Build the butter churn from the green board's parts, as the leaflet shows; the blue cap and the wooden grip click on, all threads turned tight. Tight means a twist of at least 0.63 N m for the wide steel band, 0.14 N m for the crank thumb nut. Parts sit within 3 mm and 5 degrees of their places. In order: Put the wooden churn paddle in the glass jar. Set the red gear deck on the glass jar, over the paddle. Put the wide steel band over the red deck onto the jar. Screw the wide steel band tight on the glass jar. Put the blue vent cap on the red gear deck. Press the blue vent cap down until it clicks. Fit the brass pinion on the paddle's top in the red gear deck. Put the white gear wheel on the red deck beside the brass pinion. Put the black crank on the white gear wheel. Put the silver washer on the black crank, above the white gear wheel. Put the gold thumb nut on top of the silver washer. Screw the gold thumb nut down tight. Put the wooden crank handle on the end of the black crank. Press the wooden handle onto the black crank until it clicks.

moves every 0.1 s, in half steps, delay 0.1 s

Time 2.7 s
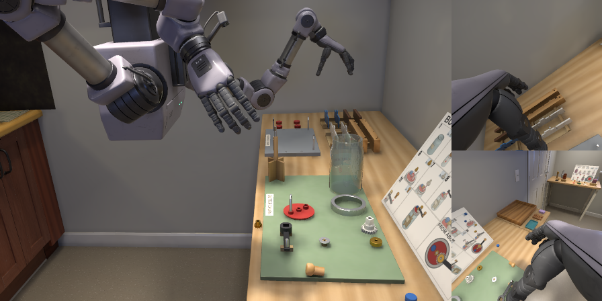C521 R507550444552583518512513402096t515488623i526605624m505606625r484606622l460602603e411486423 L597567622500600500401500510096t515512623i526395624m505394625r484394622l460398603e526584617

hold
B499503500
B496509500
B491519500
B487528500
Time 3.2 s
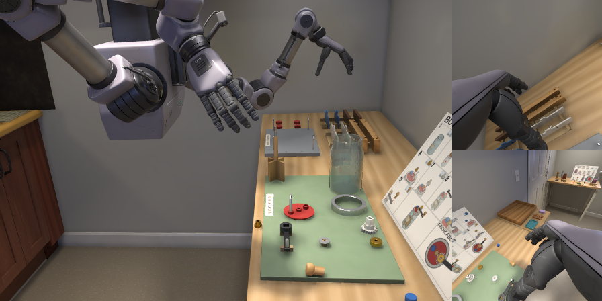C521 R505550448552583518512513402096t515488623i526605624m505606625r484606622l460602603e410486427 L596567626501600500401501510096t515512623i526395624m505394625r484394622l460398603e525584621

B484537500
B480545500
B478551500
B476555500
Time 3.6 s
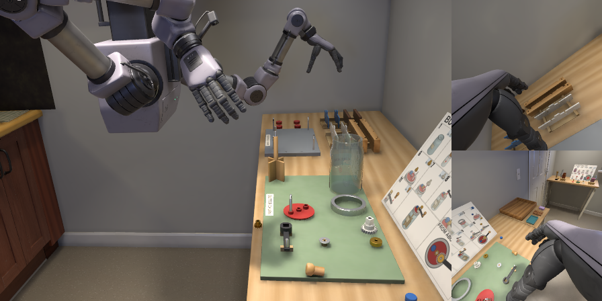C521 R499550468552583518512513402096t515488623i526605624m505606625r484606622l460602603e403486446 L589567645500600500401500510096t515512623i526395624m505394625r484394622l460398603e518584641

B474559500
B473560500
B473560500
B473560500
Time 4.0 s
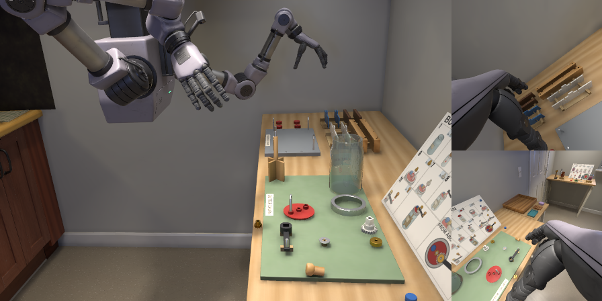C521 R491550492552583518512513402096t515488623i526605624m505606625r484606622l460602603e397486467 L581567669500600500401500510096t515512623i526395624m505394625r484394622l460398603e512584661

B474558501
B476554501
B479548500
B482542500
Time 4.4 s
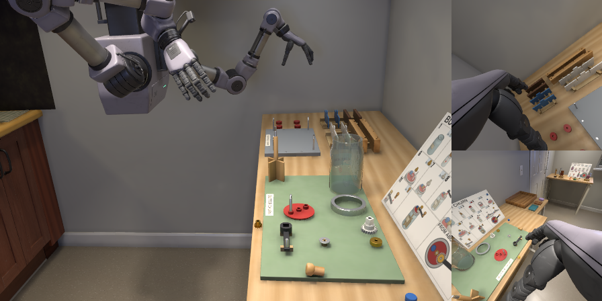C521 R483550518552583518513513402096t515488623i526605624m505606625r484606622l460602603e388486493 L573567696500600500401500510096t515512623i526395624m505394625r484394622l460398603e503584688

B485533500
B489524500
B493516500
hold
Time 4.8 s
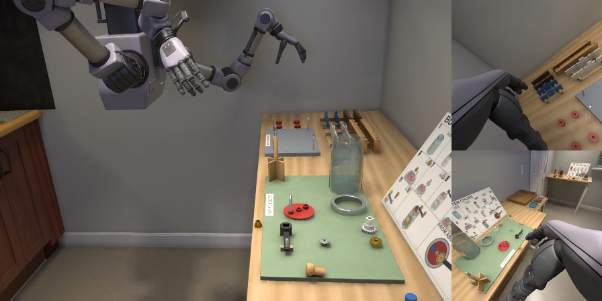C521 R478550532552583518512513402096t515488623i526605624m505606625r484606622l460602603e383486510 L568567709500600500401500510096t515512623i526395624m505394625r484394622l460398603e498584704

hold
hold
hold
hold
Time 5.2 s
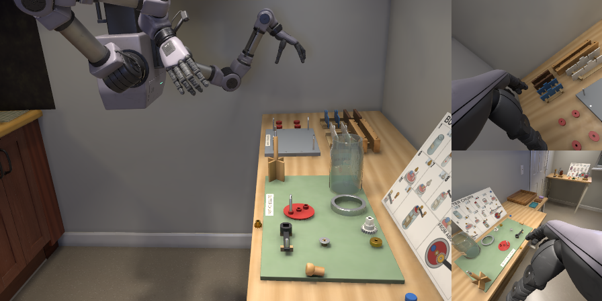C521 R478550533552583518513513402096t515488623i526605624m505606625r484606622l460602603e383486511 L568567710500600500401500510096t515512623i526395624m505394625r484394622l460398603e497584705

hold
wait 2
R502500502504502499500
R504502503508506497500
R507502507514510496500
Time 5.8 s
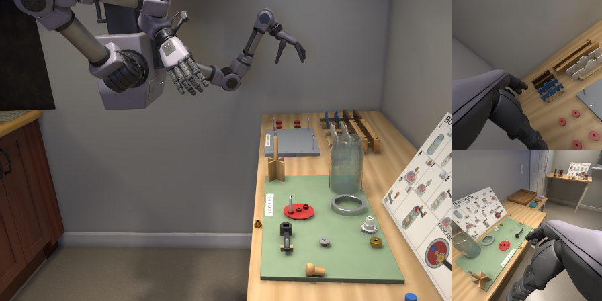C521 R479550533553583519511515402096t515488623i526605624m505606625r484606622l460602603e383486511 L568567710500600500401500510096t515512623i526395624m505394625r484394622l460398603e497584706

R511502509519514493500
R515502510527520492500
R518504514533524492500
R520504516537528491500
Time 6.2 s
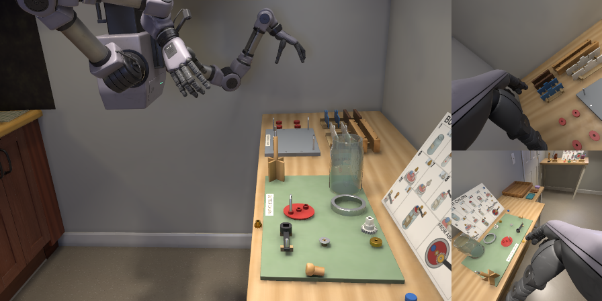C521 R481550535558577524502528404096t515488623i526605624m505606625r484606622l460602603e385486510 L568567710500600500401500510096t515512623i526395624m505394625r484394622l460398603e497584706

R524504517543534490500
R528504517547542490500
R528506515551548491500
R530506512556552493500
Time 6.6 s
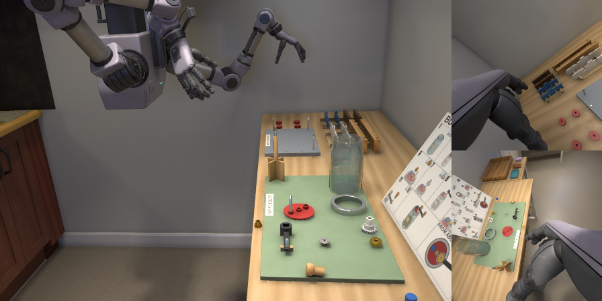C521 R487551539571564530482557420096t515488623i526605624m505606625r484606622l460602603e391485508 L568567710500600500401500510096t515512623i526395624m505394625r484394622l460398603e497584706

R532506512560556494500
R532508512562562498500
R532510510565568502500
R533512508567574505500
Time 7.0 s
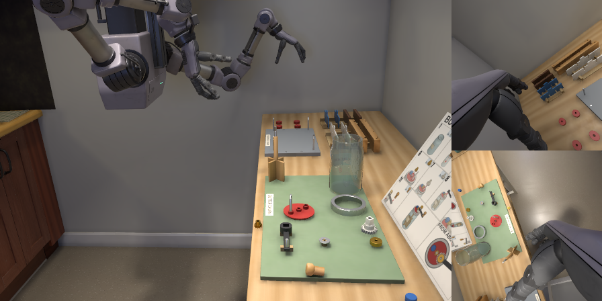C521 R494551541584550522459584465096t515488623i526605624m505606625r484606622l460602603e398487503 L568567710500600500401500510096t515512623i526395624m505394625r484394622l460398603e497584706

R535514506568578509500
R533518504568580513500
R533520502571584517500
R533520502569584521500
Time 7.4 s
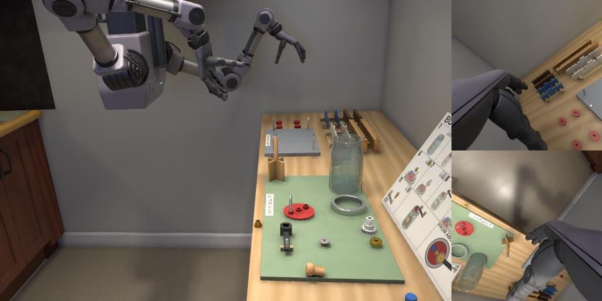C521 R502555542584553492456577546096t515488623i526605624m505606625r484606622l460602603e409491498 L568567710500600500401500510096t515512623i526395624m505394625r484394622l460398603e497584706

R533520502570586525500
R532520500568586528500
R534520500568586529500
R534520498567584532500
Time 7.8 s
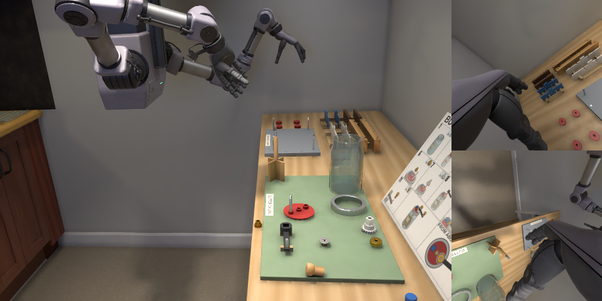C521 R508560541563574478488538592096t515488623i526605624m505606625r484606622l460602603e415495495 L568567710500600500401500510096t515512623i526395624m505394625r484394622l460398603e497584706

R536520495567582534500
R537518493563578534500
R539518489561578534500
R541516487561576534500
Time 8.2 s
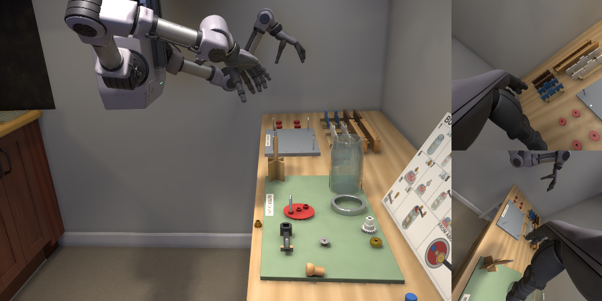C521 R516566541525597495551491586096t515488623i526605624m505606625r484606622l460602603e423502490 L568567710500600500401500510096t515512623i526395624m505394625r484394622l460398603e497584706

R538516483557568533500
R540516479554566531500
R537516477550564530500
R535516475546556526500
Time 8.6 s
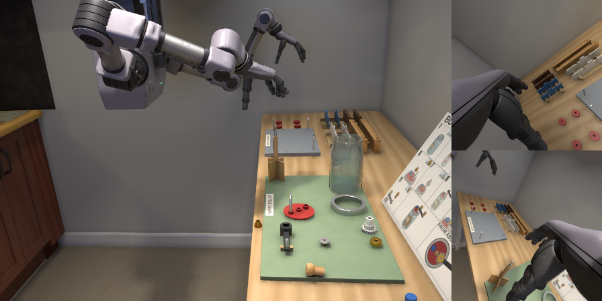C521 R524569538507595529589481542096t515488623i526605624m505606625r484606622l460602603e427508488 L568567710500600500401500510096t515512623i526395624m505394625r484394622l460398603e497584706

R533516472541552523500
R527514472535546520500
R525514475533540518500
R521512477526532515500
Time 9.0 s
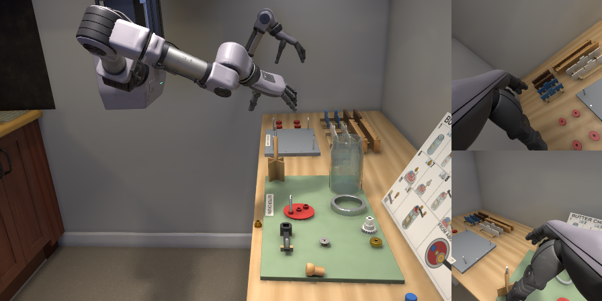C521 R530572534506585552599490505096t515488623i526605624m505606625r484606622l460602603e428511486 L568567710500600500401500510096t515512623i526395624m505394625r484394622l460398603e497584706

R518510480520526512500
R512508484515520508500
R509506491511514505500
R503502496
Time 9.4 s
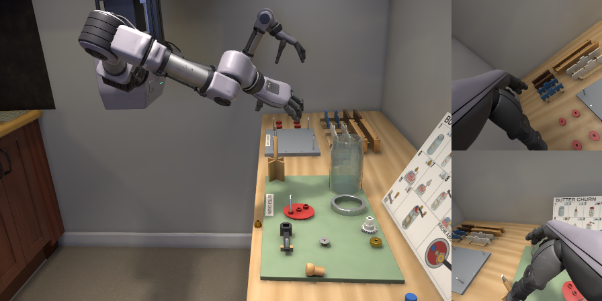C521 R534574530510576564599501483096t515488623i526605624m505606625r484606622l460602603e429514485 L568567710500600500401500510096t515512623i526395624m505394625r484394622l460398603e497584706

R500500500500502502500
R500500500
R500500500500500500500
R500500500
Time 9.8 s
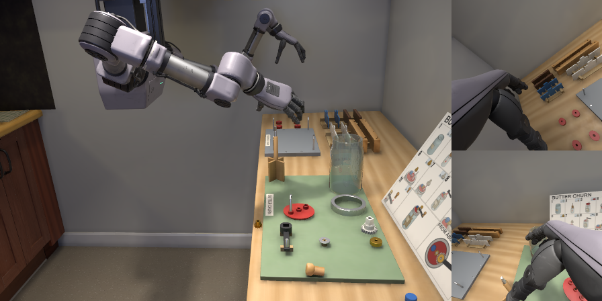C521 R534574529511575566598503480096t515488623i526605624m505606625r484606622l460602603e429514485 L568567710500600500401500510096t515512623i526395624m505394625r484394622l460398603e497584706

hold
R502496504502500498500
R503488508505500495500
R506482513507500491500
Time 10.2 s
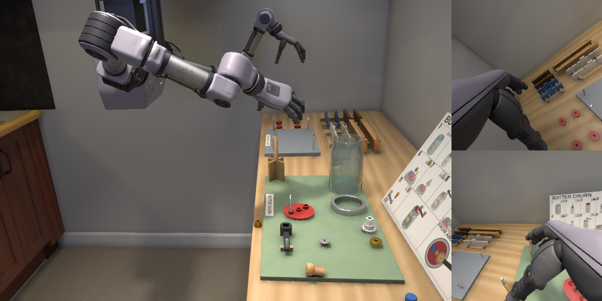C521 R534573530512574567598502480096t515488623i526605624m505606625r484606622l460602603e429514485 L568567710500600500401500510096t515512623i526395624m505394625r484394622l460398603e497584706

R508476515509502489500
R506476515511504489500
R506480511511506489500
R501488510511508491500
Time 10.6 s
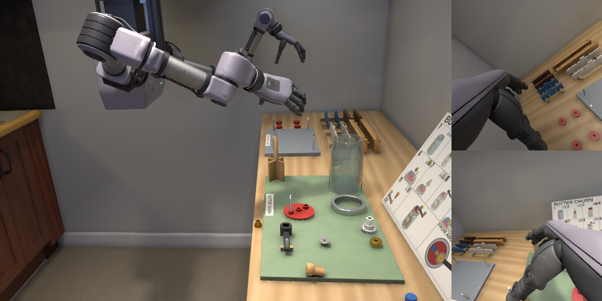C521 R536569533518569571598497479096t515488623i526605624m505606625r484606622l460602603e428515485 L568567710500600500401500510096t515512623i526395624m505394625r484394622l460398603e497584706

R497496510507508495500
R491506509506506499500
R487514510504504503500e490506497
R485520510503504506500
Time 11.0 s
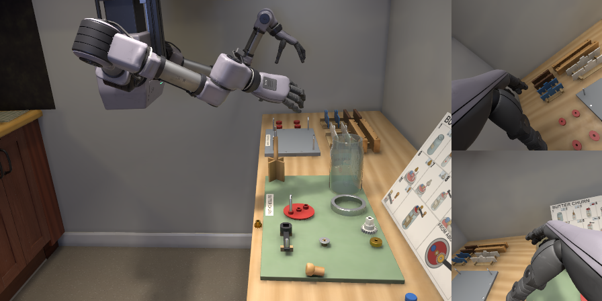C521 R536567535524563574596494474096t515488623i526605624m505606625r484606622l460602603e425518483 L568567710500600500401500510096t515512623i526395624m505394625r484394622l460398603e497584706

R481524512501502508500
R485518508501500506500
R491510505
R496504502498500502500
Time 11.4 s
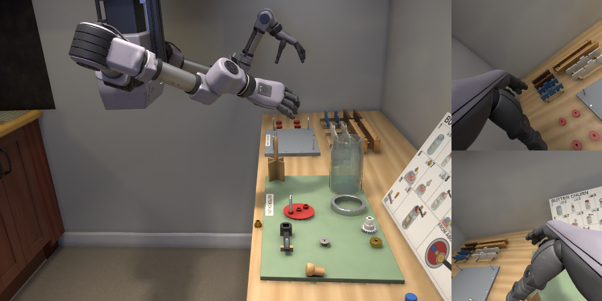C521 R532571537522563574596499472096t515488623i526605624m505606625r484606622l460602603e423519482 L568567710500600500401500510096t515512623i526395624m505394625r484394622l460398603e497584706

hold
hold
hold
R502498500
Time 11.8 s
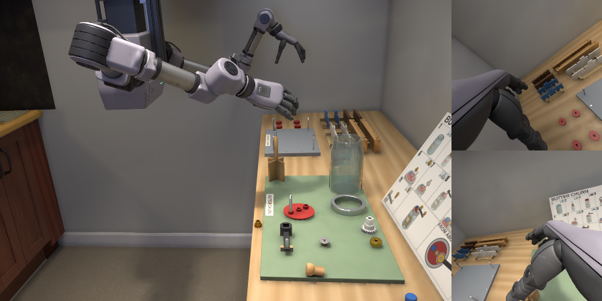C521 R532572538522564574596500472096t515488623i526605624m505606625r484606622l460602603e423519482 L568567710500600500401500510096t515512623i526395624m505394625r484394622l460398603e497584706

R506490497501498496500
R512478496503496492500
R516468498502492488500
R512470500502486488500e510492501
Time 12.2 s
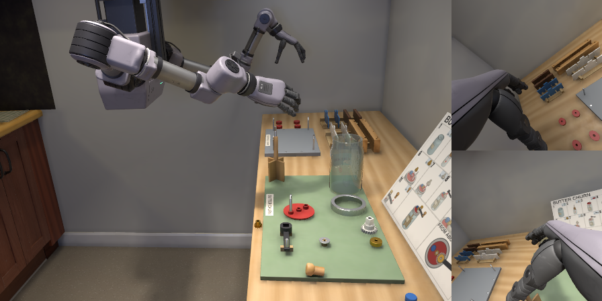C521 R534568537522562575597495476096t515488623i526605624m505606625r484606622l460602603e424517483 L568567710500600500401500510096t515512623i526395624m505394625r484394622l460398603e497584706

R502478504501482492500
R495488505500482498500
R492498503498486502500
R494502501498492502500
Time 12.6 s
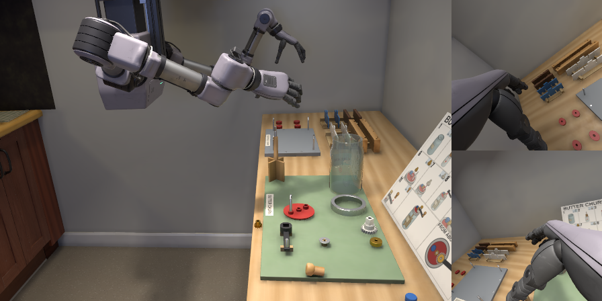C521 R533565538515561578599492488096t515488623i526605624m505606625r484606622l460602603e426516484 L568567710500600500401500510096t515512623i526395624m505394625r484394622l460398603e497584706

hold
hold
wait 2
R500500500498498498500
R500502498494496497500
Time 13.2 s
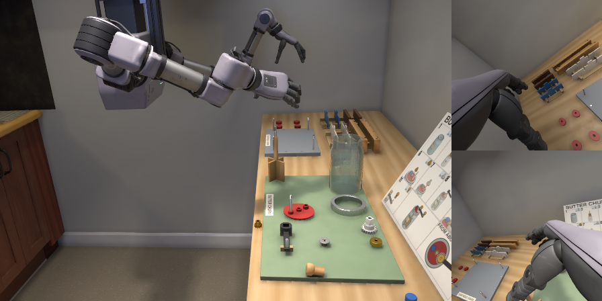C521 R533565538513562577599492489096t515488623i526605624m505606625r484606622l460602603e426516484 L568567710500600500401500510096t515512623i526395624m505394625r484394622l460398603e497584706

R499504496489496495500
R501506496485494492500
R501506496480492488500
R501508494476490487500
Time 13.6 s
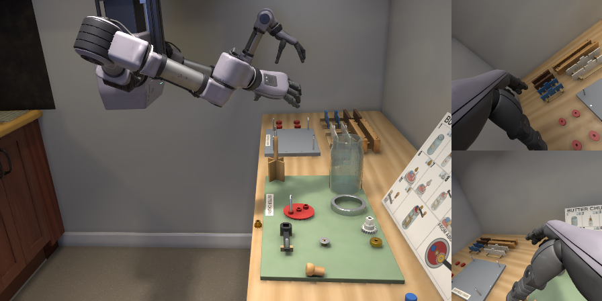C521 R533566537514568572599486494096t515488623i526605624m505606625r484606622l460602603e427516484 L568567710500600500401500510096t515512623i526395624m505394625r484394622l460398603e497584706

R503508492474488483500
R505510489467484482500
R504512487463482481500
R504512483459482479500
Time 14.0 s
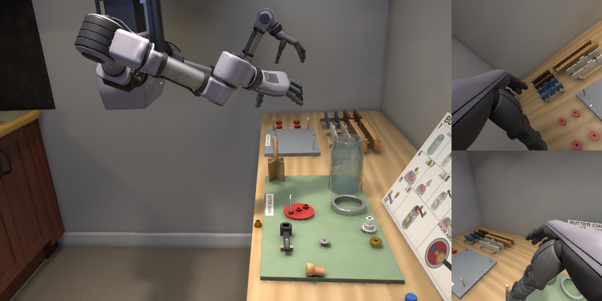C521 R534569535516581557596474509096t515488623i526605624m505606625r484606622l460602603e428514485 L568567710500600500401500510096t515512623i526395624m505394625r484394622l460398603e497584706

R506512481455480476500
R508510481452476474500
R509510477448474474500
R511510474444472473500
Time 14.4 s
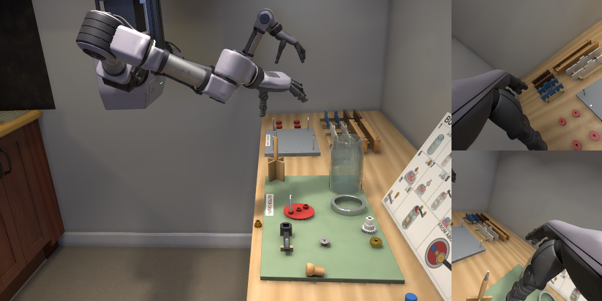C521 R536571529526592530586464535096t515488623i526605624m505606625r484606622l460602603e428513486 L568567710500600500401500510096t515512623i526395624m505394625r484394622l460398603e497584706

R515508472440470471500
R516506470436468472500
R518502467434466472500
R518496467432464472500
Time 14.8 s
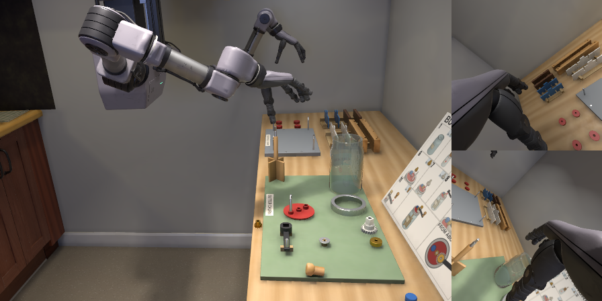C521 R539573523541591499570470565096t515488623i526605624m505606625r484606622l460602603e430511487 L568567710500600500401500510096t515512623i526395624m505394625r484394622l460398603e497584706

R520492467428462471500
R522490467426462471500
R524486467424460474500
R526480468418456474500
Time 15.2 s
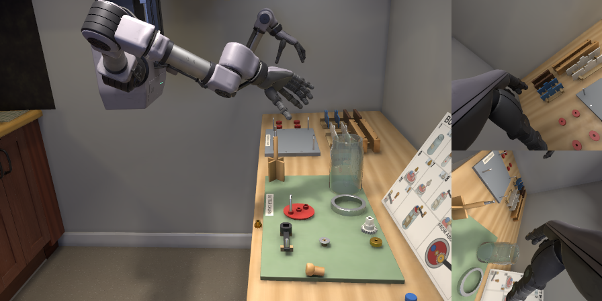C521 R545570513567566467540505591096t515488623i526605624m505606625r484606622l460602603e432508489 L568567710500600500401500510096t515512623i526395624m505394625r484394622l460398603e497584706

R527474474416456475500
R525470479416456475500
R526468483414454477500
R526468486413456479500
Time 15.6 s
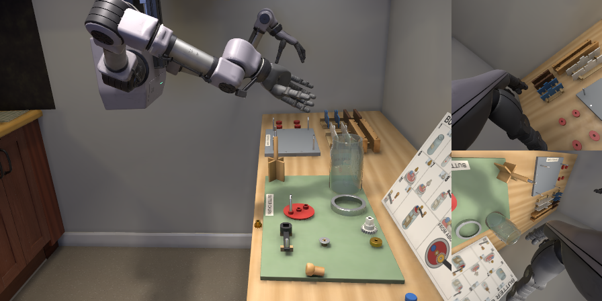C521 R551563507589527463516557581096t515488623i526605624m505606625r484606622l460602603e433505491 L568567710500600500401500510096t515512623i526395624m505394625r484394622l460398603e497584706

R525466493411454479500
R524464497411454479500
R523464503409454482500
R521466507407454484500
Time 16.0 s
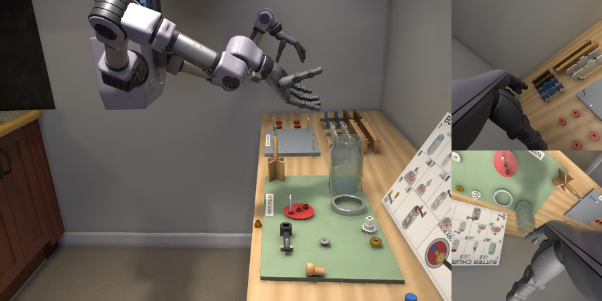C521 R557555507599498486508592539096t515488623i526605624m505606625r484606622l460602603e435503492 L568567710500600500401500510096t515512623i526395624m505394625r484394622l460398603e497584706

R518470512409456485500
R516472514409458485500
R514478516410458487500
R512480519410460489500e509488509
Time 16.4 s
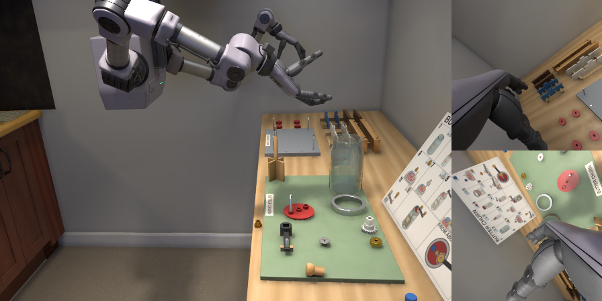C521 R560548511596489525518595474096t515488623i526605624m505606625r484606622l460602603e437499495 L568567710500600500401500510096t515512623i526395624m505394625r484394622l460398603e497584706

R509484519412460489500e509490509
R506490517414462491500e509490509
R506492517414464491500e509490509
R506496515416466493500e507492507
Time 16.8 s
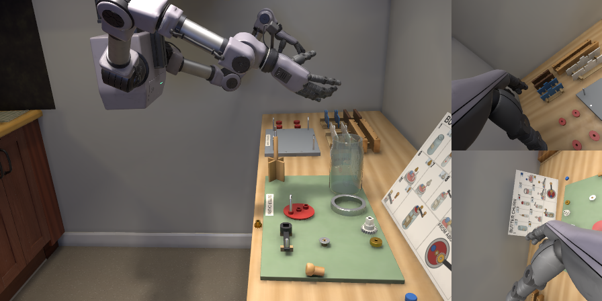C521 R562545516582513556543552426096t515488623i526605624m505606625r484606622l460602603e440496499 L568567710500600500401500510096t515512623i526395624m505394625r484394622l460398603e497584706

R506498513416468493500e507492509
R503500510420470492500e507494509
R503500508425472494500e507492509
R503502506427474495500
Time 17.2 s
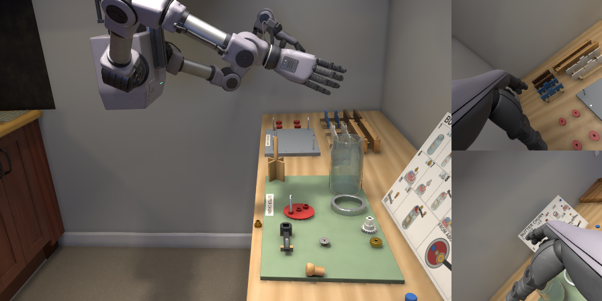C521 R563546519570545556563499423096t515488623i526605624m505606625r484606622l460602603e441494501 L568567710500600500401500510096t515512623i526395624m505394625r484394622l460398603e497584706

R502502504431476495500
R502502502433476495500
R504500499437478494500
R504500499443482495500
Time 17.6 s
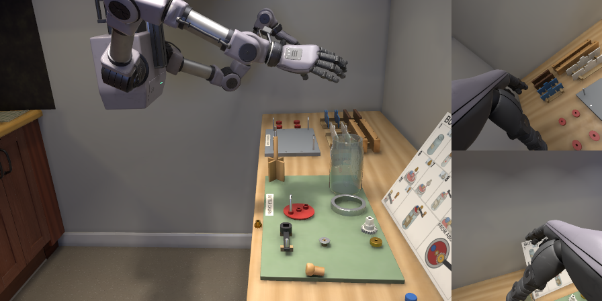C521 R563547519563565541574464443096t515488623i526605624m505606625r484606622l460602603e442493502 L568567710500600500401500510096t515512623i526395624m505394625r484394622l460398603e497584706

R502500500447484497500
R502500498449484496500
R503498496455486496500
R503500496461488495500
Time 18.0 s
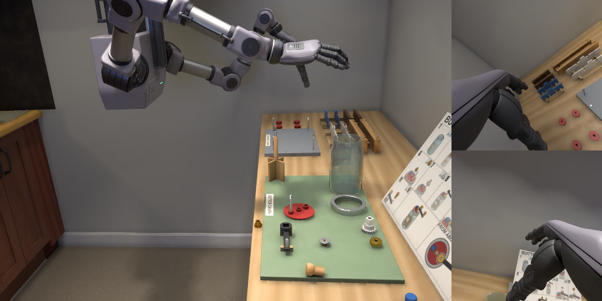C521 R564547518562576520578444472096t515488623i526605624m505606625r484606622l460602603e443492504 L568567710500600500401500510096t515512623i526395624m505394625r484394622l460398603e497584706

R502500498465490496500
R502498498469490498500
R502498498474492499500
R502498498482494498500
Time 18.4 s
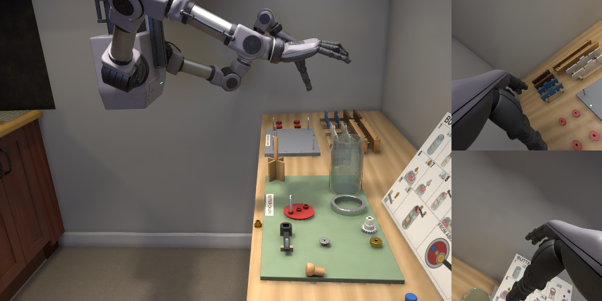C521 R564547516563577502577437498096t515488623i526605624m505606625r484606622l460602603e444491505 L568567710500600500401500510096t515512623i526395624m505394625r484394622l460398603e497584706

R502500500488496498500
R502500500492498499500
R500500500496500501500
hold
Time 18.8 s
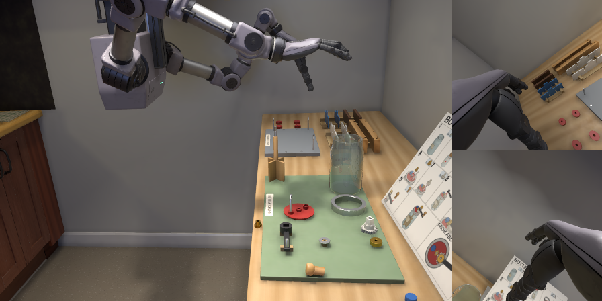C521 R565547516564577497577436505096t515488623i526605624m505606625r484606622l460602603e445491506 L568567710500600500401500510096t515512623i526395624m505394625r484394622l460398603e497584706

hold
hold
R500500500502500500500
R498498498510502499500
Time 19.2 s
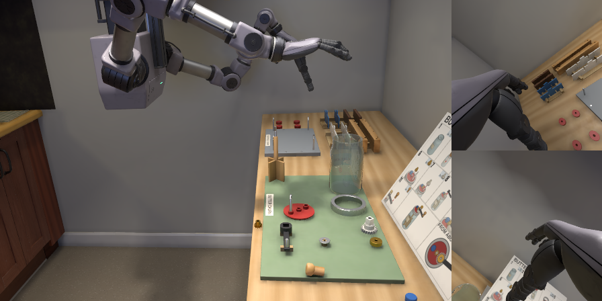C521 R565547516564577497577436505096t515488623i526605624m505606625r484606622l460602603e445491506 L568567710500600500401500510096t515512623i526395624m505394625r484394622l460398603e497584706

R498496498518504500500
R496496499526508499500
R494492499536510497500
R492490499544512496500
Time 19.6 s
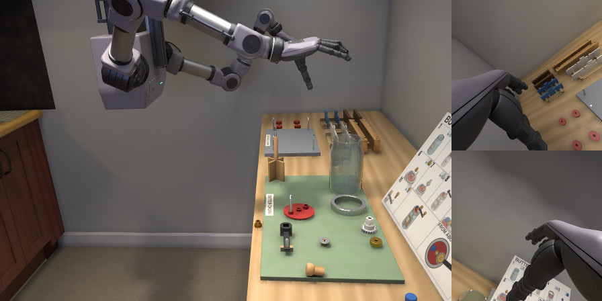C521 R564546516565576506576436492096t515488623i526605624m505606625r484606622l460602603e443491504 L568567710500600500401500510096t515512623i526395624m505394625r484394622l460398603e497584706

R494488497552514495500
R491486493562516494500
R491482491570518493500
R488480487578520494500
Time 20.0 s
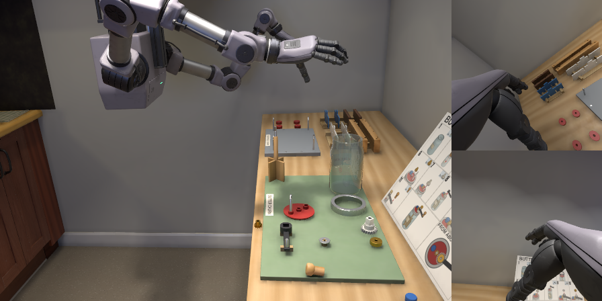C521 R562542516570563533570447452096t515488623i526605624m505606625r484606622l460602603e439496499 L568567710500600500401500510096t515512623i526395624m505394625r484394622l460398603e497584706

R488480483584520493500
R487480477590520490500
R486480472597522489500
R483480464604524491500
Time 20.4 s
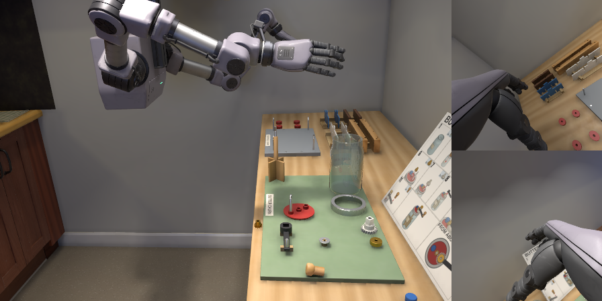C521 R560536512580528553558490419096t515488623i526605624m505606625r484606622l460602603e433502492 L568567710500600500401500510096t515512623i526395624m505394625r484394622l460398603e497584706

R481486460610526490500
R480492454614526489500
R477500450617526487500
R475508447621528486500
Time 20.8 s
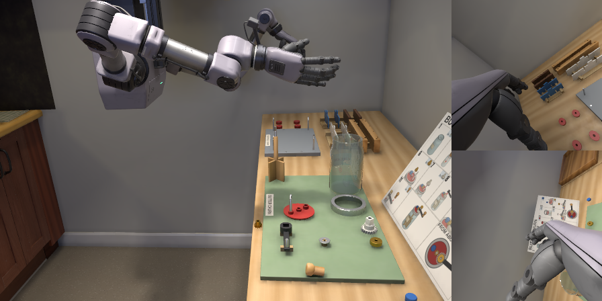C521 R556532501590479539544556430096t515488623i526605624m505606625r484606622l460602603e426511486 L568567710500600500401500510096t515512623i526395624m505394625r484394622l460398603e497584706

R473520449623528488500
R472534451625528488500
R470544457627530488500
R469556466630530489500
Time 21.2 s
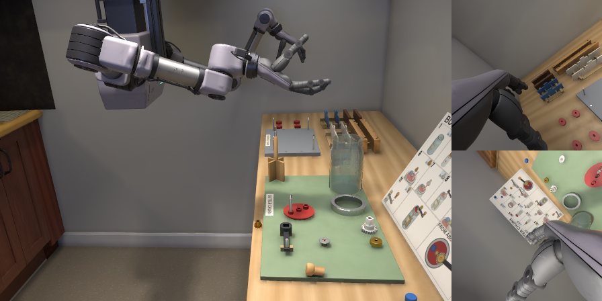C521 R549538488590458484542591497096t515488623i526605624m505606625r484606622l460602603e420523481 L568567710500600500401500510096t515512623i526395624m505394625r484394622l460398603e497584706

R469562478628528490500
R470570490630530491500
R472576506628530494500
R474576519625530496500
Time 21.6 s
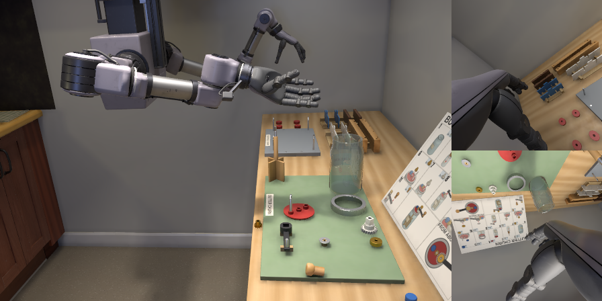C521 R543555484579494439554556563096t515488623i526605624m505606625r484606622l460602603e415537478 L568567710500600500401500510096t515512623i526395624m505394625r484394622l460398603e497584706

R474572534623528498500
R476568547619528503500
R479560557614526506500
R482552565610524506500
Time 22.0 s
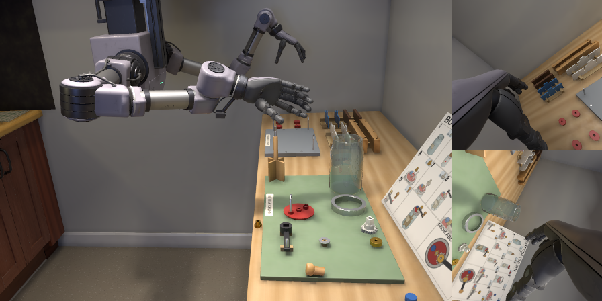C521 R537570492566546441567499574096t515488623i526605624m505606625r484606622l460602603e413547477 L568567710500600500401500510096t515512623i526395624m505394625r484394622l460398603e497584706

R483544571606522509500
R483532573600520511500
R483524575597520514500e499556508
R483518573589518517500e499546506
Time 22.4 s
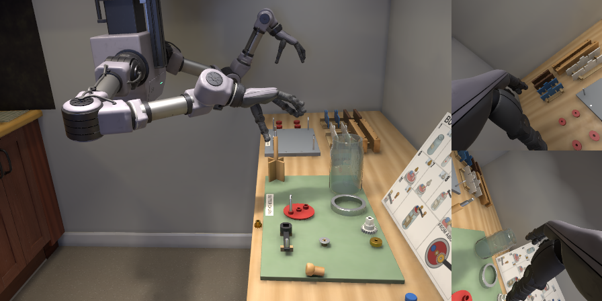C521 R532581512553584490581454537096t515488623i526605624m505606625r484606622l460602603e412563479 L568567710500600500401500510096t515512623i526395624m505394625r484394622l460398603e497584706

R486510566579514518500e501540510
R488504564573512517500
R488500560567510516500
R489498554558508515500
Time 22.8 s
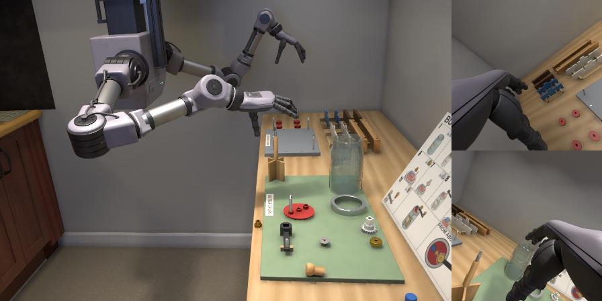C521 R529582526544585529588453505096t515488623i526605624m505606625r484606622l460602603e412571480 L568567710500600500401500510096t515512623i526395624m505394625r484394622l460398603e497584706

R490496544550506516500
R491494541544504514500
R492494531534504512500
R493494525528504511500
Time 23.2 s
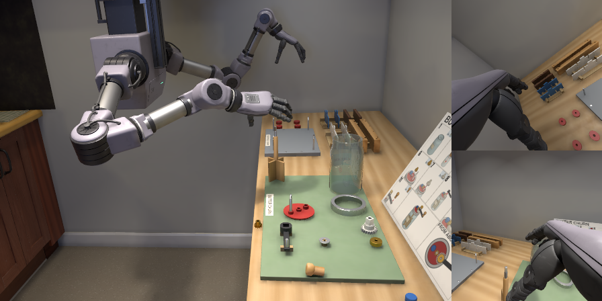C521 R527581537536574557593465486096t515488623i526605624m505606625r484606622l460602603e412576482 L568567710500600500401500510096t515512623i526395624m505394625r484394622l460398603e497584706

R496496517519502508500
R497498510513500504500
hold
hold
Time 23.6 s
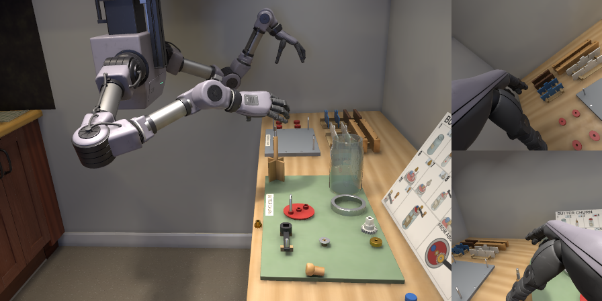C521 R526580540533568566594472481096t515488623i526605624m505606625r484606622l460602603e413579483 L568567710500600500401500510096t515512623i526395624m505394625r484394622l460398603e497584706

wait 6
Rm500490500r500497501
Rm500466493r502477499l503488505
Rm500445471r505443480l509458503
Ri500499500m500452457r504441455l512439479
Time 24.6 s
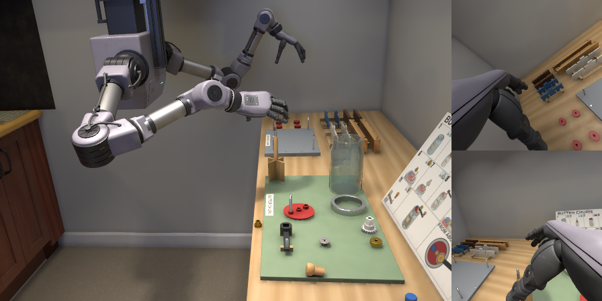C521 R526580540533568566594472481090t515488623i526605624m505581622r485589622l462594607e413578483 L568567710500600500401500510096t515512623i526395624m505394625r484394622l460398603e497584706

Rm500474462r502463450l509453455
Rl503480457
Rm500498493r500499489
Rm500500495r500500495l500500493
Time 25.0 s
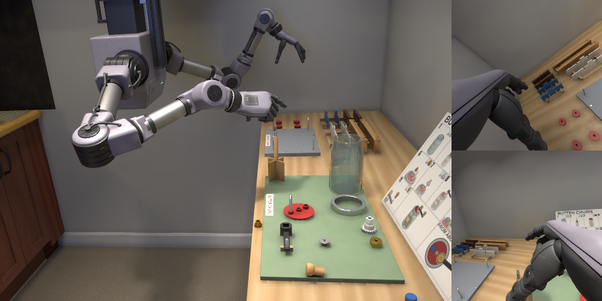C521 R526580540533568566594472481071t515488623i526604625m505543579r489539572l473537567e413578483 L568567710500600500401500510096t515512623i526395624m505394625r484394622l460398603e497584706

R502500498500500502500t500502501i499494501r500501496l500500497 L501502492498500500500
R503502496501498510500t500506501i499490501 L508508467494498501500
R507504493501498520500t500509501i499488501 L514514440490498499500
R509506493502496530500t500511501i499489500 L519518415488498500500
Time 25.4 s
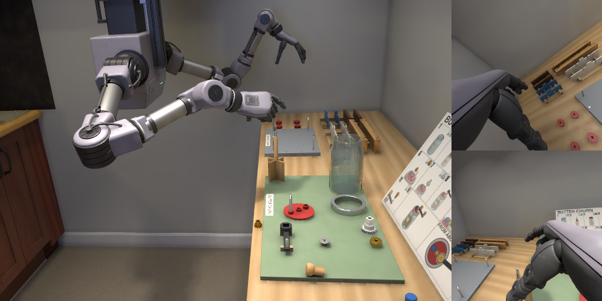C521 R526580540531568566595475481067t515490623i525598625m505543574r489540566l473537560e414580483 L569568707500600498400500509096t515512623i526395624m505394625r484394622l460398603e498584703

R507508495502494534500t500511501i499490500 L520518405486496500500
R507508495503492536500i499490500 L523520396484496500500
R507508495500494534500t500504498i499490500 L521520398482498500500
R505506495500494528500t500506499i499489500 L521518398482500500500
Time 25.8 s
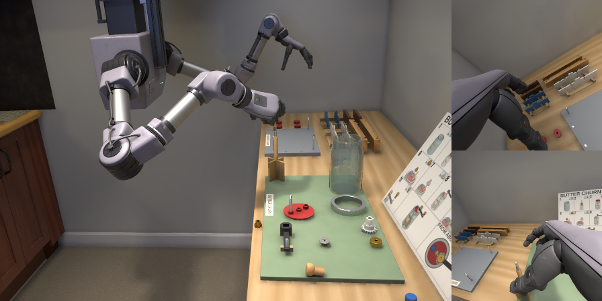C521 R527582539511572568599499485046t515503625i524584626m505543574r489540566l473537560e428592491 L573572687501599488400502507096t515512623i526395624m505394625r484394622l460398603e500588688

R503504496499496520500t500508500i499489500 L521516398482500500500
R502502498499498510500t500510500i499489500 L519516399482500500500
Rt500511500i500495500 L521516398482502500500
Rt500509500i500495500 L521514396482504500500
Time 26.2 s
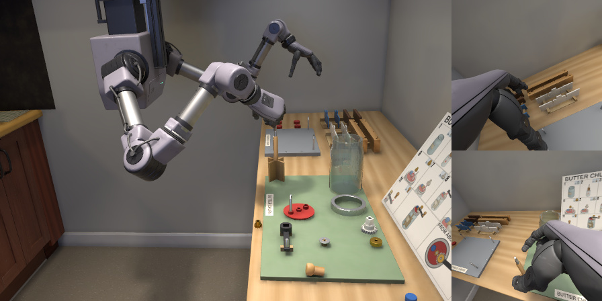C521 R527583538498573569598515488028t515513624i522569626m505543574r489540566l473537560e440597497 L579576661500596472400502507096t515512623i526395624m505394625r484394622l460398603e500590668

Rt500509500 L519510399482506500500
Rt500510500 L519510397480508503500
Rt500506499i499492498m500500499 L519510397480508503500
Rt500499500i500499500m500500499 L517508399480508503500
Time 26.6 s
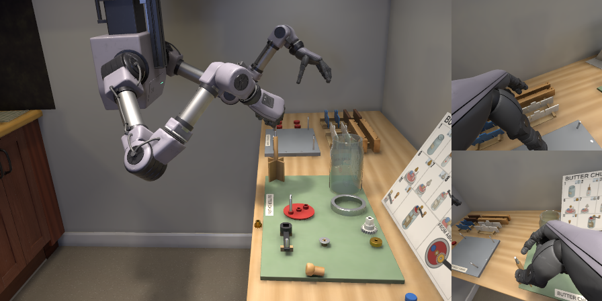C521 R527583538498573568598515488015t515525624i522565626m505543574r489540566l473537560e440597497 L583579638497591459401502511096t515512623i526395624m505394625r484394622l460398603e499588656

Rt500501500m500500501 L515508397478510503500
Rt500507499i500496499m500500501 L515506395478512505500
Rt499500500i500502500 L515504397478512505500
Rt500501500 L515504395478514505500
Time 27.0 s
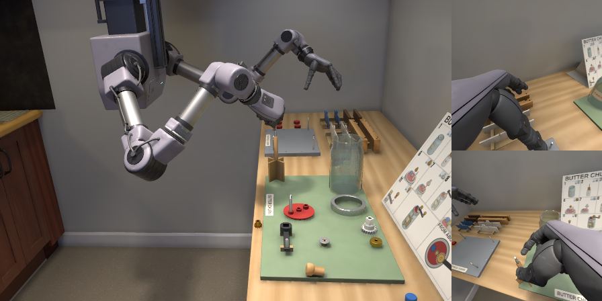C521 R527583538498573568598515488011t515527624i522563625m505543575r489540566l473537560e440597497 L586580617491585448402501518096t515512623i526395624m505394625r484394622l460398603e499585649

L513504396479514507500
L511502398477514507500
L511502400477514507500
L509502416483512506500
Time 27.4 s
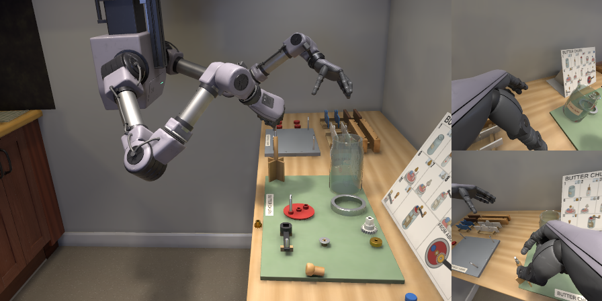C521 R527583538498573568598514488012t515528624i522565625m505543575r489540566l473537560e440597497 L589580594481574436404500529096t515512623i526395624m505394625r484394622l460398603e501577643

L506502439486508504500
L502502471492504501500
hold
hold
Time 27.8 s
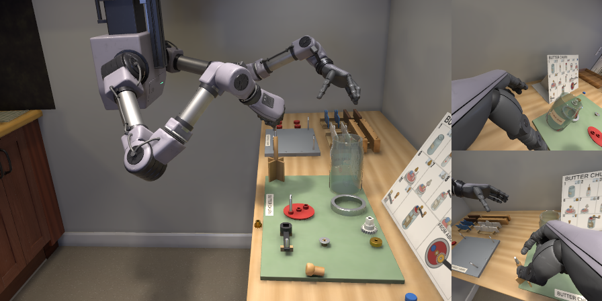C521 R527583538498573568598515488012t515528624i522565625m505543575r489540566l473537560e440597497 L589580580473567431407500536096t515512623i526395624m505394625r484394622l460398603e502568641

L502500502
hold
hold
R511520507
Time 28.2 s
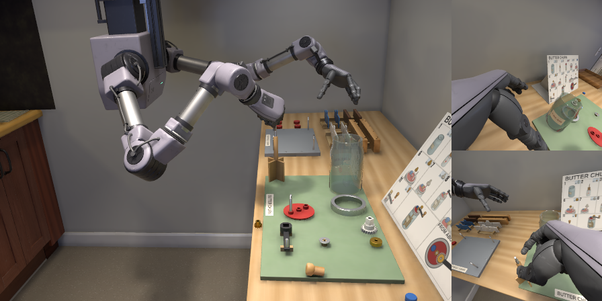C521 R527583538498573568598515488012t515528624i522565625m505543575r489540566l473537560e440597497 L590580580474567430407500536096t515512623i526395624m505394625r484394622l460398603e502567641

R524540515
R527548523
R523542521
R514534518
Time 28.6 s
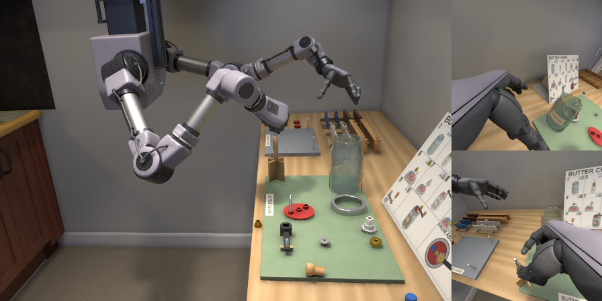C521 R532591542498573569598515488012t515528624i522565625m505543575r489540566l473537560e445606508 L590580580474567430407500535096t515512623i526395624m505394625r484394622l460398603e502568641

R506526517t500501500i500499500
R500522518
R500518518t500505499i499495499m500500498r500500499l500500499
R500510512t500501500i500498500m500500499r500500501l500501500
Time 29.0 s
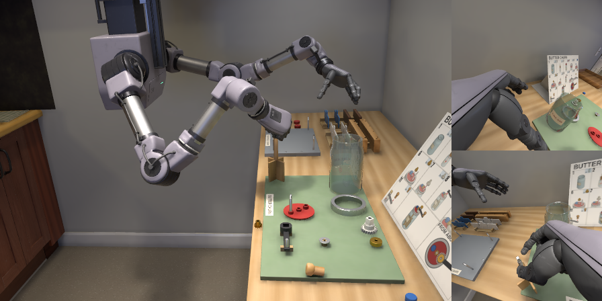C521 R533596545498573568598515488011t515529624i522565625m505543575r489540566l473537560e446610514 L590580580474567430407500536096t515512623i526395624m505394625r484394622l460398603e502568641

Rt500502500i500498500r500499500
Rt500498501i500501501m500500501r500500501l500500501
Rt500501500i500498500r500500499
Rt500506499i499493498m500500498r500501498l500500498
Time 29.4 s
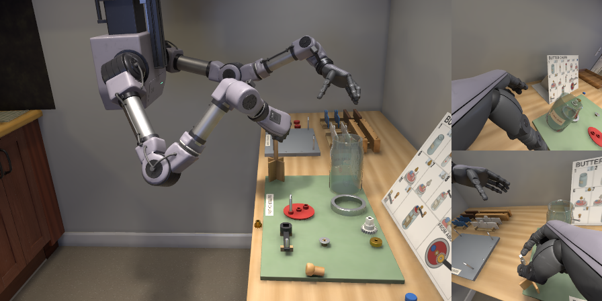C521 R533597546498573568598514488008t515531624i522562625m505543574r489540566l473538560e446612516 L590580580474567430407500536096t515512623i526395624m505394625r484394622l460398603e502568641

Rt500502500i500497500m500500501r500501500l500500499
Rt500503501i500497501m500500501r500500501
Rt500502501m500500501l500500501
Rt500504500i500495500
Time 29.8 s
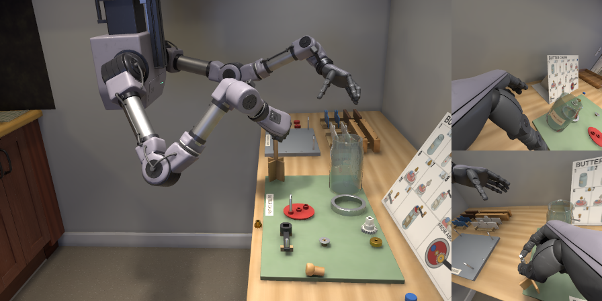C521 R533597546498573568598514488003t515533624i521559626m505543574r489541566l473538559e446612516 L590580580474567430407500535096t515512623i526395624m505394625r484394622l460398603e502568641

Rt500506500i500494500
Rt500506500
Rt501504499i500495498
R500502500t501508497i499491496m500500498r500500498l500500498
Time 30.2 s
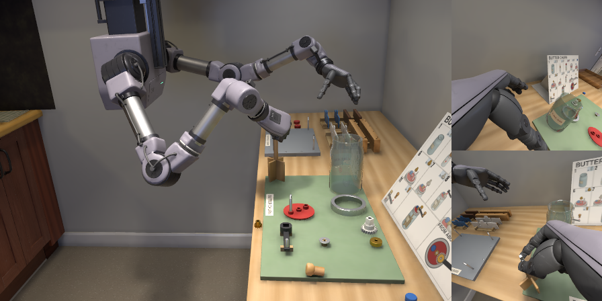C521 R533597546498573568598514488000t515537625i521555627m505543574r489540566l473538559e446612516 L590580580474567430407500535096t515512623i526395624m505394625r484394622l460398603e502568641

Rt501512495i499487494m500500497r500500497
Ri499488495m500500497r500500497l500500497
Rt502511496m500500497r500500497
Ri499489495m500500497r500500497l500500498
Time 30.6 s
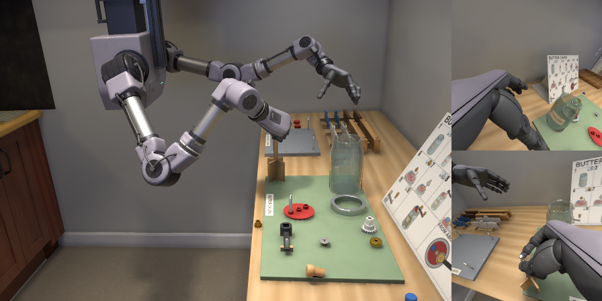C521 R533597546498573568598514488000t514537624i521554626m505544571r489540563l473538557e446612516 L590580580474567430407500535096t515512623i526395624m505394625r484394622l460398603e502568641

Rm500500497r500500497l500500498
hold
Rm500500497r500501497l500501498
hold
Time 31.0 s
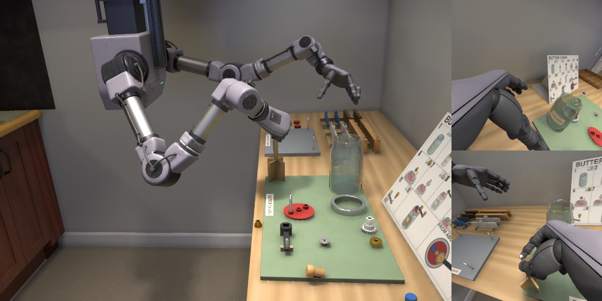C521 R533597546498573568598515488000t514537624i521554625m505544568r489540560l473538555e446612516 L590580580474567430407500535096t515512623i526395624m505394625r484394622l460398603e502568641

Rm500500497r500501497l500501498
hold
Rm500501498r500501499l500501498
hold
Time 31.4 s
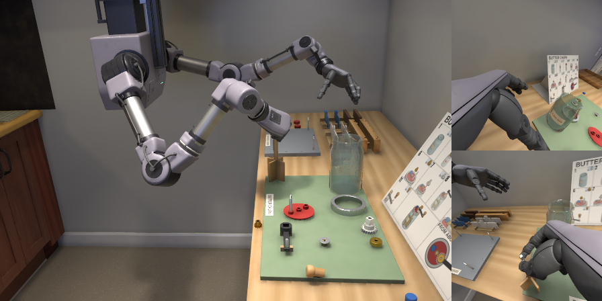C521 R533597546498573568598515488000t514537624i521554625m505544564r488542556l472539552e446612516 L590580580474567430407500535096t515512623i526395624m505394625r484394622l460398603e502568641

hold
R502492500500502500500
R502482498500504500500
R507466495500508500500
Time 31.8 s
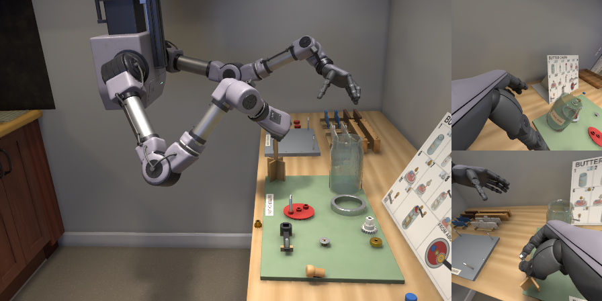C521 R533596546498573568598515487000t514538624i521554625m505545564r488542556l472540551e447611516 L590580580474567430407500535096t515512623i526395624m505394625r484394622l460398603e502568641

R513450490500512500500
R525434487500518500500
R534424483498522500500
R544416480498526500500t504511497m500500499r500501499
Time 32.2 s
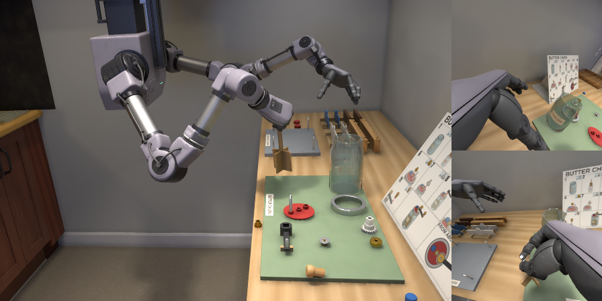C521 R538585544506573568596515476000t513538624i521554625m505545564r488542556l472540551e457607518 L590580580474567430407500535096t515512623i526395624m505394625r484394622l460398603e502568641

R552416477500528502500
R559420474500528502500
R565422475498528500500
R569426475498530500500
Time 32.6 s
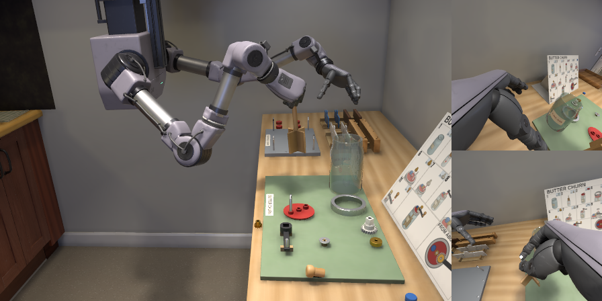C521 R550567539519573566589516457000t514538624i521554625m505545563r488543555l472540551e476595528 L590580580474567430406500535096t515512623i526395624m505394625r484394622l460398603e502568641

R573430472498530500500
R575438470498528500500
R577444468498528500500
R570458467498528500500
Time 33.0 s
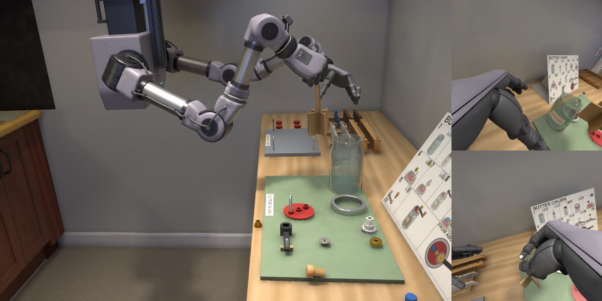C521 R566552532531573560578516439000t514538624i521554625m505545563r488543555l472540551e490579538 L590580580474567430406500535096t515512623i526395624m505394625r484394622l460398603e502568641

R562472468498526500500
R553490471498520498500
R539506477500516498500t505511496
R526518483500512500500
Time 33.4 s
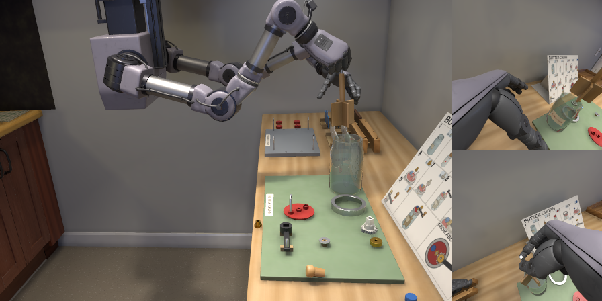C521 R578547526540574554568516428000t514538624i521554625m505545563r488543555l472540551e494570541 L590580580474567430406500535096t515512623i526395624m505394625r484394622l460398603e502568641

R517522490498508500500
R509520495498506498500
R504514498500504498500
R500508500
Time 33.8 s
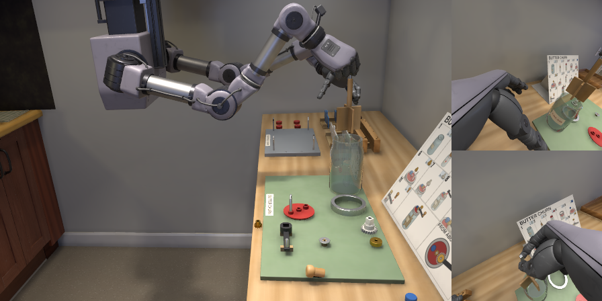C521 R582550524543574551563516424000t515537624i521554625m505545563r488543555l472540551e494571542 L590580580474567430407500535096t515512623i526395624m505394625r484394622l460398603e502568641

R500504500
hold
hold
R500504500
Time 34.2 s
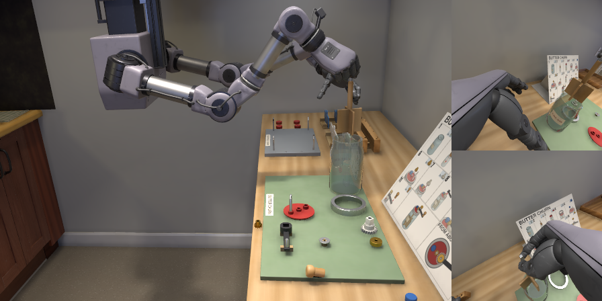C521 R582552524544574551562516423000t515537624i521554625m505545563r488543555l472540551e494572542 L590580580474567430407500535096t515512623i526395624m505394625r484394622l460398603e502568641

R500510498
R498512498
R498512500
R500514500
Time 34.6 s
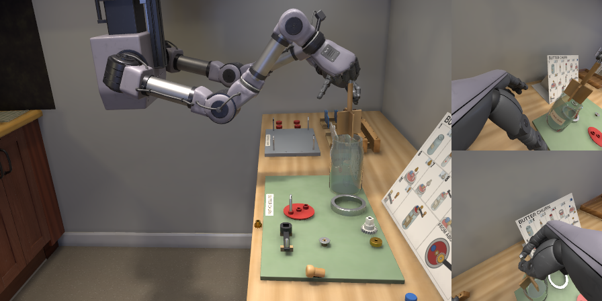C521 R582554523544574551562516423000t515537624i521554625m505545563r488543555l472540551e493574542 L590580580474567430407500535096t515512623i526395624m505394625r484394622l460398603e502568641

R502514500
R500512500
R500512500
hold
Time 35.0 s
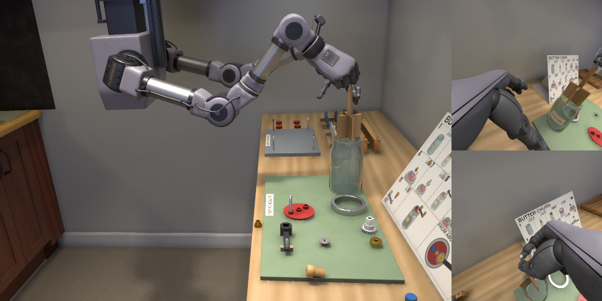C521 R582556524544574551562516423000t515537624i521554625m505545563r488543555l472540551e493576542 L590580580474567430407500535096t515512623i526395624m505394625r484394622l460398603e502568641

R500506500500500500500t502511496
hold
hold
R500502502
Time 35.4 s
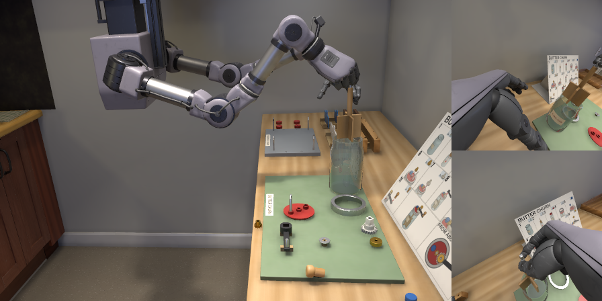C521 R582557523545573551562515423000t515537624i521554625m505545563r488543555l472540551e492577542 L590580580474567430407500535096t515512623i526395624m505394625r484394622l460398603e502568641

R500496502
R500492502
R500488500
R500486500
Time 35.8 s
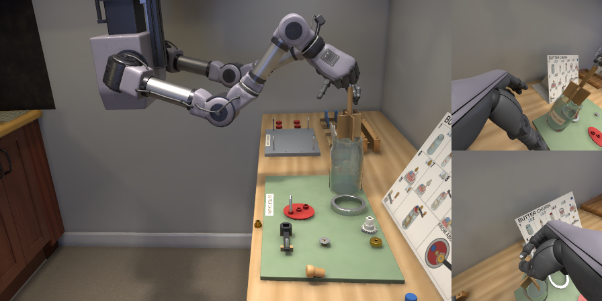C521 R582556524544574551562516423000t515537624i521554625m505545563r488543555l472540551e493576542 L590580580474567430407500535096t515512623i526395624m505394625r484394622l460398603e502568641

R500486500
hold
hold
R500500500
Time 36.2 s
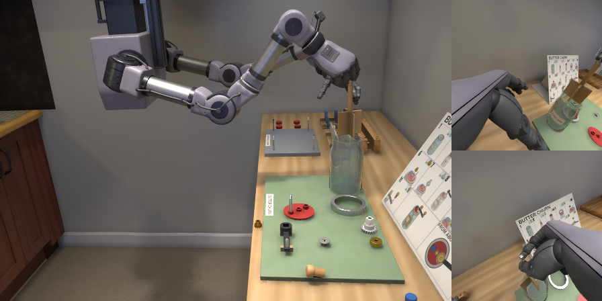C521 R582553524544574551562515423000t515537624i521554625m505545563r488543555l472540551e493574542 L590580580474567430407500535096t515512623i526395624m505394625r484394622l460398603e502568641

hold
hold
R498504496
R495508495
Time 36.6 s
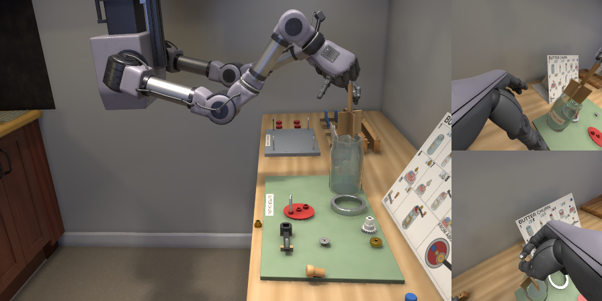C521 R582554523544574551562515423000t515537624i521554625m505545563r488543555l472540551e493574542 L590580580474567430407500535096t515512623i526395624m505394625r484394622l460398603e502568641

R496512497
R498512498
R500512498
R500512498
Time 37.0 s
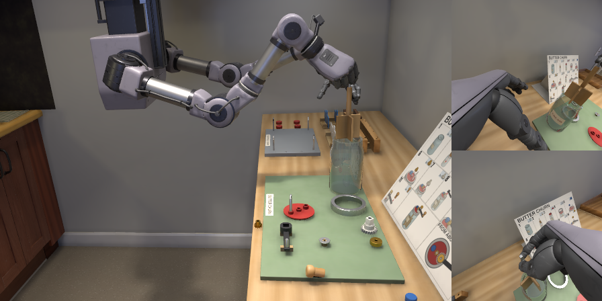C521 R582556523544574551562515423000t515537624i521554625m505545563r488543555l472540551e492576541 L590580580474567430407500535096t515512623i526395624m505394625r484394622l460398603e502568641

R500508500
hold
hold
hold
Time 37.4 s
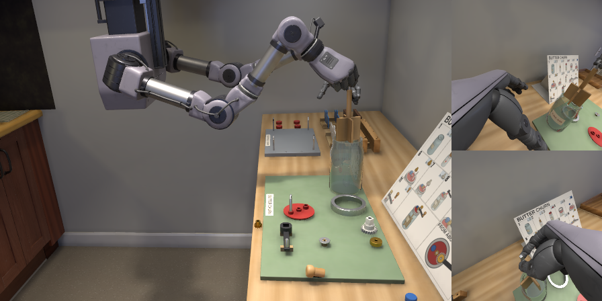C521 R582558523544574551562515423000t515537624i521554625m505545563r488543555l472540551e492577541 L590580580474567430407500535096t515512623i526395624m505394625r484394622l460398603e502568641

R502518498502500500500
R502536498
R500552498502500500500
R502558498502500500500
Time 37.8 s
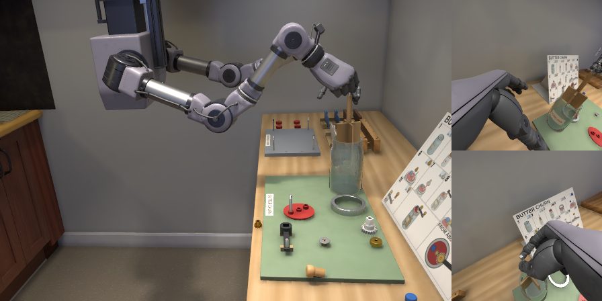C521 R582563523544573552562516423000t515537624i521554625m505545563r488543555l472540551e491580541 L590580580474567430407500536096t515512623i526395624m505394625r484394622l460398603e502568641

R502572500
R500584500
R498586500
R500576500
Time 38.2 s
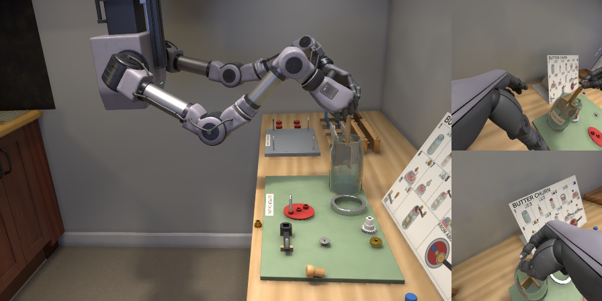C521 R582579522544573552562517424000t515537624i521554625m505545563r488543555l472540551e486590540 L590580580474567430407500536096t515512623i526395624m505394625r484394622l460398603e502567641

R502558500
R500540500
R500528500
R500522500
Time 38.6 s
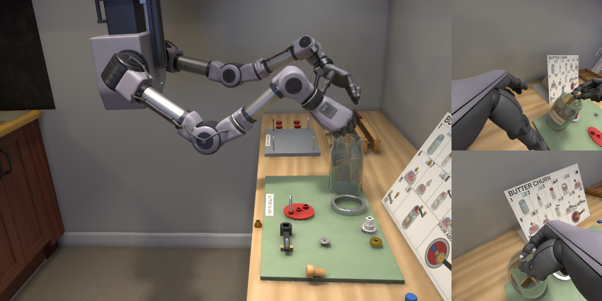C521 R582591522544573552562517424000t515537624i521554625m505545563r488543555l472540551e481597541 L590580580474567430407500536096t515512623i526395624m505394625r484394622l460398603e502567641

R500522500
R500520500
R500512500
hold
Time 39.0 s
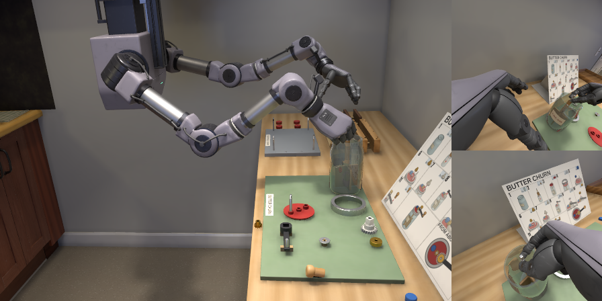C521 R582595522544573552562517424000t515537624i521554625m505545563r488543555l472540551e479600541 L590580580474567430407500535096t515512623i526395624m505394625r484394622l460398603e502568641

hold
R500500500t502506499i500494498
Rt501500500i500499500
Rt500499500i500501500
hold
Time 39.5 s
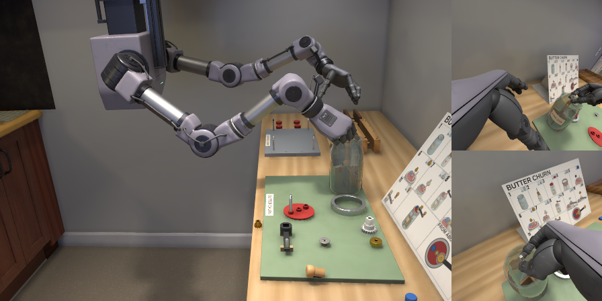C521 R582596522544573552562517424000t515536624i521555626m505545563r488543555l472540551e479600541 L590580580474567430407500535096t515512623i526395624m505394625r484394622l460398603e502568641

Rt500500499i500501500
Rt500499500i500501500
Rt500495500i500505500m500500501
Rt500491500i501510499m500499505r500498505l500499504
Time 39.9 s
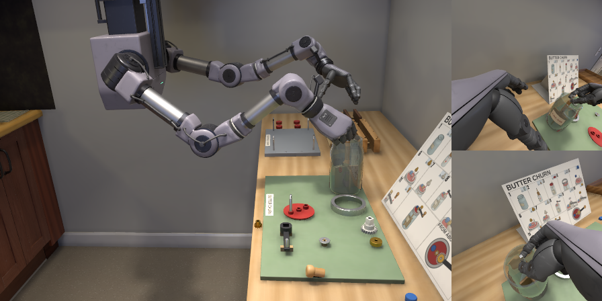C521 R582596522544573552562517424000t515535624i521557626m505545563r488543555l472540551e479600541 L590580580474567430407500535096t515512623i526395624m505394625r484394622l460398603e502568641

Rt501493500i501508500m500499506r500499505l501498505
Rm500500506r500499505l501498506
Rt500499500m500500506r500499505l500499504
Rm500500505r500499505l500500503
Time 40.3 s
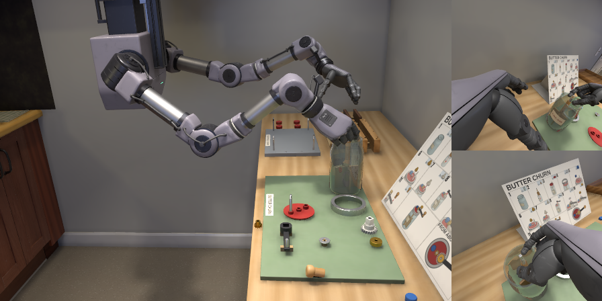C521 R582596522544573552562517424013t515527624i522566626m505544569r488542561l473538557e479600541 L590580580474567430407500535096t515512623i526395624m505394625r484394622l460398603e502568641

R495492495r500499504 L501500508496500502500
R488476487m500500502 L503500520491500505500
R483466480500498500500i500499500 L502502532483500506500
R481462476500492500500 L501502542475500509500
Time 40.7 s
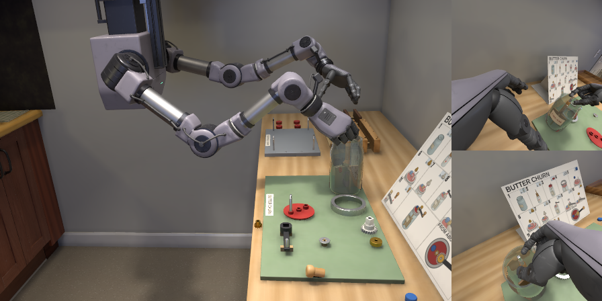C521 R581593521545573552562517424013t515527624i522566626m505544574r489540566l473538559e479599540 L590580582473564428406500535096t515512623i526395624m505394625r484394622l460398603e503569643

R472466469498484502500 L502502544475500509500
R462474458496476502500 L505502536479500509500
R453486450494468503500 L503502522487500506500
R444504445494464503500
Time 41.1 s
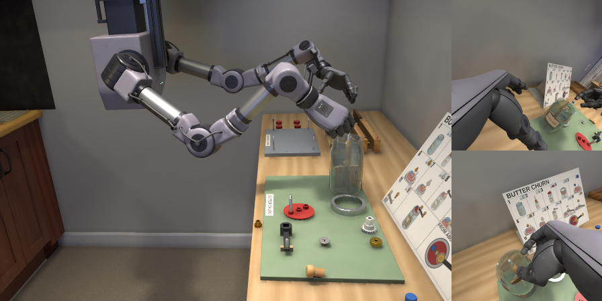C521 R575586515538574556570516430012t515527624i522565626m505543574r489540566l473538559e477596530 L590580590469550419406500535096t515512623i526395624m505394625r484394622l460398603e504575650

R445518447494464501500
R445526451494464501500
R445530453496464501500
R445534451496462501500
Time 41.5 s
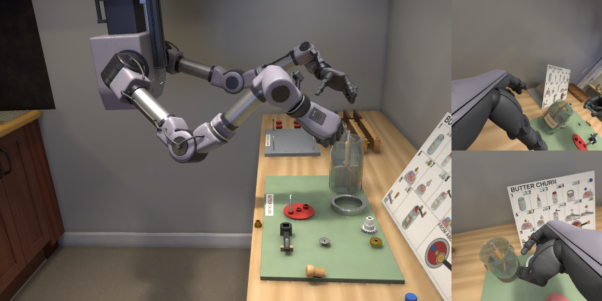C521 R561590502519578560588514454012t515527624i522565626m505543574r489540566l473538559e463593509 L590580591469547418406500535096t515512623i526395624m505394625r484394622l460398603e504576652

R447536450494462501500
R448538454494464499500
R448540456494464499500 L500500502
R448540456494464499500
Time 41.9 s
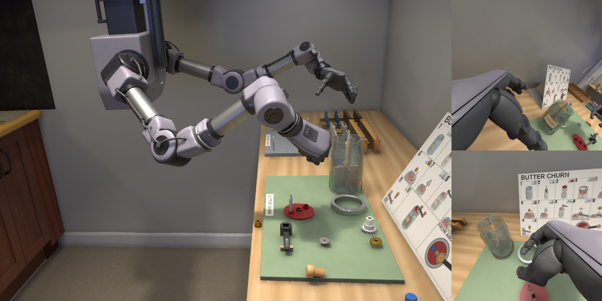C521 R549598492503580560597512479012t515527624i522565626m505543574r489540566l473538559e455589500 L590580591469547418406500535096t515512623i526395624m505394625r484394622l460398603e504576652

R448542456494464499500
R450540456496464499500
R453538462496466499500
R462528469496472499500
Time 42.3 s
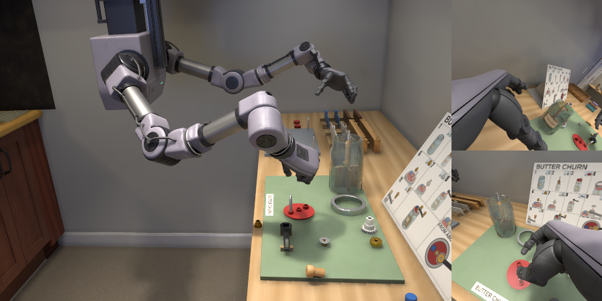C521 R537608482488582555599511506012t515527624i522565626m505543574r489540566l473538559e454585497 L590580592469547418406500535096t515512623i526395624m505394625r484394622l460398603e504576652

R475520481496482499500
R491508493
hold
hold
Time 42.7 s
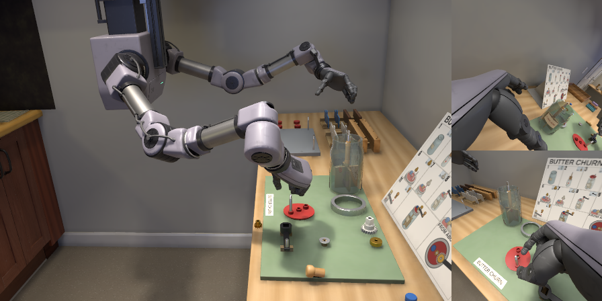C521 R532611478483584552598509517012t515527624i522565626m505543574r489540566l473538559e454584496 L590580592469547418406500535096t515512623i526395624m505394625r484394622l460398603e504576652

hold
R500500500
R506512503
R518530512
R525544521
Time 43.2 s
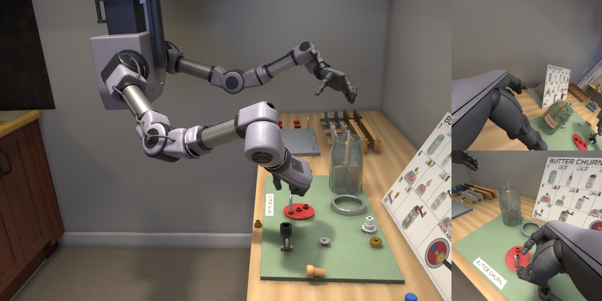C521 R533613479483584552598510516012t515527624i522565626m505543574r489540566l473538559e456585498 L590580591469547418406500535096t515512623i526395624m505394625r484394622l460398603e504576652

R523548523
R515544520
R506532517
R500526514t500502501i500498500
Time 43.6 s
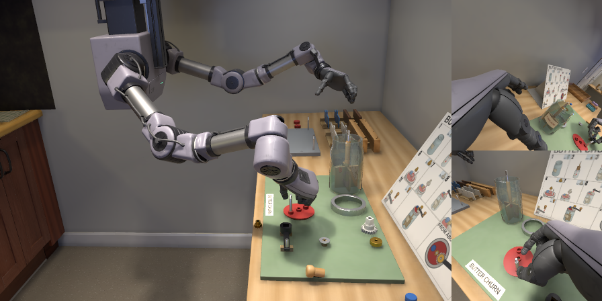C521 R537621483483584552598510517012t515527624i522565626m505543574r489540566l473538559e458588501 L590580592469547418406500535096t515512623i526395624m505394625r484394622l460398603e504576652

R498524514t500501500i500497499
R496518513t500506499i499492498m500500498r500500499l500500499
R499508506t500502500i500499500m500501500r500500501l500500501
Rt500503500i500498500m500500499r500499500l500499500
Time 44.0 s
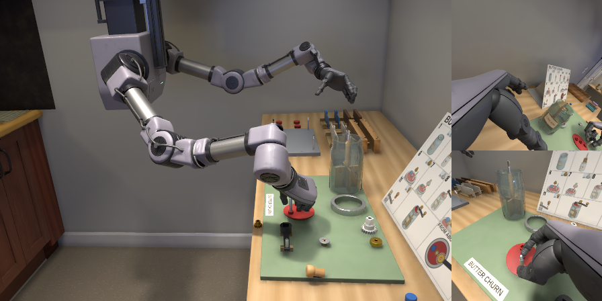C521 R537627487483584552598510517006t515530624i522559624m505544573r489540565l473538559e456592502 L590580592469547418406500535096t515512623i526395624m505394625r484394622l460398603e504576652

Rt500499501i500503501m500500501r500500501l500500501
Rt500502500i500499500
Rt500505500i500497500
hold
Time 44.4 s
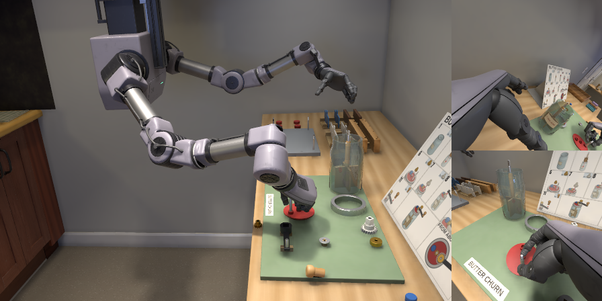C521 R537627486483584552598510516004t515533624i522560625m505544574r489540566l473538560e456591502 L590580592469547418406500535096t515512623i526395624m505394625r484394622l460398603e504576652

Rt500505500i500496500
Rt500505500i500496500
Rt500505500
Rt500502499i500499499
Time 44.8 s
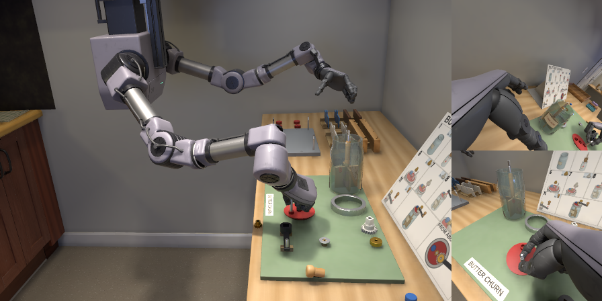C521 R537627486483584552598510516000t515537625i521556626m505544574r489540567l473538560e456591502 L590580592469547418406500535096t515512623i526395624m505394625r484394622l460398603e504576652

Rt501505498i500495498m500500499r500500498l500500499
Rt501509496i499490496m500500497r500500497l500500497
Rt501510496i499489496r500500497
Rm500500497r500500497l500500497
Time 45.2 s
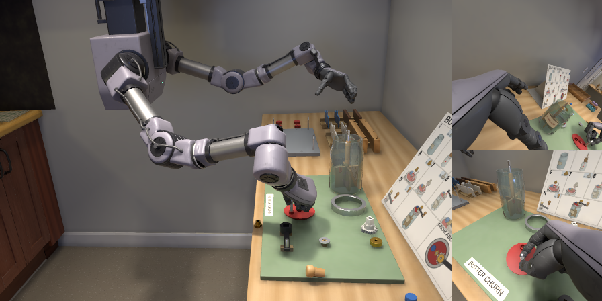C521 R537627486483584552598510516000t514539624i521555625m505544572r489540564l473538557e456591502 L590580592469547418406500535096t515512623i526395624m505394625r484394622l460398603e504576652

Rt502510497m500500497r500500497l500500498
Rm500500497r500500497l500500498
Rt503509497m500500497r500500497l500500498
hold
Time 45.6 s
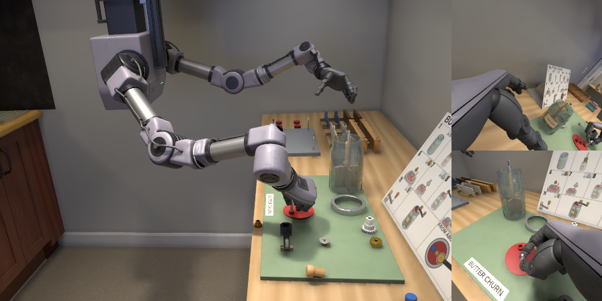C521 R537627486483584552598510516000t514539624i521555625m505544568r489540560l473538555e456591502 L590580592469547418406500535096t515512623i526395624m505394625r484394622l460398603e504576652

R500494500m500500497r500501497l500501498
R500480500
R500472498500502500500m500500497r500501498l500501498
R500470498500506500500
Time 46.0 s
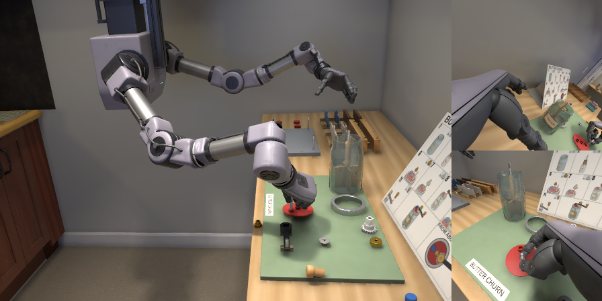C521 R537623486483584552598510516000t514539623i521556625m505544565r488541557l473539553e455591501 L590580592469547418406500535096t515512623i526395624m505394625r484394622l460398603e504576652

R500468502500514500500i499489496m500501498r500501499l500501498
R501462504502524498500
R503458510502532498500
R506456513502534498500
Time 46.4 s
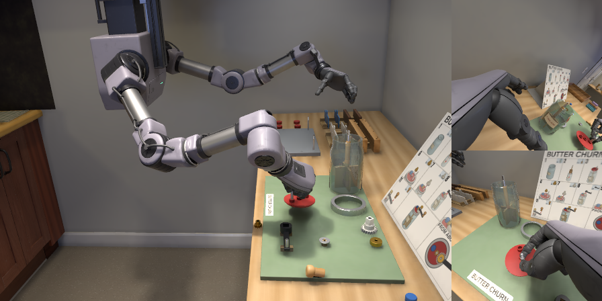C521 R538616487491584554600509502000t514539623i521555625m505545563r488542556l472540551e450592499 L590580592469547418406500535096t515512623i526395624m505394625r484394622l460398603e504576652

R509458519503536496500
R511458521503536496500
R511458525501536496500
R513460525502536498500
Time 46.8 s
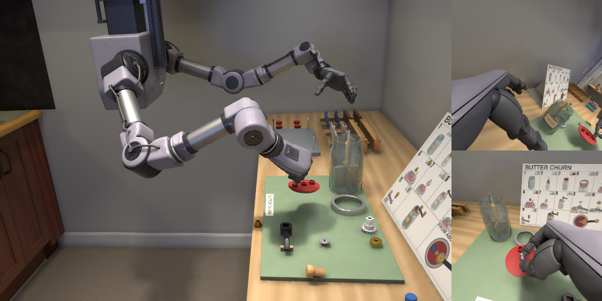C521 R540607491508583555597507476000t514539624i521555625m505545563r488542556l472540551e440593495 L590580592469547418406500535096t515512623i526395624m505394625r484394622l460398603e504576652

R514464526502536498500
R516464528501536496500
R516462530501538496500
R516464530499538496500
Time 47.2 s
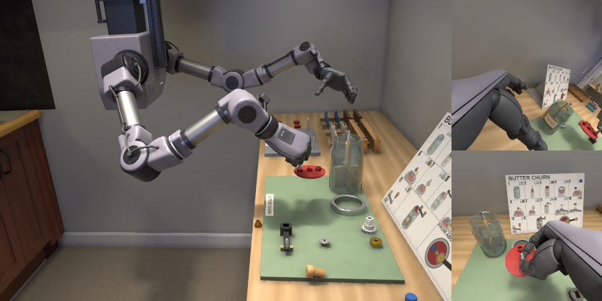C521 R544598498527582550585505447000t514539624i521555625m505545563r488542556l472540551e439598498 L590580592469547418406500535096t515512623i526395624m505394625r484394622l460398603e504576652

R516466530499536496500
R518466532499536496500
R518464534500536498500
R518466534500536498500t504509497i499489495r500501500l500501500
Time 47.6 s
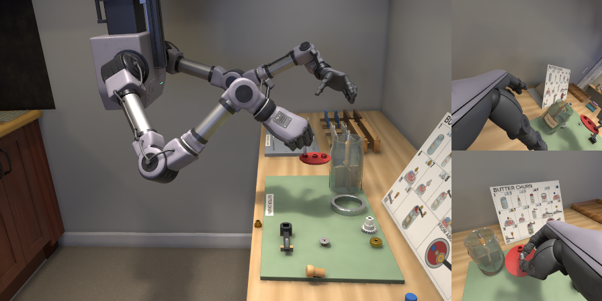C521 R548591503540581542569502428000t514539624i521555625m505545563r488542556l472540551e446604507 L590580592469547418406500535096t515512623i526395624m505394625r484394622l460398603e504576652

R518468532498536498500
R520468534498536498500
R521468538498536498500
R521470538498536498500
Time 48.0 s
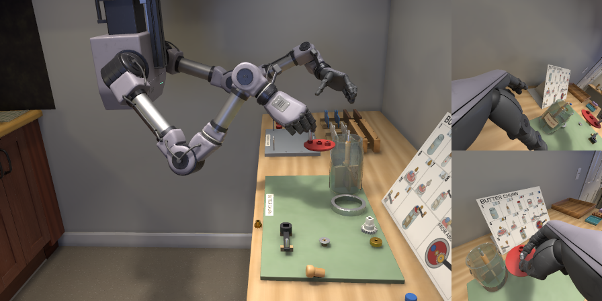C521 R552583510552580529547501412000t515538624i521555625m505545563r488543556l472541551e463609528 L590580592469547418406500535096t515512623i526395624m505394625r484394622l460398603e504576652

R521470538498538500500
R523470537496536501500
R523470537496536501500
R523472539496536499500
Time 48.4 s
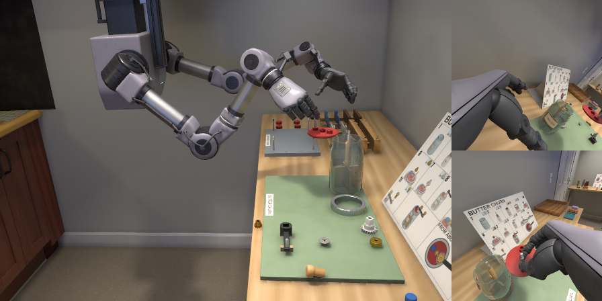C521 R557576518559580510518499402000t515538624i521555625m505545563r488543556l472541551e479603557 L590580592469547418406500535096t515512623i526395624m505394625r484394622l460398603e504576652

R523474539496538499500
R525476539496536501500
R525476539498536498500
R525482541498536498500
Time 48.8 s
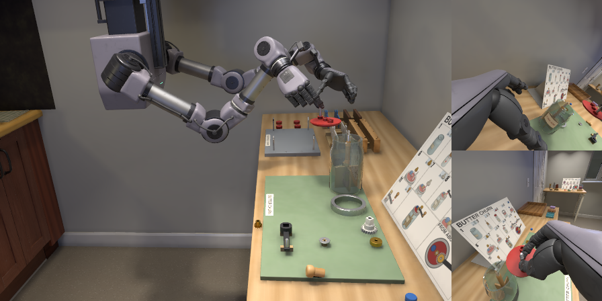C521 R562571525560580493494497400000t515538624i521555625m505545563r488543556l472541551e484597569 L590580592469547418406500535096t515512623i526395624m505394625r484394622l460398603e504576652

R523494539496534499500
R520510532496532499500
R512526519498526500500
R505536509498518500500
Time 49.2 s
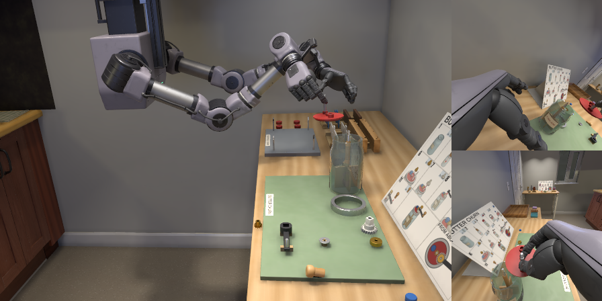C521 R566571532557579477469495405000t515538624i521555625m505545563r488543556l472541551e488590578 L590580592469547418406500535096t515512623i526395624m505394625r484394622l460398603e504576652

R502530502498510500500
R500516500
hold
hold
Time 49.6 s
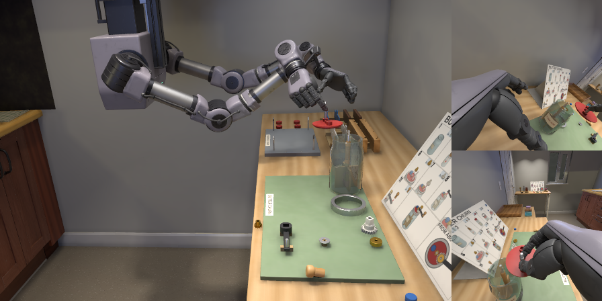C521 R566576533555579472463494407000t515538624i521555625m505545563r488543556l472541551e487591579 L590580592469547418406500535096t515512623i526395624m505394625r484394622l460398603e504576652

hold
R526500495504496499500t501509498
R551502491508492501500
R563502490508490503500
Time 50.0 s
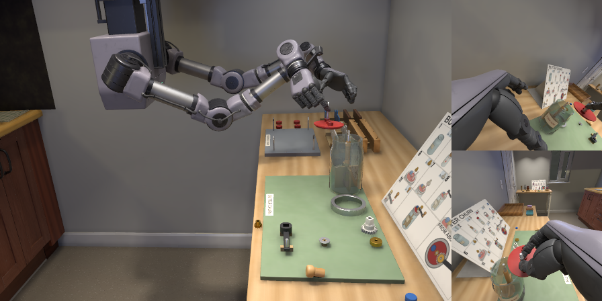C521 R572576532555580476465496406000t515538624i521555625m505545563r488543556l472541551e489587577 L590580592469547418406500535096t515512623i526395624m505394625r484394622l460398603e504576652

R559504490508490503500t502510497i499490496
R539508493506492501500
R524510497
R510510501
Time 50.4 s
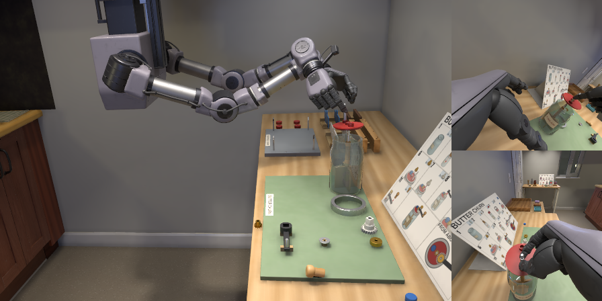C521 R581578531555581482470500405000t514538624i521555625m505545563r488543556l472541551e493582573 L590580592469547418406500535096t515512623i526395624m505394625r484394622l460398603e504576652

R502508500
R500508500
R500510500
R500512500
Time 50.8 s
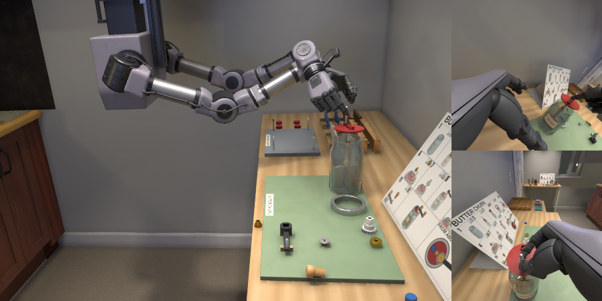C521 R582580531555581483470500405000t515538624i521555625m505545563r488543556l472541551e493582573 L590580592469547418406500535096t515512623i526395624m505394625r484394622l460398603e504576652

R500512500
R498512500
R498514498
R498514498
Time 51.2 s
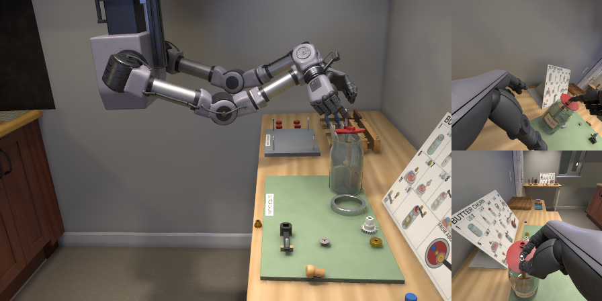C521 R581582531556581483470500405000t514538624i521554625m505545563r488543556l472541551e492583573 L590580592469547418406500535096t515512623i526395624m505394625r484394622l460398603e504576652

R498512498
R498510500t504511496
R498510500
R498508500
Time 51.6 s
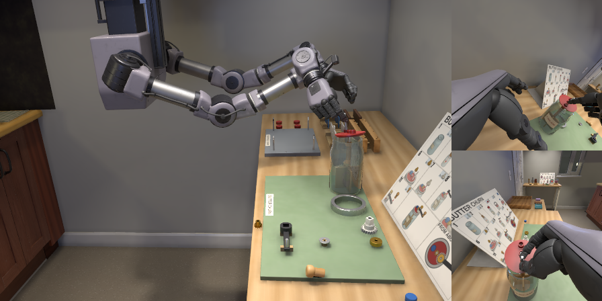C521 R581585531555581483470500405000t515539624i521555625m505545563r488543556l472541551e491586573 L590580592469547418406500535096t515512623i526395624m505394625r484394622l460398603e504576652

R500506500
R502506500
R502506500
hold
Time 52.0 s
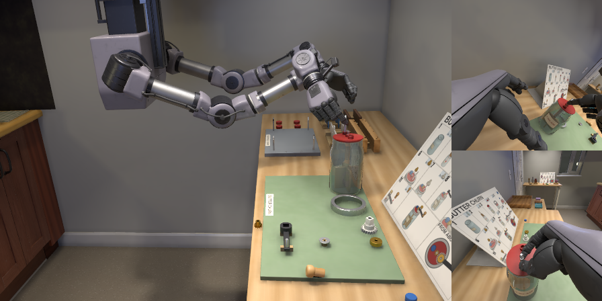C521 R581587531556581483470500405000t515539624i521555625m505545563r488543556l472541551e491586573 L590580592469547418406500535096t515512623i526395624m505394625r484394622l460398603e504576652

hold
R500500500
R500498502
hold
R501498504
hold
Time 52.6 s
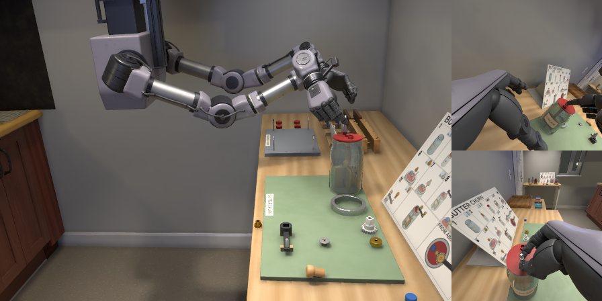C521 R581586531555581483470500405000t515539624i521555625m505545563r488543556l472541551e491586573 L590580592469547418406500535096t515512623i526395624m505394625r484394622l460398603e504576652

hold
R500500500
R500502498
hold
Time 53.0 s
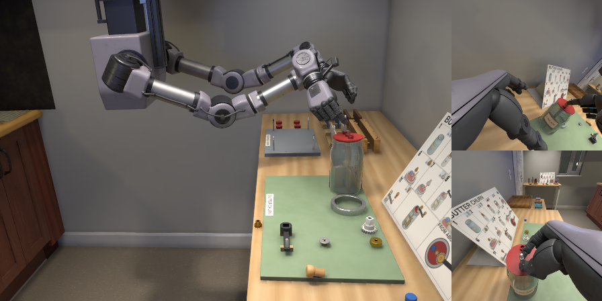C521 R581587531555581483470500405000t515539624i521555625m505545563r488543556l472541551e491586574 L590580592469547418406500535096t515512623i526395624m505394625r484394622l460398603e504576652

R499502496
hold
hold
hold
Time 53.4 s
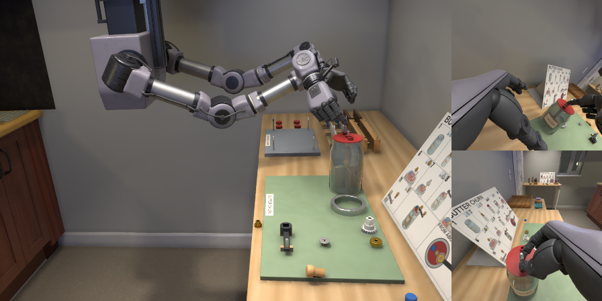C521 R581587531556581483470500405000t515539624i521555625m505545563r488543556l472541551e491586573 L590580592469547418406500535096t515512623i526395624m505394625r484394622l460398603e504576652

Rt501505499i499495498
Rt499500500i500499500
Rt500499500i500501500
hold
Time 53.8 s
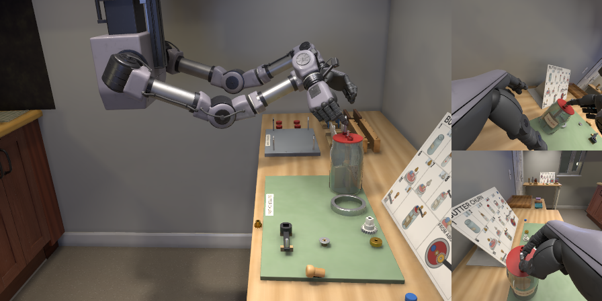C521 R581587531556581483470500405000t514537624i521557625m505545563r488543556l472541551e491586573 L590580592469547418406500535096t515512623i526395624m505394625r484394622l460398603e504576652

Rt501499500i500501500
Rt500499500
Rt500494500i500505500m500500501
Rt500491500i501508500m500499505r500498504l500498504
Rt500491500m500500506r500497507l500499504
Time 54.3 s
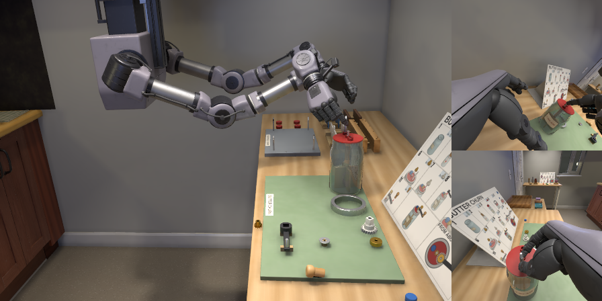C521 R581587531556581483470500405002t515535624i521559625m505545563r488543556l472541551e490586573 L590580592469547418406500535096t515512623i526395624m505394625r484394622l460398603e504576652

Ri500505500m500500506r500497507l500499504
Rm500500506r500499505l500499504
Rm500499505r500500503l500499504
R494492501l500499504
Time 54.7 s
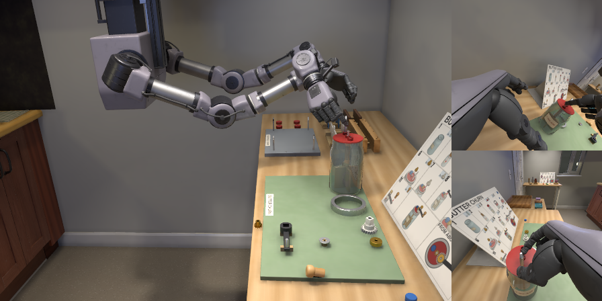C521 R581587531555581483470500405014t515527624i522566625m505544571r489540564l473539556e490586573 L590580592469547418406500535096t515512623i526395624m505394625r484394622l460398603e504576652

R486474504r500500501
R481464507500498500500r500500501
R481466507500494502500
R480472505499484506500
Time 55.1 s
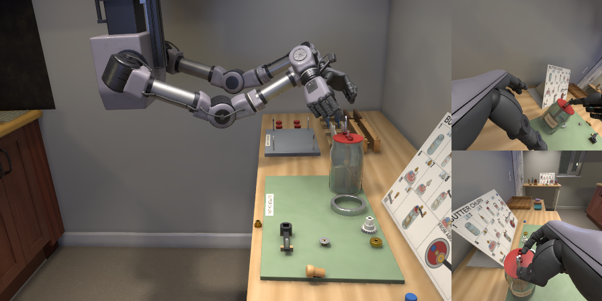C521 R578582531556581483471500404014t515526624i522566625m505543574r489540566l473538560e490586574 L590580592469547418406500535096t515512623i526395624m505394625r484394622l460398603e504576652

R478476503497474508500
R472484502497468510500
R468494500495466511500
R468500500493466511500
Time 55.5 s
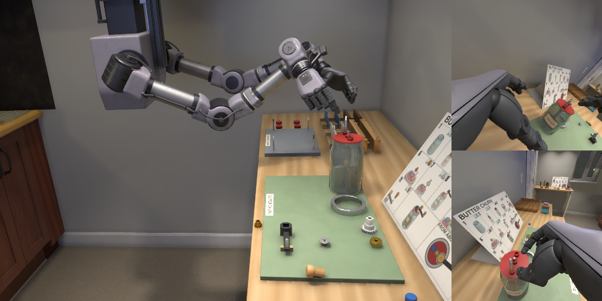C521 R573577532553584491488497401014t515526624i522566625m505543574r489540566l473538560e489589575 L590580592469547418406500535096t515512623i526395624m505394625r484394622l460398603e504576652

R468502500493466511500
R467504498493464509500
R467508498493464509500
R468510500491466509500
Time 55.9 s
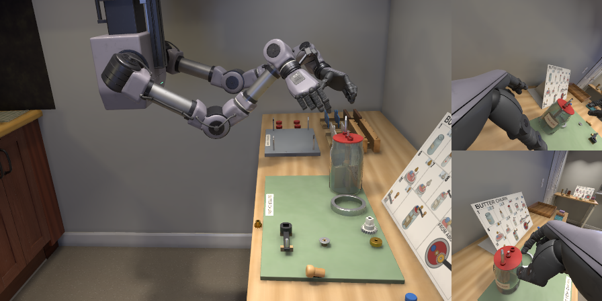C521 R565578532547588501519491402014t515526624i522567625m505543574r489540566l473538560e484598573 L590580592469547418406500535096t515512623i526395624m505394625r484394622l460398603e504576652

R468510500491466509500
R470510500491466507500
R469510498491464507500
R469512498489464507500
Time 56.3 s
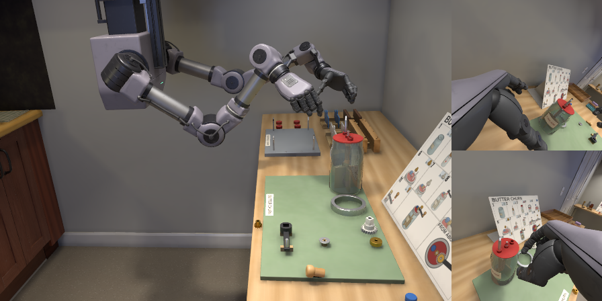C521 R558580533541591506544486411014t515526624i522567625m505543574r489540566l473538560e479604570 L590580592469547418406500535096t515512623i526395624m505394625r484394622l460398603e504576652

R470512500489466506500
R472510500491468505500
R478508499492474503500
R486504500494482503500
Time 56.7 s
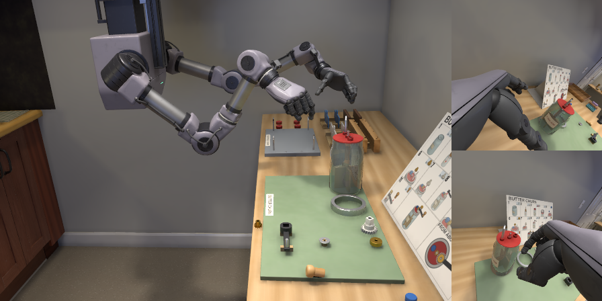C521 R552582533536593508563482425014t515526624i522567625m505543574r489540566l473538560e476608567 L590580592469547418406500535096t515512623i526395624m505394625r484394622l460398603e504576652

R492504501
hold
hold
hold
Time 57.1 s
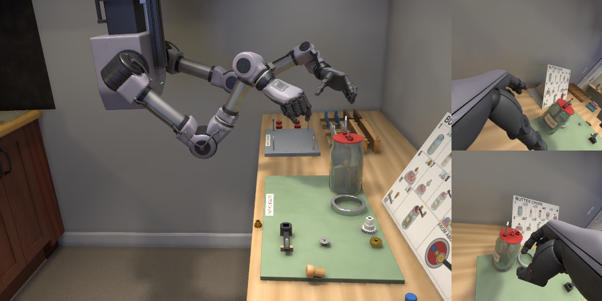C521 R550583533534594509569481430014t515526624i522567625m505543574r489540566l473538560e474609565 L590580592469547418406500535096t515512623i526395624m505394625r484394622l460398603e504576652

B500496501
B501487504
B501474509
R501498496 B501460513
B502449516
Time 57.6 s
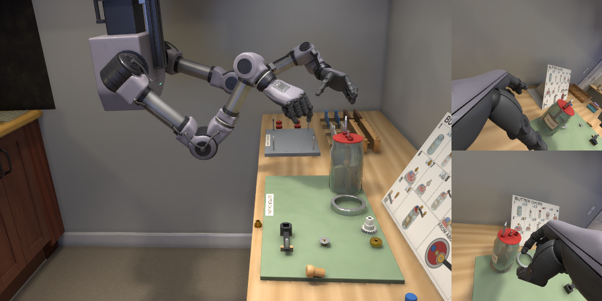C521 R551583528534594509570481432014t515526624i522567625m505543574r489540566l473538560e475609556 L590580588470547417406500534096t515512623i526395624m505394625r484394622l460398603e502576644

B502443519
B503440520
B503440520
B502444518
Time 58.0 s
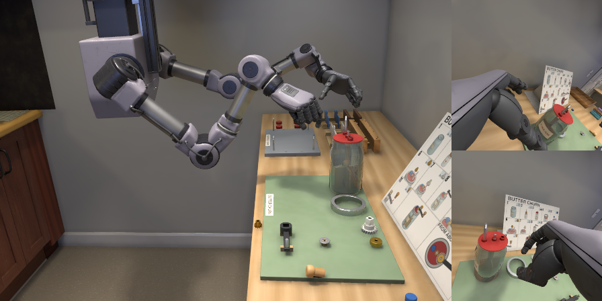C521 R555583510533594511574481436014t515526624i522567625m505543574r489540566l473538560e478609534 L591580572475547415404500528096t515512623i526395624m505394625r484394622l460398603e499576623

B502451516
B502460514
B501472510
B500486505
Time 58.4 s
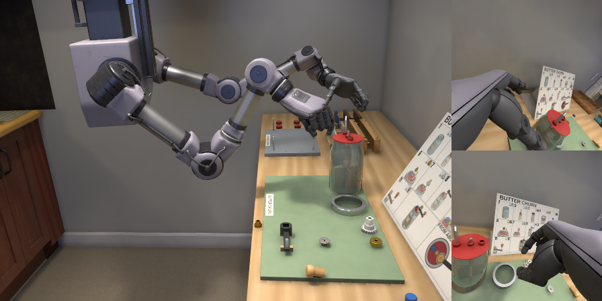C521 R558583498533594512577481439014t515526624i522567625m505543574r489540566l473538560e480609521 L592580561479547414403500524096t515512623i526395624m505394625r484394622l460398603e498576611

hold
hold
hold
hold
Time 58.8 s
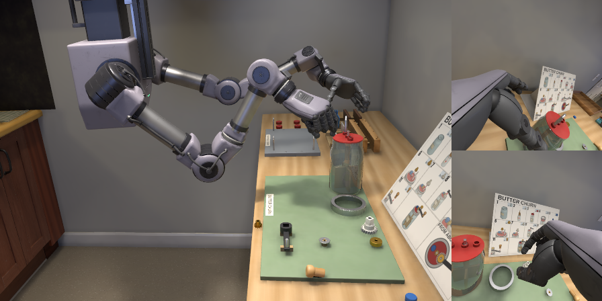C521 R559583496532594513578481440014t515526624i522567625m505543574r489540566l473538560e480609518 L592580560480547414403500523096t515512623i526395624m505394625r484394622l460398603e498576608

hold
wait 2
Rt500495502i501507502m500500506r500500501
Rt500483502i502520502m500505524r500498515l501498507
Rt500471500i503530500m500530544r500511540l500502529
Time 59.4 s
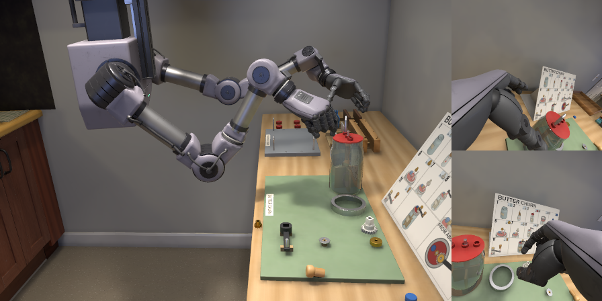C521 R559583496532594513578481440019t515523625i523571627m505543578r489540567l473538560e480609518 L592580560480547414403500523096t515512623i526395624m505394625r484394622l460398603e498576608

Rt500469497i503527498m500554542r497550553l495528546
Rt500478497i502517498m500550524r495565537l488562535
Ri501509498m500534506r496552512l489555515
Rm500516500l493531497
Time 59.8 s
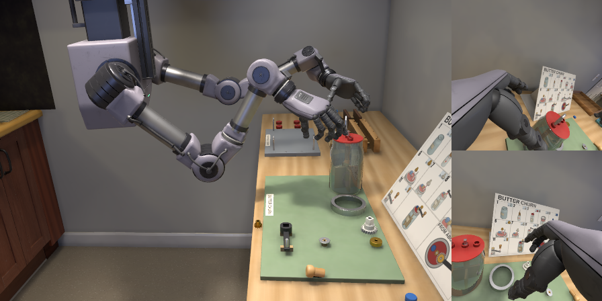C521 R559583496532594513578481440095t514490623i526603625m505596626r485592624l465581610e480609518 L592580560480547414403500523096t515512623i526395624m505394625r484394622l460398603e498576608

Rr499508499l497512495
Rl498507496
hold
Lt500504499i501494498m500497499r500499500
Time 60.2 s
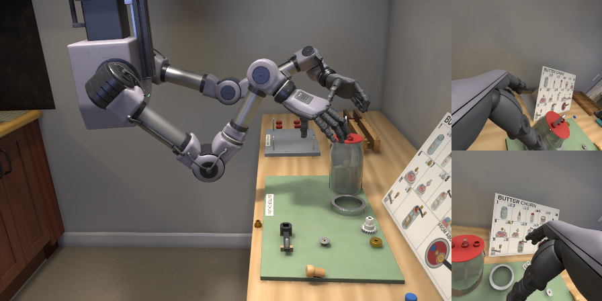C521 R559583496532594513578481440096t514488623i526605625m505607625r484607622l461600604e480609518 L592580560479547414403500523096t515512623i526395624m505394625r484394622l460398603e498576608

Lt500513494i501487493m500489494r499494497l499497498
Lt500520489i502480487m500480487r499487492l498491494
Lt500520487i503476482m500480485r498479485l496484487
Li502486487m500488489r498480484l496483485
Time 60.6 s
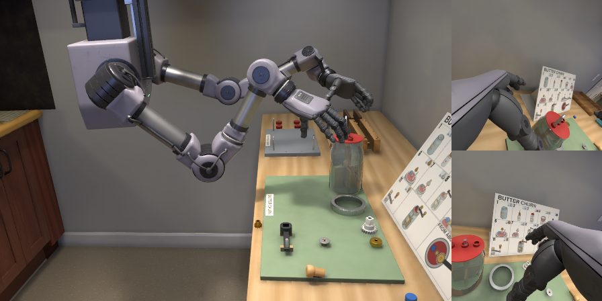C521 R559583496532594513578481440096t514488623i526605625m505607625r484607622l461599605e480609518 L592580560480547414403500523096t515531613i528375613m505375614r482380614l458389597e498576608

Lt500507494i501493492m500492492r499488489l497486485
Lt500503497i500498497r499494494
Lm500496497
Ll500498498
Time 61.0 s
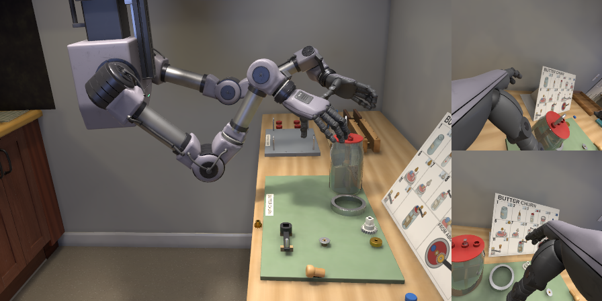C521 R559583496532594513578481440096t514488623i526605625m505607625r484607622l461599605e480609518 L592580560480547414403500523096t515537608i529368605m505367606r481367602l455375582e498576608

R500502500500498500500 L500506498498500500500t500500499i500504503m500502502r500503502l501503503
R502510500498490502500 L494526487492498501500t500497502i499507506m500506506r501506506l501506507
R506518497497482506500 L488552471486494504500t500493505i499510508m500509508r501509508l502507508
R508526497497474508500 L484574458480492505500t500491508i499511509m500511509r501510509l501506506
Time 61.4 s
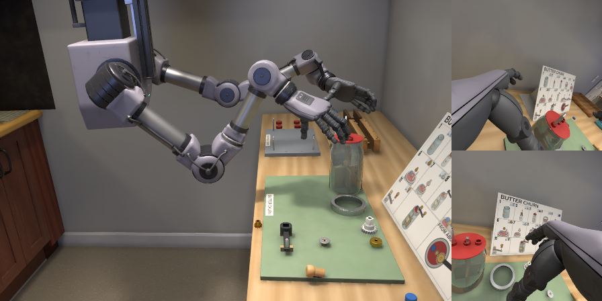C521 R560585496529595514582483446096t514488623i526605625m505607625r484607622l461599605e480610515 L591586557481542412402500521096t515534609i528374610m505372611r482373607l457383592e496582607

R510530497495468509500 L484586452476490505500t500489508i499511508m500511508r501511508l501505505
R510534497493466509500 L482590452474490505500t500494505i499504504m500505504r501505504l501504504
R510534499493466509500 L482588452474490503500i500504503m500505504r501505504
R510534499493468509500 L487572459478492503500
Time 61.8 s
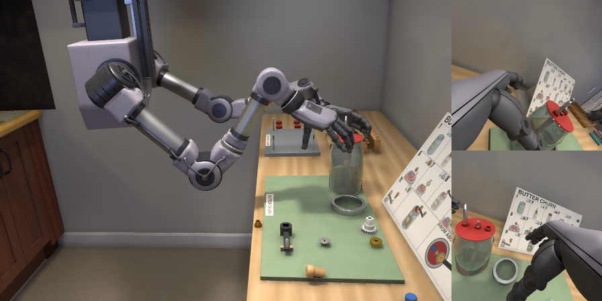C521 R561592495520597515593486465096t514488623i526605625m505607625r484607622l461599605e479611508 L587602547485527405401500515096t515525617i527383618m505381618r483382614l458389597e490591603

R512534498493466509500 L490556471484494502500t500499500
R512532498493466507500 L496528486492496501500
R510534499493466507500 Lt500498500
R510534499493468505500 Lt500501500i500501501m500501500
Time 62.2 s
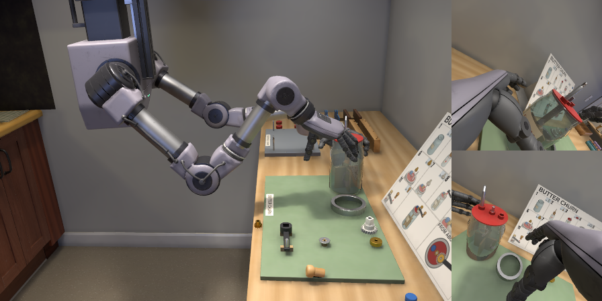C521 R563600495509599513599492494096t514488623i526605625m505607625r484607622l461599605e478611499 L586611542489517402401500511096t515523617i527385619m505384620r483384617l459391598e486596601

R510534499491466505500 Lt500495502i500504501m500502500
R510532499491466505500 Lt500498500i500501500m500500499
R510532501490468503500 Li500499499m500499500
R510534501490468503500 Lm500499500
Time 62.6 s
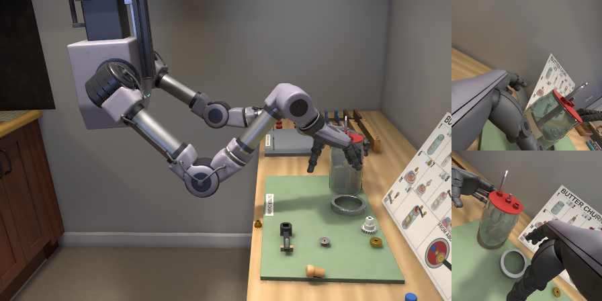C521 R565608495503600507598496520096t514488623i526605625m505607625r484607622l461599605e478610495 L586611542489517402401500511096t515520618i527387619m505385620r483384617l459391598e486596601

R508532501490470503500 L498500500
R508526499490474501500
R504520499492480501500
R502510500496488501500
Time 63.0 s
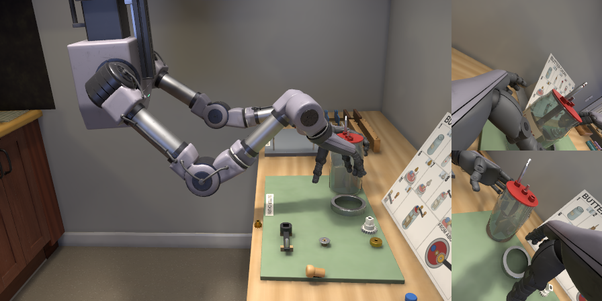C521 R567613494500600501593499538096t514488623i526605625m505607625r484607622l461599605e479609495 L586611542489517402401500511096t515521618i527386619m505384620r483384617l459391598e486596601

R500502500
R500500500
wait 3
R500500502
hold
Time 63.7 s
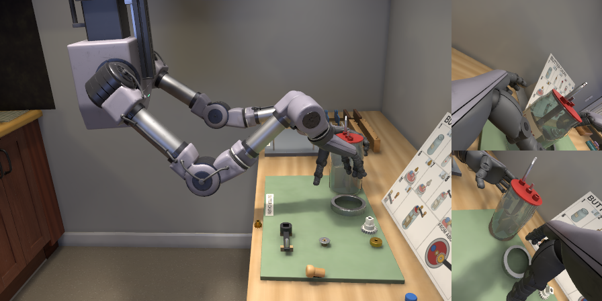C521 R567614494500600500591500541096t514488623i526605625m505607625r484607622l461599605e479609494 L586611542489517402401500511096t515521618i527386619m505384620r483384617l459391598e486596601

hold
R502502500
R512518500
R525536503
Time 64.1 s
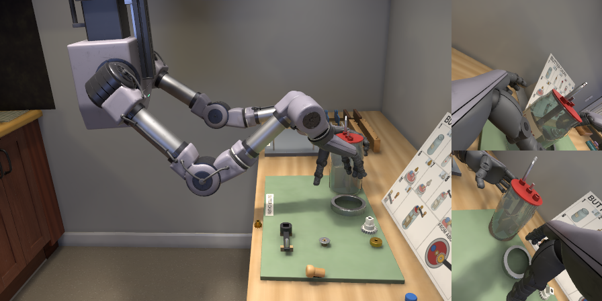C521 R567614495500600500591500541096t514488623i526605625m505607625r484607622l461599605e479609495 L586611542489517402401500511096t515521618i527386619m505384620r483384617l459391598e486596601

R533548504
R536552501
R530546500
R522540501
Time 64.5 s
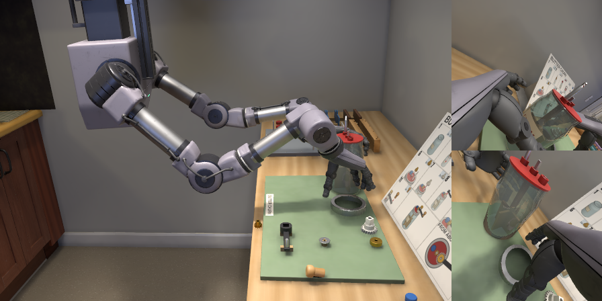C521 R574625495500600500591500541096t514488623i526605625m505607625r484607622l461599605e481608497 L586611542489517402401500511096t515521618i527386619m505384620r483384617l459391598e486596601

R512534500
R504528499t501501500i500498500m500498500r500498500l500502499
R500528500t501504501i500498501r500497500
R500526500t500501500m500498500
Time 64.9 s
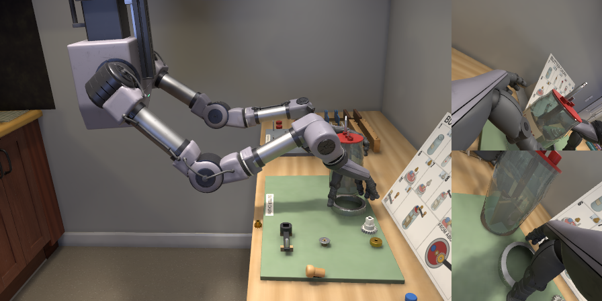C521 R577633495500600500591500541096t515490623i526603625m505605625r484605622l461599605e480608498 L586611542489517402401500511096t515521618i527386619m505384620r483384617l459391598e486596601

R500514500
R500504500t500499500m500499500
hold
Rt500506501i500498500m500498500r500499500l500498501
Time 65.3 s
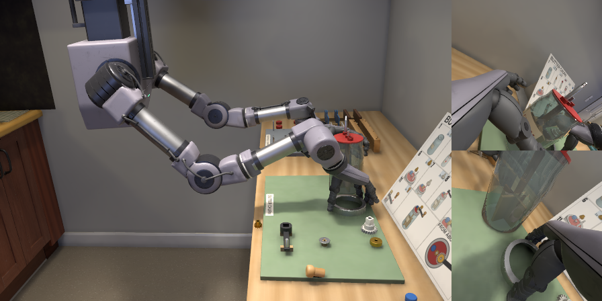C521 R577635495500600500591500541096t515489623i526603625m505604625r484604622l461599605e480609498 L586611542489517402401500511096t515521618i527386619m505384620r483384617l459391598e486596601

Rt500508501i499495500m500495500r500496500l501496502
Ri500495500m500492500r501493500l501496502
Rm500495500r500496500l501496502
Rt500508501i500496501m500499500r500496500
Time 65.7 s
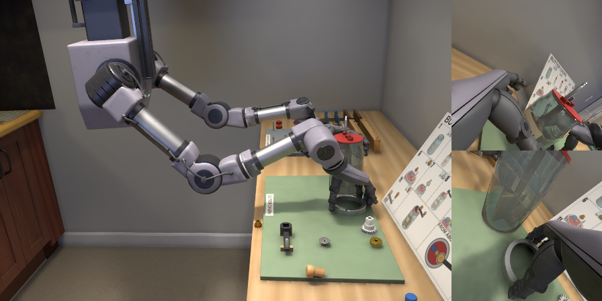C521 R577635495500600500591500541090t515495624i525599625m505599625r485598622l462595607e480609498 L586611542489517402401500511096t515521618i527386619m505384620r483384617l459391598e486596601

Rt501527502i499488502m500495501r500496500
Rt502544498i498478502m500489500
Rt503547495i498474501m500485500
Ri498472501m500483500r500494500l500499500
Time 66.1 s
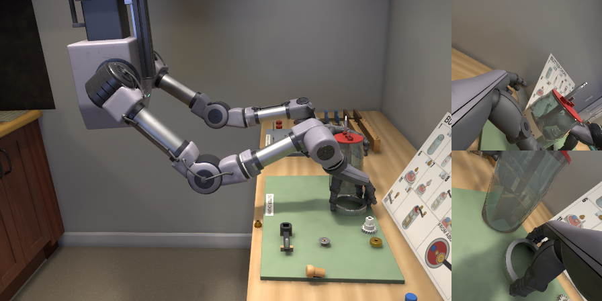C521 R577635495500600500591500541085t514500625i525599625m505601625r485595622l462593608e480609498 L586611542489517402401500511096t515521618i527386619m505384620r483384617l459391598e486596601

Ri498472501
Ri498472501
Ri498472501r500494500
hold
R500496500 L499500496
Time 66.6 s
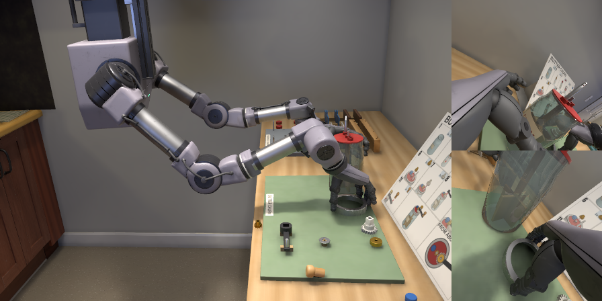C521 R577635495500600500591500541085t514500625i525599625m505601625r485594622l462592608e480609498 L586611542489517402401500511096t515521618i527386619m505384620r483384617l459391598e486596601

R502472500500494500500 L498502482
R506444497500488500500 L496506466
R511418491500480500500 L496506456
R515400490500474500500 L496506454
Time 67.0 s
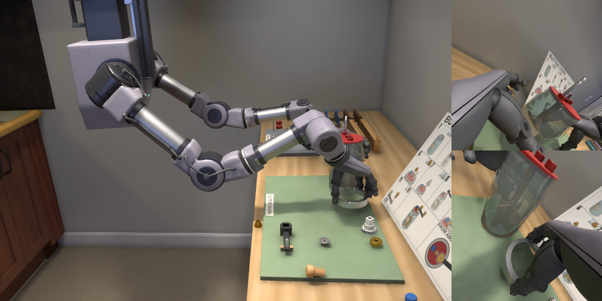C521 R577627495500600500589500546085t514500625i525599625m505601625r485594622l462592608e482607497 L585612537489517402401500511096t515521618i527386619m505384620r483384617l459391598e486596599

R519392491500470500500 L496506456
R520392497500468500500t505545495r500493501 L497506458
R519392506500468500500 L494506456
R518394516500470500500 L495506460t500499501m500502501r500503502l502508505
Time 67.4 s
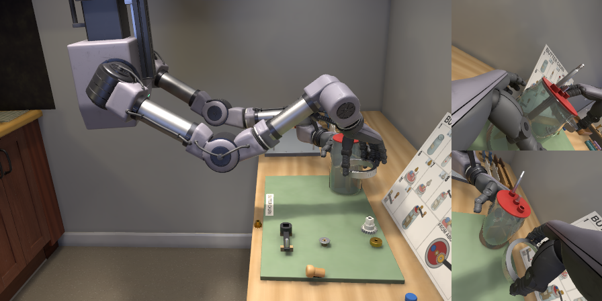C521 R582600494501600500573500568085t515500625i525599625m505601625r485594622l462592608e496587494 L584614526489517402401500511096t515521618i527386619m505384620r483384617l459391598e487591593

R514402532500472500500 L497504478t500495503i500503502m500505503r501507504l502510506
R509406551500470500500r500495500 Lt500492505i499507505m500508505r501509504l502510506
R501422570500470500500 Lt500490505i499510506m500510504r501511503
R496432581500470500500 L500500500t500489503i499511504m500511502r501511501l501503501
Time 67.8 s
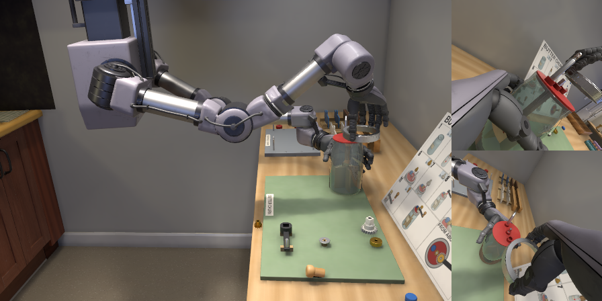C521 R584580505501600499556500583085t516500625i525599625m505601625r485594622l462592608e503569500 L584614523489517402401500511096t515515622i526392623m505393625r484394621l461404606e487590592

R494450581500472500500 Lt500499500i499511502m500511500r501506500
R494462577500476500500 Li500498499m500505500r500505500
R495486557500482500500 Li500497499m500501500r500504500
R497508537500488502500 Lt500485503i499510502m500503500
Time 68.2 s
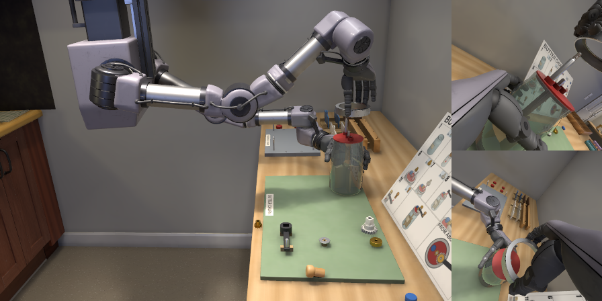C521 R582572521501600499540500592085t516500625i525599625m505601625r485594622l462592608e506562508 L584614523489517402401500511096t515514622i526396624m505401625r485402621l462406607e487589592

R498530516502492502500 Lt501466504i498523503m500510500r500505501
R499548506502494500500 Lt501453501i498528502m500513500r501508501l500502501
R500556500 Lt501457501i498523502m500513500
R500556498 Lt502455501i498526500m500518499l501503502
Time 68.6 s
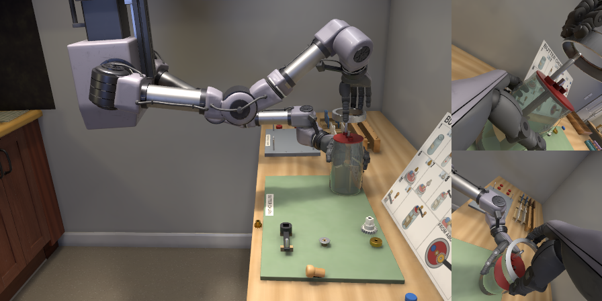C521 R582580523501600500536500593085t516500625i525599625m505601625r485594622l462592608e505565509 L584614523489517402401500511089t515507624i525403625m505403625r485403622l462406607e487589592

R500556498 Lt502458502i498524500m500517499l501508503
R500550500t502544495i498472501r500494500 Lt502460502i498523500m500516499l499500500
R500530500 Lt502460502i499521500m500515499r500506501l500502501
R500510500 Lt501462503i499520501m500514500
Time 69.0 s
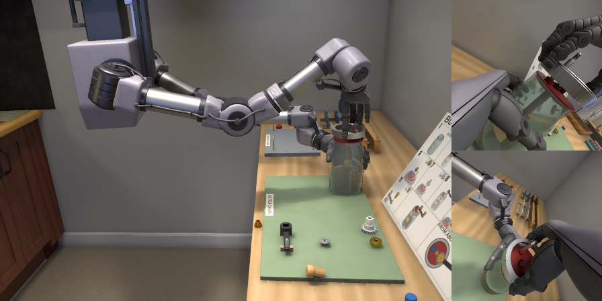C521 R582591523501600500536500593085t515500625i525599625m505601625r485594622l462592608e503573509 L584614523489518402401500511089t515508624i525404625m505404625r485404622l462407608e488589592

Lt502453501i498525500m500517499r500507501l500502501
Lt502451500i498526500l500502501
Lt502450500i498526500m500518499l500502501
R500504500 Li498526500l500502501
R500508500
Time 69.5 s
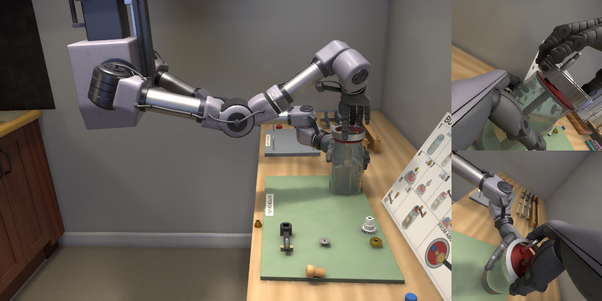C521 R582592523501600500536500593085t515500625i525599625m505601625r485594622l462592608e503573509 L584614523489518402401500511089t515508624i525404625m505404625r485403622l462407608e487589592

R500510500
R500510500
R500510500
R500510500
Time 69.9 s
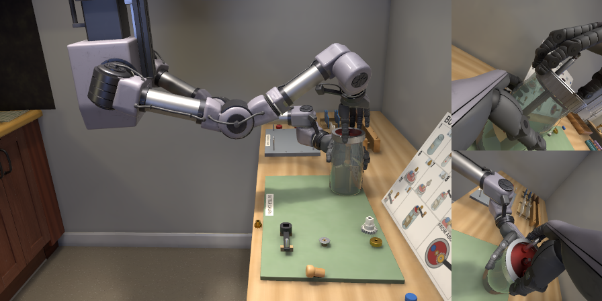C521 R582594523501600500536500593085t515500625i525599625m505601625r485594622l462592608e502575509 L584614523489518402401500511089t515508624i525404625m505404625r485403622l462407608e487589592

R500510500
R500510500
hold
Lt502451500i498526500l499502501
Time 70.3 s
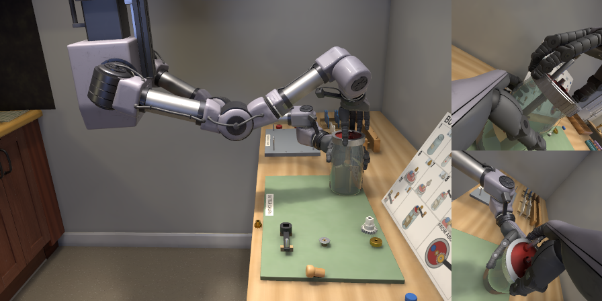C521 R582595523501600500536500593085t514500625i525599625m505601625r485594622l462592608e502576509 L584614523489518402401500511089t515508624i525404625m505404625r485403622l462407608e487589592

Li498526500l499502501
Li498526500l499502501
R500502500498502500500 Li499526500l499502501
R500502500500520500500 Li499526500l499502501
R498502502500538500500 Li499527500l499502501
R498502502500546500500 Li499527500l499502501
R500502502500548500500t505544495r500493501 Li499527500l499502501
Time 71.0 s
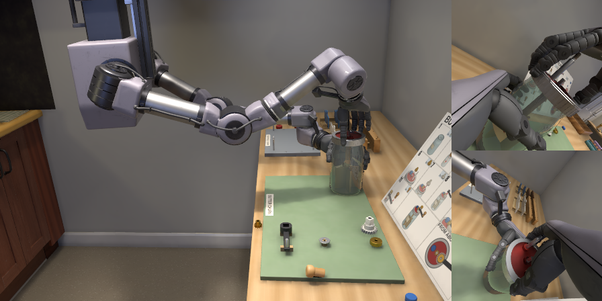C521 R582595523501600499549500587085t514500625i525599625m505601625r485594622l462592608e500580511 L584614523489518402401500511089t515508624i525404625m505404625r485403622l462407608e487589592

R500502502500548500500 Li499527500l499502501
R500502502500548500500 Li499527500l499502501
R498502502498548500500t505544495r500494500 Li499527500l499502501
R498502502498550500500 Li499527500r500507500l499502501
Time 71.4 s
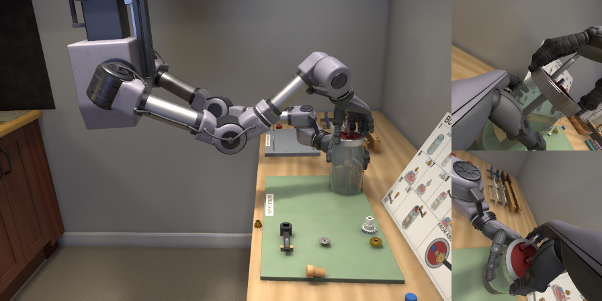C521 R582596524501600499580500561085t515500625i525599625m505601625r485594622l462592608e496589517 L584614523489518402401500511089t515508624i525404625m505404625r485403622l462407607e488589592

R500502502500548500500 Li499527500l499502501
R500502502500548500500 Li499527500l498502501
R500502502500548502500 Lt503452500i499527500r500508501l498502501
R501502504500548500500 Li499527500r500508501l498502501
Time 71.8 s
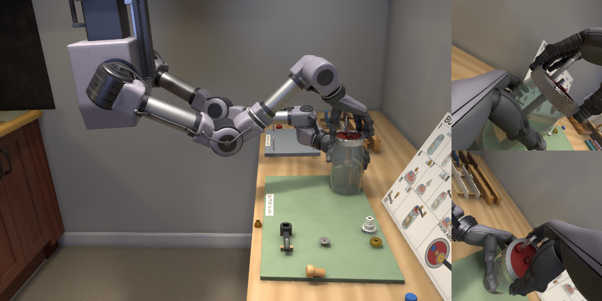C521 R582596524500600499596500528085t515500625i525599625m505601625r485594622l462592608e493592524 L584614523489518402401500512089t515508624i525404625m505404625r485403622l462407607e488589592

R501502504498546500500 Li499527500r500508501l498502501
R501502504498546500500 Li499526500r500508501l498502501
R500502502500546500500 Li499527500r500508501l498502501
R500502502500548500500 Li499527500r500508501l498502501
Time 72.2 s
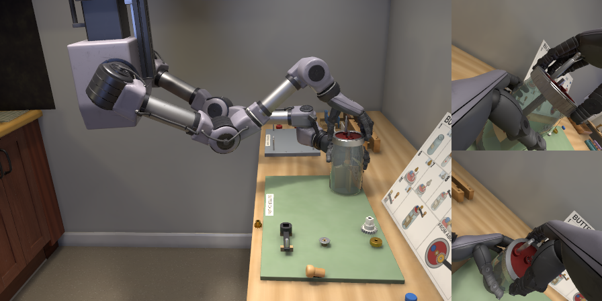C521 R583596524500600499600500492085t515500625i525599625m505601625r485594622l462592608e491591531 L584614523489518402401500511089t515508624i525404625m505404625r485403622l462407607e487589592

R500502502500548502500 Li499527500r500507501l498502501
R501502504500548502500 Li499527500r500507500l498502501
R500502502500548500500 Li499526500r500507500l498502501
R500502502500548500500 Li499526500r500507500l498502501
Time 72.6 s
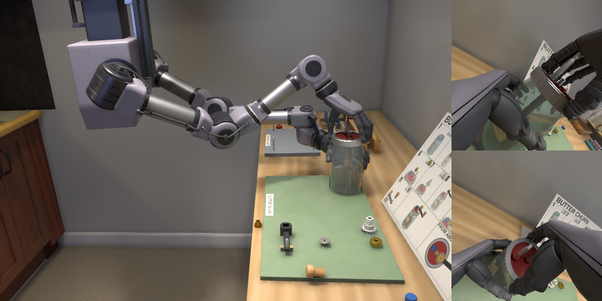C521 R583596524500600500592500462085t516500625i525599625m505601625r485594622l462592608e491589535 L584614523489518402401500511089t515508624i525404625m505404625r485403622l462407608e487589592

R502502502500548502500 Li499526500r500508501l498502501
R502502502498548502500 Li499527500r500508501l498502501
R500502502500548502500 Li499527500r500508501l498502501
R500502502500548500500 Li499527500r500508501l498502501
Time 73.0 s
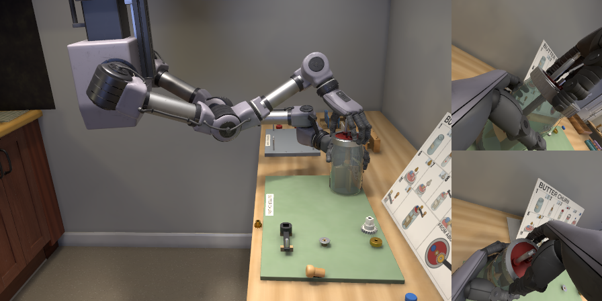C521 R583596525500600499570500428085t516500625i525599625m505601625r485594622l462592608e494583538 L584614523489518402401500511089t515508624i525404625m505404625r485403622l462407608e487589592

R502502502500548500500t502543495i498472501r500493501 Li499526500r500507501l498502500
R502502502500544502500 Li499526500r500507501l498502500
R500502500500526502500 Li499527500r500507501l498504501
Ri498472501r500494501 Li499527500r500507500l499506502
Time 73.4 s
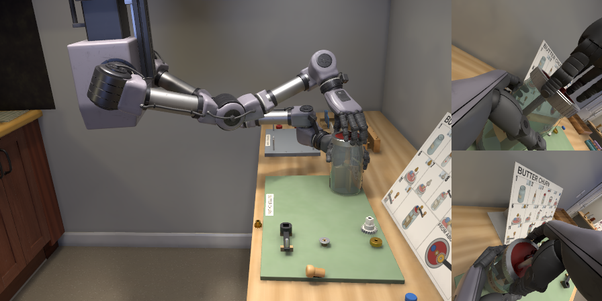C521 R584596525500600499544500410085t515500625i525599625m505601625r485594622l462592608e497576538 L584614523489518402401500511089t515508624i525404625m505404625r485403622l462407607e487590592

Li499527500r500507500l499506502
Li499527500r500507500l499506502
Rt503533498i499479501m500487500r500496500 Li499527500r500508501l498505502
Rt501511501i500493501m500496500r500499500 Li499527500r500508501l498505502
Rt500499500i500501500m500501500r500501500 Li499527500r500508501l498506502
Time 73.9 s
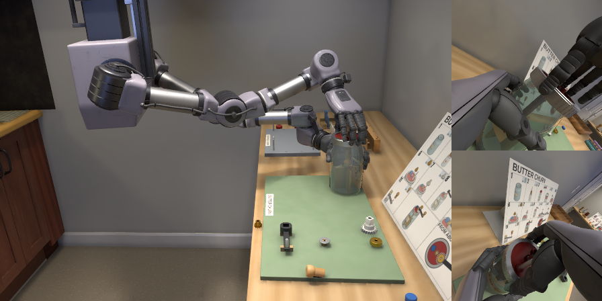C521 R584596524499600499541499409085t515500625i525599625m505601625r485594622l462592608e497575538 L584614523489518402401501511089t515508624i525404625m505404625r485404622l462408608e487590592

Rl500501500 Li499527500r500507501l497501500
Rr500501500l500502500 Li499526500r500507501l497502500
Rt500500501i500500501m500500501r500501500 Li499527500r500507500l497502500
Rt500498500i500502500m500502500r500503500l499502499 Li499527500r500507500l497503501
Rt500492498i500504499m500504500r499508500l499506497 Lt502452501i500527500r500507500l497503501
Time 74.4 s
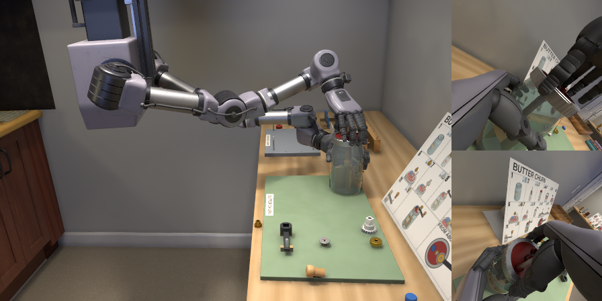C521 R584596525499600499541500409092t515497625i526603625m505604625r485597622l462593608e497574538 L584614523489518402401501511089t515508624i525404625m505404625r485404622l462408608e487590592

Rt500492498r499508500 Li500527500r500508501l497503501
R500500500500502500500m500501500r499506500l498507497 L500500500i500527500r500508501l497502500
Rl499507497 Li500527500r500508501l497502500
Rt500499500 Lt502452501i500527500r500507501l497502500
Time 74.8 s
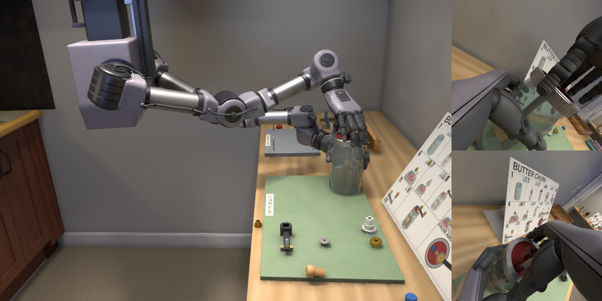C521 R584596525499600499541500409096t515489623i526606624m505607625r484606622l461599605e497574538 L584614523489518402401501511089t515508624i525404625m505404625r485404622l462408608e487590592

Li500527500r500507501l497503501
Li500527500r500507500l497503501
R500500500500496500500 Li500527500r499507500l497502500
R500500500500478500500 Li500527500r499507500l496502500
R498500500502458500500 Li500527500r500508501l496502500
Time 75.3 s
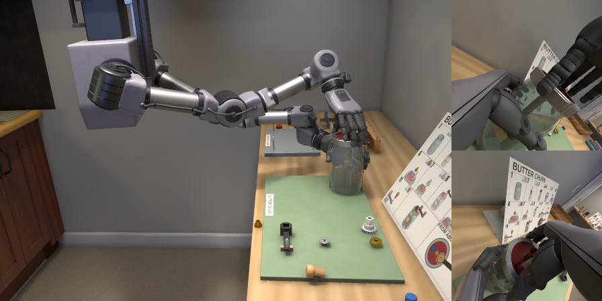C521 R584596525499600499544500410096t514488623i526606624m505606625r484606622l461601604e496576538 L584614523489518402401501511089t515508624i525404625m505404625r485404622l462408608e487590592

R498500500502450500500 Li500527500r500508501l497503501
R498500498500448500500 Lt501452501i500527500r500508501l496503501
R498500498500448500500 Li500527500r499507501l496502500
R498500498500448500500 Li500527500r499507501l496501500
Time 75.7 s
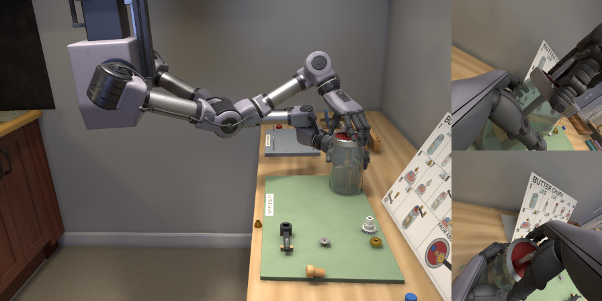C521 R583596525499600500570500429096t514488623i526606624m505606625r484606622l461601604e493583538 L584614523489518402401501511089t515508624i525404625m505404625r485404622l462408608e487589592

R498500498500448500500 Li500527500r499507501l496502500
R498500498500450500500 Li500527500r499507500l496502500
R500500498500448500500 Li500527500r499507500l496502500
R500500500500450500500 Li500527500r499507500l496503501
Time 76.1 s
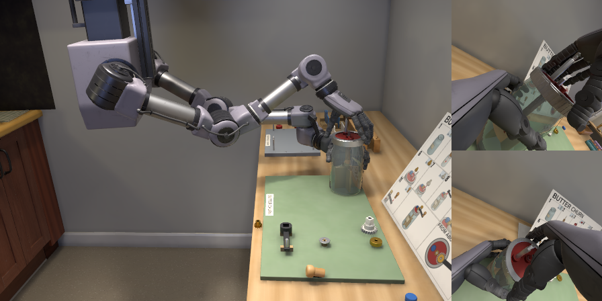C521 R583596524500600499594500466096t514488623i526606624m505606625r484606622l461601604e491590534 L584614523489518402401501511089t515508624i525404625m505404625r485404622l462408608e487590592

R498500498502450500500 Li500527500r499507501l496503501
R498500498502448500500 Lt501453501i500527500r499508501l496502500
R500498498500450500500 Li500527500r499508501l496501500
R500498498500448500500 Li500527500r499507501l496502500
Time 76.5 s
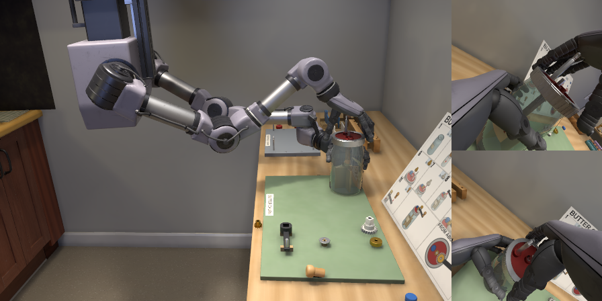C521 R583596524500600499600500499096t514488623i526606624m505606625r484606622l461601604e492592529 L584614523489518402401501511089t515508624i525404625m505404625r485404622l462407608e487590592

R500498498502448500500 Li500527500r499507501l496502500
R500500498502448500500 Li500527500r499507500l496502500
R500500498500448500500 Li500527500r499507500l496502500
R500500498500450500500 Li500527500r499507500l496502500
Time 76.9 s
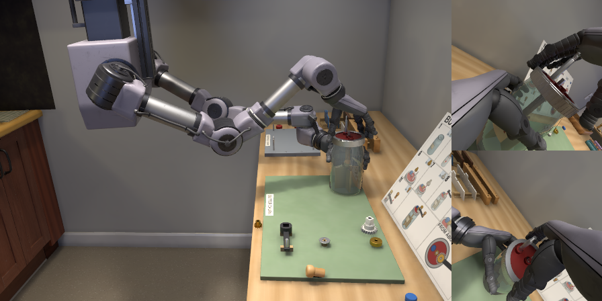C521 R583596524500600499591500543096t514488623i526606624m505606625r484606622l461601604e495590520 L584614523489518402401501511089t515508624i525404625m505404625r485404622l462408608e487590592

R500500498502450500500 Li500527500r499508501l495502500
R502500498502448502500 Li500527500r499508501l495502500
R502500498500448502500 Li500527500r499508501l495502500
R500500498500450500500 Li500527500r499507501l495502500
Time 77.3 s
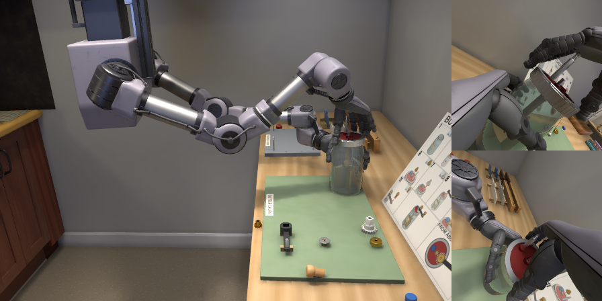C521 R583596524500600500571500571096t514488623i526606624m505606625r484606622l461601604e498586514 L584614523489518402401501511089t515508624i525404625m505404625r485404622l462407608e487590592

R500500500502450500500 Li500527500r499507501l495502500
R500498500502452500500 Li500527500r499507500l495502500
R500498500500470500500 Li500527500r499507500l495502500
Li500527500r499507500l495502500
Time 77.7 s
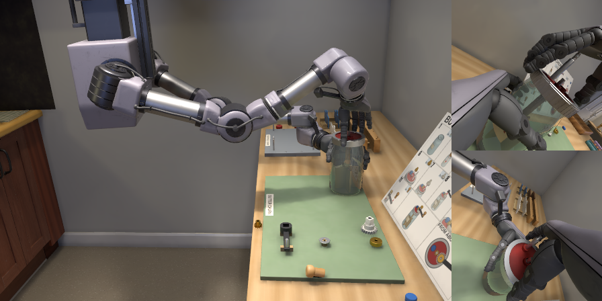C521 R583596524500600500540500592096t514488623i526606624m505606625r484606622l461601604e502576510 L584614523489518402401501511089t515508624i525404625m505404625r485404622l462408608e487590592

Li501527500r499508501l495502500
Rt501502500i499494501m500498500r500499500l500498501 Li501527500r499508501l495502500
Rt501505501i499490501m500495500r500495500l501496502 Li501527500r499508501l495502500
Rt500508501m500492500r501492499l501496502 Li501527500r499507501l495502500
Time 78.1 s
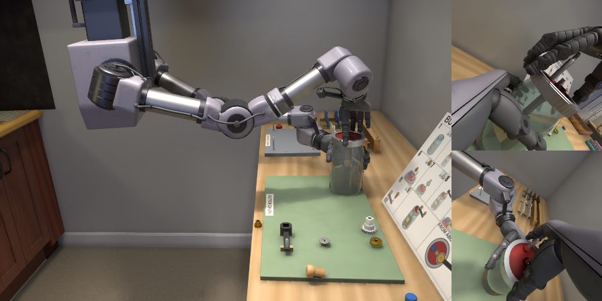C521 R583596524500600500536500593096t515488623i526604624m505606625r484606622l461600604e502574510 L584614523489518402401501511089t515508624i525404625m505404625r485404622l462408608e487589592

Ri499493500m500490500r501490499l501495502 Li501527500r499507501l495502500
Rt500500501i500499501m500495500r500496500 Li501527500r499507501l495502500
Rt500507503i500494501m500499500r500496500l501497501 Li501527500r499507500l495502500
Rt501525505i499485502m500494501r500496500 Li501527500r499507500l494502500
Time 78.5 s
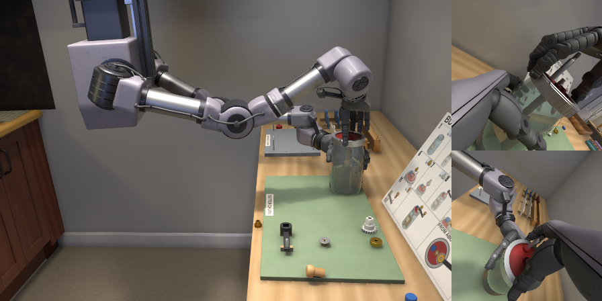C521 R583596524500600500536500593092t515491624i525597625m505598625r485596622l463590609e502574510 L584614523489518402401501511089t515508624i525404625m505404625r485404622l462408608e487590592

Rt501543501i498476500m500489500 Li501527500r499507500l494502500
Rt502548499i498473500m500486500 Li501527500r499507501l494502500
Rt502546499i498472500 Li501527500r499508501l494502500
R500500500502506500500r500493500 Li501527500r499508501l494502500
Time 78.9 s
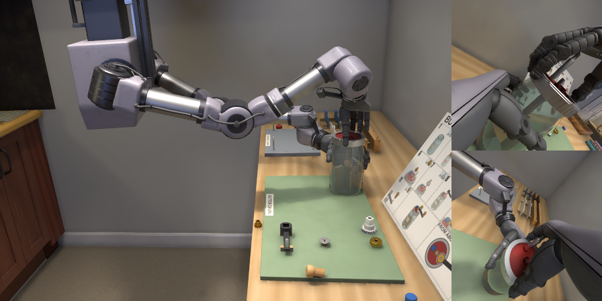C521 R583596523500600500536500593086t514497625i525597625m505599625r485593621l463588609e502574510 L584614523489518402401501511089t515508624i525404625m505404625r485404622l462408608e487590592

R500502502500542500500t503544499m500485500 Li501527500r499507501l494502500
R502502502500582500500r500493500 Li501527500r499507501l494502500
R500502502500600500500 Lt501454501i501527500r499507500l494502500
R500502502500606500500 Li501527500r499507500l494502500
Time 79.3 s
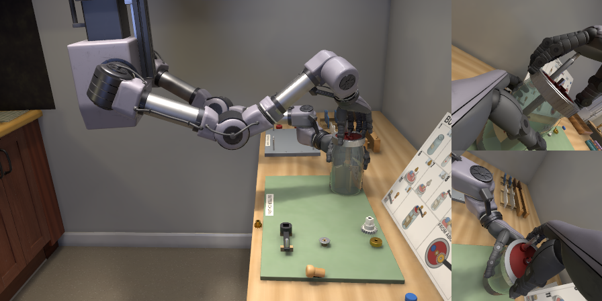C521 R583596524500600500577500564086t514497625i525596625m505598625r485592621l463588609e497587515 L584614523489518402401500511089t515508624i525404625m505404625r485404622l462407608e488589592

R502502502500604500500t504544499r500495501 Li501527500r499507500l494502500
R502502502498604500500 Li501527500r499508501l494502500
R502502502498604500500 Li501527500r499508501l494502500
R502502502498606500500 Li501527500r499508501l494502500
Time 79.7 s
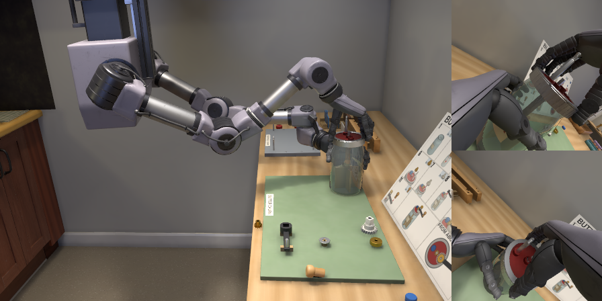C521 R583596524500600501600500501086t514497625i525596625m505598625r485592622l463588609e493591526 L584614523489518402401501511089t515508624i525404625m505404625r485404622l462407608e488589592

R502502500498604500500 Li501527500r499507501l494502500
R502502500498606500500t505543499r500494500 Li501527500r499507501l494502500
R502502500498604502500 Li501527500r499507501l493502500
R500502500498598502500 Li501527500r499507500l493502500
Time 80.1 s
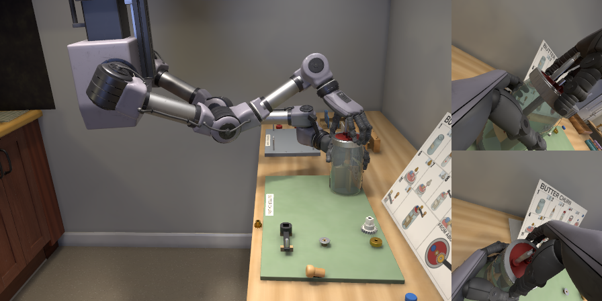C521 R584596524500600501564500423086t514497625i525596625m505598625r485591622l463588609e494582538 L584614523489518402401501511089t515508624i525404625m505404625r485404622l462408608e487589592

R500502500498562500500 Li501527500r499506500l493502500
Li501527500r499507500l493502500
R498500500500504500500 Li501527500r499507501l493502500
Li501527500r499507501l493502500
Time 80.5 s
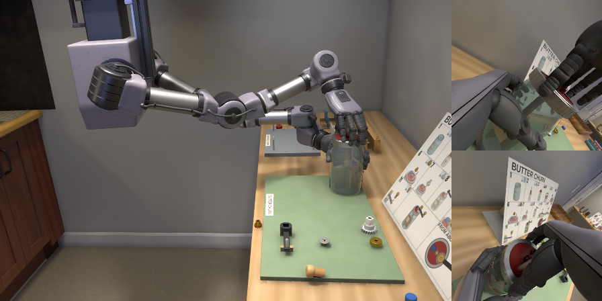C521 R584596524500600500541500409086t515497625i525597625m505598625r485591622l463589609e497575538 L584614523489518402401501511089t515508624i525404625m505404625r485404622l462408608e487589592

Li501527500r499507501l493502500
Rt503532501i498478501m500489500r500496500l500502499 Li501527500r499507500l493502500
Rt501511502i499493501m500496500r500499500l500501500 Li501527500r499507500l493502500
Rt499500500i500501500m500501500r500501500 Li501527500r499507500l493502500
Rt499500500 Li501527500r499508501l493502500
Rt500501500i500501500m500501500r500501500 Li501527500r499508501l493502500
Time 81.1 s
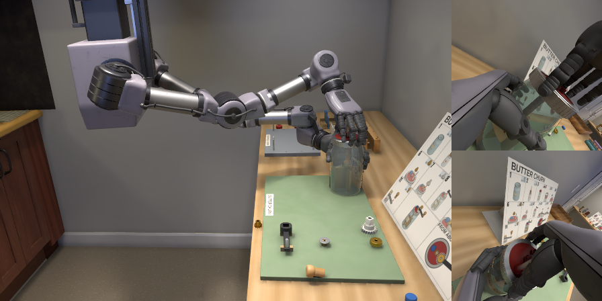C521 R584596524500600500541500409091t515494625i525599625m505600625r485593622l463589609e497575538 L584614523489518402401501511089t515508624i525404625m505404625r485404622l462408608e487589592

Rt500501500r500501500l500501500 Li501527500r499508501l493502500
Rt500498499i500502500m500503500r500503500l499503499 Li501527500r499507501l493502500
Rt500496499i500503501m500506500r499507500l499506497 Li502527500r499507501l492502500
Rt500494499i500505500r499509500l498508496 Li502527500r499507501l492502500
Ri500504499r499508500l498508497 Li502527500r499507500l492502500
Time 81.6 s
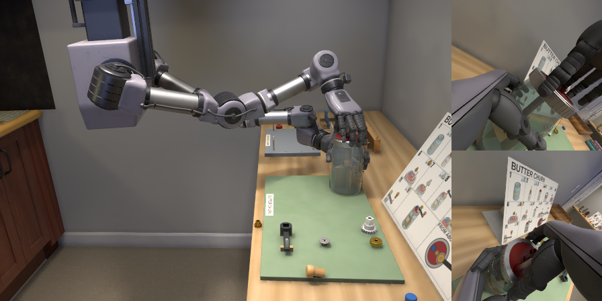C521 R583596524500600500541500409096t515492624i526603625m505605625r485598622l462593608e497575538 L584614523489518402401501511089t515508624i525404625m505404625r485404622l462408608e487589592

Rr499507500 Lt502455501i502527500r499506500l492502500
Rl499506497 Li502527500r499507500l492502500
Rt500499500r500502500l499504498 Li502527500r499507501l492502500
Li502527500r499508501l492502500
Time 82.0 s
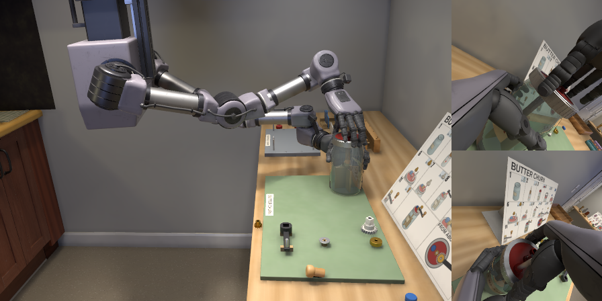C521 R584596524500600500541500409096t515488623i526603625m505606625r484607622l460602603e497575538 L584614523489518402401501511089t515508624i525404625m505404625r485404622l462408608e487590592

Ri500504499 Li502527500r499507501l492502499
Ri500505498 Li502527500r499507501l492502499
R500500500500492500500 Li502527500r499507501l492502499
R500502502502458500500i500502499 Li502527500r499507500l492502499
R500502502502422500500 Lt501455501i502527500r499506500l492502499
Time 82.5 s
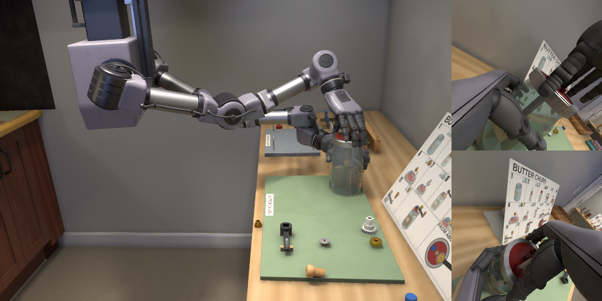C521 R584596524500600500552500415096t515488623i526604625m505606625r484607622l460602603e495579538 L584614523489518402401501511089t515508624i525404625m505404625r485404622l462408608e487590592

R498502500500406500500 Li502527500r499507500l492502499
R498500498500402500500 Li502527500r499507501l492502499
R498500498500400500500 Li502527500r499508501l492502499
R498500498500404500500i500504499 Li502527500r499508501l492502499
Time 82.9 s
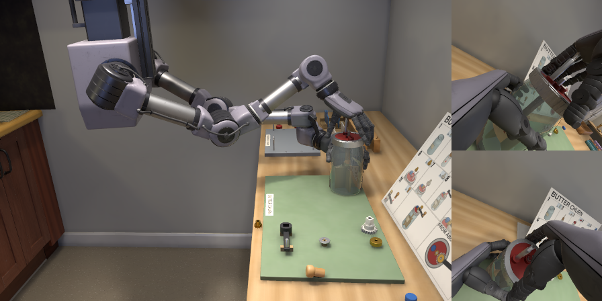C521 R583597524500600500593500463096t515488623i526603625m505606625r484607622l460602603e492589535 L584614523489518402401501511089t515508624i525404625m505404625r485404622l462407608e487590592

R498500500500404500500 Li502527500r499507501l491502499
R498498498500404500500 Li502527500r499507501l491502499
R499498496500402500500 Li502527500r499507500l491502499
R500498498502402502500i500499500 Li502527500r498507500l491502499
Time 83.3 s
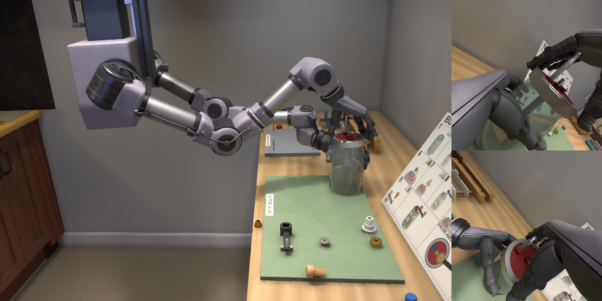C521 R583596524501600499594500535096t515488623i526606624m505606625r484607622l460602603e493592524 L584614523489518402401501511089t515508624i525404625m505404625r485404622l462407608e487590592

R500500498502404502500i500499500 Li502527500r498507500l491501499
R499500496502410502500 Li502527500r499508501l491501499
R499498496502444502500 Li502527500r499508501l491501499
R500498498502482500500 Li502527500r499508501l491501499
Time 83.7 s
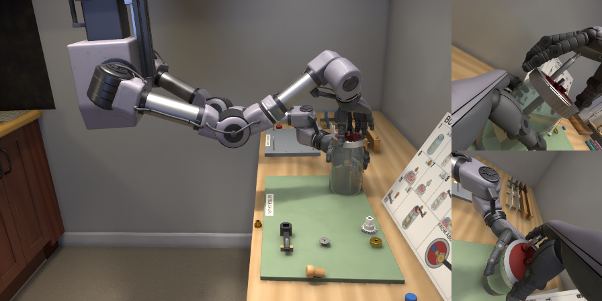C521 R583596524500600500549500587096t515488623i526605624m505606625r484607622l460602603e501579511 L584614523489518402401501511089t515508624i525404625m505404625r485404622l462407608e487590592

Li502527500r499507501l491501499
Rt500501500i499494501m500498500r500498500l500499501 Li502527500r498507501l491501499
Rt500505501i499491501m500495500r500495500l501496502 Li502527500r498507501l491502499
Rt500508501i499492501m500491500r501492500l501494503 Li502527500r498507500l491501499
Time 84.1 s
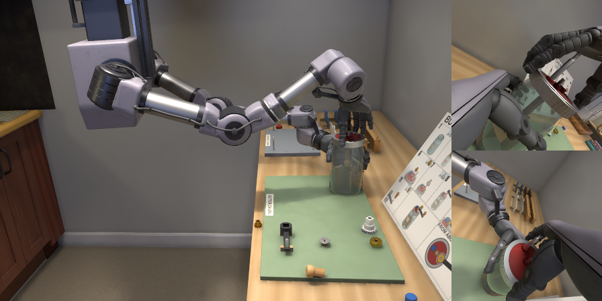C521 R583596524501600500549499587096t515489623i526601625m505605625r484605622l460601604e501579511 L584614523489518402401501511089t515508624i525404625m505404625r485404622l462407608e487589592

Rt500508501i499494500m500490500r501490500l502493503 Lt501456501i502527500r498507500l491501499
Rt500504500i500499500m500495500r500495500l501494503 Li502527500r498507501l491501499
Ri500498500m500501500r500496500l500500501 Li502527500r499508501l491501499
Rt500520502i499490501m500496500r500495500l500499501 Li502527500r498508501l491501499
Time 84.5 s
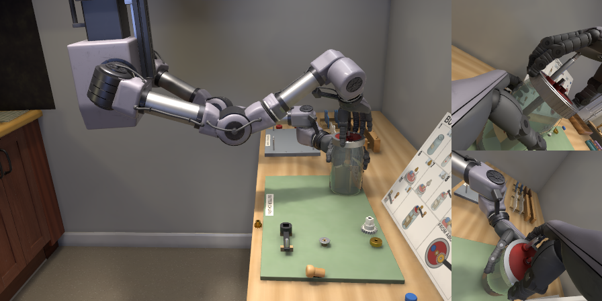C521 R583596524500600500549499587088t515494624i525597625m505598625r485596622l462594607e501579511 L584614523489518402401501511089t515508624i525404625m505404625r485404622l462407608e487589592

Rt501537500i499480501m500490500l501497501 Li502527500r498507501l491501499
Rt502549496i498474501m500486500 Li502527500r498507501l491501499
Rt502546497 Li502527500r498507501l491501499
R500500500500506500500t503545496i498473500m500485500r500494500l500498501 Li502527500r498507500l490501499
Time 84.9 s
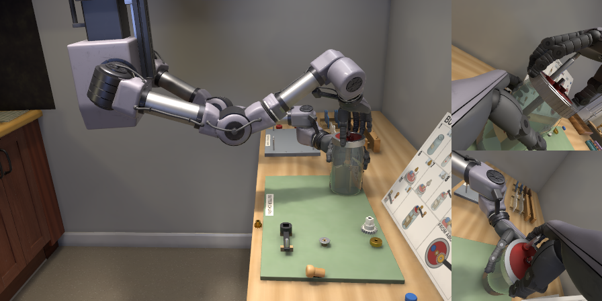C521 R583596523500600500549500587084t515498625i525596625m505598625r485592622l463591608e501579511 L584614523489518402401500511089t515508624i525404625m505404625r485404622l462407608e487589592

R500502502500542500500t503546495i498472500m500484500 Li502527500r498506500l490501499
R500502502500582500500t504547494i498471499m500483499 Li502527500r498507500l490501499
R501502504500602500500 Li502527500r498507501l490501499
R502502502500606500500 Li502527500r498508501l490501499
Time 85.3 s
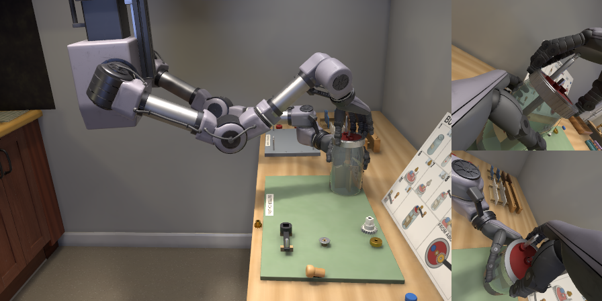C521 R583596524500600500580500561084t514498625i525596625m505598625r485591622l463589609e497586514 L584614523489518402401500511089t515508624i525404625m505404625r485403622l462407607e488589592

R502502502498606500500 Li502527500r498508501l490502499
R502502500498608500500 Li502527500r498507501l490502499
R502502500498606500500 Li502527500r498507501l490501499
R502502500498606502500 Li502527500r498507501l490501499
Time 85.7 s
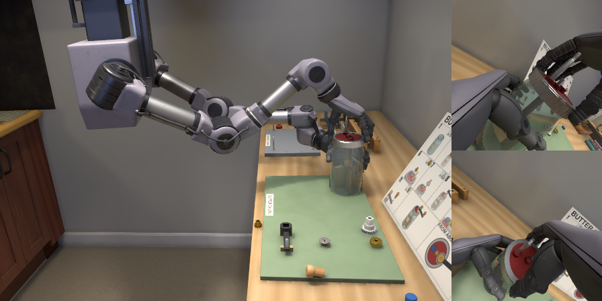C521 R583597524500600501599500486084t514498624i525596625m505598625r485591622l463589609e492592529 L584614523489518402401500512089t515508624i525404625m505404625r485403622l462407608e488589592

R502502500498606502500t505547495i498473500m500485500r500494500 Li502527500r498507500l490501499
R500500500498600500500 Li502527500r498507500l490501499
R500500500498560500500 Li502527500r498507500l490501499
Rt509547495i498472500 Li502527500r498507501l490501499
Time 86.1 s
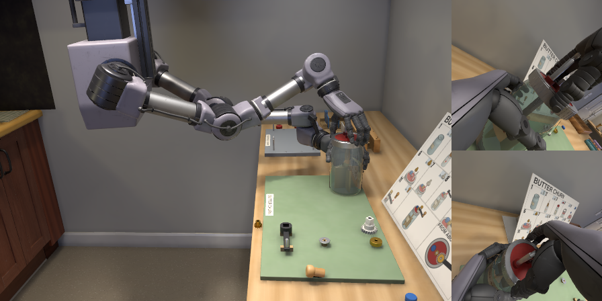C521 R584597524501600500565499424084t508498624i525595625m505598625r485593621l463589609e493584538 L583614523488518402401500512089t514509624i525405625m505404626r485404622l462407607e487589592

R498500498500506502500t515548495m500483499 Li502526500r498507501l490501499
Rt517548495r500492500 L504502501500496500500i502526500r498507501l490501499
Li502526500r498507500l490501499
Rt517548494m499484499r500493500 Li502526500m499518499r498506500l490501499
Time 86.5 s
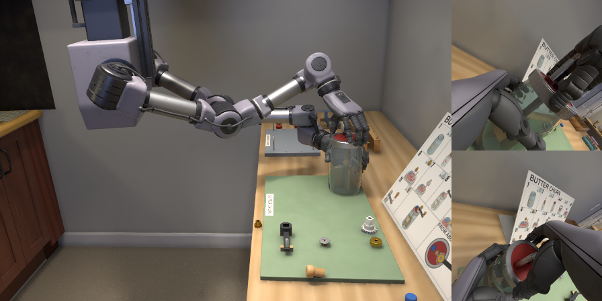C521 R583597524500600499564499423084t509498624i525595625m505598625r485592621l463589609e494583538 L583614523486518403401500514089t514508624i525405625m505404626r485404622l462407607e489588593

Lt502467503i500520501m499513500r498505500l495501500
R500500498502502500500t516549494m499484499r499493500 Lt501489502i501507501m500505500r499502500l497500500
R502500498502496500500t513537499i498480501m499488500r499495500 Lt500501500i500499500m500500499r500500501
Rt503513502i499493501m500496501r500499500 Lm500499500r500499500
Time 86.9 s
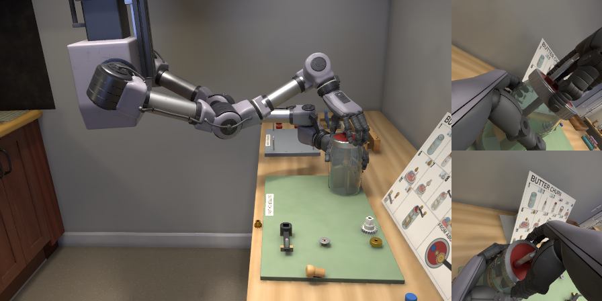C521 R583597524501600500567500426084t514497624i525595625m505597625r485591621l463589609e493584538 L583614523486517403401500514092t514510623i525403625m505403626r485403622l462406607e489587593

Rt496500500i500499500m500501500r500501500 Lt500500499l500499499
R500500500t495500500i500501500m500501500r500502500l500501500 L501502496t500499499i500500501m500499500r500499500
Rt498501500m500501500r500502500l500501499 Lt500502498i500497500m500497500r500497500l499497498
R500500500500500500500t499501500i500501500m500501500r500502500l500502499 Lt500508496i500495500m500491500r499492500
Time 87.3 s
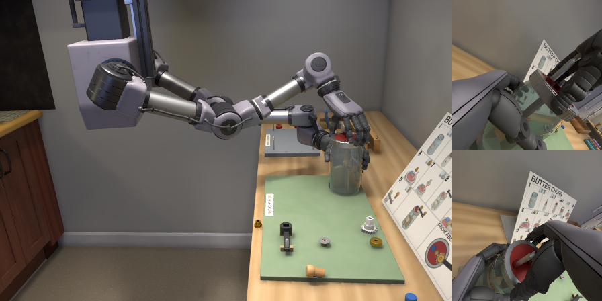C521 R583597524500600500566500425089t511494624i525597625m505599625r485592621l463589609e493584538 L584614523488518402401500512094t514512622i525402626m505402626r485402622l462408608e488589593

Rt500499500i500502500m500503500r500504500l499504498 Lt500515494i501487496m500485496r499486496l497487494
Rt501495499i501506500m500506500r499508500l499507497 Lt501513495i502485493m500485494r499488495l496481488
Rt503493499m500507500r499512500l498511495 Lt501507498r499490495l496484490
Rt504495499i501505499
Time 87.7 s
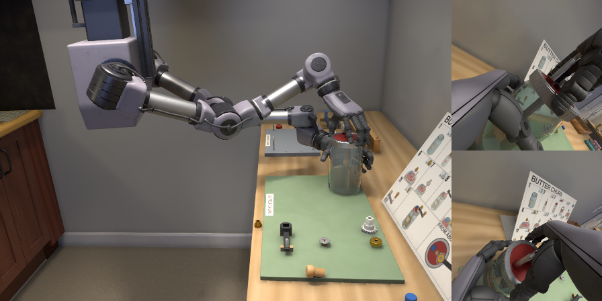C521 R583597524501600500566500425096t511491623i526602625m505603625r485599622l463590609e493584538 L584614523489518402401500512096t515524617i527388621m505386621r483388618l460395601e488589592

Rt503498500m500502500
Rl499506497 Lt500499500r500499499
Rl499506497 Lt500498500m500500499
Rl499506497 Lt500497500
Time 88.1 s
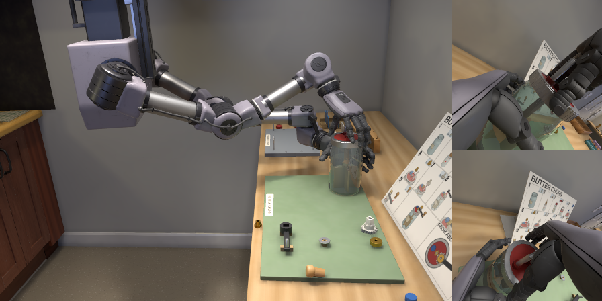C521 R583597524500600500566500425096t514487623i526605624m505607625r484606621l461597606e493584538 L584614523489517402401500512096t515526617i527385618m505384620r483384616l458390598e488589592

R500496500 L501500504t500497501
R500478500 L503496522
R500454502 L505492542
R500438502 L507490552
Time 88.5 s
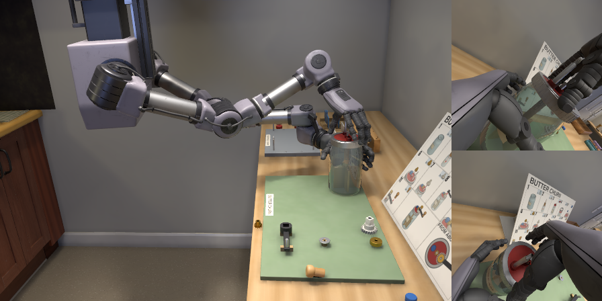C521 R583594524501600500566500425096t514487623i526605624m505607625r484606621l460601604e494583538 L584613526489517402401500511096t515523618i527385618m505384619r483384616l458390598e487590593

R500432500 L507490556
R500436500 L507492554
R500448500 L506492546
R500470500 L502494528
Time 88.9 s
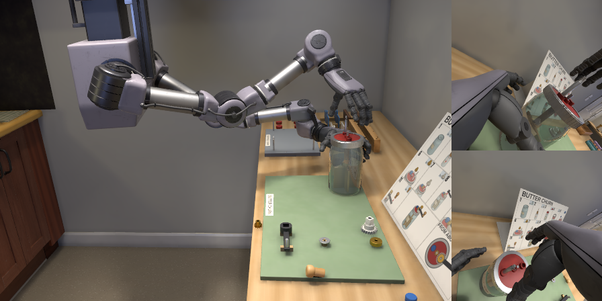C521 R583578524501600500566500425096t514487623i526605624m505607625r484606621l460601603e498573538 L586611539489518402401500511096t515523618i527385618m505384619r483384616l458390598e486595599

L501498510
hold
L500500500
hold
Rm500493500r500499501
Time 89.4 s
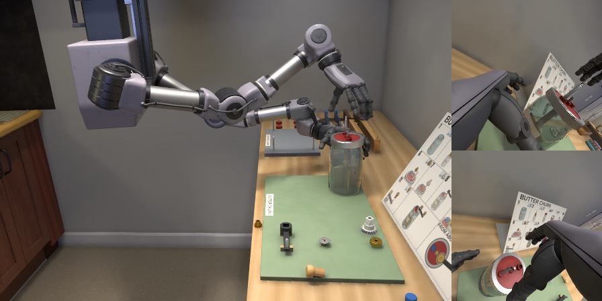C521 R583577524500600500566500425096t514487623i526605624m505607625r484606621l460601603e498572538 L586611540489518402401500511096t515523618i527385618m505384619r483384616l458390598e486596600

Rm500470495r502479501l502493503
Rm500446475r505447486l507465505
Rm500449459r505441460l512441485
Rm500471457r502460447l510448458
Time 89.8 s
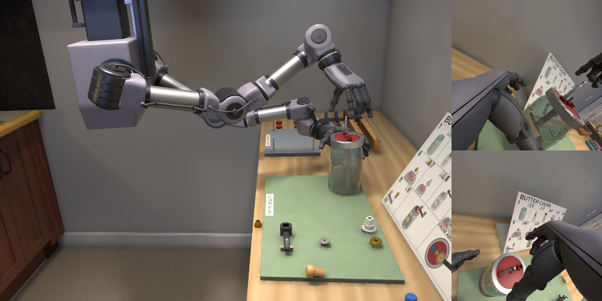C521 R583577524500600500566500425077t514487623i526605624m505553601r488553606l469562607e498572538 L586611540489517402401500512096t515523618i527385618m505384619r483384616l458390598e486596600

Rr500487461l504475454
Rm500499491l500497472
Rm500500497r500500495
R499500494t500502501i499494502l500500497 L500496502t500499500i500501501m500501501r500501501l500500499
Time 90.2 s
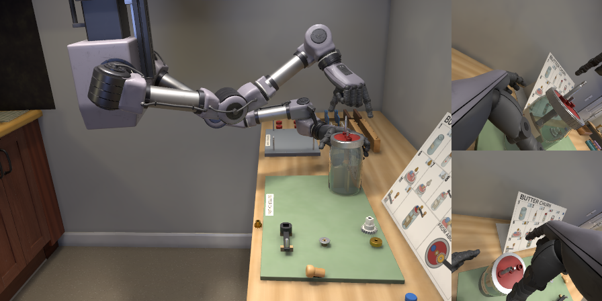C521 R583577524500600500566500425073t514487623i526605624m505544576r489540567l473538562e498572538 L586611540489517402401500512096t515523618i527385618m505384619r483384616l458390598e486596600

R496506468503502496500t500505501i499491501 L498480516508502499500t500497501m500501500
R492516439509506491500t501508502i499489501l500500499 L496464533520504497500t500489504i500506502m500503501
R488524411515508488500t500510501i499490500 L494446547528506494500t500499500i500501500m500500501
R489528399516508486500t500511501i499490500 L493434555531508494500t500502499i500499500
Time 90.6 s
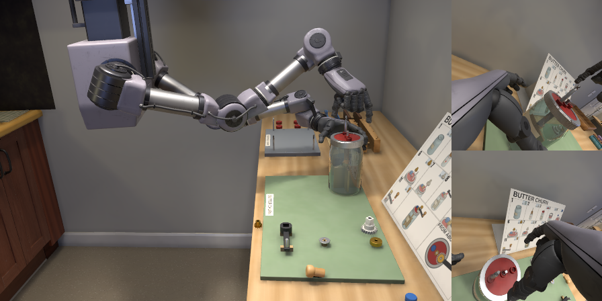C521 R583580515505600505564500423061t515494624i525594626m505544575r489540566l473538560e498577534 L585606545487527405401500513096t515517620i527388620m505386620r483384617l459392599e486597600

R490532388516508484500t500511500i499490500 L492424562535508493500m500499500l500498498
R492534390516508484500t500510500i499490500 L492426562535508493500
R490538390514510484500t500509500i499490500 L492426562535508493500
R490538392514512484500t500510500i499489500 L491430558533510494500
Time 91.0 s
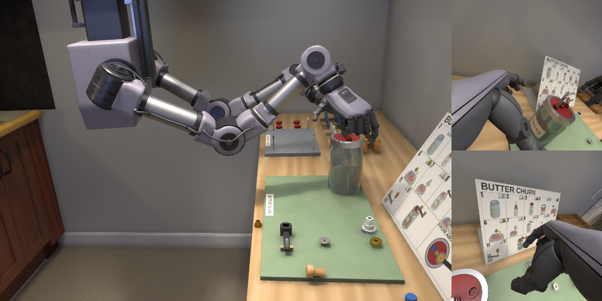C521 R581588489519597517559503419039t515509625i523580626m505544575r489540566l473538560e495591512 L583590560484554417402500519096t515521618i527386620m505385620r483385617l459393600e490592604

R490540394514512486500t500509500i500495500 L492440549528508494500l500498498
R491542396512512486500t500508500i500496500 L494456535522506495500
R490546394512512484500t500497499i500497499 L496474519
R490546394512514484500t501507498i499487497m500500498r500500498l500500499 L499492506504502499500l499496497
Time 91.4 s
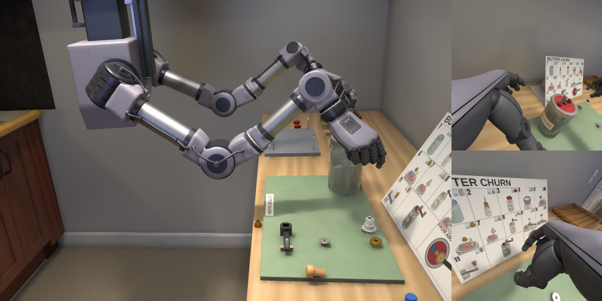C521 R580597466531592525552506415026t515517625i523573626m505544575r489540566l473538560e487600492 L581580569483567427403500523096t515521618i527386620m505385620r483385617l459394601e493586606

R489546399512514484500t500501500i500499500m500499500r500500499l500500499
R489550401510516485500t500504500l500499500
R487554399510516485500m500500501r500500501l500500501
R485554401510516487500
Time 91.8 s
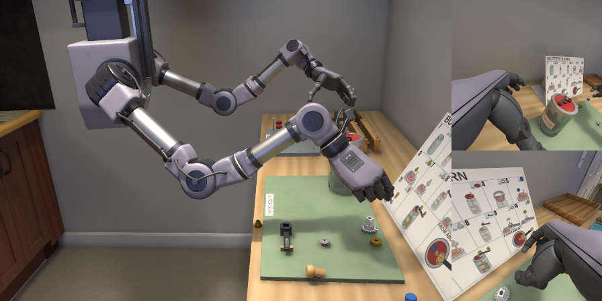C521 R578606447543586528544508410023t515519624i523571626m505543574r489540565l473537559e479603478 L581580569483567428403500523096t515521618i527386620m505385620r483385617l459392599e494586606

R485552403508518487500t500501500
R486554405506520485500
R484558405506520485500
R482558408506518485500
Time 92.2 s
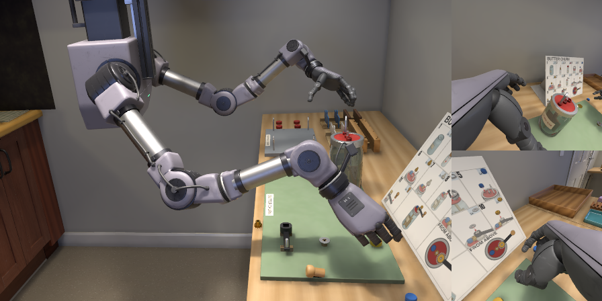C521 R576618425555579527532510406022t515521624i523571626m505544575r489540566l473538560e468604465 L581580569483567428403500523096t515521618i527386620m505385620r483385617l459392599e494586606

R484548423504516487500
R486540439503514490500
R494524469
hold
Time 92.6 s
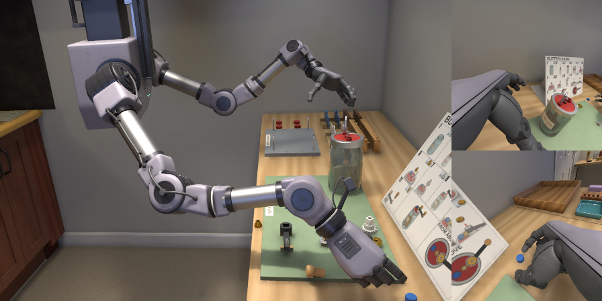C521 R573627410564573524523511403022t515521624i523571626m505544575r489540566l473538560e463603459 L581580569483567428403500523096t515521618i527386620m505385620r483385617l459392599e494586606

R500500500
hold
R502502498
R511516489
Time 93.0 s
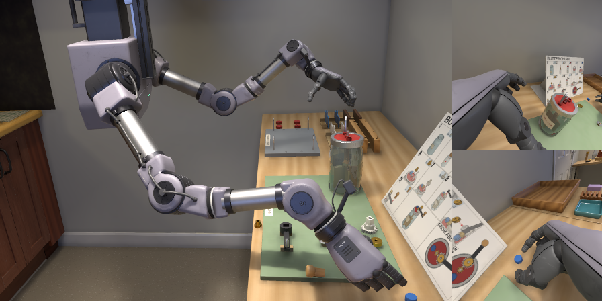C521 R573627410564573524523511403022t515521624i523571626m505544575r489540566l473538560e463603459 L581580569483567428403500523096t515521618i527386620m505385620r483385617l459392599e494586606

R520530481
R522536483
R522534485
R519528491
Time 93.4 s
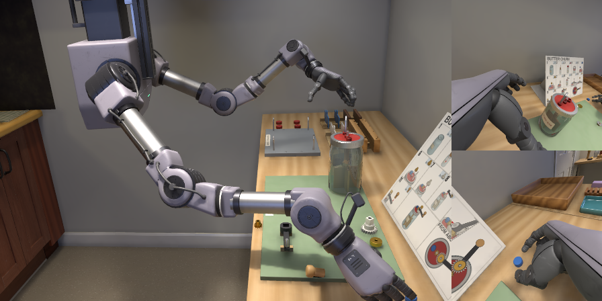C521 R577634406564573524523511403022t515521624i523571626m505544575r489540566l473538560e469601461 L581580569483567428403500523096t515521618i527386620m505385620r483385617l459392599e494586606

R518522500t500501500i500498500
R517522506t500502500i500497500l500500499
R515518506t500506499i499493498m500500498r500500499l500500498
R509510505t500502500i500499500m500500499r500501500l500500499
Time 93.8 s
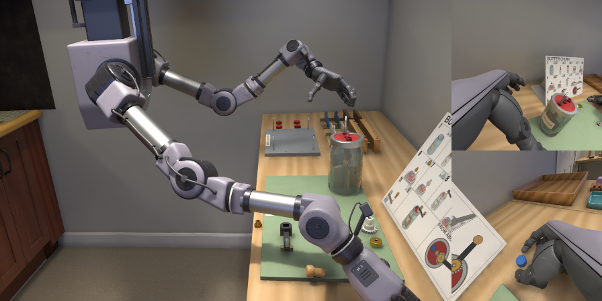C521 R581639406564573524523511403020t515522624i522569626m505544574r489540566l473538560e476597465 L581580569483567428403500523096t515521618i527386620m505385620r483385617l459392599e494586606

Ri500502500m500500501
R500502500t500501500i500499500m500500501
Rt500506499i500494499m500500498r500500498l500500499
Rt500505499m500500497r500500497l500500497
Rt500506499i500494499m500500497r500500497
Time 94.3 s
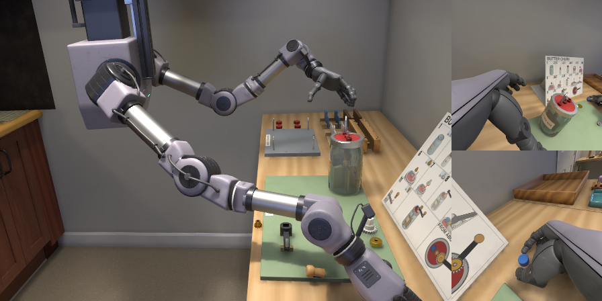C521 R582639406564573524523511403015t516525624i522565625m505544574r489541566l473538559e477596466 L581580569483567428403500523096t515521618i527386620m505385620r483385617l459392599e494586606

Rt500507499i500495499m500500497r500500497l500500498
Rt500507499i500494499m500500497r500500497l500500498
Rt500508498i500494498m500500497r500500497l500500498
Rm500500497r500500497l500501498
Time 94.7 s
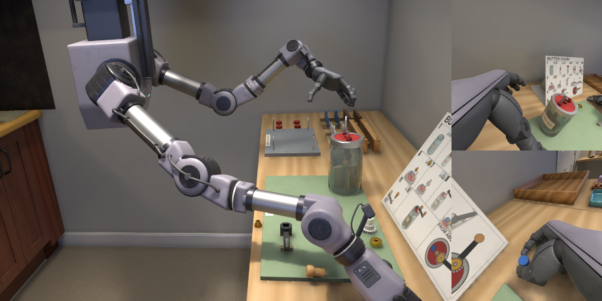C521 R582639407564573524523511403009t516529624i522561624m505544569r489541561l473538555e477596466 L581580569483567428403500523096t515521618i527386620m505385620r483385617l459392599e494586606

R500498500t499509498i499492498m500500497r500501497l500501498
R500478502500498500500m500500497l500501498
R499454510500492500500t500507499i500494498m500500497r500501498l500501498
R500436532498486500500t502503500i500497499m500501498r500501498
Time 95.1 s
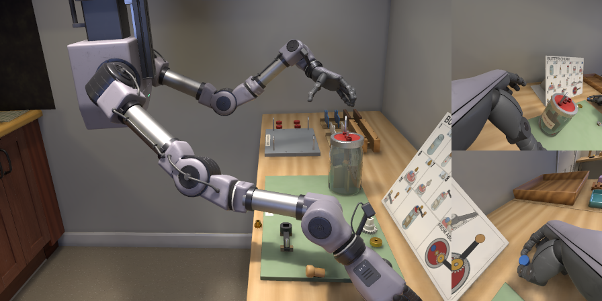C521 R582636407564573524524511404007t514530623i522560625m505544565r488542558l473539552e476597465 L581580569483567428403500523096t515521618i527386620m505385620r483385617l459392599e494586606

R501428556500480500500t502502500i500498499m500501500r500501500l500501500
R504432574500476500500t502503499i500497499m500500501r500500501l500500501
R503432584500476500500t501505499i499496499
R504438590502476500500t501506498i499494498m500500499
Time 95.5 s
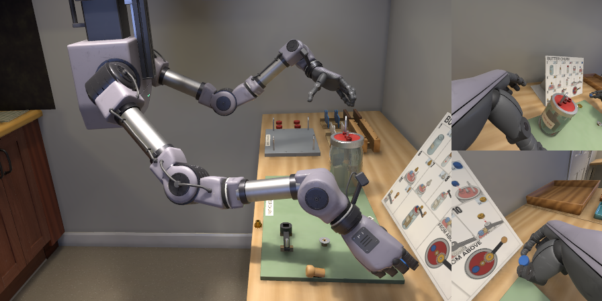C521 R582622420560573533538510408009t516529624i522561625m505544565r488542557l472540552e470601463 L581580569483567428403500523096t515521618i527386620m505385620r483385617l459392599e494586606

R504444590502474500500t501507499i499493498r500500499l500501499
R504446592500474500500t501508498i499492497r500501499
R502446595500476500500m500500499
R502448596502476500500t502510498i499490497l500500499
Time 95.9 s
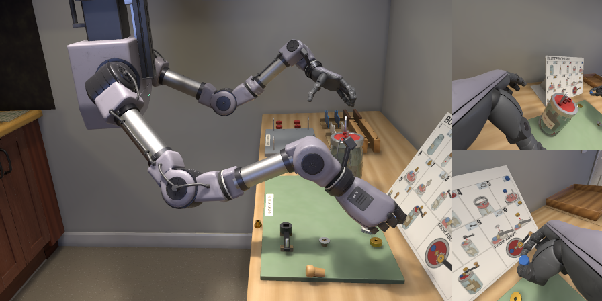C521 R582609440553574542554510416008t515530624i522560624m505545564r488543557l472540551e470603466 L581580569483567428403500523096t515521618i527386620m505385620r483385617l459392599e494586606

R504450596502474500500r500500499
R504452596502474500500
R505452598502474500500
R505454598500476500500
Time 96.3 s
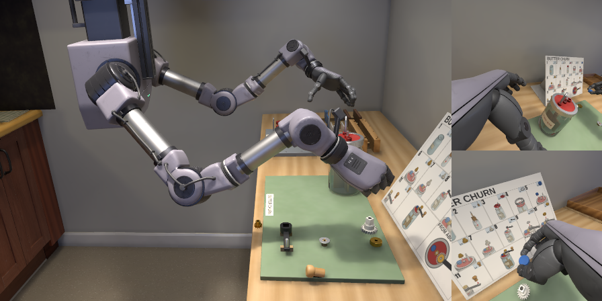C521 R582600459546573551566510426007t515530624i522560625m505545563r488543556l472540551e473604471 L581580569483567428403500523096t515521618i527386620m505385620r483385617l459392599e494586606

R505454598500476500500t502508498i499492498
R503456598500476500500t502506498i499493498
R503460598500476500500t502505499i499494498r500500501
R503462600502476500500t502504499i500495498l500500501
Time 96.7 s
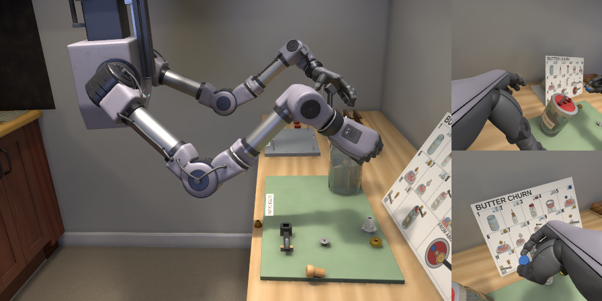C521 R582590481536573558578510439008t515530624i522561625m505545563r488543556l472540551e480603482 L581580569483567428403500523096t515521618i527386620m505385620r483385617l459392599e494586606

R503464600502476500500t502503500i500497499m500500502r500499502l500499502
R505474598500476502500t501504499m500500503r500499502
R504482596500478500500r500499502
R504498574500482500500t500505499i499495499l500500501
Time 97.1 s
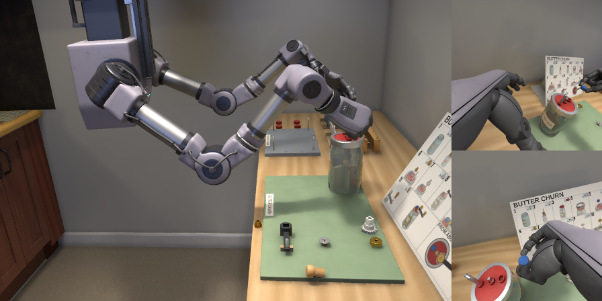C521 R582583503525573564588510454009t517529624i522561625m505544565r488542557l472539552e488600496 L581580569483567428403500523096t515521618i527386620m505385620r483385617l459392599e494586606

R500514550500486500500
R499528526500492500500m500500501r500500501
R500536512500496500500
R501526504502498500500
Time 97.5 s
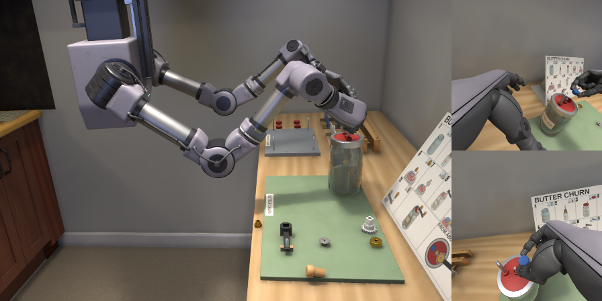C521 R582585516518573566593510463009t516529624i522561625m505545566r488542559l472539553e488601505 L581580569483567428403500523096t515521618i527386620m505385620r483385617l459392599e494586606

hold
R502502498500500500500
hold
hold
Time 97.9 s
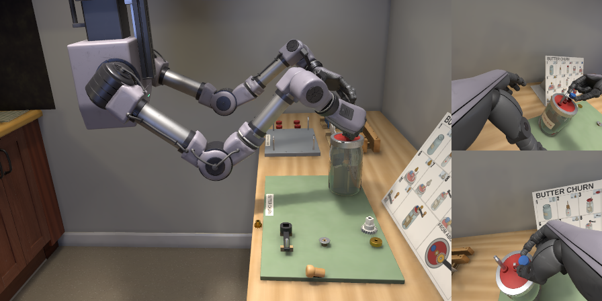C521 R582588516517573566593510464009t516529624i522561625m505545567r488542559l472539553e487602505 L581580569483567428403500523096t515521618i527386620m505385620r483385617l459392599e494586606

R500508500500500502500
R502518498502500504500
R502518500
R500510500
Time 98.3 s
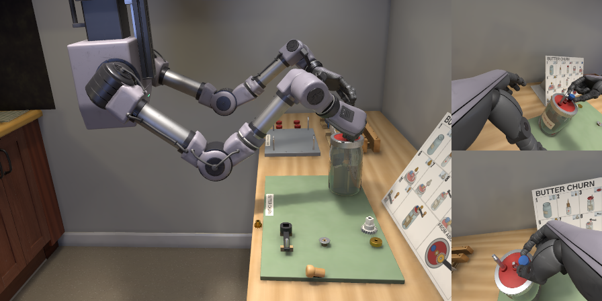C521 R582590516516573567593512465009t516529624i522561625m505545567r488542559l472539553e487603504 L581580569483567428403500523096t515521618i527386620m505385620r483385617l459392599e494586606

R500506500
R500508500
R500508500
R500506500
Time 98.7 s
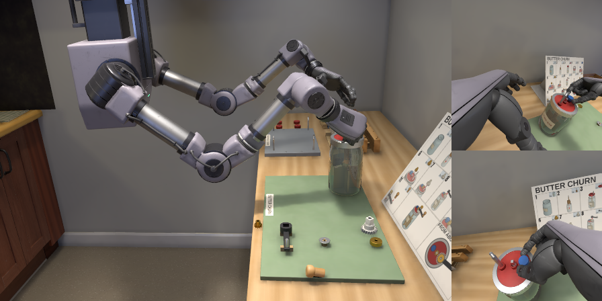C521 R582592516516573567593512465009t516529624i522561625m505545567r488542559l472539553e486604504 L581580569483567428403500523096t515521618i527386620m505385620r483385617l459392599e494586606

R500504500
hold
hold
Rt502504499i500496499
Rt501501500i500499500
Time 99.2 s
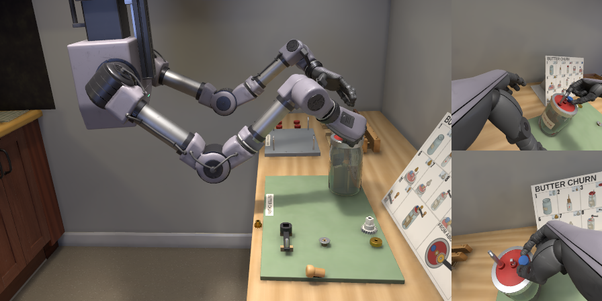C521 R582593516516573567593512465009t516529624i522561625m505545567r488542559l472539553e485604504 L581580569483567428403500523096t515521618i527386620m505385620r483385617l459392599e494586606

Rt500499500i500501500
hold
Rt499499500i500501500
Rt500499500i500501500
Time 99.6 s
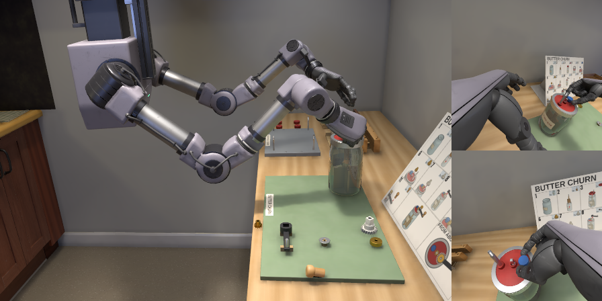C521 R582593516516573567593512465010t516528624i522562626m505545567r488542559l472539553e485604504 L581580569483567428403500523096t515521618i527386620m505385620r483385617l459392599e494586606

Rt500497500i500503500
Rt500494500i501508500m500500502r500499502l500499502
Rm500499505r500499504l500499504
Rt499497500m500499505r500499505l500499504
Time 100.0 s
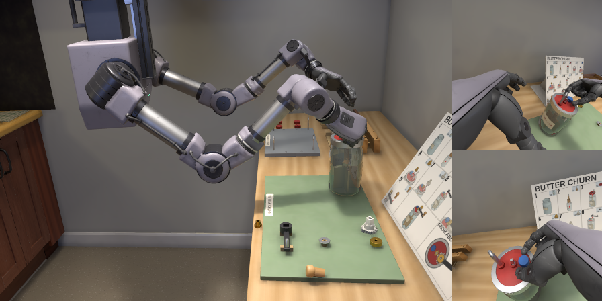C521 R582593516516573567593512464017t516524625i522567626m505544568r488541561l473539554e485604504 L581580569483567428403500523096t515521618i527386620m505385620r483385617l459392599e494586606

Rm500499504l500499504
Rm500500503r500500503
R500498500
R498488500
R496480501500500498500
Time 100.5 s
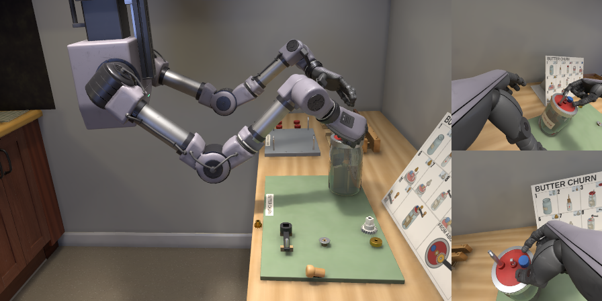C521 R582593516516573567593512465020t515522625i523570626m505543574r489540566l473538559e485604504 L581580569483567428403500523096t515521618i527386620m505385620r483385617l459392599e494586606

R486482502497500492500
R474490503494500489500
R471498506494500487500
R474502505496500486500
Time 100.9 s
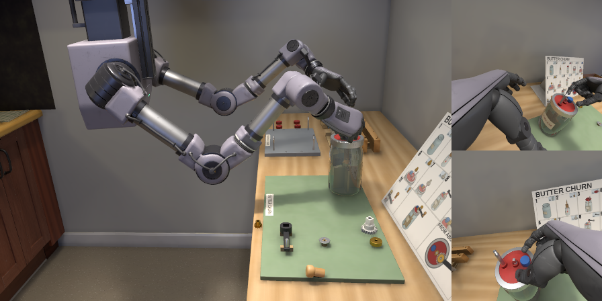C521 R579590516520573565593507464020t515522625i523570626m505544574r489541566l473538559e484606505 L581580569483567428403500523096t515521618i527386620m505385620r483385617l459392599e494586606

R484508504
R494512501
R500512500
R500514500
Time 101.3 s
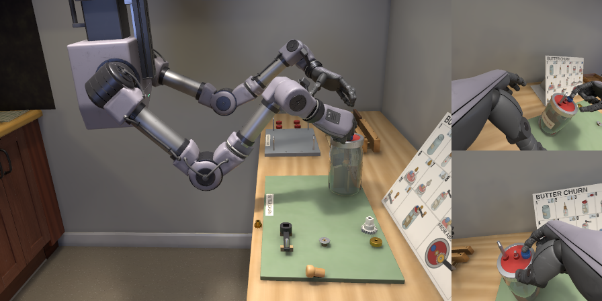C521 R576591517525573564593500464020t515522625i523570626m505544574r489541566l473538559e479610506 L581580569483567428403500523096t515521618i527386620m505385620r483385617l459392599e494586606

R500518500
R500522500498500502500
R500524500i500502501
R498528502
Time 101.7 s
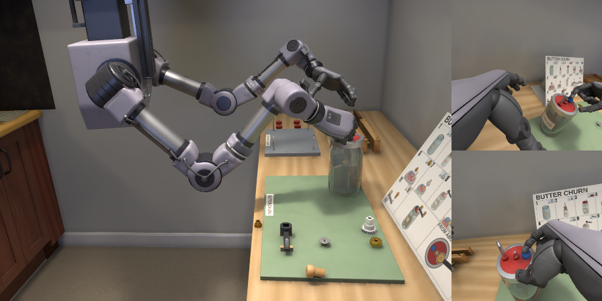C521 R576591517526572564593498464019t515522625i522568625m505544574r489541566l473538559e478611506 L582580569483567428403500523096t515521618i527386620m505385620r483385617l459392599e494586606

Ri500504501
Ri500506501
hold
Ri500507502
hold
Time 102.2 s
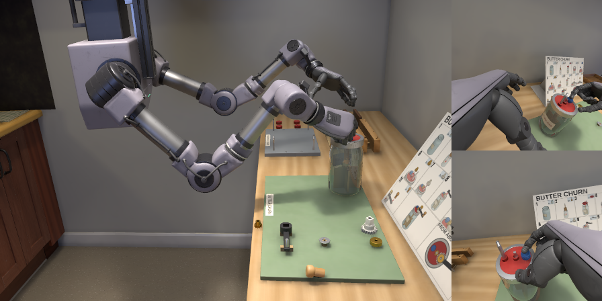C521 R577592517527572564593497464019t515522625i522568624m505544574r489541566l473538559e478611506 L582580569483567428403500523096t515521618i527386620m505385620r483385617l459392599e494586606

R496514502i501507502
R496502502i501508502
R496490502
R498476500501498504500t500503500i500501501
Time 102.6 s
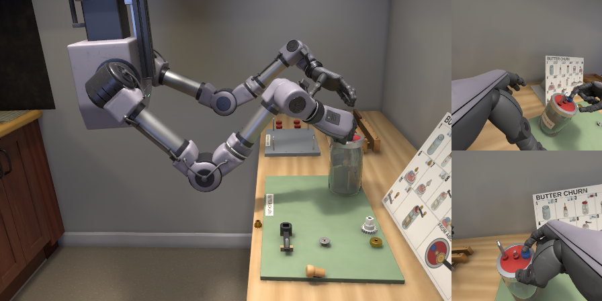C521 R576591517525573564593499464022t515522625i523574627m505544574r489541566l473538559e479610506 L581580569483567428403500523096t515521618i527386620m505385620r483385617l459392599e494586606

R498466498498494502500t500504500i499493499
R495466495496490502500t501508498i499488497m500500498r500500498l500500499
R485472490496484502500t500501500i499496499m500500501r500499500l500500501
R473480481494478503500m500500501l500500501
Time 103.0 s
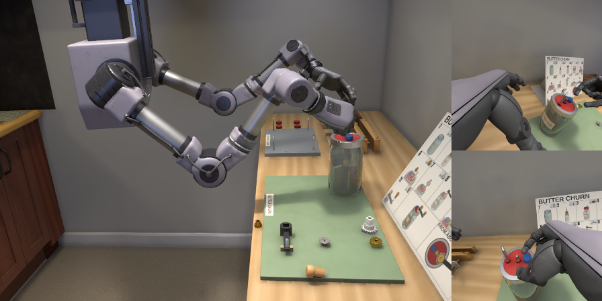C521 R574584516519574564596500471012t515528624i522565625m505544573r489540565l473538559e483606502 L581580569483567428403500523096t515521618i527386620m505385620r483385617l459392599e494586606

R460498473492472501500r500500501
R453512468490466501500
R447522464488464502500
R449526462490464501500
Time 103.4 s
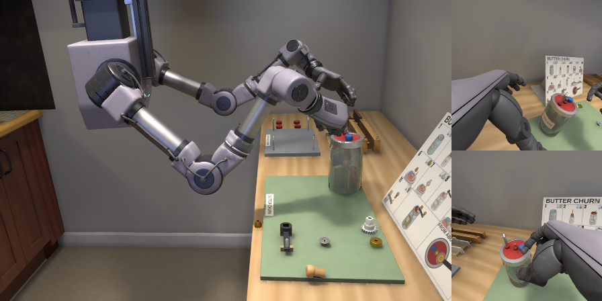C521 R565585510506579561600499491015t515525625i522567625m505544574r489540566l473538560e481606491 L581580569483567428403500523096t515521618i527386620m505385620r483385617l459392599e494586606

R451532466490464501500
R451534466490464501500
R451534466490464499500
R453534468490464497500
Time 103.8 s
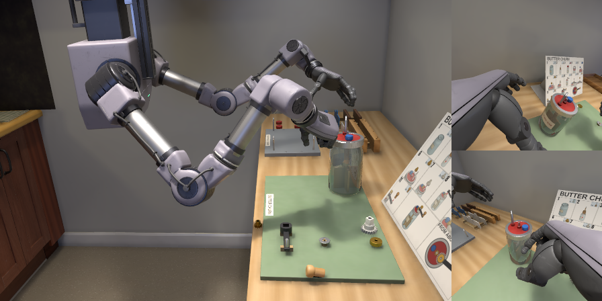C521 R554592502490584554598500518015t515525625i522567625m505544574r489540566l473538560e473606474 L581580569483567428403500523096t515521618i527386620m505385620r483385617l459392599e494586606

R454536470490464497500
R454538470492464497500
R451538468492464497500
R451536468491466495500
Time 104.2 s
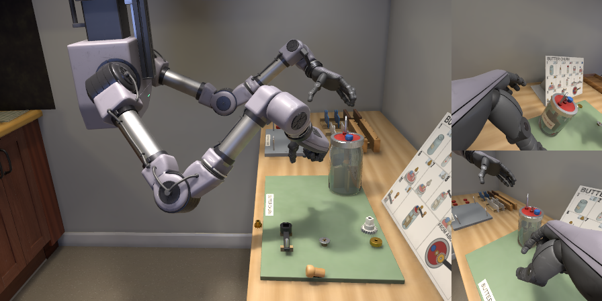C521 R543600495479588543590500544015t515525625i522567625m505544574r489540566l473538560e465604462 L581580569483567428403500523096t515521618i527386620m505385620r483385617l459392599e494586606

R454536470491466495500
R454538470491464495500
R451540468491464493500
R451538468491464493500
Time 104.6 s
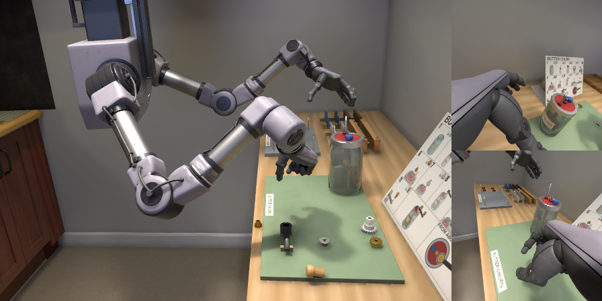C521 R531610487473592529573500569015t515525625i522567625m505544574r489540566l473538560e454601451 L581580569483567428403500523096t515521618i527386620m505385620r483385617l459392599e494586606

R450538470493464493500
R452538470493464493500
R452540470493466491500
R454538470495466491500
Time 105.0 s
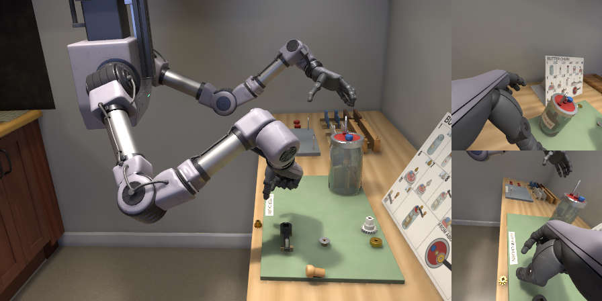C521 R520618480473595516552500585015t515525625i522567625m505544574r489540566l473538560e446598444 L581580569483567428403500523096t515521618i527386620m505385620r483385617l459392599e494586606

R458532475497470492500
R469524482497478494500
R485512490498488498500
hold
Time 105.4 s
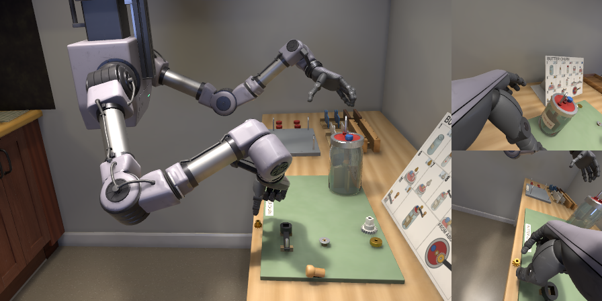C521 R514624475475596510537500593015t515525625i522567625m505544574r489540566l473538560e441596441 L581580569483567428403500523096t515521618i527386620m505385620r483385617l459392599e494586606

R500500500
hold
R500504502
R506518513
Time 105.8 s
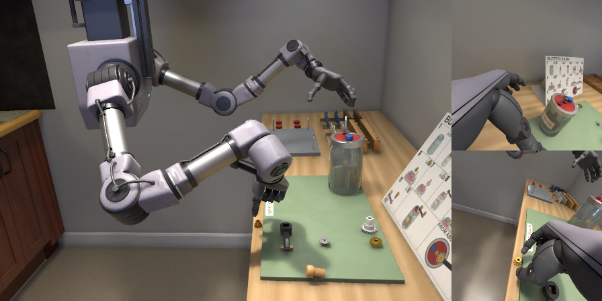C521 R513624475475596509536500593015t515525625i522567625m505544574r489540566l473538560e441596441 L581580569483567428403500523096t515521618i527386620m505385620r483385617l459392599e494586606

R511532525
R512538527
R509536521
R502530512
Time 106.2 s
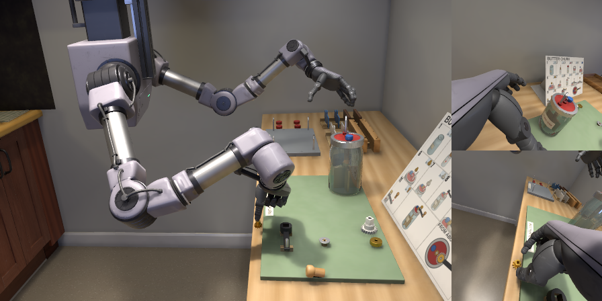C521 R516631480475596510537500593015t515525625i522567625m505544574r489540566l473538560e443604449 L581580569483567428403500523096t515521618i527386620m505385620r483385617l459392599e494586606

R497526506t500503500i500499500
R495526505t500504499i500498499l500500499
R494522503t501508498i500493498m500500498r500500498l500500498
R496514501t500501500i500501500m500500499r500499500l500500499
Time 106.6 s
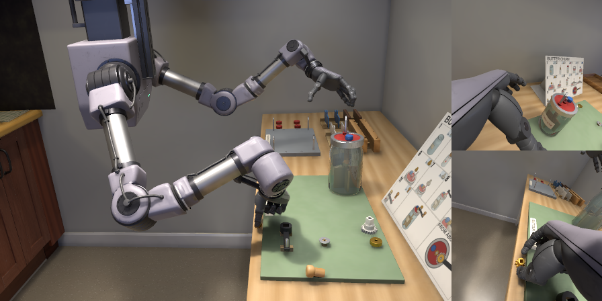C521 R515637481475596510537500593010t515529624i522564624m505544574r489540566l473538559e442607451 L581580569483567428403500523096t515521618i527386620m505385620r483385617l459392599e494586606

Rt500503500i500498500r500500499
Rt500506499i499495499m500500497r500501498l500500498
Rt500506499i499494499r500500497
Rt501508498i500493498m500500497r500500497l500500497
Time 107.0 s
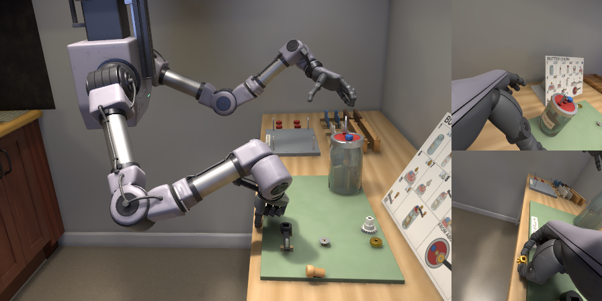C521 R514638481475596509537500593004t515534623i522561624m505544572r489541564l473538558e441607451 L581580569483567428403500523096t515521618i527386620m505385620r483385617l459392599e494586606

Rt501505499i500496499m500500497r500500497
Ri500495499m500500497r500500497l500500498
Rt500505499m500500497r500500497l500500498
Rt500506498i499494498m500500497r500501497l500501498
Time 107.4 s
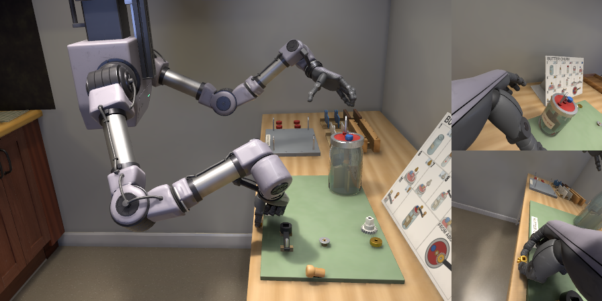C521 R514638481475596509537500593001t515535623i522559624m505544567r489540560l473538554e441607451 L581580569483567428403500523096t515521618i527386620m505385620r483385617l459392599e494586606

Rt500507498i499493498m500500497r500501497l500501498
R502498502t501507498m500500497l500501498
R504480501500506500500m500501498r500501498
R508460503502514500500m500501498l500501499
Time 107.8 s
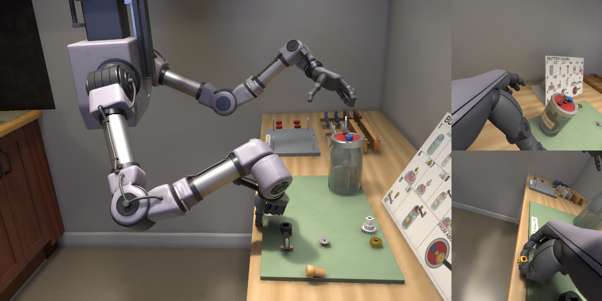C521 R515637482475596510537500593000t515536623i522559624m505544564r488541557l473539552e441608451 L581580569483567428403500523096t515521618i527386620m505385620r483385617l459392599e494586606

R521446505502524500500r500502499l500501499
R536444514502534502500
R547446520504538501500
R549450522504536501500t502508498i499492497
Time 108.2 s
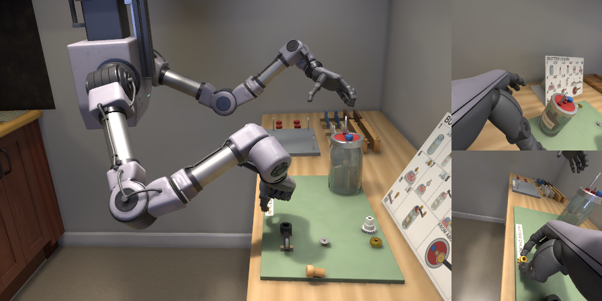C521 R521625484477596516555500583001t515536623i522559624m505545563r488543555l472540551e443603447 L581580569483567428403500523096t515521618i527386620m505385620r483385617l459392599e494586606

R549452522502536502500
R553454523502538502500
R554456527502538502500
R552458528500536502500
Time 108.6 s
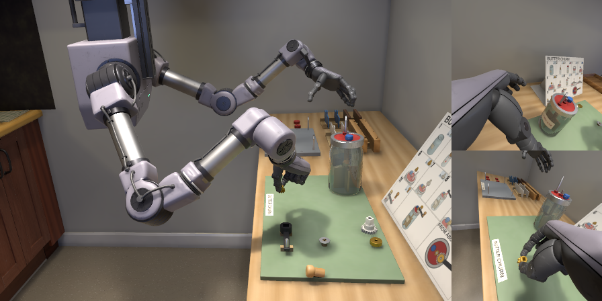C521 R532615489481595524576499565001t515536623i521559624m505545563r488543555l472540551e450605453 L581580569483567428403500523096t515521618i527386620m505385620r483385617l459392599e494586606

R552458528500536502500
R554456529500538502500
R552456530500538502500
R552456530498538502500
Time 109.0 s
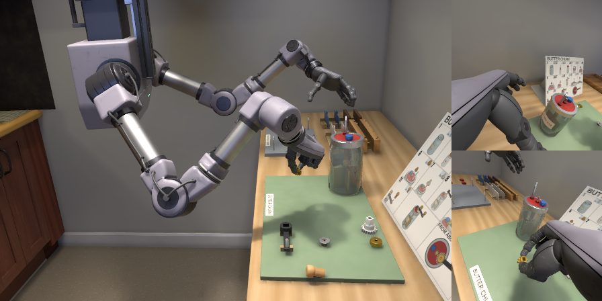C521 R545604497488595530593500537001t515536623i521559624m505545563r488543555l472540551e466610470 L581580569483567428403500523096t515521618i527386620m505385620r483385617l459392599e494586606

R552458530498536502500
R552458532498536500500
R550456532496536501500
R549456532496538502500
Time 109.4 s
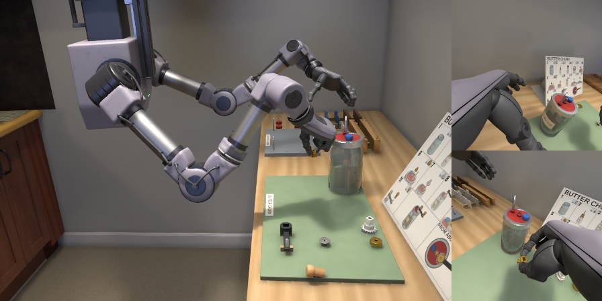C521 R557595503495595532599502510001t515536623i521559624m505545563r488543555l472540551e479608491 L581580569483567428403500523096t515521618i527386620m505385620r483385617l459392599e494586606

R551456534496538502500
R551456534496536501500
R551458534496536501500
R551460534494536501500
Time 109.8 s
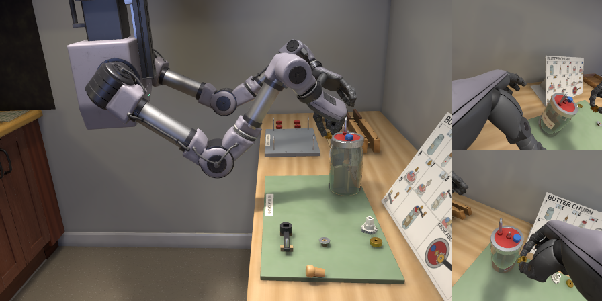C521 R568585511503595531598503482001t515536623i521559624m505545563r488543555l472540551e490599511 L581580569483567428403500523096t515521618i527386620m505385620r483385617l459392599e494586606

R551464534494536501500
R551470534496534499500
R542488527496528499500
R531506518496522501500
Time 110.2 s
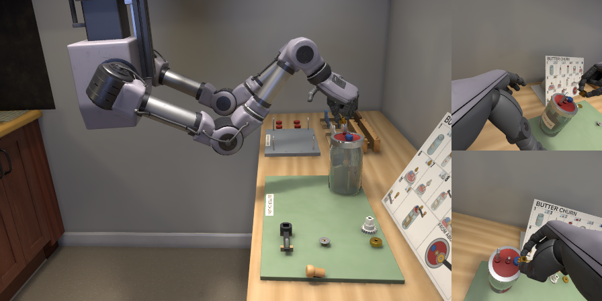C521 R579579518510596527591503458001t515536623i521559624m505545563r488543555l472540551e495589524 L581580569483567428403500523096t515521618i527386620m505385620r483385617l459392599e494586606

R517524510498516500500
R509534505498510498500
R502526502
R500510500500502500500
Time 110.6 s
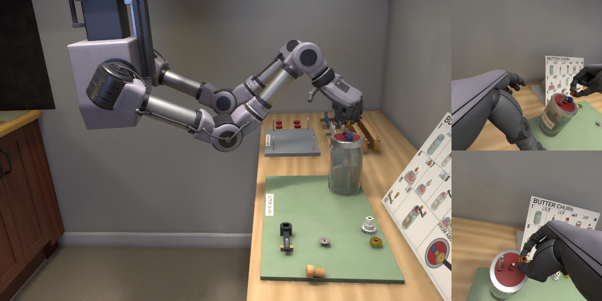C521 R581584519512596525587502450001t515536623i521559624m505545563r488543555l472540551e494590527 L581580569483567428403500523096t515521618i527386620m505385620r483385617l459392599e494586606

Rt503508497l500501500
hold
R500502502
R504504514500504502500
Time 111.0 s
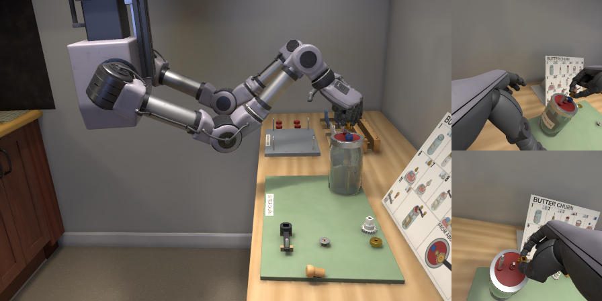C521 R581584519512596525587502450001t516536623i522559624m505545563r488543555l472541551e493590527 L581580569483567428403500523096t515521618i527386620m505385620r483385617l459392599e494586606

R507506523501506506500
R506508517
R503510506
R500510502
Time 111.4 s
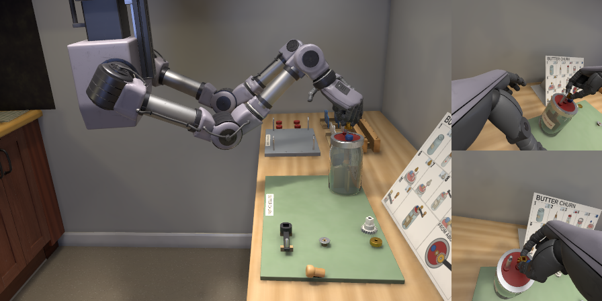C521 R582586522510596525585505448001t516536623i522559624m505545563r488543555l472541551e493589530 L581580569483567428403500523096t515521618i527386620m505385620r483385617l459392599e494586606

R500508502
R500508500
R500508500
R500510500
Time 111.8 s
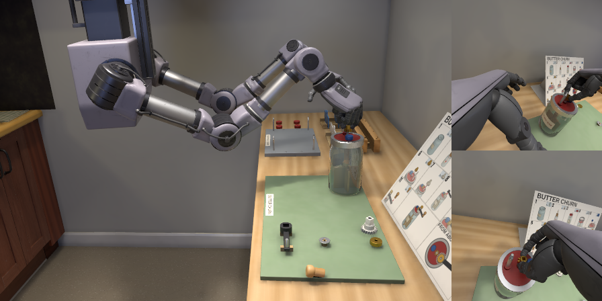C521 R582588522510596525585505448001t516536623i522559624m505545563r488543555l472541551e493590530 L581580569483567428403500523096t515521618i527386620m505385620r483385617l459392599e494586606

R500510500500498500500
R500510500500496500500
R500510500500496500500
hold
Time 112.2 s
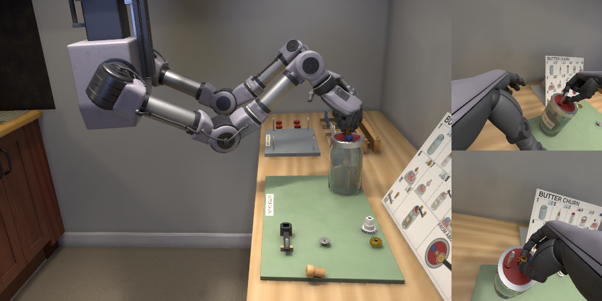C521 R582590522510596525586505449001t516536623i522559624m505545563r488543555l472541551e492591530 L581580569483567428403500523096t515521618i527386620m505385620r483385617l459392599e494586606

hold
hold
Rt501504499i500496499
Rt500501500i500499500
Rt500499500i500501500
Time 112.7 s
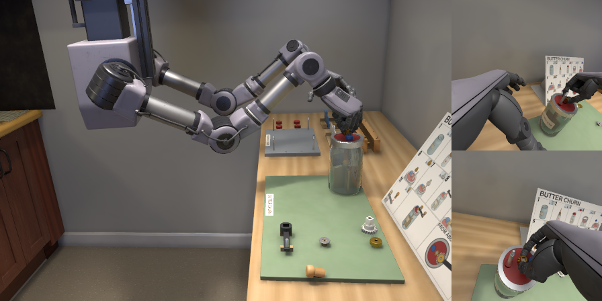C521 R582590522509596525586505450001t515536623i522559624m505545563r488543555l472541551e492592530 L581580569483567428403500523096t515521618i527386620m505385620r483385617l459392599e494586606

hold
Rt500499500i500501500
Rt500499500i500501500
Rt500497500i500503500
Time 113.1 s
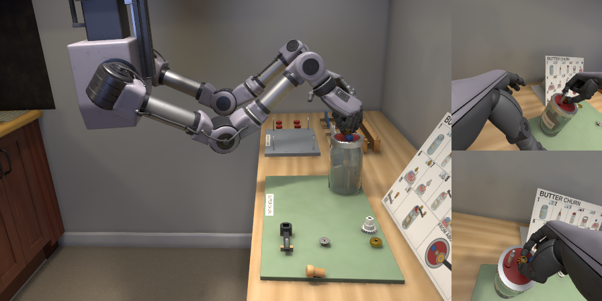C521 R582590522509596525586505450004t515534623i522561625m505545563r488543555l472541551e492592530 L581580569483567428403500523096t515521618i527386620m505385620r483385617l459392599e494586606

hold
Rt500496500m500499505r500498504l500498503
Rt500496501i500502501m500498507r500497506l500499504
R500490498t500494501i500504501m500499508r500497506l500499504
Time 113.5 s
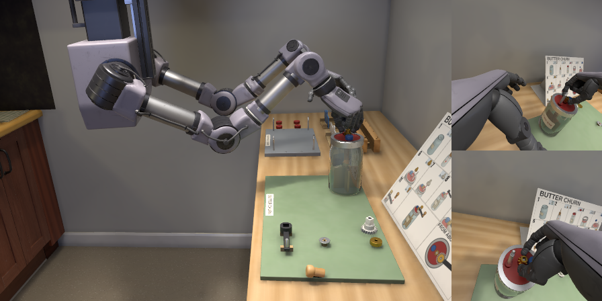C521 R582590522509596525586505450008t515530623i522563625m505544565r488542558l472539553e492592530 L581580569483567428403500523096t515521618i527386620m505385620r483385617l459392599e494586606

R497472494i500504501m500500506r500499506l500499504
R496460488502504498500m500501504l500499504
R495462480505512495500r500500503l500499503
R490476467509518493500m500500502l500499502
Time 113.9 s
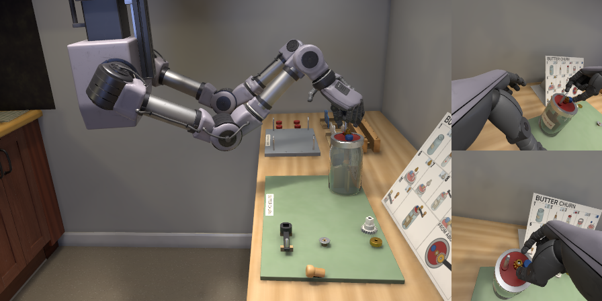C521 R582584521511596526585504448015t515525624i522567626m505544573r489540565l473538558e493590529 L581580569483567428403500523096t515521618i527386620m505385620r483385617l459392599e494586606

R485496449511522491500m500500501r500500501
R484518438513524488500
R483536430514528486500
R483546428516530486500
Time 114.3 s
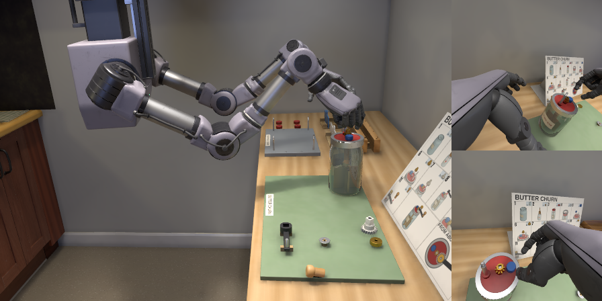C521 R579586507526591532573503432016t515525624i522567626m505544574r489540566l473537559e490597520 L581580569483567428403500523096t515521618i527386620m505385620r483385617l459392599e494586606

R481554428518530484500
R483558428516530484500
R483562430516530484500
R483562428516530484500
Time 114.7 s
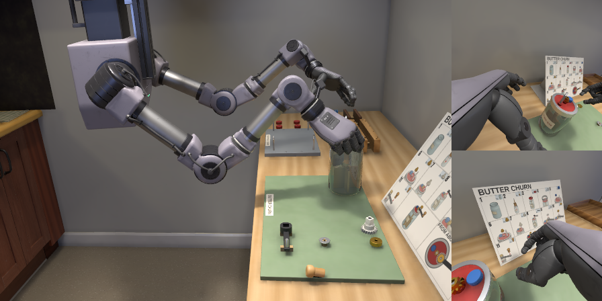C521 R576598492544582535557505418016t515525624i522567626m505544574r489540566l473537559e479611508 L581580569483567428403500523096t515521618i527386620m505385620r483385617l459392599e494586606

R480564426516530486500
R481566428516530486500
R482570426516532486500
R483564434514528486500
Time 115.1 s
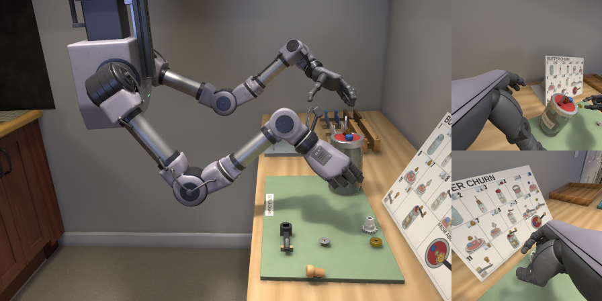C521 R573610478559574534540510409016t515525624i522567626m505544574r489540566l473537559e469618498 L581580569483567428403500523096t515521618i527386620m505385620r483385617l459392599e494586606

R487552445511522489500
R491536463507516493500
R496516484
hold
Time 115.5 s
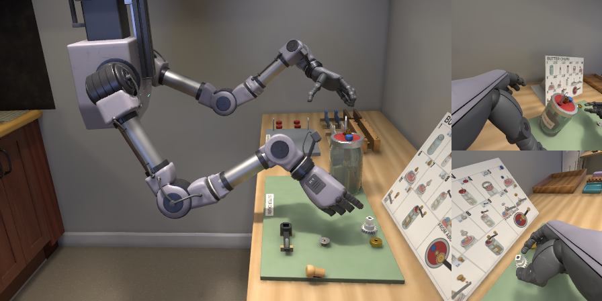C521 R571620467568567530527515405016t515525624i522567626m505544574r489540566l473537559e459622490 L581580569483567428403500523096t515521618i527386620m505385620r483385617l459392599e494586606

R500500500500502500500
hold
hold
R511516491
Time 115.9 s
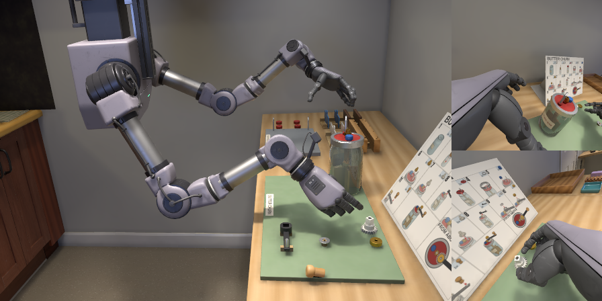C521 R571620467569567529526515405016t515525624i522567626m505544574r489540566l473537559e459622490 L581580569483567428403500523096t515521618i527386620m505385620r483385617l459392599e494586606

R522532483
R526538483
R525532489
R522526495
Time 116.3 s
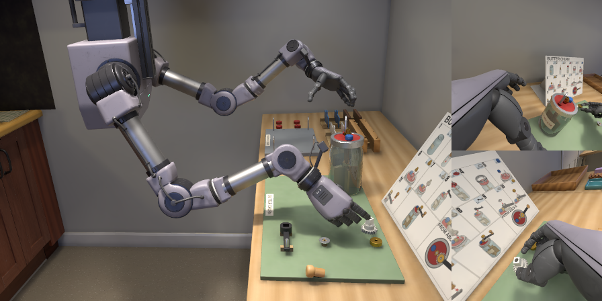C521 R575626464568567529526515405016t515525624i522567626m505544574r489540566l473537559e460621489 L581580569483567428403500523096t515521618i527386620m505385620r483385617l459392599e494586606

R518520502t500502500i500498500
R517518506t500504499i499496499
R515516508t500508499i499491498m500500498r500500498l500500498
R511510505t500501500i500499500m500500501r500500501l500500501
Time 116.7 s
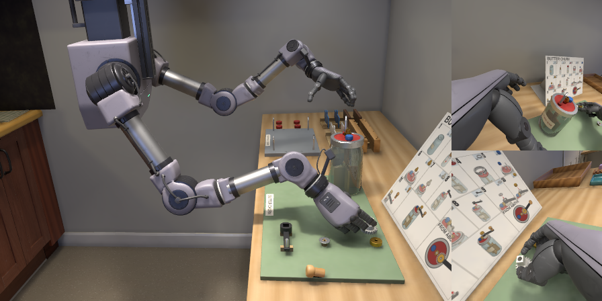C521 R580631465568567529526515405011t515528624i522564625m505544574r489540566l473537559e463620491 L581580569483567428403500523096t515521618i527386620m505385620r483385617l459392599e494586606

Rt500498501i500503501m500500501r500500501l500500501
Rm500500501r500500501l500500501
Rt500500501i500499500
Rt500505500i499494500
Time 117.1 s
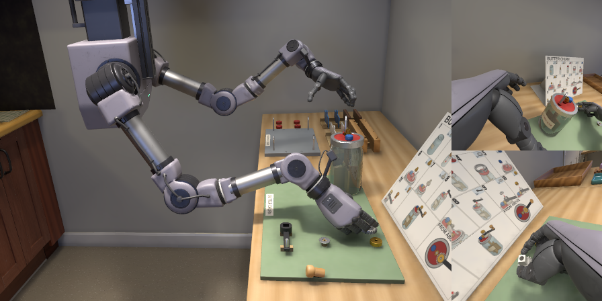C521 R580631465569567529526515405012t515528625i522565626m505544574r489540566l473537560e464620492 L581580569483567428403500523096t515521618i527386620m505385620r483385617l459392599e494586606

Rt500507500
Rt500507500i499495500
Rt500505500i500495500
Rt501504498i500495498m500500499
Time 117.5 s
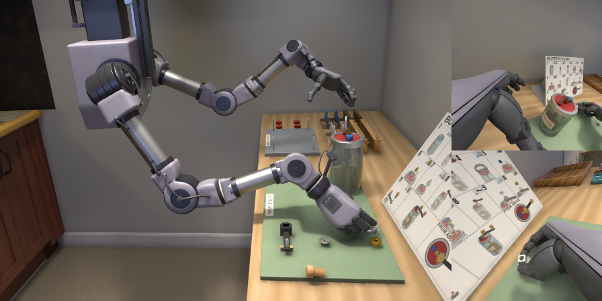C521 R580631465569567529526515405003t515534625i522559626m505544574r489540566l473537560e464620492 L581580569483567428403500523096t515521618i527386620m505385620r483385617l459392599e494586606

Rt501508497i499491496m500500497r500500497l500500498
Rt501511496i499489495
Rm500500497r500500497l500500497
Rm500500497r500500497
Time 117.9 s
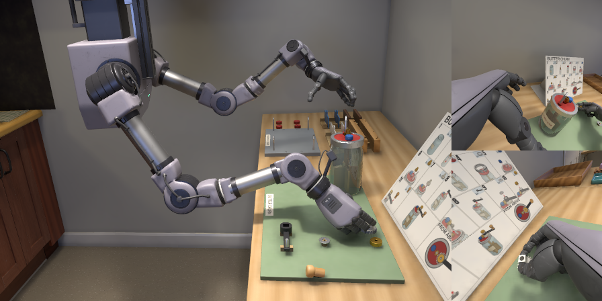C521 R580631465568567529526515405001t514535624i521558625m505544571r489540563l473537557e464620492 L581580569483567428403500523096t515521618i527386620m505385620r483385617l459392599e494586606

Rm500500497l500500498
Rm500500497r500500497l500500498
hold
R500496500500498500500m500500497r500501497l500500498
R500472502500492500500
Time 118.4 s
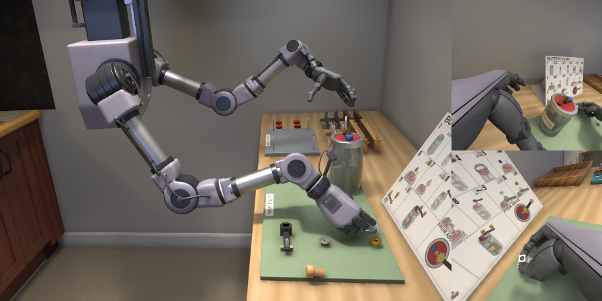C521 R580631465568567529526515405001t514535624i521558625m505544568r489540560l473537555e464620492 L581580569483567428403500523096t515521618i527386620m505385620r483385617l459392599e494586606

R501444508500486500500t503511497m500500497r500501498l500501498
R503420524500476500500
R506408544500468500500m500501498r500501498l500501498
R505406558500464502500
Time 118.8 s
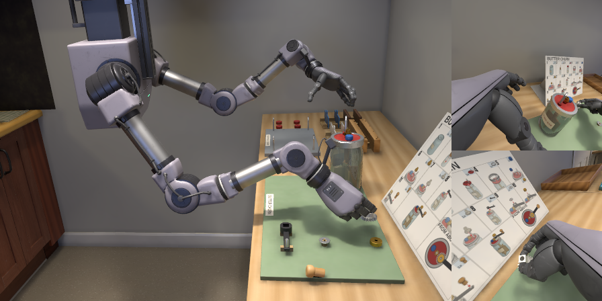C521 R580621468565567537536515408001t514535624i521558625m505544564r488541557l473538553e466618489 L581580569483567428403500523096t515521618i527386620m505385620r483385617l459392599e494586606

R506408566500462502500
R507414570502462502500i499489496r500501500l500501499
R507416572502462502500
R508418576500462502500
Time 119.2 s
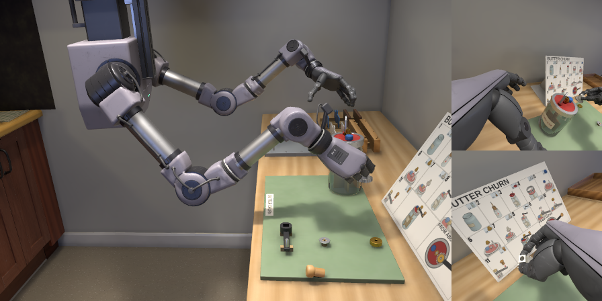C521 R581601482552567553559516421002t514535624i521558625m505545563r488542556l473539551e474612490 L581580569483567428403500523096t515521618i527386620m505385620r483385617l459392599e494586606

R508422576500462500500
R506424578502462500500
R506424578502464502500
R508428580500464502500
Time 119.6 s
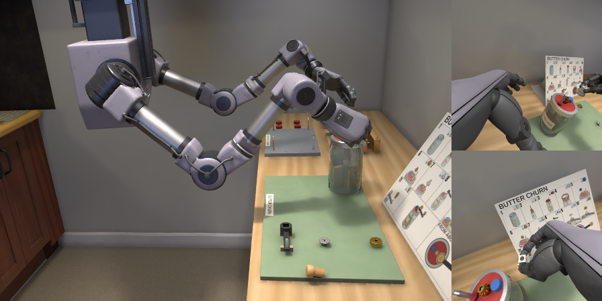C521 R582584500535567565579516441002t514535624i521558625m505545563r488543556l472540551e485603495 L581580569483567428403500523096t515521618i527386620m505385620r483385617l459392599e494586606

R509430584500464502500
R509440584500466502500
R506452578500468500500
R504478560500476500500
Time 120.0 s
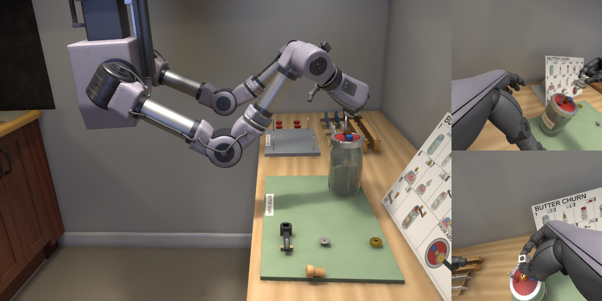C521 R583568520513568572593517467002t514535624i521558625m505545563r488543556l472540551e496588506 L581580569483567428403500523096t515521618i527386620m505385620r483385617l459392599e494586606

R503502542500484500500
R503526524500488502500
R501538510502492500500
R500526502502496500500
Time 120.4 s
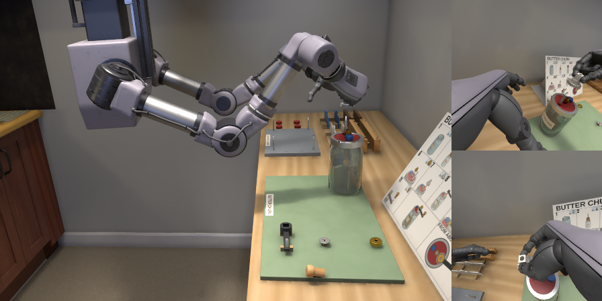C521 R583569528503568573596518479002t514535624i521558625m505545563r488543556l472540551e496589508 L581580569483567428403500523096t515521618i527386620m505385620r483385617l459392599e494586606

hold
hold
Rt504511496m500500499l500501500
hold
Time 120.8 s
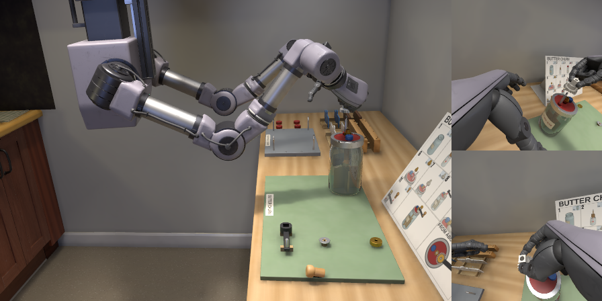C521 R583571528503567574596518480002t514535624i521558625m505545563r488543556l472540551e496589508 L581580569483567428403500523096t515521618i527386620m505385620r483385617l459392599e494586606

R502506500500500502500
R502514500499500506500
R502516500499500508500
R500514500
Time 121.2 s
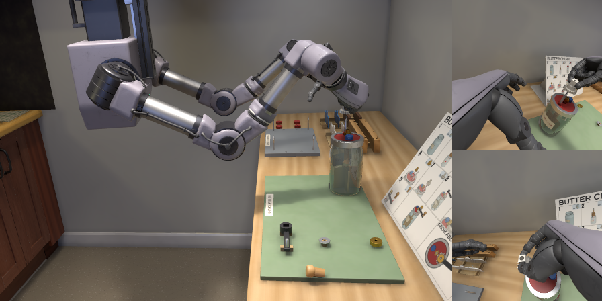C521 R583573528501568574596520480002t515535624i521558625m505545562r488543556l472540551e496589508 L581580569483567428403500523096t515521618i527386620m505385620r483385617l459392599e494586606

R500510500
R500510500
R500510500
R500510500
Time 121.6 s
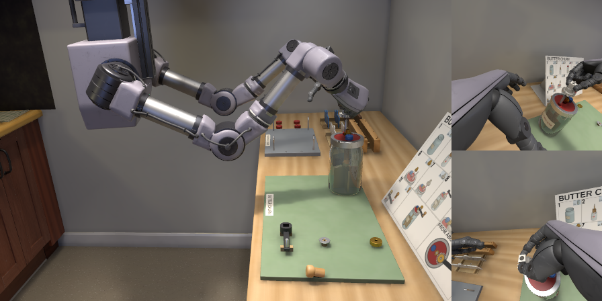C521 R583576528500568574596522480002t515535624i521558625m505545562r488543556l472540551e496590508 L581580569483567428403500523096t515521618i527386620m505385620r483385617l459392599e494586606

R500512500
R500514500
R500516500
R500522500
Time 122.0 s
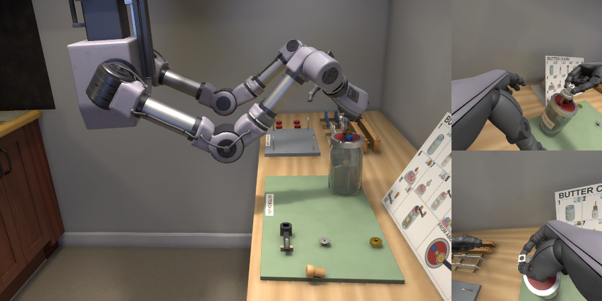C521 R583579528500568574596522480002t515535624i521558625m505545562r488543556l472540551e495592508 L581580569483567428403500523096t515521618i527386620m505385620r483385617l459392599e494586606

R500526500
R500526500
R500522500
R500516500
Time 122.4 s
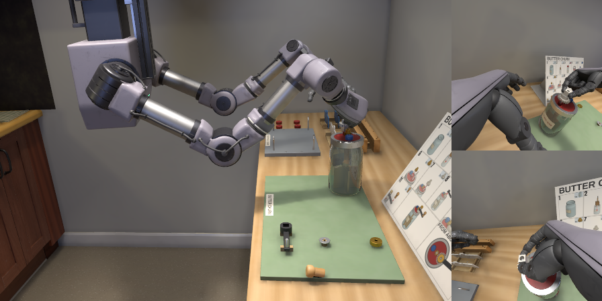C521 R583584528500568574596522480002t515535624i521558625m505545562r488543556l472540551e493595508 L581580569483567428403500523096t515521618i527386620m505385620r483385617l459392599e494586606

R500510500
R500510500
R500510500
R500508500
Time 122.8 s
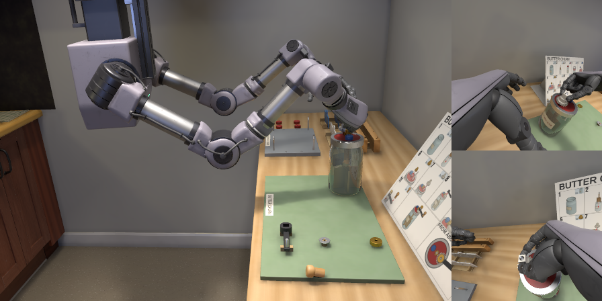C521 R583586528500568574596522480002t515534624i521558625m505545562r488543556l472540551e492595508 L581580569483567428403500523096t515521618i527386620m505385620r483385617l459392599e494586606

R500506500
R500504500
hold
hold
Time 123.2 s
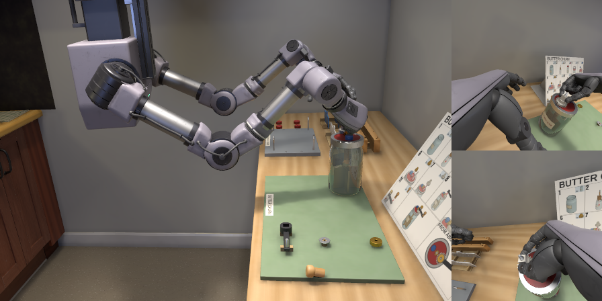C521 R583588528500568574596522480002t515534624i521557625m505545562r488543556l472540551e492596508 L581580569483567428403500523096t515521618i527386620m505385620r483385617l459392599e494586606

Rt501506499i499495499
Rt500501500i500500501
Rt500499500i500501500
hold
Rt500499499i500501499
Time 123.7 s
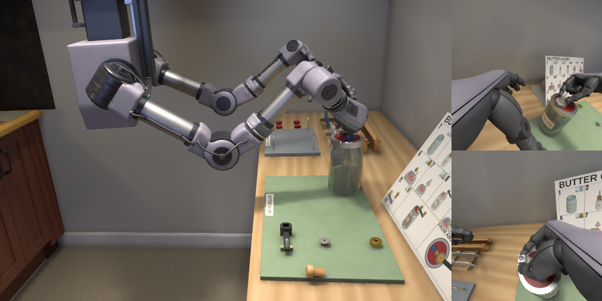C521 R583588528500568574596522480005t515532624i521559626m505545562r488543556l472540551e492596508 L581580569483567428403500523096t515521618i527386620m505385620r483385617l459392599e494586606

hold
Rt501495500i501506500m500500501
Rt501494500i501507500m500499505r500498504l500499504
Rm500498507r500497506
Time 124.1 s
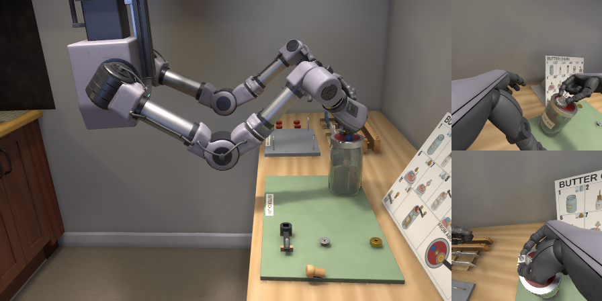C521 R583588528500568574596522480011t515528624i522564625m505544564r488542557l472540552e492596508 L581580569483567428403500523096t515521618i527386620m505385620r483385617l459392599e494586606

Rt500498500m500498508r500497507l500499504
R499490496m500500506r500499506l500499504
R500474488m500501504l500499504
R497464478t500500501m500501503r500500502l500499504
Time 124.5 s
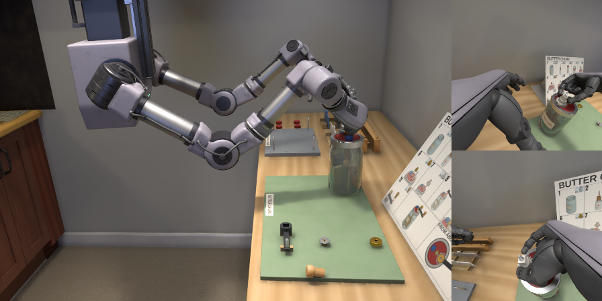C521 R583585527500568574596522480014t515526624i522566625m505543573r489540565l473539557e492595507 L581580569483567428403500523096t515521618i527386620m505385620r483385617l459392599e494586606

R493464475496500499500r500500501l500499502
R482476468489500495500
R464492456485500494500
R446508444483500494500
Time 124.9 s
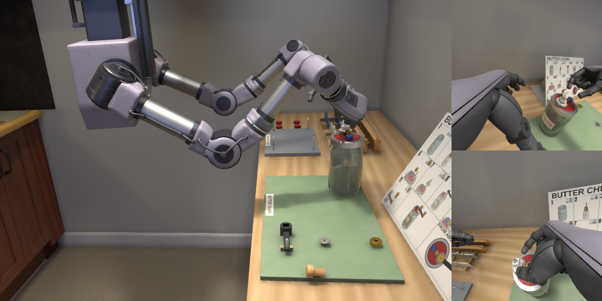C521 R580580521502571570596518479014t515526625i522567625m505544574r489540566l473538559e493593504 L582580569483567428403500523096t515521618i527386620m505385620r483385617l459392599e494586606

R434520440479500493500
R430530439475500493500
R428538439475502493500
R430542440477502495500
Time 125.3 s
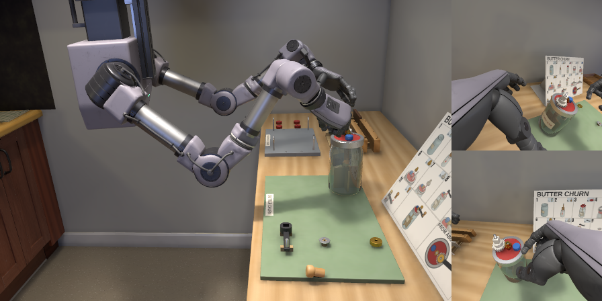C521 R564586506508583555597507475014t515526625i522567625m505544574r489540566l473538559e482606493 L581580569483567428403500523096t515521618i527386620m505385620r483385617l459392599e494586606

R428544441477502497500
R430546440477504497500
R432546440478504499500
R436546440478504501500
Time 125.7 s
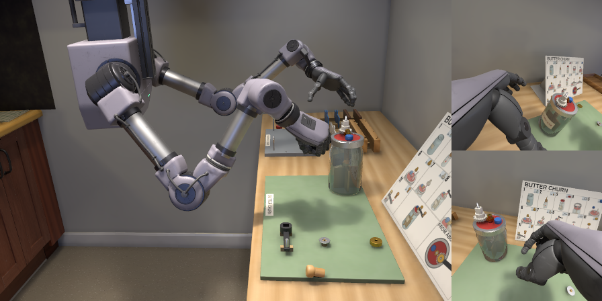C521 R551596493512590542596501472014t515526625i522567625m505544574r489540566l473538559e469613482 L581580569483567428403500524096t515521618i527386620m505385620r483385617l459392599e494586606

R437546437478506501500
R437546436478506503500
R437546436478508505500
R439548433478508505500
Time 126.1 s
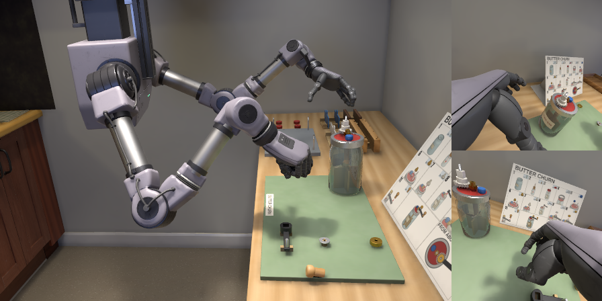C521 R537606479512596525595497468014t515526625i522567625m505544574r489540566l473538559e449615464 L581580569483567428403500523096t515521618i527386620m505385620r483385617l459392599e494586606

R441546435479508507500
R446540442481506507500
R458534453485506506500
R472524469490504503500
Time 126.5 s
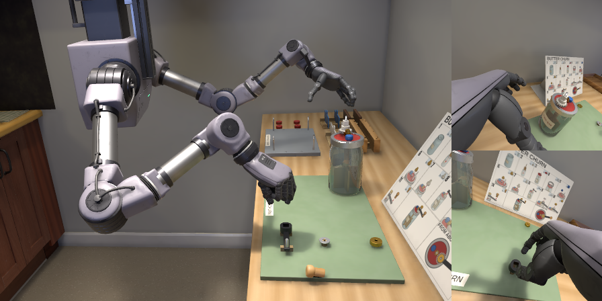C521 R524616465509599509593495463014t515526625i522567625m505544574r489540566l473538559e427601442 L581580569483567428403500523096t515521618i527386620m505385620r483385617l459392599e494586606

R488510487
hold
hold
hold
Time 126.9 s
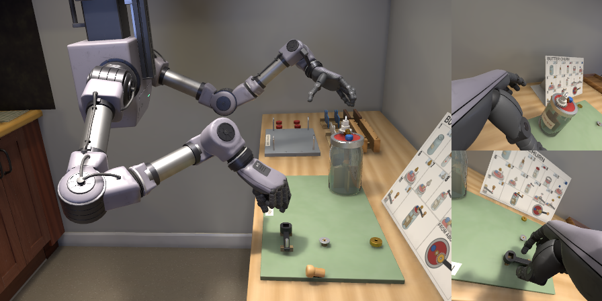C521 R522618462508599507592495462014t515526625i522567625m505544574r489540566l473538559e421589433 L581580569483567428403500523096t515521618i527386620m505385620r483385617l459392599e494586606

R513518488
R526538481
R528546482
R524544483
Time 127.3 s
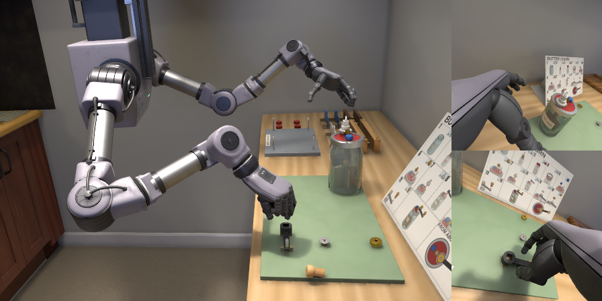C521 R526624459508599507592495462014t515526625i522567625m505544574r489540566l473538559e423602442 L581580569483567428403500523096t515521618i527386620m505385620r483385617l459392599e494586606

R517538488498500500500
R510532497t500502500
R504530501
R502526500t500507498i500496499m500500499r500500499l500500499
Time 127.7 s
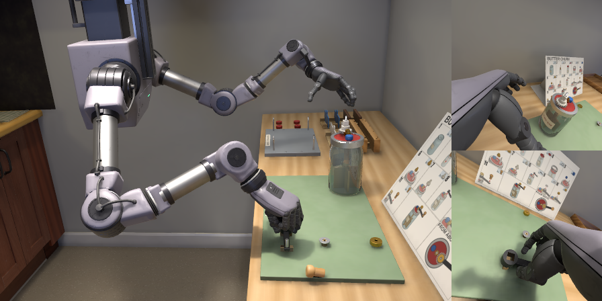C521 R529632458508599506592495462013t515528625i522567625m505544574r489540566l473538559e424610450 L581580569483567428403500523096t515521618i527386620m505385620r483385617l459392599e494586606

R500516500t500501500i500500501m500500499r500500501l500500501
Ri500502501m500499500l500500501
R500500500t500503499i500498499m500500499r500500499l500500499
Rt500501500i500498500m500500501r500500499l500500499
Rt500504500i500496500
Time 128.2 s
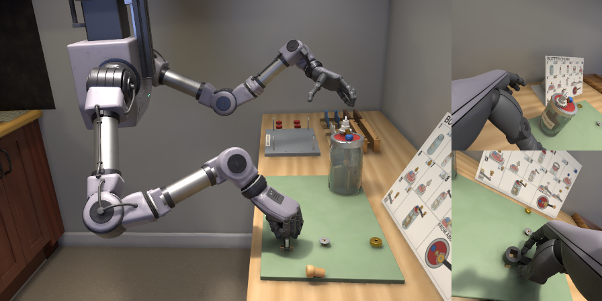C521 R529634458508599506592495462008t515531624i522565625m505543573r489540566l473538559e424612451 L581580569483567428403500523096t515521618i527386620m505385620r483385617l459392599e494586606

Rm500500501r500500501l500500501
Rt500503500i500495500
Rt500504500i500496500
Ri500495500
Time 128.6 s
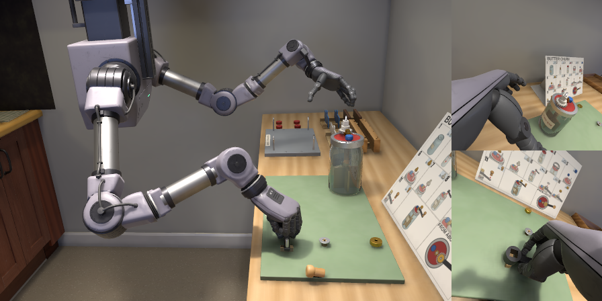C521 R529634458508599506592495462004t515534624i522561625m505543574r489540566l473538559e424612451 L581580569483567428403500523096t515521618i527386620m505385620r483385617l459392599e494586606

Rt500501499i500498499
Rt500505498i499494498m500500498r500500499l500500499
Rt501510496i499490496m500500497r500500497l500500497
Rt501511496m500500497
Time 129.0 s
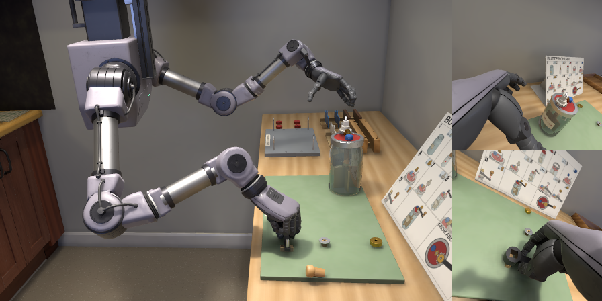C521 R529634458508599506592495462002t515534624i522559625m505543574r489540566l473538559e424611451 L581580569483567428403500523096t515521618i527386620m505385620r483385617l459392599e494586606

Rt502511497i499490496m500500497r500500497l500500497
Rm500500497r500500497l500500498
Rm500500497r500500497l500500498
Rt503510497m500500497r500500497l500500498
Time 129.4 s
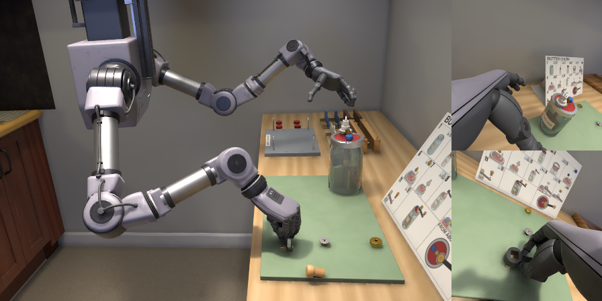C521 R529634458508599506592495462000t514536624i521558625m505543569r489540561l473538555e424612451 L581580569483567428403500523096t515521618i527386620m505385620r483385617l459392599e494586606

hold
R500496500m500500497r500501497l500501498
R500478500
R504454503m500500497r500501498l500501498
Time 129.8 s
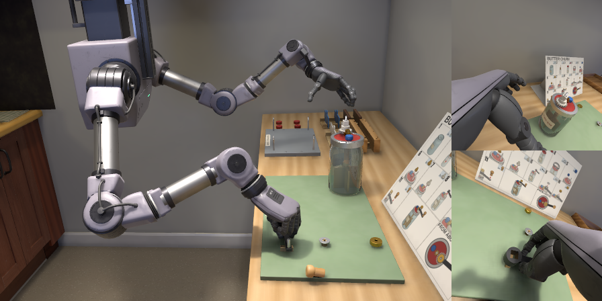C521 R529633458508599506592495462001t514535624i521559625m505544566r489540559l473538554e424611451 L581580569483567428403500523096t515521618i527386620m505385620r483385617l459392599e494586606

R516434514
R526426529500498500500m500501498r500501499l500501499
R538422545
R545428553
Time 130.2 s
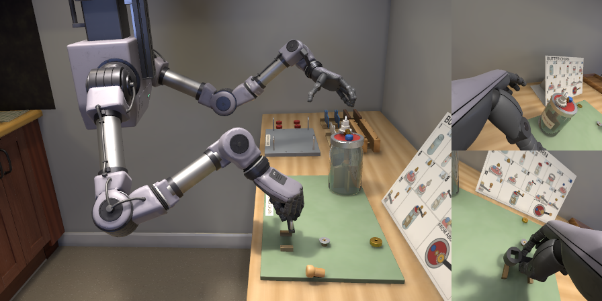C521 R532620461508599506593495463001t514535624i521559625m505544563r488541557l472539552e433611452 L581580569483567428403500523096t515521618i527386620m505385620r483385617l459392599e494586606

R552428562500498502500
R552434562
R553434566498498502500
R555436568
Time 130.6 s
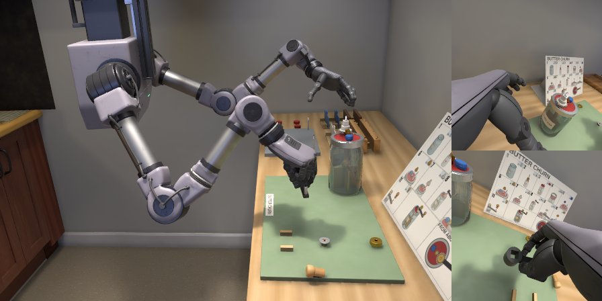C521 R544603475508599507593495464001t514535624i521559625m505545563r488542556l472540551e466616486 L581580569483567428403500523096t515521618i527386620m505385620r483385617l459392599e494586606

R555440568500498500500
R555442568500496500500
R557442567
R559444569
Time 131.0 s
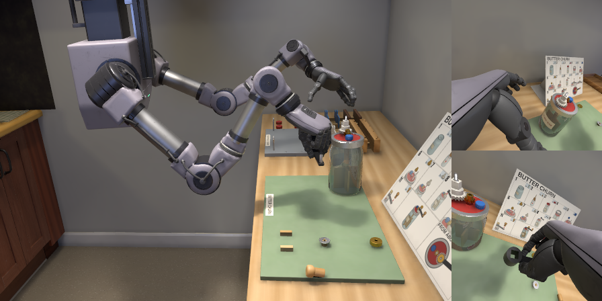C521 R554592488507600507594496465001t514535624i521559625m505545563r488542556l472540551e480609503 L581580569483567428403500523096t515521618i527386620m505385620r483385617l459392599e494586606

R559446569498498500500
R557446569
R559448569
R560454571500498498500
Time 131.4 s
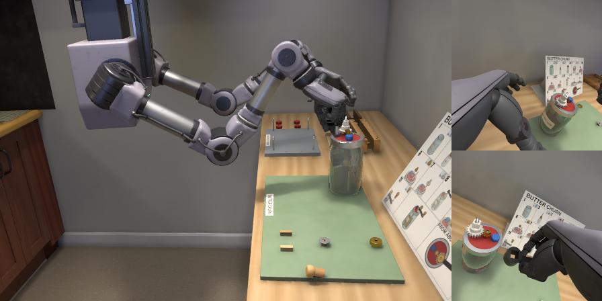C521 R567579503506600506594496467001t514535624i521559625m505545563r488542556l472540551e492595520 L581580569483567428403500523096t515521618i527386620m505385620r483385617l459392599e494586606

R558464571
R553476564500498500500t504510497r500501499l500501499
R543494549
R528510533
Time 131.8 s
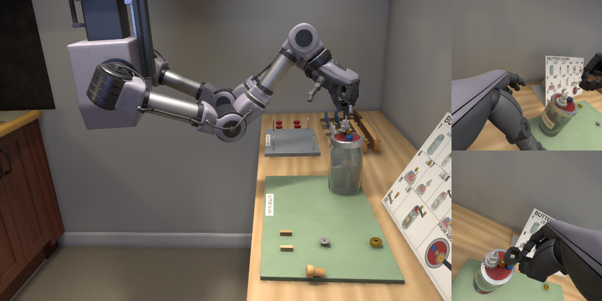C521 R580571520506600505595496468001t515535624i521559625m505545563r488543556l472540551e497580531 L581580569483567428403500523096t515521618i527386620m505385620r483385617l459392599e494586606

R514528518
R505536507
R502528502
hold
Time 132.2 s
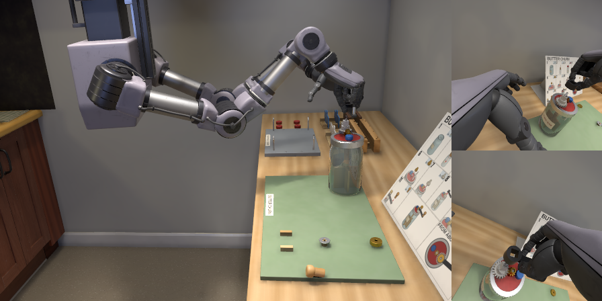C521 R583577523506600506595496468002t516535624i521559625m505545563r488543555l472540550e496582532 L581580569483567428403500523096t515521618i527386620m505385620r483385617l459392599e494586606

hold
hold
R498504498498492500500
R498510498496484501500
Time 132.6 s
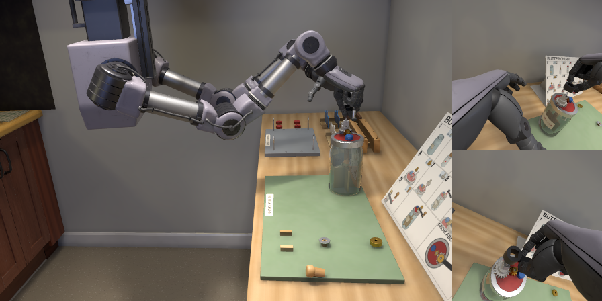C521 R583578523506600506595496469002t516535624i521559625m505545563r488543555l472540550e496583532 L581580569483567428403500523096t515521618i527386620m505385620r483385617l459392599e494586606

R500514498496486502500
R500516498496492502500
R500518498498496500500
R500518500
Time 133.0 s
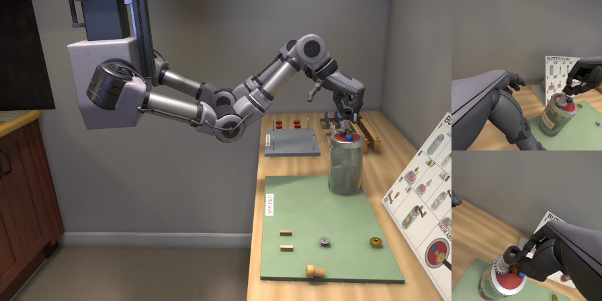C521 R583580523505600503597496477002t516535624i521559625m505545563r488543555l472540550e495584531 L581580569483567428403500523096t515521618i527386620m505385620r483385617l459392599e494586606

R500512500t501511497
hold
hold
hold
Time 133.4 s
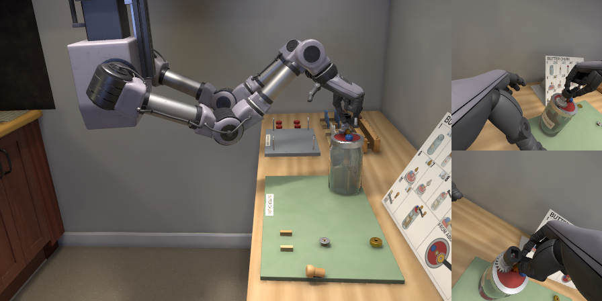C521 R583583523505600503597496478001t515535624i521559625m505545563r488543555l472540550e494586531 L581580569483567428403500523096t515521618i527386620m505385620r483385617l459392599e494586606

R500500500500504500500
R500502500500506502500
R500504500
R500504500502502500500
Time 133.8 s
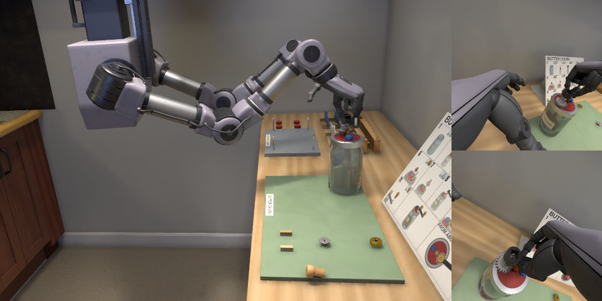C521 R583583523504600503597497475001t515535624i521559625m505545563r488543555l472540550e494586532 L581580569483567428403500523096t515521618i527386620m505385620r483385617l459392599e494586606

R500508500
R500508500
R500510500
R500512500
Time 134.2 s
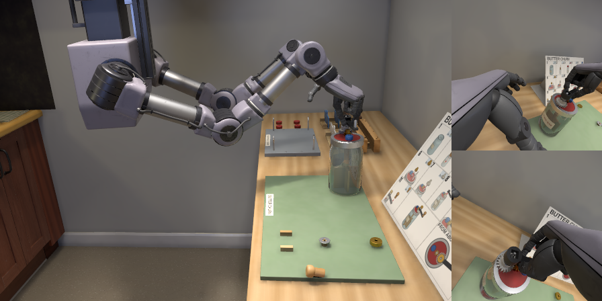C521 R583585523504600504597497475001t515536624i521559625m505545563r488543555l472540550e494587532 L581580569483567428403500523096t515521618i527386620m505385620r483385617l459392599e494586606

R500512500
R500512500
hold
hold
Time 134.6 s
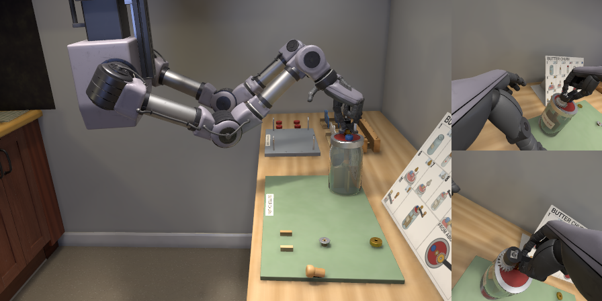C521 R583587523504600504597497475001t515536624i521559625m505545563r488543555l472540550e493588532 L581580569483567428403500523096t515521618i527386620m505385620r483385617l459392599e494586606

hold
R500500500t502505498i500495498
Rt501500500i500499500
Rt500499500i500501500
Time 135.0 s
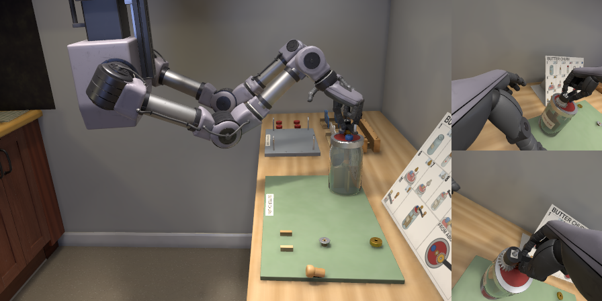C521 R583588523504600504597497474002t515535624i522559625m505545563r488543555l472540550e493589532 L581580569483567428403500523096t515521618i527386620m505385620r483385617l459392599e494586606

hold
Rt500499500i500501500
Ri500501500
Rt500495500i500504500m500500501r500500501
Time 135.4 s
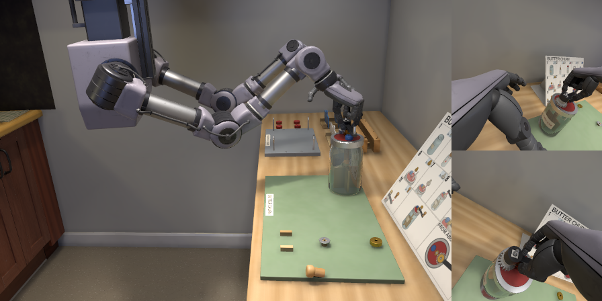C521 R583588523504600504597497474005t515533624i522561625m505545563r488543555l472540550e493589532 L581580569483567428403500523096t515521618i527386620m505385620r483385617l459392599e494586606

Rt500495500i500505500m500499505r500498505l500499504
Ri500503500m500500506r500497506
Rt500498500m500500506r500498507l500499504
R500492500m500500506r500499506l500499504
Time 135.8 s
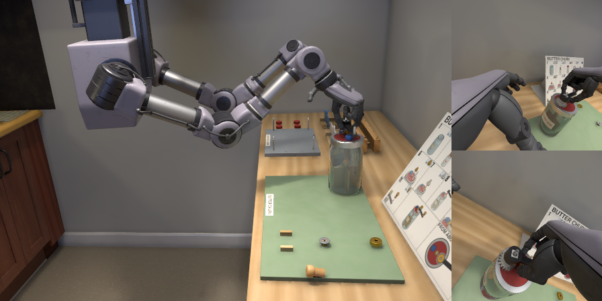C521 R583588523504600504597497474011t515529624i522565625m505544568r489540561l472540554e493588532 L581580569483567428403500523096t515521618i527386620m505385620r483385617l459392599e494586606

R500480500m500499505l500499504
R500472500l500499504
R500472498l500499502
R500478498
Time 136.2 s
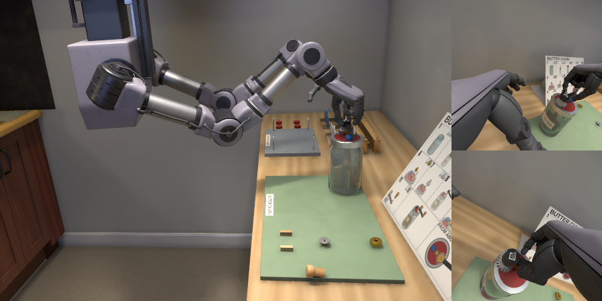C521 R583584523504600504597497474011t515528624i522565625m505543574r489540565l473538558e494586532 L581580569483567428403500523096t515521618i527386620m505385620r483385617l459392599e494586606

hold
R498498500
hold
hold
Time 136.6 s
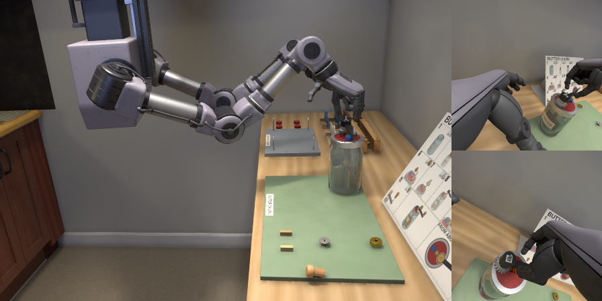C521 R583581523504600504597497474011t515528624i522565625m505543574r489540566l473538559e495585532 L581580569483567428403500523096t515521618i527386620m505385620r483385617l459392599e494586606

Rt500498500i500502501m500500501
Rt500490502i501512503m500501512
Rt500476502i502525502m500514534
Rt500467500i503533499m500544547
Rt500471497i502525497m500557536
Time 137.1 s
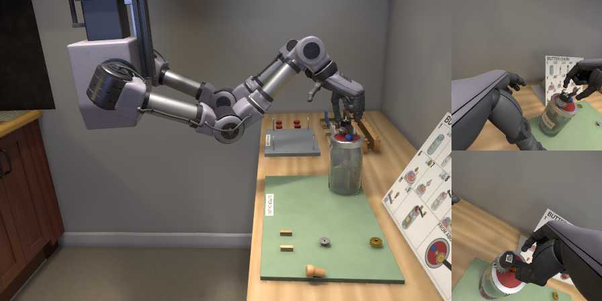C521 R582581523504600504597497474029t515517626i523578628m505545590r489540566l473538559e495585532 L581580569483567428403500523096t515521618i527386620m505385620r483385617l459392599e494586606

Ri502515496m500546515
Rm500525502
hold
Rt501499500
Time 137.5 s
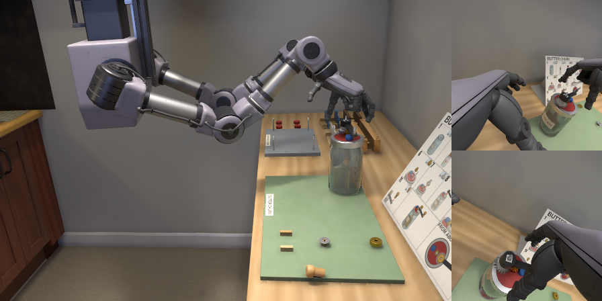C521 R582581523504600504597497475096t515489623i526602626m505605626r489540566l473538559e495585532 L581580569483567428403500523096t515521618i527386620m505385620r483385617l459392599e494586606

R503488492498504500500t501503501i500499500m500495500
R505470475494508499500t500506501i500496499m500491499
R502462455494512499500t500509501i499494499m500489499
R492472440494514499500t500510500i499493499m500490500
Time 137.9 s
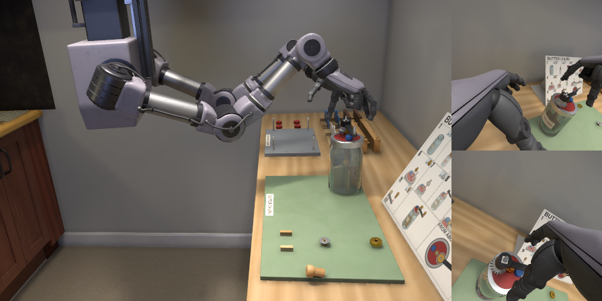C521 R583578520505600502596496472093t515492624i525598627m505601626r489540566l473538559e496583531 L581580569483567428403500523096t515521618i527386620m505385620r483385617l459392599e494586606

R479488428492518497500t500510500i499493500m500490501
R464514422492520497500t500511500i499491500m500489500
R455534417492520497500t500511500i499490500m500489500
R451548420494520499500t500511500i499490500m500489500
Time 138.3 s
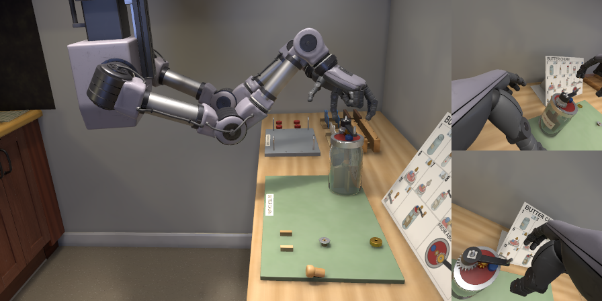C521 R578577503507600495590492458065t515506625i524587626m505586625r489540566l473538559e495589522 L581580569483567428403500523096t515521618i527386620m505385620r483385617l459392599e494586606

R450556424496522499500t500511500i499490500m500495500
R450562428498522498500t500503500i500495500m500495500
R451568432498520500500t500502500i500496500m500496500
R451572432500520502500t500499500i500499500m500499500
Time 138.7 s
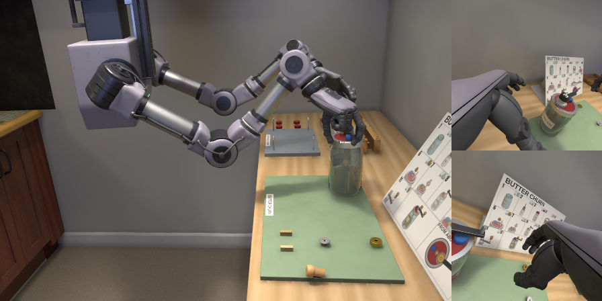C521 R567589486507599491583489445046t515516625i523577626m505577625r489540566l473538559e486603513 L581580569483567428403500523096t515521618i527386620m505385620r483385617l459392599e494586606

R453572433504520503500t500505499i500496499m500498499
R455574433506522503500t500501500i500499500m500499500
R457576435506522503500t500501500i500499500m500499500
R460578437509520505500t500504500i500498500m500497500
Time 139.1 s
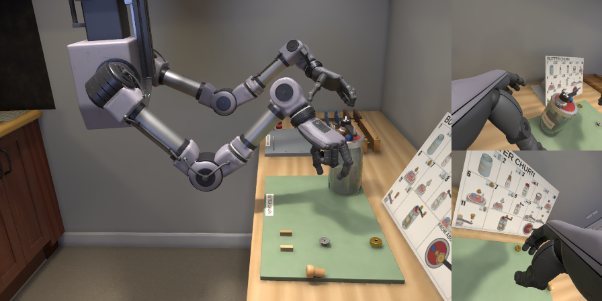C521 R557606471504600494573493432041t515518624i523574625m505575625r489540566l473538559e475614499 L581580569483567428403500523096t515521618i527386620m505385620r483385617l459392599e494586606

R464570442509518505500t500501500i500501500m500499500
R474558451507516505500i500501500
R484538468504510503500m500501500
R492518487m500501500
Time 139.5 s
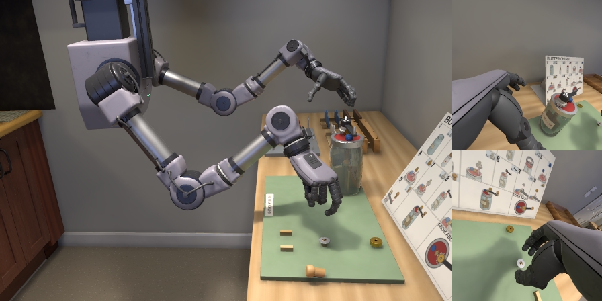C521 R550619461501600499565499424039t515520624i523574625m505573625r489540566l473538559e468617490 L581580569483567428403500523096t515521618i527386620m505385620r483385617l459392599e494586606

hold
hold
hold
R504516485
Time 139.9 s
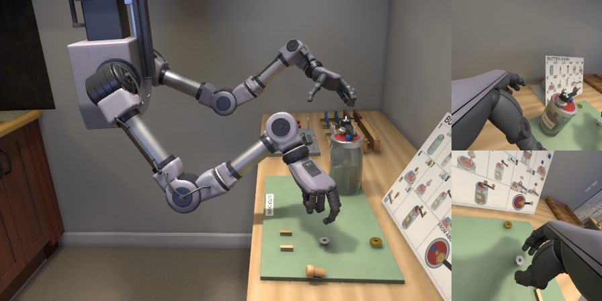C521 R549621459500600500563500423040t515519624i523574625m505574625r489540566l473538559e466618488 L581580569483567428403500523096t515521618i527386620m505385620r483385617l459392599e494586606

R508532471
R508536469
R507534477
R504530487
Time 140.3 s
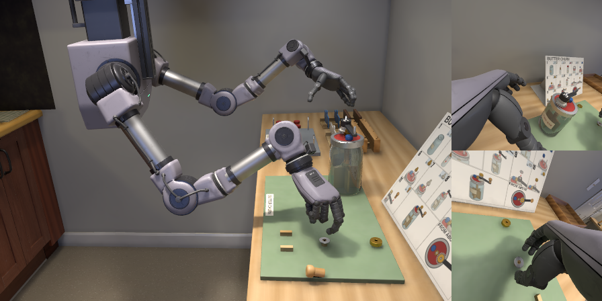C521 R551626454500600500563500423040t515519624i523574625m505574625r489540566l473538559e464618485 L581580569483567428403500523096t515521618i527386620m505385620r483385617l459392599e494586606

R501528494t500502500i500498500m500498500
R500526498t500503500i500499500m500499500
R500524500t500507499i500497499m500497499r500500499l500500499
R500514500t499500500i500499500m500500501r500500501l500500501
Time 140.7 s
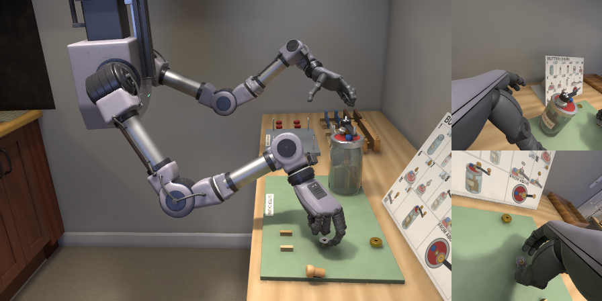C521 R551633452500600500563500423037t515521624i523573625m505573625r489540566l473538559e462619484 L581580569483567428403500523096t515521618i527386620m505385620r483385617l459392599e494586606

R500506500t500503500i500498500m500498500r500501500l500499500
Rt500498500i500500501m500500501r500500501l500500501
Rt500500501i500499500m500498500
Rt500503500i500496500m500495500
Rt500504500i499495500m500494500
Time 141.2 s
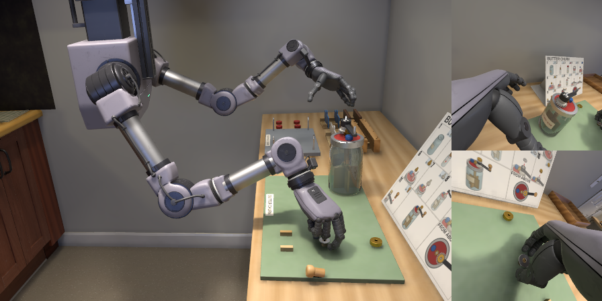C521 R551634452500600500563500423034t515523625i523571625m505571626r489540566l473538560e461619484 L581580569483567428403500523096t515521618i527386620m505385620r483385617l459392599e494586606

Rt500506500i500495500m500494500
Ri500495500m500495500
Rt500504500i500496500
Rt500503499i500498499m500498499l500500499
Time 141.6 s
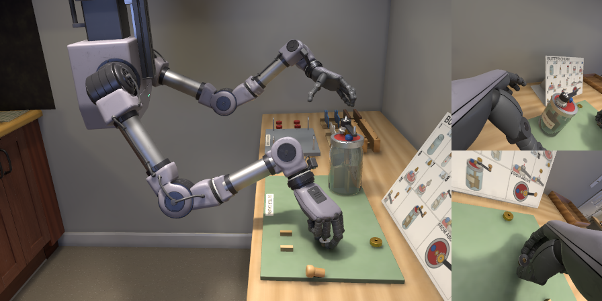C521 R551634452500600500563500423022t515528625i522565625m505564626r489540566l473538560e461619484 L581580569483567428403500523096t515521618i527386620m505385620r483385617l459392599e494586606

Rt501507498i500497499m500497498r500500498l500500498
Rt501511497i500495499m500495498r500500497l500500497
Rr500500497
Rt501510497i500494498m500495498r500500497l500500498
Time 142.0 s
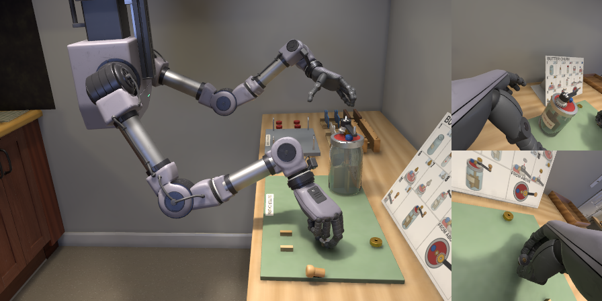C521 R551634452500600500563500423019t515530624i522565625m505563625r489540564l473538558e461619484 L581580569483567428403500523096t515521618i527386620m505385620r483385617l459392599e494586606

Rt501508498m500496499r500500497l500500498
Rt501506499m500497500r500500497l500500498
Ri500495499m500498500r500500497l500500498
Rt501507498r500501497l500501498
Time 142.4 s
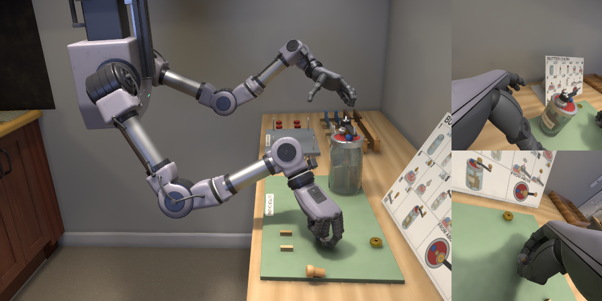C521 R551634452500600500563500423018t515530624i522564625m505561625r489540560l473538555e461619484 L581580569483567428403500523096t515521618i527386620m505385620r483385617l459392599e494586606

Rl500501498
R500494500
R500486500r500501499l500501498
R500484500
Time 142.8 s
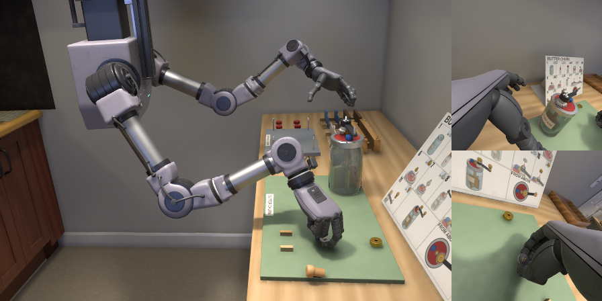C521 R551634453500600500563500423018t515530624i522564625m505561625r488541558l473539553e461619484 L581580569483567428403500523096t515521618i527386620m505385620r483385617l459392599e494586606

R500484500
R502484500
R502480502
R503468510500494498500
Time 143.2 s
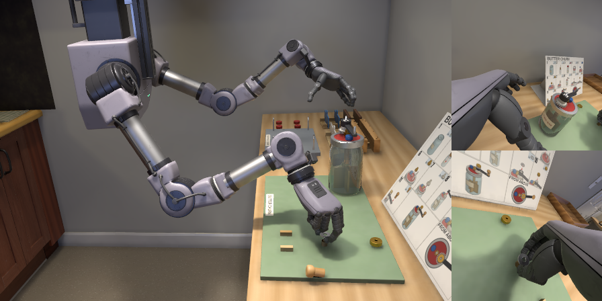C521 R551630452500600500563500423018t515530624i522564625m505561625r488542557l472539551e463618484 L581580569483567428403500523096t515521618i527386620m505385620r483385617l459392599e494586606

R507452519499486496500
R515436538499476494500
R523424555499472492500
R527422565499470492500
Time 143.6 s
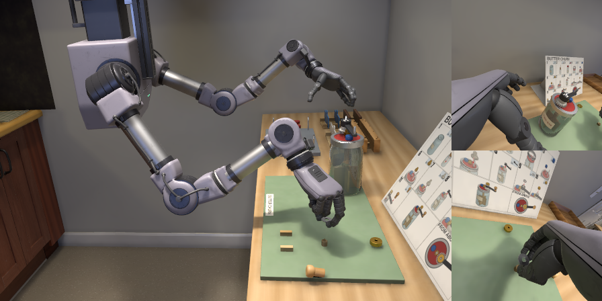C521 R553620457503600499571497429018t515530624i522564625m505561625r488542557l472539551e466617485 L581580569483567428403500523096t515521618i527386620m505385620r483385617l459392599e494586606

R527424569499468494500
R529426571498468496500
R532426573498470496500
R532430575499470496500
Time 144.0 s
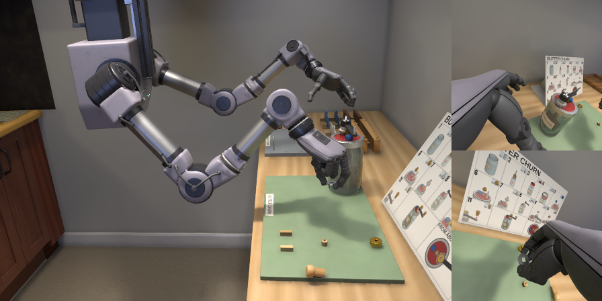C521 R559603472508600499585493448018t515530624i522564625m505561625r488542557l472539551e476612495 L581580569483567428403500523096t515521618i527386620m505385620r483385617l459392599e494586606

R530432577500470498500
R532436577500470500500
R535436580500470502500
R535438582500470502500
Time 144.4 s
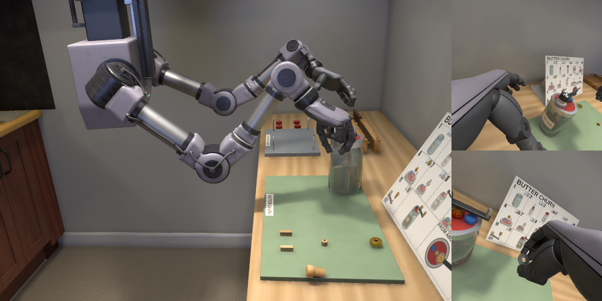C521 R566589489510600500594491469018t515530624i522564625m505561625r488542557l472539551e486603507 L581580569483567428403500523096t515521618i527386620m505385620r483385617l459392599e494586606

R535444584501470504500
R538452588501470506500
R540460590503472506500
R540470590503472506500
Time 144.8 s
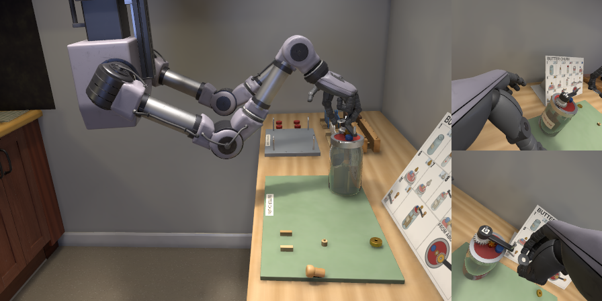C521 R573576507506600502599494491018t515530624i522564625m505561625r488542557l472539551e495590519 L581580569483567428403500523096t515521618i527386620m505385620r483385617l459392599e494586606

R539482586503474506500t500508498i500494498r500501499l500501500
R531496571503478506500t500507499
R523512550502484504500t500508498m500497498
R514530526502490504500t501509498
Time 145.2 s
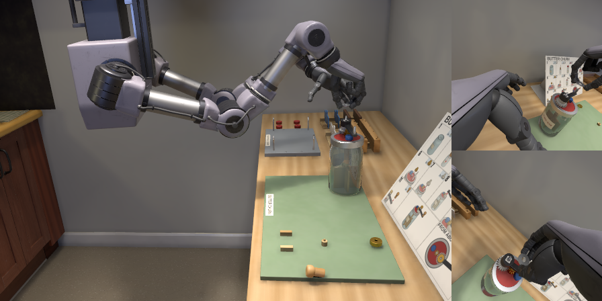C521 R581572526500600504599499510018t514530624i522564625m505561625r488543556l472540551e499578527 L581580569483567428403500523096t515521618i527386620m505385620r483385617l459392599e494586606

R506536511502494502500t501507498i500496499m500498499
R500524502
hold
hold
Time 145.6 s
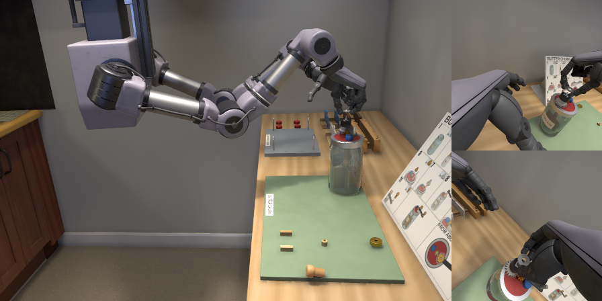C521 R583578530498600505599501516018t514530624i522564625m505561625r488543556l472540551e498580528 L581580569483567428403500523096t515521618i527386620m505385620r483385617l459392599e494586606

hold
hold
R500508500504500499500
R500516498508500501500
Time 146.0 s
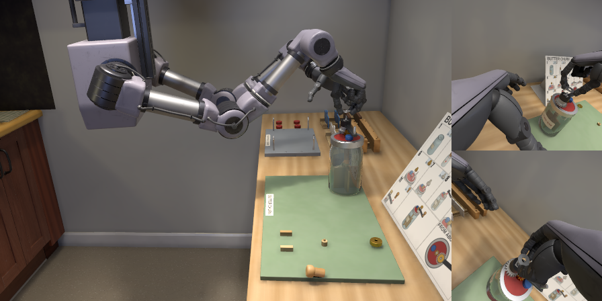C521 R583578530499600507599500516018t514530624i522564625m505561625r488543556l472540551e498581527 L581580569483567428403500523096t515521618i527386620m505385620r483385617l459392599e494586606

R500516498
R500512500
R500508500
R500508500
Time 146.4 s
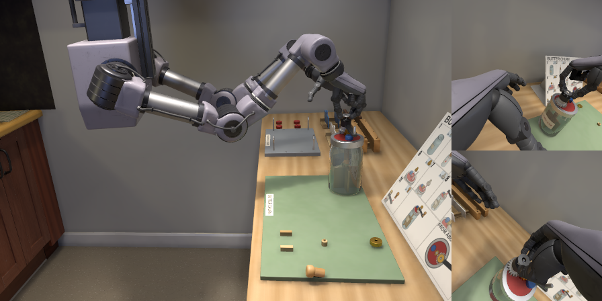C521 R583581530498600509599501516018t514530624i522564625m505561625r488543556l472540551e498582526 L581580569483567428403500523096t515521618i527386620m505385620r483385617l459392599e494586606

R502508500
R502506500
R500504500t502507499i500495499
hold
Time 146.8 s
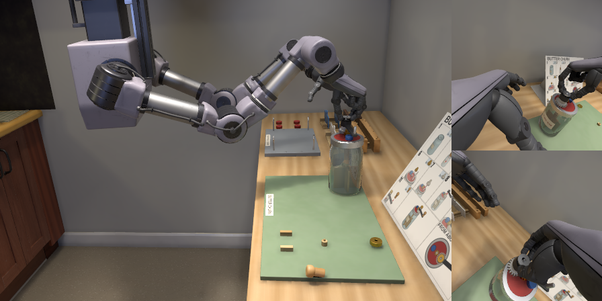C521 R583582529498600509599500516018t514530624i522564625m505561625r488543556l472540551e497583526 L581580569483567428403500523096t515521618i527386620m505385620r483385617l459392599e494586606

Rt502508498m500499500
Rt501510498i500494499m500498500
Rt501508498i500495499m500499500
Rt500502500i500498500
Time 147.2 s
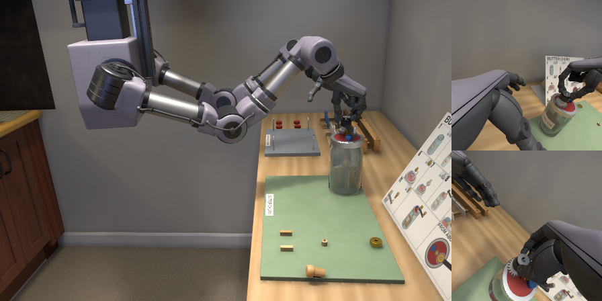C521 R583582529498600509599500516018t515530624i522564626m505561625r488543556l472540551e497583526 L581580569483567428403500523096t515521618i527386620m505385620r483385617l459392599e494586606

Rt500499500i500500499m500500499
Rt500499500i500501500m500501500
Rt500499500
Rt500499500i500501500m500502501
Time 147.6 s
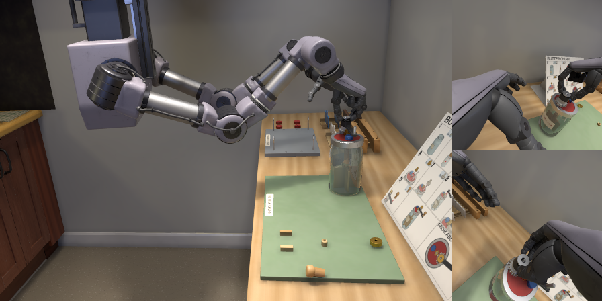C521 R583582529498600509599500516021t515528625i522565625m505561624r488543556l472540551e497583526 L581580569483567428403500523096t515521618i527386620m505385620r483385617l459392599e494586606

Rt500497500i500503500m500504501
Rt500494500i501506500m500510501r500499503l500499502
Rm500513501r500498506l501498505
Rm500513502r500498507l501498506
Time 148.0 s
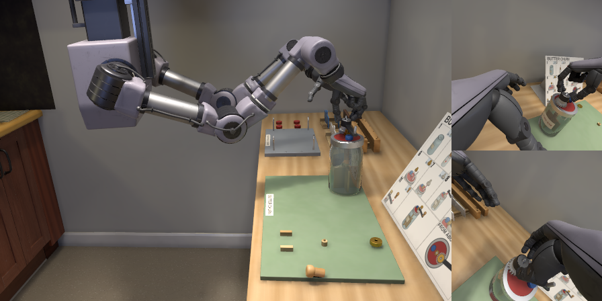C521 R583583529498600509599501516033t515523625i523571626m505570625r488541559l473539554e497583526 L581580569483567428403500523096t515521618i527386620m505385620r483385617l459392599e494586606

Rm500504501r500499505
Rm500498500r500499504l500499503
R500496500t500499500i500501500m500497500 L500502498498500500500
R500480498t500498500i500503500m500500499 L502518486490498501500
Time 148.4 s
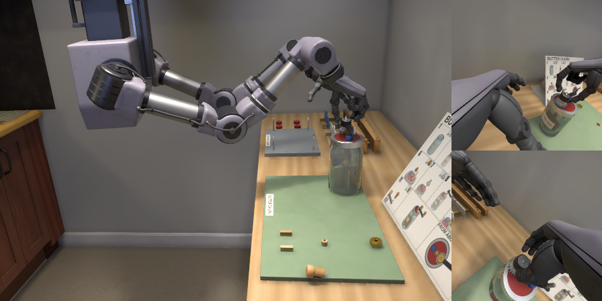C521 R583582530498600509599501516036t515522625i523572626m505573625r489540565l473537559e497583526 L581580569483566427403500523096t515521618i527386620m505385620r483385617l459392599e494586606

R499464496502500500500t500498500m500501500l500500501 L504538471482496504500
R500458486504500499500 L506556455474494505500
R500462472504500499500m500501500 L507566447469492506500
R500472452506502499500 L506574441465492507500
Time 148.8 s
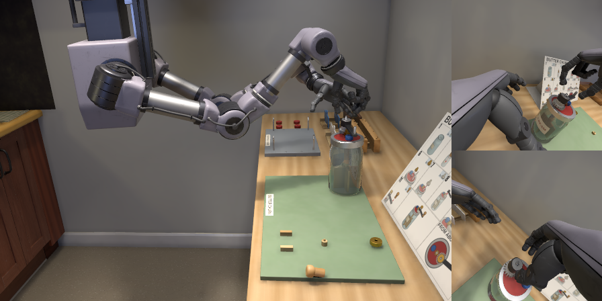C521 R583574526498599511599500516040t515520625i523574626m505574625r489540566l473537560e500578523 L583591559484552416402501520096t515521618i527386620m505385620r483385617l459392599e489593604

R498488434508502501500 L506572441465492507500
R495506416508502501500 L507572443465492507500
R494522404508502499500 L505568445467492506500
R493536402506502499500 L504562453472492506500
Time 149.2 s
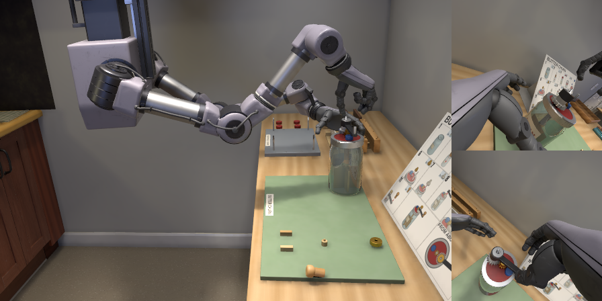C521 R582575509498599517599499514040t515520625i523574626m505575625r489540566l473537560e500581508 L584605546486527405401500514096t515521618i527386620m505385620r483385617l459392599e485597601

R494544406506502499500 L503544463478494503500
R494550410 L504522481
R493554414
R491560416498500498500 L502500500500500500500
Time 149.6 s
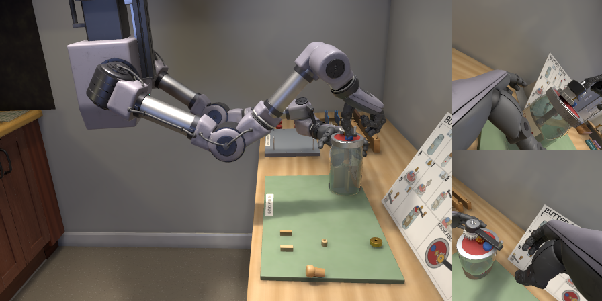C521 R581584492499598519599499513040t515520625i523574626m505575625r489540566l473537560e497585495 L585611541489517402401500512096t515521618i527386620m505385620r483385617l459392599e485597601

R490566419496500499500
R488566425494500499500
R488570425492500499500
R487568429490500499500
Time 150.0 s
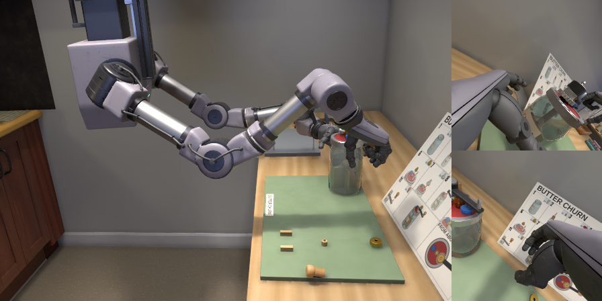C521 R579600472500599515599498514040t515520625i523574626m505575625r489540566l473537560e488593480 L585611541488517402401500512096t515521618i527386620m505385620r483385617l459392599e486597601

R485570431488498500500
R485574431486498500500
R484570436484498498500
R485560445486498498500
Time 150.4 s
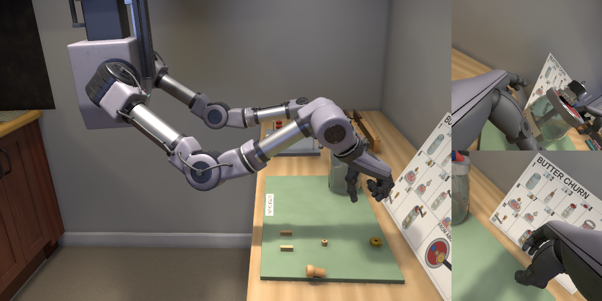C521 R576615457500600505599499515040t515520625i523574626m505575625r489540566l473537560e481597473 L585611541488517402401500512096t515521618i527386620m505385620r483385617l459392599e486597601

R487546461490498499500
R493524479494500501500 L500500500
hold
hold
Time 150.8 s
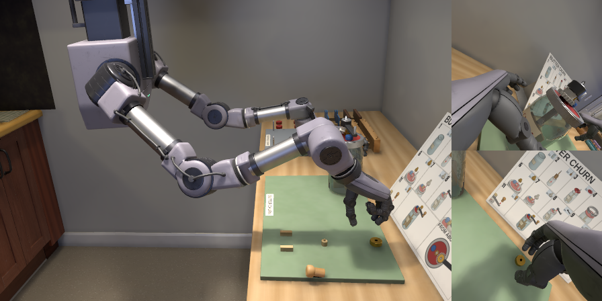C521 R574622451500600500599500516040t515520625i523574626m505575625r489540566l473537560e478599471 L585611541488517402401500512096t515521618i527386620m505385620r483385617l459392599e486597601

hold
hold
R516516498
R531532494
R531536494
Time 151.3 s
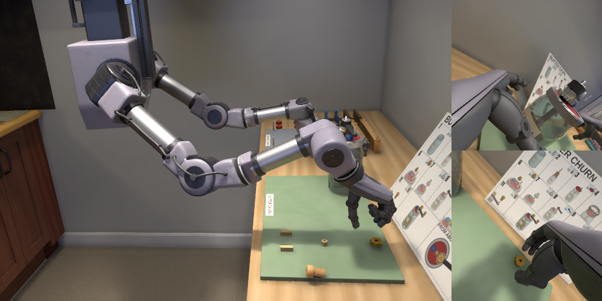C521 R576624451500600500599500516040t515520625i523574626m505575625r489540566l473537560e480598472 L585611541488517402401500512096t515521618i527386620m505385620r483385617l459392599e486597601

R523532493
R514532496
R506528499t500502500i500497500m500499500
R502526500t500503500i500498500
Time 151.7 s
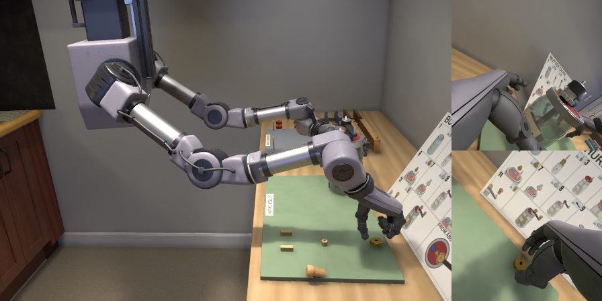C521 R581631450500600500599500516040t515520625i523574626m505575625r489540566l473537560e484595475 L585611541489517402401500512096t515521618i527386620m505385620r483385617l459392599e486597601

R500524498t501508498i500496499m500497499r500501499l500500499
R500516500t500501500i500499500m500498500r500500501l500501500
R500506500r500500501l500501500
Rl500500501
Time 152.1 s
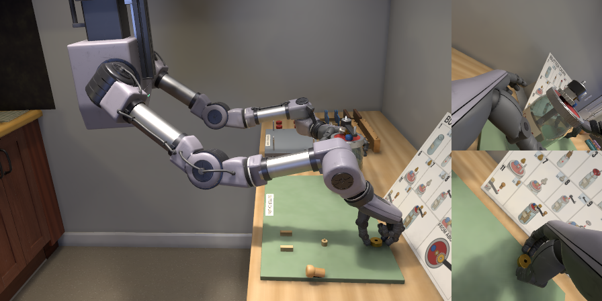C521 R581635450500600500599500516034t515523624i523571625m505572625r489540566l473538559e484595476 L585611541488517402401500512096t515521618i527386620m505385620r483385617l459392599e486597601

Rt500501500i500498500m500499500
Rt500505500i500495500m500496500
Ri499494500m500496500
Rt500505500i499494500m500496500
Rt500505500m500496500
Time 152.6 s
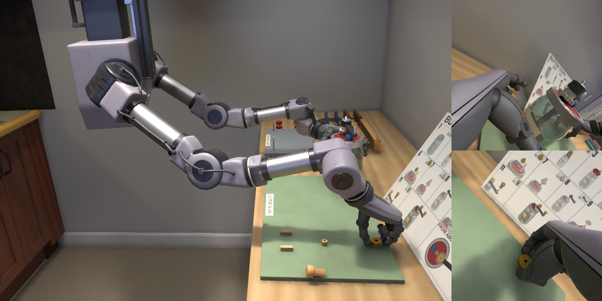C521 R581635450500600500599500516027t515526625i522567626m505569625r489540566l473538560e484595476 L585611541488517402401500512096t515521618i527386620m505385620r483385617l459392599e486597601

Rm500496500
Rt500502499i500498499m500501500l500500499
Rt501506498i500495498m500499499r500500498l500500498
Rt501508498i500494499m500498499r500500497l500500497
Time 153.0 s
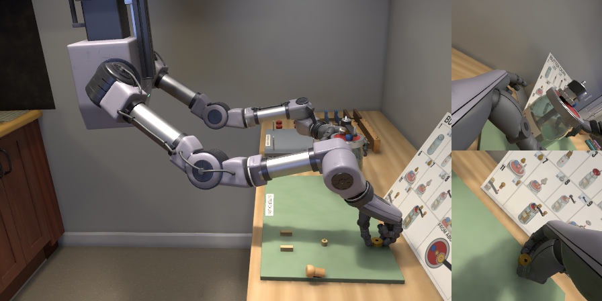C521 R581635450500600500599500516022t515529625i522564625m505566625r489540566l473538559e484595476 L585611541488517402401500512096t515521618i527386620m505385620r483385617l459392599e486597601

Rt501506498i500496499m500498499r500500497
Rt500505499r500500497l500500498
Rt500506498i500495498m500498499r500500497l500500498
Rt501508498i500494498r500500497l500500498
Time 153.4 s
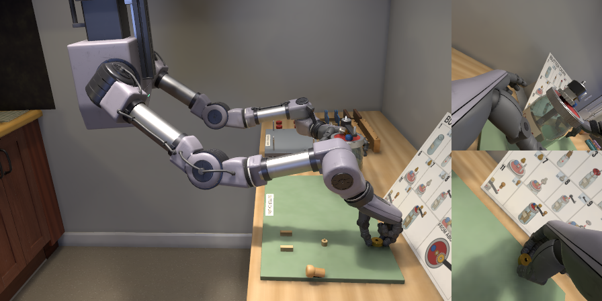C521 R581635450500600500599500516020t515530624i522564625m505565624r489540563l473538557e484595476 L585611541488517402401500512096t515521618i527386620m505385620r483385617l459392599e486597601

R500494500t501509498m500497500r500500497l500500498 L500500498
R501472504500494498500r500501497l500500498 L498504482
R503444510499486496500t502510498m500497499l500501498 L496506466
R505420526499478496500i499493499m500496499r500501498l500501498 L494506456
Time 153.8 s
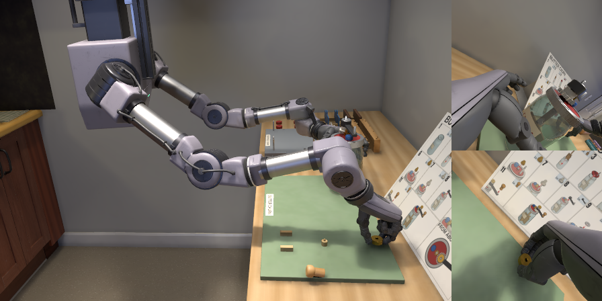C521 R581631451501600500598499519020t515530624i522563625m505565625r488541558l473538554e484594475 L585612539488517402401500512096t515521618i527386620m505385620r483385617l459392599e486596599

R508406545499470494500t502511497m500496498r500501498l500501498 L494506456
R508408561499466494500t501512497i499492498 L495506458
R507412568499466496500t501513496i499491497m500495498r500501499l500501499 L495508458
R505414572499466496500r500501499 L497506458
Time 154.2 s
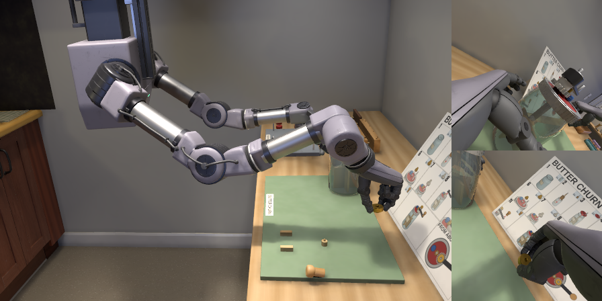C521 R582612461505600499591495540019t515530624i522563626m505565624r488542556l473539552e488590477 L584613529488517402401500512096t515521618i527386620m505385620r483385617l459392599e486593594

R504418576499466496500l500501499 L497506462t500499501i500503502m500502501r500502501l501507504
R501422583500466498500i499492498r500501500 L497504476t500495503i499506504m500505503r501506503l502509506
R501426587500466500500 Lt500491505i499509505m500508505r501509505l502510505
R499428589498464500500 Lt500490505i499511504m500510504r501511504l501504502
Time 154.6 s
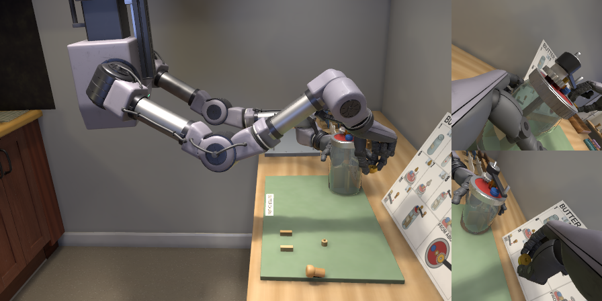C521 R583596475508600500580494559019t515530624i522563625m505565624r488543555l472540551e493585482 L583614523488517402401500512096t515519619i527388621m505387621r483387618l461399604e487590592

R499432587498464502500 Lt500495502i499511502m500511502r501511502
R497436589499464504500 Lt500499500i499508501m500511501r501506500l500502501
R498438595499464504500 Lt500491503i500504502m500501501r500505500l500501501
R498446597499464504500 Lt500472505i499510503m500502501
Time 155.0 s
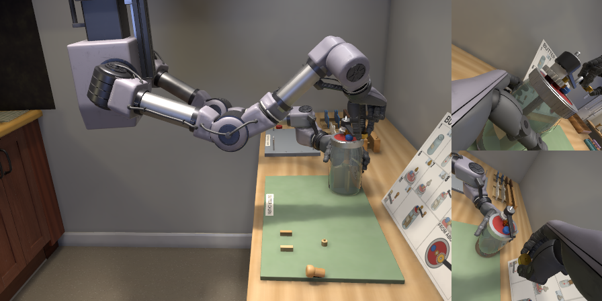C521 R582581495507600500561496579019t515530624i522563626m505565625r488543556l472540551e500575492 L583614523488517402401500512096t515513622i525400625m505400625r484400622l462404606e487591592

R499450599499464506500 Lt501455503i499520503m500506500
R501458601501464506500 Lt502452501i498529503m500509500r500506501
R504472594501466506500 Lt502454501i498530503r500507501
R504492578501472506500 Li498527503
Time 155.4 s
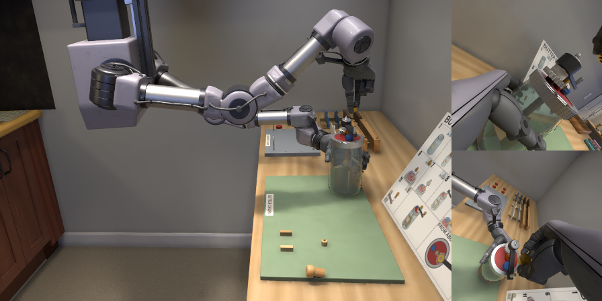C521 R582571517503600500538498593019t515530624i522563626m505565625r488543556l472540551e506561505 L583614523488517402401500512094t515509624i526396625m505403626r485402622l462406607e487590592

R503512554501480504500 L498502498500500500500i498527503
R502532528500486502500 Li498526502m500506500
R504538514500490502500
R502526504 Li499522503m500508501r500508501
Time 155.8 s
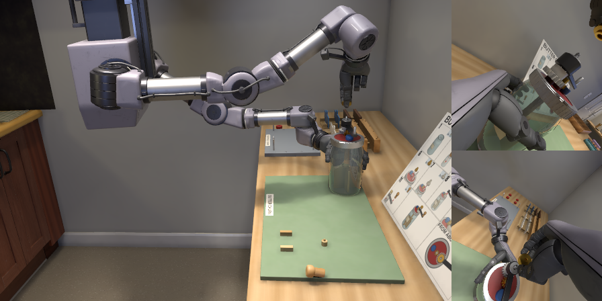C521 R582572530499600501521500598019t515530624i522563626m505565625r488543556l472540551e507553512 L583614523488517402401500512090t515507624i525402626m505402626r485402622l462405607e487591592

hold
R500500498
hold
R500502498
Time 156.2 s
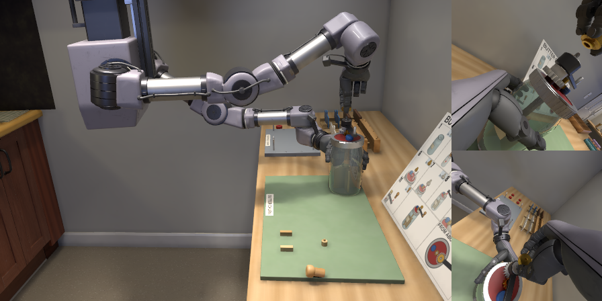C521 R583576530499600501519500598019t515530624i522563626m505565625r488543556l472540551e506553513 L583614523488518402401500512090t515507624i525400626m505402626r485402622l462405607e487591592

R502508498502500502500
R501514496504500503500
R501512496504500501500
R500510498
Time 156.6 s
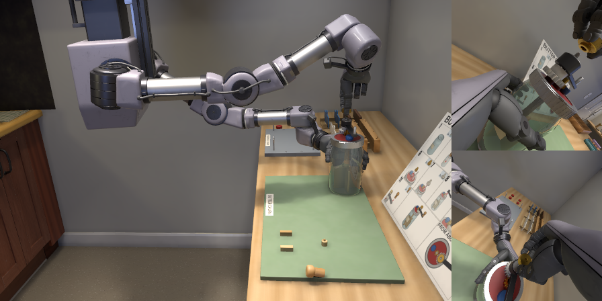C521 R583578529497600503519498598019t515530624i522563626m505565625r488543556l472540551e507553512 L583614523488517402401500512090t515507624i525400626m505402626r485402622l462405607e487591592

R500506500
R500506500
R500506500
R500508500
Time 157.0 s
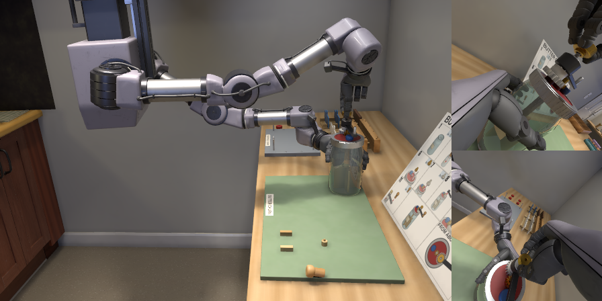C521 R583579529498600503519497598019t515530624i522563626m505565625r488543556l472540551e506555511 L583614523488517402401500512090t515507624i525400626m505402626r485402622l462405607e487591592

R500508500
R500506500
R500504500
Lt503458501i499524503r500508501l499500500
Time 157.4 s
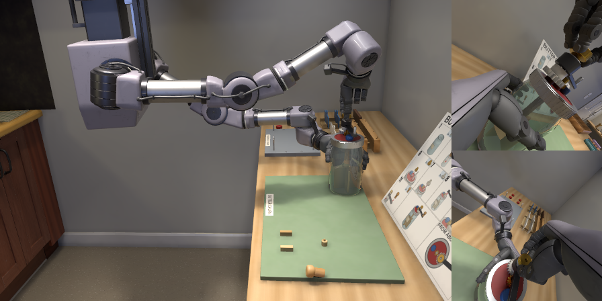C521 R583581529498600503519497598019t515530624i522563626m505565624r488543556l472540551e506556511 L583614523488517402401500512090t515507624i525400626m505402626r485402622l462405607e487591592

hold
hold
R502502500500526500500t502515496i499490497m500494498
R500502500500552500500
R498502500500564500500
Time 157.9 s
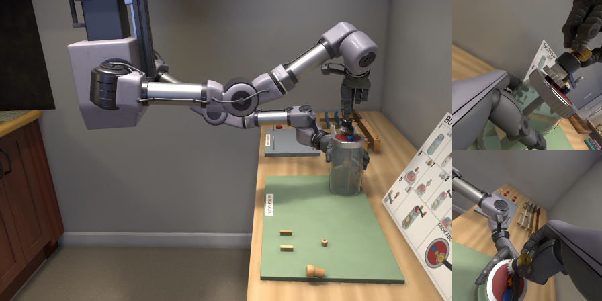C521 R583581529498600504537497593019t515530624i522563626m505564624r488543556l472540551e505565512 L583614523488517402401500512090t515507624i525400626m505402626r485402622l462405607e487591592

R500502500500576500500 Lt502458501i499524503r500508501l500499500
R500502500500592502500 Li499524503r500508501
R498502500500598500500 Li499524503r500508501
R498502500500600500500 Li499524503m500509500r500508501
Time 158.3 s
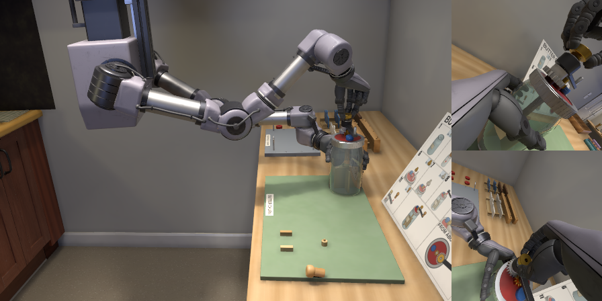C521 R583581530501600504586497552019t515530624i522563626m505564624r488543556l472540551e499581521 L583614523488517402401500512090t515507624i525400626m505402626r485402622l462405607e487591592

R500502500500598500500 Li499524503r500508501
R500502500498600500500t502514496i499491497m500495498 Li499524503r500508501
R498502500498598500500 Li499524502r500508501
R498502500498600500500 Li499524502r500508501
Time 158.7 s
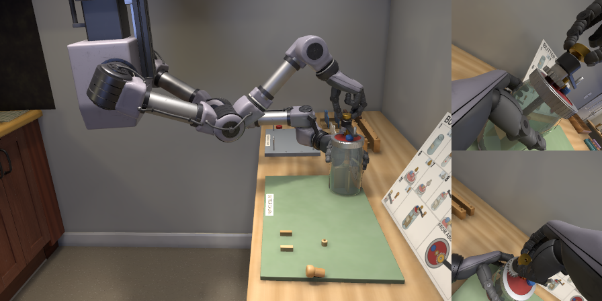C521 R583581530504600504598497481019t515530624i522563626m505565624r488543556l472540551e494583535 L583614523488518402401500512090t515507624i525401626m505402626r485402622l462406607e487591592

R498502500498598502500 Li499522502r500508501
R498502500498598502500 Li499521502r500508501
R498502500498600500500t503515496i499490497m500493498 Li499521502r500508501
R498502500498594500500t502512497i499492497m500495498 Lt502459501i499520502r500508501
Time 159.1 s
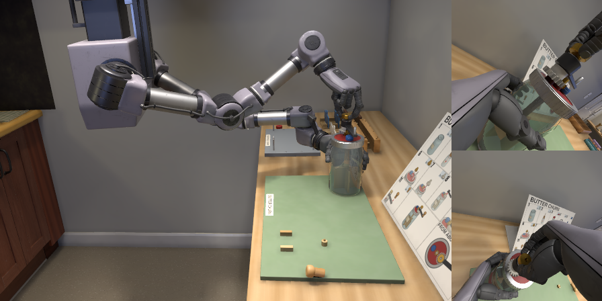C521 R583581530505600501560498420019t515531624i522563626m505565625r488543556l472540551e496574542 L583614523489518402401500512089t515507624i525402626m505403626r485402622l462406607e486591592

R498502498498564500500t500504499i500497499m500498499 Li500520502r500508501
Rt499500500i500499500m500501500 Li500520502r500508501
R498502500500472502500t499499500i500501500 Li500520502r500507501
R500502500501426504500m500501500 Li500520502r500508501
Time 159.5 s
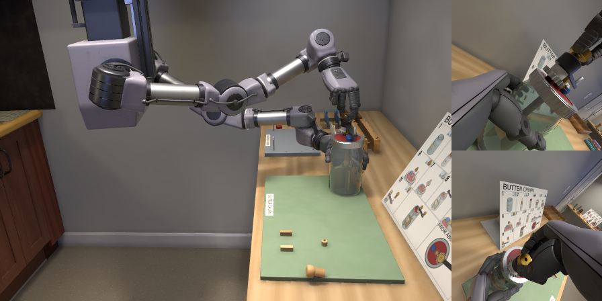C521 R583581530505600499538497408021t515530624i522565626m505566625r488543556l472540551e498567542 L583614523489518402401500512089t515507624i525402626m505403626r485402622l462406607e486591592

R500502498498404502500t500499500i500501500m500501500 Lt501459501i500520502r500508501
R500500498498402500500t500497500i500502500m500503500 Li500521502r500508501
R500500498500400502500i500502500 Li500520502r500508501
R502500500500398502500t500498500m500501500 Li500520502r500508501
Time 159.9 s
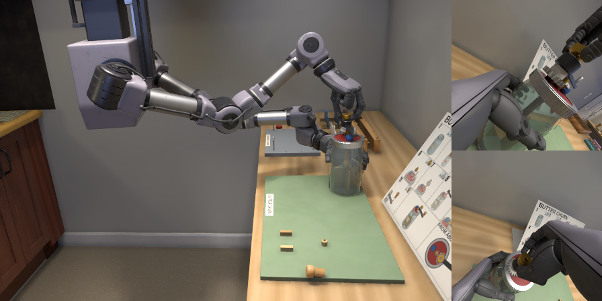C521 R583581530502600502593499462027t515527624i522567626m505569625r488543556l472540551e494581538 L583614523489518402401500512089t515507624i525402626m505402626r485402622l462406607e486591592

R502498500498398500500i500502500r500498504l500499504 Li500520502r500508501
R500500500498398500500t500499500r500499505 Li500520502r500508501
R500500500500400502500r500499505l500499504 Li500521502r500508501
R500498500500400502500r500499505l500499504 Li500521502r500508501
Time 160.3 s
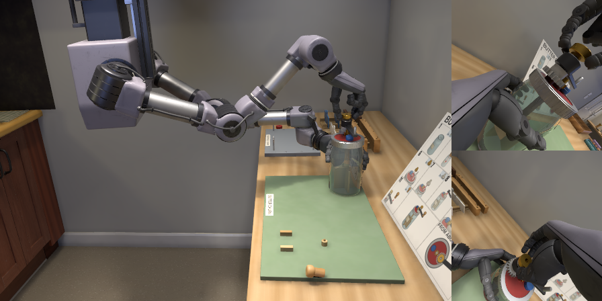C521 R583581530501600501593499537029t515525624i522569626m505568625r488542561l473539555e498582525 L583614523489518402401500512089t515507624i525402626m505402626r485402622l462406607e486591592

R500498500500398500500l500499504 Li500520502r499508501
R500500498500402500500t500501500i500497500m500500501r500499504l500499504 Li500520502r499508501
R500500498500416502500t500501500i499494500m500496501 Li500520502r499508501
R500498500500428502500 Lt501460501i500520502r499508501
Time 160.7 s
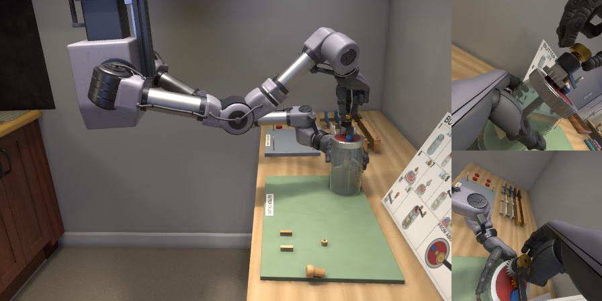C521 R583581530501600500552500585028t515525624i522568626m505568625r489540565l473538559e502573516 L583614523489518402401500512089t515507624i525402626m505402626r485402622l462406607e486591592

R500498500500436500500t500501500i500498500m500499500 Li500520502r499508501
R498500500500460500500t500507499i500497499m500499499r500500499l500500499 Li500520503r499508501
R498498498500488500500t500514497i500494498m500496498r500500497l500500497 Li500520503r499508501
R500500500500526500500t501518495i499492497m500494497 Li500520502r499508501
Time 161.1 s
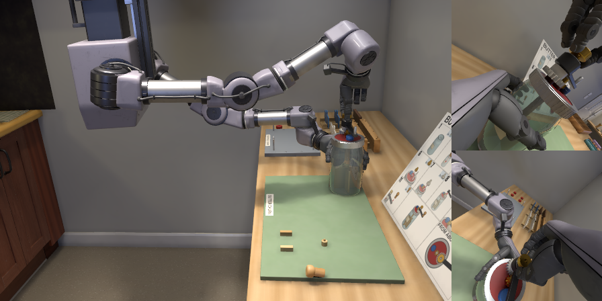C521 R583581530500600500517500599023t515527625i522563625m505565625r489540565l473538559e506556513 L583614523489518402401500512090t515507624i525401626m505402626r485402622l462406607e486591592

R500500502500558500500t501512497i500494498m500497499r500500497l500500497 Li500522502r499508501
R500500502500578500500t501513497i500494498m500496499r500500497l500500498 Li500521502r499508501
R500500500500588500500t502514496i499493498l500500498 Li500520503r499508501
R500500502500596500500t502516495m500495498r500500497l500500498 Li500520503r499508501
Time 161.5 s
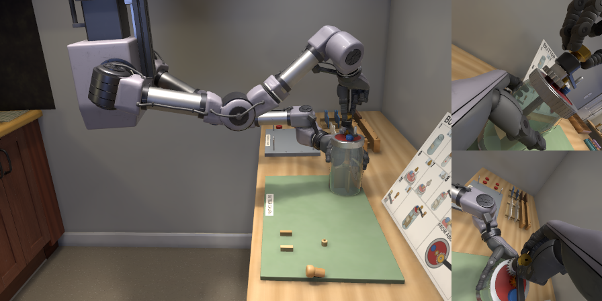C521 R583581530500600500565500576019t514529624i522562625m505563624r489540561l473538555e502575517 L583614523488517402401500512090t515507624i525402626m505402626r485402622l462406607e487590592

R500500502500598500500i499492498l500501498 Li500521503r499508501
R500500500500598500500t503517495i499490497m500493497r500501497l500501498 Li500522503r499508501
R500500500498600500500m500493498l500501498 Li500522503r499508501
R500500500498600500500 Li500522503r499508501
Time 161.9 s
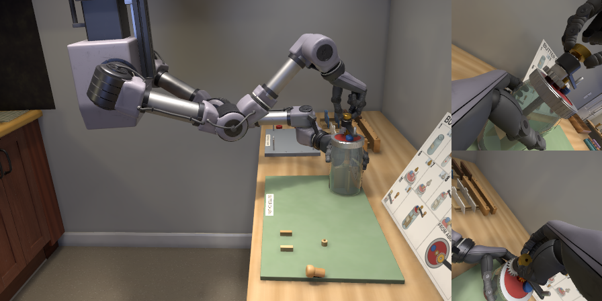C521 R583581530500600501598500522018t515529624i522562625m505563624r488541558l473538553e498582526 L583614523488517402401500512090t515507624i525401626m505402626r485402622l462405607e487590592

R500500500498598500500r500501498l500501499 Li500522503r499508501
R500500500498600500500 Li500522503r499508501
R498500502498602500500 Li500522503r499508501
R498500502498600500500 Lt501461502i500522503m499509501r499508501
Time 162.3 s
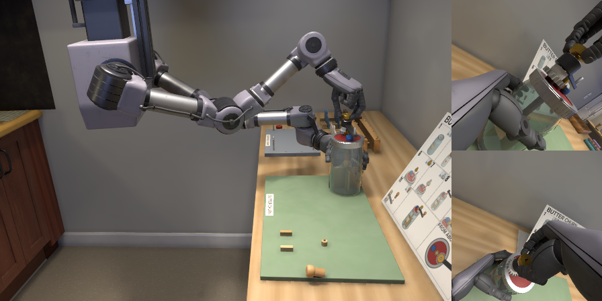C521 R583581530500600501582501443018t515530624i522562625m505563625r488542556l472539552e495577540 L583614523488517402401500512090t515507624i525401626m505402626r485402622l462406607e486591592

R498500502498600500500 Li500522503m499509501r499507501
R498500500498588500500t502510497i499494498m500496498 Li500522503r499507501
R498500500498556500500t500502500i500498500m500499500 Li500521502m499508500r499507501
R496500501498524500500t500499500i500501500m500501500 Li500521502m499508500r499507501
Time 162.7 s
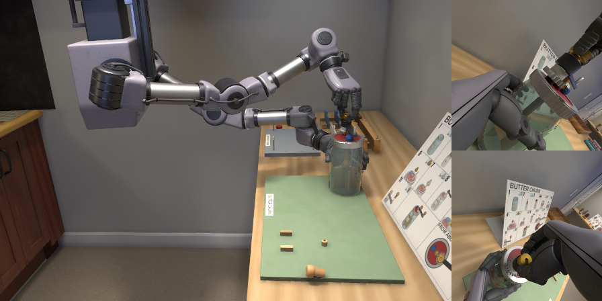C521 R583581530500600500538500408019t515529624i522563625m505564625r488542556l472539552e499565541 L583614523489517402401500512091t515508624i525401626m505403627r485402622l462406607e486591592

Li501521502m499508500r499507501
Rt500499500 Li501520502m499509500r499507501
Ri500500499m500501500 Li501520502m499509500r499507501
Rt500497500i500502500m500503500 Li501520502m499509500r499507501
Ri500502500 Li501519502m499509500r499507501
R500500500500488500500 Li501520502m499509500r499507501
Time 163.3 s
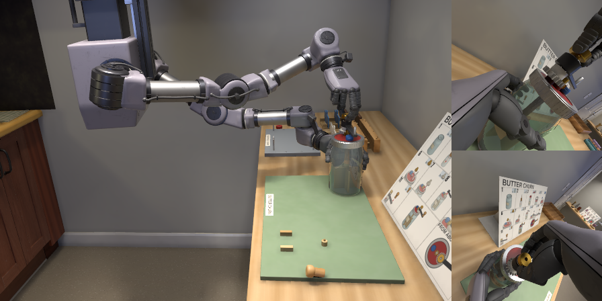C521 R583581530500600500533500405024t515527624i522566625m505567625r488542556l472539552e499562541 L583614523488518402401500512090t515507624i525402626m505402627r485402622l462406607e486591592

R500500502502452500500m500500499 Li501520503r499507501
R500500500502420500500i500501500m500499500r500499502l500500501 Li501520503r499507501
R498500498500404500500r500499503l500499503 Li501520503m499509501r499507501
R500500498498402500500r500499503 Li501521503m499509501r499507501
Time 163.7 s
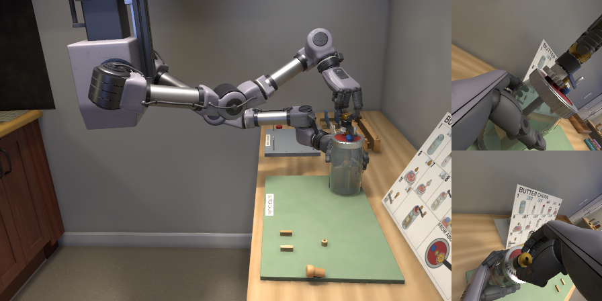C521 R583581530500600501568501427028t515525624i522568626m505568625r488542557l472539552e496576540 L583614523488518402401500512090t515507624i525401626m505402627r485402622l462405607e486591592

R500500500500398500500 Li501522502m499510500r499507501
R500500498500398500500m500501500r500500501 Li501522503m499510500r499507501
R500500498500400500500r500499504l500499502 Lt502462502i501521503m499510500r499507501
R500500498500400500500r500499505l500499504 Li501520502m499509500r499507501
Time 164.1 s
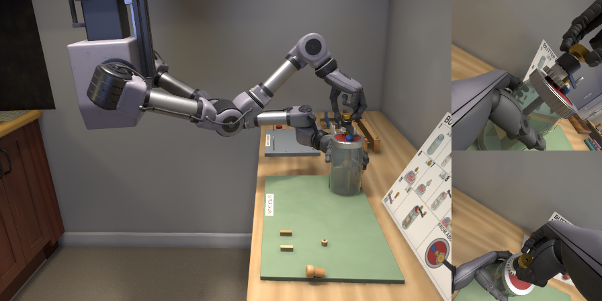C521 R583581530500600500599500485028t515525624i522568626m505567625r488541559l473539554e495582535 L583614523488517402401500512090t515507624i525401626m505402627r485402622l462405607e486591592

R500498498500398500500r500499505 Li501521502m499509500r499507501
R500498498502400500500r500500503l500500503 Li501521502m499509500r499507501
R500498498502400502500r500500502 Li501520503m499510501r499507501
R500498498502404502500t500502500i500497500m500498500 Li501520503m499510501r499507501
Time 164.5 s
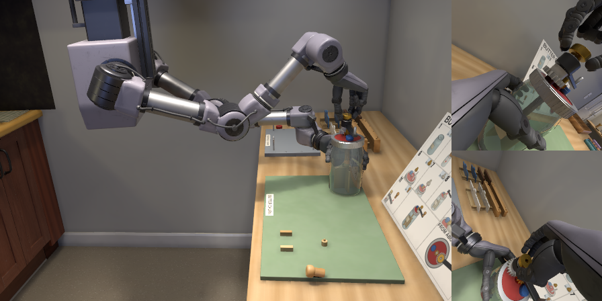C521 R583581530501600499582500558028t515525624i522568626m505568625r489540565l473538559e500579522 L583614523488518402401500512090t515507624i525402626m505402627r485402622l462405607e486591592

R500498498502418502500t500505500i500495500m500495500r500500501 Li501520503m499510500r499507501
R500500498502430502500 Li501521503m499510500r499507501
R500500498500440500500t500502500i500499500m500500499 Li501521503m499510500r499507501
R500500500500466500500t500507498i500497499m500499499r500500499l500500499 Lt501462502i501522503m499510500r499507501l499500500
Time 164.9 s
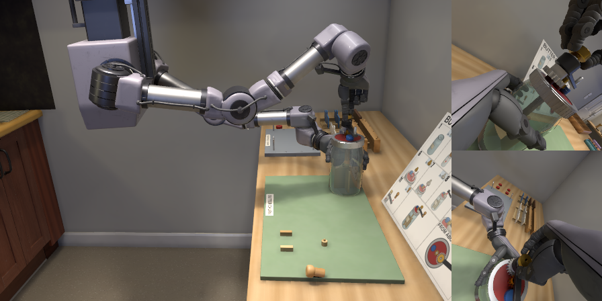C521 R583581530500600500526500597022t516527625i522564626m505564625r489540566l473538559e506559513 L583614523489517402401500512090t515507624i525400626m505402627r485402622l462406607e487591592

R500500500500498500500t500513496i500495498m500496498r500500497l500500497 Li501522503m499510500r499507501
R500500500500534500500t500516495i499493497m500494498 Li501522503m499510500r499507501
R500500500500562500500r500500497l500500498 Lt500462501i501522503m499509500r498507501l500499500
R498500502500580500500t501515496i499492498m500493498r500500497l500500498 Li501522503m499510500r498507501
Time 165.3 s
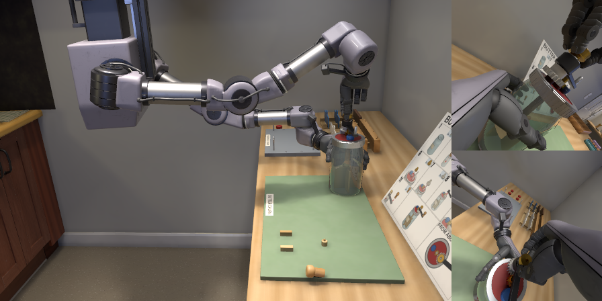C521 R583581529500600500532500595019t515530624i522562625m505564624r489540563l473538557e504567514 L583614523488517402401500512090t516506624i525400626m505402627r485401622l462405607e487591592

R500500502500592500500t502515496l500500498 Li501522503m499510500r498507501
R500500502500600500500r500500497l500500498 Li501522503m499510500r498507501
R500500500500602500500l500501498 Li501522503m499510500r498507501
R500500500500600500500i499494498r500501497l500501498 Li501522503m499510500r498507501
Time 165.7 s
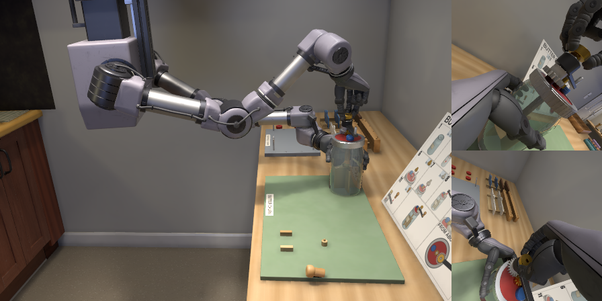C521 R583581530500600500580500561018t515530624i522562625m505564624r489540560l473538555e500579520 L583614523488517402401500512090t515506624i525400626m505402627r485401622l462405607e487590592

R500500498498600500500 Li501522503m499510500r498507501
R500500498498600500500r500501498l500501498 Li501522503m499510500r498507501
R498500498498600500500 Li501522503m499510500r498507501
R498500498498600500500 Li501522503m499510500r498507501
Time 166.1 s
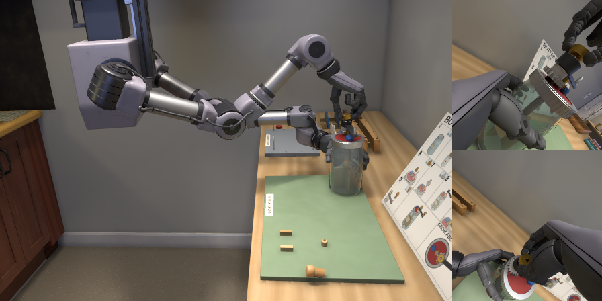C521 R583581530499600501600501491018t515530624i522562625m505564624r488541557l473539552e496582534 L583614523488517402401500512090t515506624i525400626m505402627r485401622l462405607e487591592

R498500500498598500500t503514496i499492498r500501499l500501499 Li501522502m499510500r498507501
R498500500498598500500 Li501521503m499510501r498507501
R498500500498600500500 Li501520503m499509501r498507501
R498500500498584500500t500508498i500495499m500496499 Li502520502m499509500r498507501
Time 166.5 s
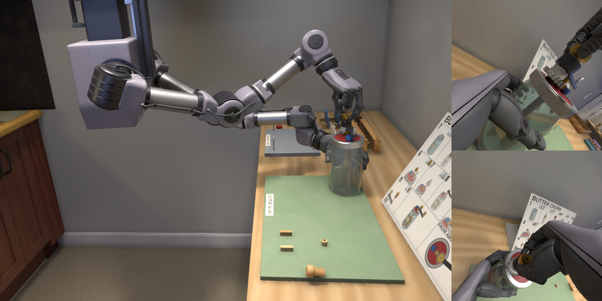C521 R583581530500600501568500426018t516531624i522563625m505564625r488542556l472540551e496574541 L583614523488518402401500512090t515507624i525402626m505402627r485402622l462405607e486591592

R496500501500550500500t499501500i500499500m500499500 Li502521503m499509500r498507501
R496500501500498500500t499499500i500500499m500501500 Li502520503m499509500r498506501
R498502500500446502500 Li502520503m499509500r498506501
R498502500502412502500t499499499i500500499m500501499 Lt502462502i502521503m499509500r498506501
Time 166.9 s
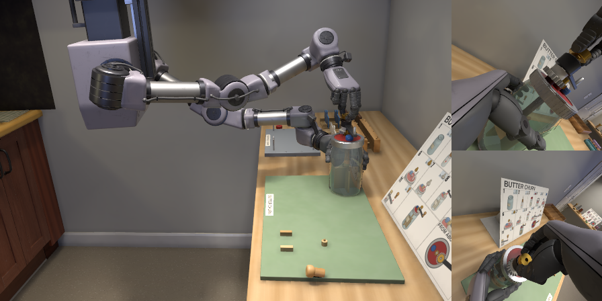C521 R583581530500600500544499410022t516529624i522565626m505566625r488542556l472540551e498569541 L583614523489517402401500512090t515507624i525400626m505402627r485402623l462406607e486591592

R498502500502400500500t500499500i500499500 Li502522503m499509500r498506501
R498500500500398500500t500497500i500501500m500503500 Li502522503m499509500r498506501
R498500500500400500500t500498500 Li502521503m499509500r498506501
R500500498500398500500 Li502522503m499510500r498506501
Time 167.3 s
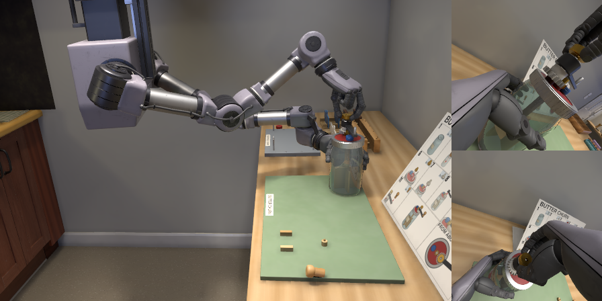C521 R583581530500600500589500454024t516528624i522566625m505567625r488542556l472540551e495579539 L583614523489517402401500512090t515507624i525400626m505402627r485401623l462406607e486591592

R500500498500398500500t500499500i500502500m500499500r500499504l500498503 Li502522503m499510500r498506501l499500500
R500500500500400500500m500499500r500499505l501498505 Li502522503m499510500r498506501l499500500
R500500500502398500500t499499500r500499505l501498506 Li502522503m499510500r498506501l499500500
R500500498502398502500m500501500r500499506l500499505 Li502521502m499509500r498506501l500499500
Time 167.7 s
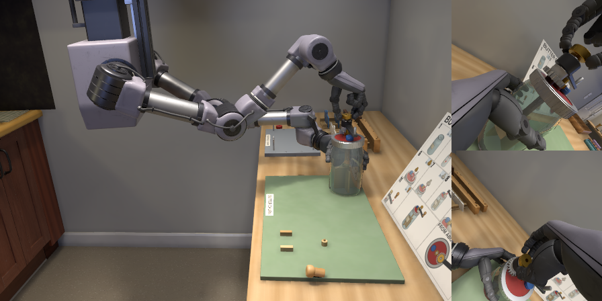C521 R583581530500600499593500536027t516526624i522569625m505568625r488541560l473538555e499581524 L583614523489517402401500512090t515507624i525400626m505402627r485401623l462405607e486591592

R500500498500398502500 Li502521502m499509500r498506501
R498498498502408502500t500499500i500497500m500498500r500499504l500500502 Li502521502m499509500r498506501
R498498498502422502500i500495500m500496500r500500502 Li502520503m499510501r498506501
R500500498502434502500l500500501 Li502520503m499510500r498506501
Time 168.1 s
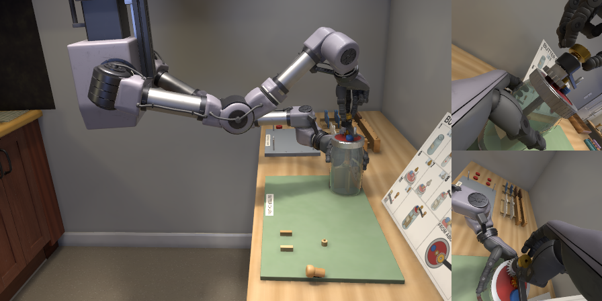C521 R583581530500600499552500586028t515525624i522568625m505568625r489540565l473538558e503571515 L583614523488517402401500512090t515507624i525402626m505402627r485401623l462405607e486591592

R500500500502446500500i500499500m500501500 Li502520503m499510500r498506501
R500500498500468500500t500506499i500499499m500499499r500500499 Li502521503m499510500r498506501
Rt501512498i500496499m500496499r500500497l500500498 Li502521502m499510500r498506501
R500500500500500500500t501517496i499493498m500493498 Li502521502m499510500r498506501
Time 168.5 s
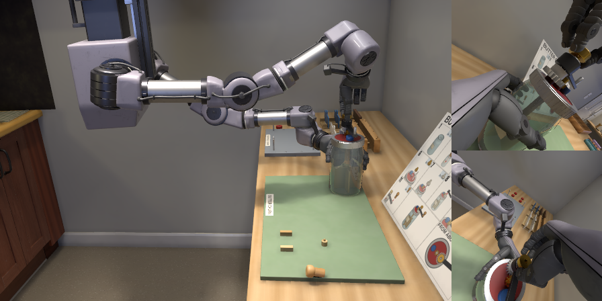C521 R583581530500600500515500599025t515525624i522564625m505566625r489540566l473538559e506555513 L583614523488517402401500512090t515507624i525401626m505402627r485401623l462405607e486591592

Rr500500497l500500497 Li502521502m499510500r498506501
Rt501515496i499492498m500494498r500500497 Li502520503m499510500r498506501
R500500500500502500500r500500497l500500498 Li502520503m499510500r498506501
R498500500500506500500t502515496i499492498r500500497l500500498 Li502520503m499510500r498506501
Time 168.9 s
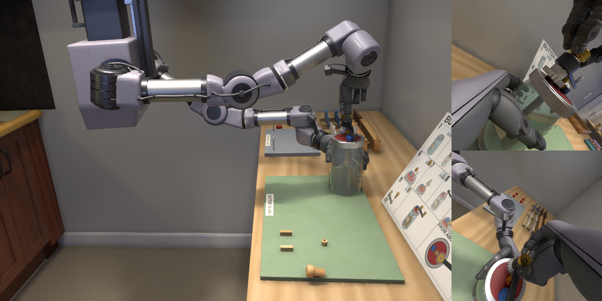C521 R583581529500600500515500599019t515528624i522563625m505563624r489540562l473538556e506555513 L583614523488518402401500512090t515506624i525401626m505402627r485401623l462405607e487591592

R500500502500516500500r500501497l500500498 Li502521503m499510500r498506501
R500500502500542500500l500501498 Li502521503m499510500r498506501
R500500500500568500500t502511497i500495498m500497499r500501497l500501498 Li502521503m499510500r498506501
R498502500500584500500t502513497i499494498m500496499r500501498l500501498 Li502521503m499510500r498506501
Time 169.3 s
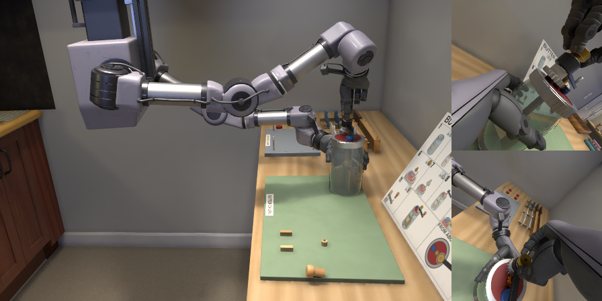C521 R583581529500600500537500593019t514528624i522563625m505562624r488541558l473538554e504569514 L583614523488517402401500512090t515506624i525400626m505402627r485401623l462405607e487591592

R500500502500592500500t503515496i499493498l500501498 Li502521503m499510500r498506501
R500500502500596500500t503516496i499492498m500494498r500501499 Li502521503m499510500r498506501
R500502502500600500500t503515496r500501499l500501499 Li502521503m499510500r498506501
R500502500500598500500l500501499 Li502521503m499510500r498506501
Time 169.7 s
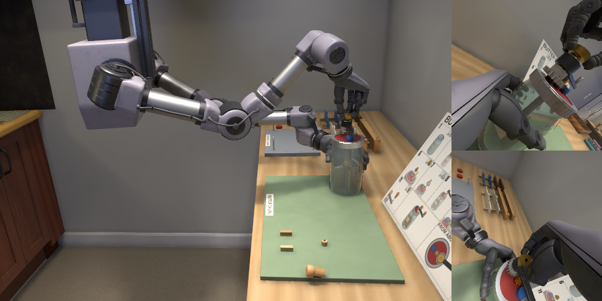C521 R583581530500600500583500555019t514529624i522563625m505563625r488542556l472539551e500580521 L583614523488517402401500512090t515506624i525400626m505402627r485401623l462405607e487591592

R498500500498598502500 Li502521503m499510500r498506501l499500500
R498500502498598502500 Li502521503m499510500r498506501
R498502502498600502500 Li502521502m499510500r498506501
R498502502496600502500 Lt501462502i502521503m499510501r498506501l500499500
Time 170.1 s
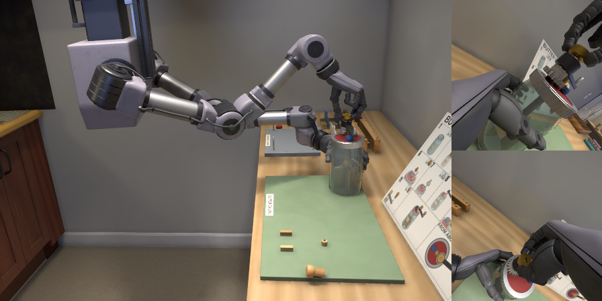C521 R583581529500600502597500476019t515530624i522564625m505563625r488543556l472540551e495581537 L583614523488517402401500512090t515507624i525400626m505402627r485401623l462405607e486591592

R498502502496600502500 Li502520503m499510501r497506501
R500502502498596500500 Li502520503m499510501r497505500
R498502502498598502500t502512496 Li502521503m499510500r497505500
R496500501498570502500t501505499i500496499m500497499 Li502521503m499510500r498506501
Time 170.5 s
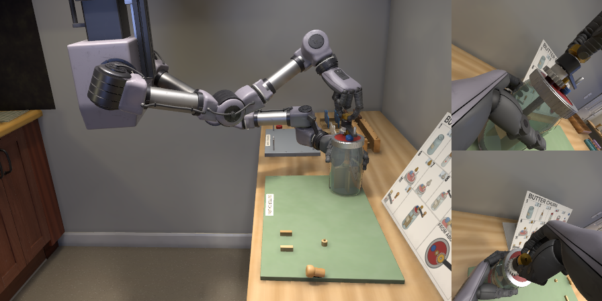C521 R583581530501600501555500417019t515530624i522564625m505563625r488543556l472540551e498568541 L583614523489517402401500512090t515507624i525400626m505402627r485401622l462405607e486591592

R498500500498534502500t500499500i500501500m500501500 Lt501462502i502521503m499510500r498507501
R498502502500482502500 Li503521503m498510500r498507501
R498502502500432502500t500499500 Li503521503m498510500r498506501
R498502500500404502500t500499500i500500499m500501500 Li503521503m498509500r497506501
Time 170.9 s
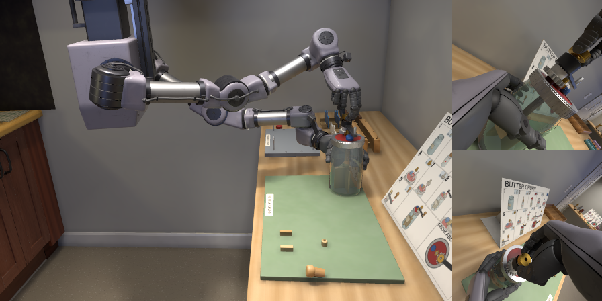C521 R583581530501600500547500412022t515529624i522567626m505565625r488543556l472540551e497570541 L583614523489517402401500512090t515507624i525400626m505402627r485402623l462405607e486591592

R500500498500398500500t500498500i500501500m500502500 Li503521503m498510500r497506501
R500500498500398500500t500498500i500502500m500503500 Li503521503m498510500r497506501
R500500500500398500500i500502500 Li503521503m498510500r497506501
R502498498500402500500t500499500r500499503l500499502 Li503521503m498510500r497506501
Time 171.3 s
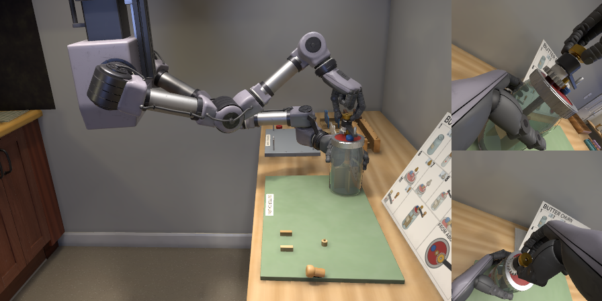C521 R583582530500600500592500460025t515527624i522568626m505567625r488543556l472540551e495580538 L583614523489517402401500512090t515507624i525400626m505402627r485401623l462405607e487591592

R500498498500402500500t500499500r500499505l500499504 Li503521503m498510500r497506501
R500498498500400500500r500499506l500499505 Li503521503m498510500r497506501
R500498500502400500500r500499506l500499505 Li503521503m498510500r497506501
R502498498502400500500l500499504 Li503521503m498510500r497506501
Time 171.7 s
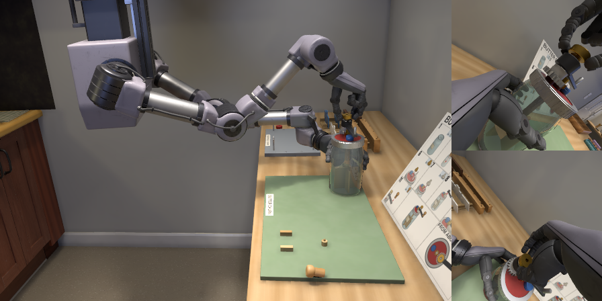C521 R583582530500600499591500542028t515526624i522569625m505568625r488541561l473539555e499580523 L583614523489517402401500512090t515507624i525400626m505402627r485401623l462405607e486591592

R500498498500400502500t500499500i500499500r500499504l500499504 Li503521503m498510500r497506501
R500498498500410502500i500496500m500496500 Li503521503m498510500r497506501
R500498498502424502500i500495500 Li503521503m498510500r497506501
R500500498502434502500t500499500i500496500m500496500 Li503521503m498510500r497506500
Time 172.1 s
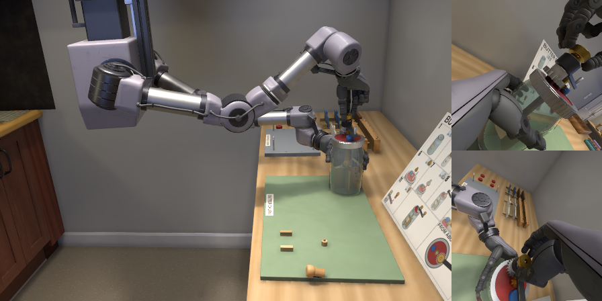C521 R583582530500600499548501588028t515524624i522567625m505567625r489540566l473538559e504570515 L583614523489517402401500512090t515507624i525400626m505402627r485401623l462405607e486591592

R500498498502454500500t500504500i500499500m500500499l500500499 Li503521503m498510500r497506500
R498498498500486500500t501510499i500497499m500498499r500500498l500500498 Li503521503m498510500r497506501
R498502500500522500500t500501500i500499500m500499500r500499500l500499500 Li503521503m498510500r497507501
R500502502500556500500t500502500i500498500m500500501l500500501 Li503521503m498510500r497507501
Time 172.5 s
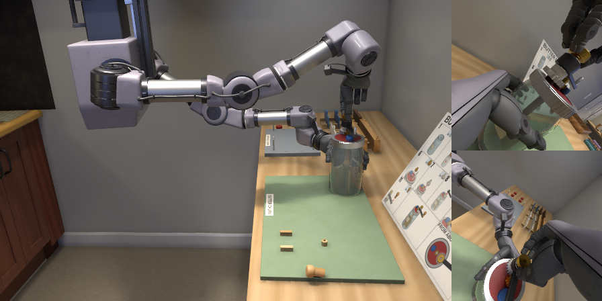C521 R583581529500600500519500598022t515527624i522564625m505564624r489540565l473538558e506560513 L583614523489517402401500512090t515507624i525400626m505402627r485401622l462405607e486591592

R500502500500576500500t501508498i500495499m500498499r500500499l500500499 Li503521503m498510500r497506501l499500500
R498502500500588500500t502516496i499492498m500495498r500500497l500500497 Li503521503m498510500r497506501
R498500502500594500500t502516495i499492497m500494497 Li503521503m498510500r497506501
R500500502500596500500t503516496i499490497m500494498r500500497l500500498 Li503521503m498510500r497506501l500499500
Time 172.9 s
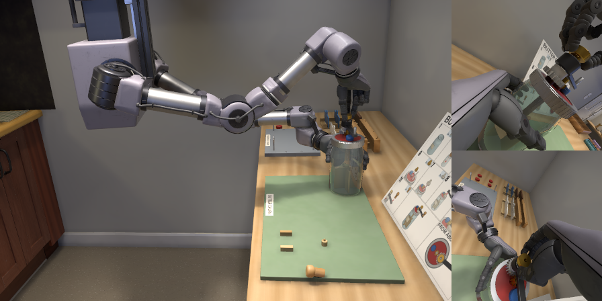C521 R583581529500600500564500577020t514528624i522563625m505562624r489540564l473538558e502575517 L583614523488517402401500512090t515507624i525400626m505402627r485401622l462405607e487591592

R500500502500600500500r500500497l500500498 Li503521503m498510500r497506501
R500500502498600500500l500500498 Li503521503m498510500r497506501
R498500502498598500500t504516496r500500497l500500498 Li503521503m498510500r497506501
R498500502498596500500 Li503521503m498510500r497506501
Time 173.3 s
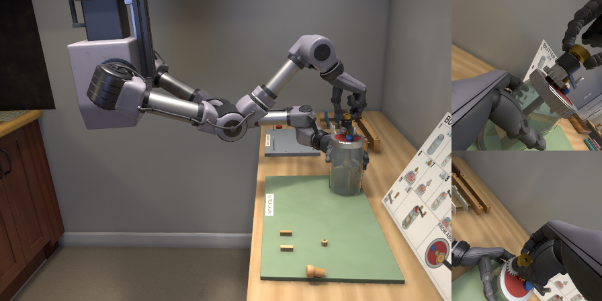C521 R583581529500600501599500514019t513528624i522562625m505561624r489540561l473537555e497582530 L583614523488517402401500512090t515507624i525400626m505402627r485401623l462405607e487591592

R501500504498600500500r500501497l500501498 Li503521503m498510500r497506501
R501500504498598502500 Li503521503m498510500r497506501
R499500504498598502500 Li503521503m498510500r497506501
R500500502498600500500t504515496r500501499l500501499 Li503521503m498510500r497506501
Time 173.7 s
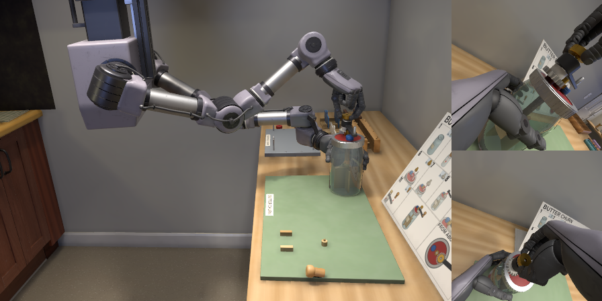C521 R583581529500600501578501437019t514529624i522563625m505562624r488541557l473538553e496575540 L583614523488517402401500512090t515507624i525400626m505402627r485401623l462405607e486591592

R500500502498592500500t503510498i499493498m500496499 Li503521503m498510500r497506501
R498500502498560500500t501503499i500498499m500499499 Li503521503m498510500r497506501
R498500502498524500500t499500500i500501500m500501500r500499501l500499501 Li503521503m498510500r497506500
R498500502t500499500 Li503521503m498510500r497506500
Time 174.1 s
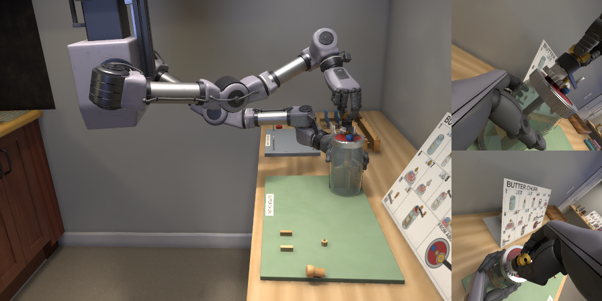C521 R583581529501600500534500406020t514528624i522564626m505563624r488541556l473539552e499562541 L583614523488517402401500512090t515507624i525400626m505402627r485401623l462405607e487591592

R498500502500502500500t500499500 Li503521503m498510500r497506501
Rt501499500i500500499m500500499 Li503521503m498510500r497507501
Rt500497500i500502500m500503500 Li503521503m498510500r497507501
Ri500503500 Li503521503m498510500r497506501
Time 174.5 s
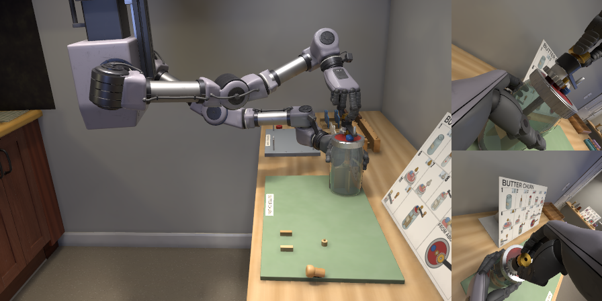C521 R583581530501600500532500405023t514527624i522566625m505565624r488540557l473538553e499562541 L583614523488517402401500512090t515507624i525400626m505402627r485401622l462405607e487591592

R500500500500490502500m500502500 Li503521503m498510500r497506501
R502500500500456502500i500501500 Li503521503m498510500r497506501l499500500
R500502500500422500500t501500500i500501500r500500503l500500503 Li503521503m498510500r497506501l499500500
R498502498500404500500r500500504 Li503521503m498510500r497506501l499500500
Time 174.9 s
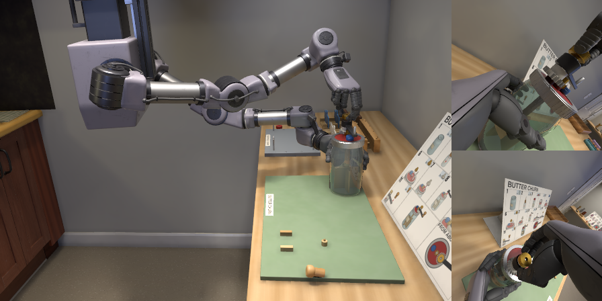C521 R584581530500600500552500415028t513525624i522568626m505567624r488540558l473538553e497571541 L583614523488517402401500512090t515507624i525400626m505402627r485401622l462405607e487591592

R498500498500398500500 Li503521503m498510500r497506501l500499500
R500500498500398500500r500500502l500500501 Li503521503m498510500r497506501
R500500498500398500500m500501501r500500503l500500502 Li503521503m498510500r497506501
R500500498500400500500r500500504l500500503 Li503521503m498510500r497506501
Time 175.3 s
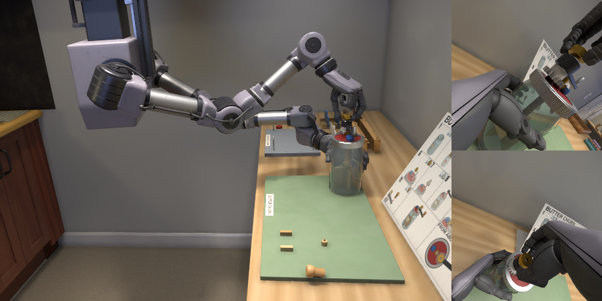C521 R583582530500600500594500465029t514525624i522569626m505567624r489540561l473538556e495580538 L583614523488517402401500512090t515507624i525400626m505402627r485401623l462405607e487591592

R500498498500398500500 Li503521503m498510500r497506501
R500498498502398500500t501500500r500500502 Li504521503m498510500r497506501
R500498498502400500500l500500501 Li504521503m498510500r497506501
R500500498500400502500 Li504521503m498510500r497506501
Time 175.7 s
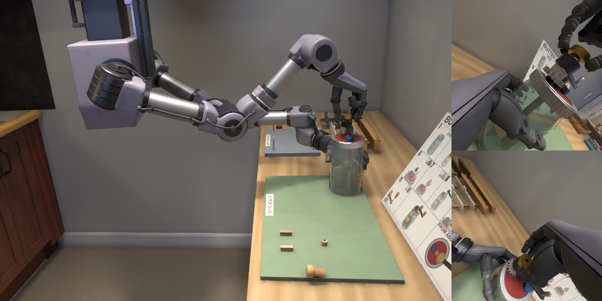C521 R583581530501600499588500547029t515525624i522569626m505569625r489540565l473538559e499580522 L583614523488517402401500512090t515507624i525400626m505402627r485401623l462405607e487591592

R500500498500402502500t500501500i500497500m500498500 Lt502463502i504521503m498510500r497506501
R500498498502414502500t500504500i499494500m500495500 Li504521503m498510500r497506501
R498500500502428502500m500495500 Li504521503m498510500r497506501
R500498498502438502500t500502499i500499499m500499499 Li504521503m498510500r497506501
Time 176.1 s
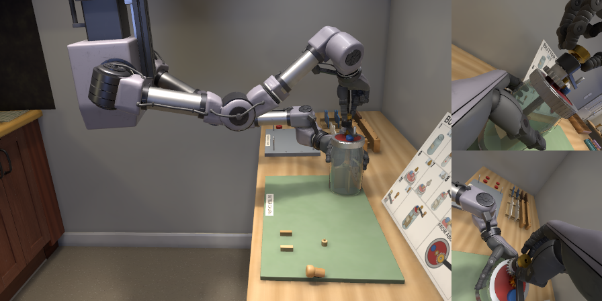C521 R583582530500600499538500593025t515526624i522565626m505565625r489540566l473538559e505564513 L583614523489517402401500512090t515507624i525400626m505402627r485401623l462405607e487591592

R500498500502464500500t500508498i500498498m500499498r500500498l500500499 Li504521503m498510500r497506500
R500498500500498500500t501514496i500495498m500496498r500500497l500500497 Li504521503m498510500r497506501
R498504500500532500500t501515496i500494498m500495498 Li504521503m498510500r497506501
R500502500500562500500t502515496i499493498m500495498r500500497l500500498 Li504521503m498510500r497507501
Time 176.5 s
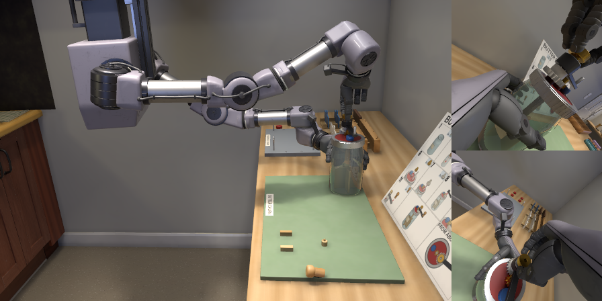C521 R583581529500600500518500598021t515528624i522564624m505563624r489540564l473538558e506556513 L583614523489517402401500512090t515507624i525400626m505402627r485401622l462405607e487591592

R498502502500580500500i499492498m500496499r500500497l500500498 Li504521503m498510500r497506501
R500502502500592500500l500500498 Li504521503m498510500r497506501
R500502502500598500500r500501497l500500498 Li504521503m498510500r497506501l499500500
R498502502500600500500t503515496l500501498 Li504521503m498510500r497506501
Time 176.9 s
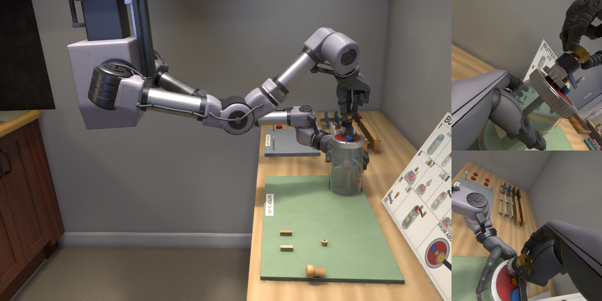C521 R583581529500600500574500567019t514529624i522563625m505562624r489540560l473538555e500579520 L583614523488517402401500512090t515507624i525400626m505402627r485401623l462405607e487591592

R498502502500600500500 Li504521503m498510500r497506501
R498502502500600500500r500501498l500501498 Li504521503m498510500r496506501l500499500
R498502502498600500500 Li504521503m498510500r496506501
R498502502498598502500 Li504521503m498510500r496506500
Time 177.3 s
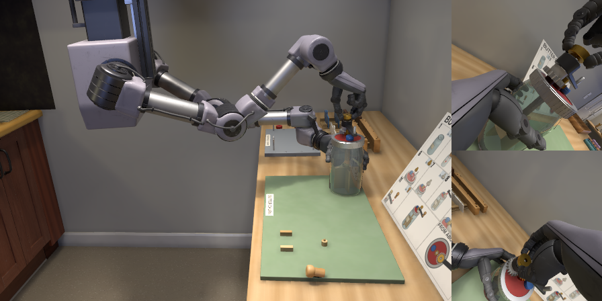C521 R583581529500600501600500500019t514529624i522563625m505562624r488542557l473539552e496582534 L583614523488517402401500512090t515507624i525400626m505402627r485401623l462405607e487591592

R498502502498600500500t504514496r500501499l500501499 Li504521503m498510500r496506501
R498502502498600500500 Li504521503m498510500r497506501
R498502502498598500500 Li504521503m498510500r497506501
R500502502498600500500 Li504521503m498510500r497506501
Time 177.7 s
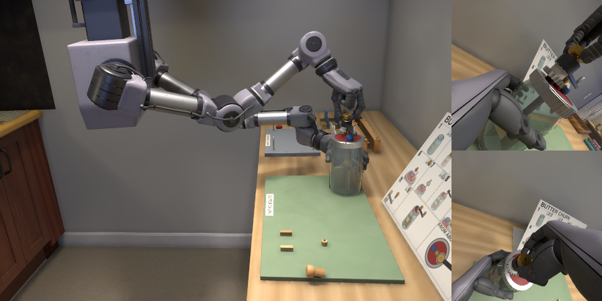C521 R583581529500600501574501433019t514529623i522564625m505562624r488543556l472540551e496573540 L583614523488517402401500512090t515507624i525400626m505402627r485401623l462405607e487591592

R498502502500582500500t502508498i500495499m500497499 Li504521503m498510500r497506501
R498500500500546498500t500501500i500499500m500499500 Li504521503m498510500r496506501
R498502500498520500500t500499500i500501500m500501500 Li504521503m498510500r496506500
Rt500499500 Li504521503m498510500r496506500
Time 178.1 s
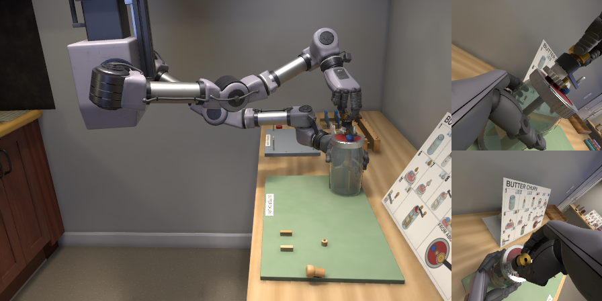C521 R583581529500600500534500406020t514528624i522564625m505563624r488543556l472540551e500562541 L583614523488517402401500512090t515507624i525400626m505402627r485401623l462405607e486591592

R498502502500502500500t500499500i500501500m500501500 Li504521503m498510500r496506501
Rt500499500i500501500m500501500 Li504521503m498510500r497507501
Rm500501500 Li504521503m498510500r497507501
R500500500500480500500 Li504521503m498510500r497506501
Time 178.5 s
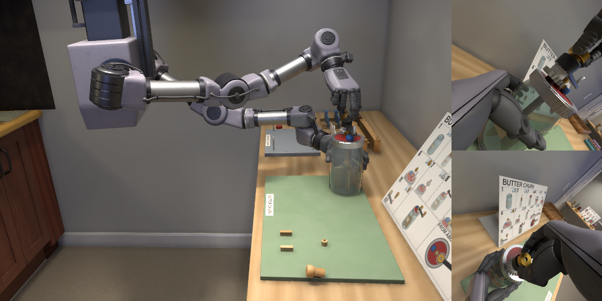C521 R583582530500600500532500405024t514527624i522567625m505565624r488543556l472540551e499562541 L583614523488517402401500512090t515507624i525400626m505402627r485401622l462405607e487591592

R500500500502442500500 Li504521503m498510500r497506501
R500502500502414500500i500500499 Li504521503m498510500r497506501
R498500500500404500500m500500499 Li504521503m498510500r496506501
R500500500498404500500 Li504521503m498510500r496506501
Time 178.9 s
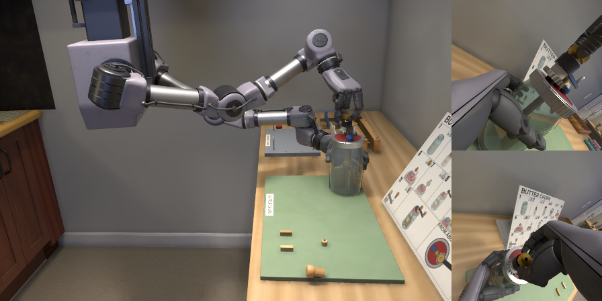C521 R583582530500600501565501424024t514527624i522567625m505566625r488543556l472540551e497573541 L583614523488517402401500512090t515507624i525400626m505402627r485401622l462405607e487591592

R500500498500402500500 Li504521503m498510500r496506501
R500500498500402500500 Li504521503m498510500r496506501
R498500500500402500500i500500501m500499500 Li504521503m498510500r496506501
R498500500500402500500 Li504521503m498510500r496506501
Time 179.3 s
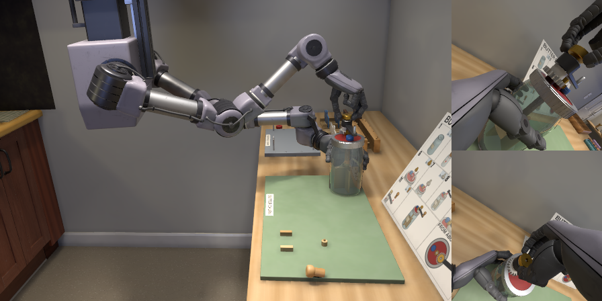C521 R583582530500600500599500487025t514527624i522567624m505566624r488543556l472540551e495582535 L583614523488517402401500512090t515507624i525400626m505402627r485401622l462405607e487591592

R500498498502404500500 Li504521503m498510500r496506501
R499498496502402500500 Li505521503m498510500r496506501
R499500496500400502500 Li505521503m498510500r496506501
R500500498500406502500t501499501i500497500m500500502r500497510l501497508 Li505521503m498510500r496506501l499500500
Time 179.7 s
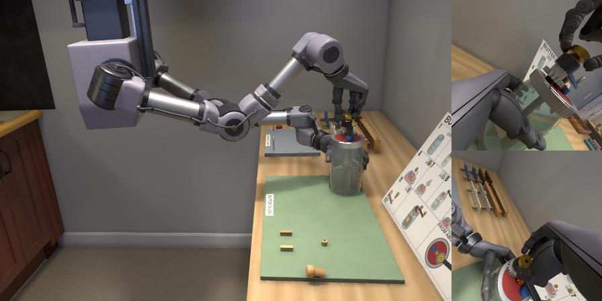C521 R583582530501600499576500565025t514526624i522567625m505565624r488543556l472540551e501576518 L583614523489517402401500512090t515507624i525400626m505402627r485401623l462405607e486591592

R502498498502410502500i500496500m500498502 Li505521503m498510500r496506501
R500498498502422502500t501501500i500499500m500502501 Li505521503m498510500r496506501
R498500498502460500500t501510498i500497499m500497499r500500501l500500501 Lt501463501i505521502m498510500r496506501l500499500
R498500500502500500500t501516496i499493498m500494497r500500497l500501498 Li505521502m498510500r496506500
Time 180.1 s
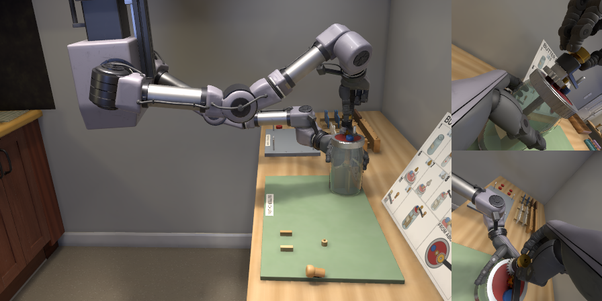C521 R583581530500600500525500597024t515526624i522564625m505565625r489540566l473537559e506560513 L583614523489517402401500512090t515507624i525400626m505402627r485401623l462405607e486591592

R500502500500544500500t501519495i499492498m500492497l500500497 Li505520502m498510500r496506500
R502502500498574500500i499492498r500500497 Lt501463501i505520503m498511500r496507501
R500502502500590500500r500500497l500500498 Li505520503m498511500r497508501
R500502502500596500500t503516495l500500498 Li505520503m498511500r497508501
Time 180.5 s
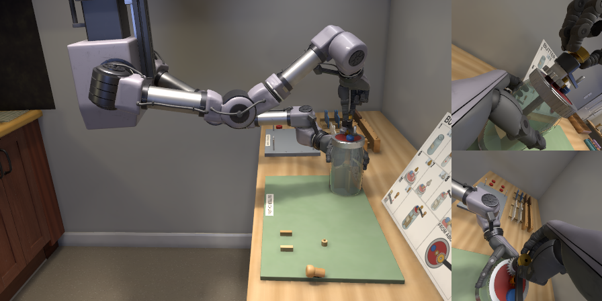C521 R583582529500600500558500582019t514529624i522563625m505563624r489540562l473537556e502575517 L583614523488517402401500512089t515506624i525401625m505401627r485401622l462405607e487591592

R498502500500600500500r500500497l500500498 Li505521503m498511500r496507501
R500502500500598500500r500501497l500501498 Li505521503m498511500r496508501
R500502500500600500500 Li505521503m498511500r496508501
R500500500498598500500 Li505521503m498511500r496508501
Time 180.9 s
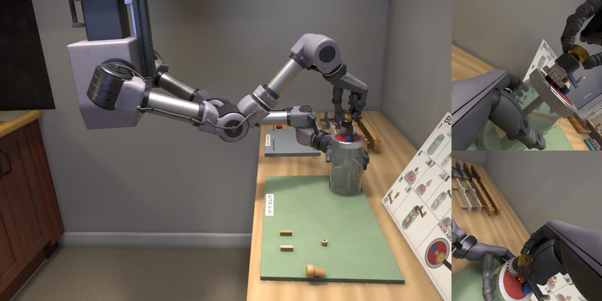C521 R583582529500600501595500531019t514529624i522563625m505563624r489540559l473538554e498582526 L583614523488517402401500512090t515506624i525400626m505402627r485401622l462405607e487591592

R498502500498598502500i499491497r500501498l500501498 Li505521503m498511500r496508501
R498502502498600502500 Li505521503m498511500r496508501
R498500502498598500500t506515496r500501499 Li505521503m498511500r496508501
R498500502496598501500 Li505521503m498511500r496507501
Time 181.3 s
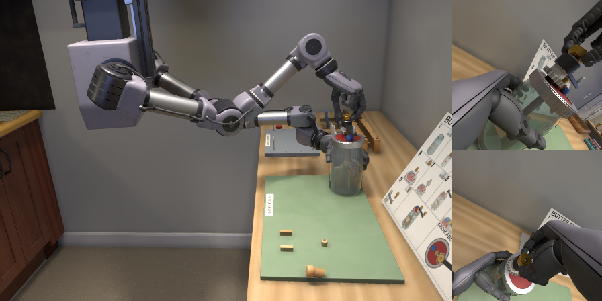C521 R583582530500600501587501451019t512530624i522564625m505563624r488542556l472539552e495578539 L583614523488517402401500512090t515506624i525401626m505402627r485401622l462405607e487591592

R500500500498596500500t507515496r500501500l500501499 Li505521502m498511500r496507501
R500500502498592500500 Li505521502m498511500r496507501
R498500500498564500500 Li505521502m498511500r496507501
R498500500498526500500t509516496 Li505520503m498511500r496508501
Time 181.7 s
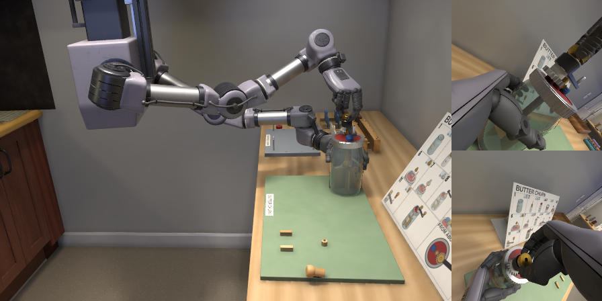C521 R583582530500600501543500410019t511530624i522563625m505564625r488543556l472540551e498566541 L583614523488517402401500512089t515506624i525401626m505402627r485401622l462405607e487590592

R498500500 Li505519503m498511500r496508501
Li505520503m498511500r496508501
R498500500500498502500 Li505520503m498511501r496507501
R498500500500470502500t503514495m500492497 Li505521503m498511501r496507501
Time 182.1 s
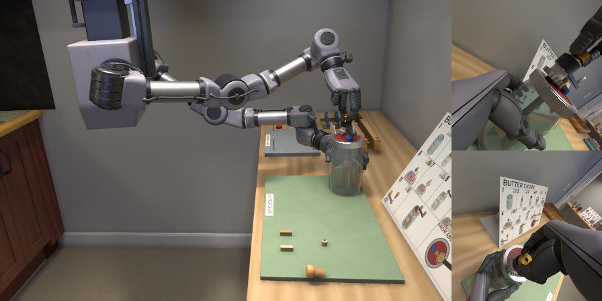C521 R583582530501600500533500406018t517531624i522563625m505564625r488543556l472540551e499562541 L583614523488517402401500512090t515506624i525401626m505402627r485401622l462405607e487591592

R498500500500432500500 Li505521502m498511500r496507501
R498500500500408500500 Li505521503m498511500r496507501l499500500
R498500500500404500500t498513496i499490497 Li505520503m498511500r496507501
R500500500500402500500t495513496i499489497m500495498 Li505520503m498511500r496507501
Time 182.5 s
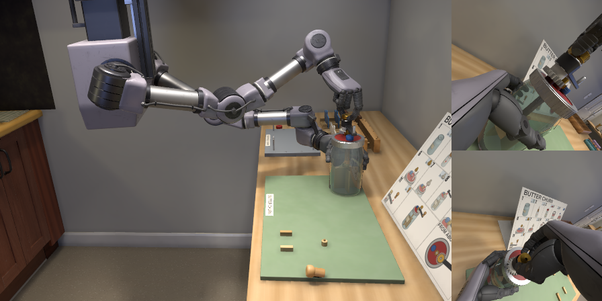C521 R583582530500600500569500428017t522531624i522564625m505562624r488543556l472540551e496574541 L583614523489517402401500512089t515506624i525401626m505402627r485401622l462405607e487591592

R500500500500402500500t492513496 Li505520503m497510500r496507501l500499500
R500500500500400500500 Li505521503m497510500r496507501
R500500502500400500500t493512496i499487496m500499500 Li505521503m497510500r496507501
R500500500502428500500t499513496i499488496m500497499 Li505521503m497511500r496507501
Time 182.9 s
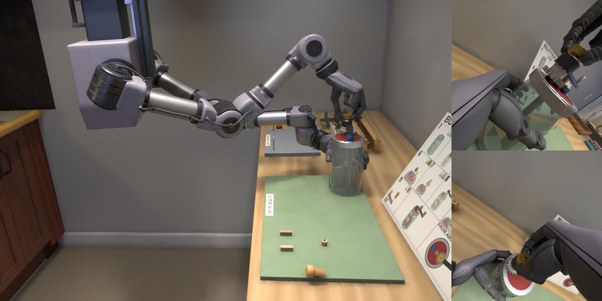C521 R583582529500600500600500492018t517531624i522565626m505562624r488543556l472540551e496582534 L583614523489517402401500511090t515506624i525401626m505402627r485401622l462405607e486591592

R498500500502470500500t502515496m500496499 Li505521503m497511500r496507501
R498500502t502511497i499491497m500497499 Li505521503m497510500r496507501
Rt502510498i499492498 Li505521503m497510500r496507501
Li505521503m497510500r496507501
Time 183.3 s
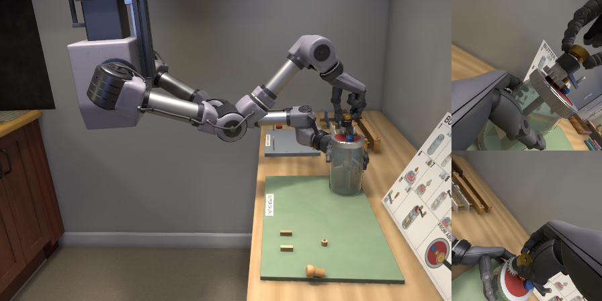C521 R583582529500600500597500525019t514530624i522564625m505563625r488543556l472540551e497582528 L583614523489517402401500511090t515506624i525401626m505402627r485401622l462405607e486591592

R500500500500498500500t501505499i500496499m500499500 Li505521503m497511500r496507501
R500500500500492500500t500500499i500500499m500501500 Li505521503m497511500r496507501
R500500502500464502500i500501500 Li505521503m497511500r496507501
R500502502500424502500t500499500m500501500 Li505521503m497511500r496507501
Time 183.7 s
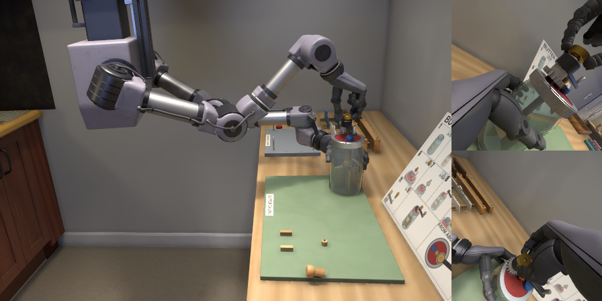C521 R583582530500600500595500531021t514528624i522565625m505564625r488543556l472540551e497582527 L583614523489517402401500511090t515506624i525401626m505402627r485401622l462405607e486591592

R500500498500402500500i500501500m500501500 Li505521503m497511500r496507501
R500500498502398500500t500499500i500499500r500498505l500498504 Li505521503m497511500r496507501
R500500498502410500500t500502500r500497510l501498509 Li505521503m497511500r496507501
R500498498502432500500t501509498i500496499m500496499r500498507l500498507 Li505521503m497511500r496507501
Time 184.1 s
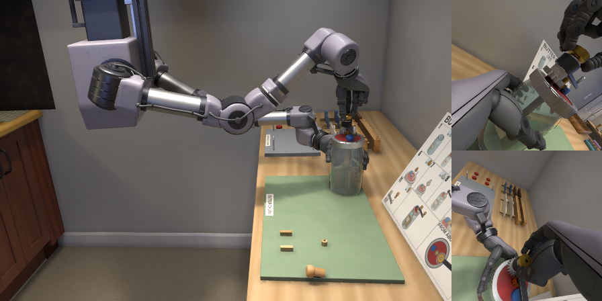C521 R583582530500600499552501585024t515526624i522565625m505565625r488541559l473539553e502573516 L583614523489517402401500512090t515506624i525401626m505402627r485401622l462405607e487591592

R500500500502448500500t501515496i499493498m500493498r500500501l500500501 Li505521503m497511500r496507501
R502500500500450500500t501517495i499492497m500493497r500500497 Li505521503m497511500r496507501
R502500500500466500500i499493498r500500497 Li505521503m497511500r496507501
R500498500500490500500m500494498r500500497l500500498 Li505522503m497511500r496507501
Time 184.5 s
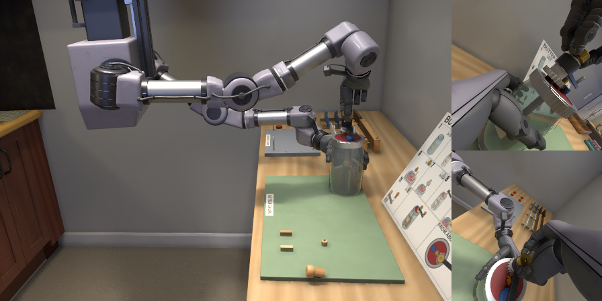C521 R583582529500600500513500599019t516529624i522562624m505563624r489540562l473538556e507552513 L583614523489517402401500512090t515506624i525400626m505402627r485401622l462405607e487591592

R500498500500518500500r500500497l500500498 Li505522503m497511500r496507501l499500500
R500500500500544500500l500500498 Li505522503m497511500r496507501
R500500500500556500500m500493497r500501497l500501498 Li505522503m497511500r496507501
R500500500500566500500 Li505522503m497511500r496507501l500501500
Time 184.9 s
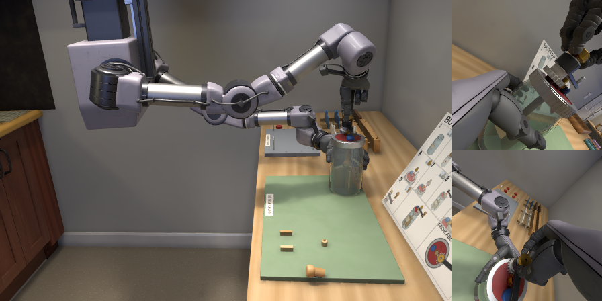C521 R583582529500600500533500595019t515529624i522563625m505563625r489540559l473538554e505561513 L583614523488517402401500512090t515506624i525400626m505402627r485401622l462405607e487591592

R500500502500584500500 Li505522503m497511500r496507501
R500500502500598500500r500501499l500501498 Li505522503m497511500r496507501l500502501
R500500500500604500500 Li505522503m497511500r496507501l499500500
R500500500498604500500 Li505522503m497511500r496507501
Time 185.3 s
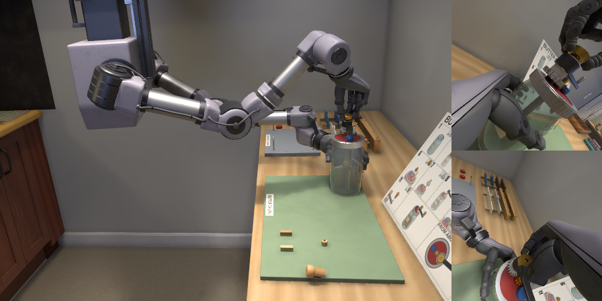C521 R583582530499600501587500549019t515529624i522562625m505563624r488542556l472540551e499580523 L583614523488517402401500512090t515506624i525400626m505402627r485401622l462405607e487590592

R500500500498606498500 Li505522503m497511500r496507501
R500500500498604498500 Li505522503m497511500r496507501
R498500500498606500500 Li505522503m497511500r496507501
R498498500498594500500 Li505522503m497511500r496507501
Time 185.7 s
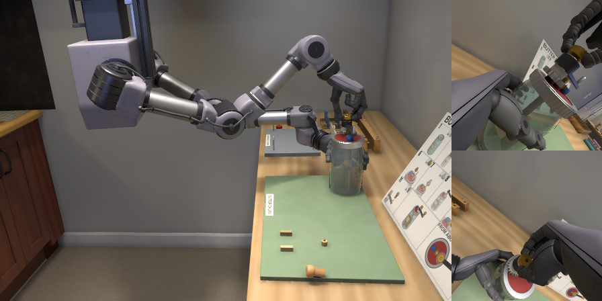C521 R583582530499600500597501474019t514529624i522562625m505563625r488542556l472540551e495581536 L583614523488517402401500512090t515506624i525401626m505402627r485401622l462406607e487591592

R498498500498556498500 Li505521503m497511500r496507501
Li505521503m497511500r496507501l499500500
Li505521503m497511500r496507501l499500500
Li505521503m497511500r496507501l499500500
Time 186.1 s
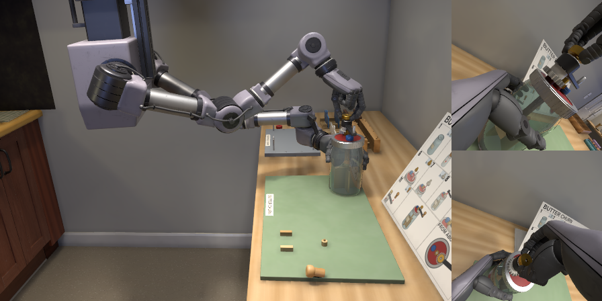C521 R583582530500600500588500452019t514530624i522563625m505564625r488542556l472540551e495579539 L583614523488517402401500512090t515506624i525401626m505402627r485401622l462406607e486591592

R500500500500514500500 Li505521503m497511500r496507501l499500500
R500500500500550500500 Li505521503m497511500r496507501l499501500
R498500500500580500500 Li505521503m497511500r496507501l499501500
R498500500500592500500 Li505521503m497511500r496507501l499503501
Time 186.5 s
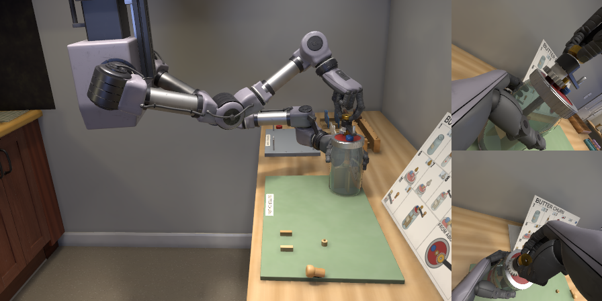C521 R583582529500600500573500432019t514530624i522563625m505564625r488542556l472540551e495577540 L583614523488517402401500512090t515506624i525401626m505402627r485401622l462406607e486591592

R500500500500586500500t502510498i500496499m500494498r500501500 Li505521503m497511500r496507501l499500500
R498498500500554500500t501503500i500498500m500498500r500501500 Li505521503m497511500r496507501l499500500
R498498500500522500500t500499500i500499500m500500499r500499500 Li505521503m497511500r496507501l499500500
Ri500500499m500500499r500499500 Li505521503m497510500r496507501l499501500
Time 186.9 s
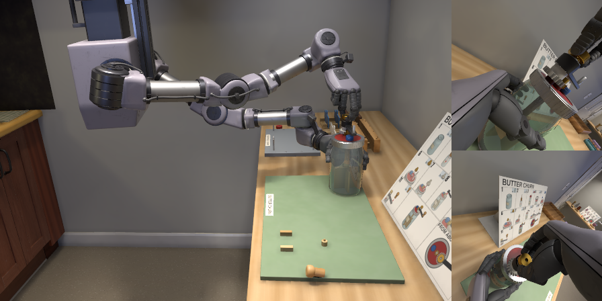C521 R583582529500600500531500405020t515529624i522564625m505565625r488543556l472540551e500562541 L583614523488517402401500512090t515506624i525401626m505402627r485401622l462406607e486591592

Rt499499499i500500499m500500499 Li505521503m497510500r496506501l500499499
R498500500500500500500t500499500i500501500m500501500 Li505521503m497510500r496507501
Rt500498500i500501500m500501500 Li505521503m497510500r496507501
R500500502500492500500i500501500m500501500 Li505521503m497510500r496506501l500499500
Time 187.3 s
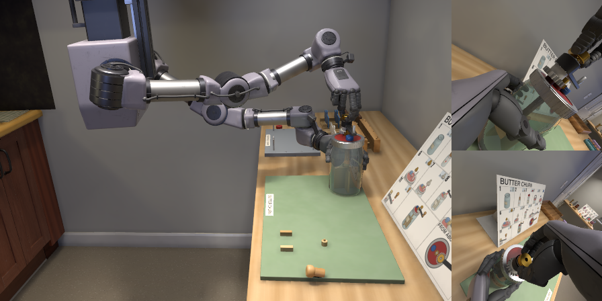C521 R583582529500600500529500404024t514528624i522566625m505567625r488542556l472540551e500561541 L583614523488517402401500512090t515506624i525401626m505402627r485401623l462405606e486591592

R500500502500460502500t500499500 Li505521503m497510500r496506501
R498502500500426502500 Li505521503m497510500r495506501l498493497
R498502498500410500500 Li505521503m497510500r495506501l498495497
R498500498500404500500 Li505521503m497510500r495507501l499497498
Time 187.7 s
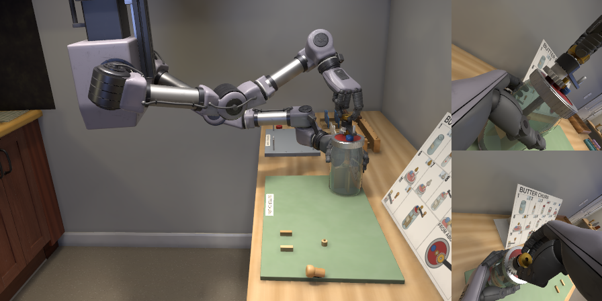C521 R583582530500600500562500422026t514527624i522567625m505567625r488542556l472540551e497570541 L583614523488517402401500512090t515506624i525401626m505402627r485401623l461400604e486591592

R498500498500402500500 Li505521503m497511500r495507501
R500500500500404500500 Li505521503m497511500r495507501l499498499
R500500498500404500500i500499500 Li505521503m497511500r495506501
R500498498502404500500i500501500r500499503l500499503 Li505522503m497511500r495507501
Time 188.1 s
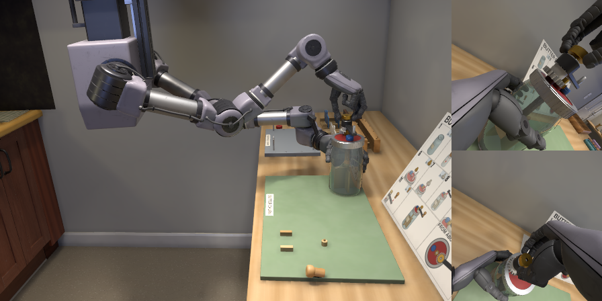C521 R583582530500600500599500483026t514527624i522567625m505567625r488542556l472540551e495581537 L583614523488517402401500512090t515506624i525400626m505402627r485401623l460398603e486591592

R500500498502404500500t500499500m500501500r500499505l500499504 Li505522503m497511500r495507501
R500500498500404500500i500502500r500499505l500499505 Li505522503m497511500r495507501
R500500498500402502500r500499506l500499505 Li505521503m497511500r495506501
R500498498502402502500t501500501i500500501m500499501r500499505l500499505 Li505522503m497511500r495507501
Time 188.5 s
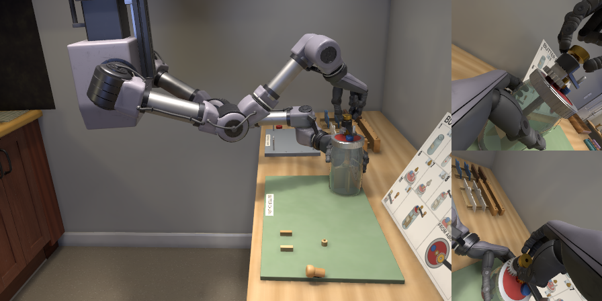C521 R583582530500600499585500553027t514526624i522568625m505568625r489540561l473539556e498581524 L583614523488517402401500512090t515506624i525400626m505402627r485401623l460397602e486591592

R500498498502404502500t501503501i500496501m500496501r500500504 Lt502463502i505522503m497511500r495507501
R500500498502408502500t501499500i500495500m500495500 Li505522503m497511500r495507501
R500498498502438500500t500498500i499493500m500494500 Li505522503m497511500r495506501
R498498500502480500500t500505499i500497499m500498499 Li505521503m497510500r495506501
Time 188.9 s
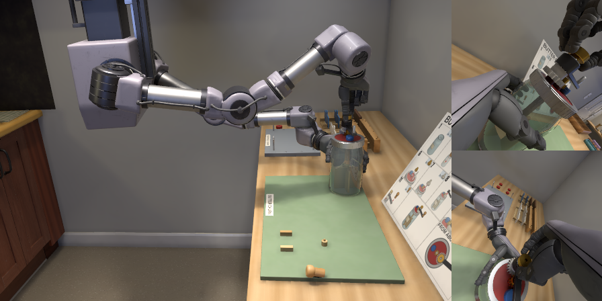C521 R583582529500600500529500596024t515525624i522563626m505563626r489540566l473538560e505563513 L583614523488517402401500512090t515507624i525401626m505402627r485401623l460397602e486591592

R498502500500510500500t501519496i499492498m500494497r500500498l500500498 Li505521503m497510500r495506501
R500500498500530500500t503531490i499487495m500489494r500500497 Li505521503m497511500r495506501
R500500500500536500500t503529489i499486495m500487494r500500497l500500497 Li505522503m497511500r495506501
R500500500500538500500t504530488i499485494m500485493r500500497 Li505522503m497511500r495506501
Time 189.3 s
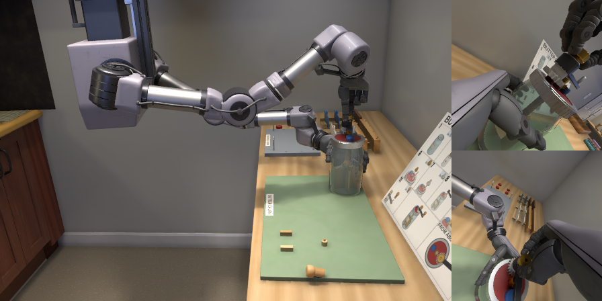C521 R583582529500600500541500591018t515530624i522562625m505563625r489540564l473538558e504567513 L583614523488517402401500512090t515506624i525400626m505402627r485401623l460397602e487591592

R500500500500538500500t505533485i499483493m500483492r500500497l500500498 Li505522503m497511500r495506501
R500500500500534500500t506536483i498481492m500481491r500500497l500500498 Li505522503m497511500r495506501
R502500500500522500500t506537482m500481490r500500497l500500498 Li505522503m497511500r495506501
Rr500501497l500500498 Li505522503m497511500r495506501
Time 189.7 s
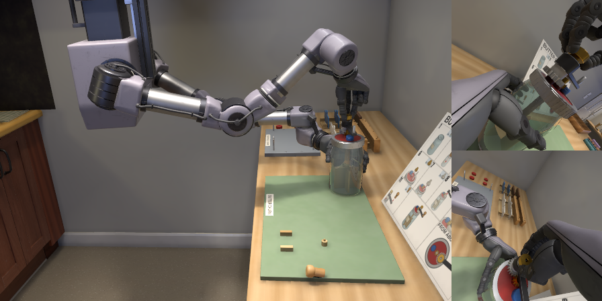C521 R583582529500600500564499577017t513530624i522561625m505563625r489540560l473538555e502575516 L583614523488517402401500512090t515506624i525400626m505402627r485401623l460397602e487590592

Rr500501497l500501498 Li505522503m497511500r495506501
R500500500t507535484i499482493m500482491l500501498 Li505522503m497511500r495506501
R500500500500502500500t507534485i499483493r500501498l500501498 Li505522502m497511500r495506501
R500500500500514500500t507533485i499484493m500483491l500501498 Li505522502m497511500r495506501
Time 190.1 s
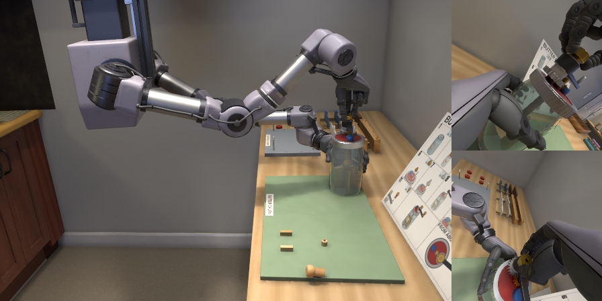C521 R583582529501600500564499577017t513530624i522561625m505563625r488541557l473539553e502575517 L583614523488517402401500512090t515506624i525400626m505402627r485401623l460397602e487590592

R500500500500528500500t507532486i499484494m500483492r500502499 Li505522503m497511500r495507501
R500500500500536500500t507531486i499485494m500484492l500501499 Li505521503m497512500r495507501
R500500500498536500500t508532486m500483492 Li505521503m497512500r495507501
R500500500498524500500 Li505522503m497512500r495507501
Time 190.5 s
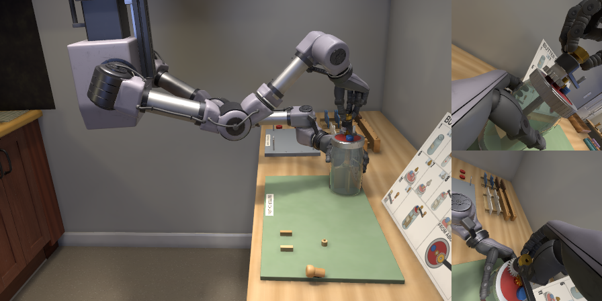C521 R583582529501600500581499559017t512530624i522561625m505563625r488543556l472540551e500580520 L583614523488517402401500512090t515506624i525400626m505402627r485401623l460397602e487590592

Rt509533485i499484494 Li505522503m497512500r495507501
Li505522503m497512500r495507501
Li505522503m497512500r495507501
R500500498500500500500t508527489i499487495m500486493 Lt501471502i503519503m498509500r498505501
R502500498500490500500t503511497i500495498m500494498 Lt500489502i502507501m499504500r498502500
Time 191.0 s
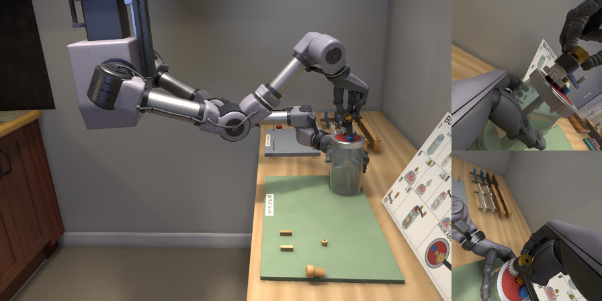C521 R583582530501600500582500557017t512530624i522561625m505563625r488543556l472540551e499580521 L583614523488517402401500512090t515506624i525400626m505402627r485401623l460397602e487590592

R502500498500478500500t500499500i500501500m500500501 Lt500501500i500500501m500499500r500499500
R500500498500482500500m500501500 Li500499500l500499499
Ri500501500 Lm500499500r500499500
Rt500500499m500501500 Lt500498501i500503501r500499500l500498499
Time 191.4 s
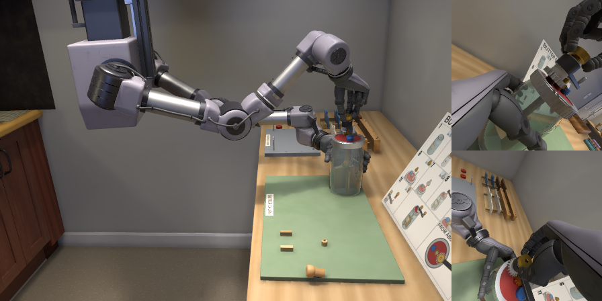C521 R583582529501600500576500565022t512527624i522563625m505565625r488543556l472540551e500578519 L583614523488517402401500512096t515511623i526396625m505400627r484399623l460397602e487590592

Rt500499500i500502500m500503500 Lt500499501i500501501m500497500r500497500l499497498
Rt500495500i501507500m500506500r500499502l500499502 Lt500502499i500497499m500493498r499493498l499494496
Rt502491500i501512500m500509500r500499505l500499504 Lt500507496i501492495m500488494r499490496l498492494
Rt502494500i501509500m500506500r500499505l500499504 Lt500513493i501488492m500487493r499490495l498491492
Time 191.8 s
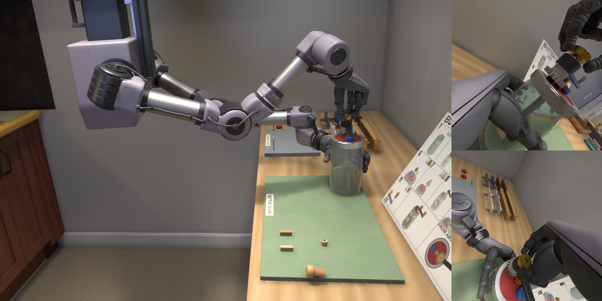C521 R583582529501600500576500565029t512524624i522568625m505569625r488543557l472539552e500578519 L583614523488517402401500512096t515512623i526394624m505395626r484394621l459392599e487591592

Ri500504500r500499505l500499505 Lt500509495i501491494m500490494r499491495l498493494
Rt501501500r500499505l500499504
R500498502i500499500r500499504l500499504 L500498502i500499500m500499499l500499500
R500488502r500499503 L503496520l500502502
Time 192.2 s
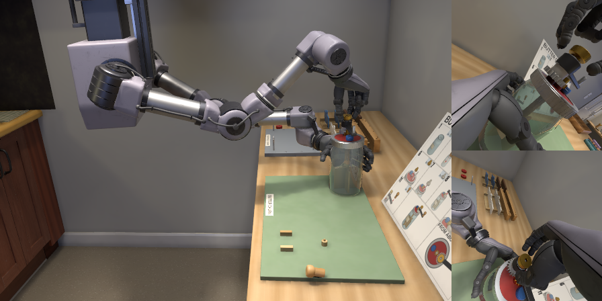C521 R583582529501600500576500565039t514520624i523574625m505574625r489541564l473538558e500578519 L583614523488517402401500512096t515522618i527384618m505383619r483384616l457383592e486591592

R500478500 L505494542i500501501l501502502
R500474500 L509490553l501502502
R500474500 L507490554l501502502
R500484500 L507490552l501503502
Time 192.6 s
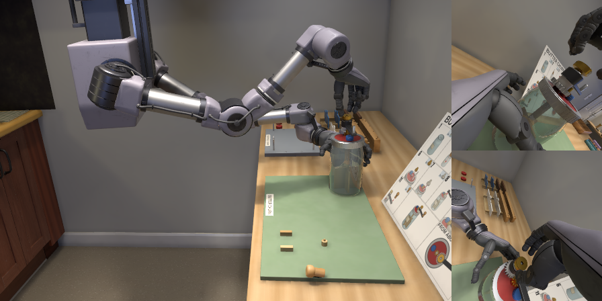C521 R583576529501600500576499565038t515520624i523573625m505574625r489540566l473538560e502575519 L584612533489517402401500512096t515522618i527385619m505384619r483383616l458386594e485595596

L506492548l501503502
L504496532
hold
L500498500
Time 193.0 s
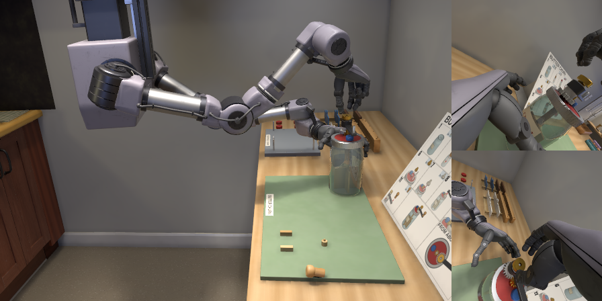C521 R583576530501600500576500565038t515520624i523573625m505574625r489540566l473538560e502574519 L585611540489518402401500512096t515522618i527385619m505384619r483383616l458389596e486596600

hold
R500500500
Rt500497501i500504501m500497499
Rt500488502i501514502m500484489
Rt500477501i502524501m500473471
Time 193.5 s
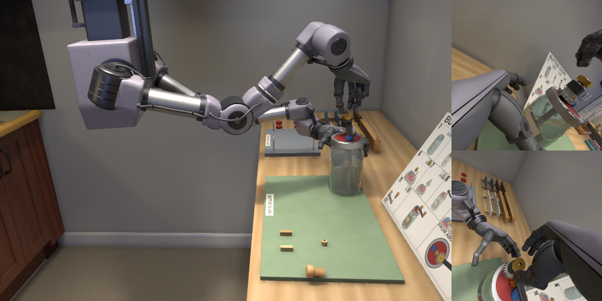C521 R583576529501600500576500565039t514520624i523574625m505573625r489540566l473538560e502574519 L585611540488517402401500512096t515522618i527385619m505384619r483383616l458389596e486596600

Rt500473499i502524499m500477461
Rt501479497i502517497m500487467
Rm500496482
Rm500498492
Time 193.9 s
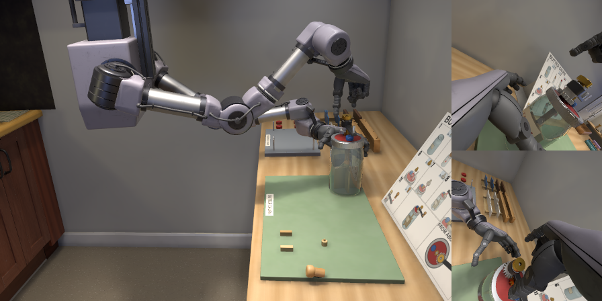C521 R583576529501600500576500565067t515492624i526603625m505544585r489540566l473538560e502574519 L585611540488517402401500512096t515522618i527385619m505384619r483383616l458389596e486596600

Rm500500495
Rm500501496
hold
Rm500500499
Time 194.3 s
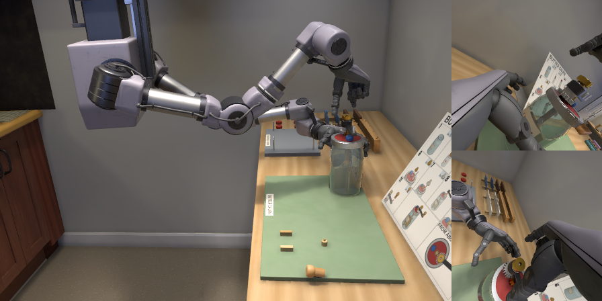C521 R583576529501600500576500565070t515488623i525601626m505544575r489540566l473538560e502574519 L585611540488517402401500512096t515522618i527385619m505384619r483383616l458389596e486596600

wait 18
R498488486500510500500t500506502i500501500 L493488509506506497500t500499500i500501500r500501501l500501501
R498476470502522500500t500510502i500498500 L486474520511512494500m500501501
R494472456502530498500t500512501i500494500 L483462528517518494500
R489474445502534498500t499512500i499491500 L478454531521522491500
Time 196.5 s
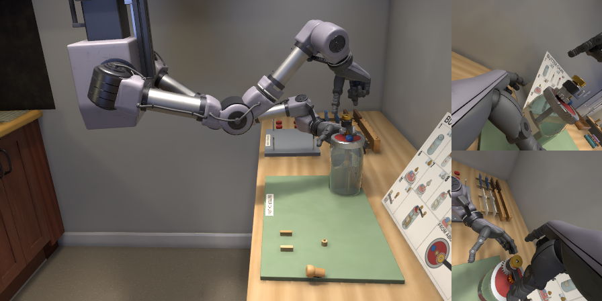C521 R583573526501600501581499559065t515493624i525600626m505543574r489540566l473538560e502574518 L583609542485522404401501516096t515521618i527386619m505384619r483384616l458390597e485597601

R484480440503538496500t499510499i499491499 L476450533521524489500
R480486436505538495500t500509500i499491500 L474452534521524491500
R478496436507538495500t500510500i499490500 L475450538523524491500
R476500437507538495500t500510500i499490500 L474448536523524491500
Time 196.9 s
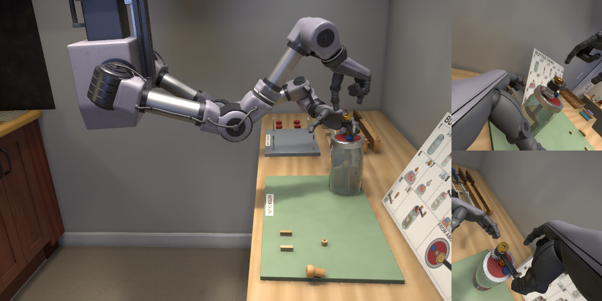C521 R580569514504600503594495535044t515507624i524588626m505543574r489540566l473538560e501579513 L578599550471538412405504532096t515521618i527386619m505385620r483384617l458390597e488594604

R474508439507536495500t500509500i499489500 L476450533523524491500
R472512439507536493500t501504500i500496500 L474450534523524491500
R472516441509534493500t501517497i499484497m500500497r500500498l500500498 L474452534521524491500
R470522441511536493500t500497500i500498500m500500501r500500501l500499500 L474452534521524491500
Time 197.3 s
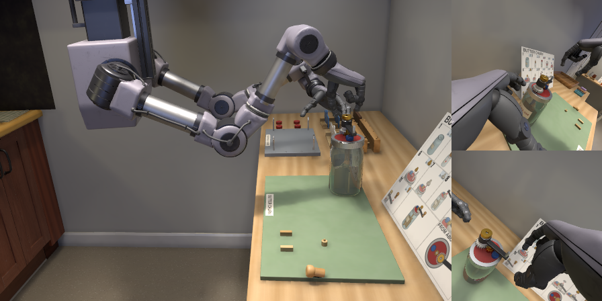C521 R574570499512599508599488504027t515518624i523576626m505543574r489540566l473538560e495590503 L571588559459557428414502551096t515521618i527386619m505385620r483384617l458390597e493587607

R471524443511536493500t499498500m500500501r500500501l500500501 L479460527517520492500
R469526448511536493500l500500501 L484470520513516494500
R469528448513536492500 L491484509508510497500
R469530450513534492500 L498496502
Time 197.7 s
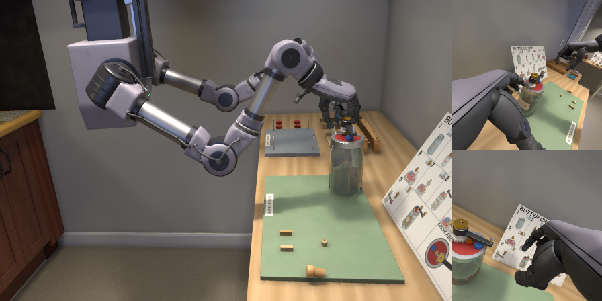C521 R568575488519597512596484479025t515519624i523574626m505543574r489540566l473537560e490598497 L567581564454566441421500561096t515521618i527386619m505385620r483384617l458390597e496582608

R469532450513534494500
R470532451513534494500
R470532453513534492500
R470534453515536492500
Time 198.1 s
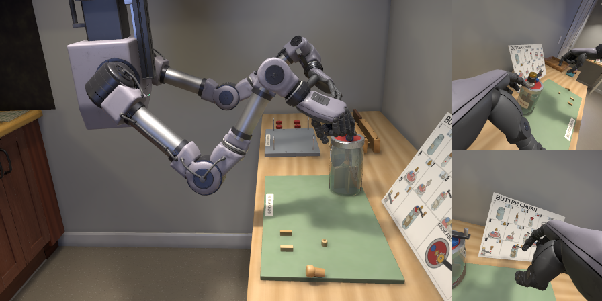C521 R562581477528595516587482453025t515519624i523574626m505543574r489540566l473537560e480606487 L566580565453567442422500563096t515521618i527386619m505385620r483384617l458390597e496581608

R470536455515534492500
R470536455513534492500
R468536458513534494500
R468538458515536494500
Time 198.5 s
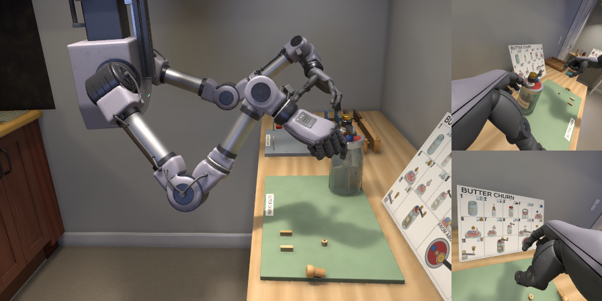C521 R556589467538591517570484431025t515519624i523574626m505543574r489540566l473537560e468613478 L566580565453567442422500563096t515521618i527386619m505385620r483384617l458390597e496581608

R471538459513536494500
R471538459513536494500
R471538461513536494500
R471538461511534494500
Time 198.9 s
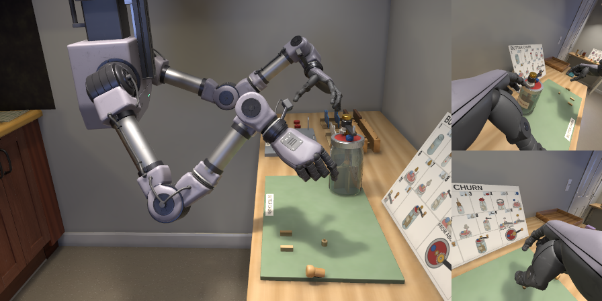C521 R549598457548586515545491411025t515519624i523574626m505543574r489540566l473537560e453616469 L567580565454567442422500563096t515521618i527386619m505385620r483384617l458390597e496581608

R471538461511536494500
R469540462512536496500
R469540464510536497500
R471540465510536497500
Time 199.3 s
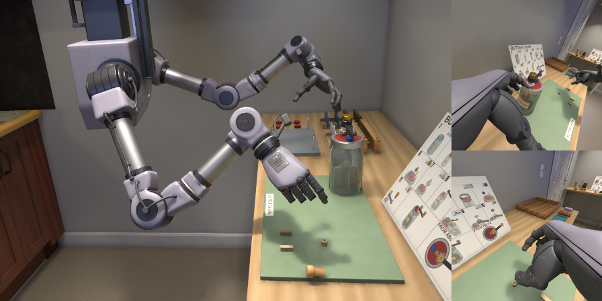C521 R542607448554583509519498402025t515519624i523574626m505543574r489540566l473537560e445618465 L567580565454567442422500563096t515521618i527386619m505385620r483384617l458390597e496581608

R471540465508538497500
R471540463508538499500
R471542465508538499500
R473538465506536499500
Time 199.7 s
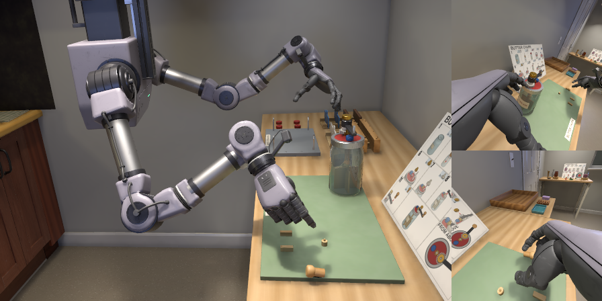C521 R536615440557582498491505401025t515519624i523574626m505543574r489540566l473537560e440619465 L567580565454567442422500563096t515521618i527386619m505385620r483384617l458390597e496581608

R476532473504532499500
R483524478502526500500
R491516489
R498504496500504500500
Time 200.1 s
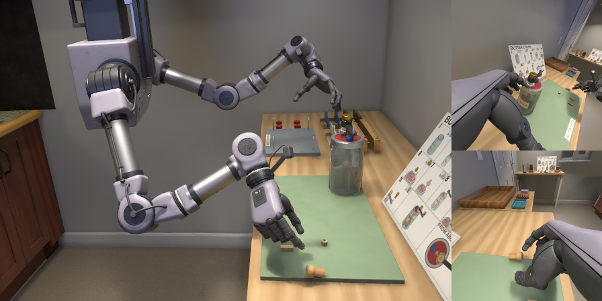C521 R532622434556582488470508405025t515519624i523574626m505543574r489540566l473537560e440619466 L567580565454567442422500563096t515521618i527386619m505385620r483384617l458390597e496581608

hold
hold
R502516484500494500500
R502532467500490500500
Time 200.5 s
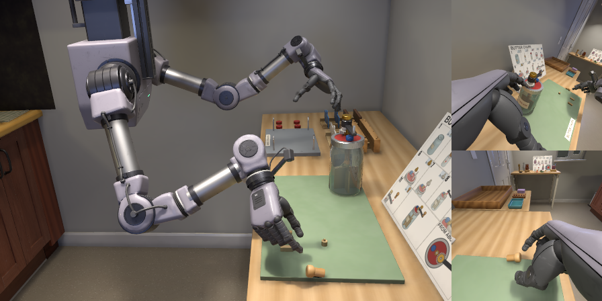C521 R532622434556582488469508405025t515519624i523574626m505543574r489540566l473537560e440619466 L567580565454567442422500563096t515521618i527386619m505385620r483384617l458390597e496581608

R501536462500490500500
R504534469500492500500
R508528483
R511526491500498500500t501502501i500497500
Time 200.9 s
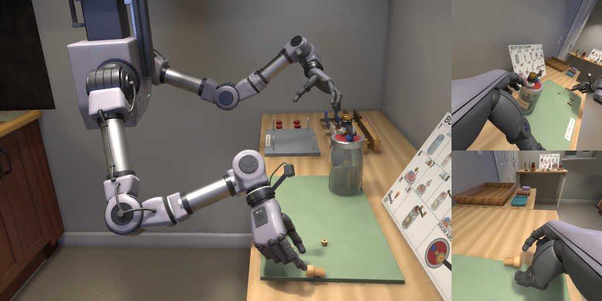C521 R533630426557582492476507403025t515519624i523574626m505543574r489540566l473537560e434616459 L566580565453567442422500563096t515521618i527386619m505385620r483384617l458390597e496581608

R516522496t501503500i500496499
R514520498t501507499i500492498m500500498r500500498l500500498
R508512499t500501500i500499500m500500499r500499500l500500499
Ri500502501m500500501l500500501
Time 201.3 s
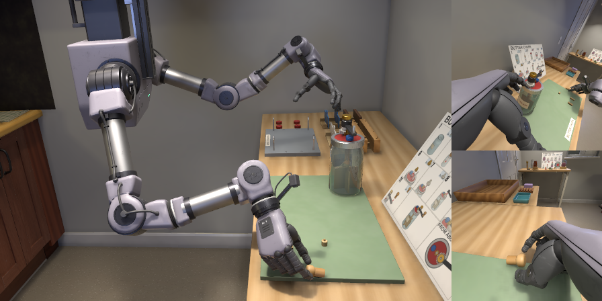C521 R535635425557582492476508403018t516523624i522568624m505544573r489540565l473537559e436618461 L567580565454567442422500563096t515521618i527386619m505385620r483384617l458390597e496581608

Rm500500501r500500501l500500501
Rt500501500i500499500
Rt500505500i500495500
Rt500506500
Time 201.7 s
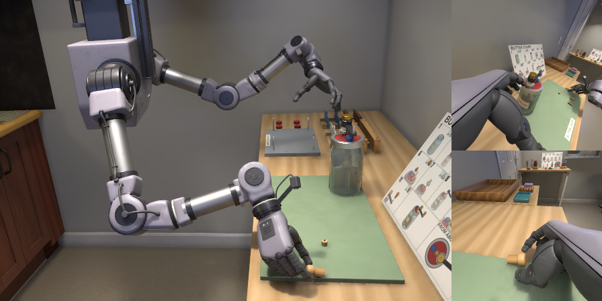C521 R535635425557582492476508403021t515522624i523571626m505543574r489540566l473537560e435618461 L567580565453567442422500563096t515521618i527386619m505385620r483384617l458390597e496581608

Ri500495500
Rt500504500i500495500
Rt500502500i500498500
Rt500504499i500496499m500500499r500500499
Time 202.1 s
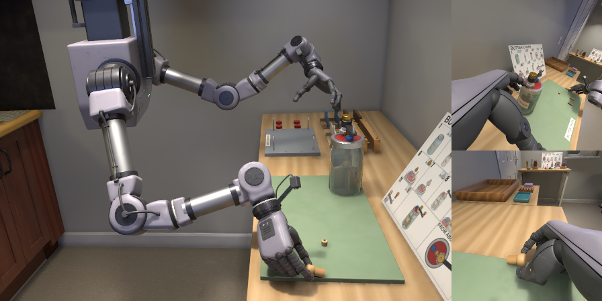C521 R535635425557582492476508403012t515527625i522565626m505543574r489540566l473537560e435618461 L567580565453567442422500563096t515521618i527386619m505385620r483384617l458390597e496581608

Rt500508498i499492497m500500497r500500497l500500498
Rt501511497i499489496
Rm500500497r500500497l500500497
Rt502512497i499489497m500500497r500500497
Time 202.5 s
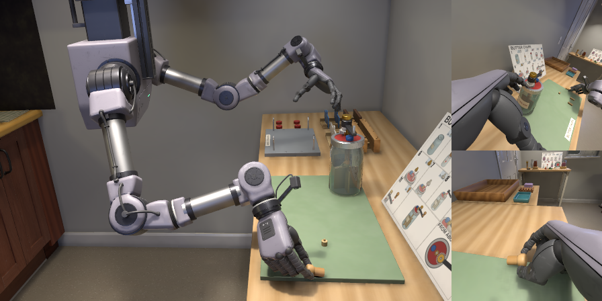C521 R535635425557582492476508403010t514529624i522564625m505544571r489540563l473537558e435618461 L567580565453567442422500563096t515521618i527386619m505385620r483384617l458390597e496581608

Rm500500497r500500497l500500498
Rm500500497r500500497l500500498
R502496500
R502480504498494500500m500500497r500501497l500501498
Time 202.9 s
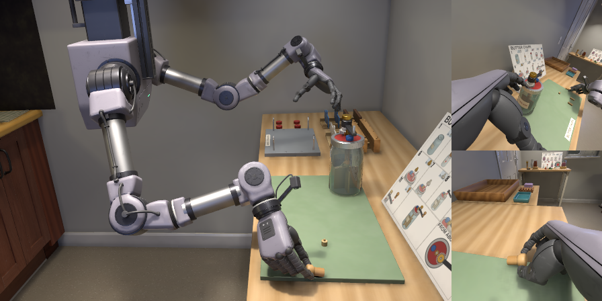C521 R535635425557582492476508403010t514529624i522564625m505544568r489540560l473537555e435618461 L567580565453567442422500563096t515521618i527386619m505385620r483384617l458390597e496581608

R505460509496486501500
R511448521494476503500t503511497m500500497r500501498l500501498
R518446532490468503500
R524448543488466504500m500501498r500501499l500501498
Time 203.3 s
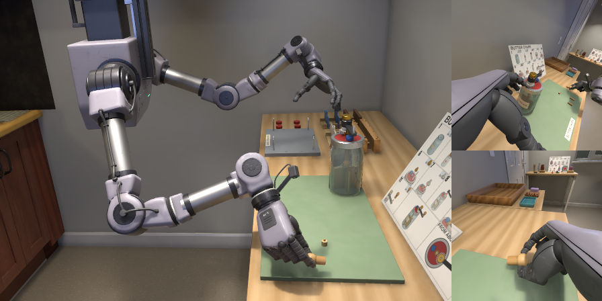C521 R537626429557582497489504401010t514529624i522564626m505544564r488541557l473539553e436615458 L566580565453567442422500563096t515521618i527386619m505385620r483384617l458390597e496581608

R526450547485466506500
R526454549483468506500
R526456549481468507500
R526458549479470509500
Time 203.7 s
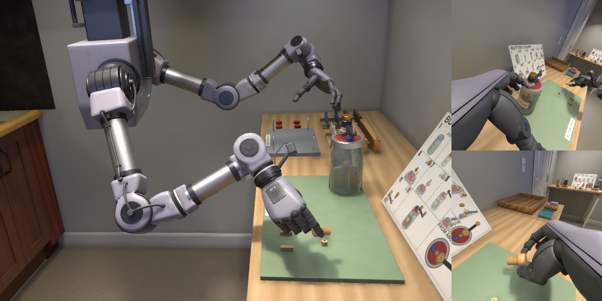C521 R542617438554584500511493401010t515529624i522564626m505545563r488542556l472539551e440617462 L567580565453567442422500563096t515521618i527386619m505385620r483384617l458390597e496581608

R526460549477472509500
R526460549477472509500
R524460547475474509500
R524460547475474511500
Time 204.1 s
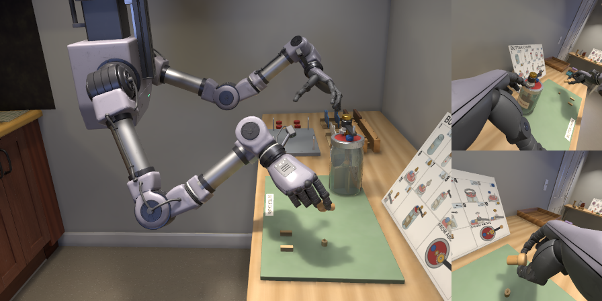C521 R548606450548588496536477410010t515529624i522564626m505545563r488542556l472539551e452621477 L567580565453567442422500563096t515521618i527386619m505385620r483384617l458390597e496581608

R524462547475474511500
R524462545473476512500
R522464546471476512500
R522466546474476514500
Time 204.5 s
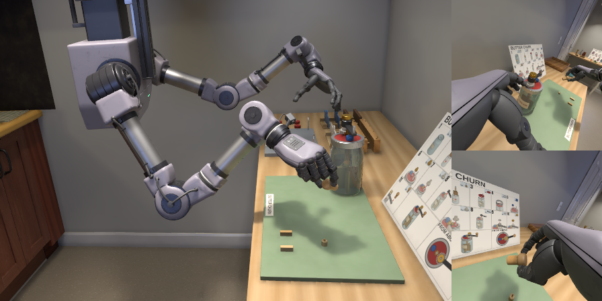C521 R552599458542590488552465422010t515529624i522564626m505545563r488542556l472539551e460621488 L566580565453567442422500563096t515521618i527386619m505385620r483384617l458390597e496581608

R524464543474478514500
R524464543474478514500
R522466544474476514500
R521466542475476513500
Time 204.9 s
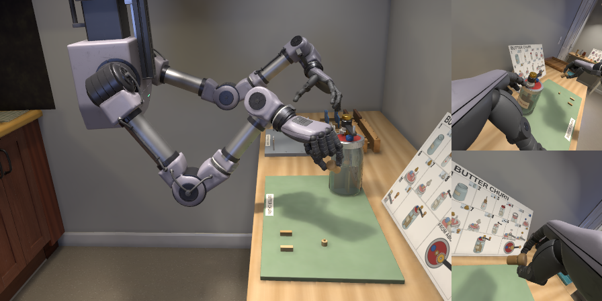C521 R557590469535590475570456443010t515529624i522564626m505545563r488542556l472539551e471617505 L567580565453567442422500563096t515521618i527386619m505385620r483384617l458390597e496581608

R523466541475476513500
R523466541474476514500
R521468542475476513500
R521468542475476513500
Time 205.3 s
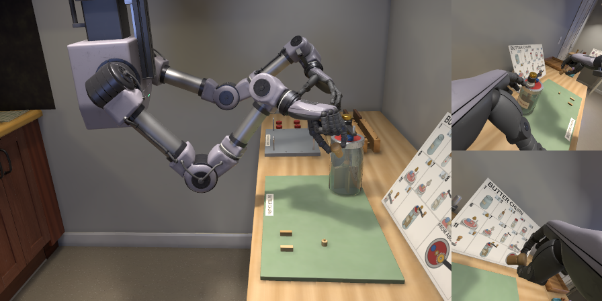C521 R562583476532588465581455463010t515529624i522564626m505545563r488542556l472539551e476613513 L567580565453567442422500563096t515521618i527386619m505385620r483384617l458390597e496581608

R521468542475474513500
R521468542477474513500
R521470540479474511500
R523470541479472511500
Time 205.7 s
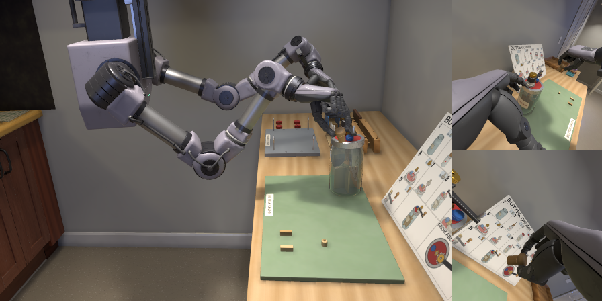C521 R566576485531584455590459487010t515529624i522564626m505545563r488542556l472539551e481607522 L567580565453567442422500563096t515521618i527386619m505385620r483384617l458390597e496581608

R523470541479470513500
R523470541479470511500
R523474539481470510500
R523476541483468510500
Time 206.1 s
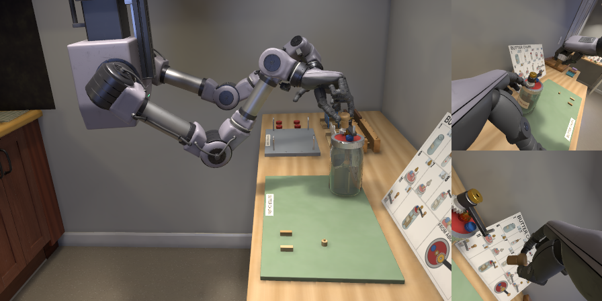C521 R572569495535578448593469517010t515529624i522564626m505545563r488542556l472539551e487599528 L567580565454567442422500563096t515521618i527386619m505385620r483384617l458390597e496581608

R526478543485466508500
R528482543487466508500
R528490543489466507500
R527502537491466505500
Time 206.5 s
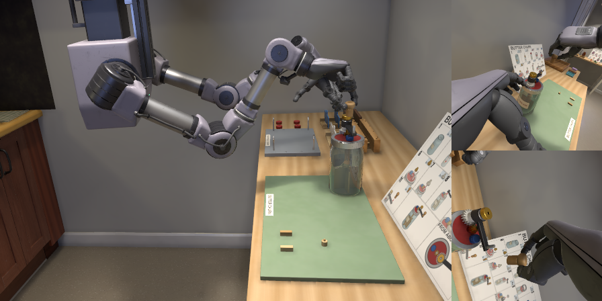C521 R577565503542575449589477540010t515529624i522564626m505545563r488542556l472539551e489595530 L566580565453567442422500563096t515521618i527386619m505385620r483384617l458390597e496581608

R522516529492470503500
R512530517494478503500
R503536508498484502500
R500526502500492500500
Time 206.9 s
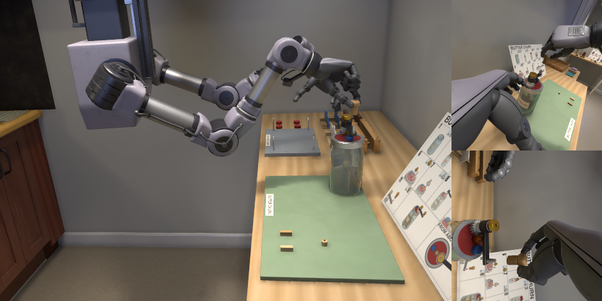C521 R582567510550573454579484559010t515529624i522564626m505545563r488542556l472539551e490594529 L567580565453567442422500563096t515521618i527386619m505385620r483384617l458390597e496581608

hold
hold
hold
R499510494502500500500
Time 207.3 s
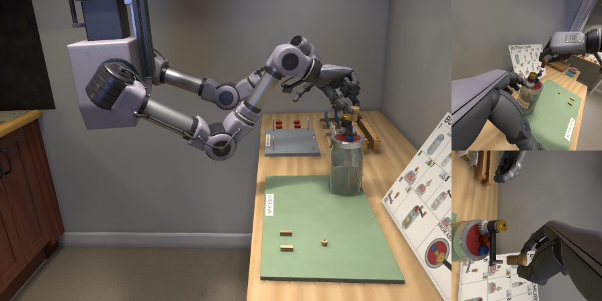C521 R582571511552573455576484562010t515529624i522564626m505545563r488542556l472539551e489597528 L567580565454567442422500563096t515521618i527386619m505385620r483384617l458390597e496581608

R501518492506500497500
R501516494
R500512498
R500508500
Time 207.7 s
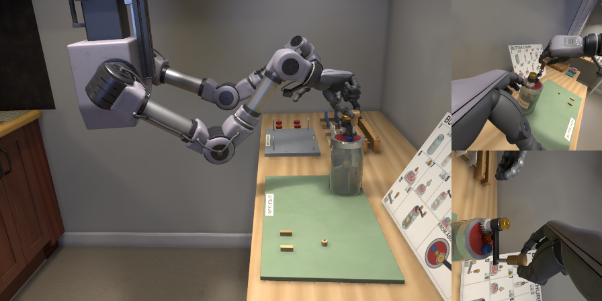C521 R582573509553573457576481562010t515529624i522564626m505545563r488542556l472539551e487599526 L566580565453567442422500563096t515521618i527386619m505385620r483384617l458390597e496581608

R500510500
R500512500
R500516502
R500518502
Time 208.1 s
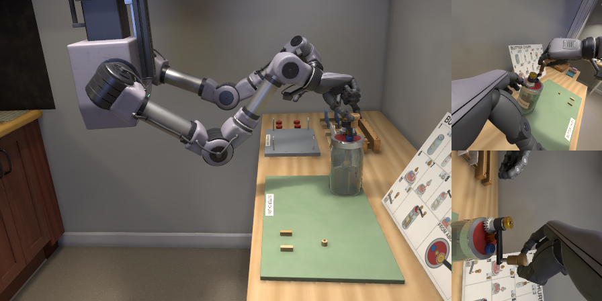C521 R582576509553573457576481562010t515529624i522564626m505545563r488542556l472539551e486601527 L567580565453567442422500563096t515521618i527386619m505385620r483384617l458390597e496581608

R498518502
R498510500
R500504500
hold
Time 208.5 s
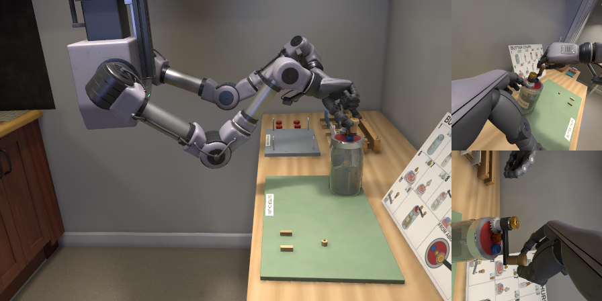C521 R582579510553573457576481562010t515529624i522564626m505545563r488542556l472539551e485602527 L566580565453567442422500563096t515521618i527386619m505385620r483384617l458390597e496581608

hold
Rt503508498i499491497r500501500l500501500
Rt501503499i500497499r500501500
Rt500499500i500501500r500499500l500499500
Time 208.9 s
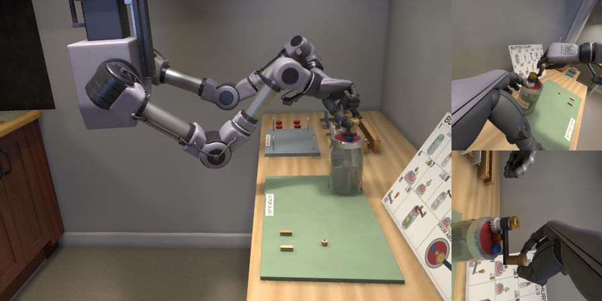C521 R582579510553573457576481562011t515528624i522564625m505545563r488543556l472540551e485602527 L567580565453567442422500563096t515521618i527386619m505385620r483384617l458390597e496581608

Rr500499500l500499500
Ri500501500
Rt500499500i500501500
Rt500497500i500503500
Rt500493500i500506500m500499503r500499503l500499502
Rt500495500m500499507r500499505l500499505
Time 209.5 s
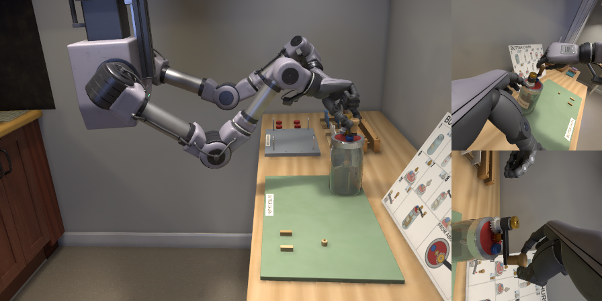C521 R582579510553573457576481562016t515525624i522568626m505545563r488542556l472539551e485602527 L567580565453567442422500563096t515521618i527386619m505385620r483384617l458390597e496581608

Rm500498507r500498506
R500498500m500500506r500499506l500499505
R500488500m500500504
R500476500m500501503r500500503l500500503
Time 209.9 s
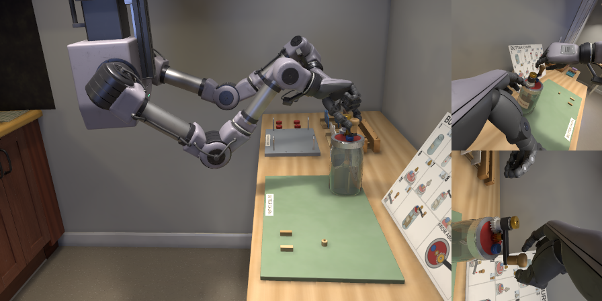C521 R582579510553573457576481562021t515521624i523572626m505543571r489540564l473538557e485602527 L566580565453567442422500563096t515521618i527386619m505385620r483384617l458390597e496581608

R500472498498500502500
R495474495497500506500m500500501
R491484489492500513500
R486494484488500520500
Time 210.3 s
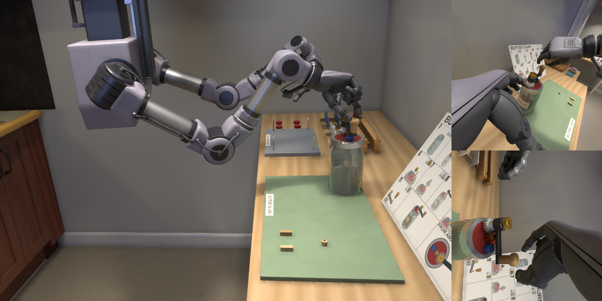C521 R582574509551574456577483562022t515521624i523572626m505544574r489540566l473538559e488598527 L567580565454567442422500563096t515521618i527386619m505385620r483384617l458390597e496581608

R486498486490500519500
R489502489492500515500
R493510493495500509500
R498512498
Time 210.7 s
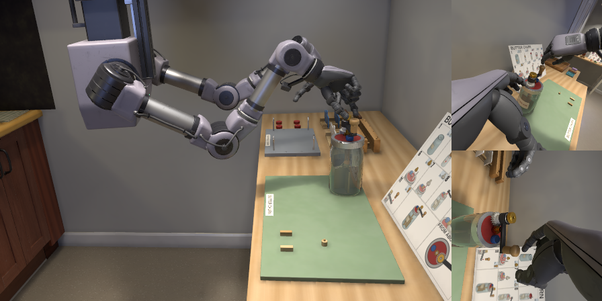C521 R579573506542576451578498563022t515521624i523572626m505543574r489540566l473538559e491594526 L567580565454567442422500563096t515521618i527386619m505385620r483384617l458390597e496581608

R502514500
R502514502
R500518500
R500522500
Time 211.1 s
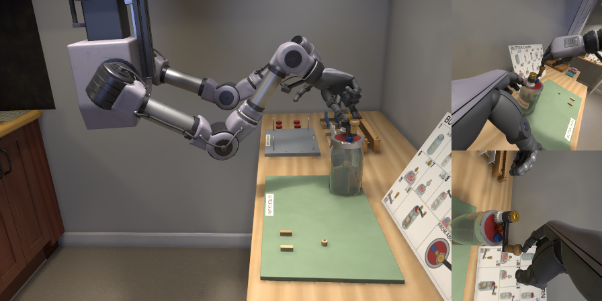C521 R579575506541576450578499563021t515521624i523570625m505543574r489540566l473538559e490595525 L567580565454567442422500563096t515521618i527386619m505385620r483384617l458390597e496581608

R500526500
R498528502
Ri500505501
Ri500506502
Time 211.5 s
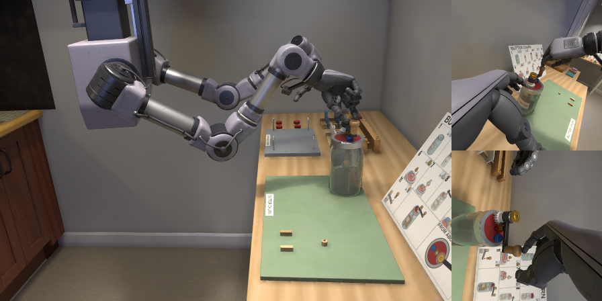C521 R579575506543576451578497563019t515521624i522568624m505543574r489540566l473538559e489596526 L567580565454567442422500563096t515521618i527386619m505385620r483384617l458390597e496581608

Ri501507502
Ri501508502
R498524500i501509502
R496514501i501510502
R496500501
R498490500i501510502
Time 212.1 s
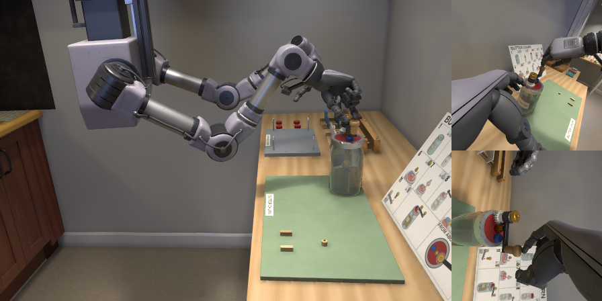C521 R579575506542576451578497563020t515521624i522569625m505543574r489540566l473538559e490596526 L567580564454567442422500563096t515521618i527386619m505385620r483384617l458390597e496581608

R498478500t500498500i501510501
R498468500t500495500i501509500
R500460498t500492500i500504499
R502442500t500490500i500503499
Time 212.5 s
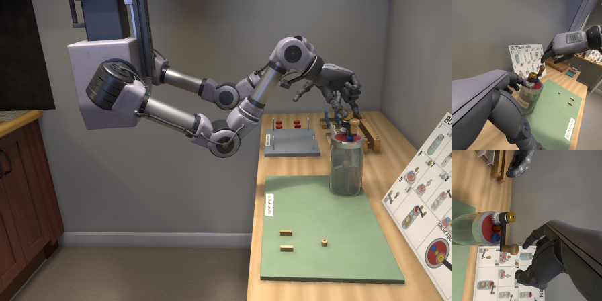C521 R578570506541577450578499563030t515518624i524582626m505543574r489540566l473538559e493591525 L567580565454567442422500563096t515521618i527386619m505385620r483384617l458390597e496581608

R506422499 L500500500
R508422499
R506438501
R504466501
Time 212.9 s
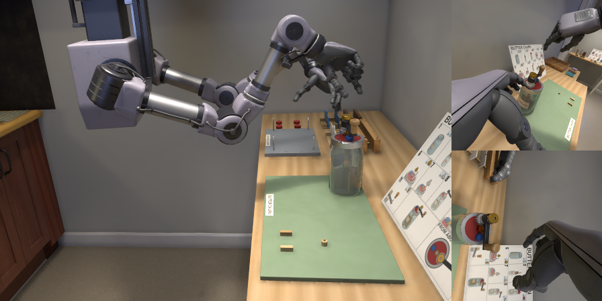C521 R580555505541577450578500563039t515510624i524584626m505543574r489540566l473538559e499579524 L567580565454567442422500562096t515521618i527386619m505385620r483384617l458390597e496581608

hold
R500500500
hold
hold
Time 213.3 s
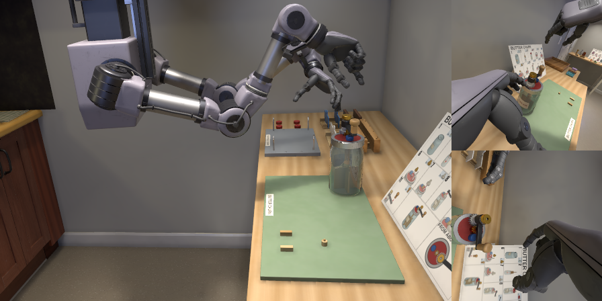C521 R580552506541577450578500563039t515510624i524584626m505543574r489540566l473538559e500578524 L566580565453567442422500563096t515521618i527386619m505385620r483384617l458390597e496581608

hold
hold
hold
hold
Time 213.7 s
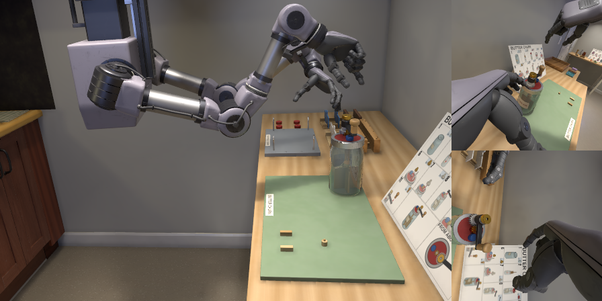C521 R580552506541577450578500563039t515510624i524584626m505543574r489540566l473538559e500578524 L567580565453567442422500563096t515521618i527386619m505385620r483384617l458390597e496581608

hold
hold
hold
hold
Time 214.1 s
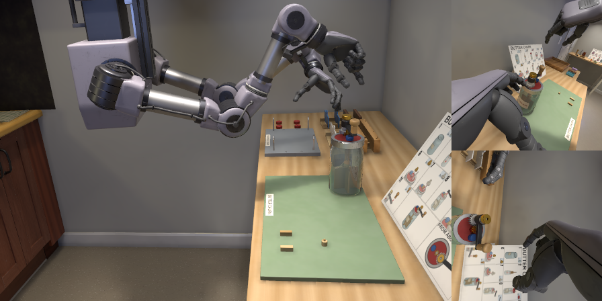C521 R580552506541577450578499563039t515510624i524584626m505543574r489540566l473538559e500578524 L567580565453567442422500563096t515521618i527386619m505385620r483384617l458390597e496581608

done
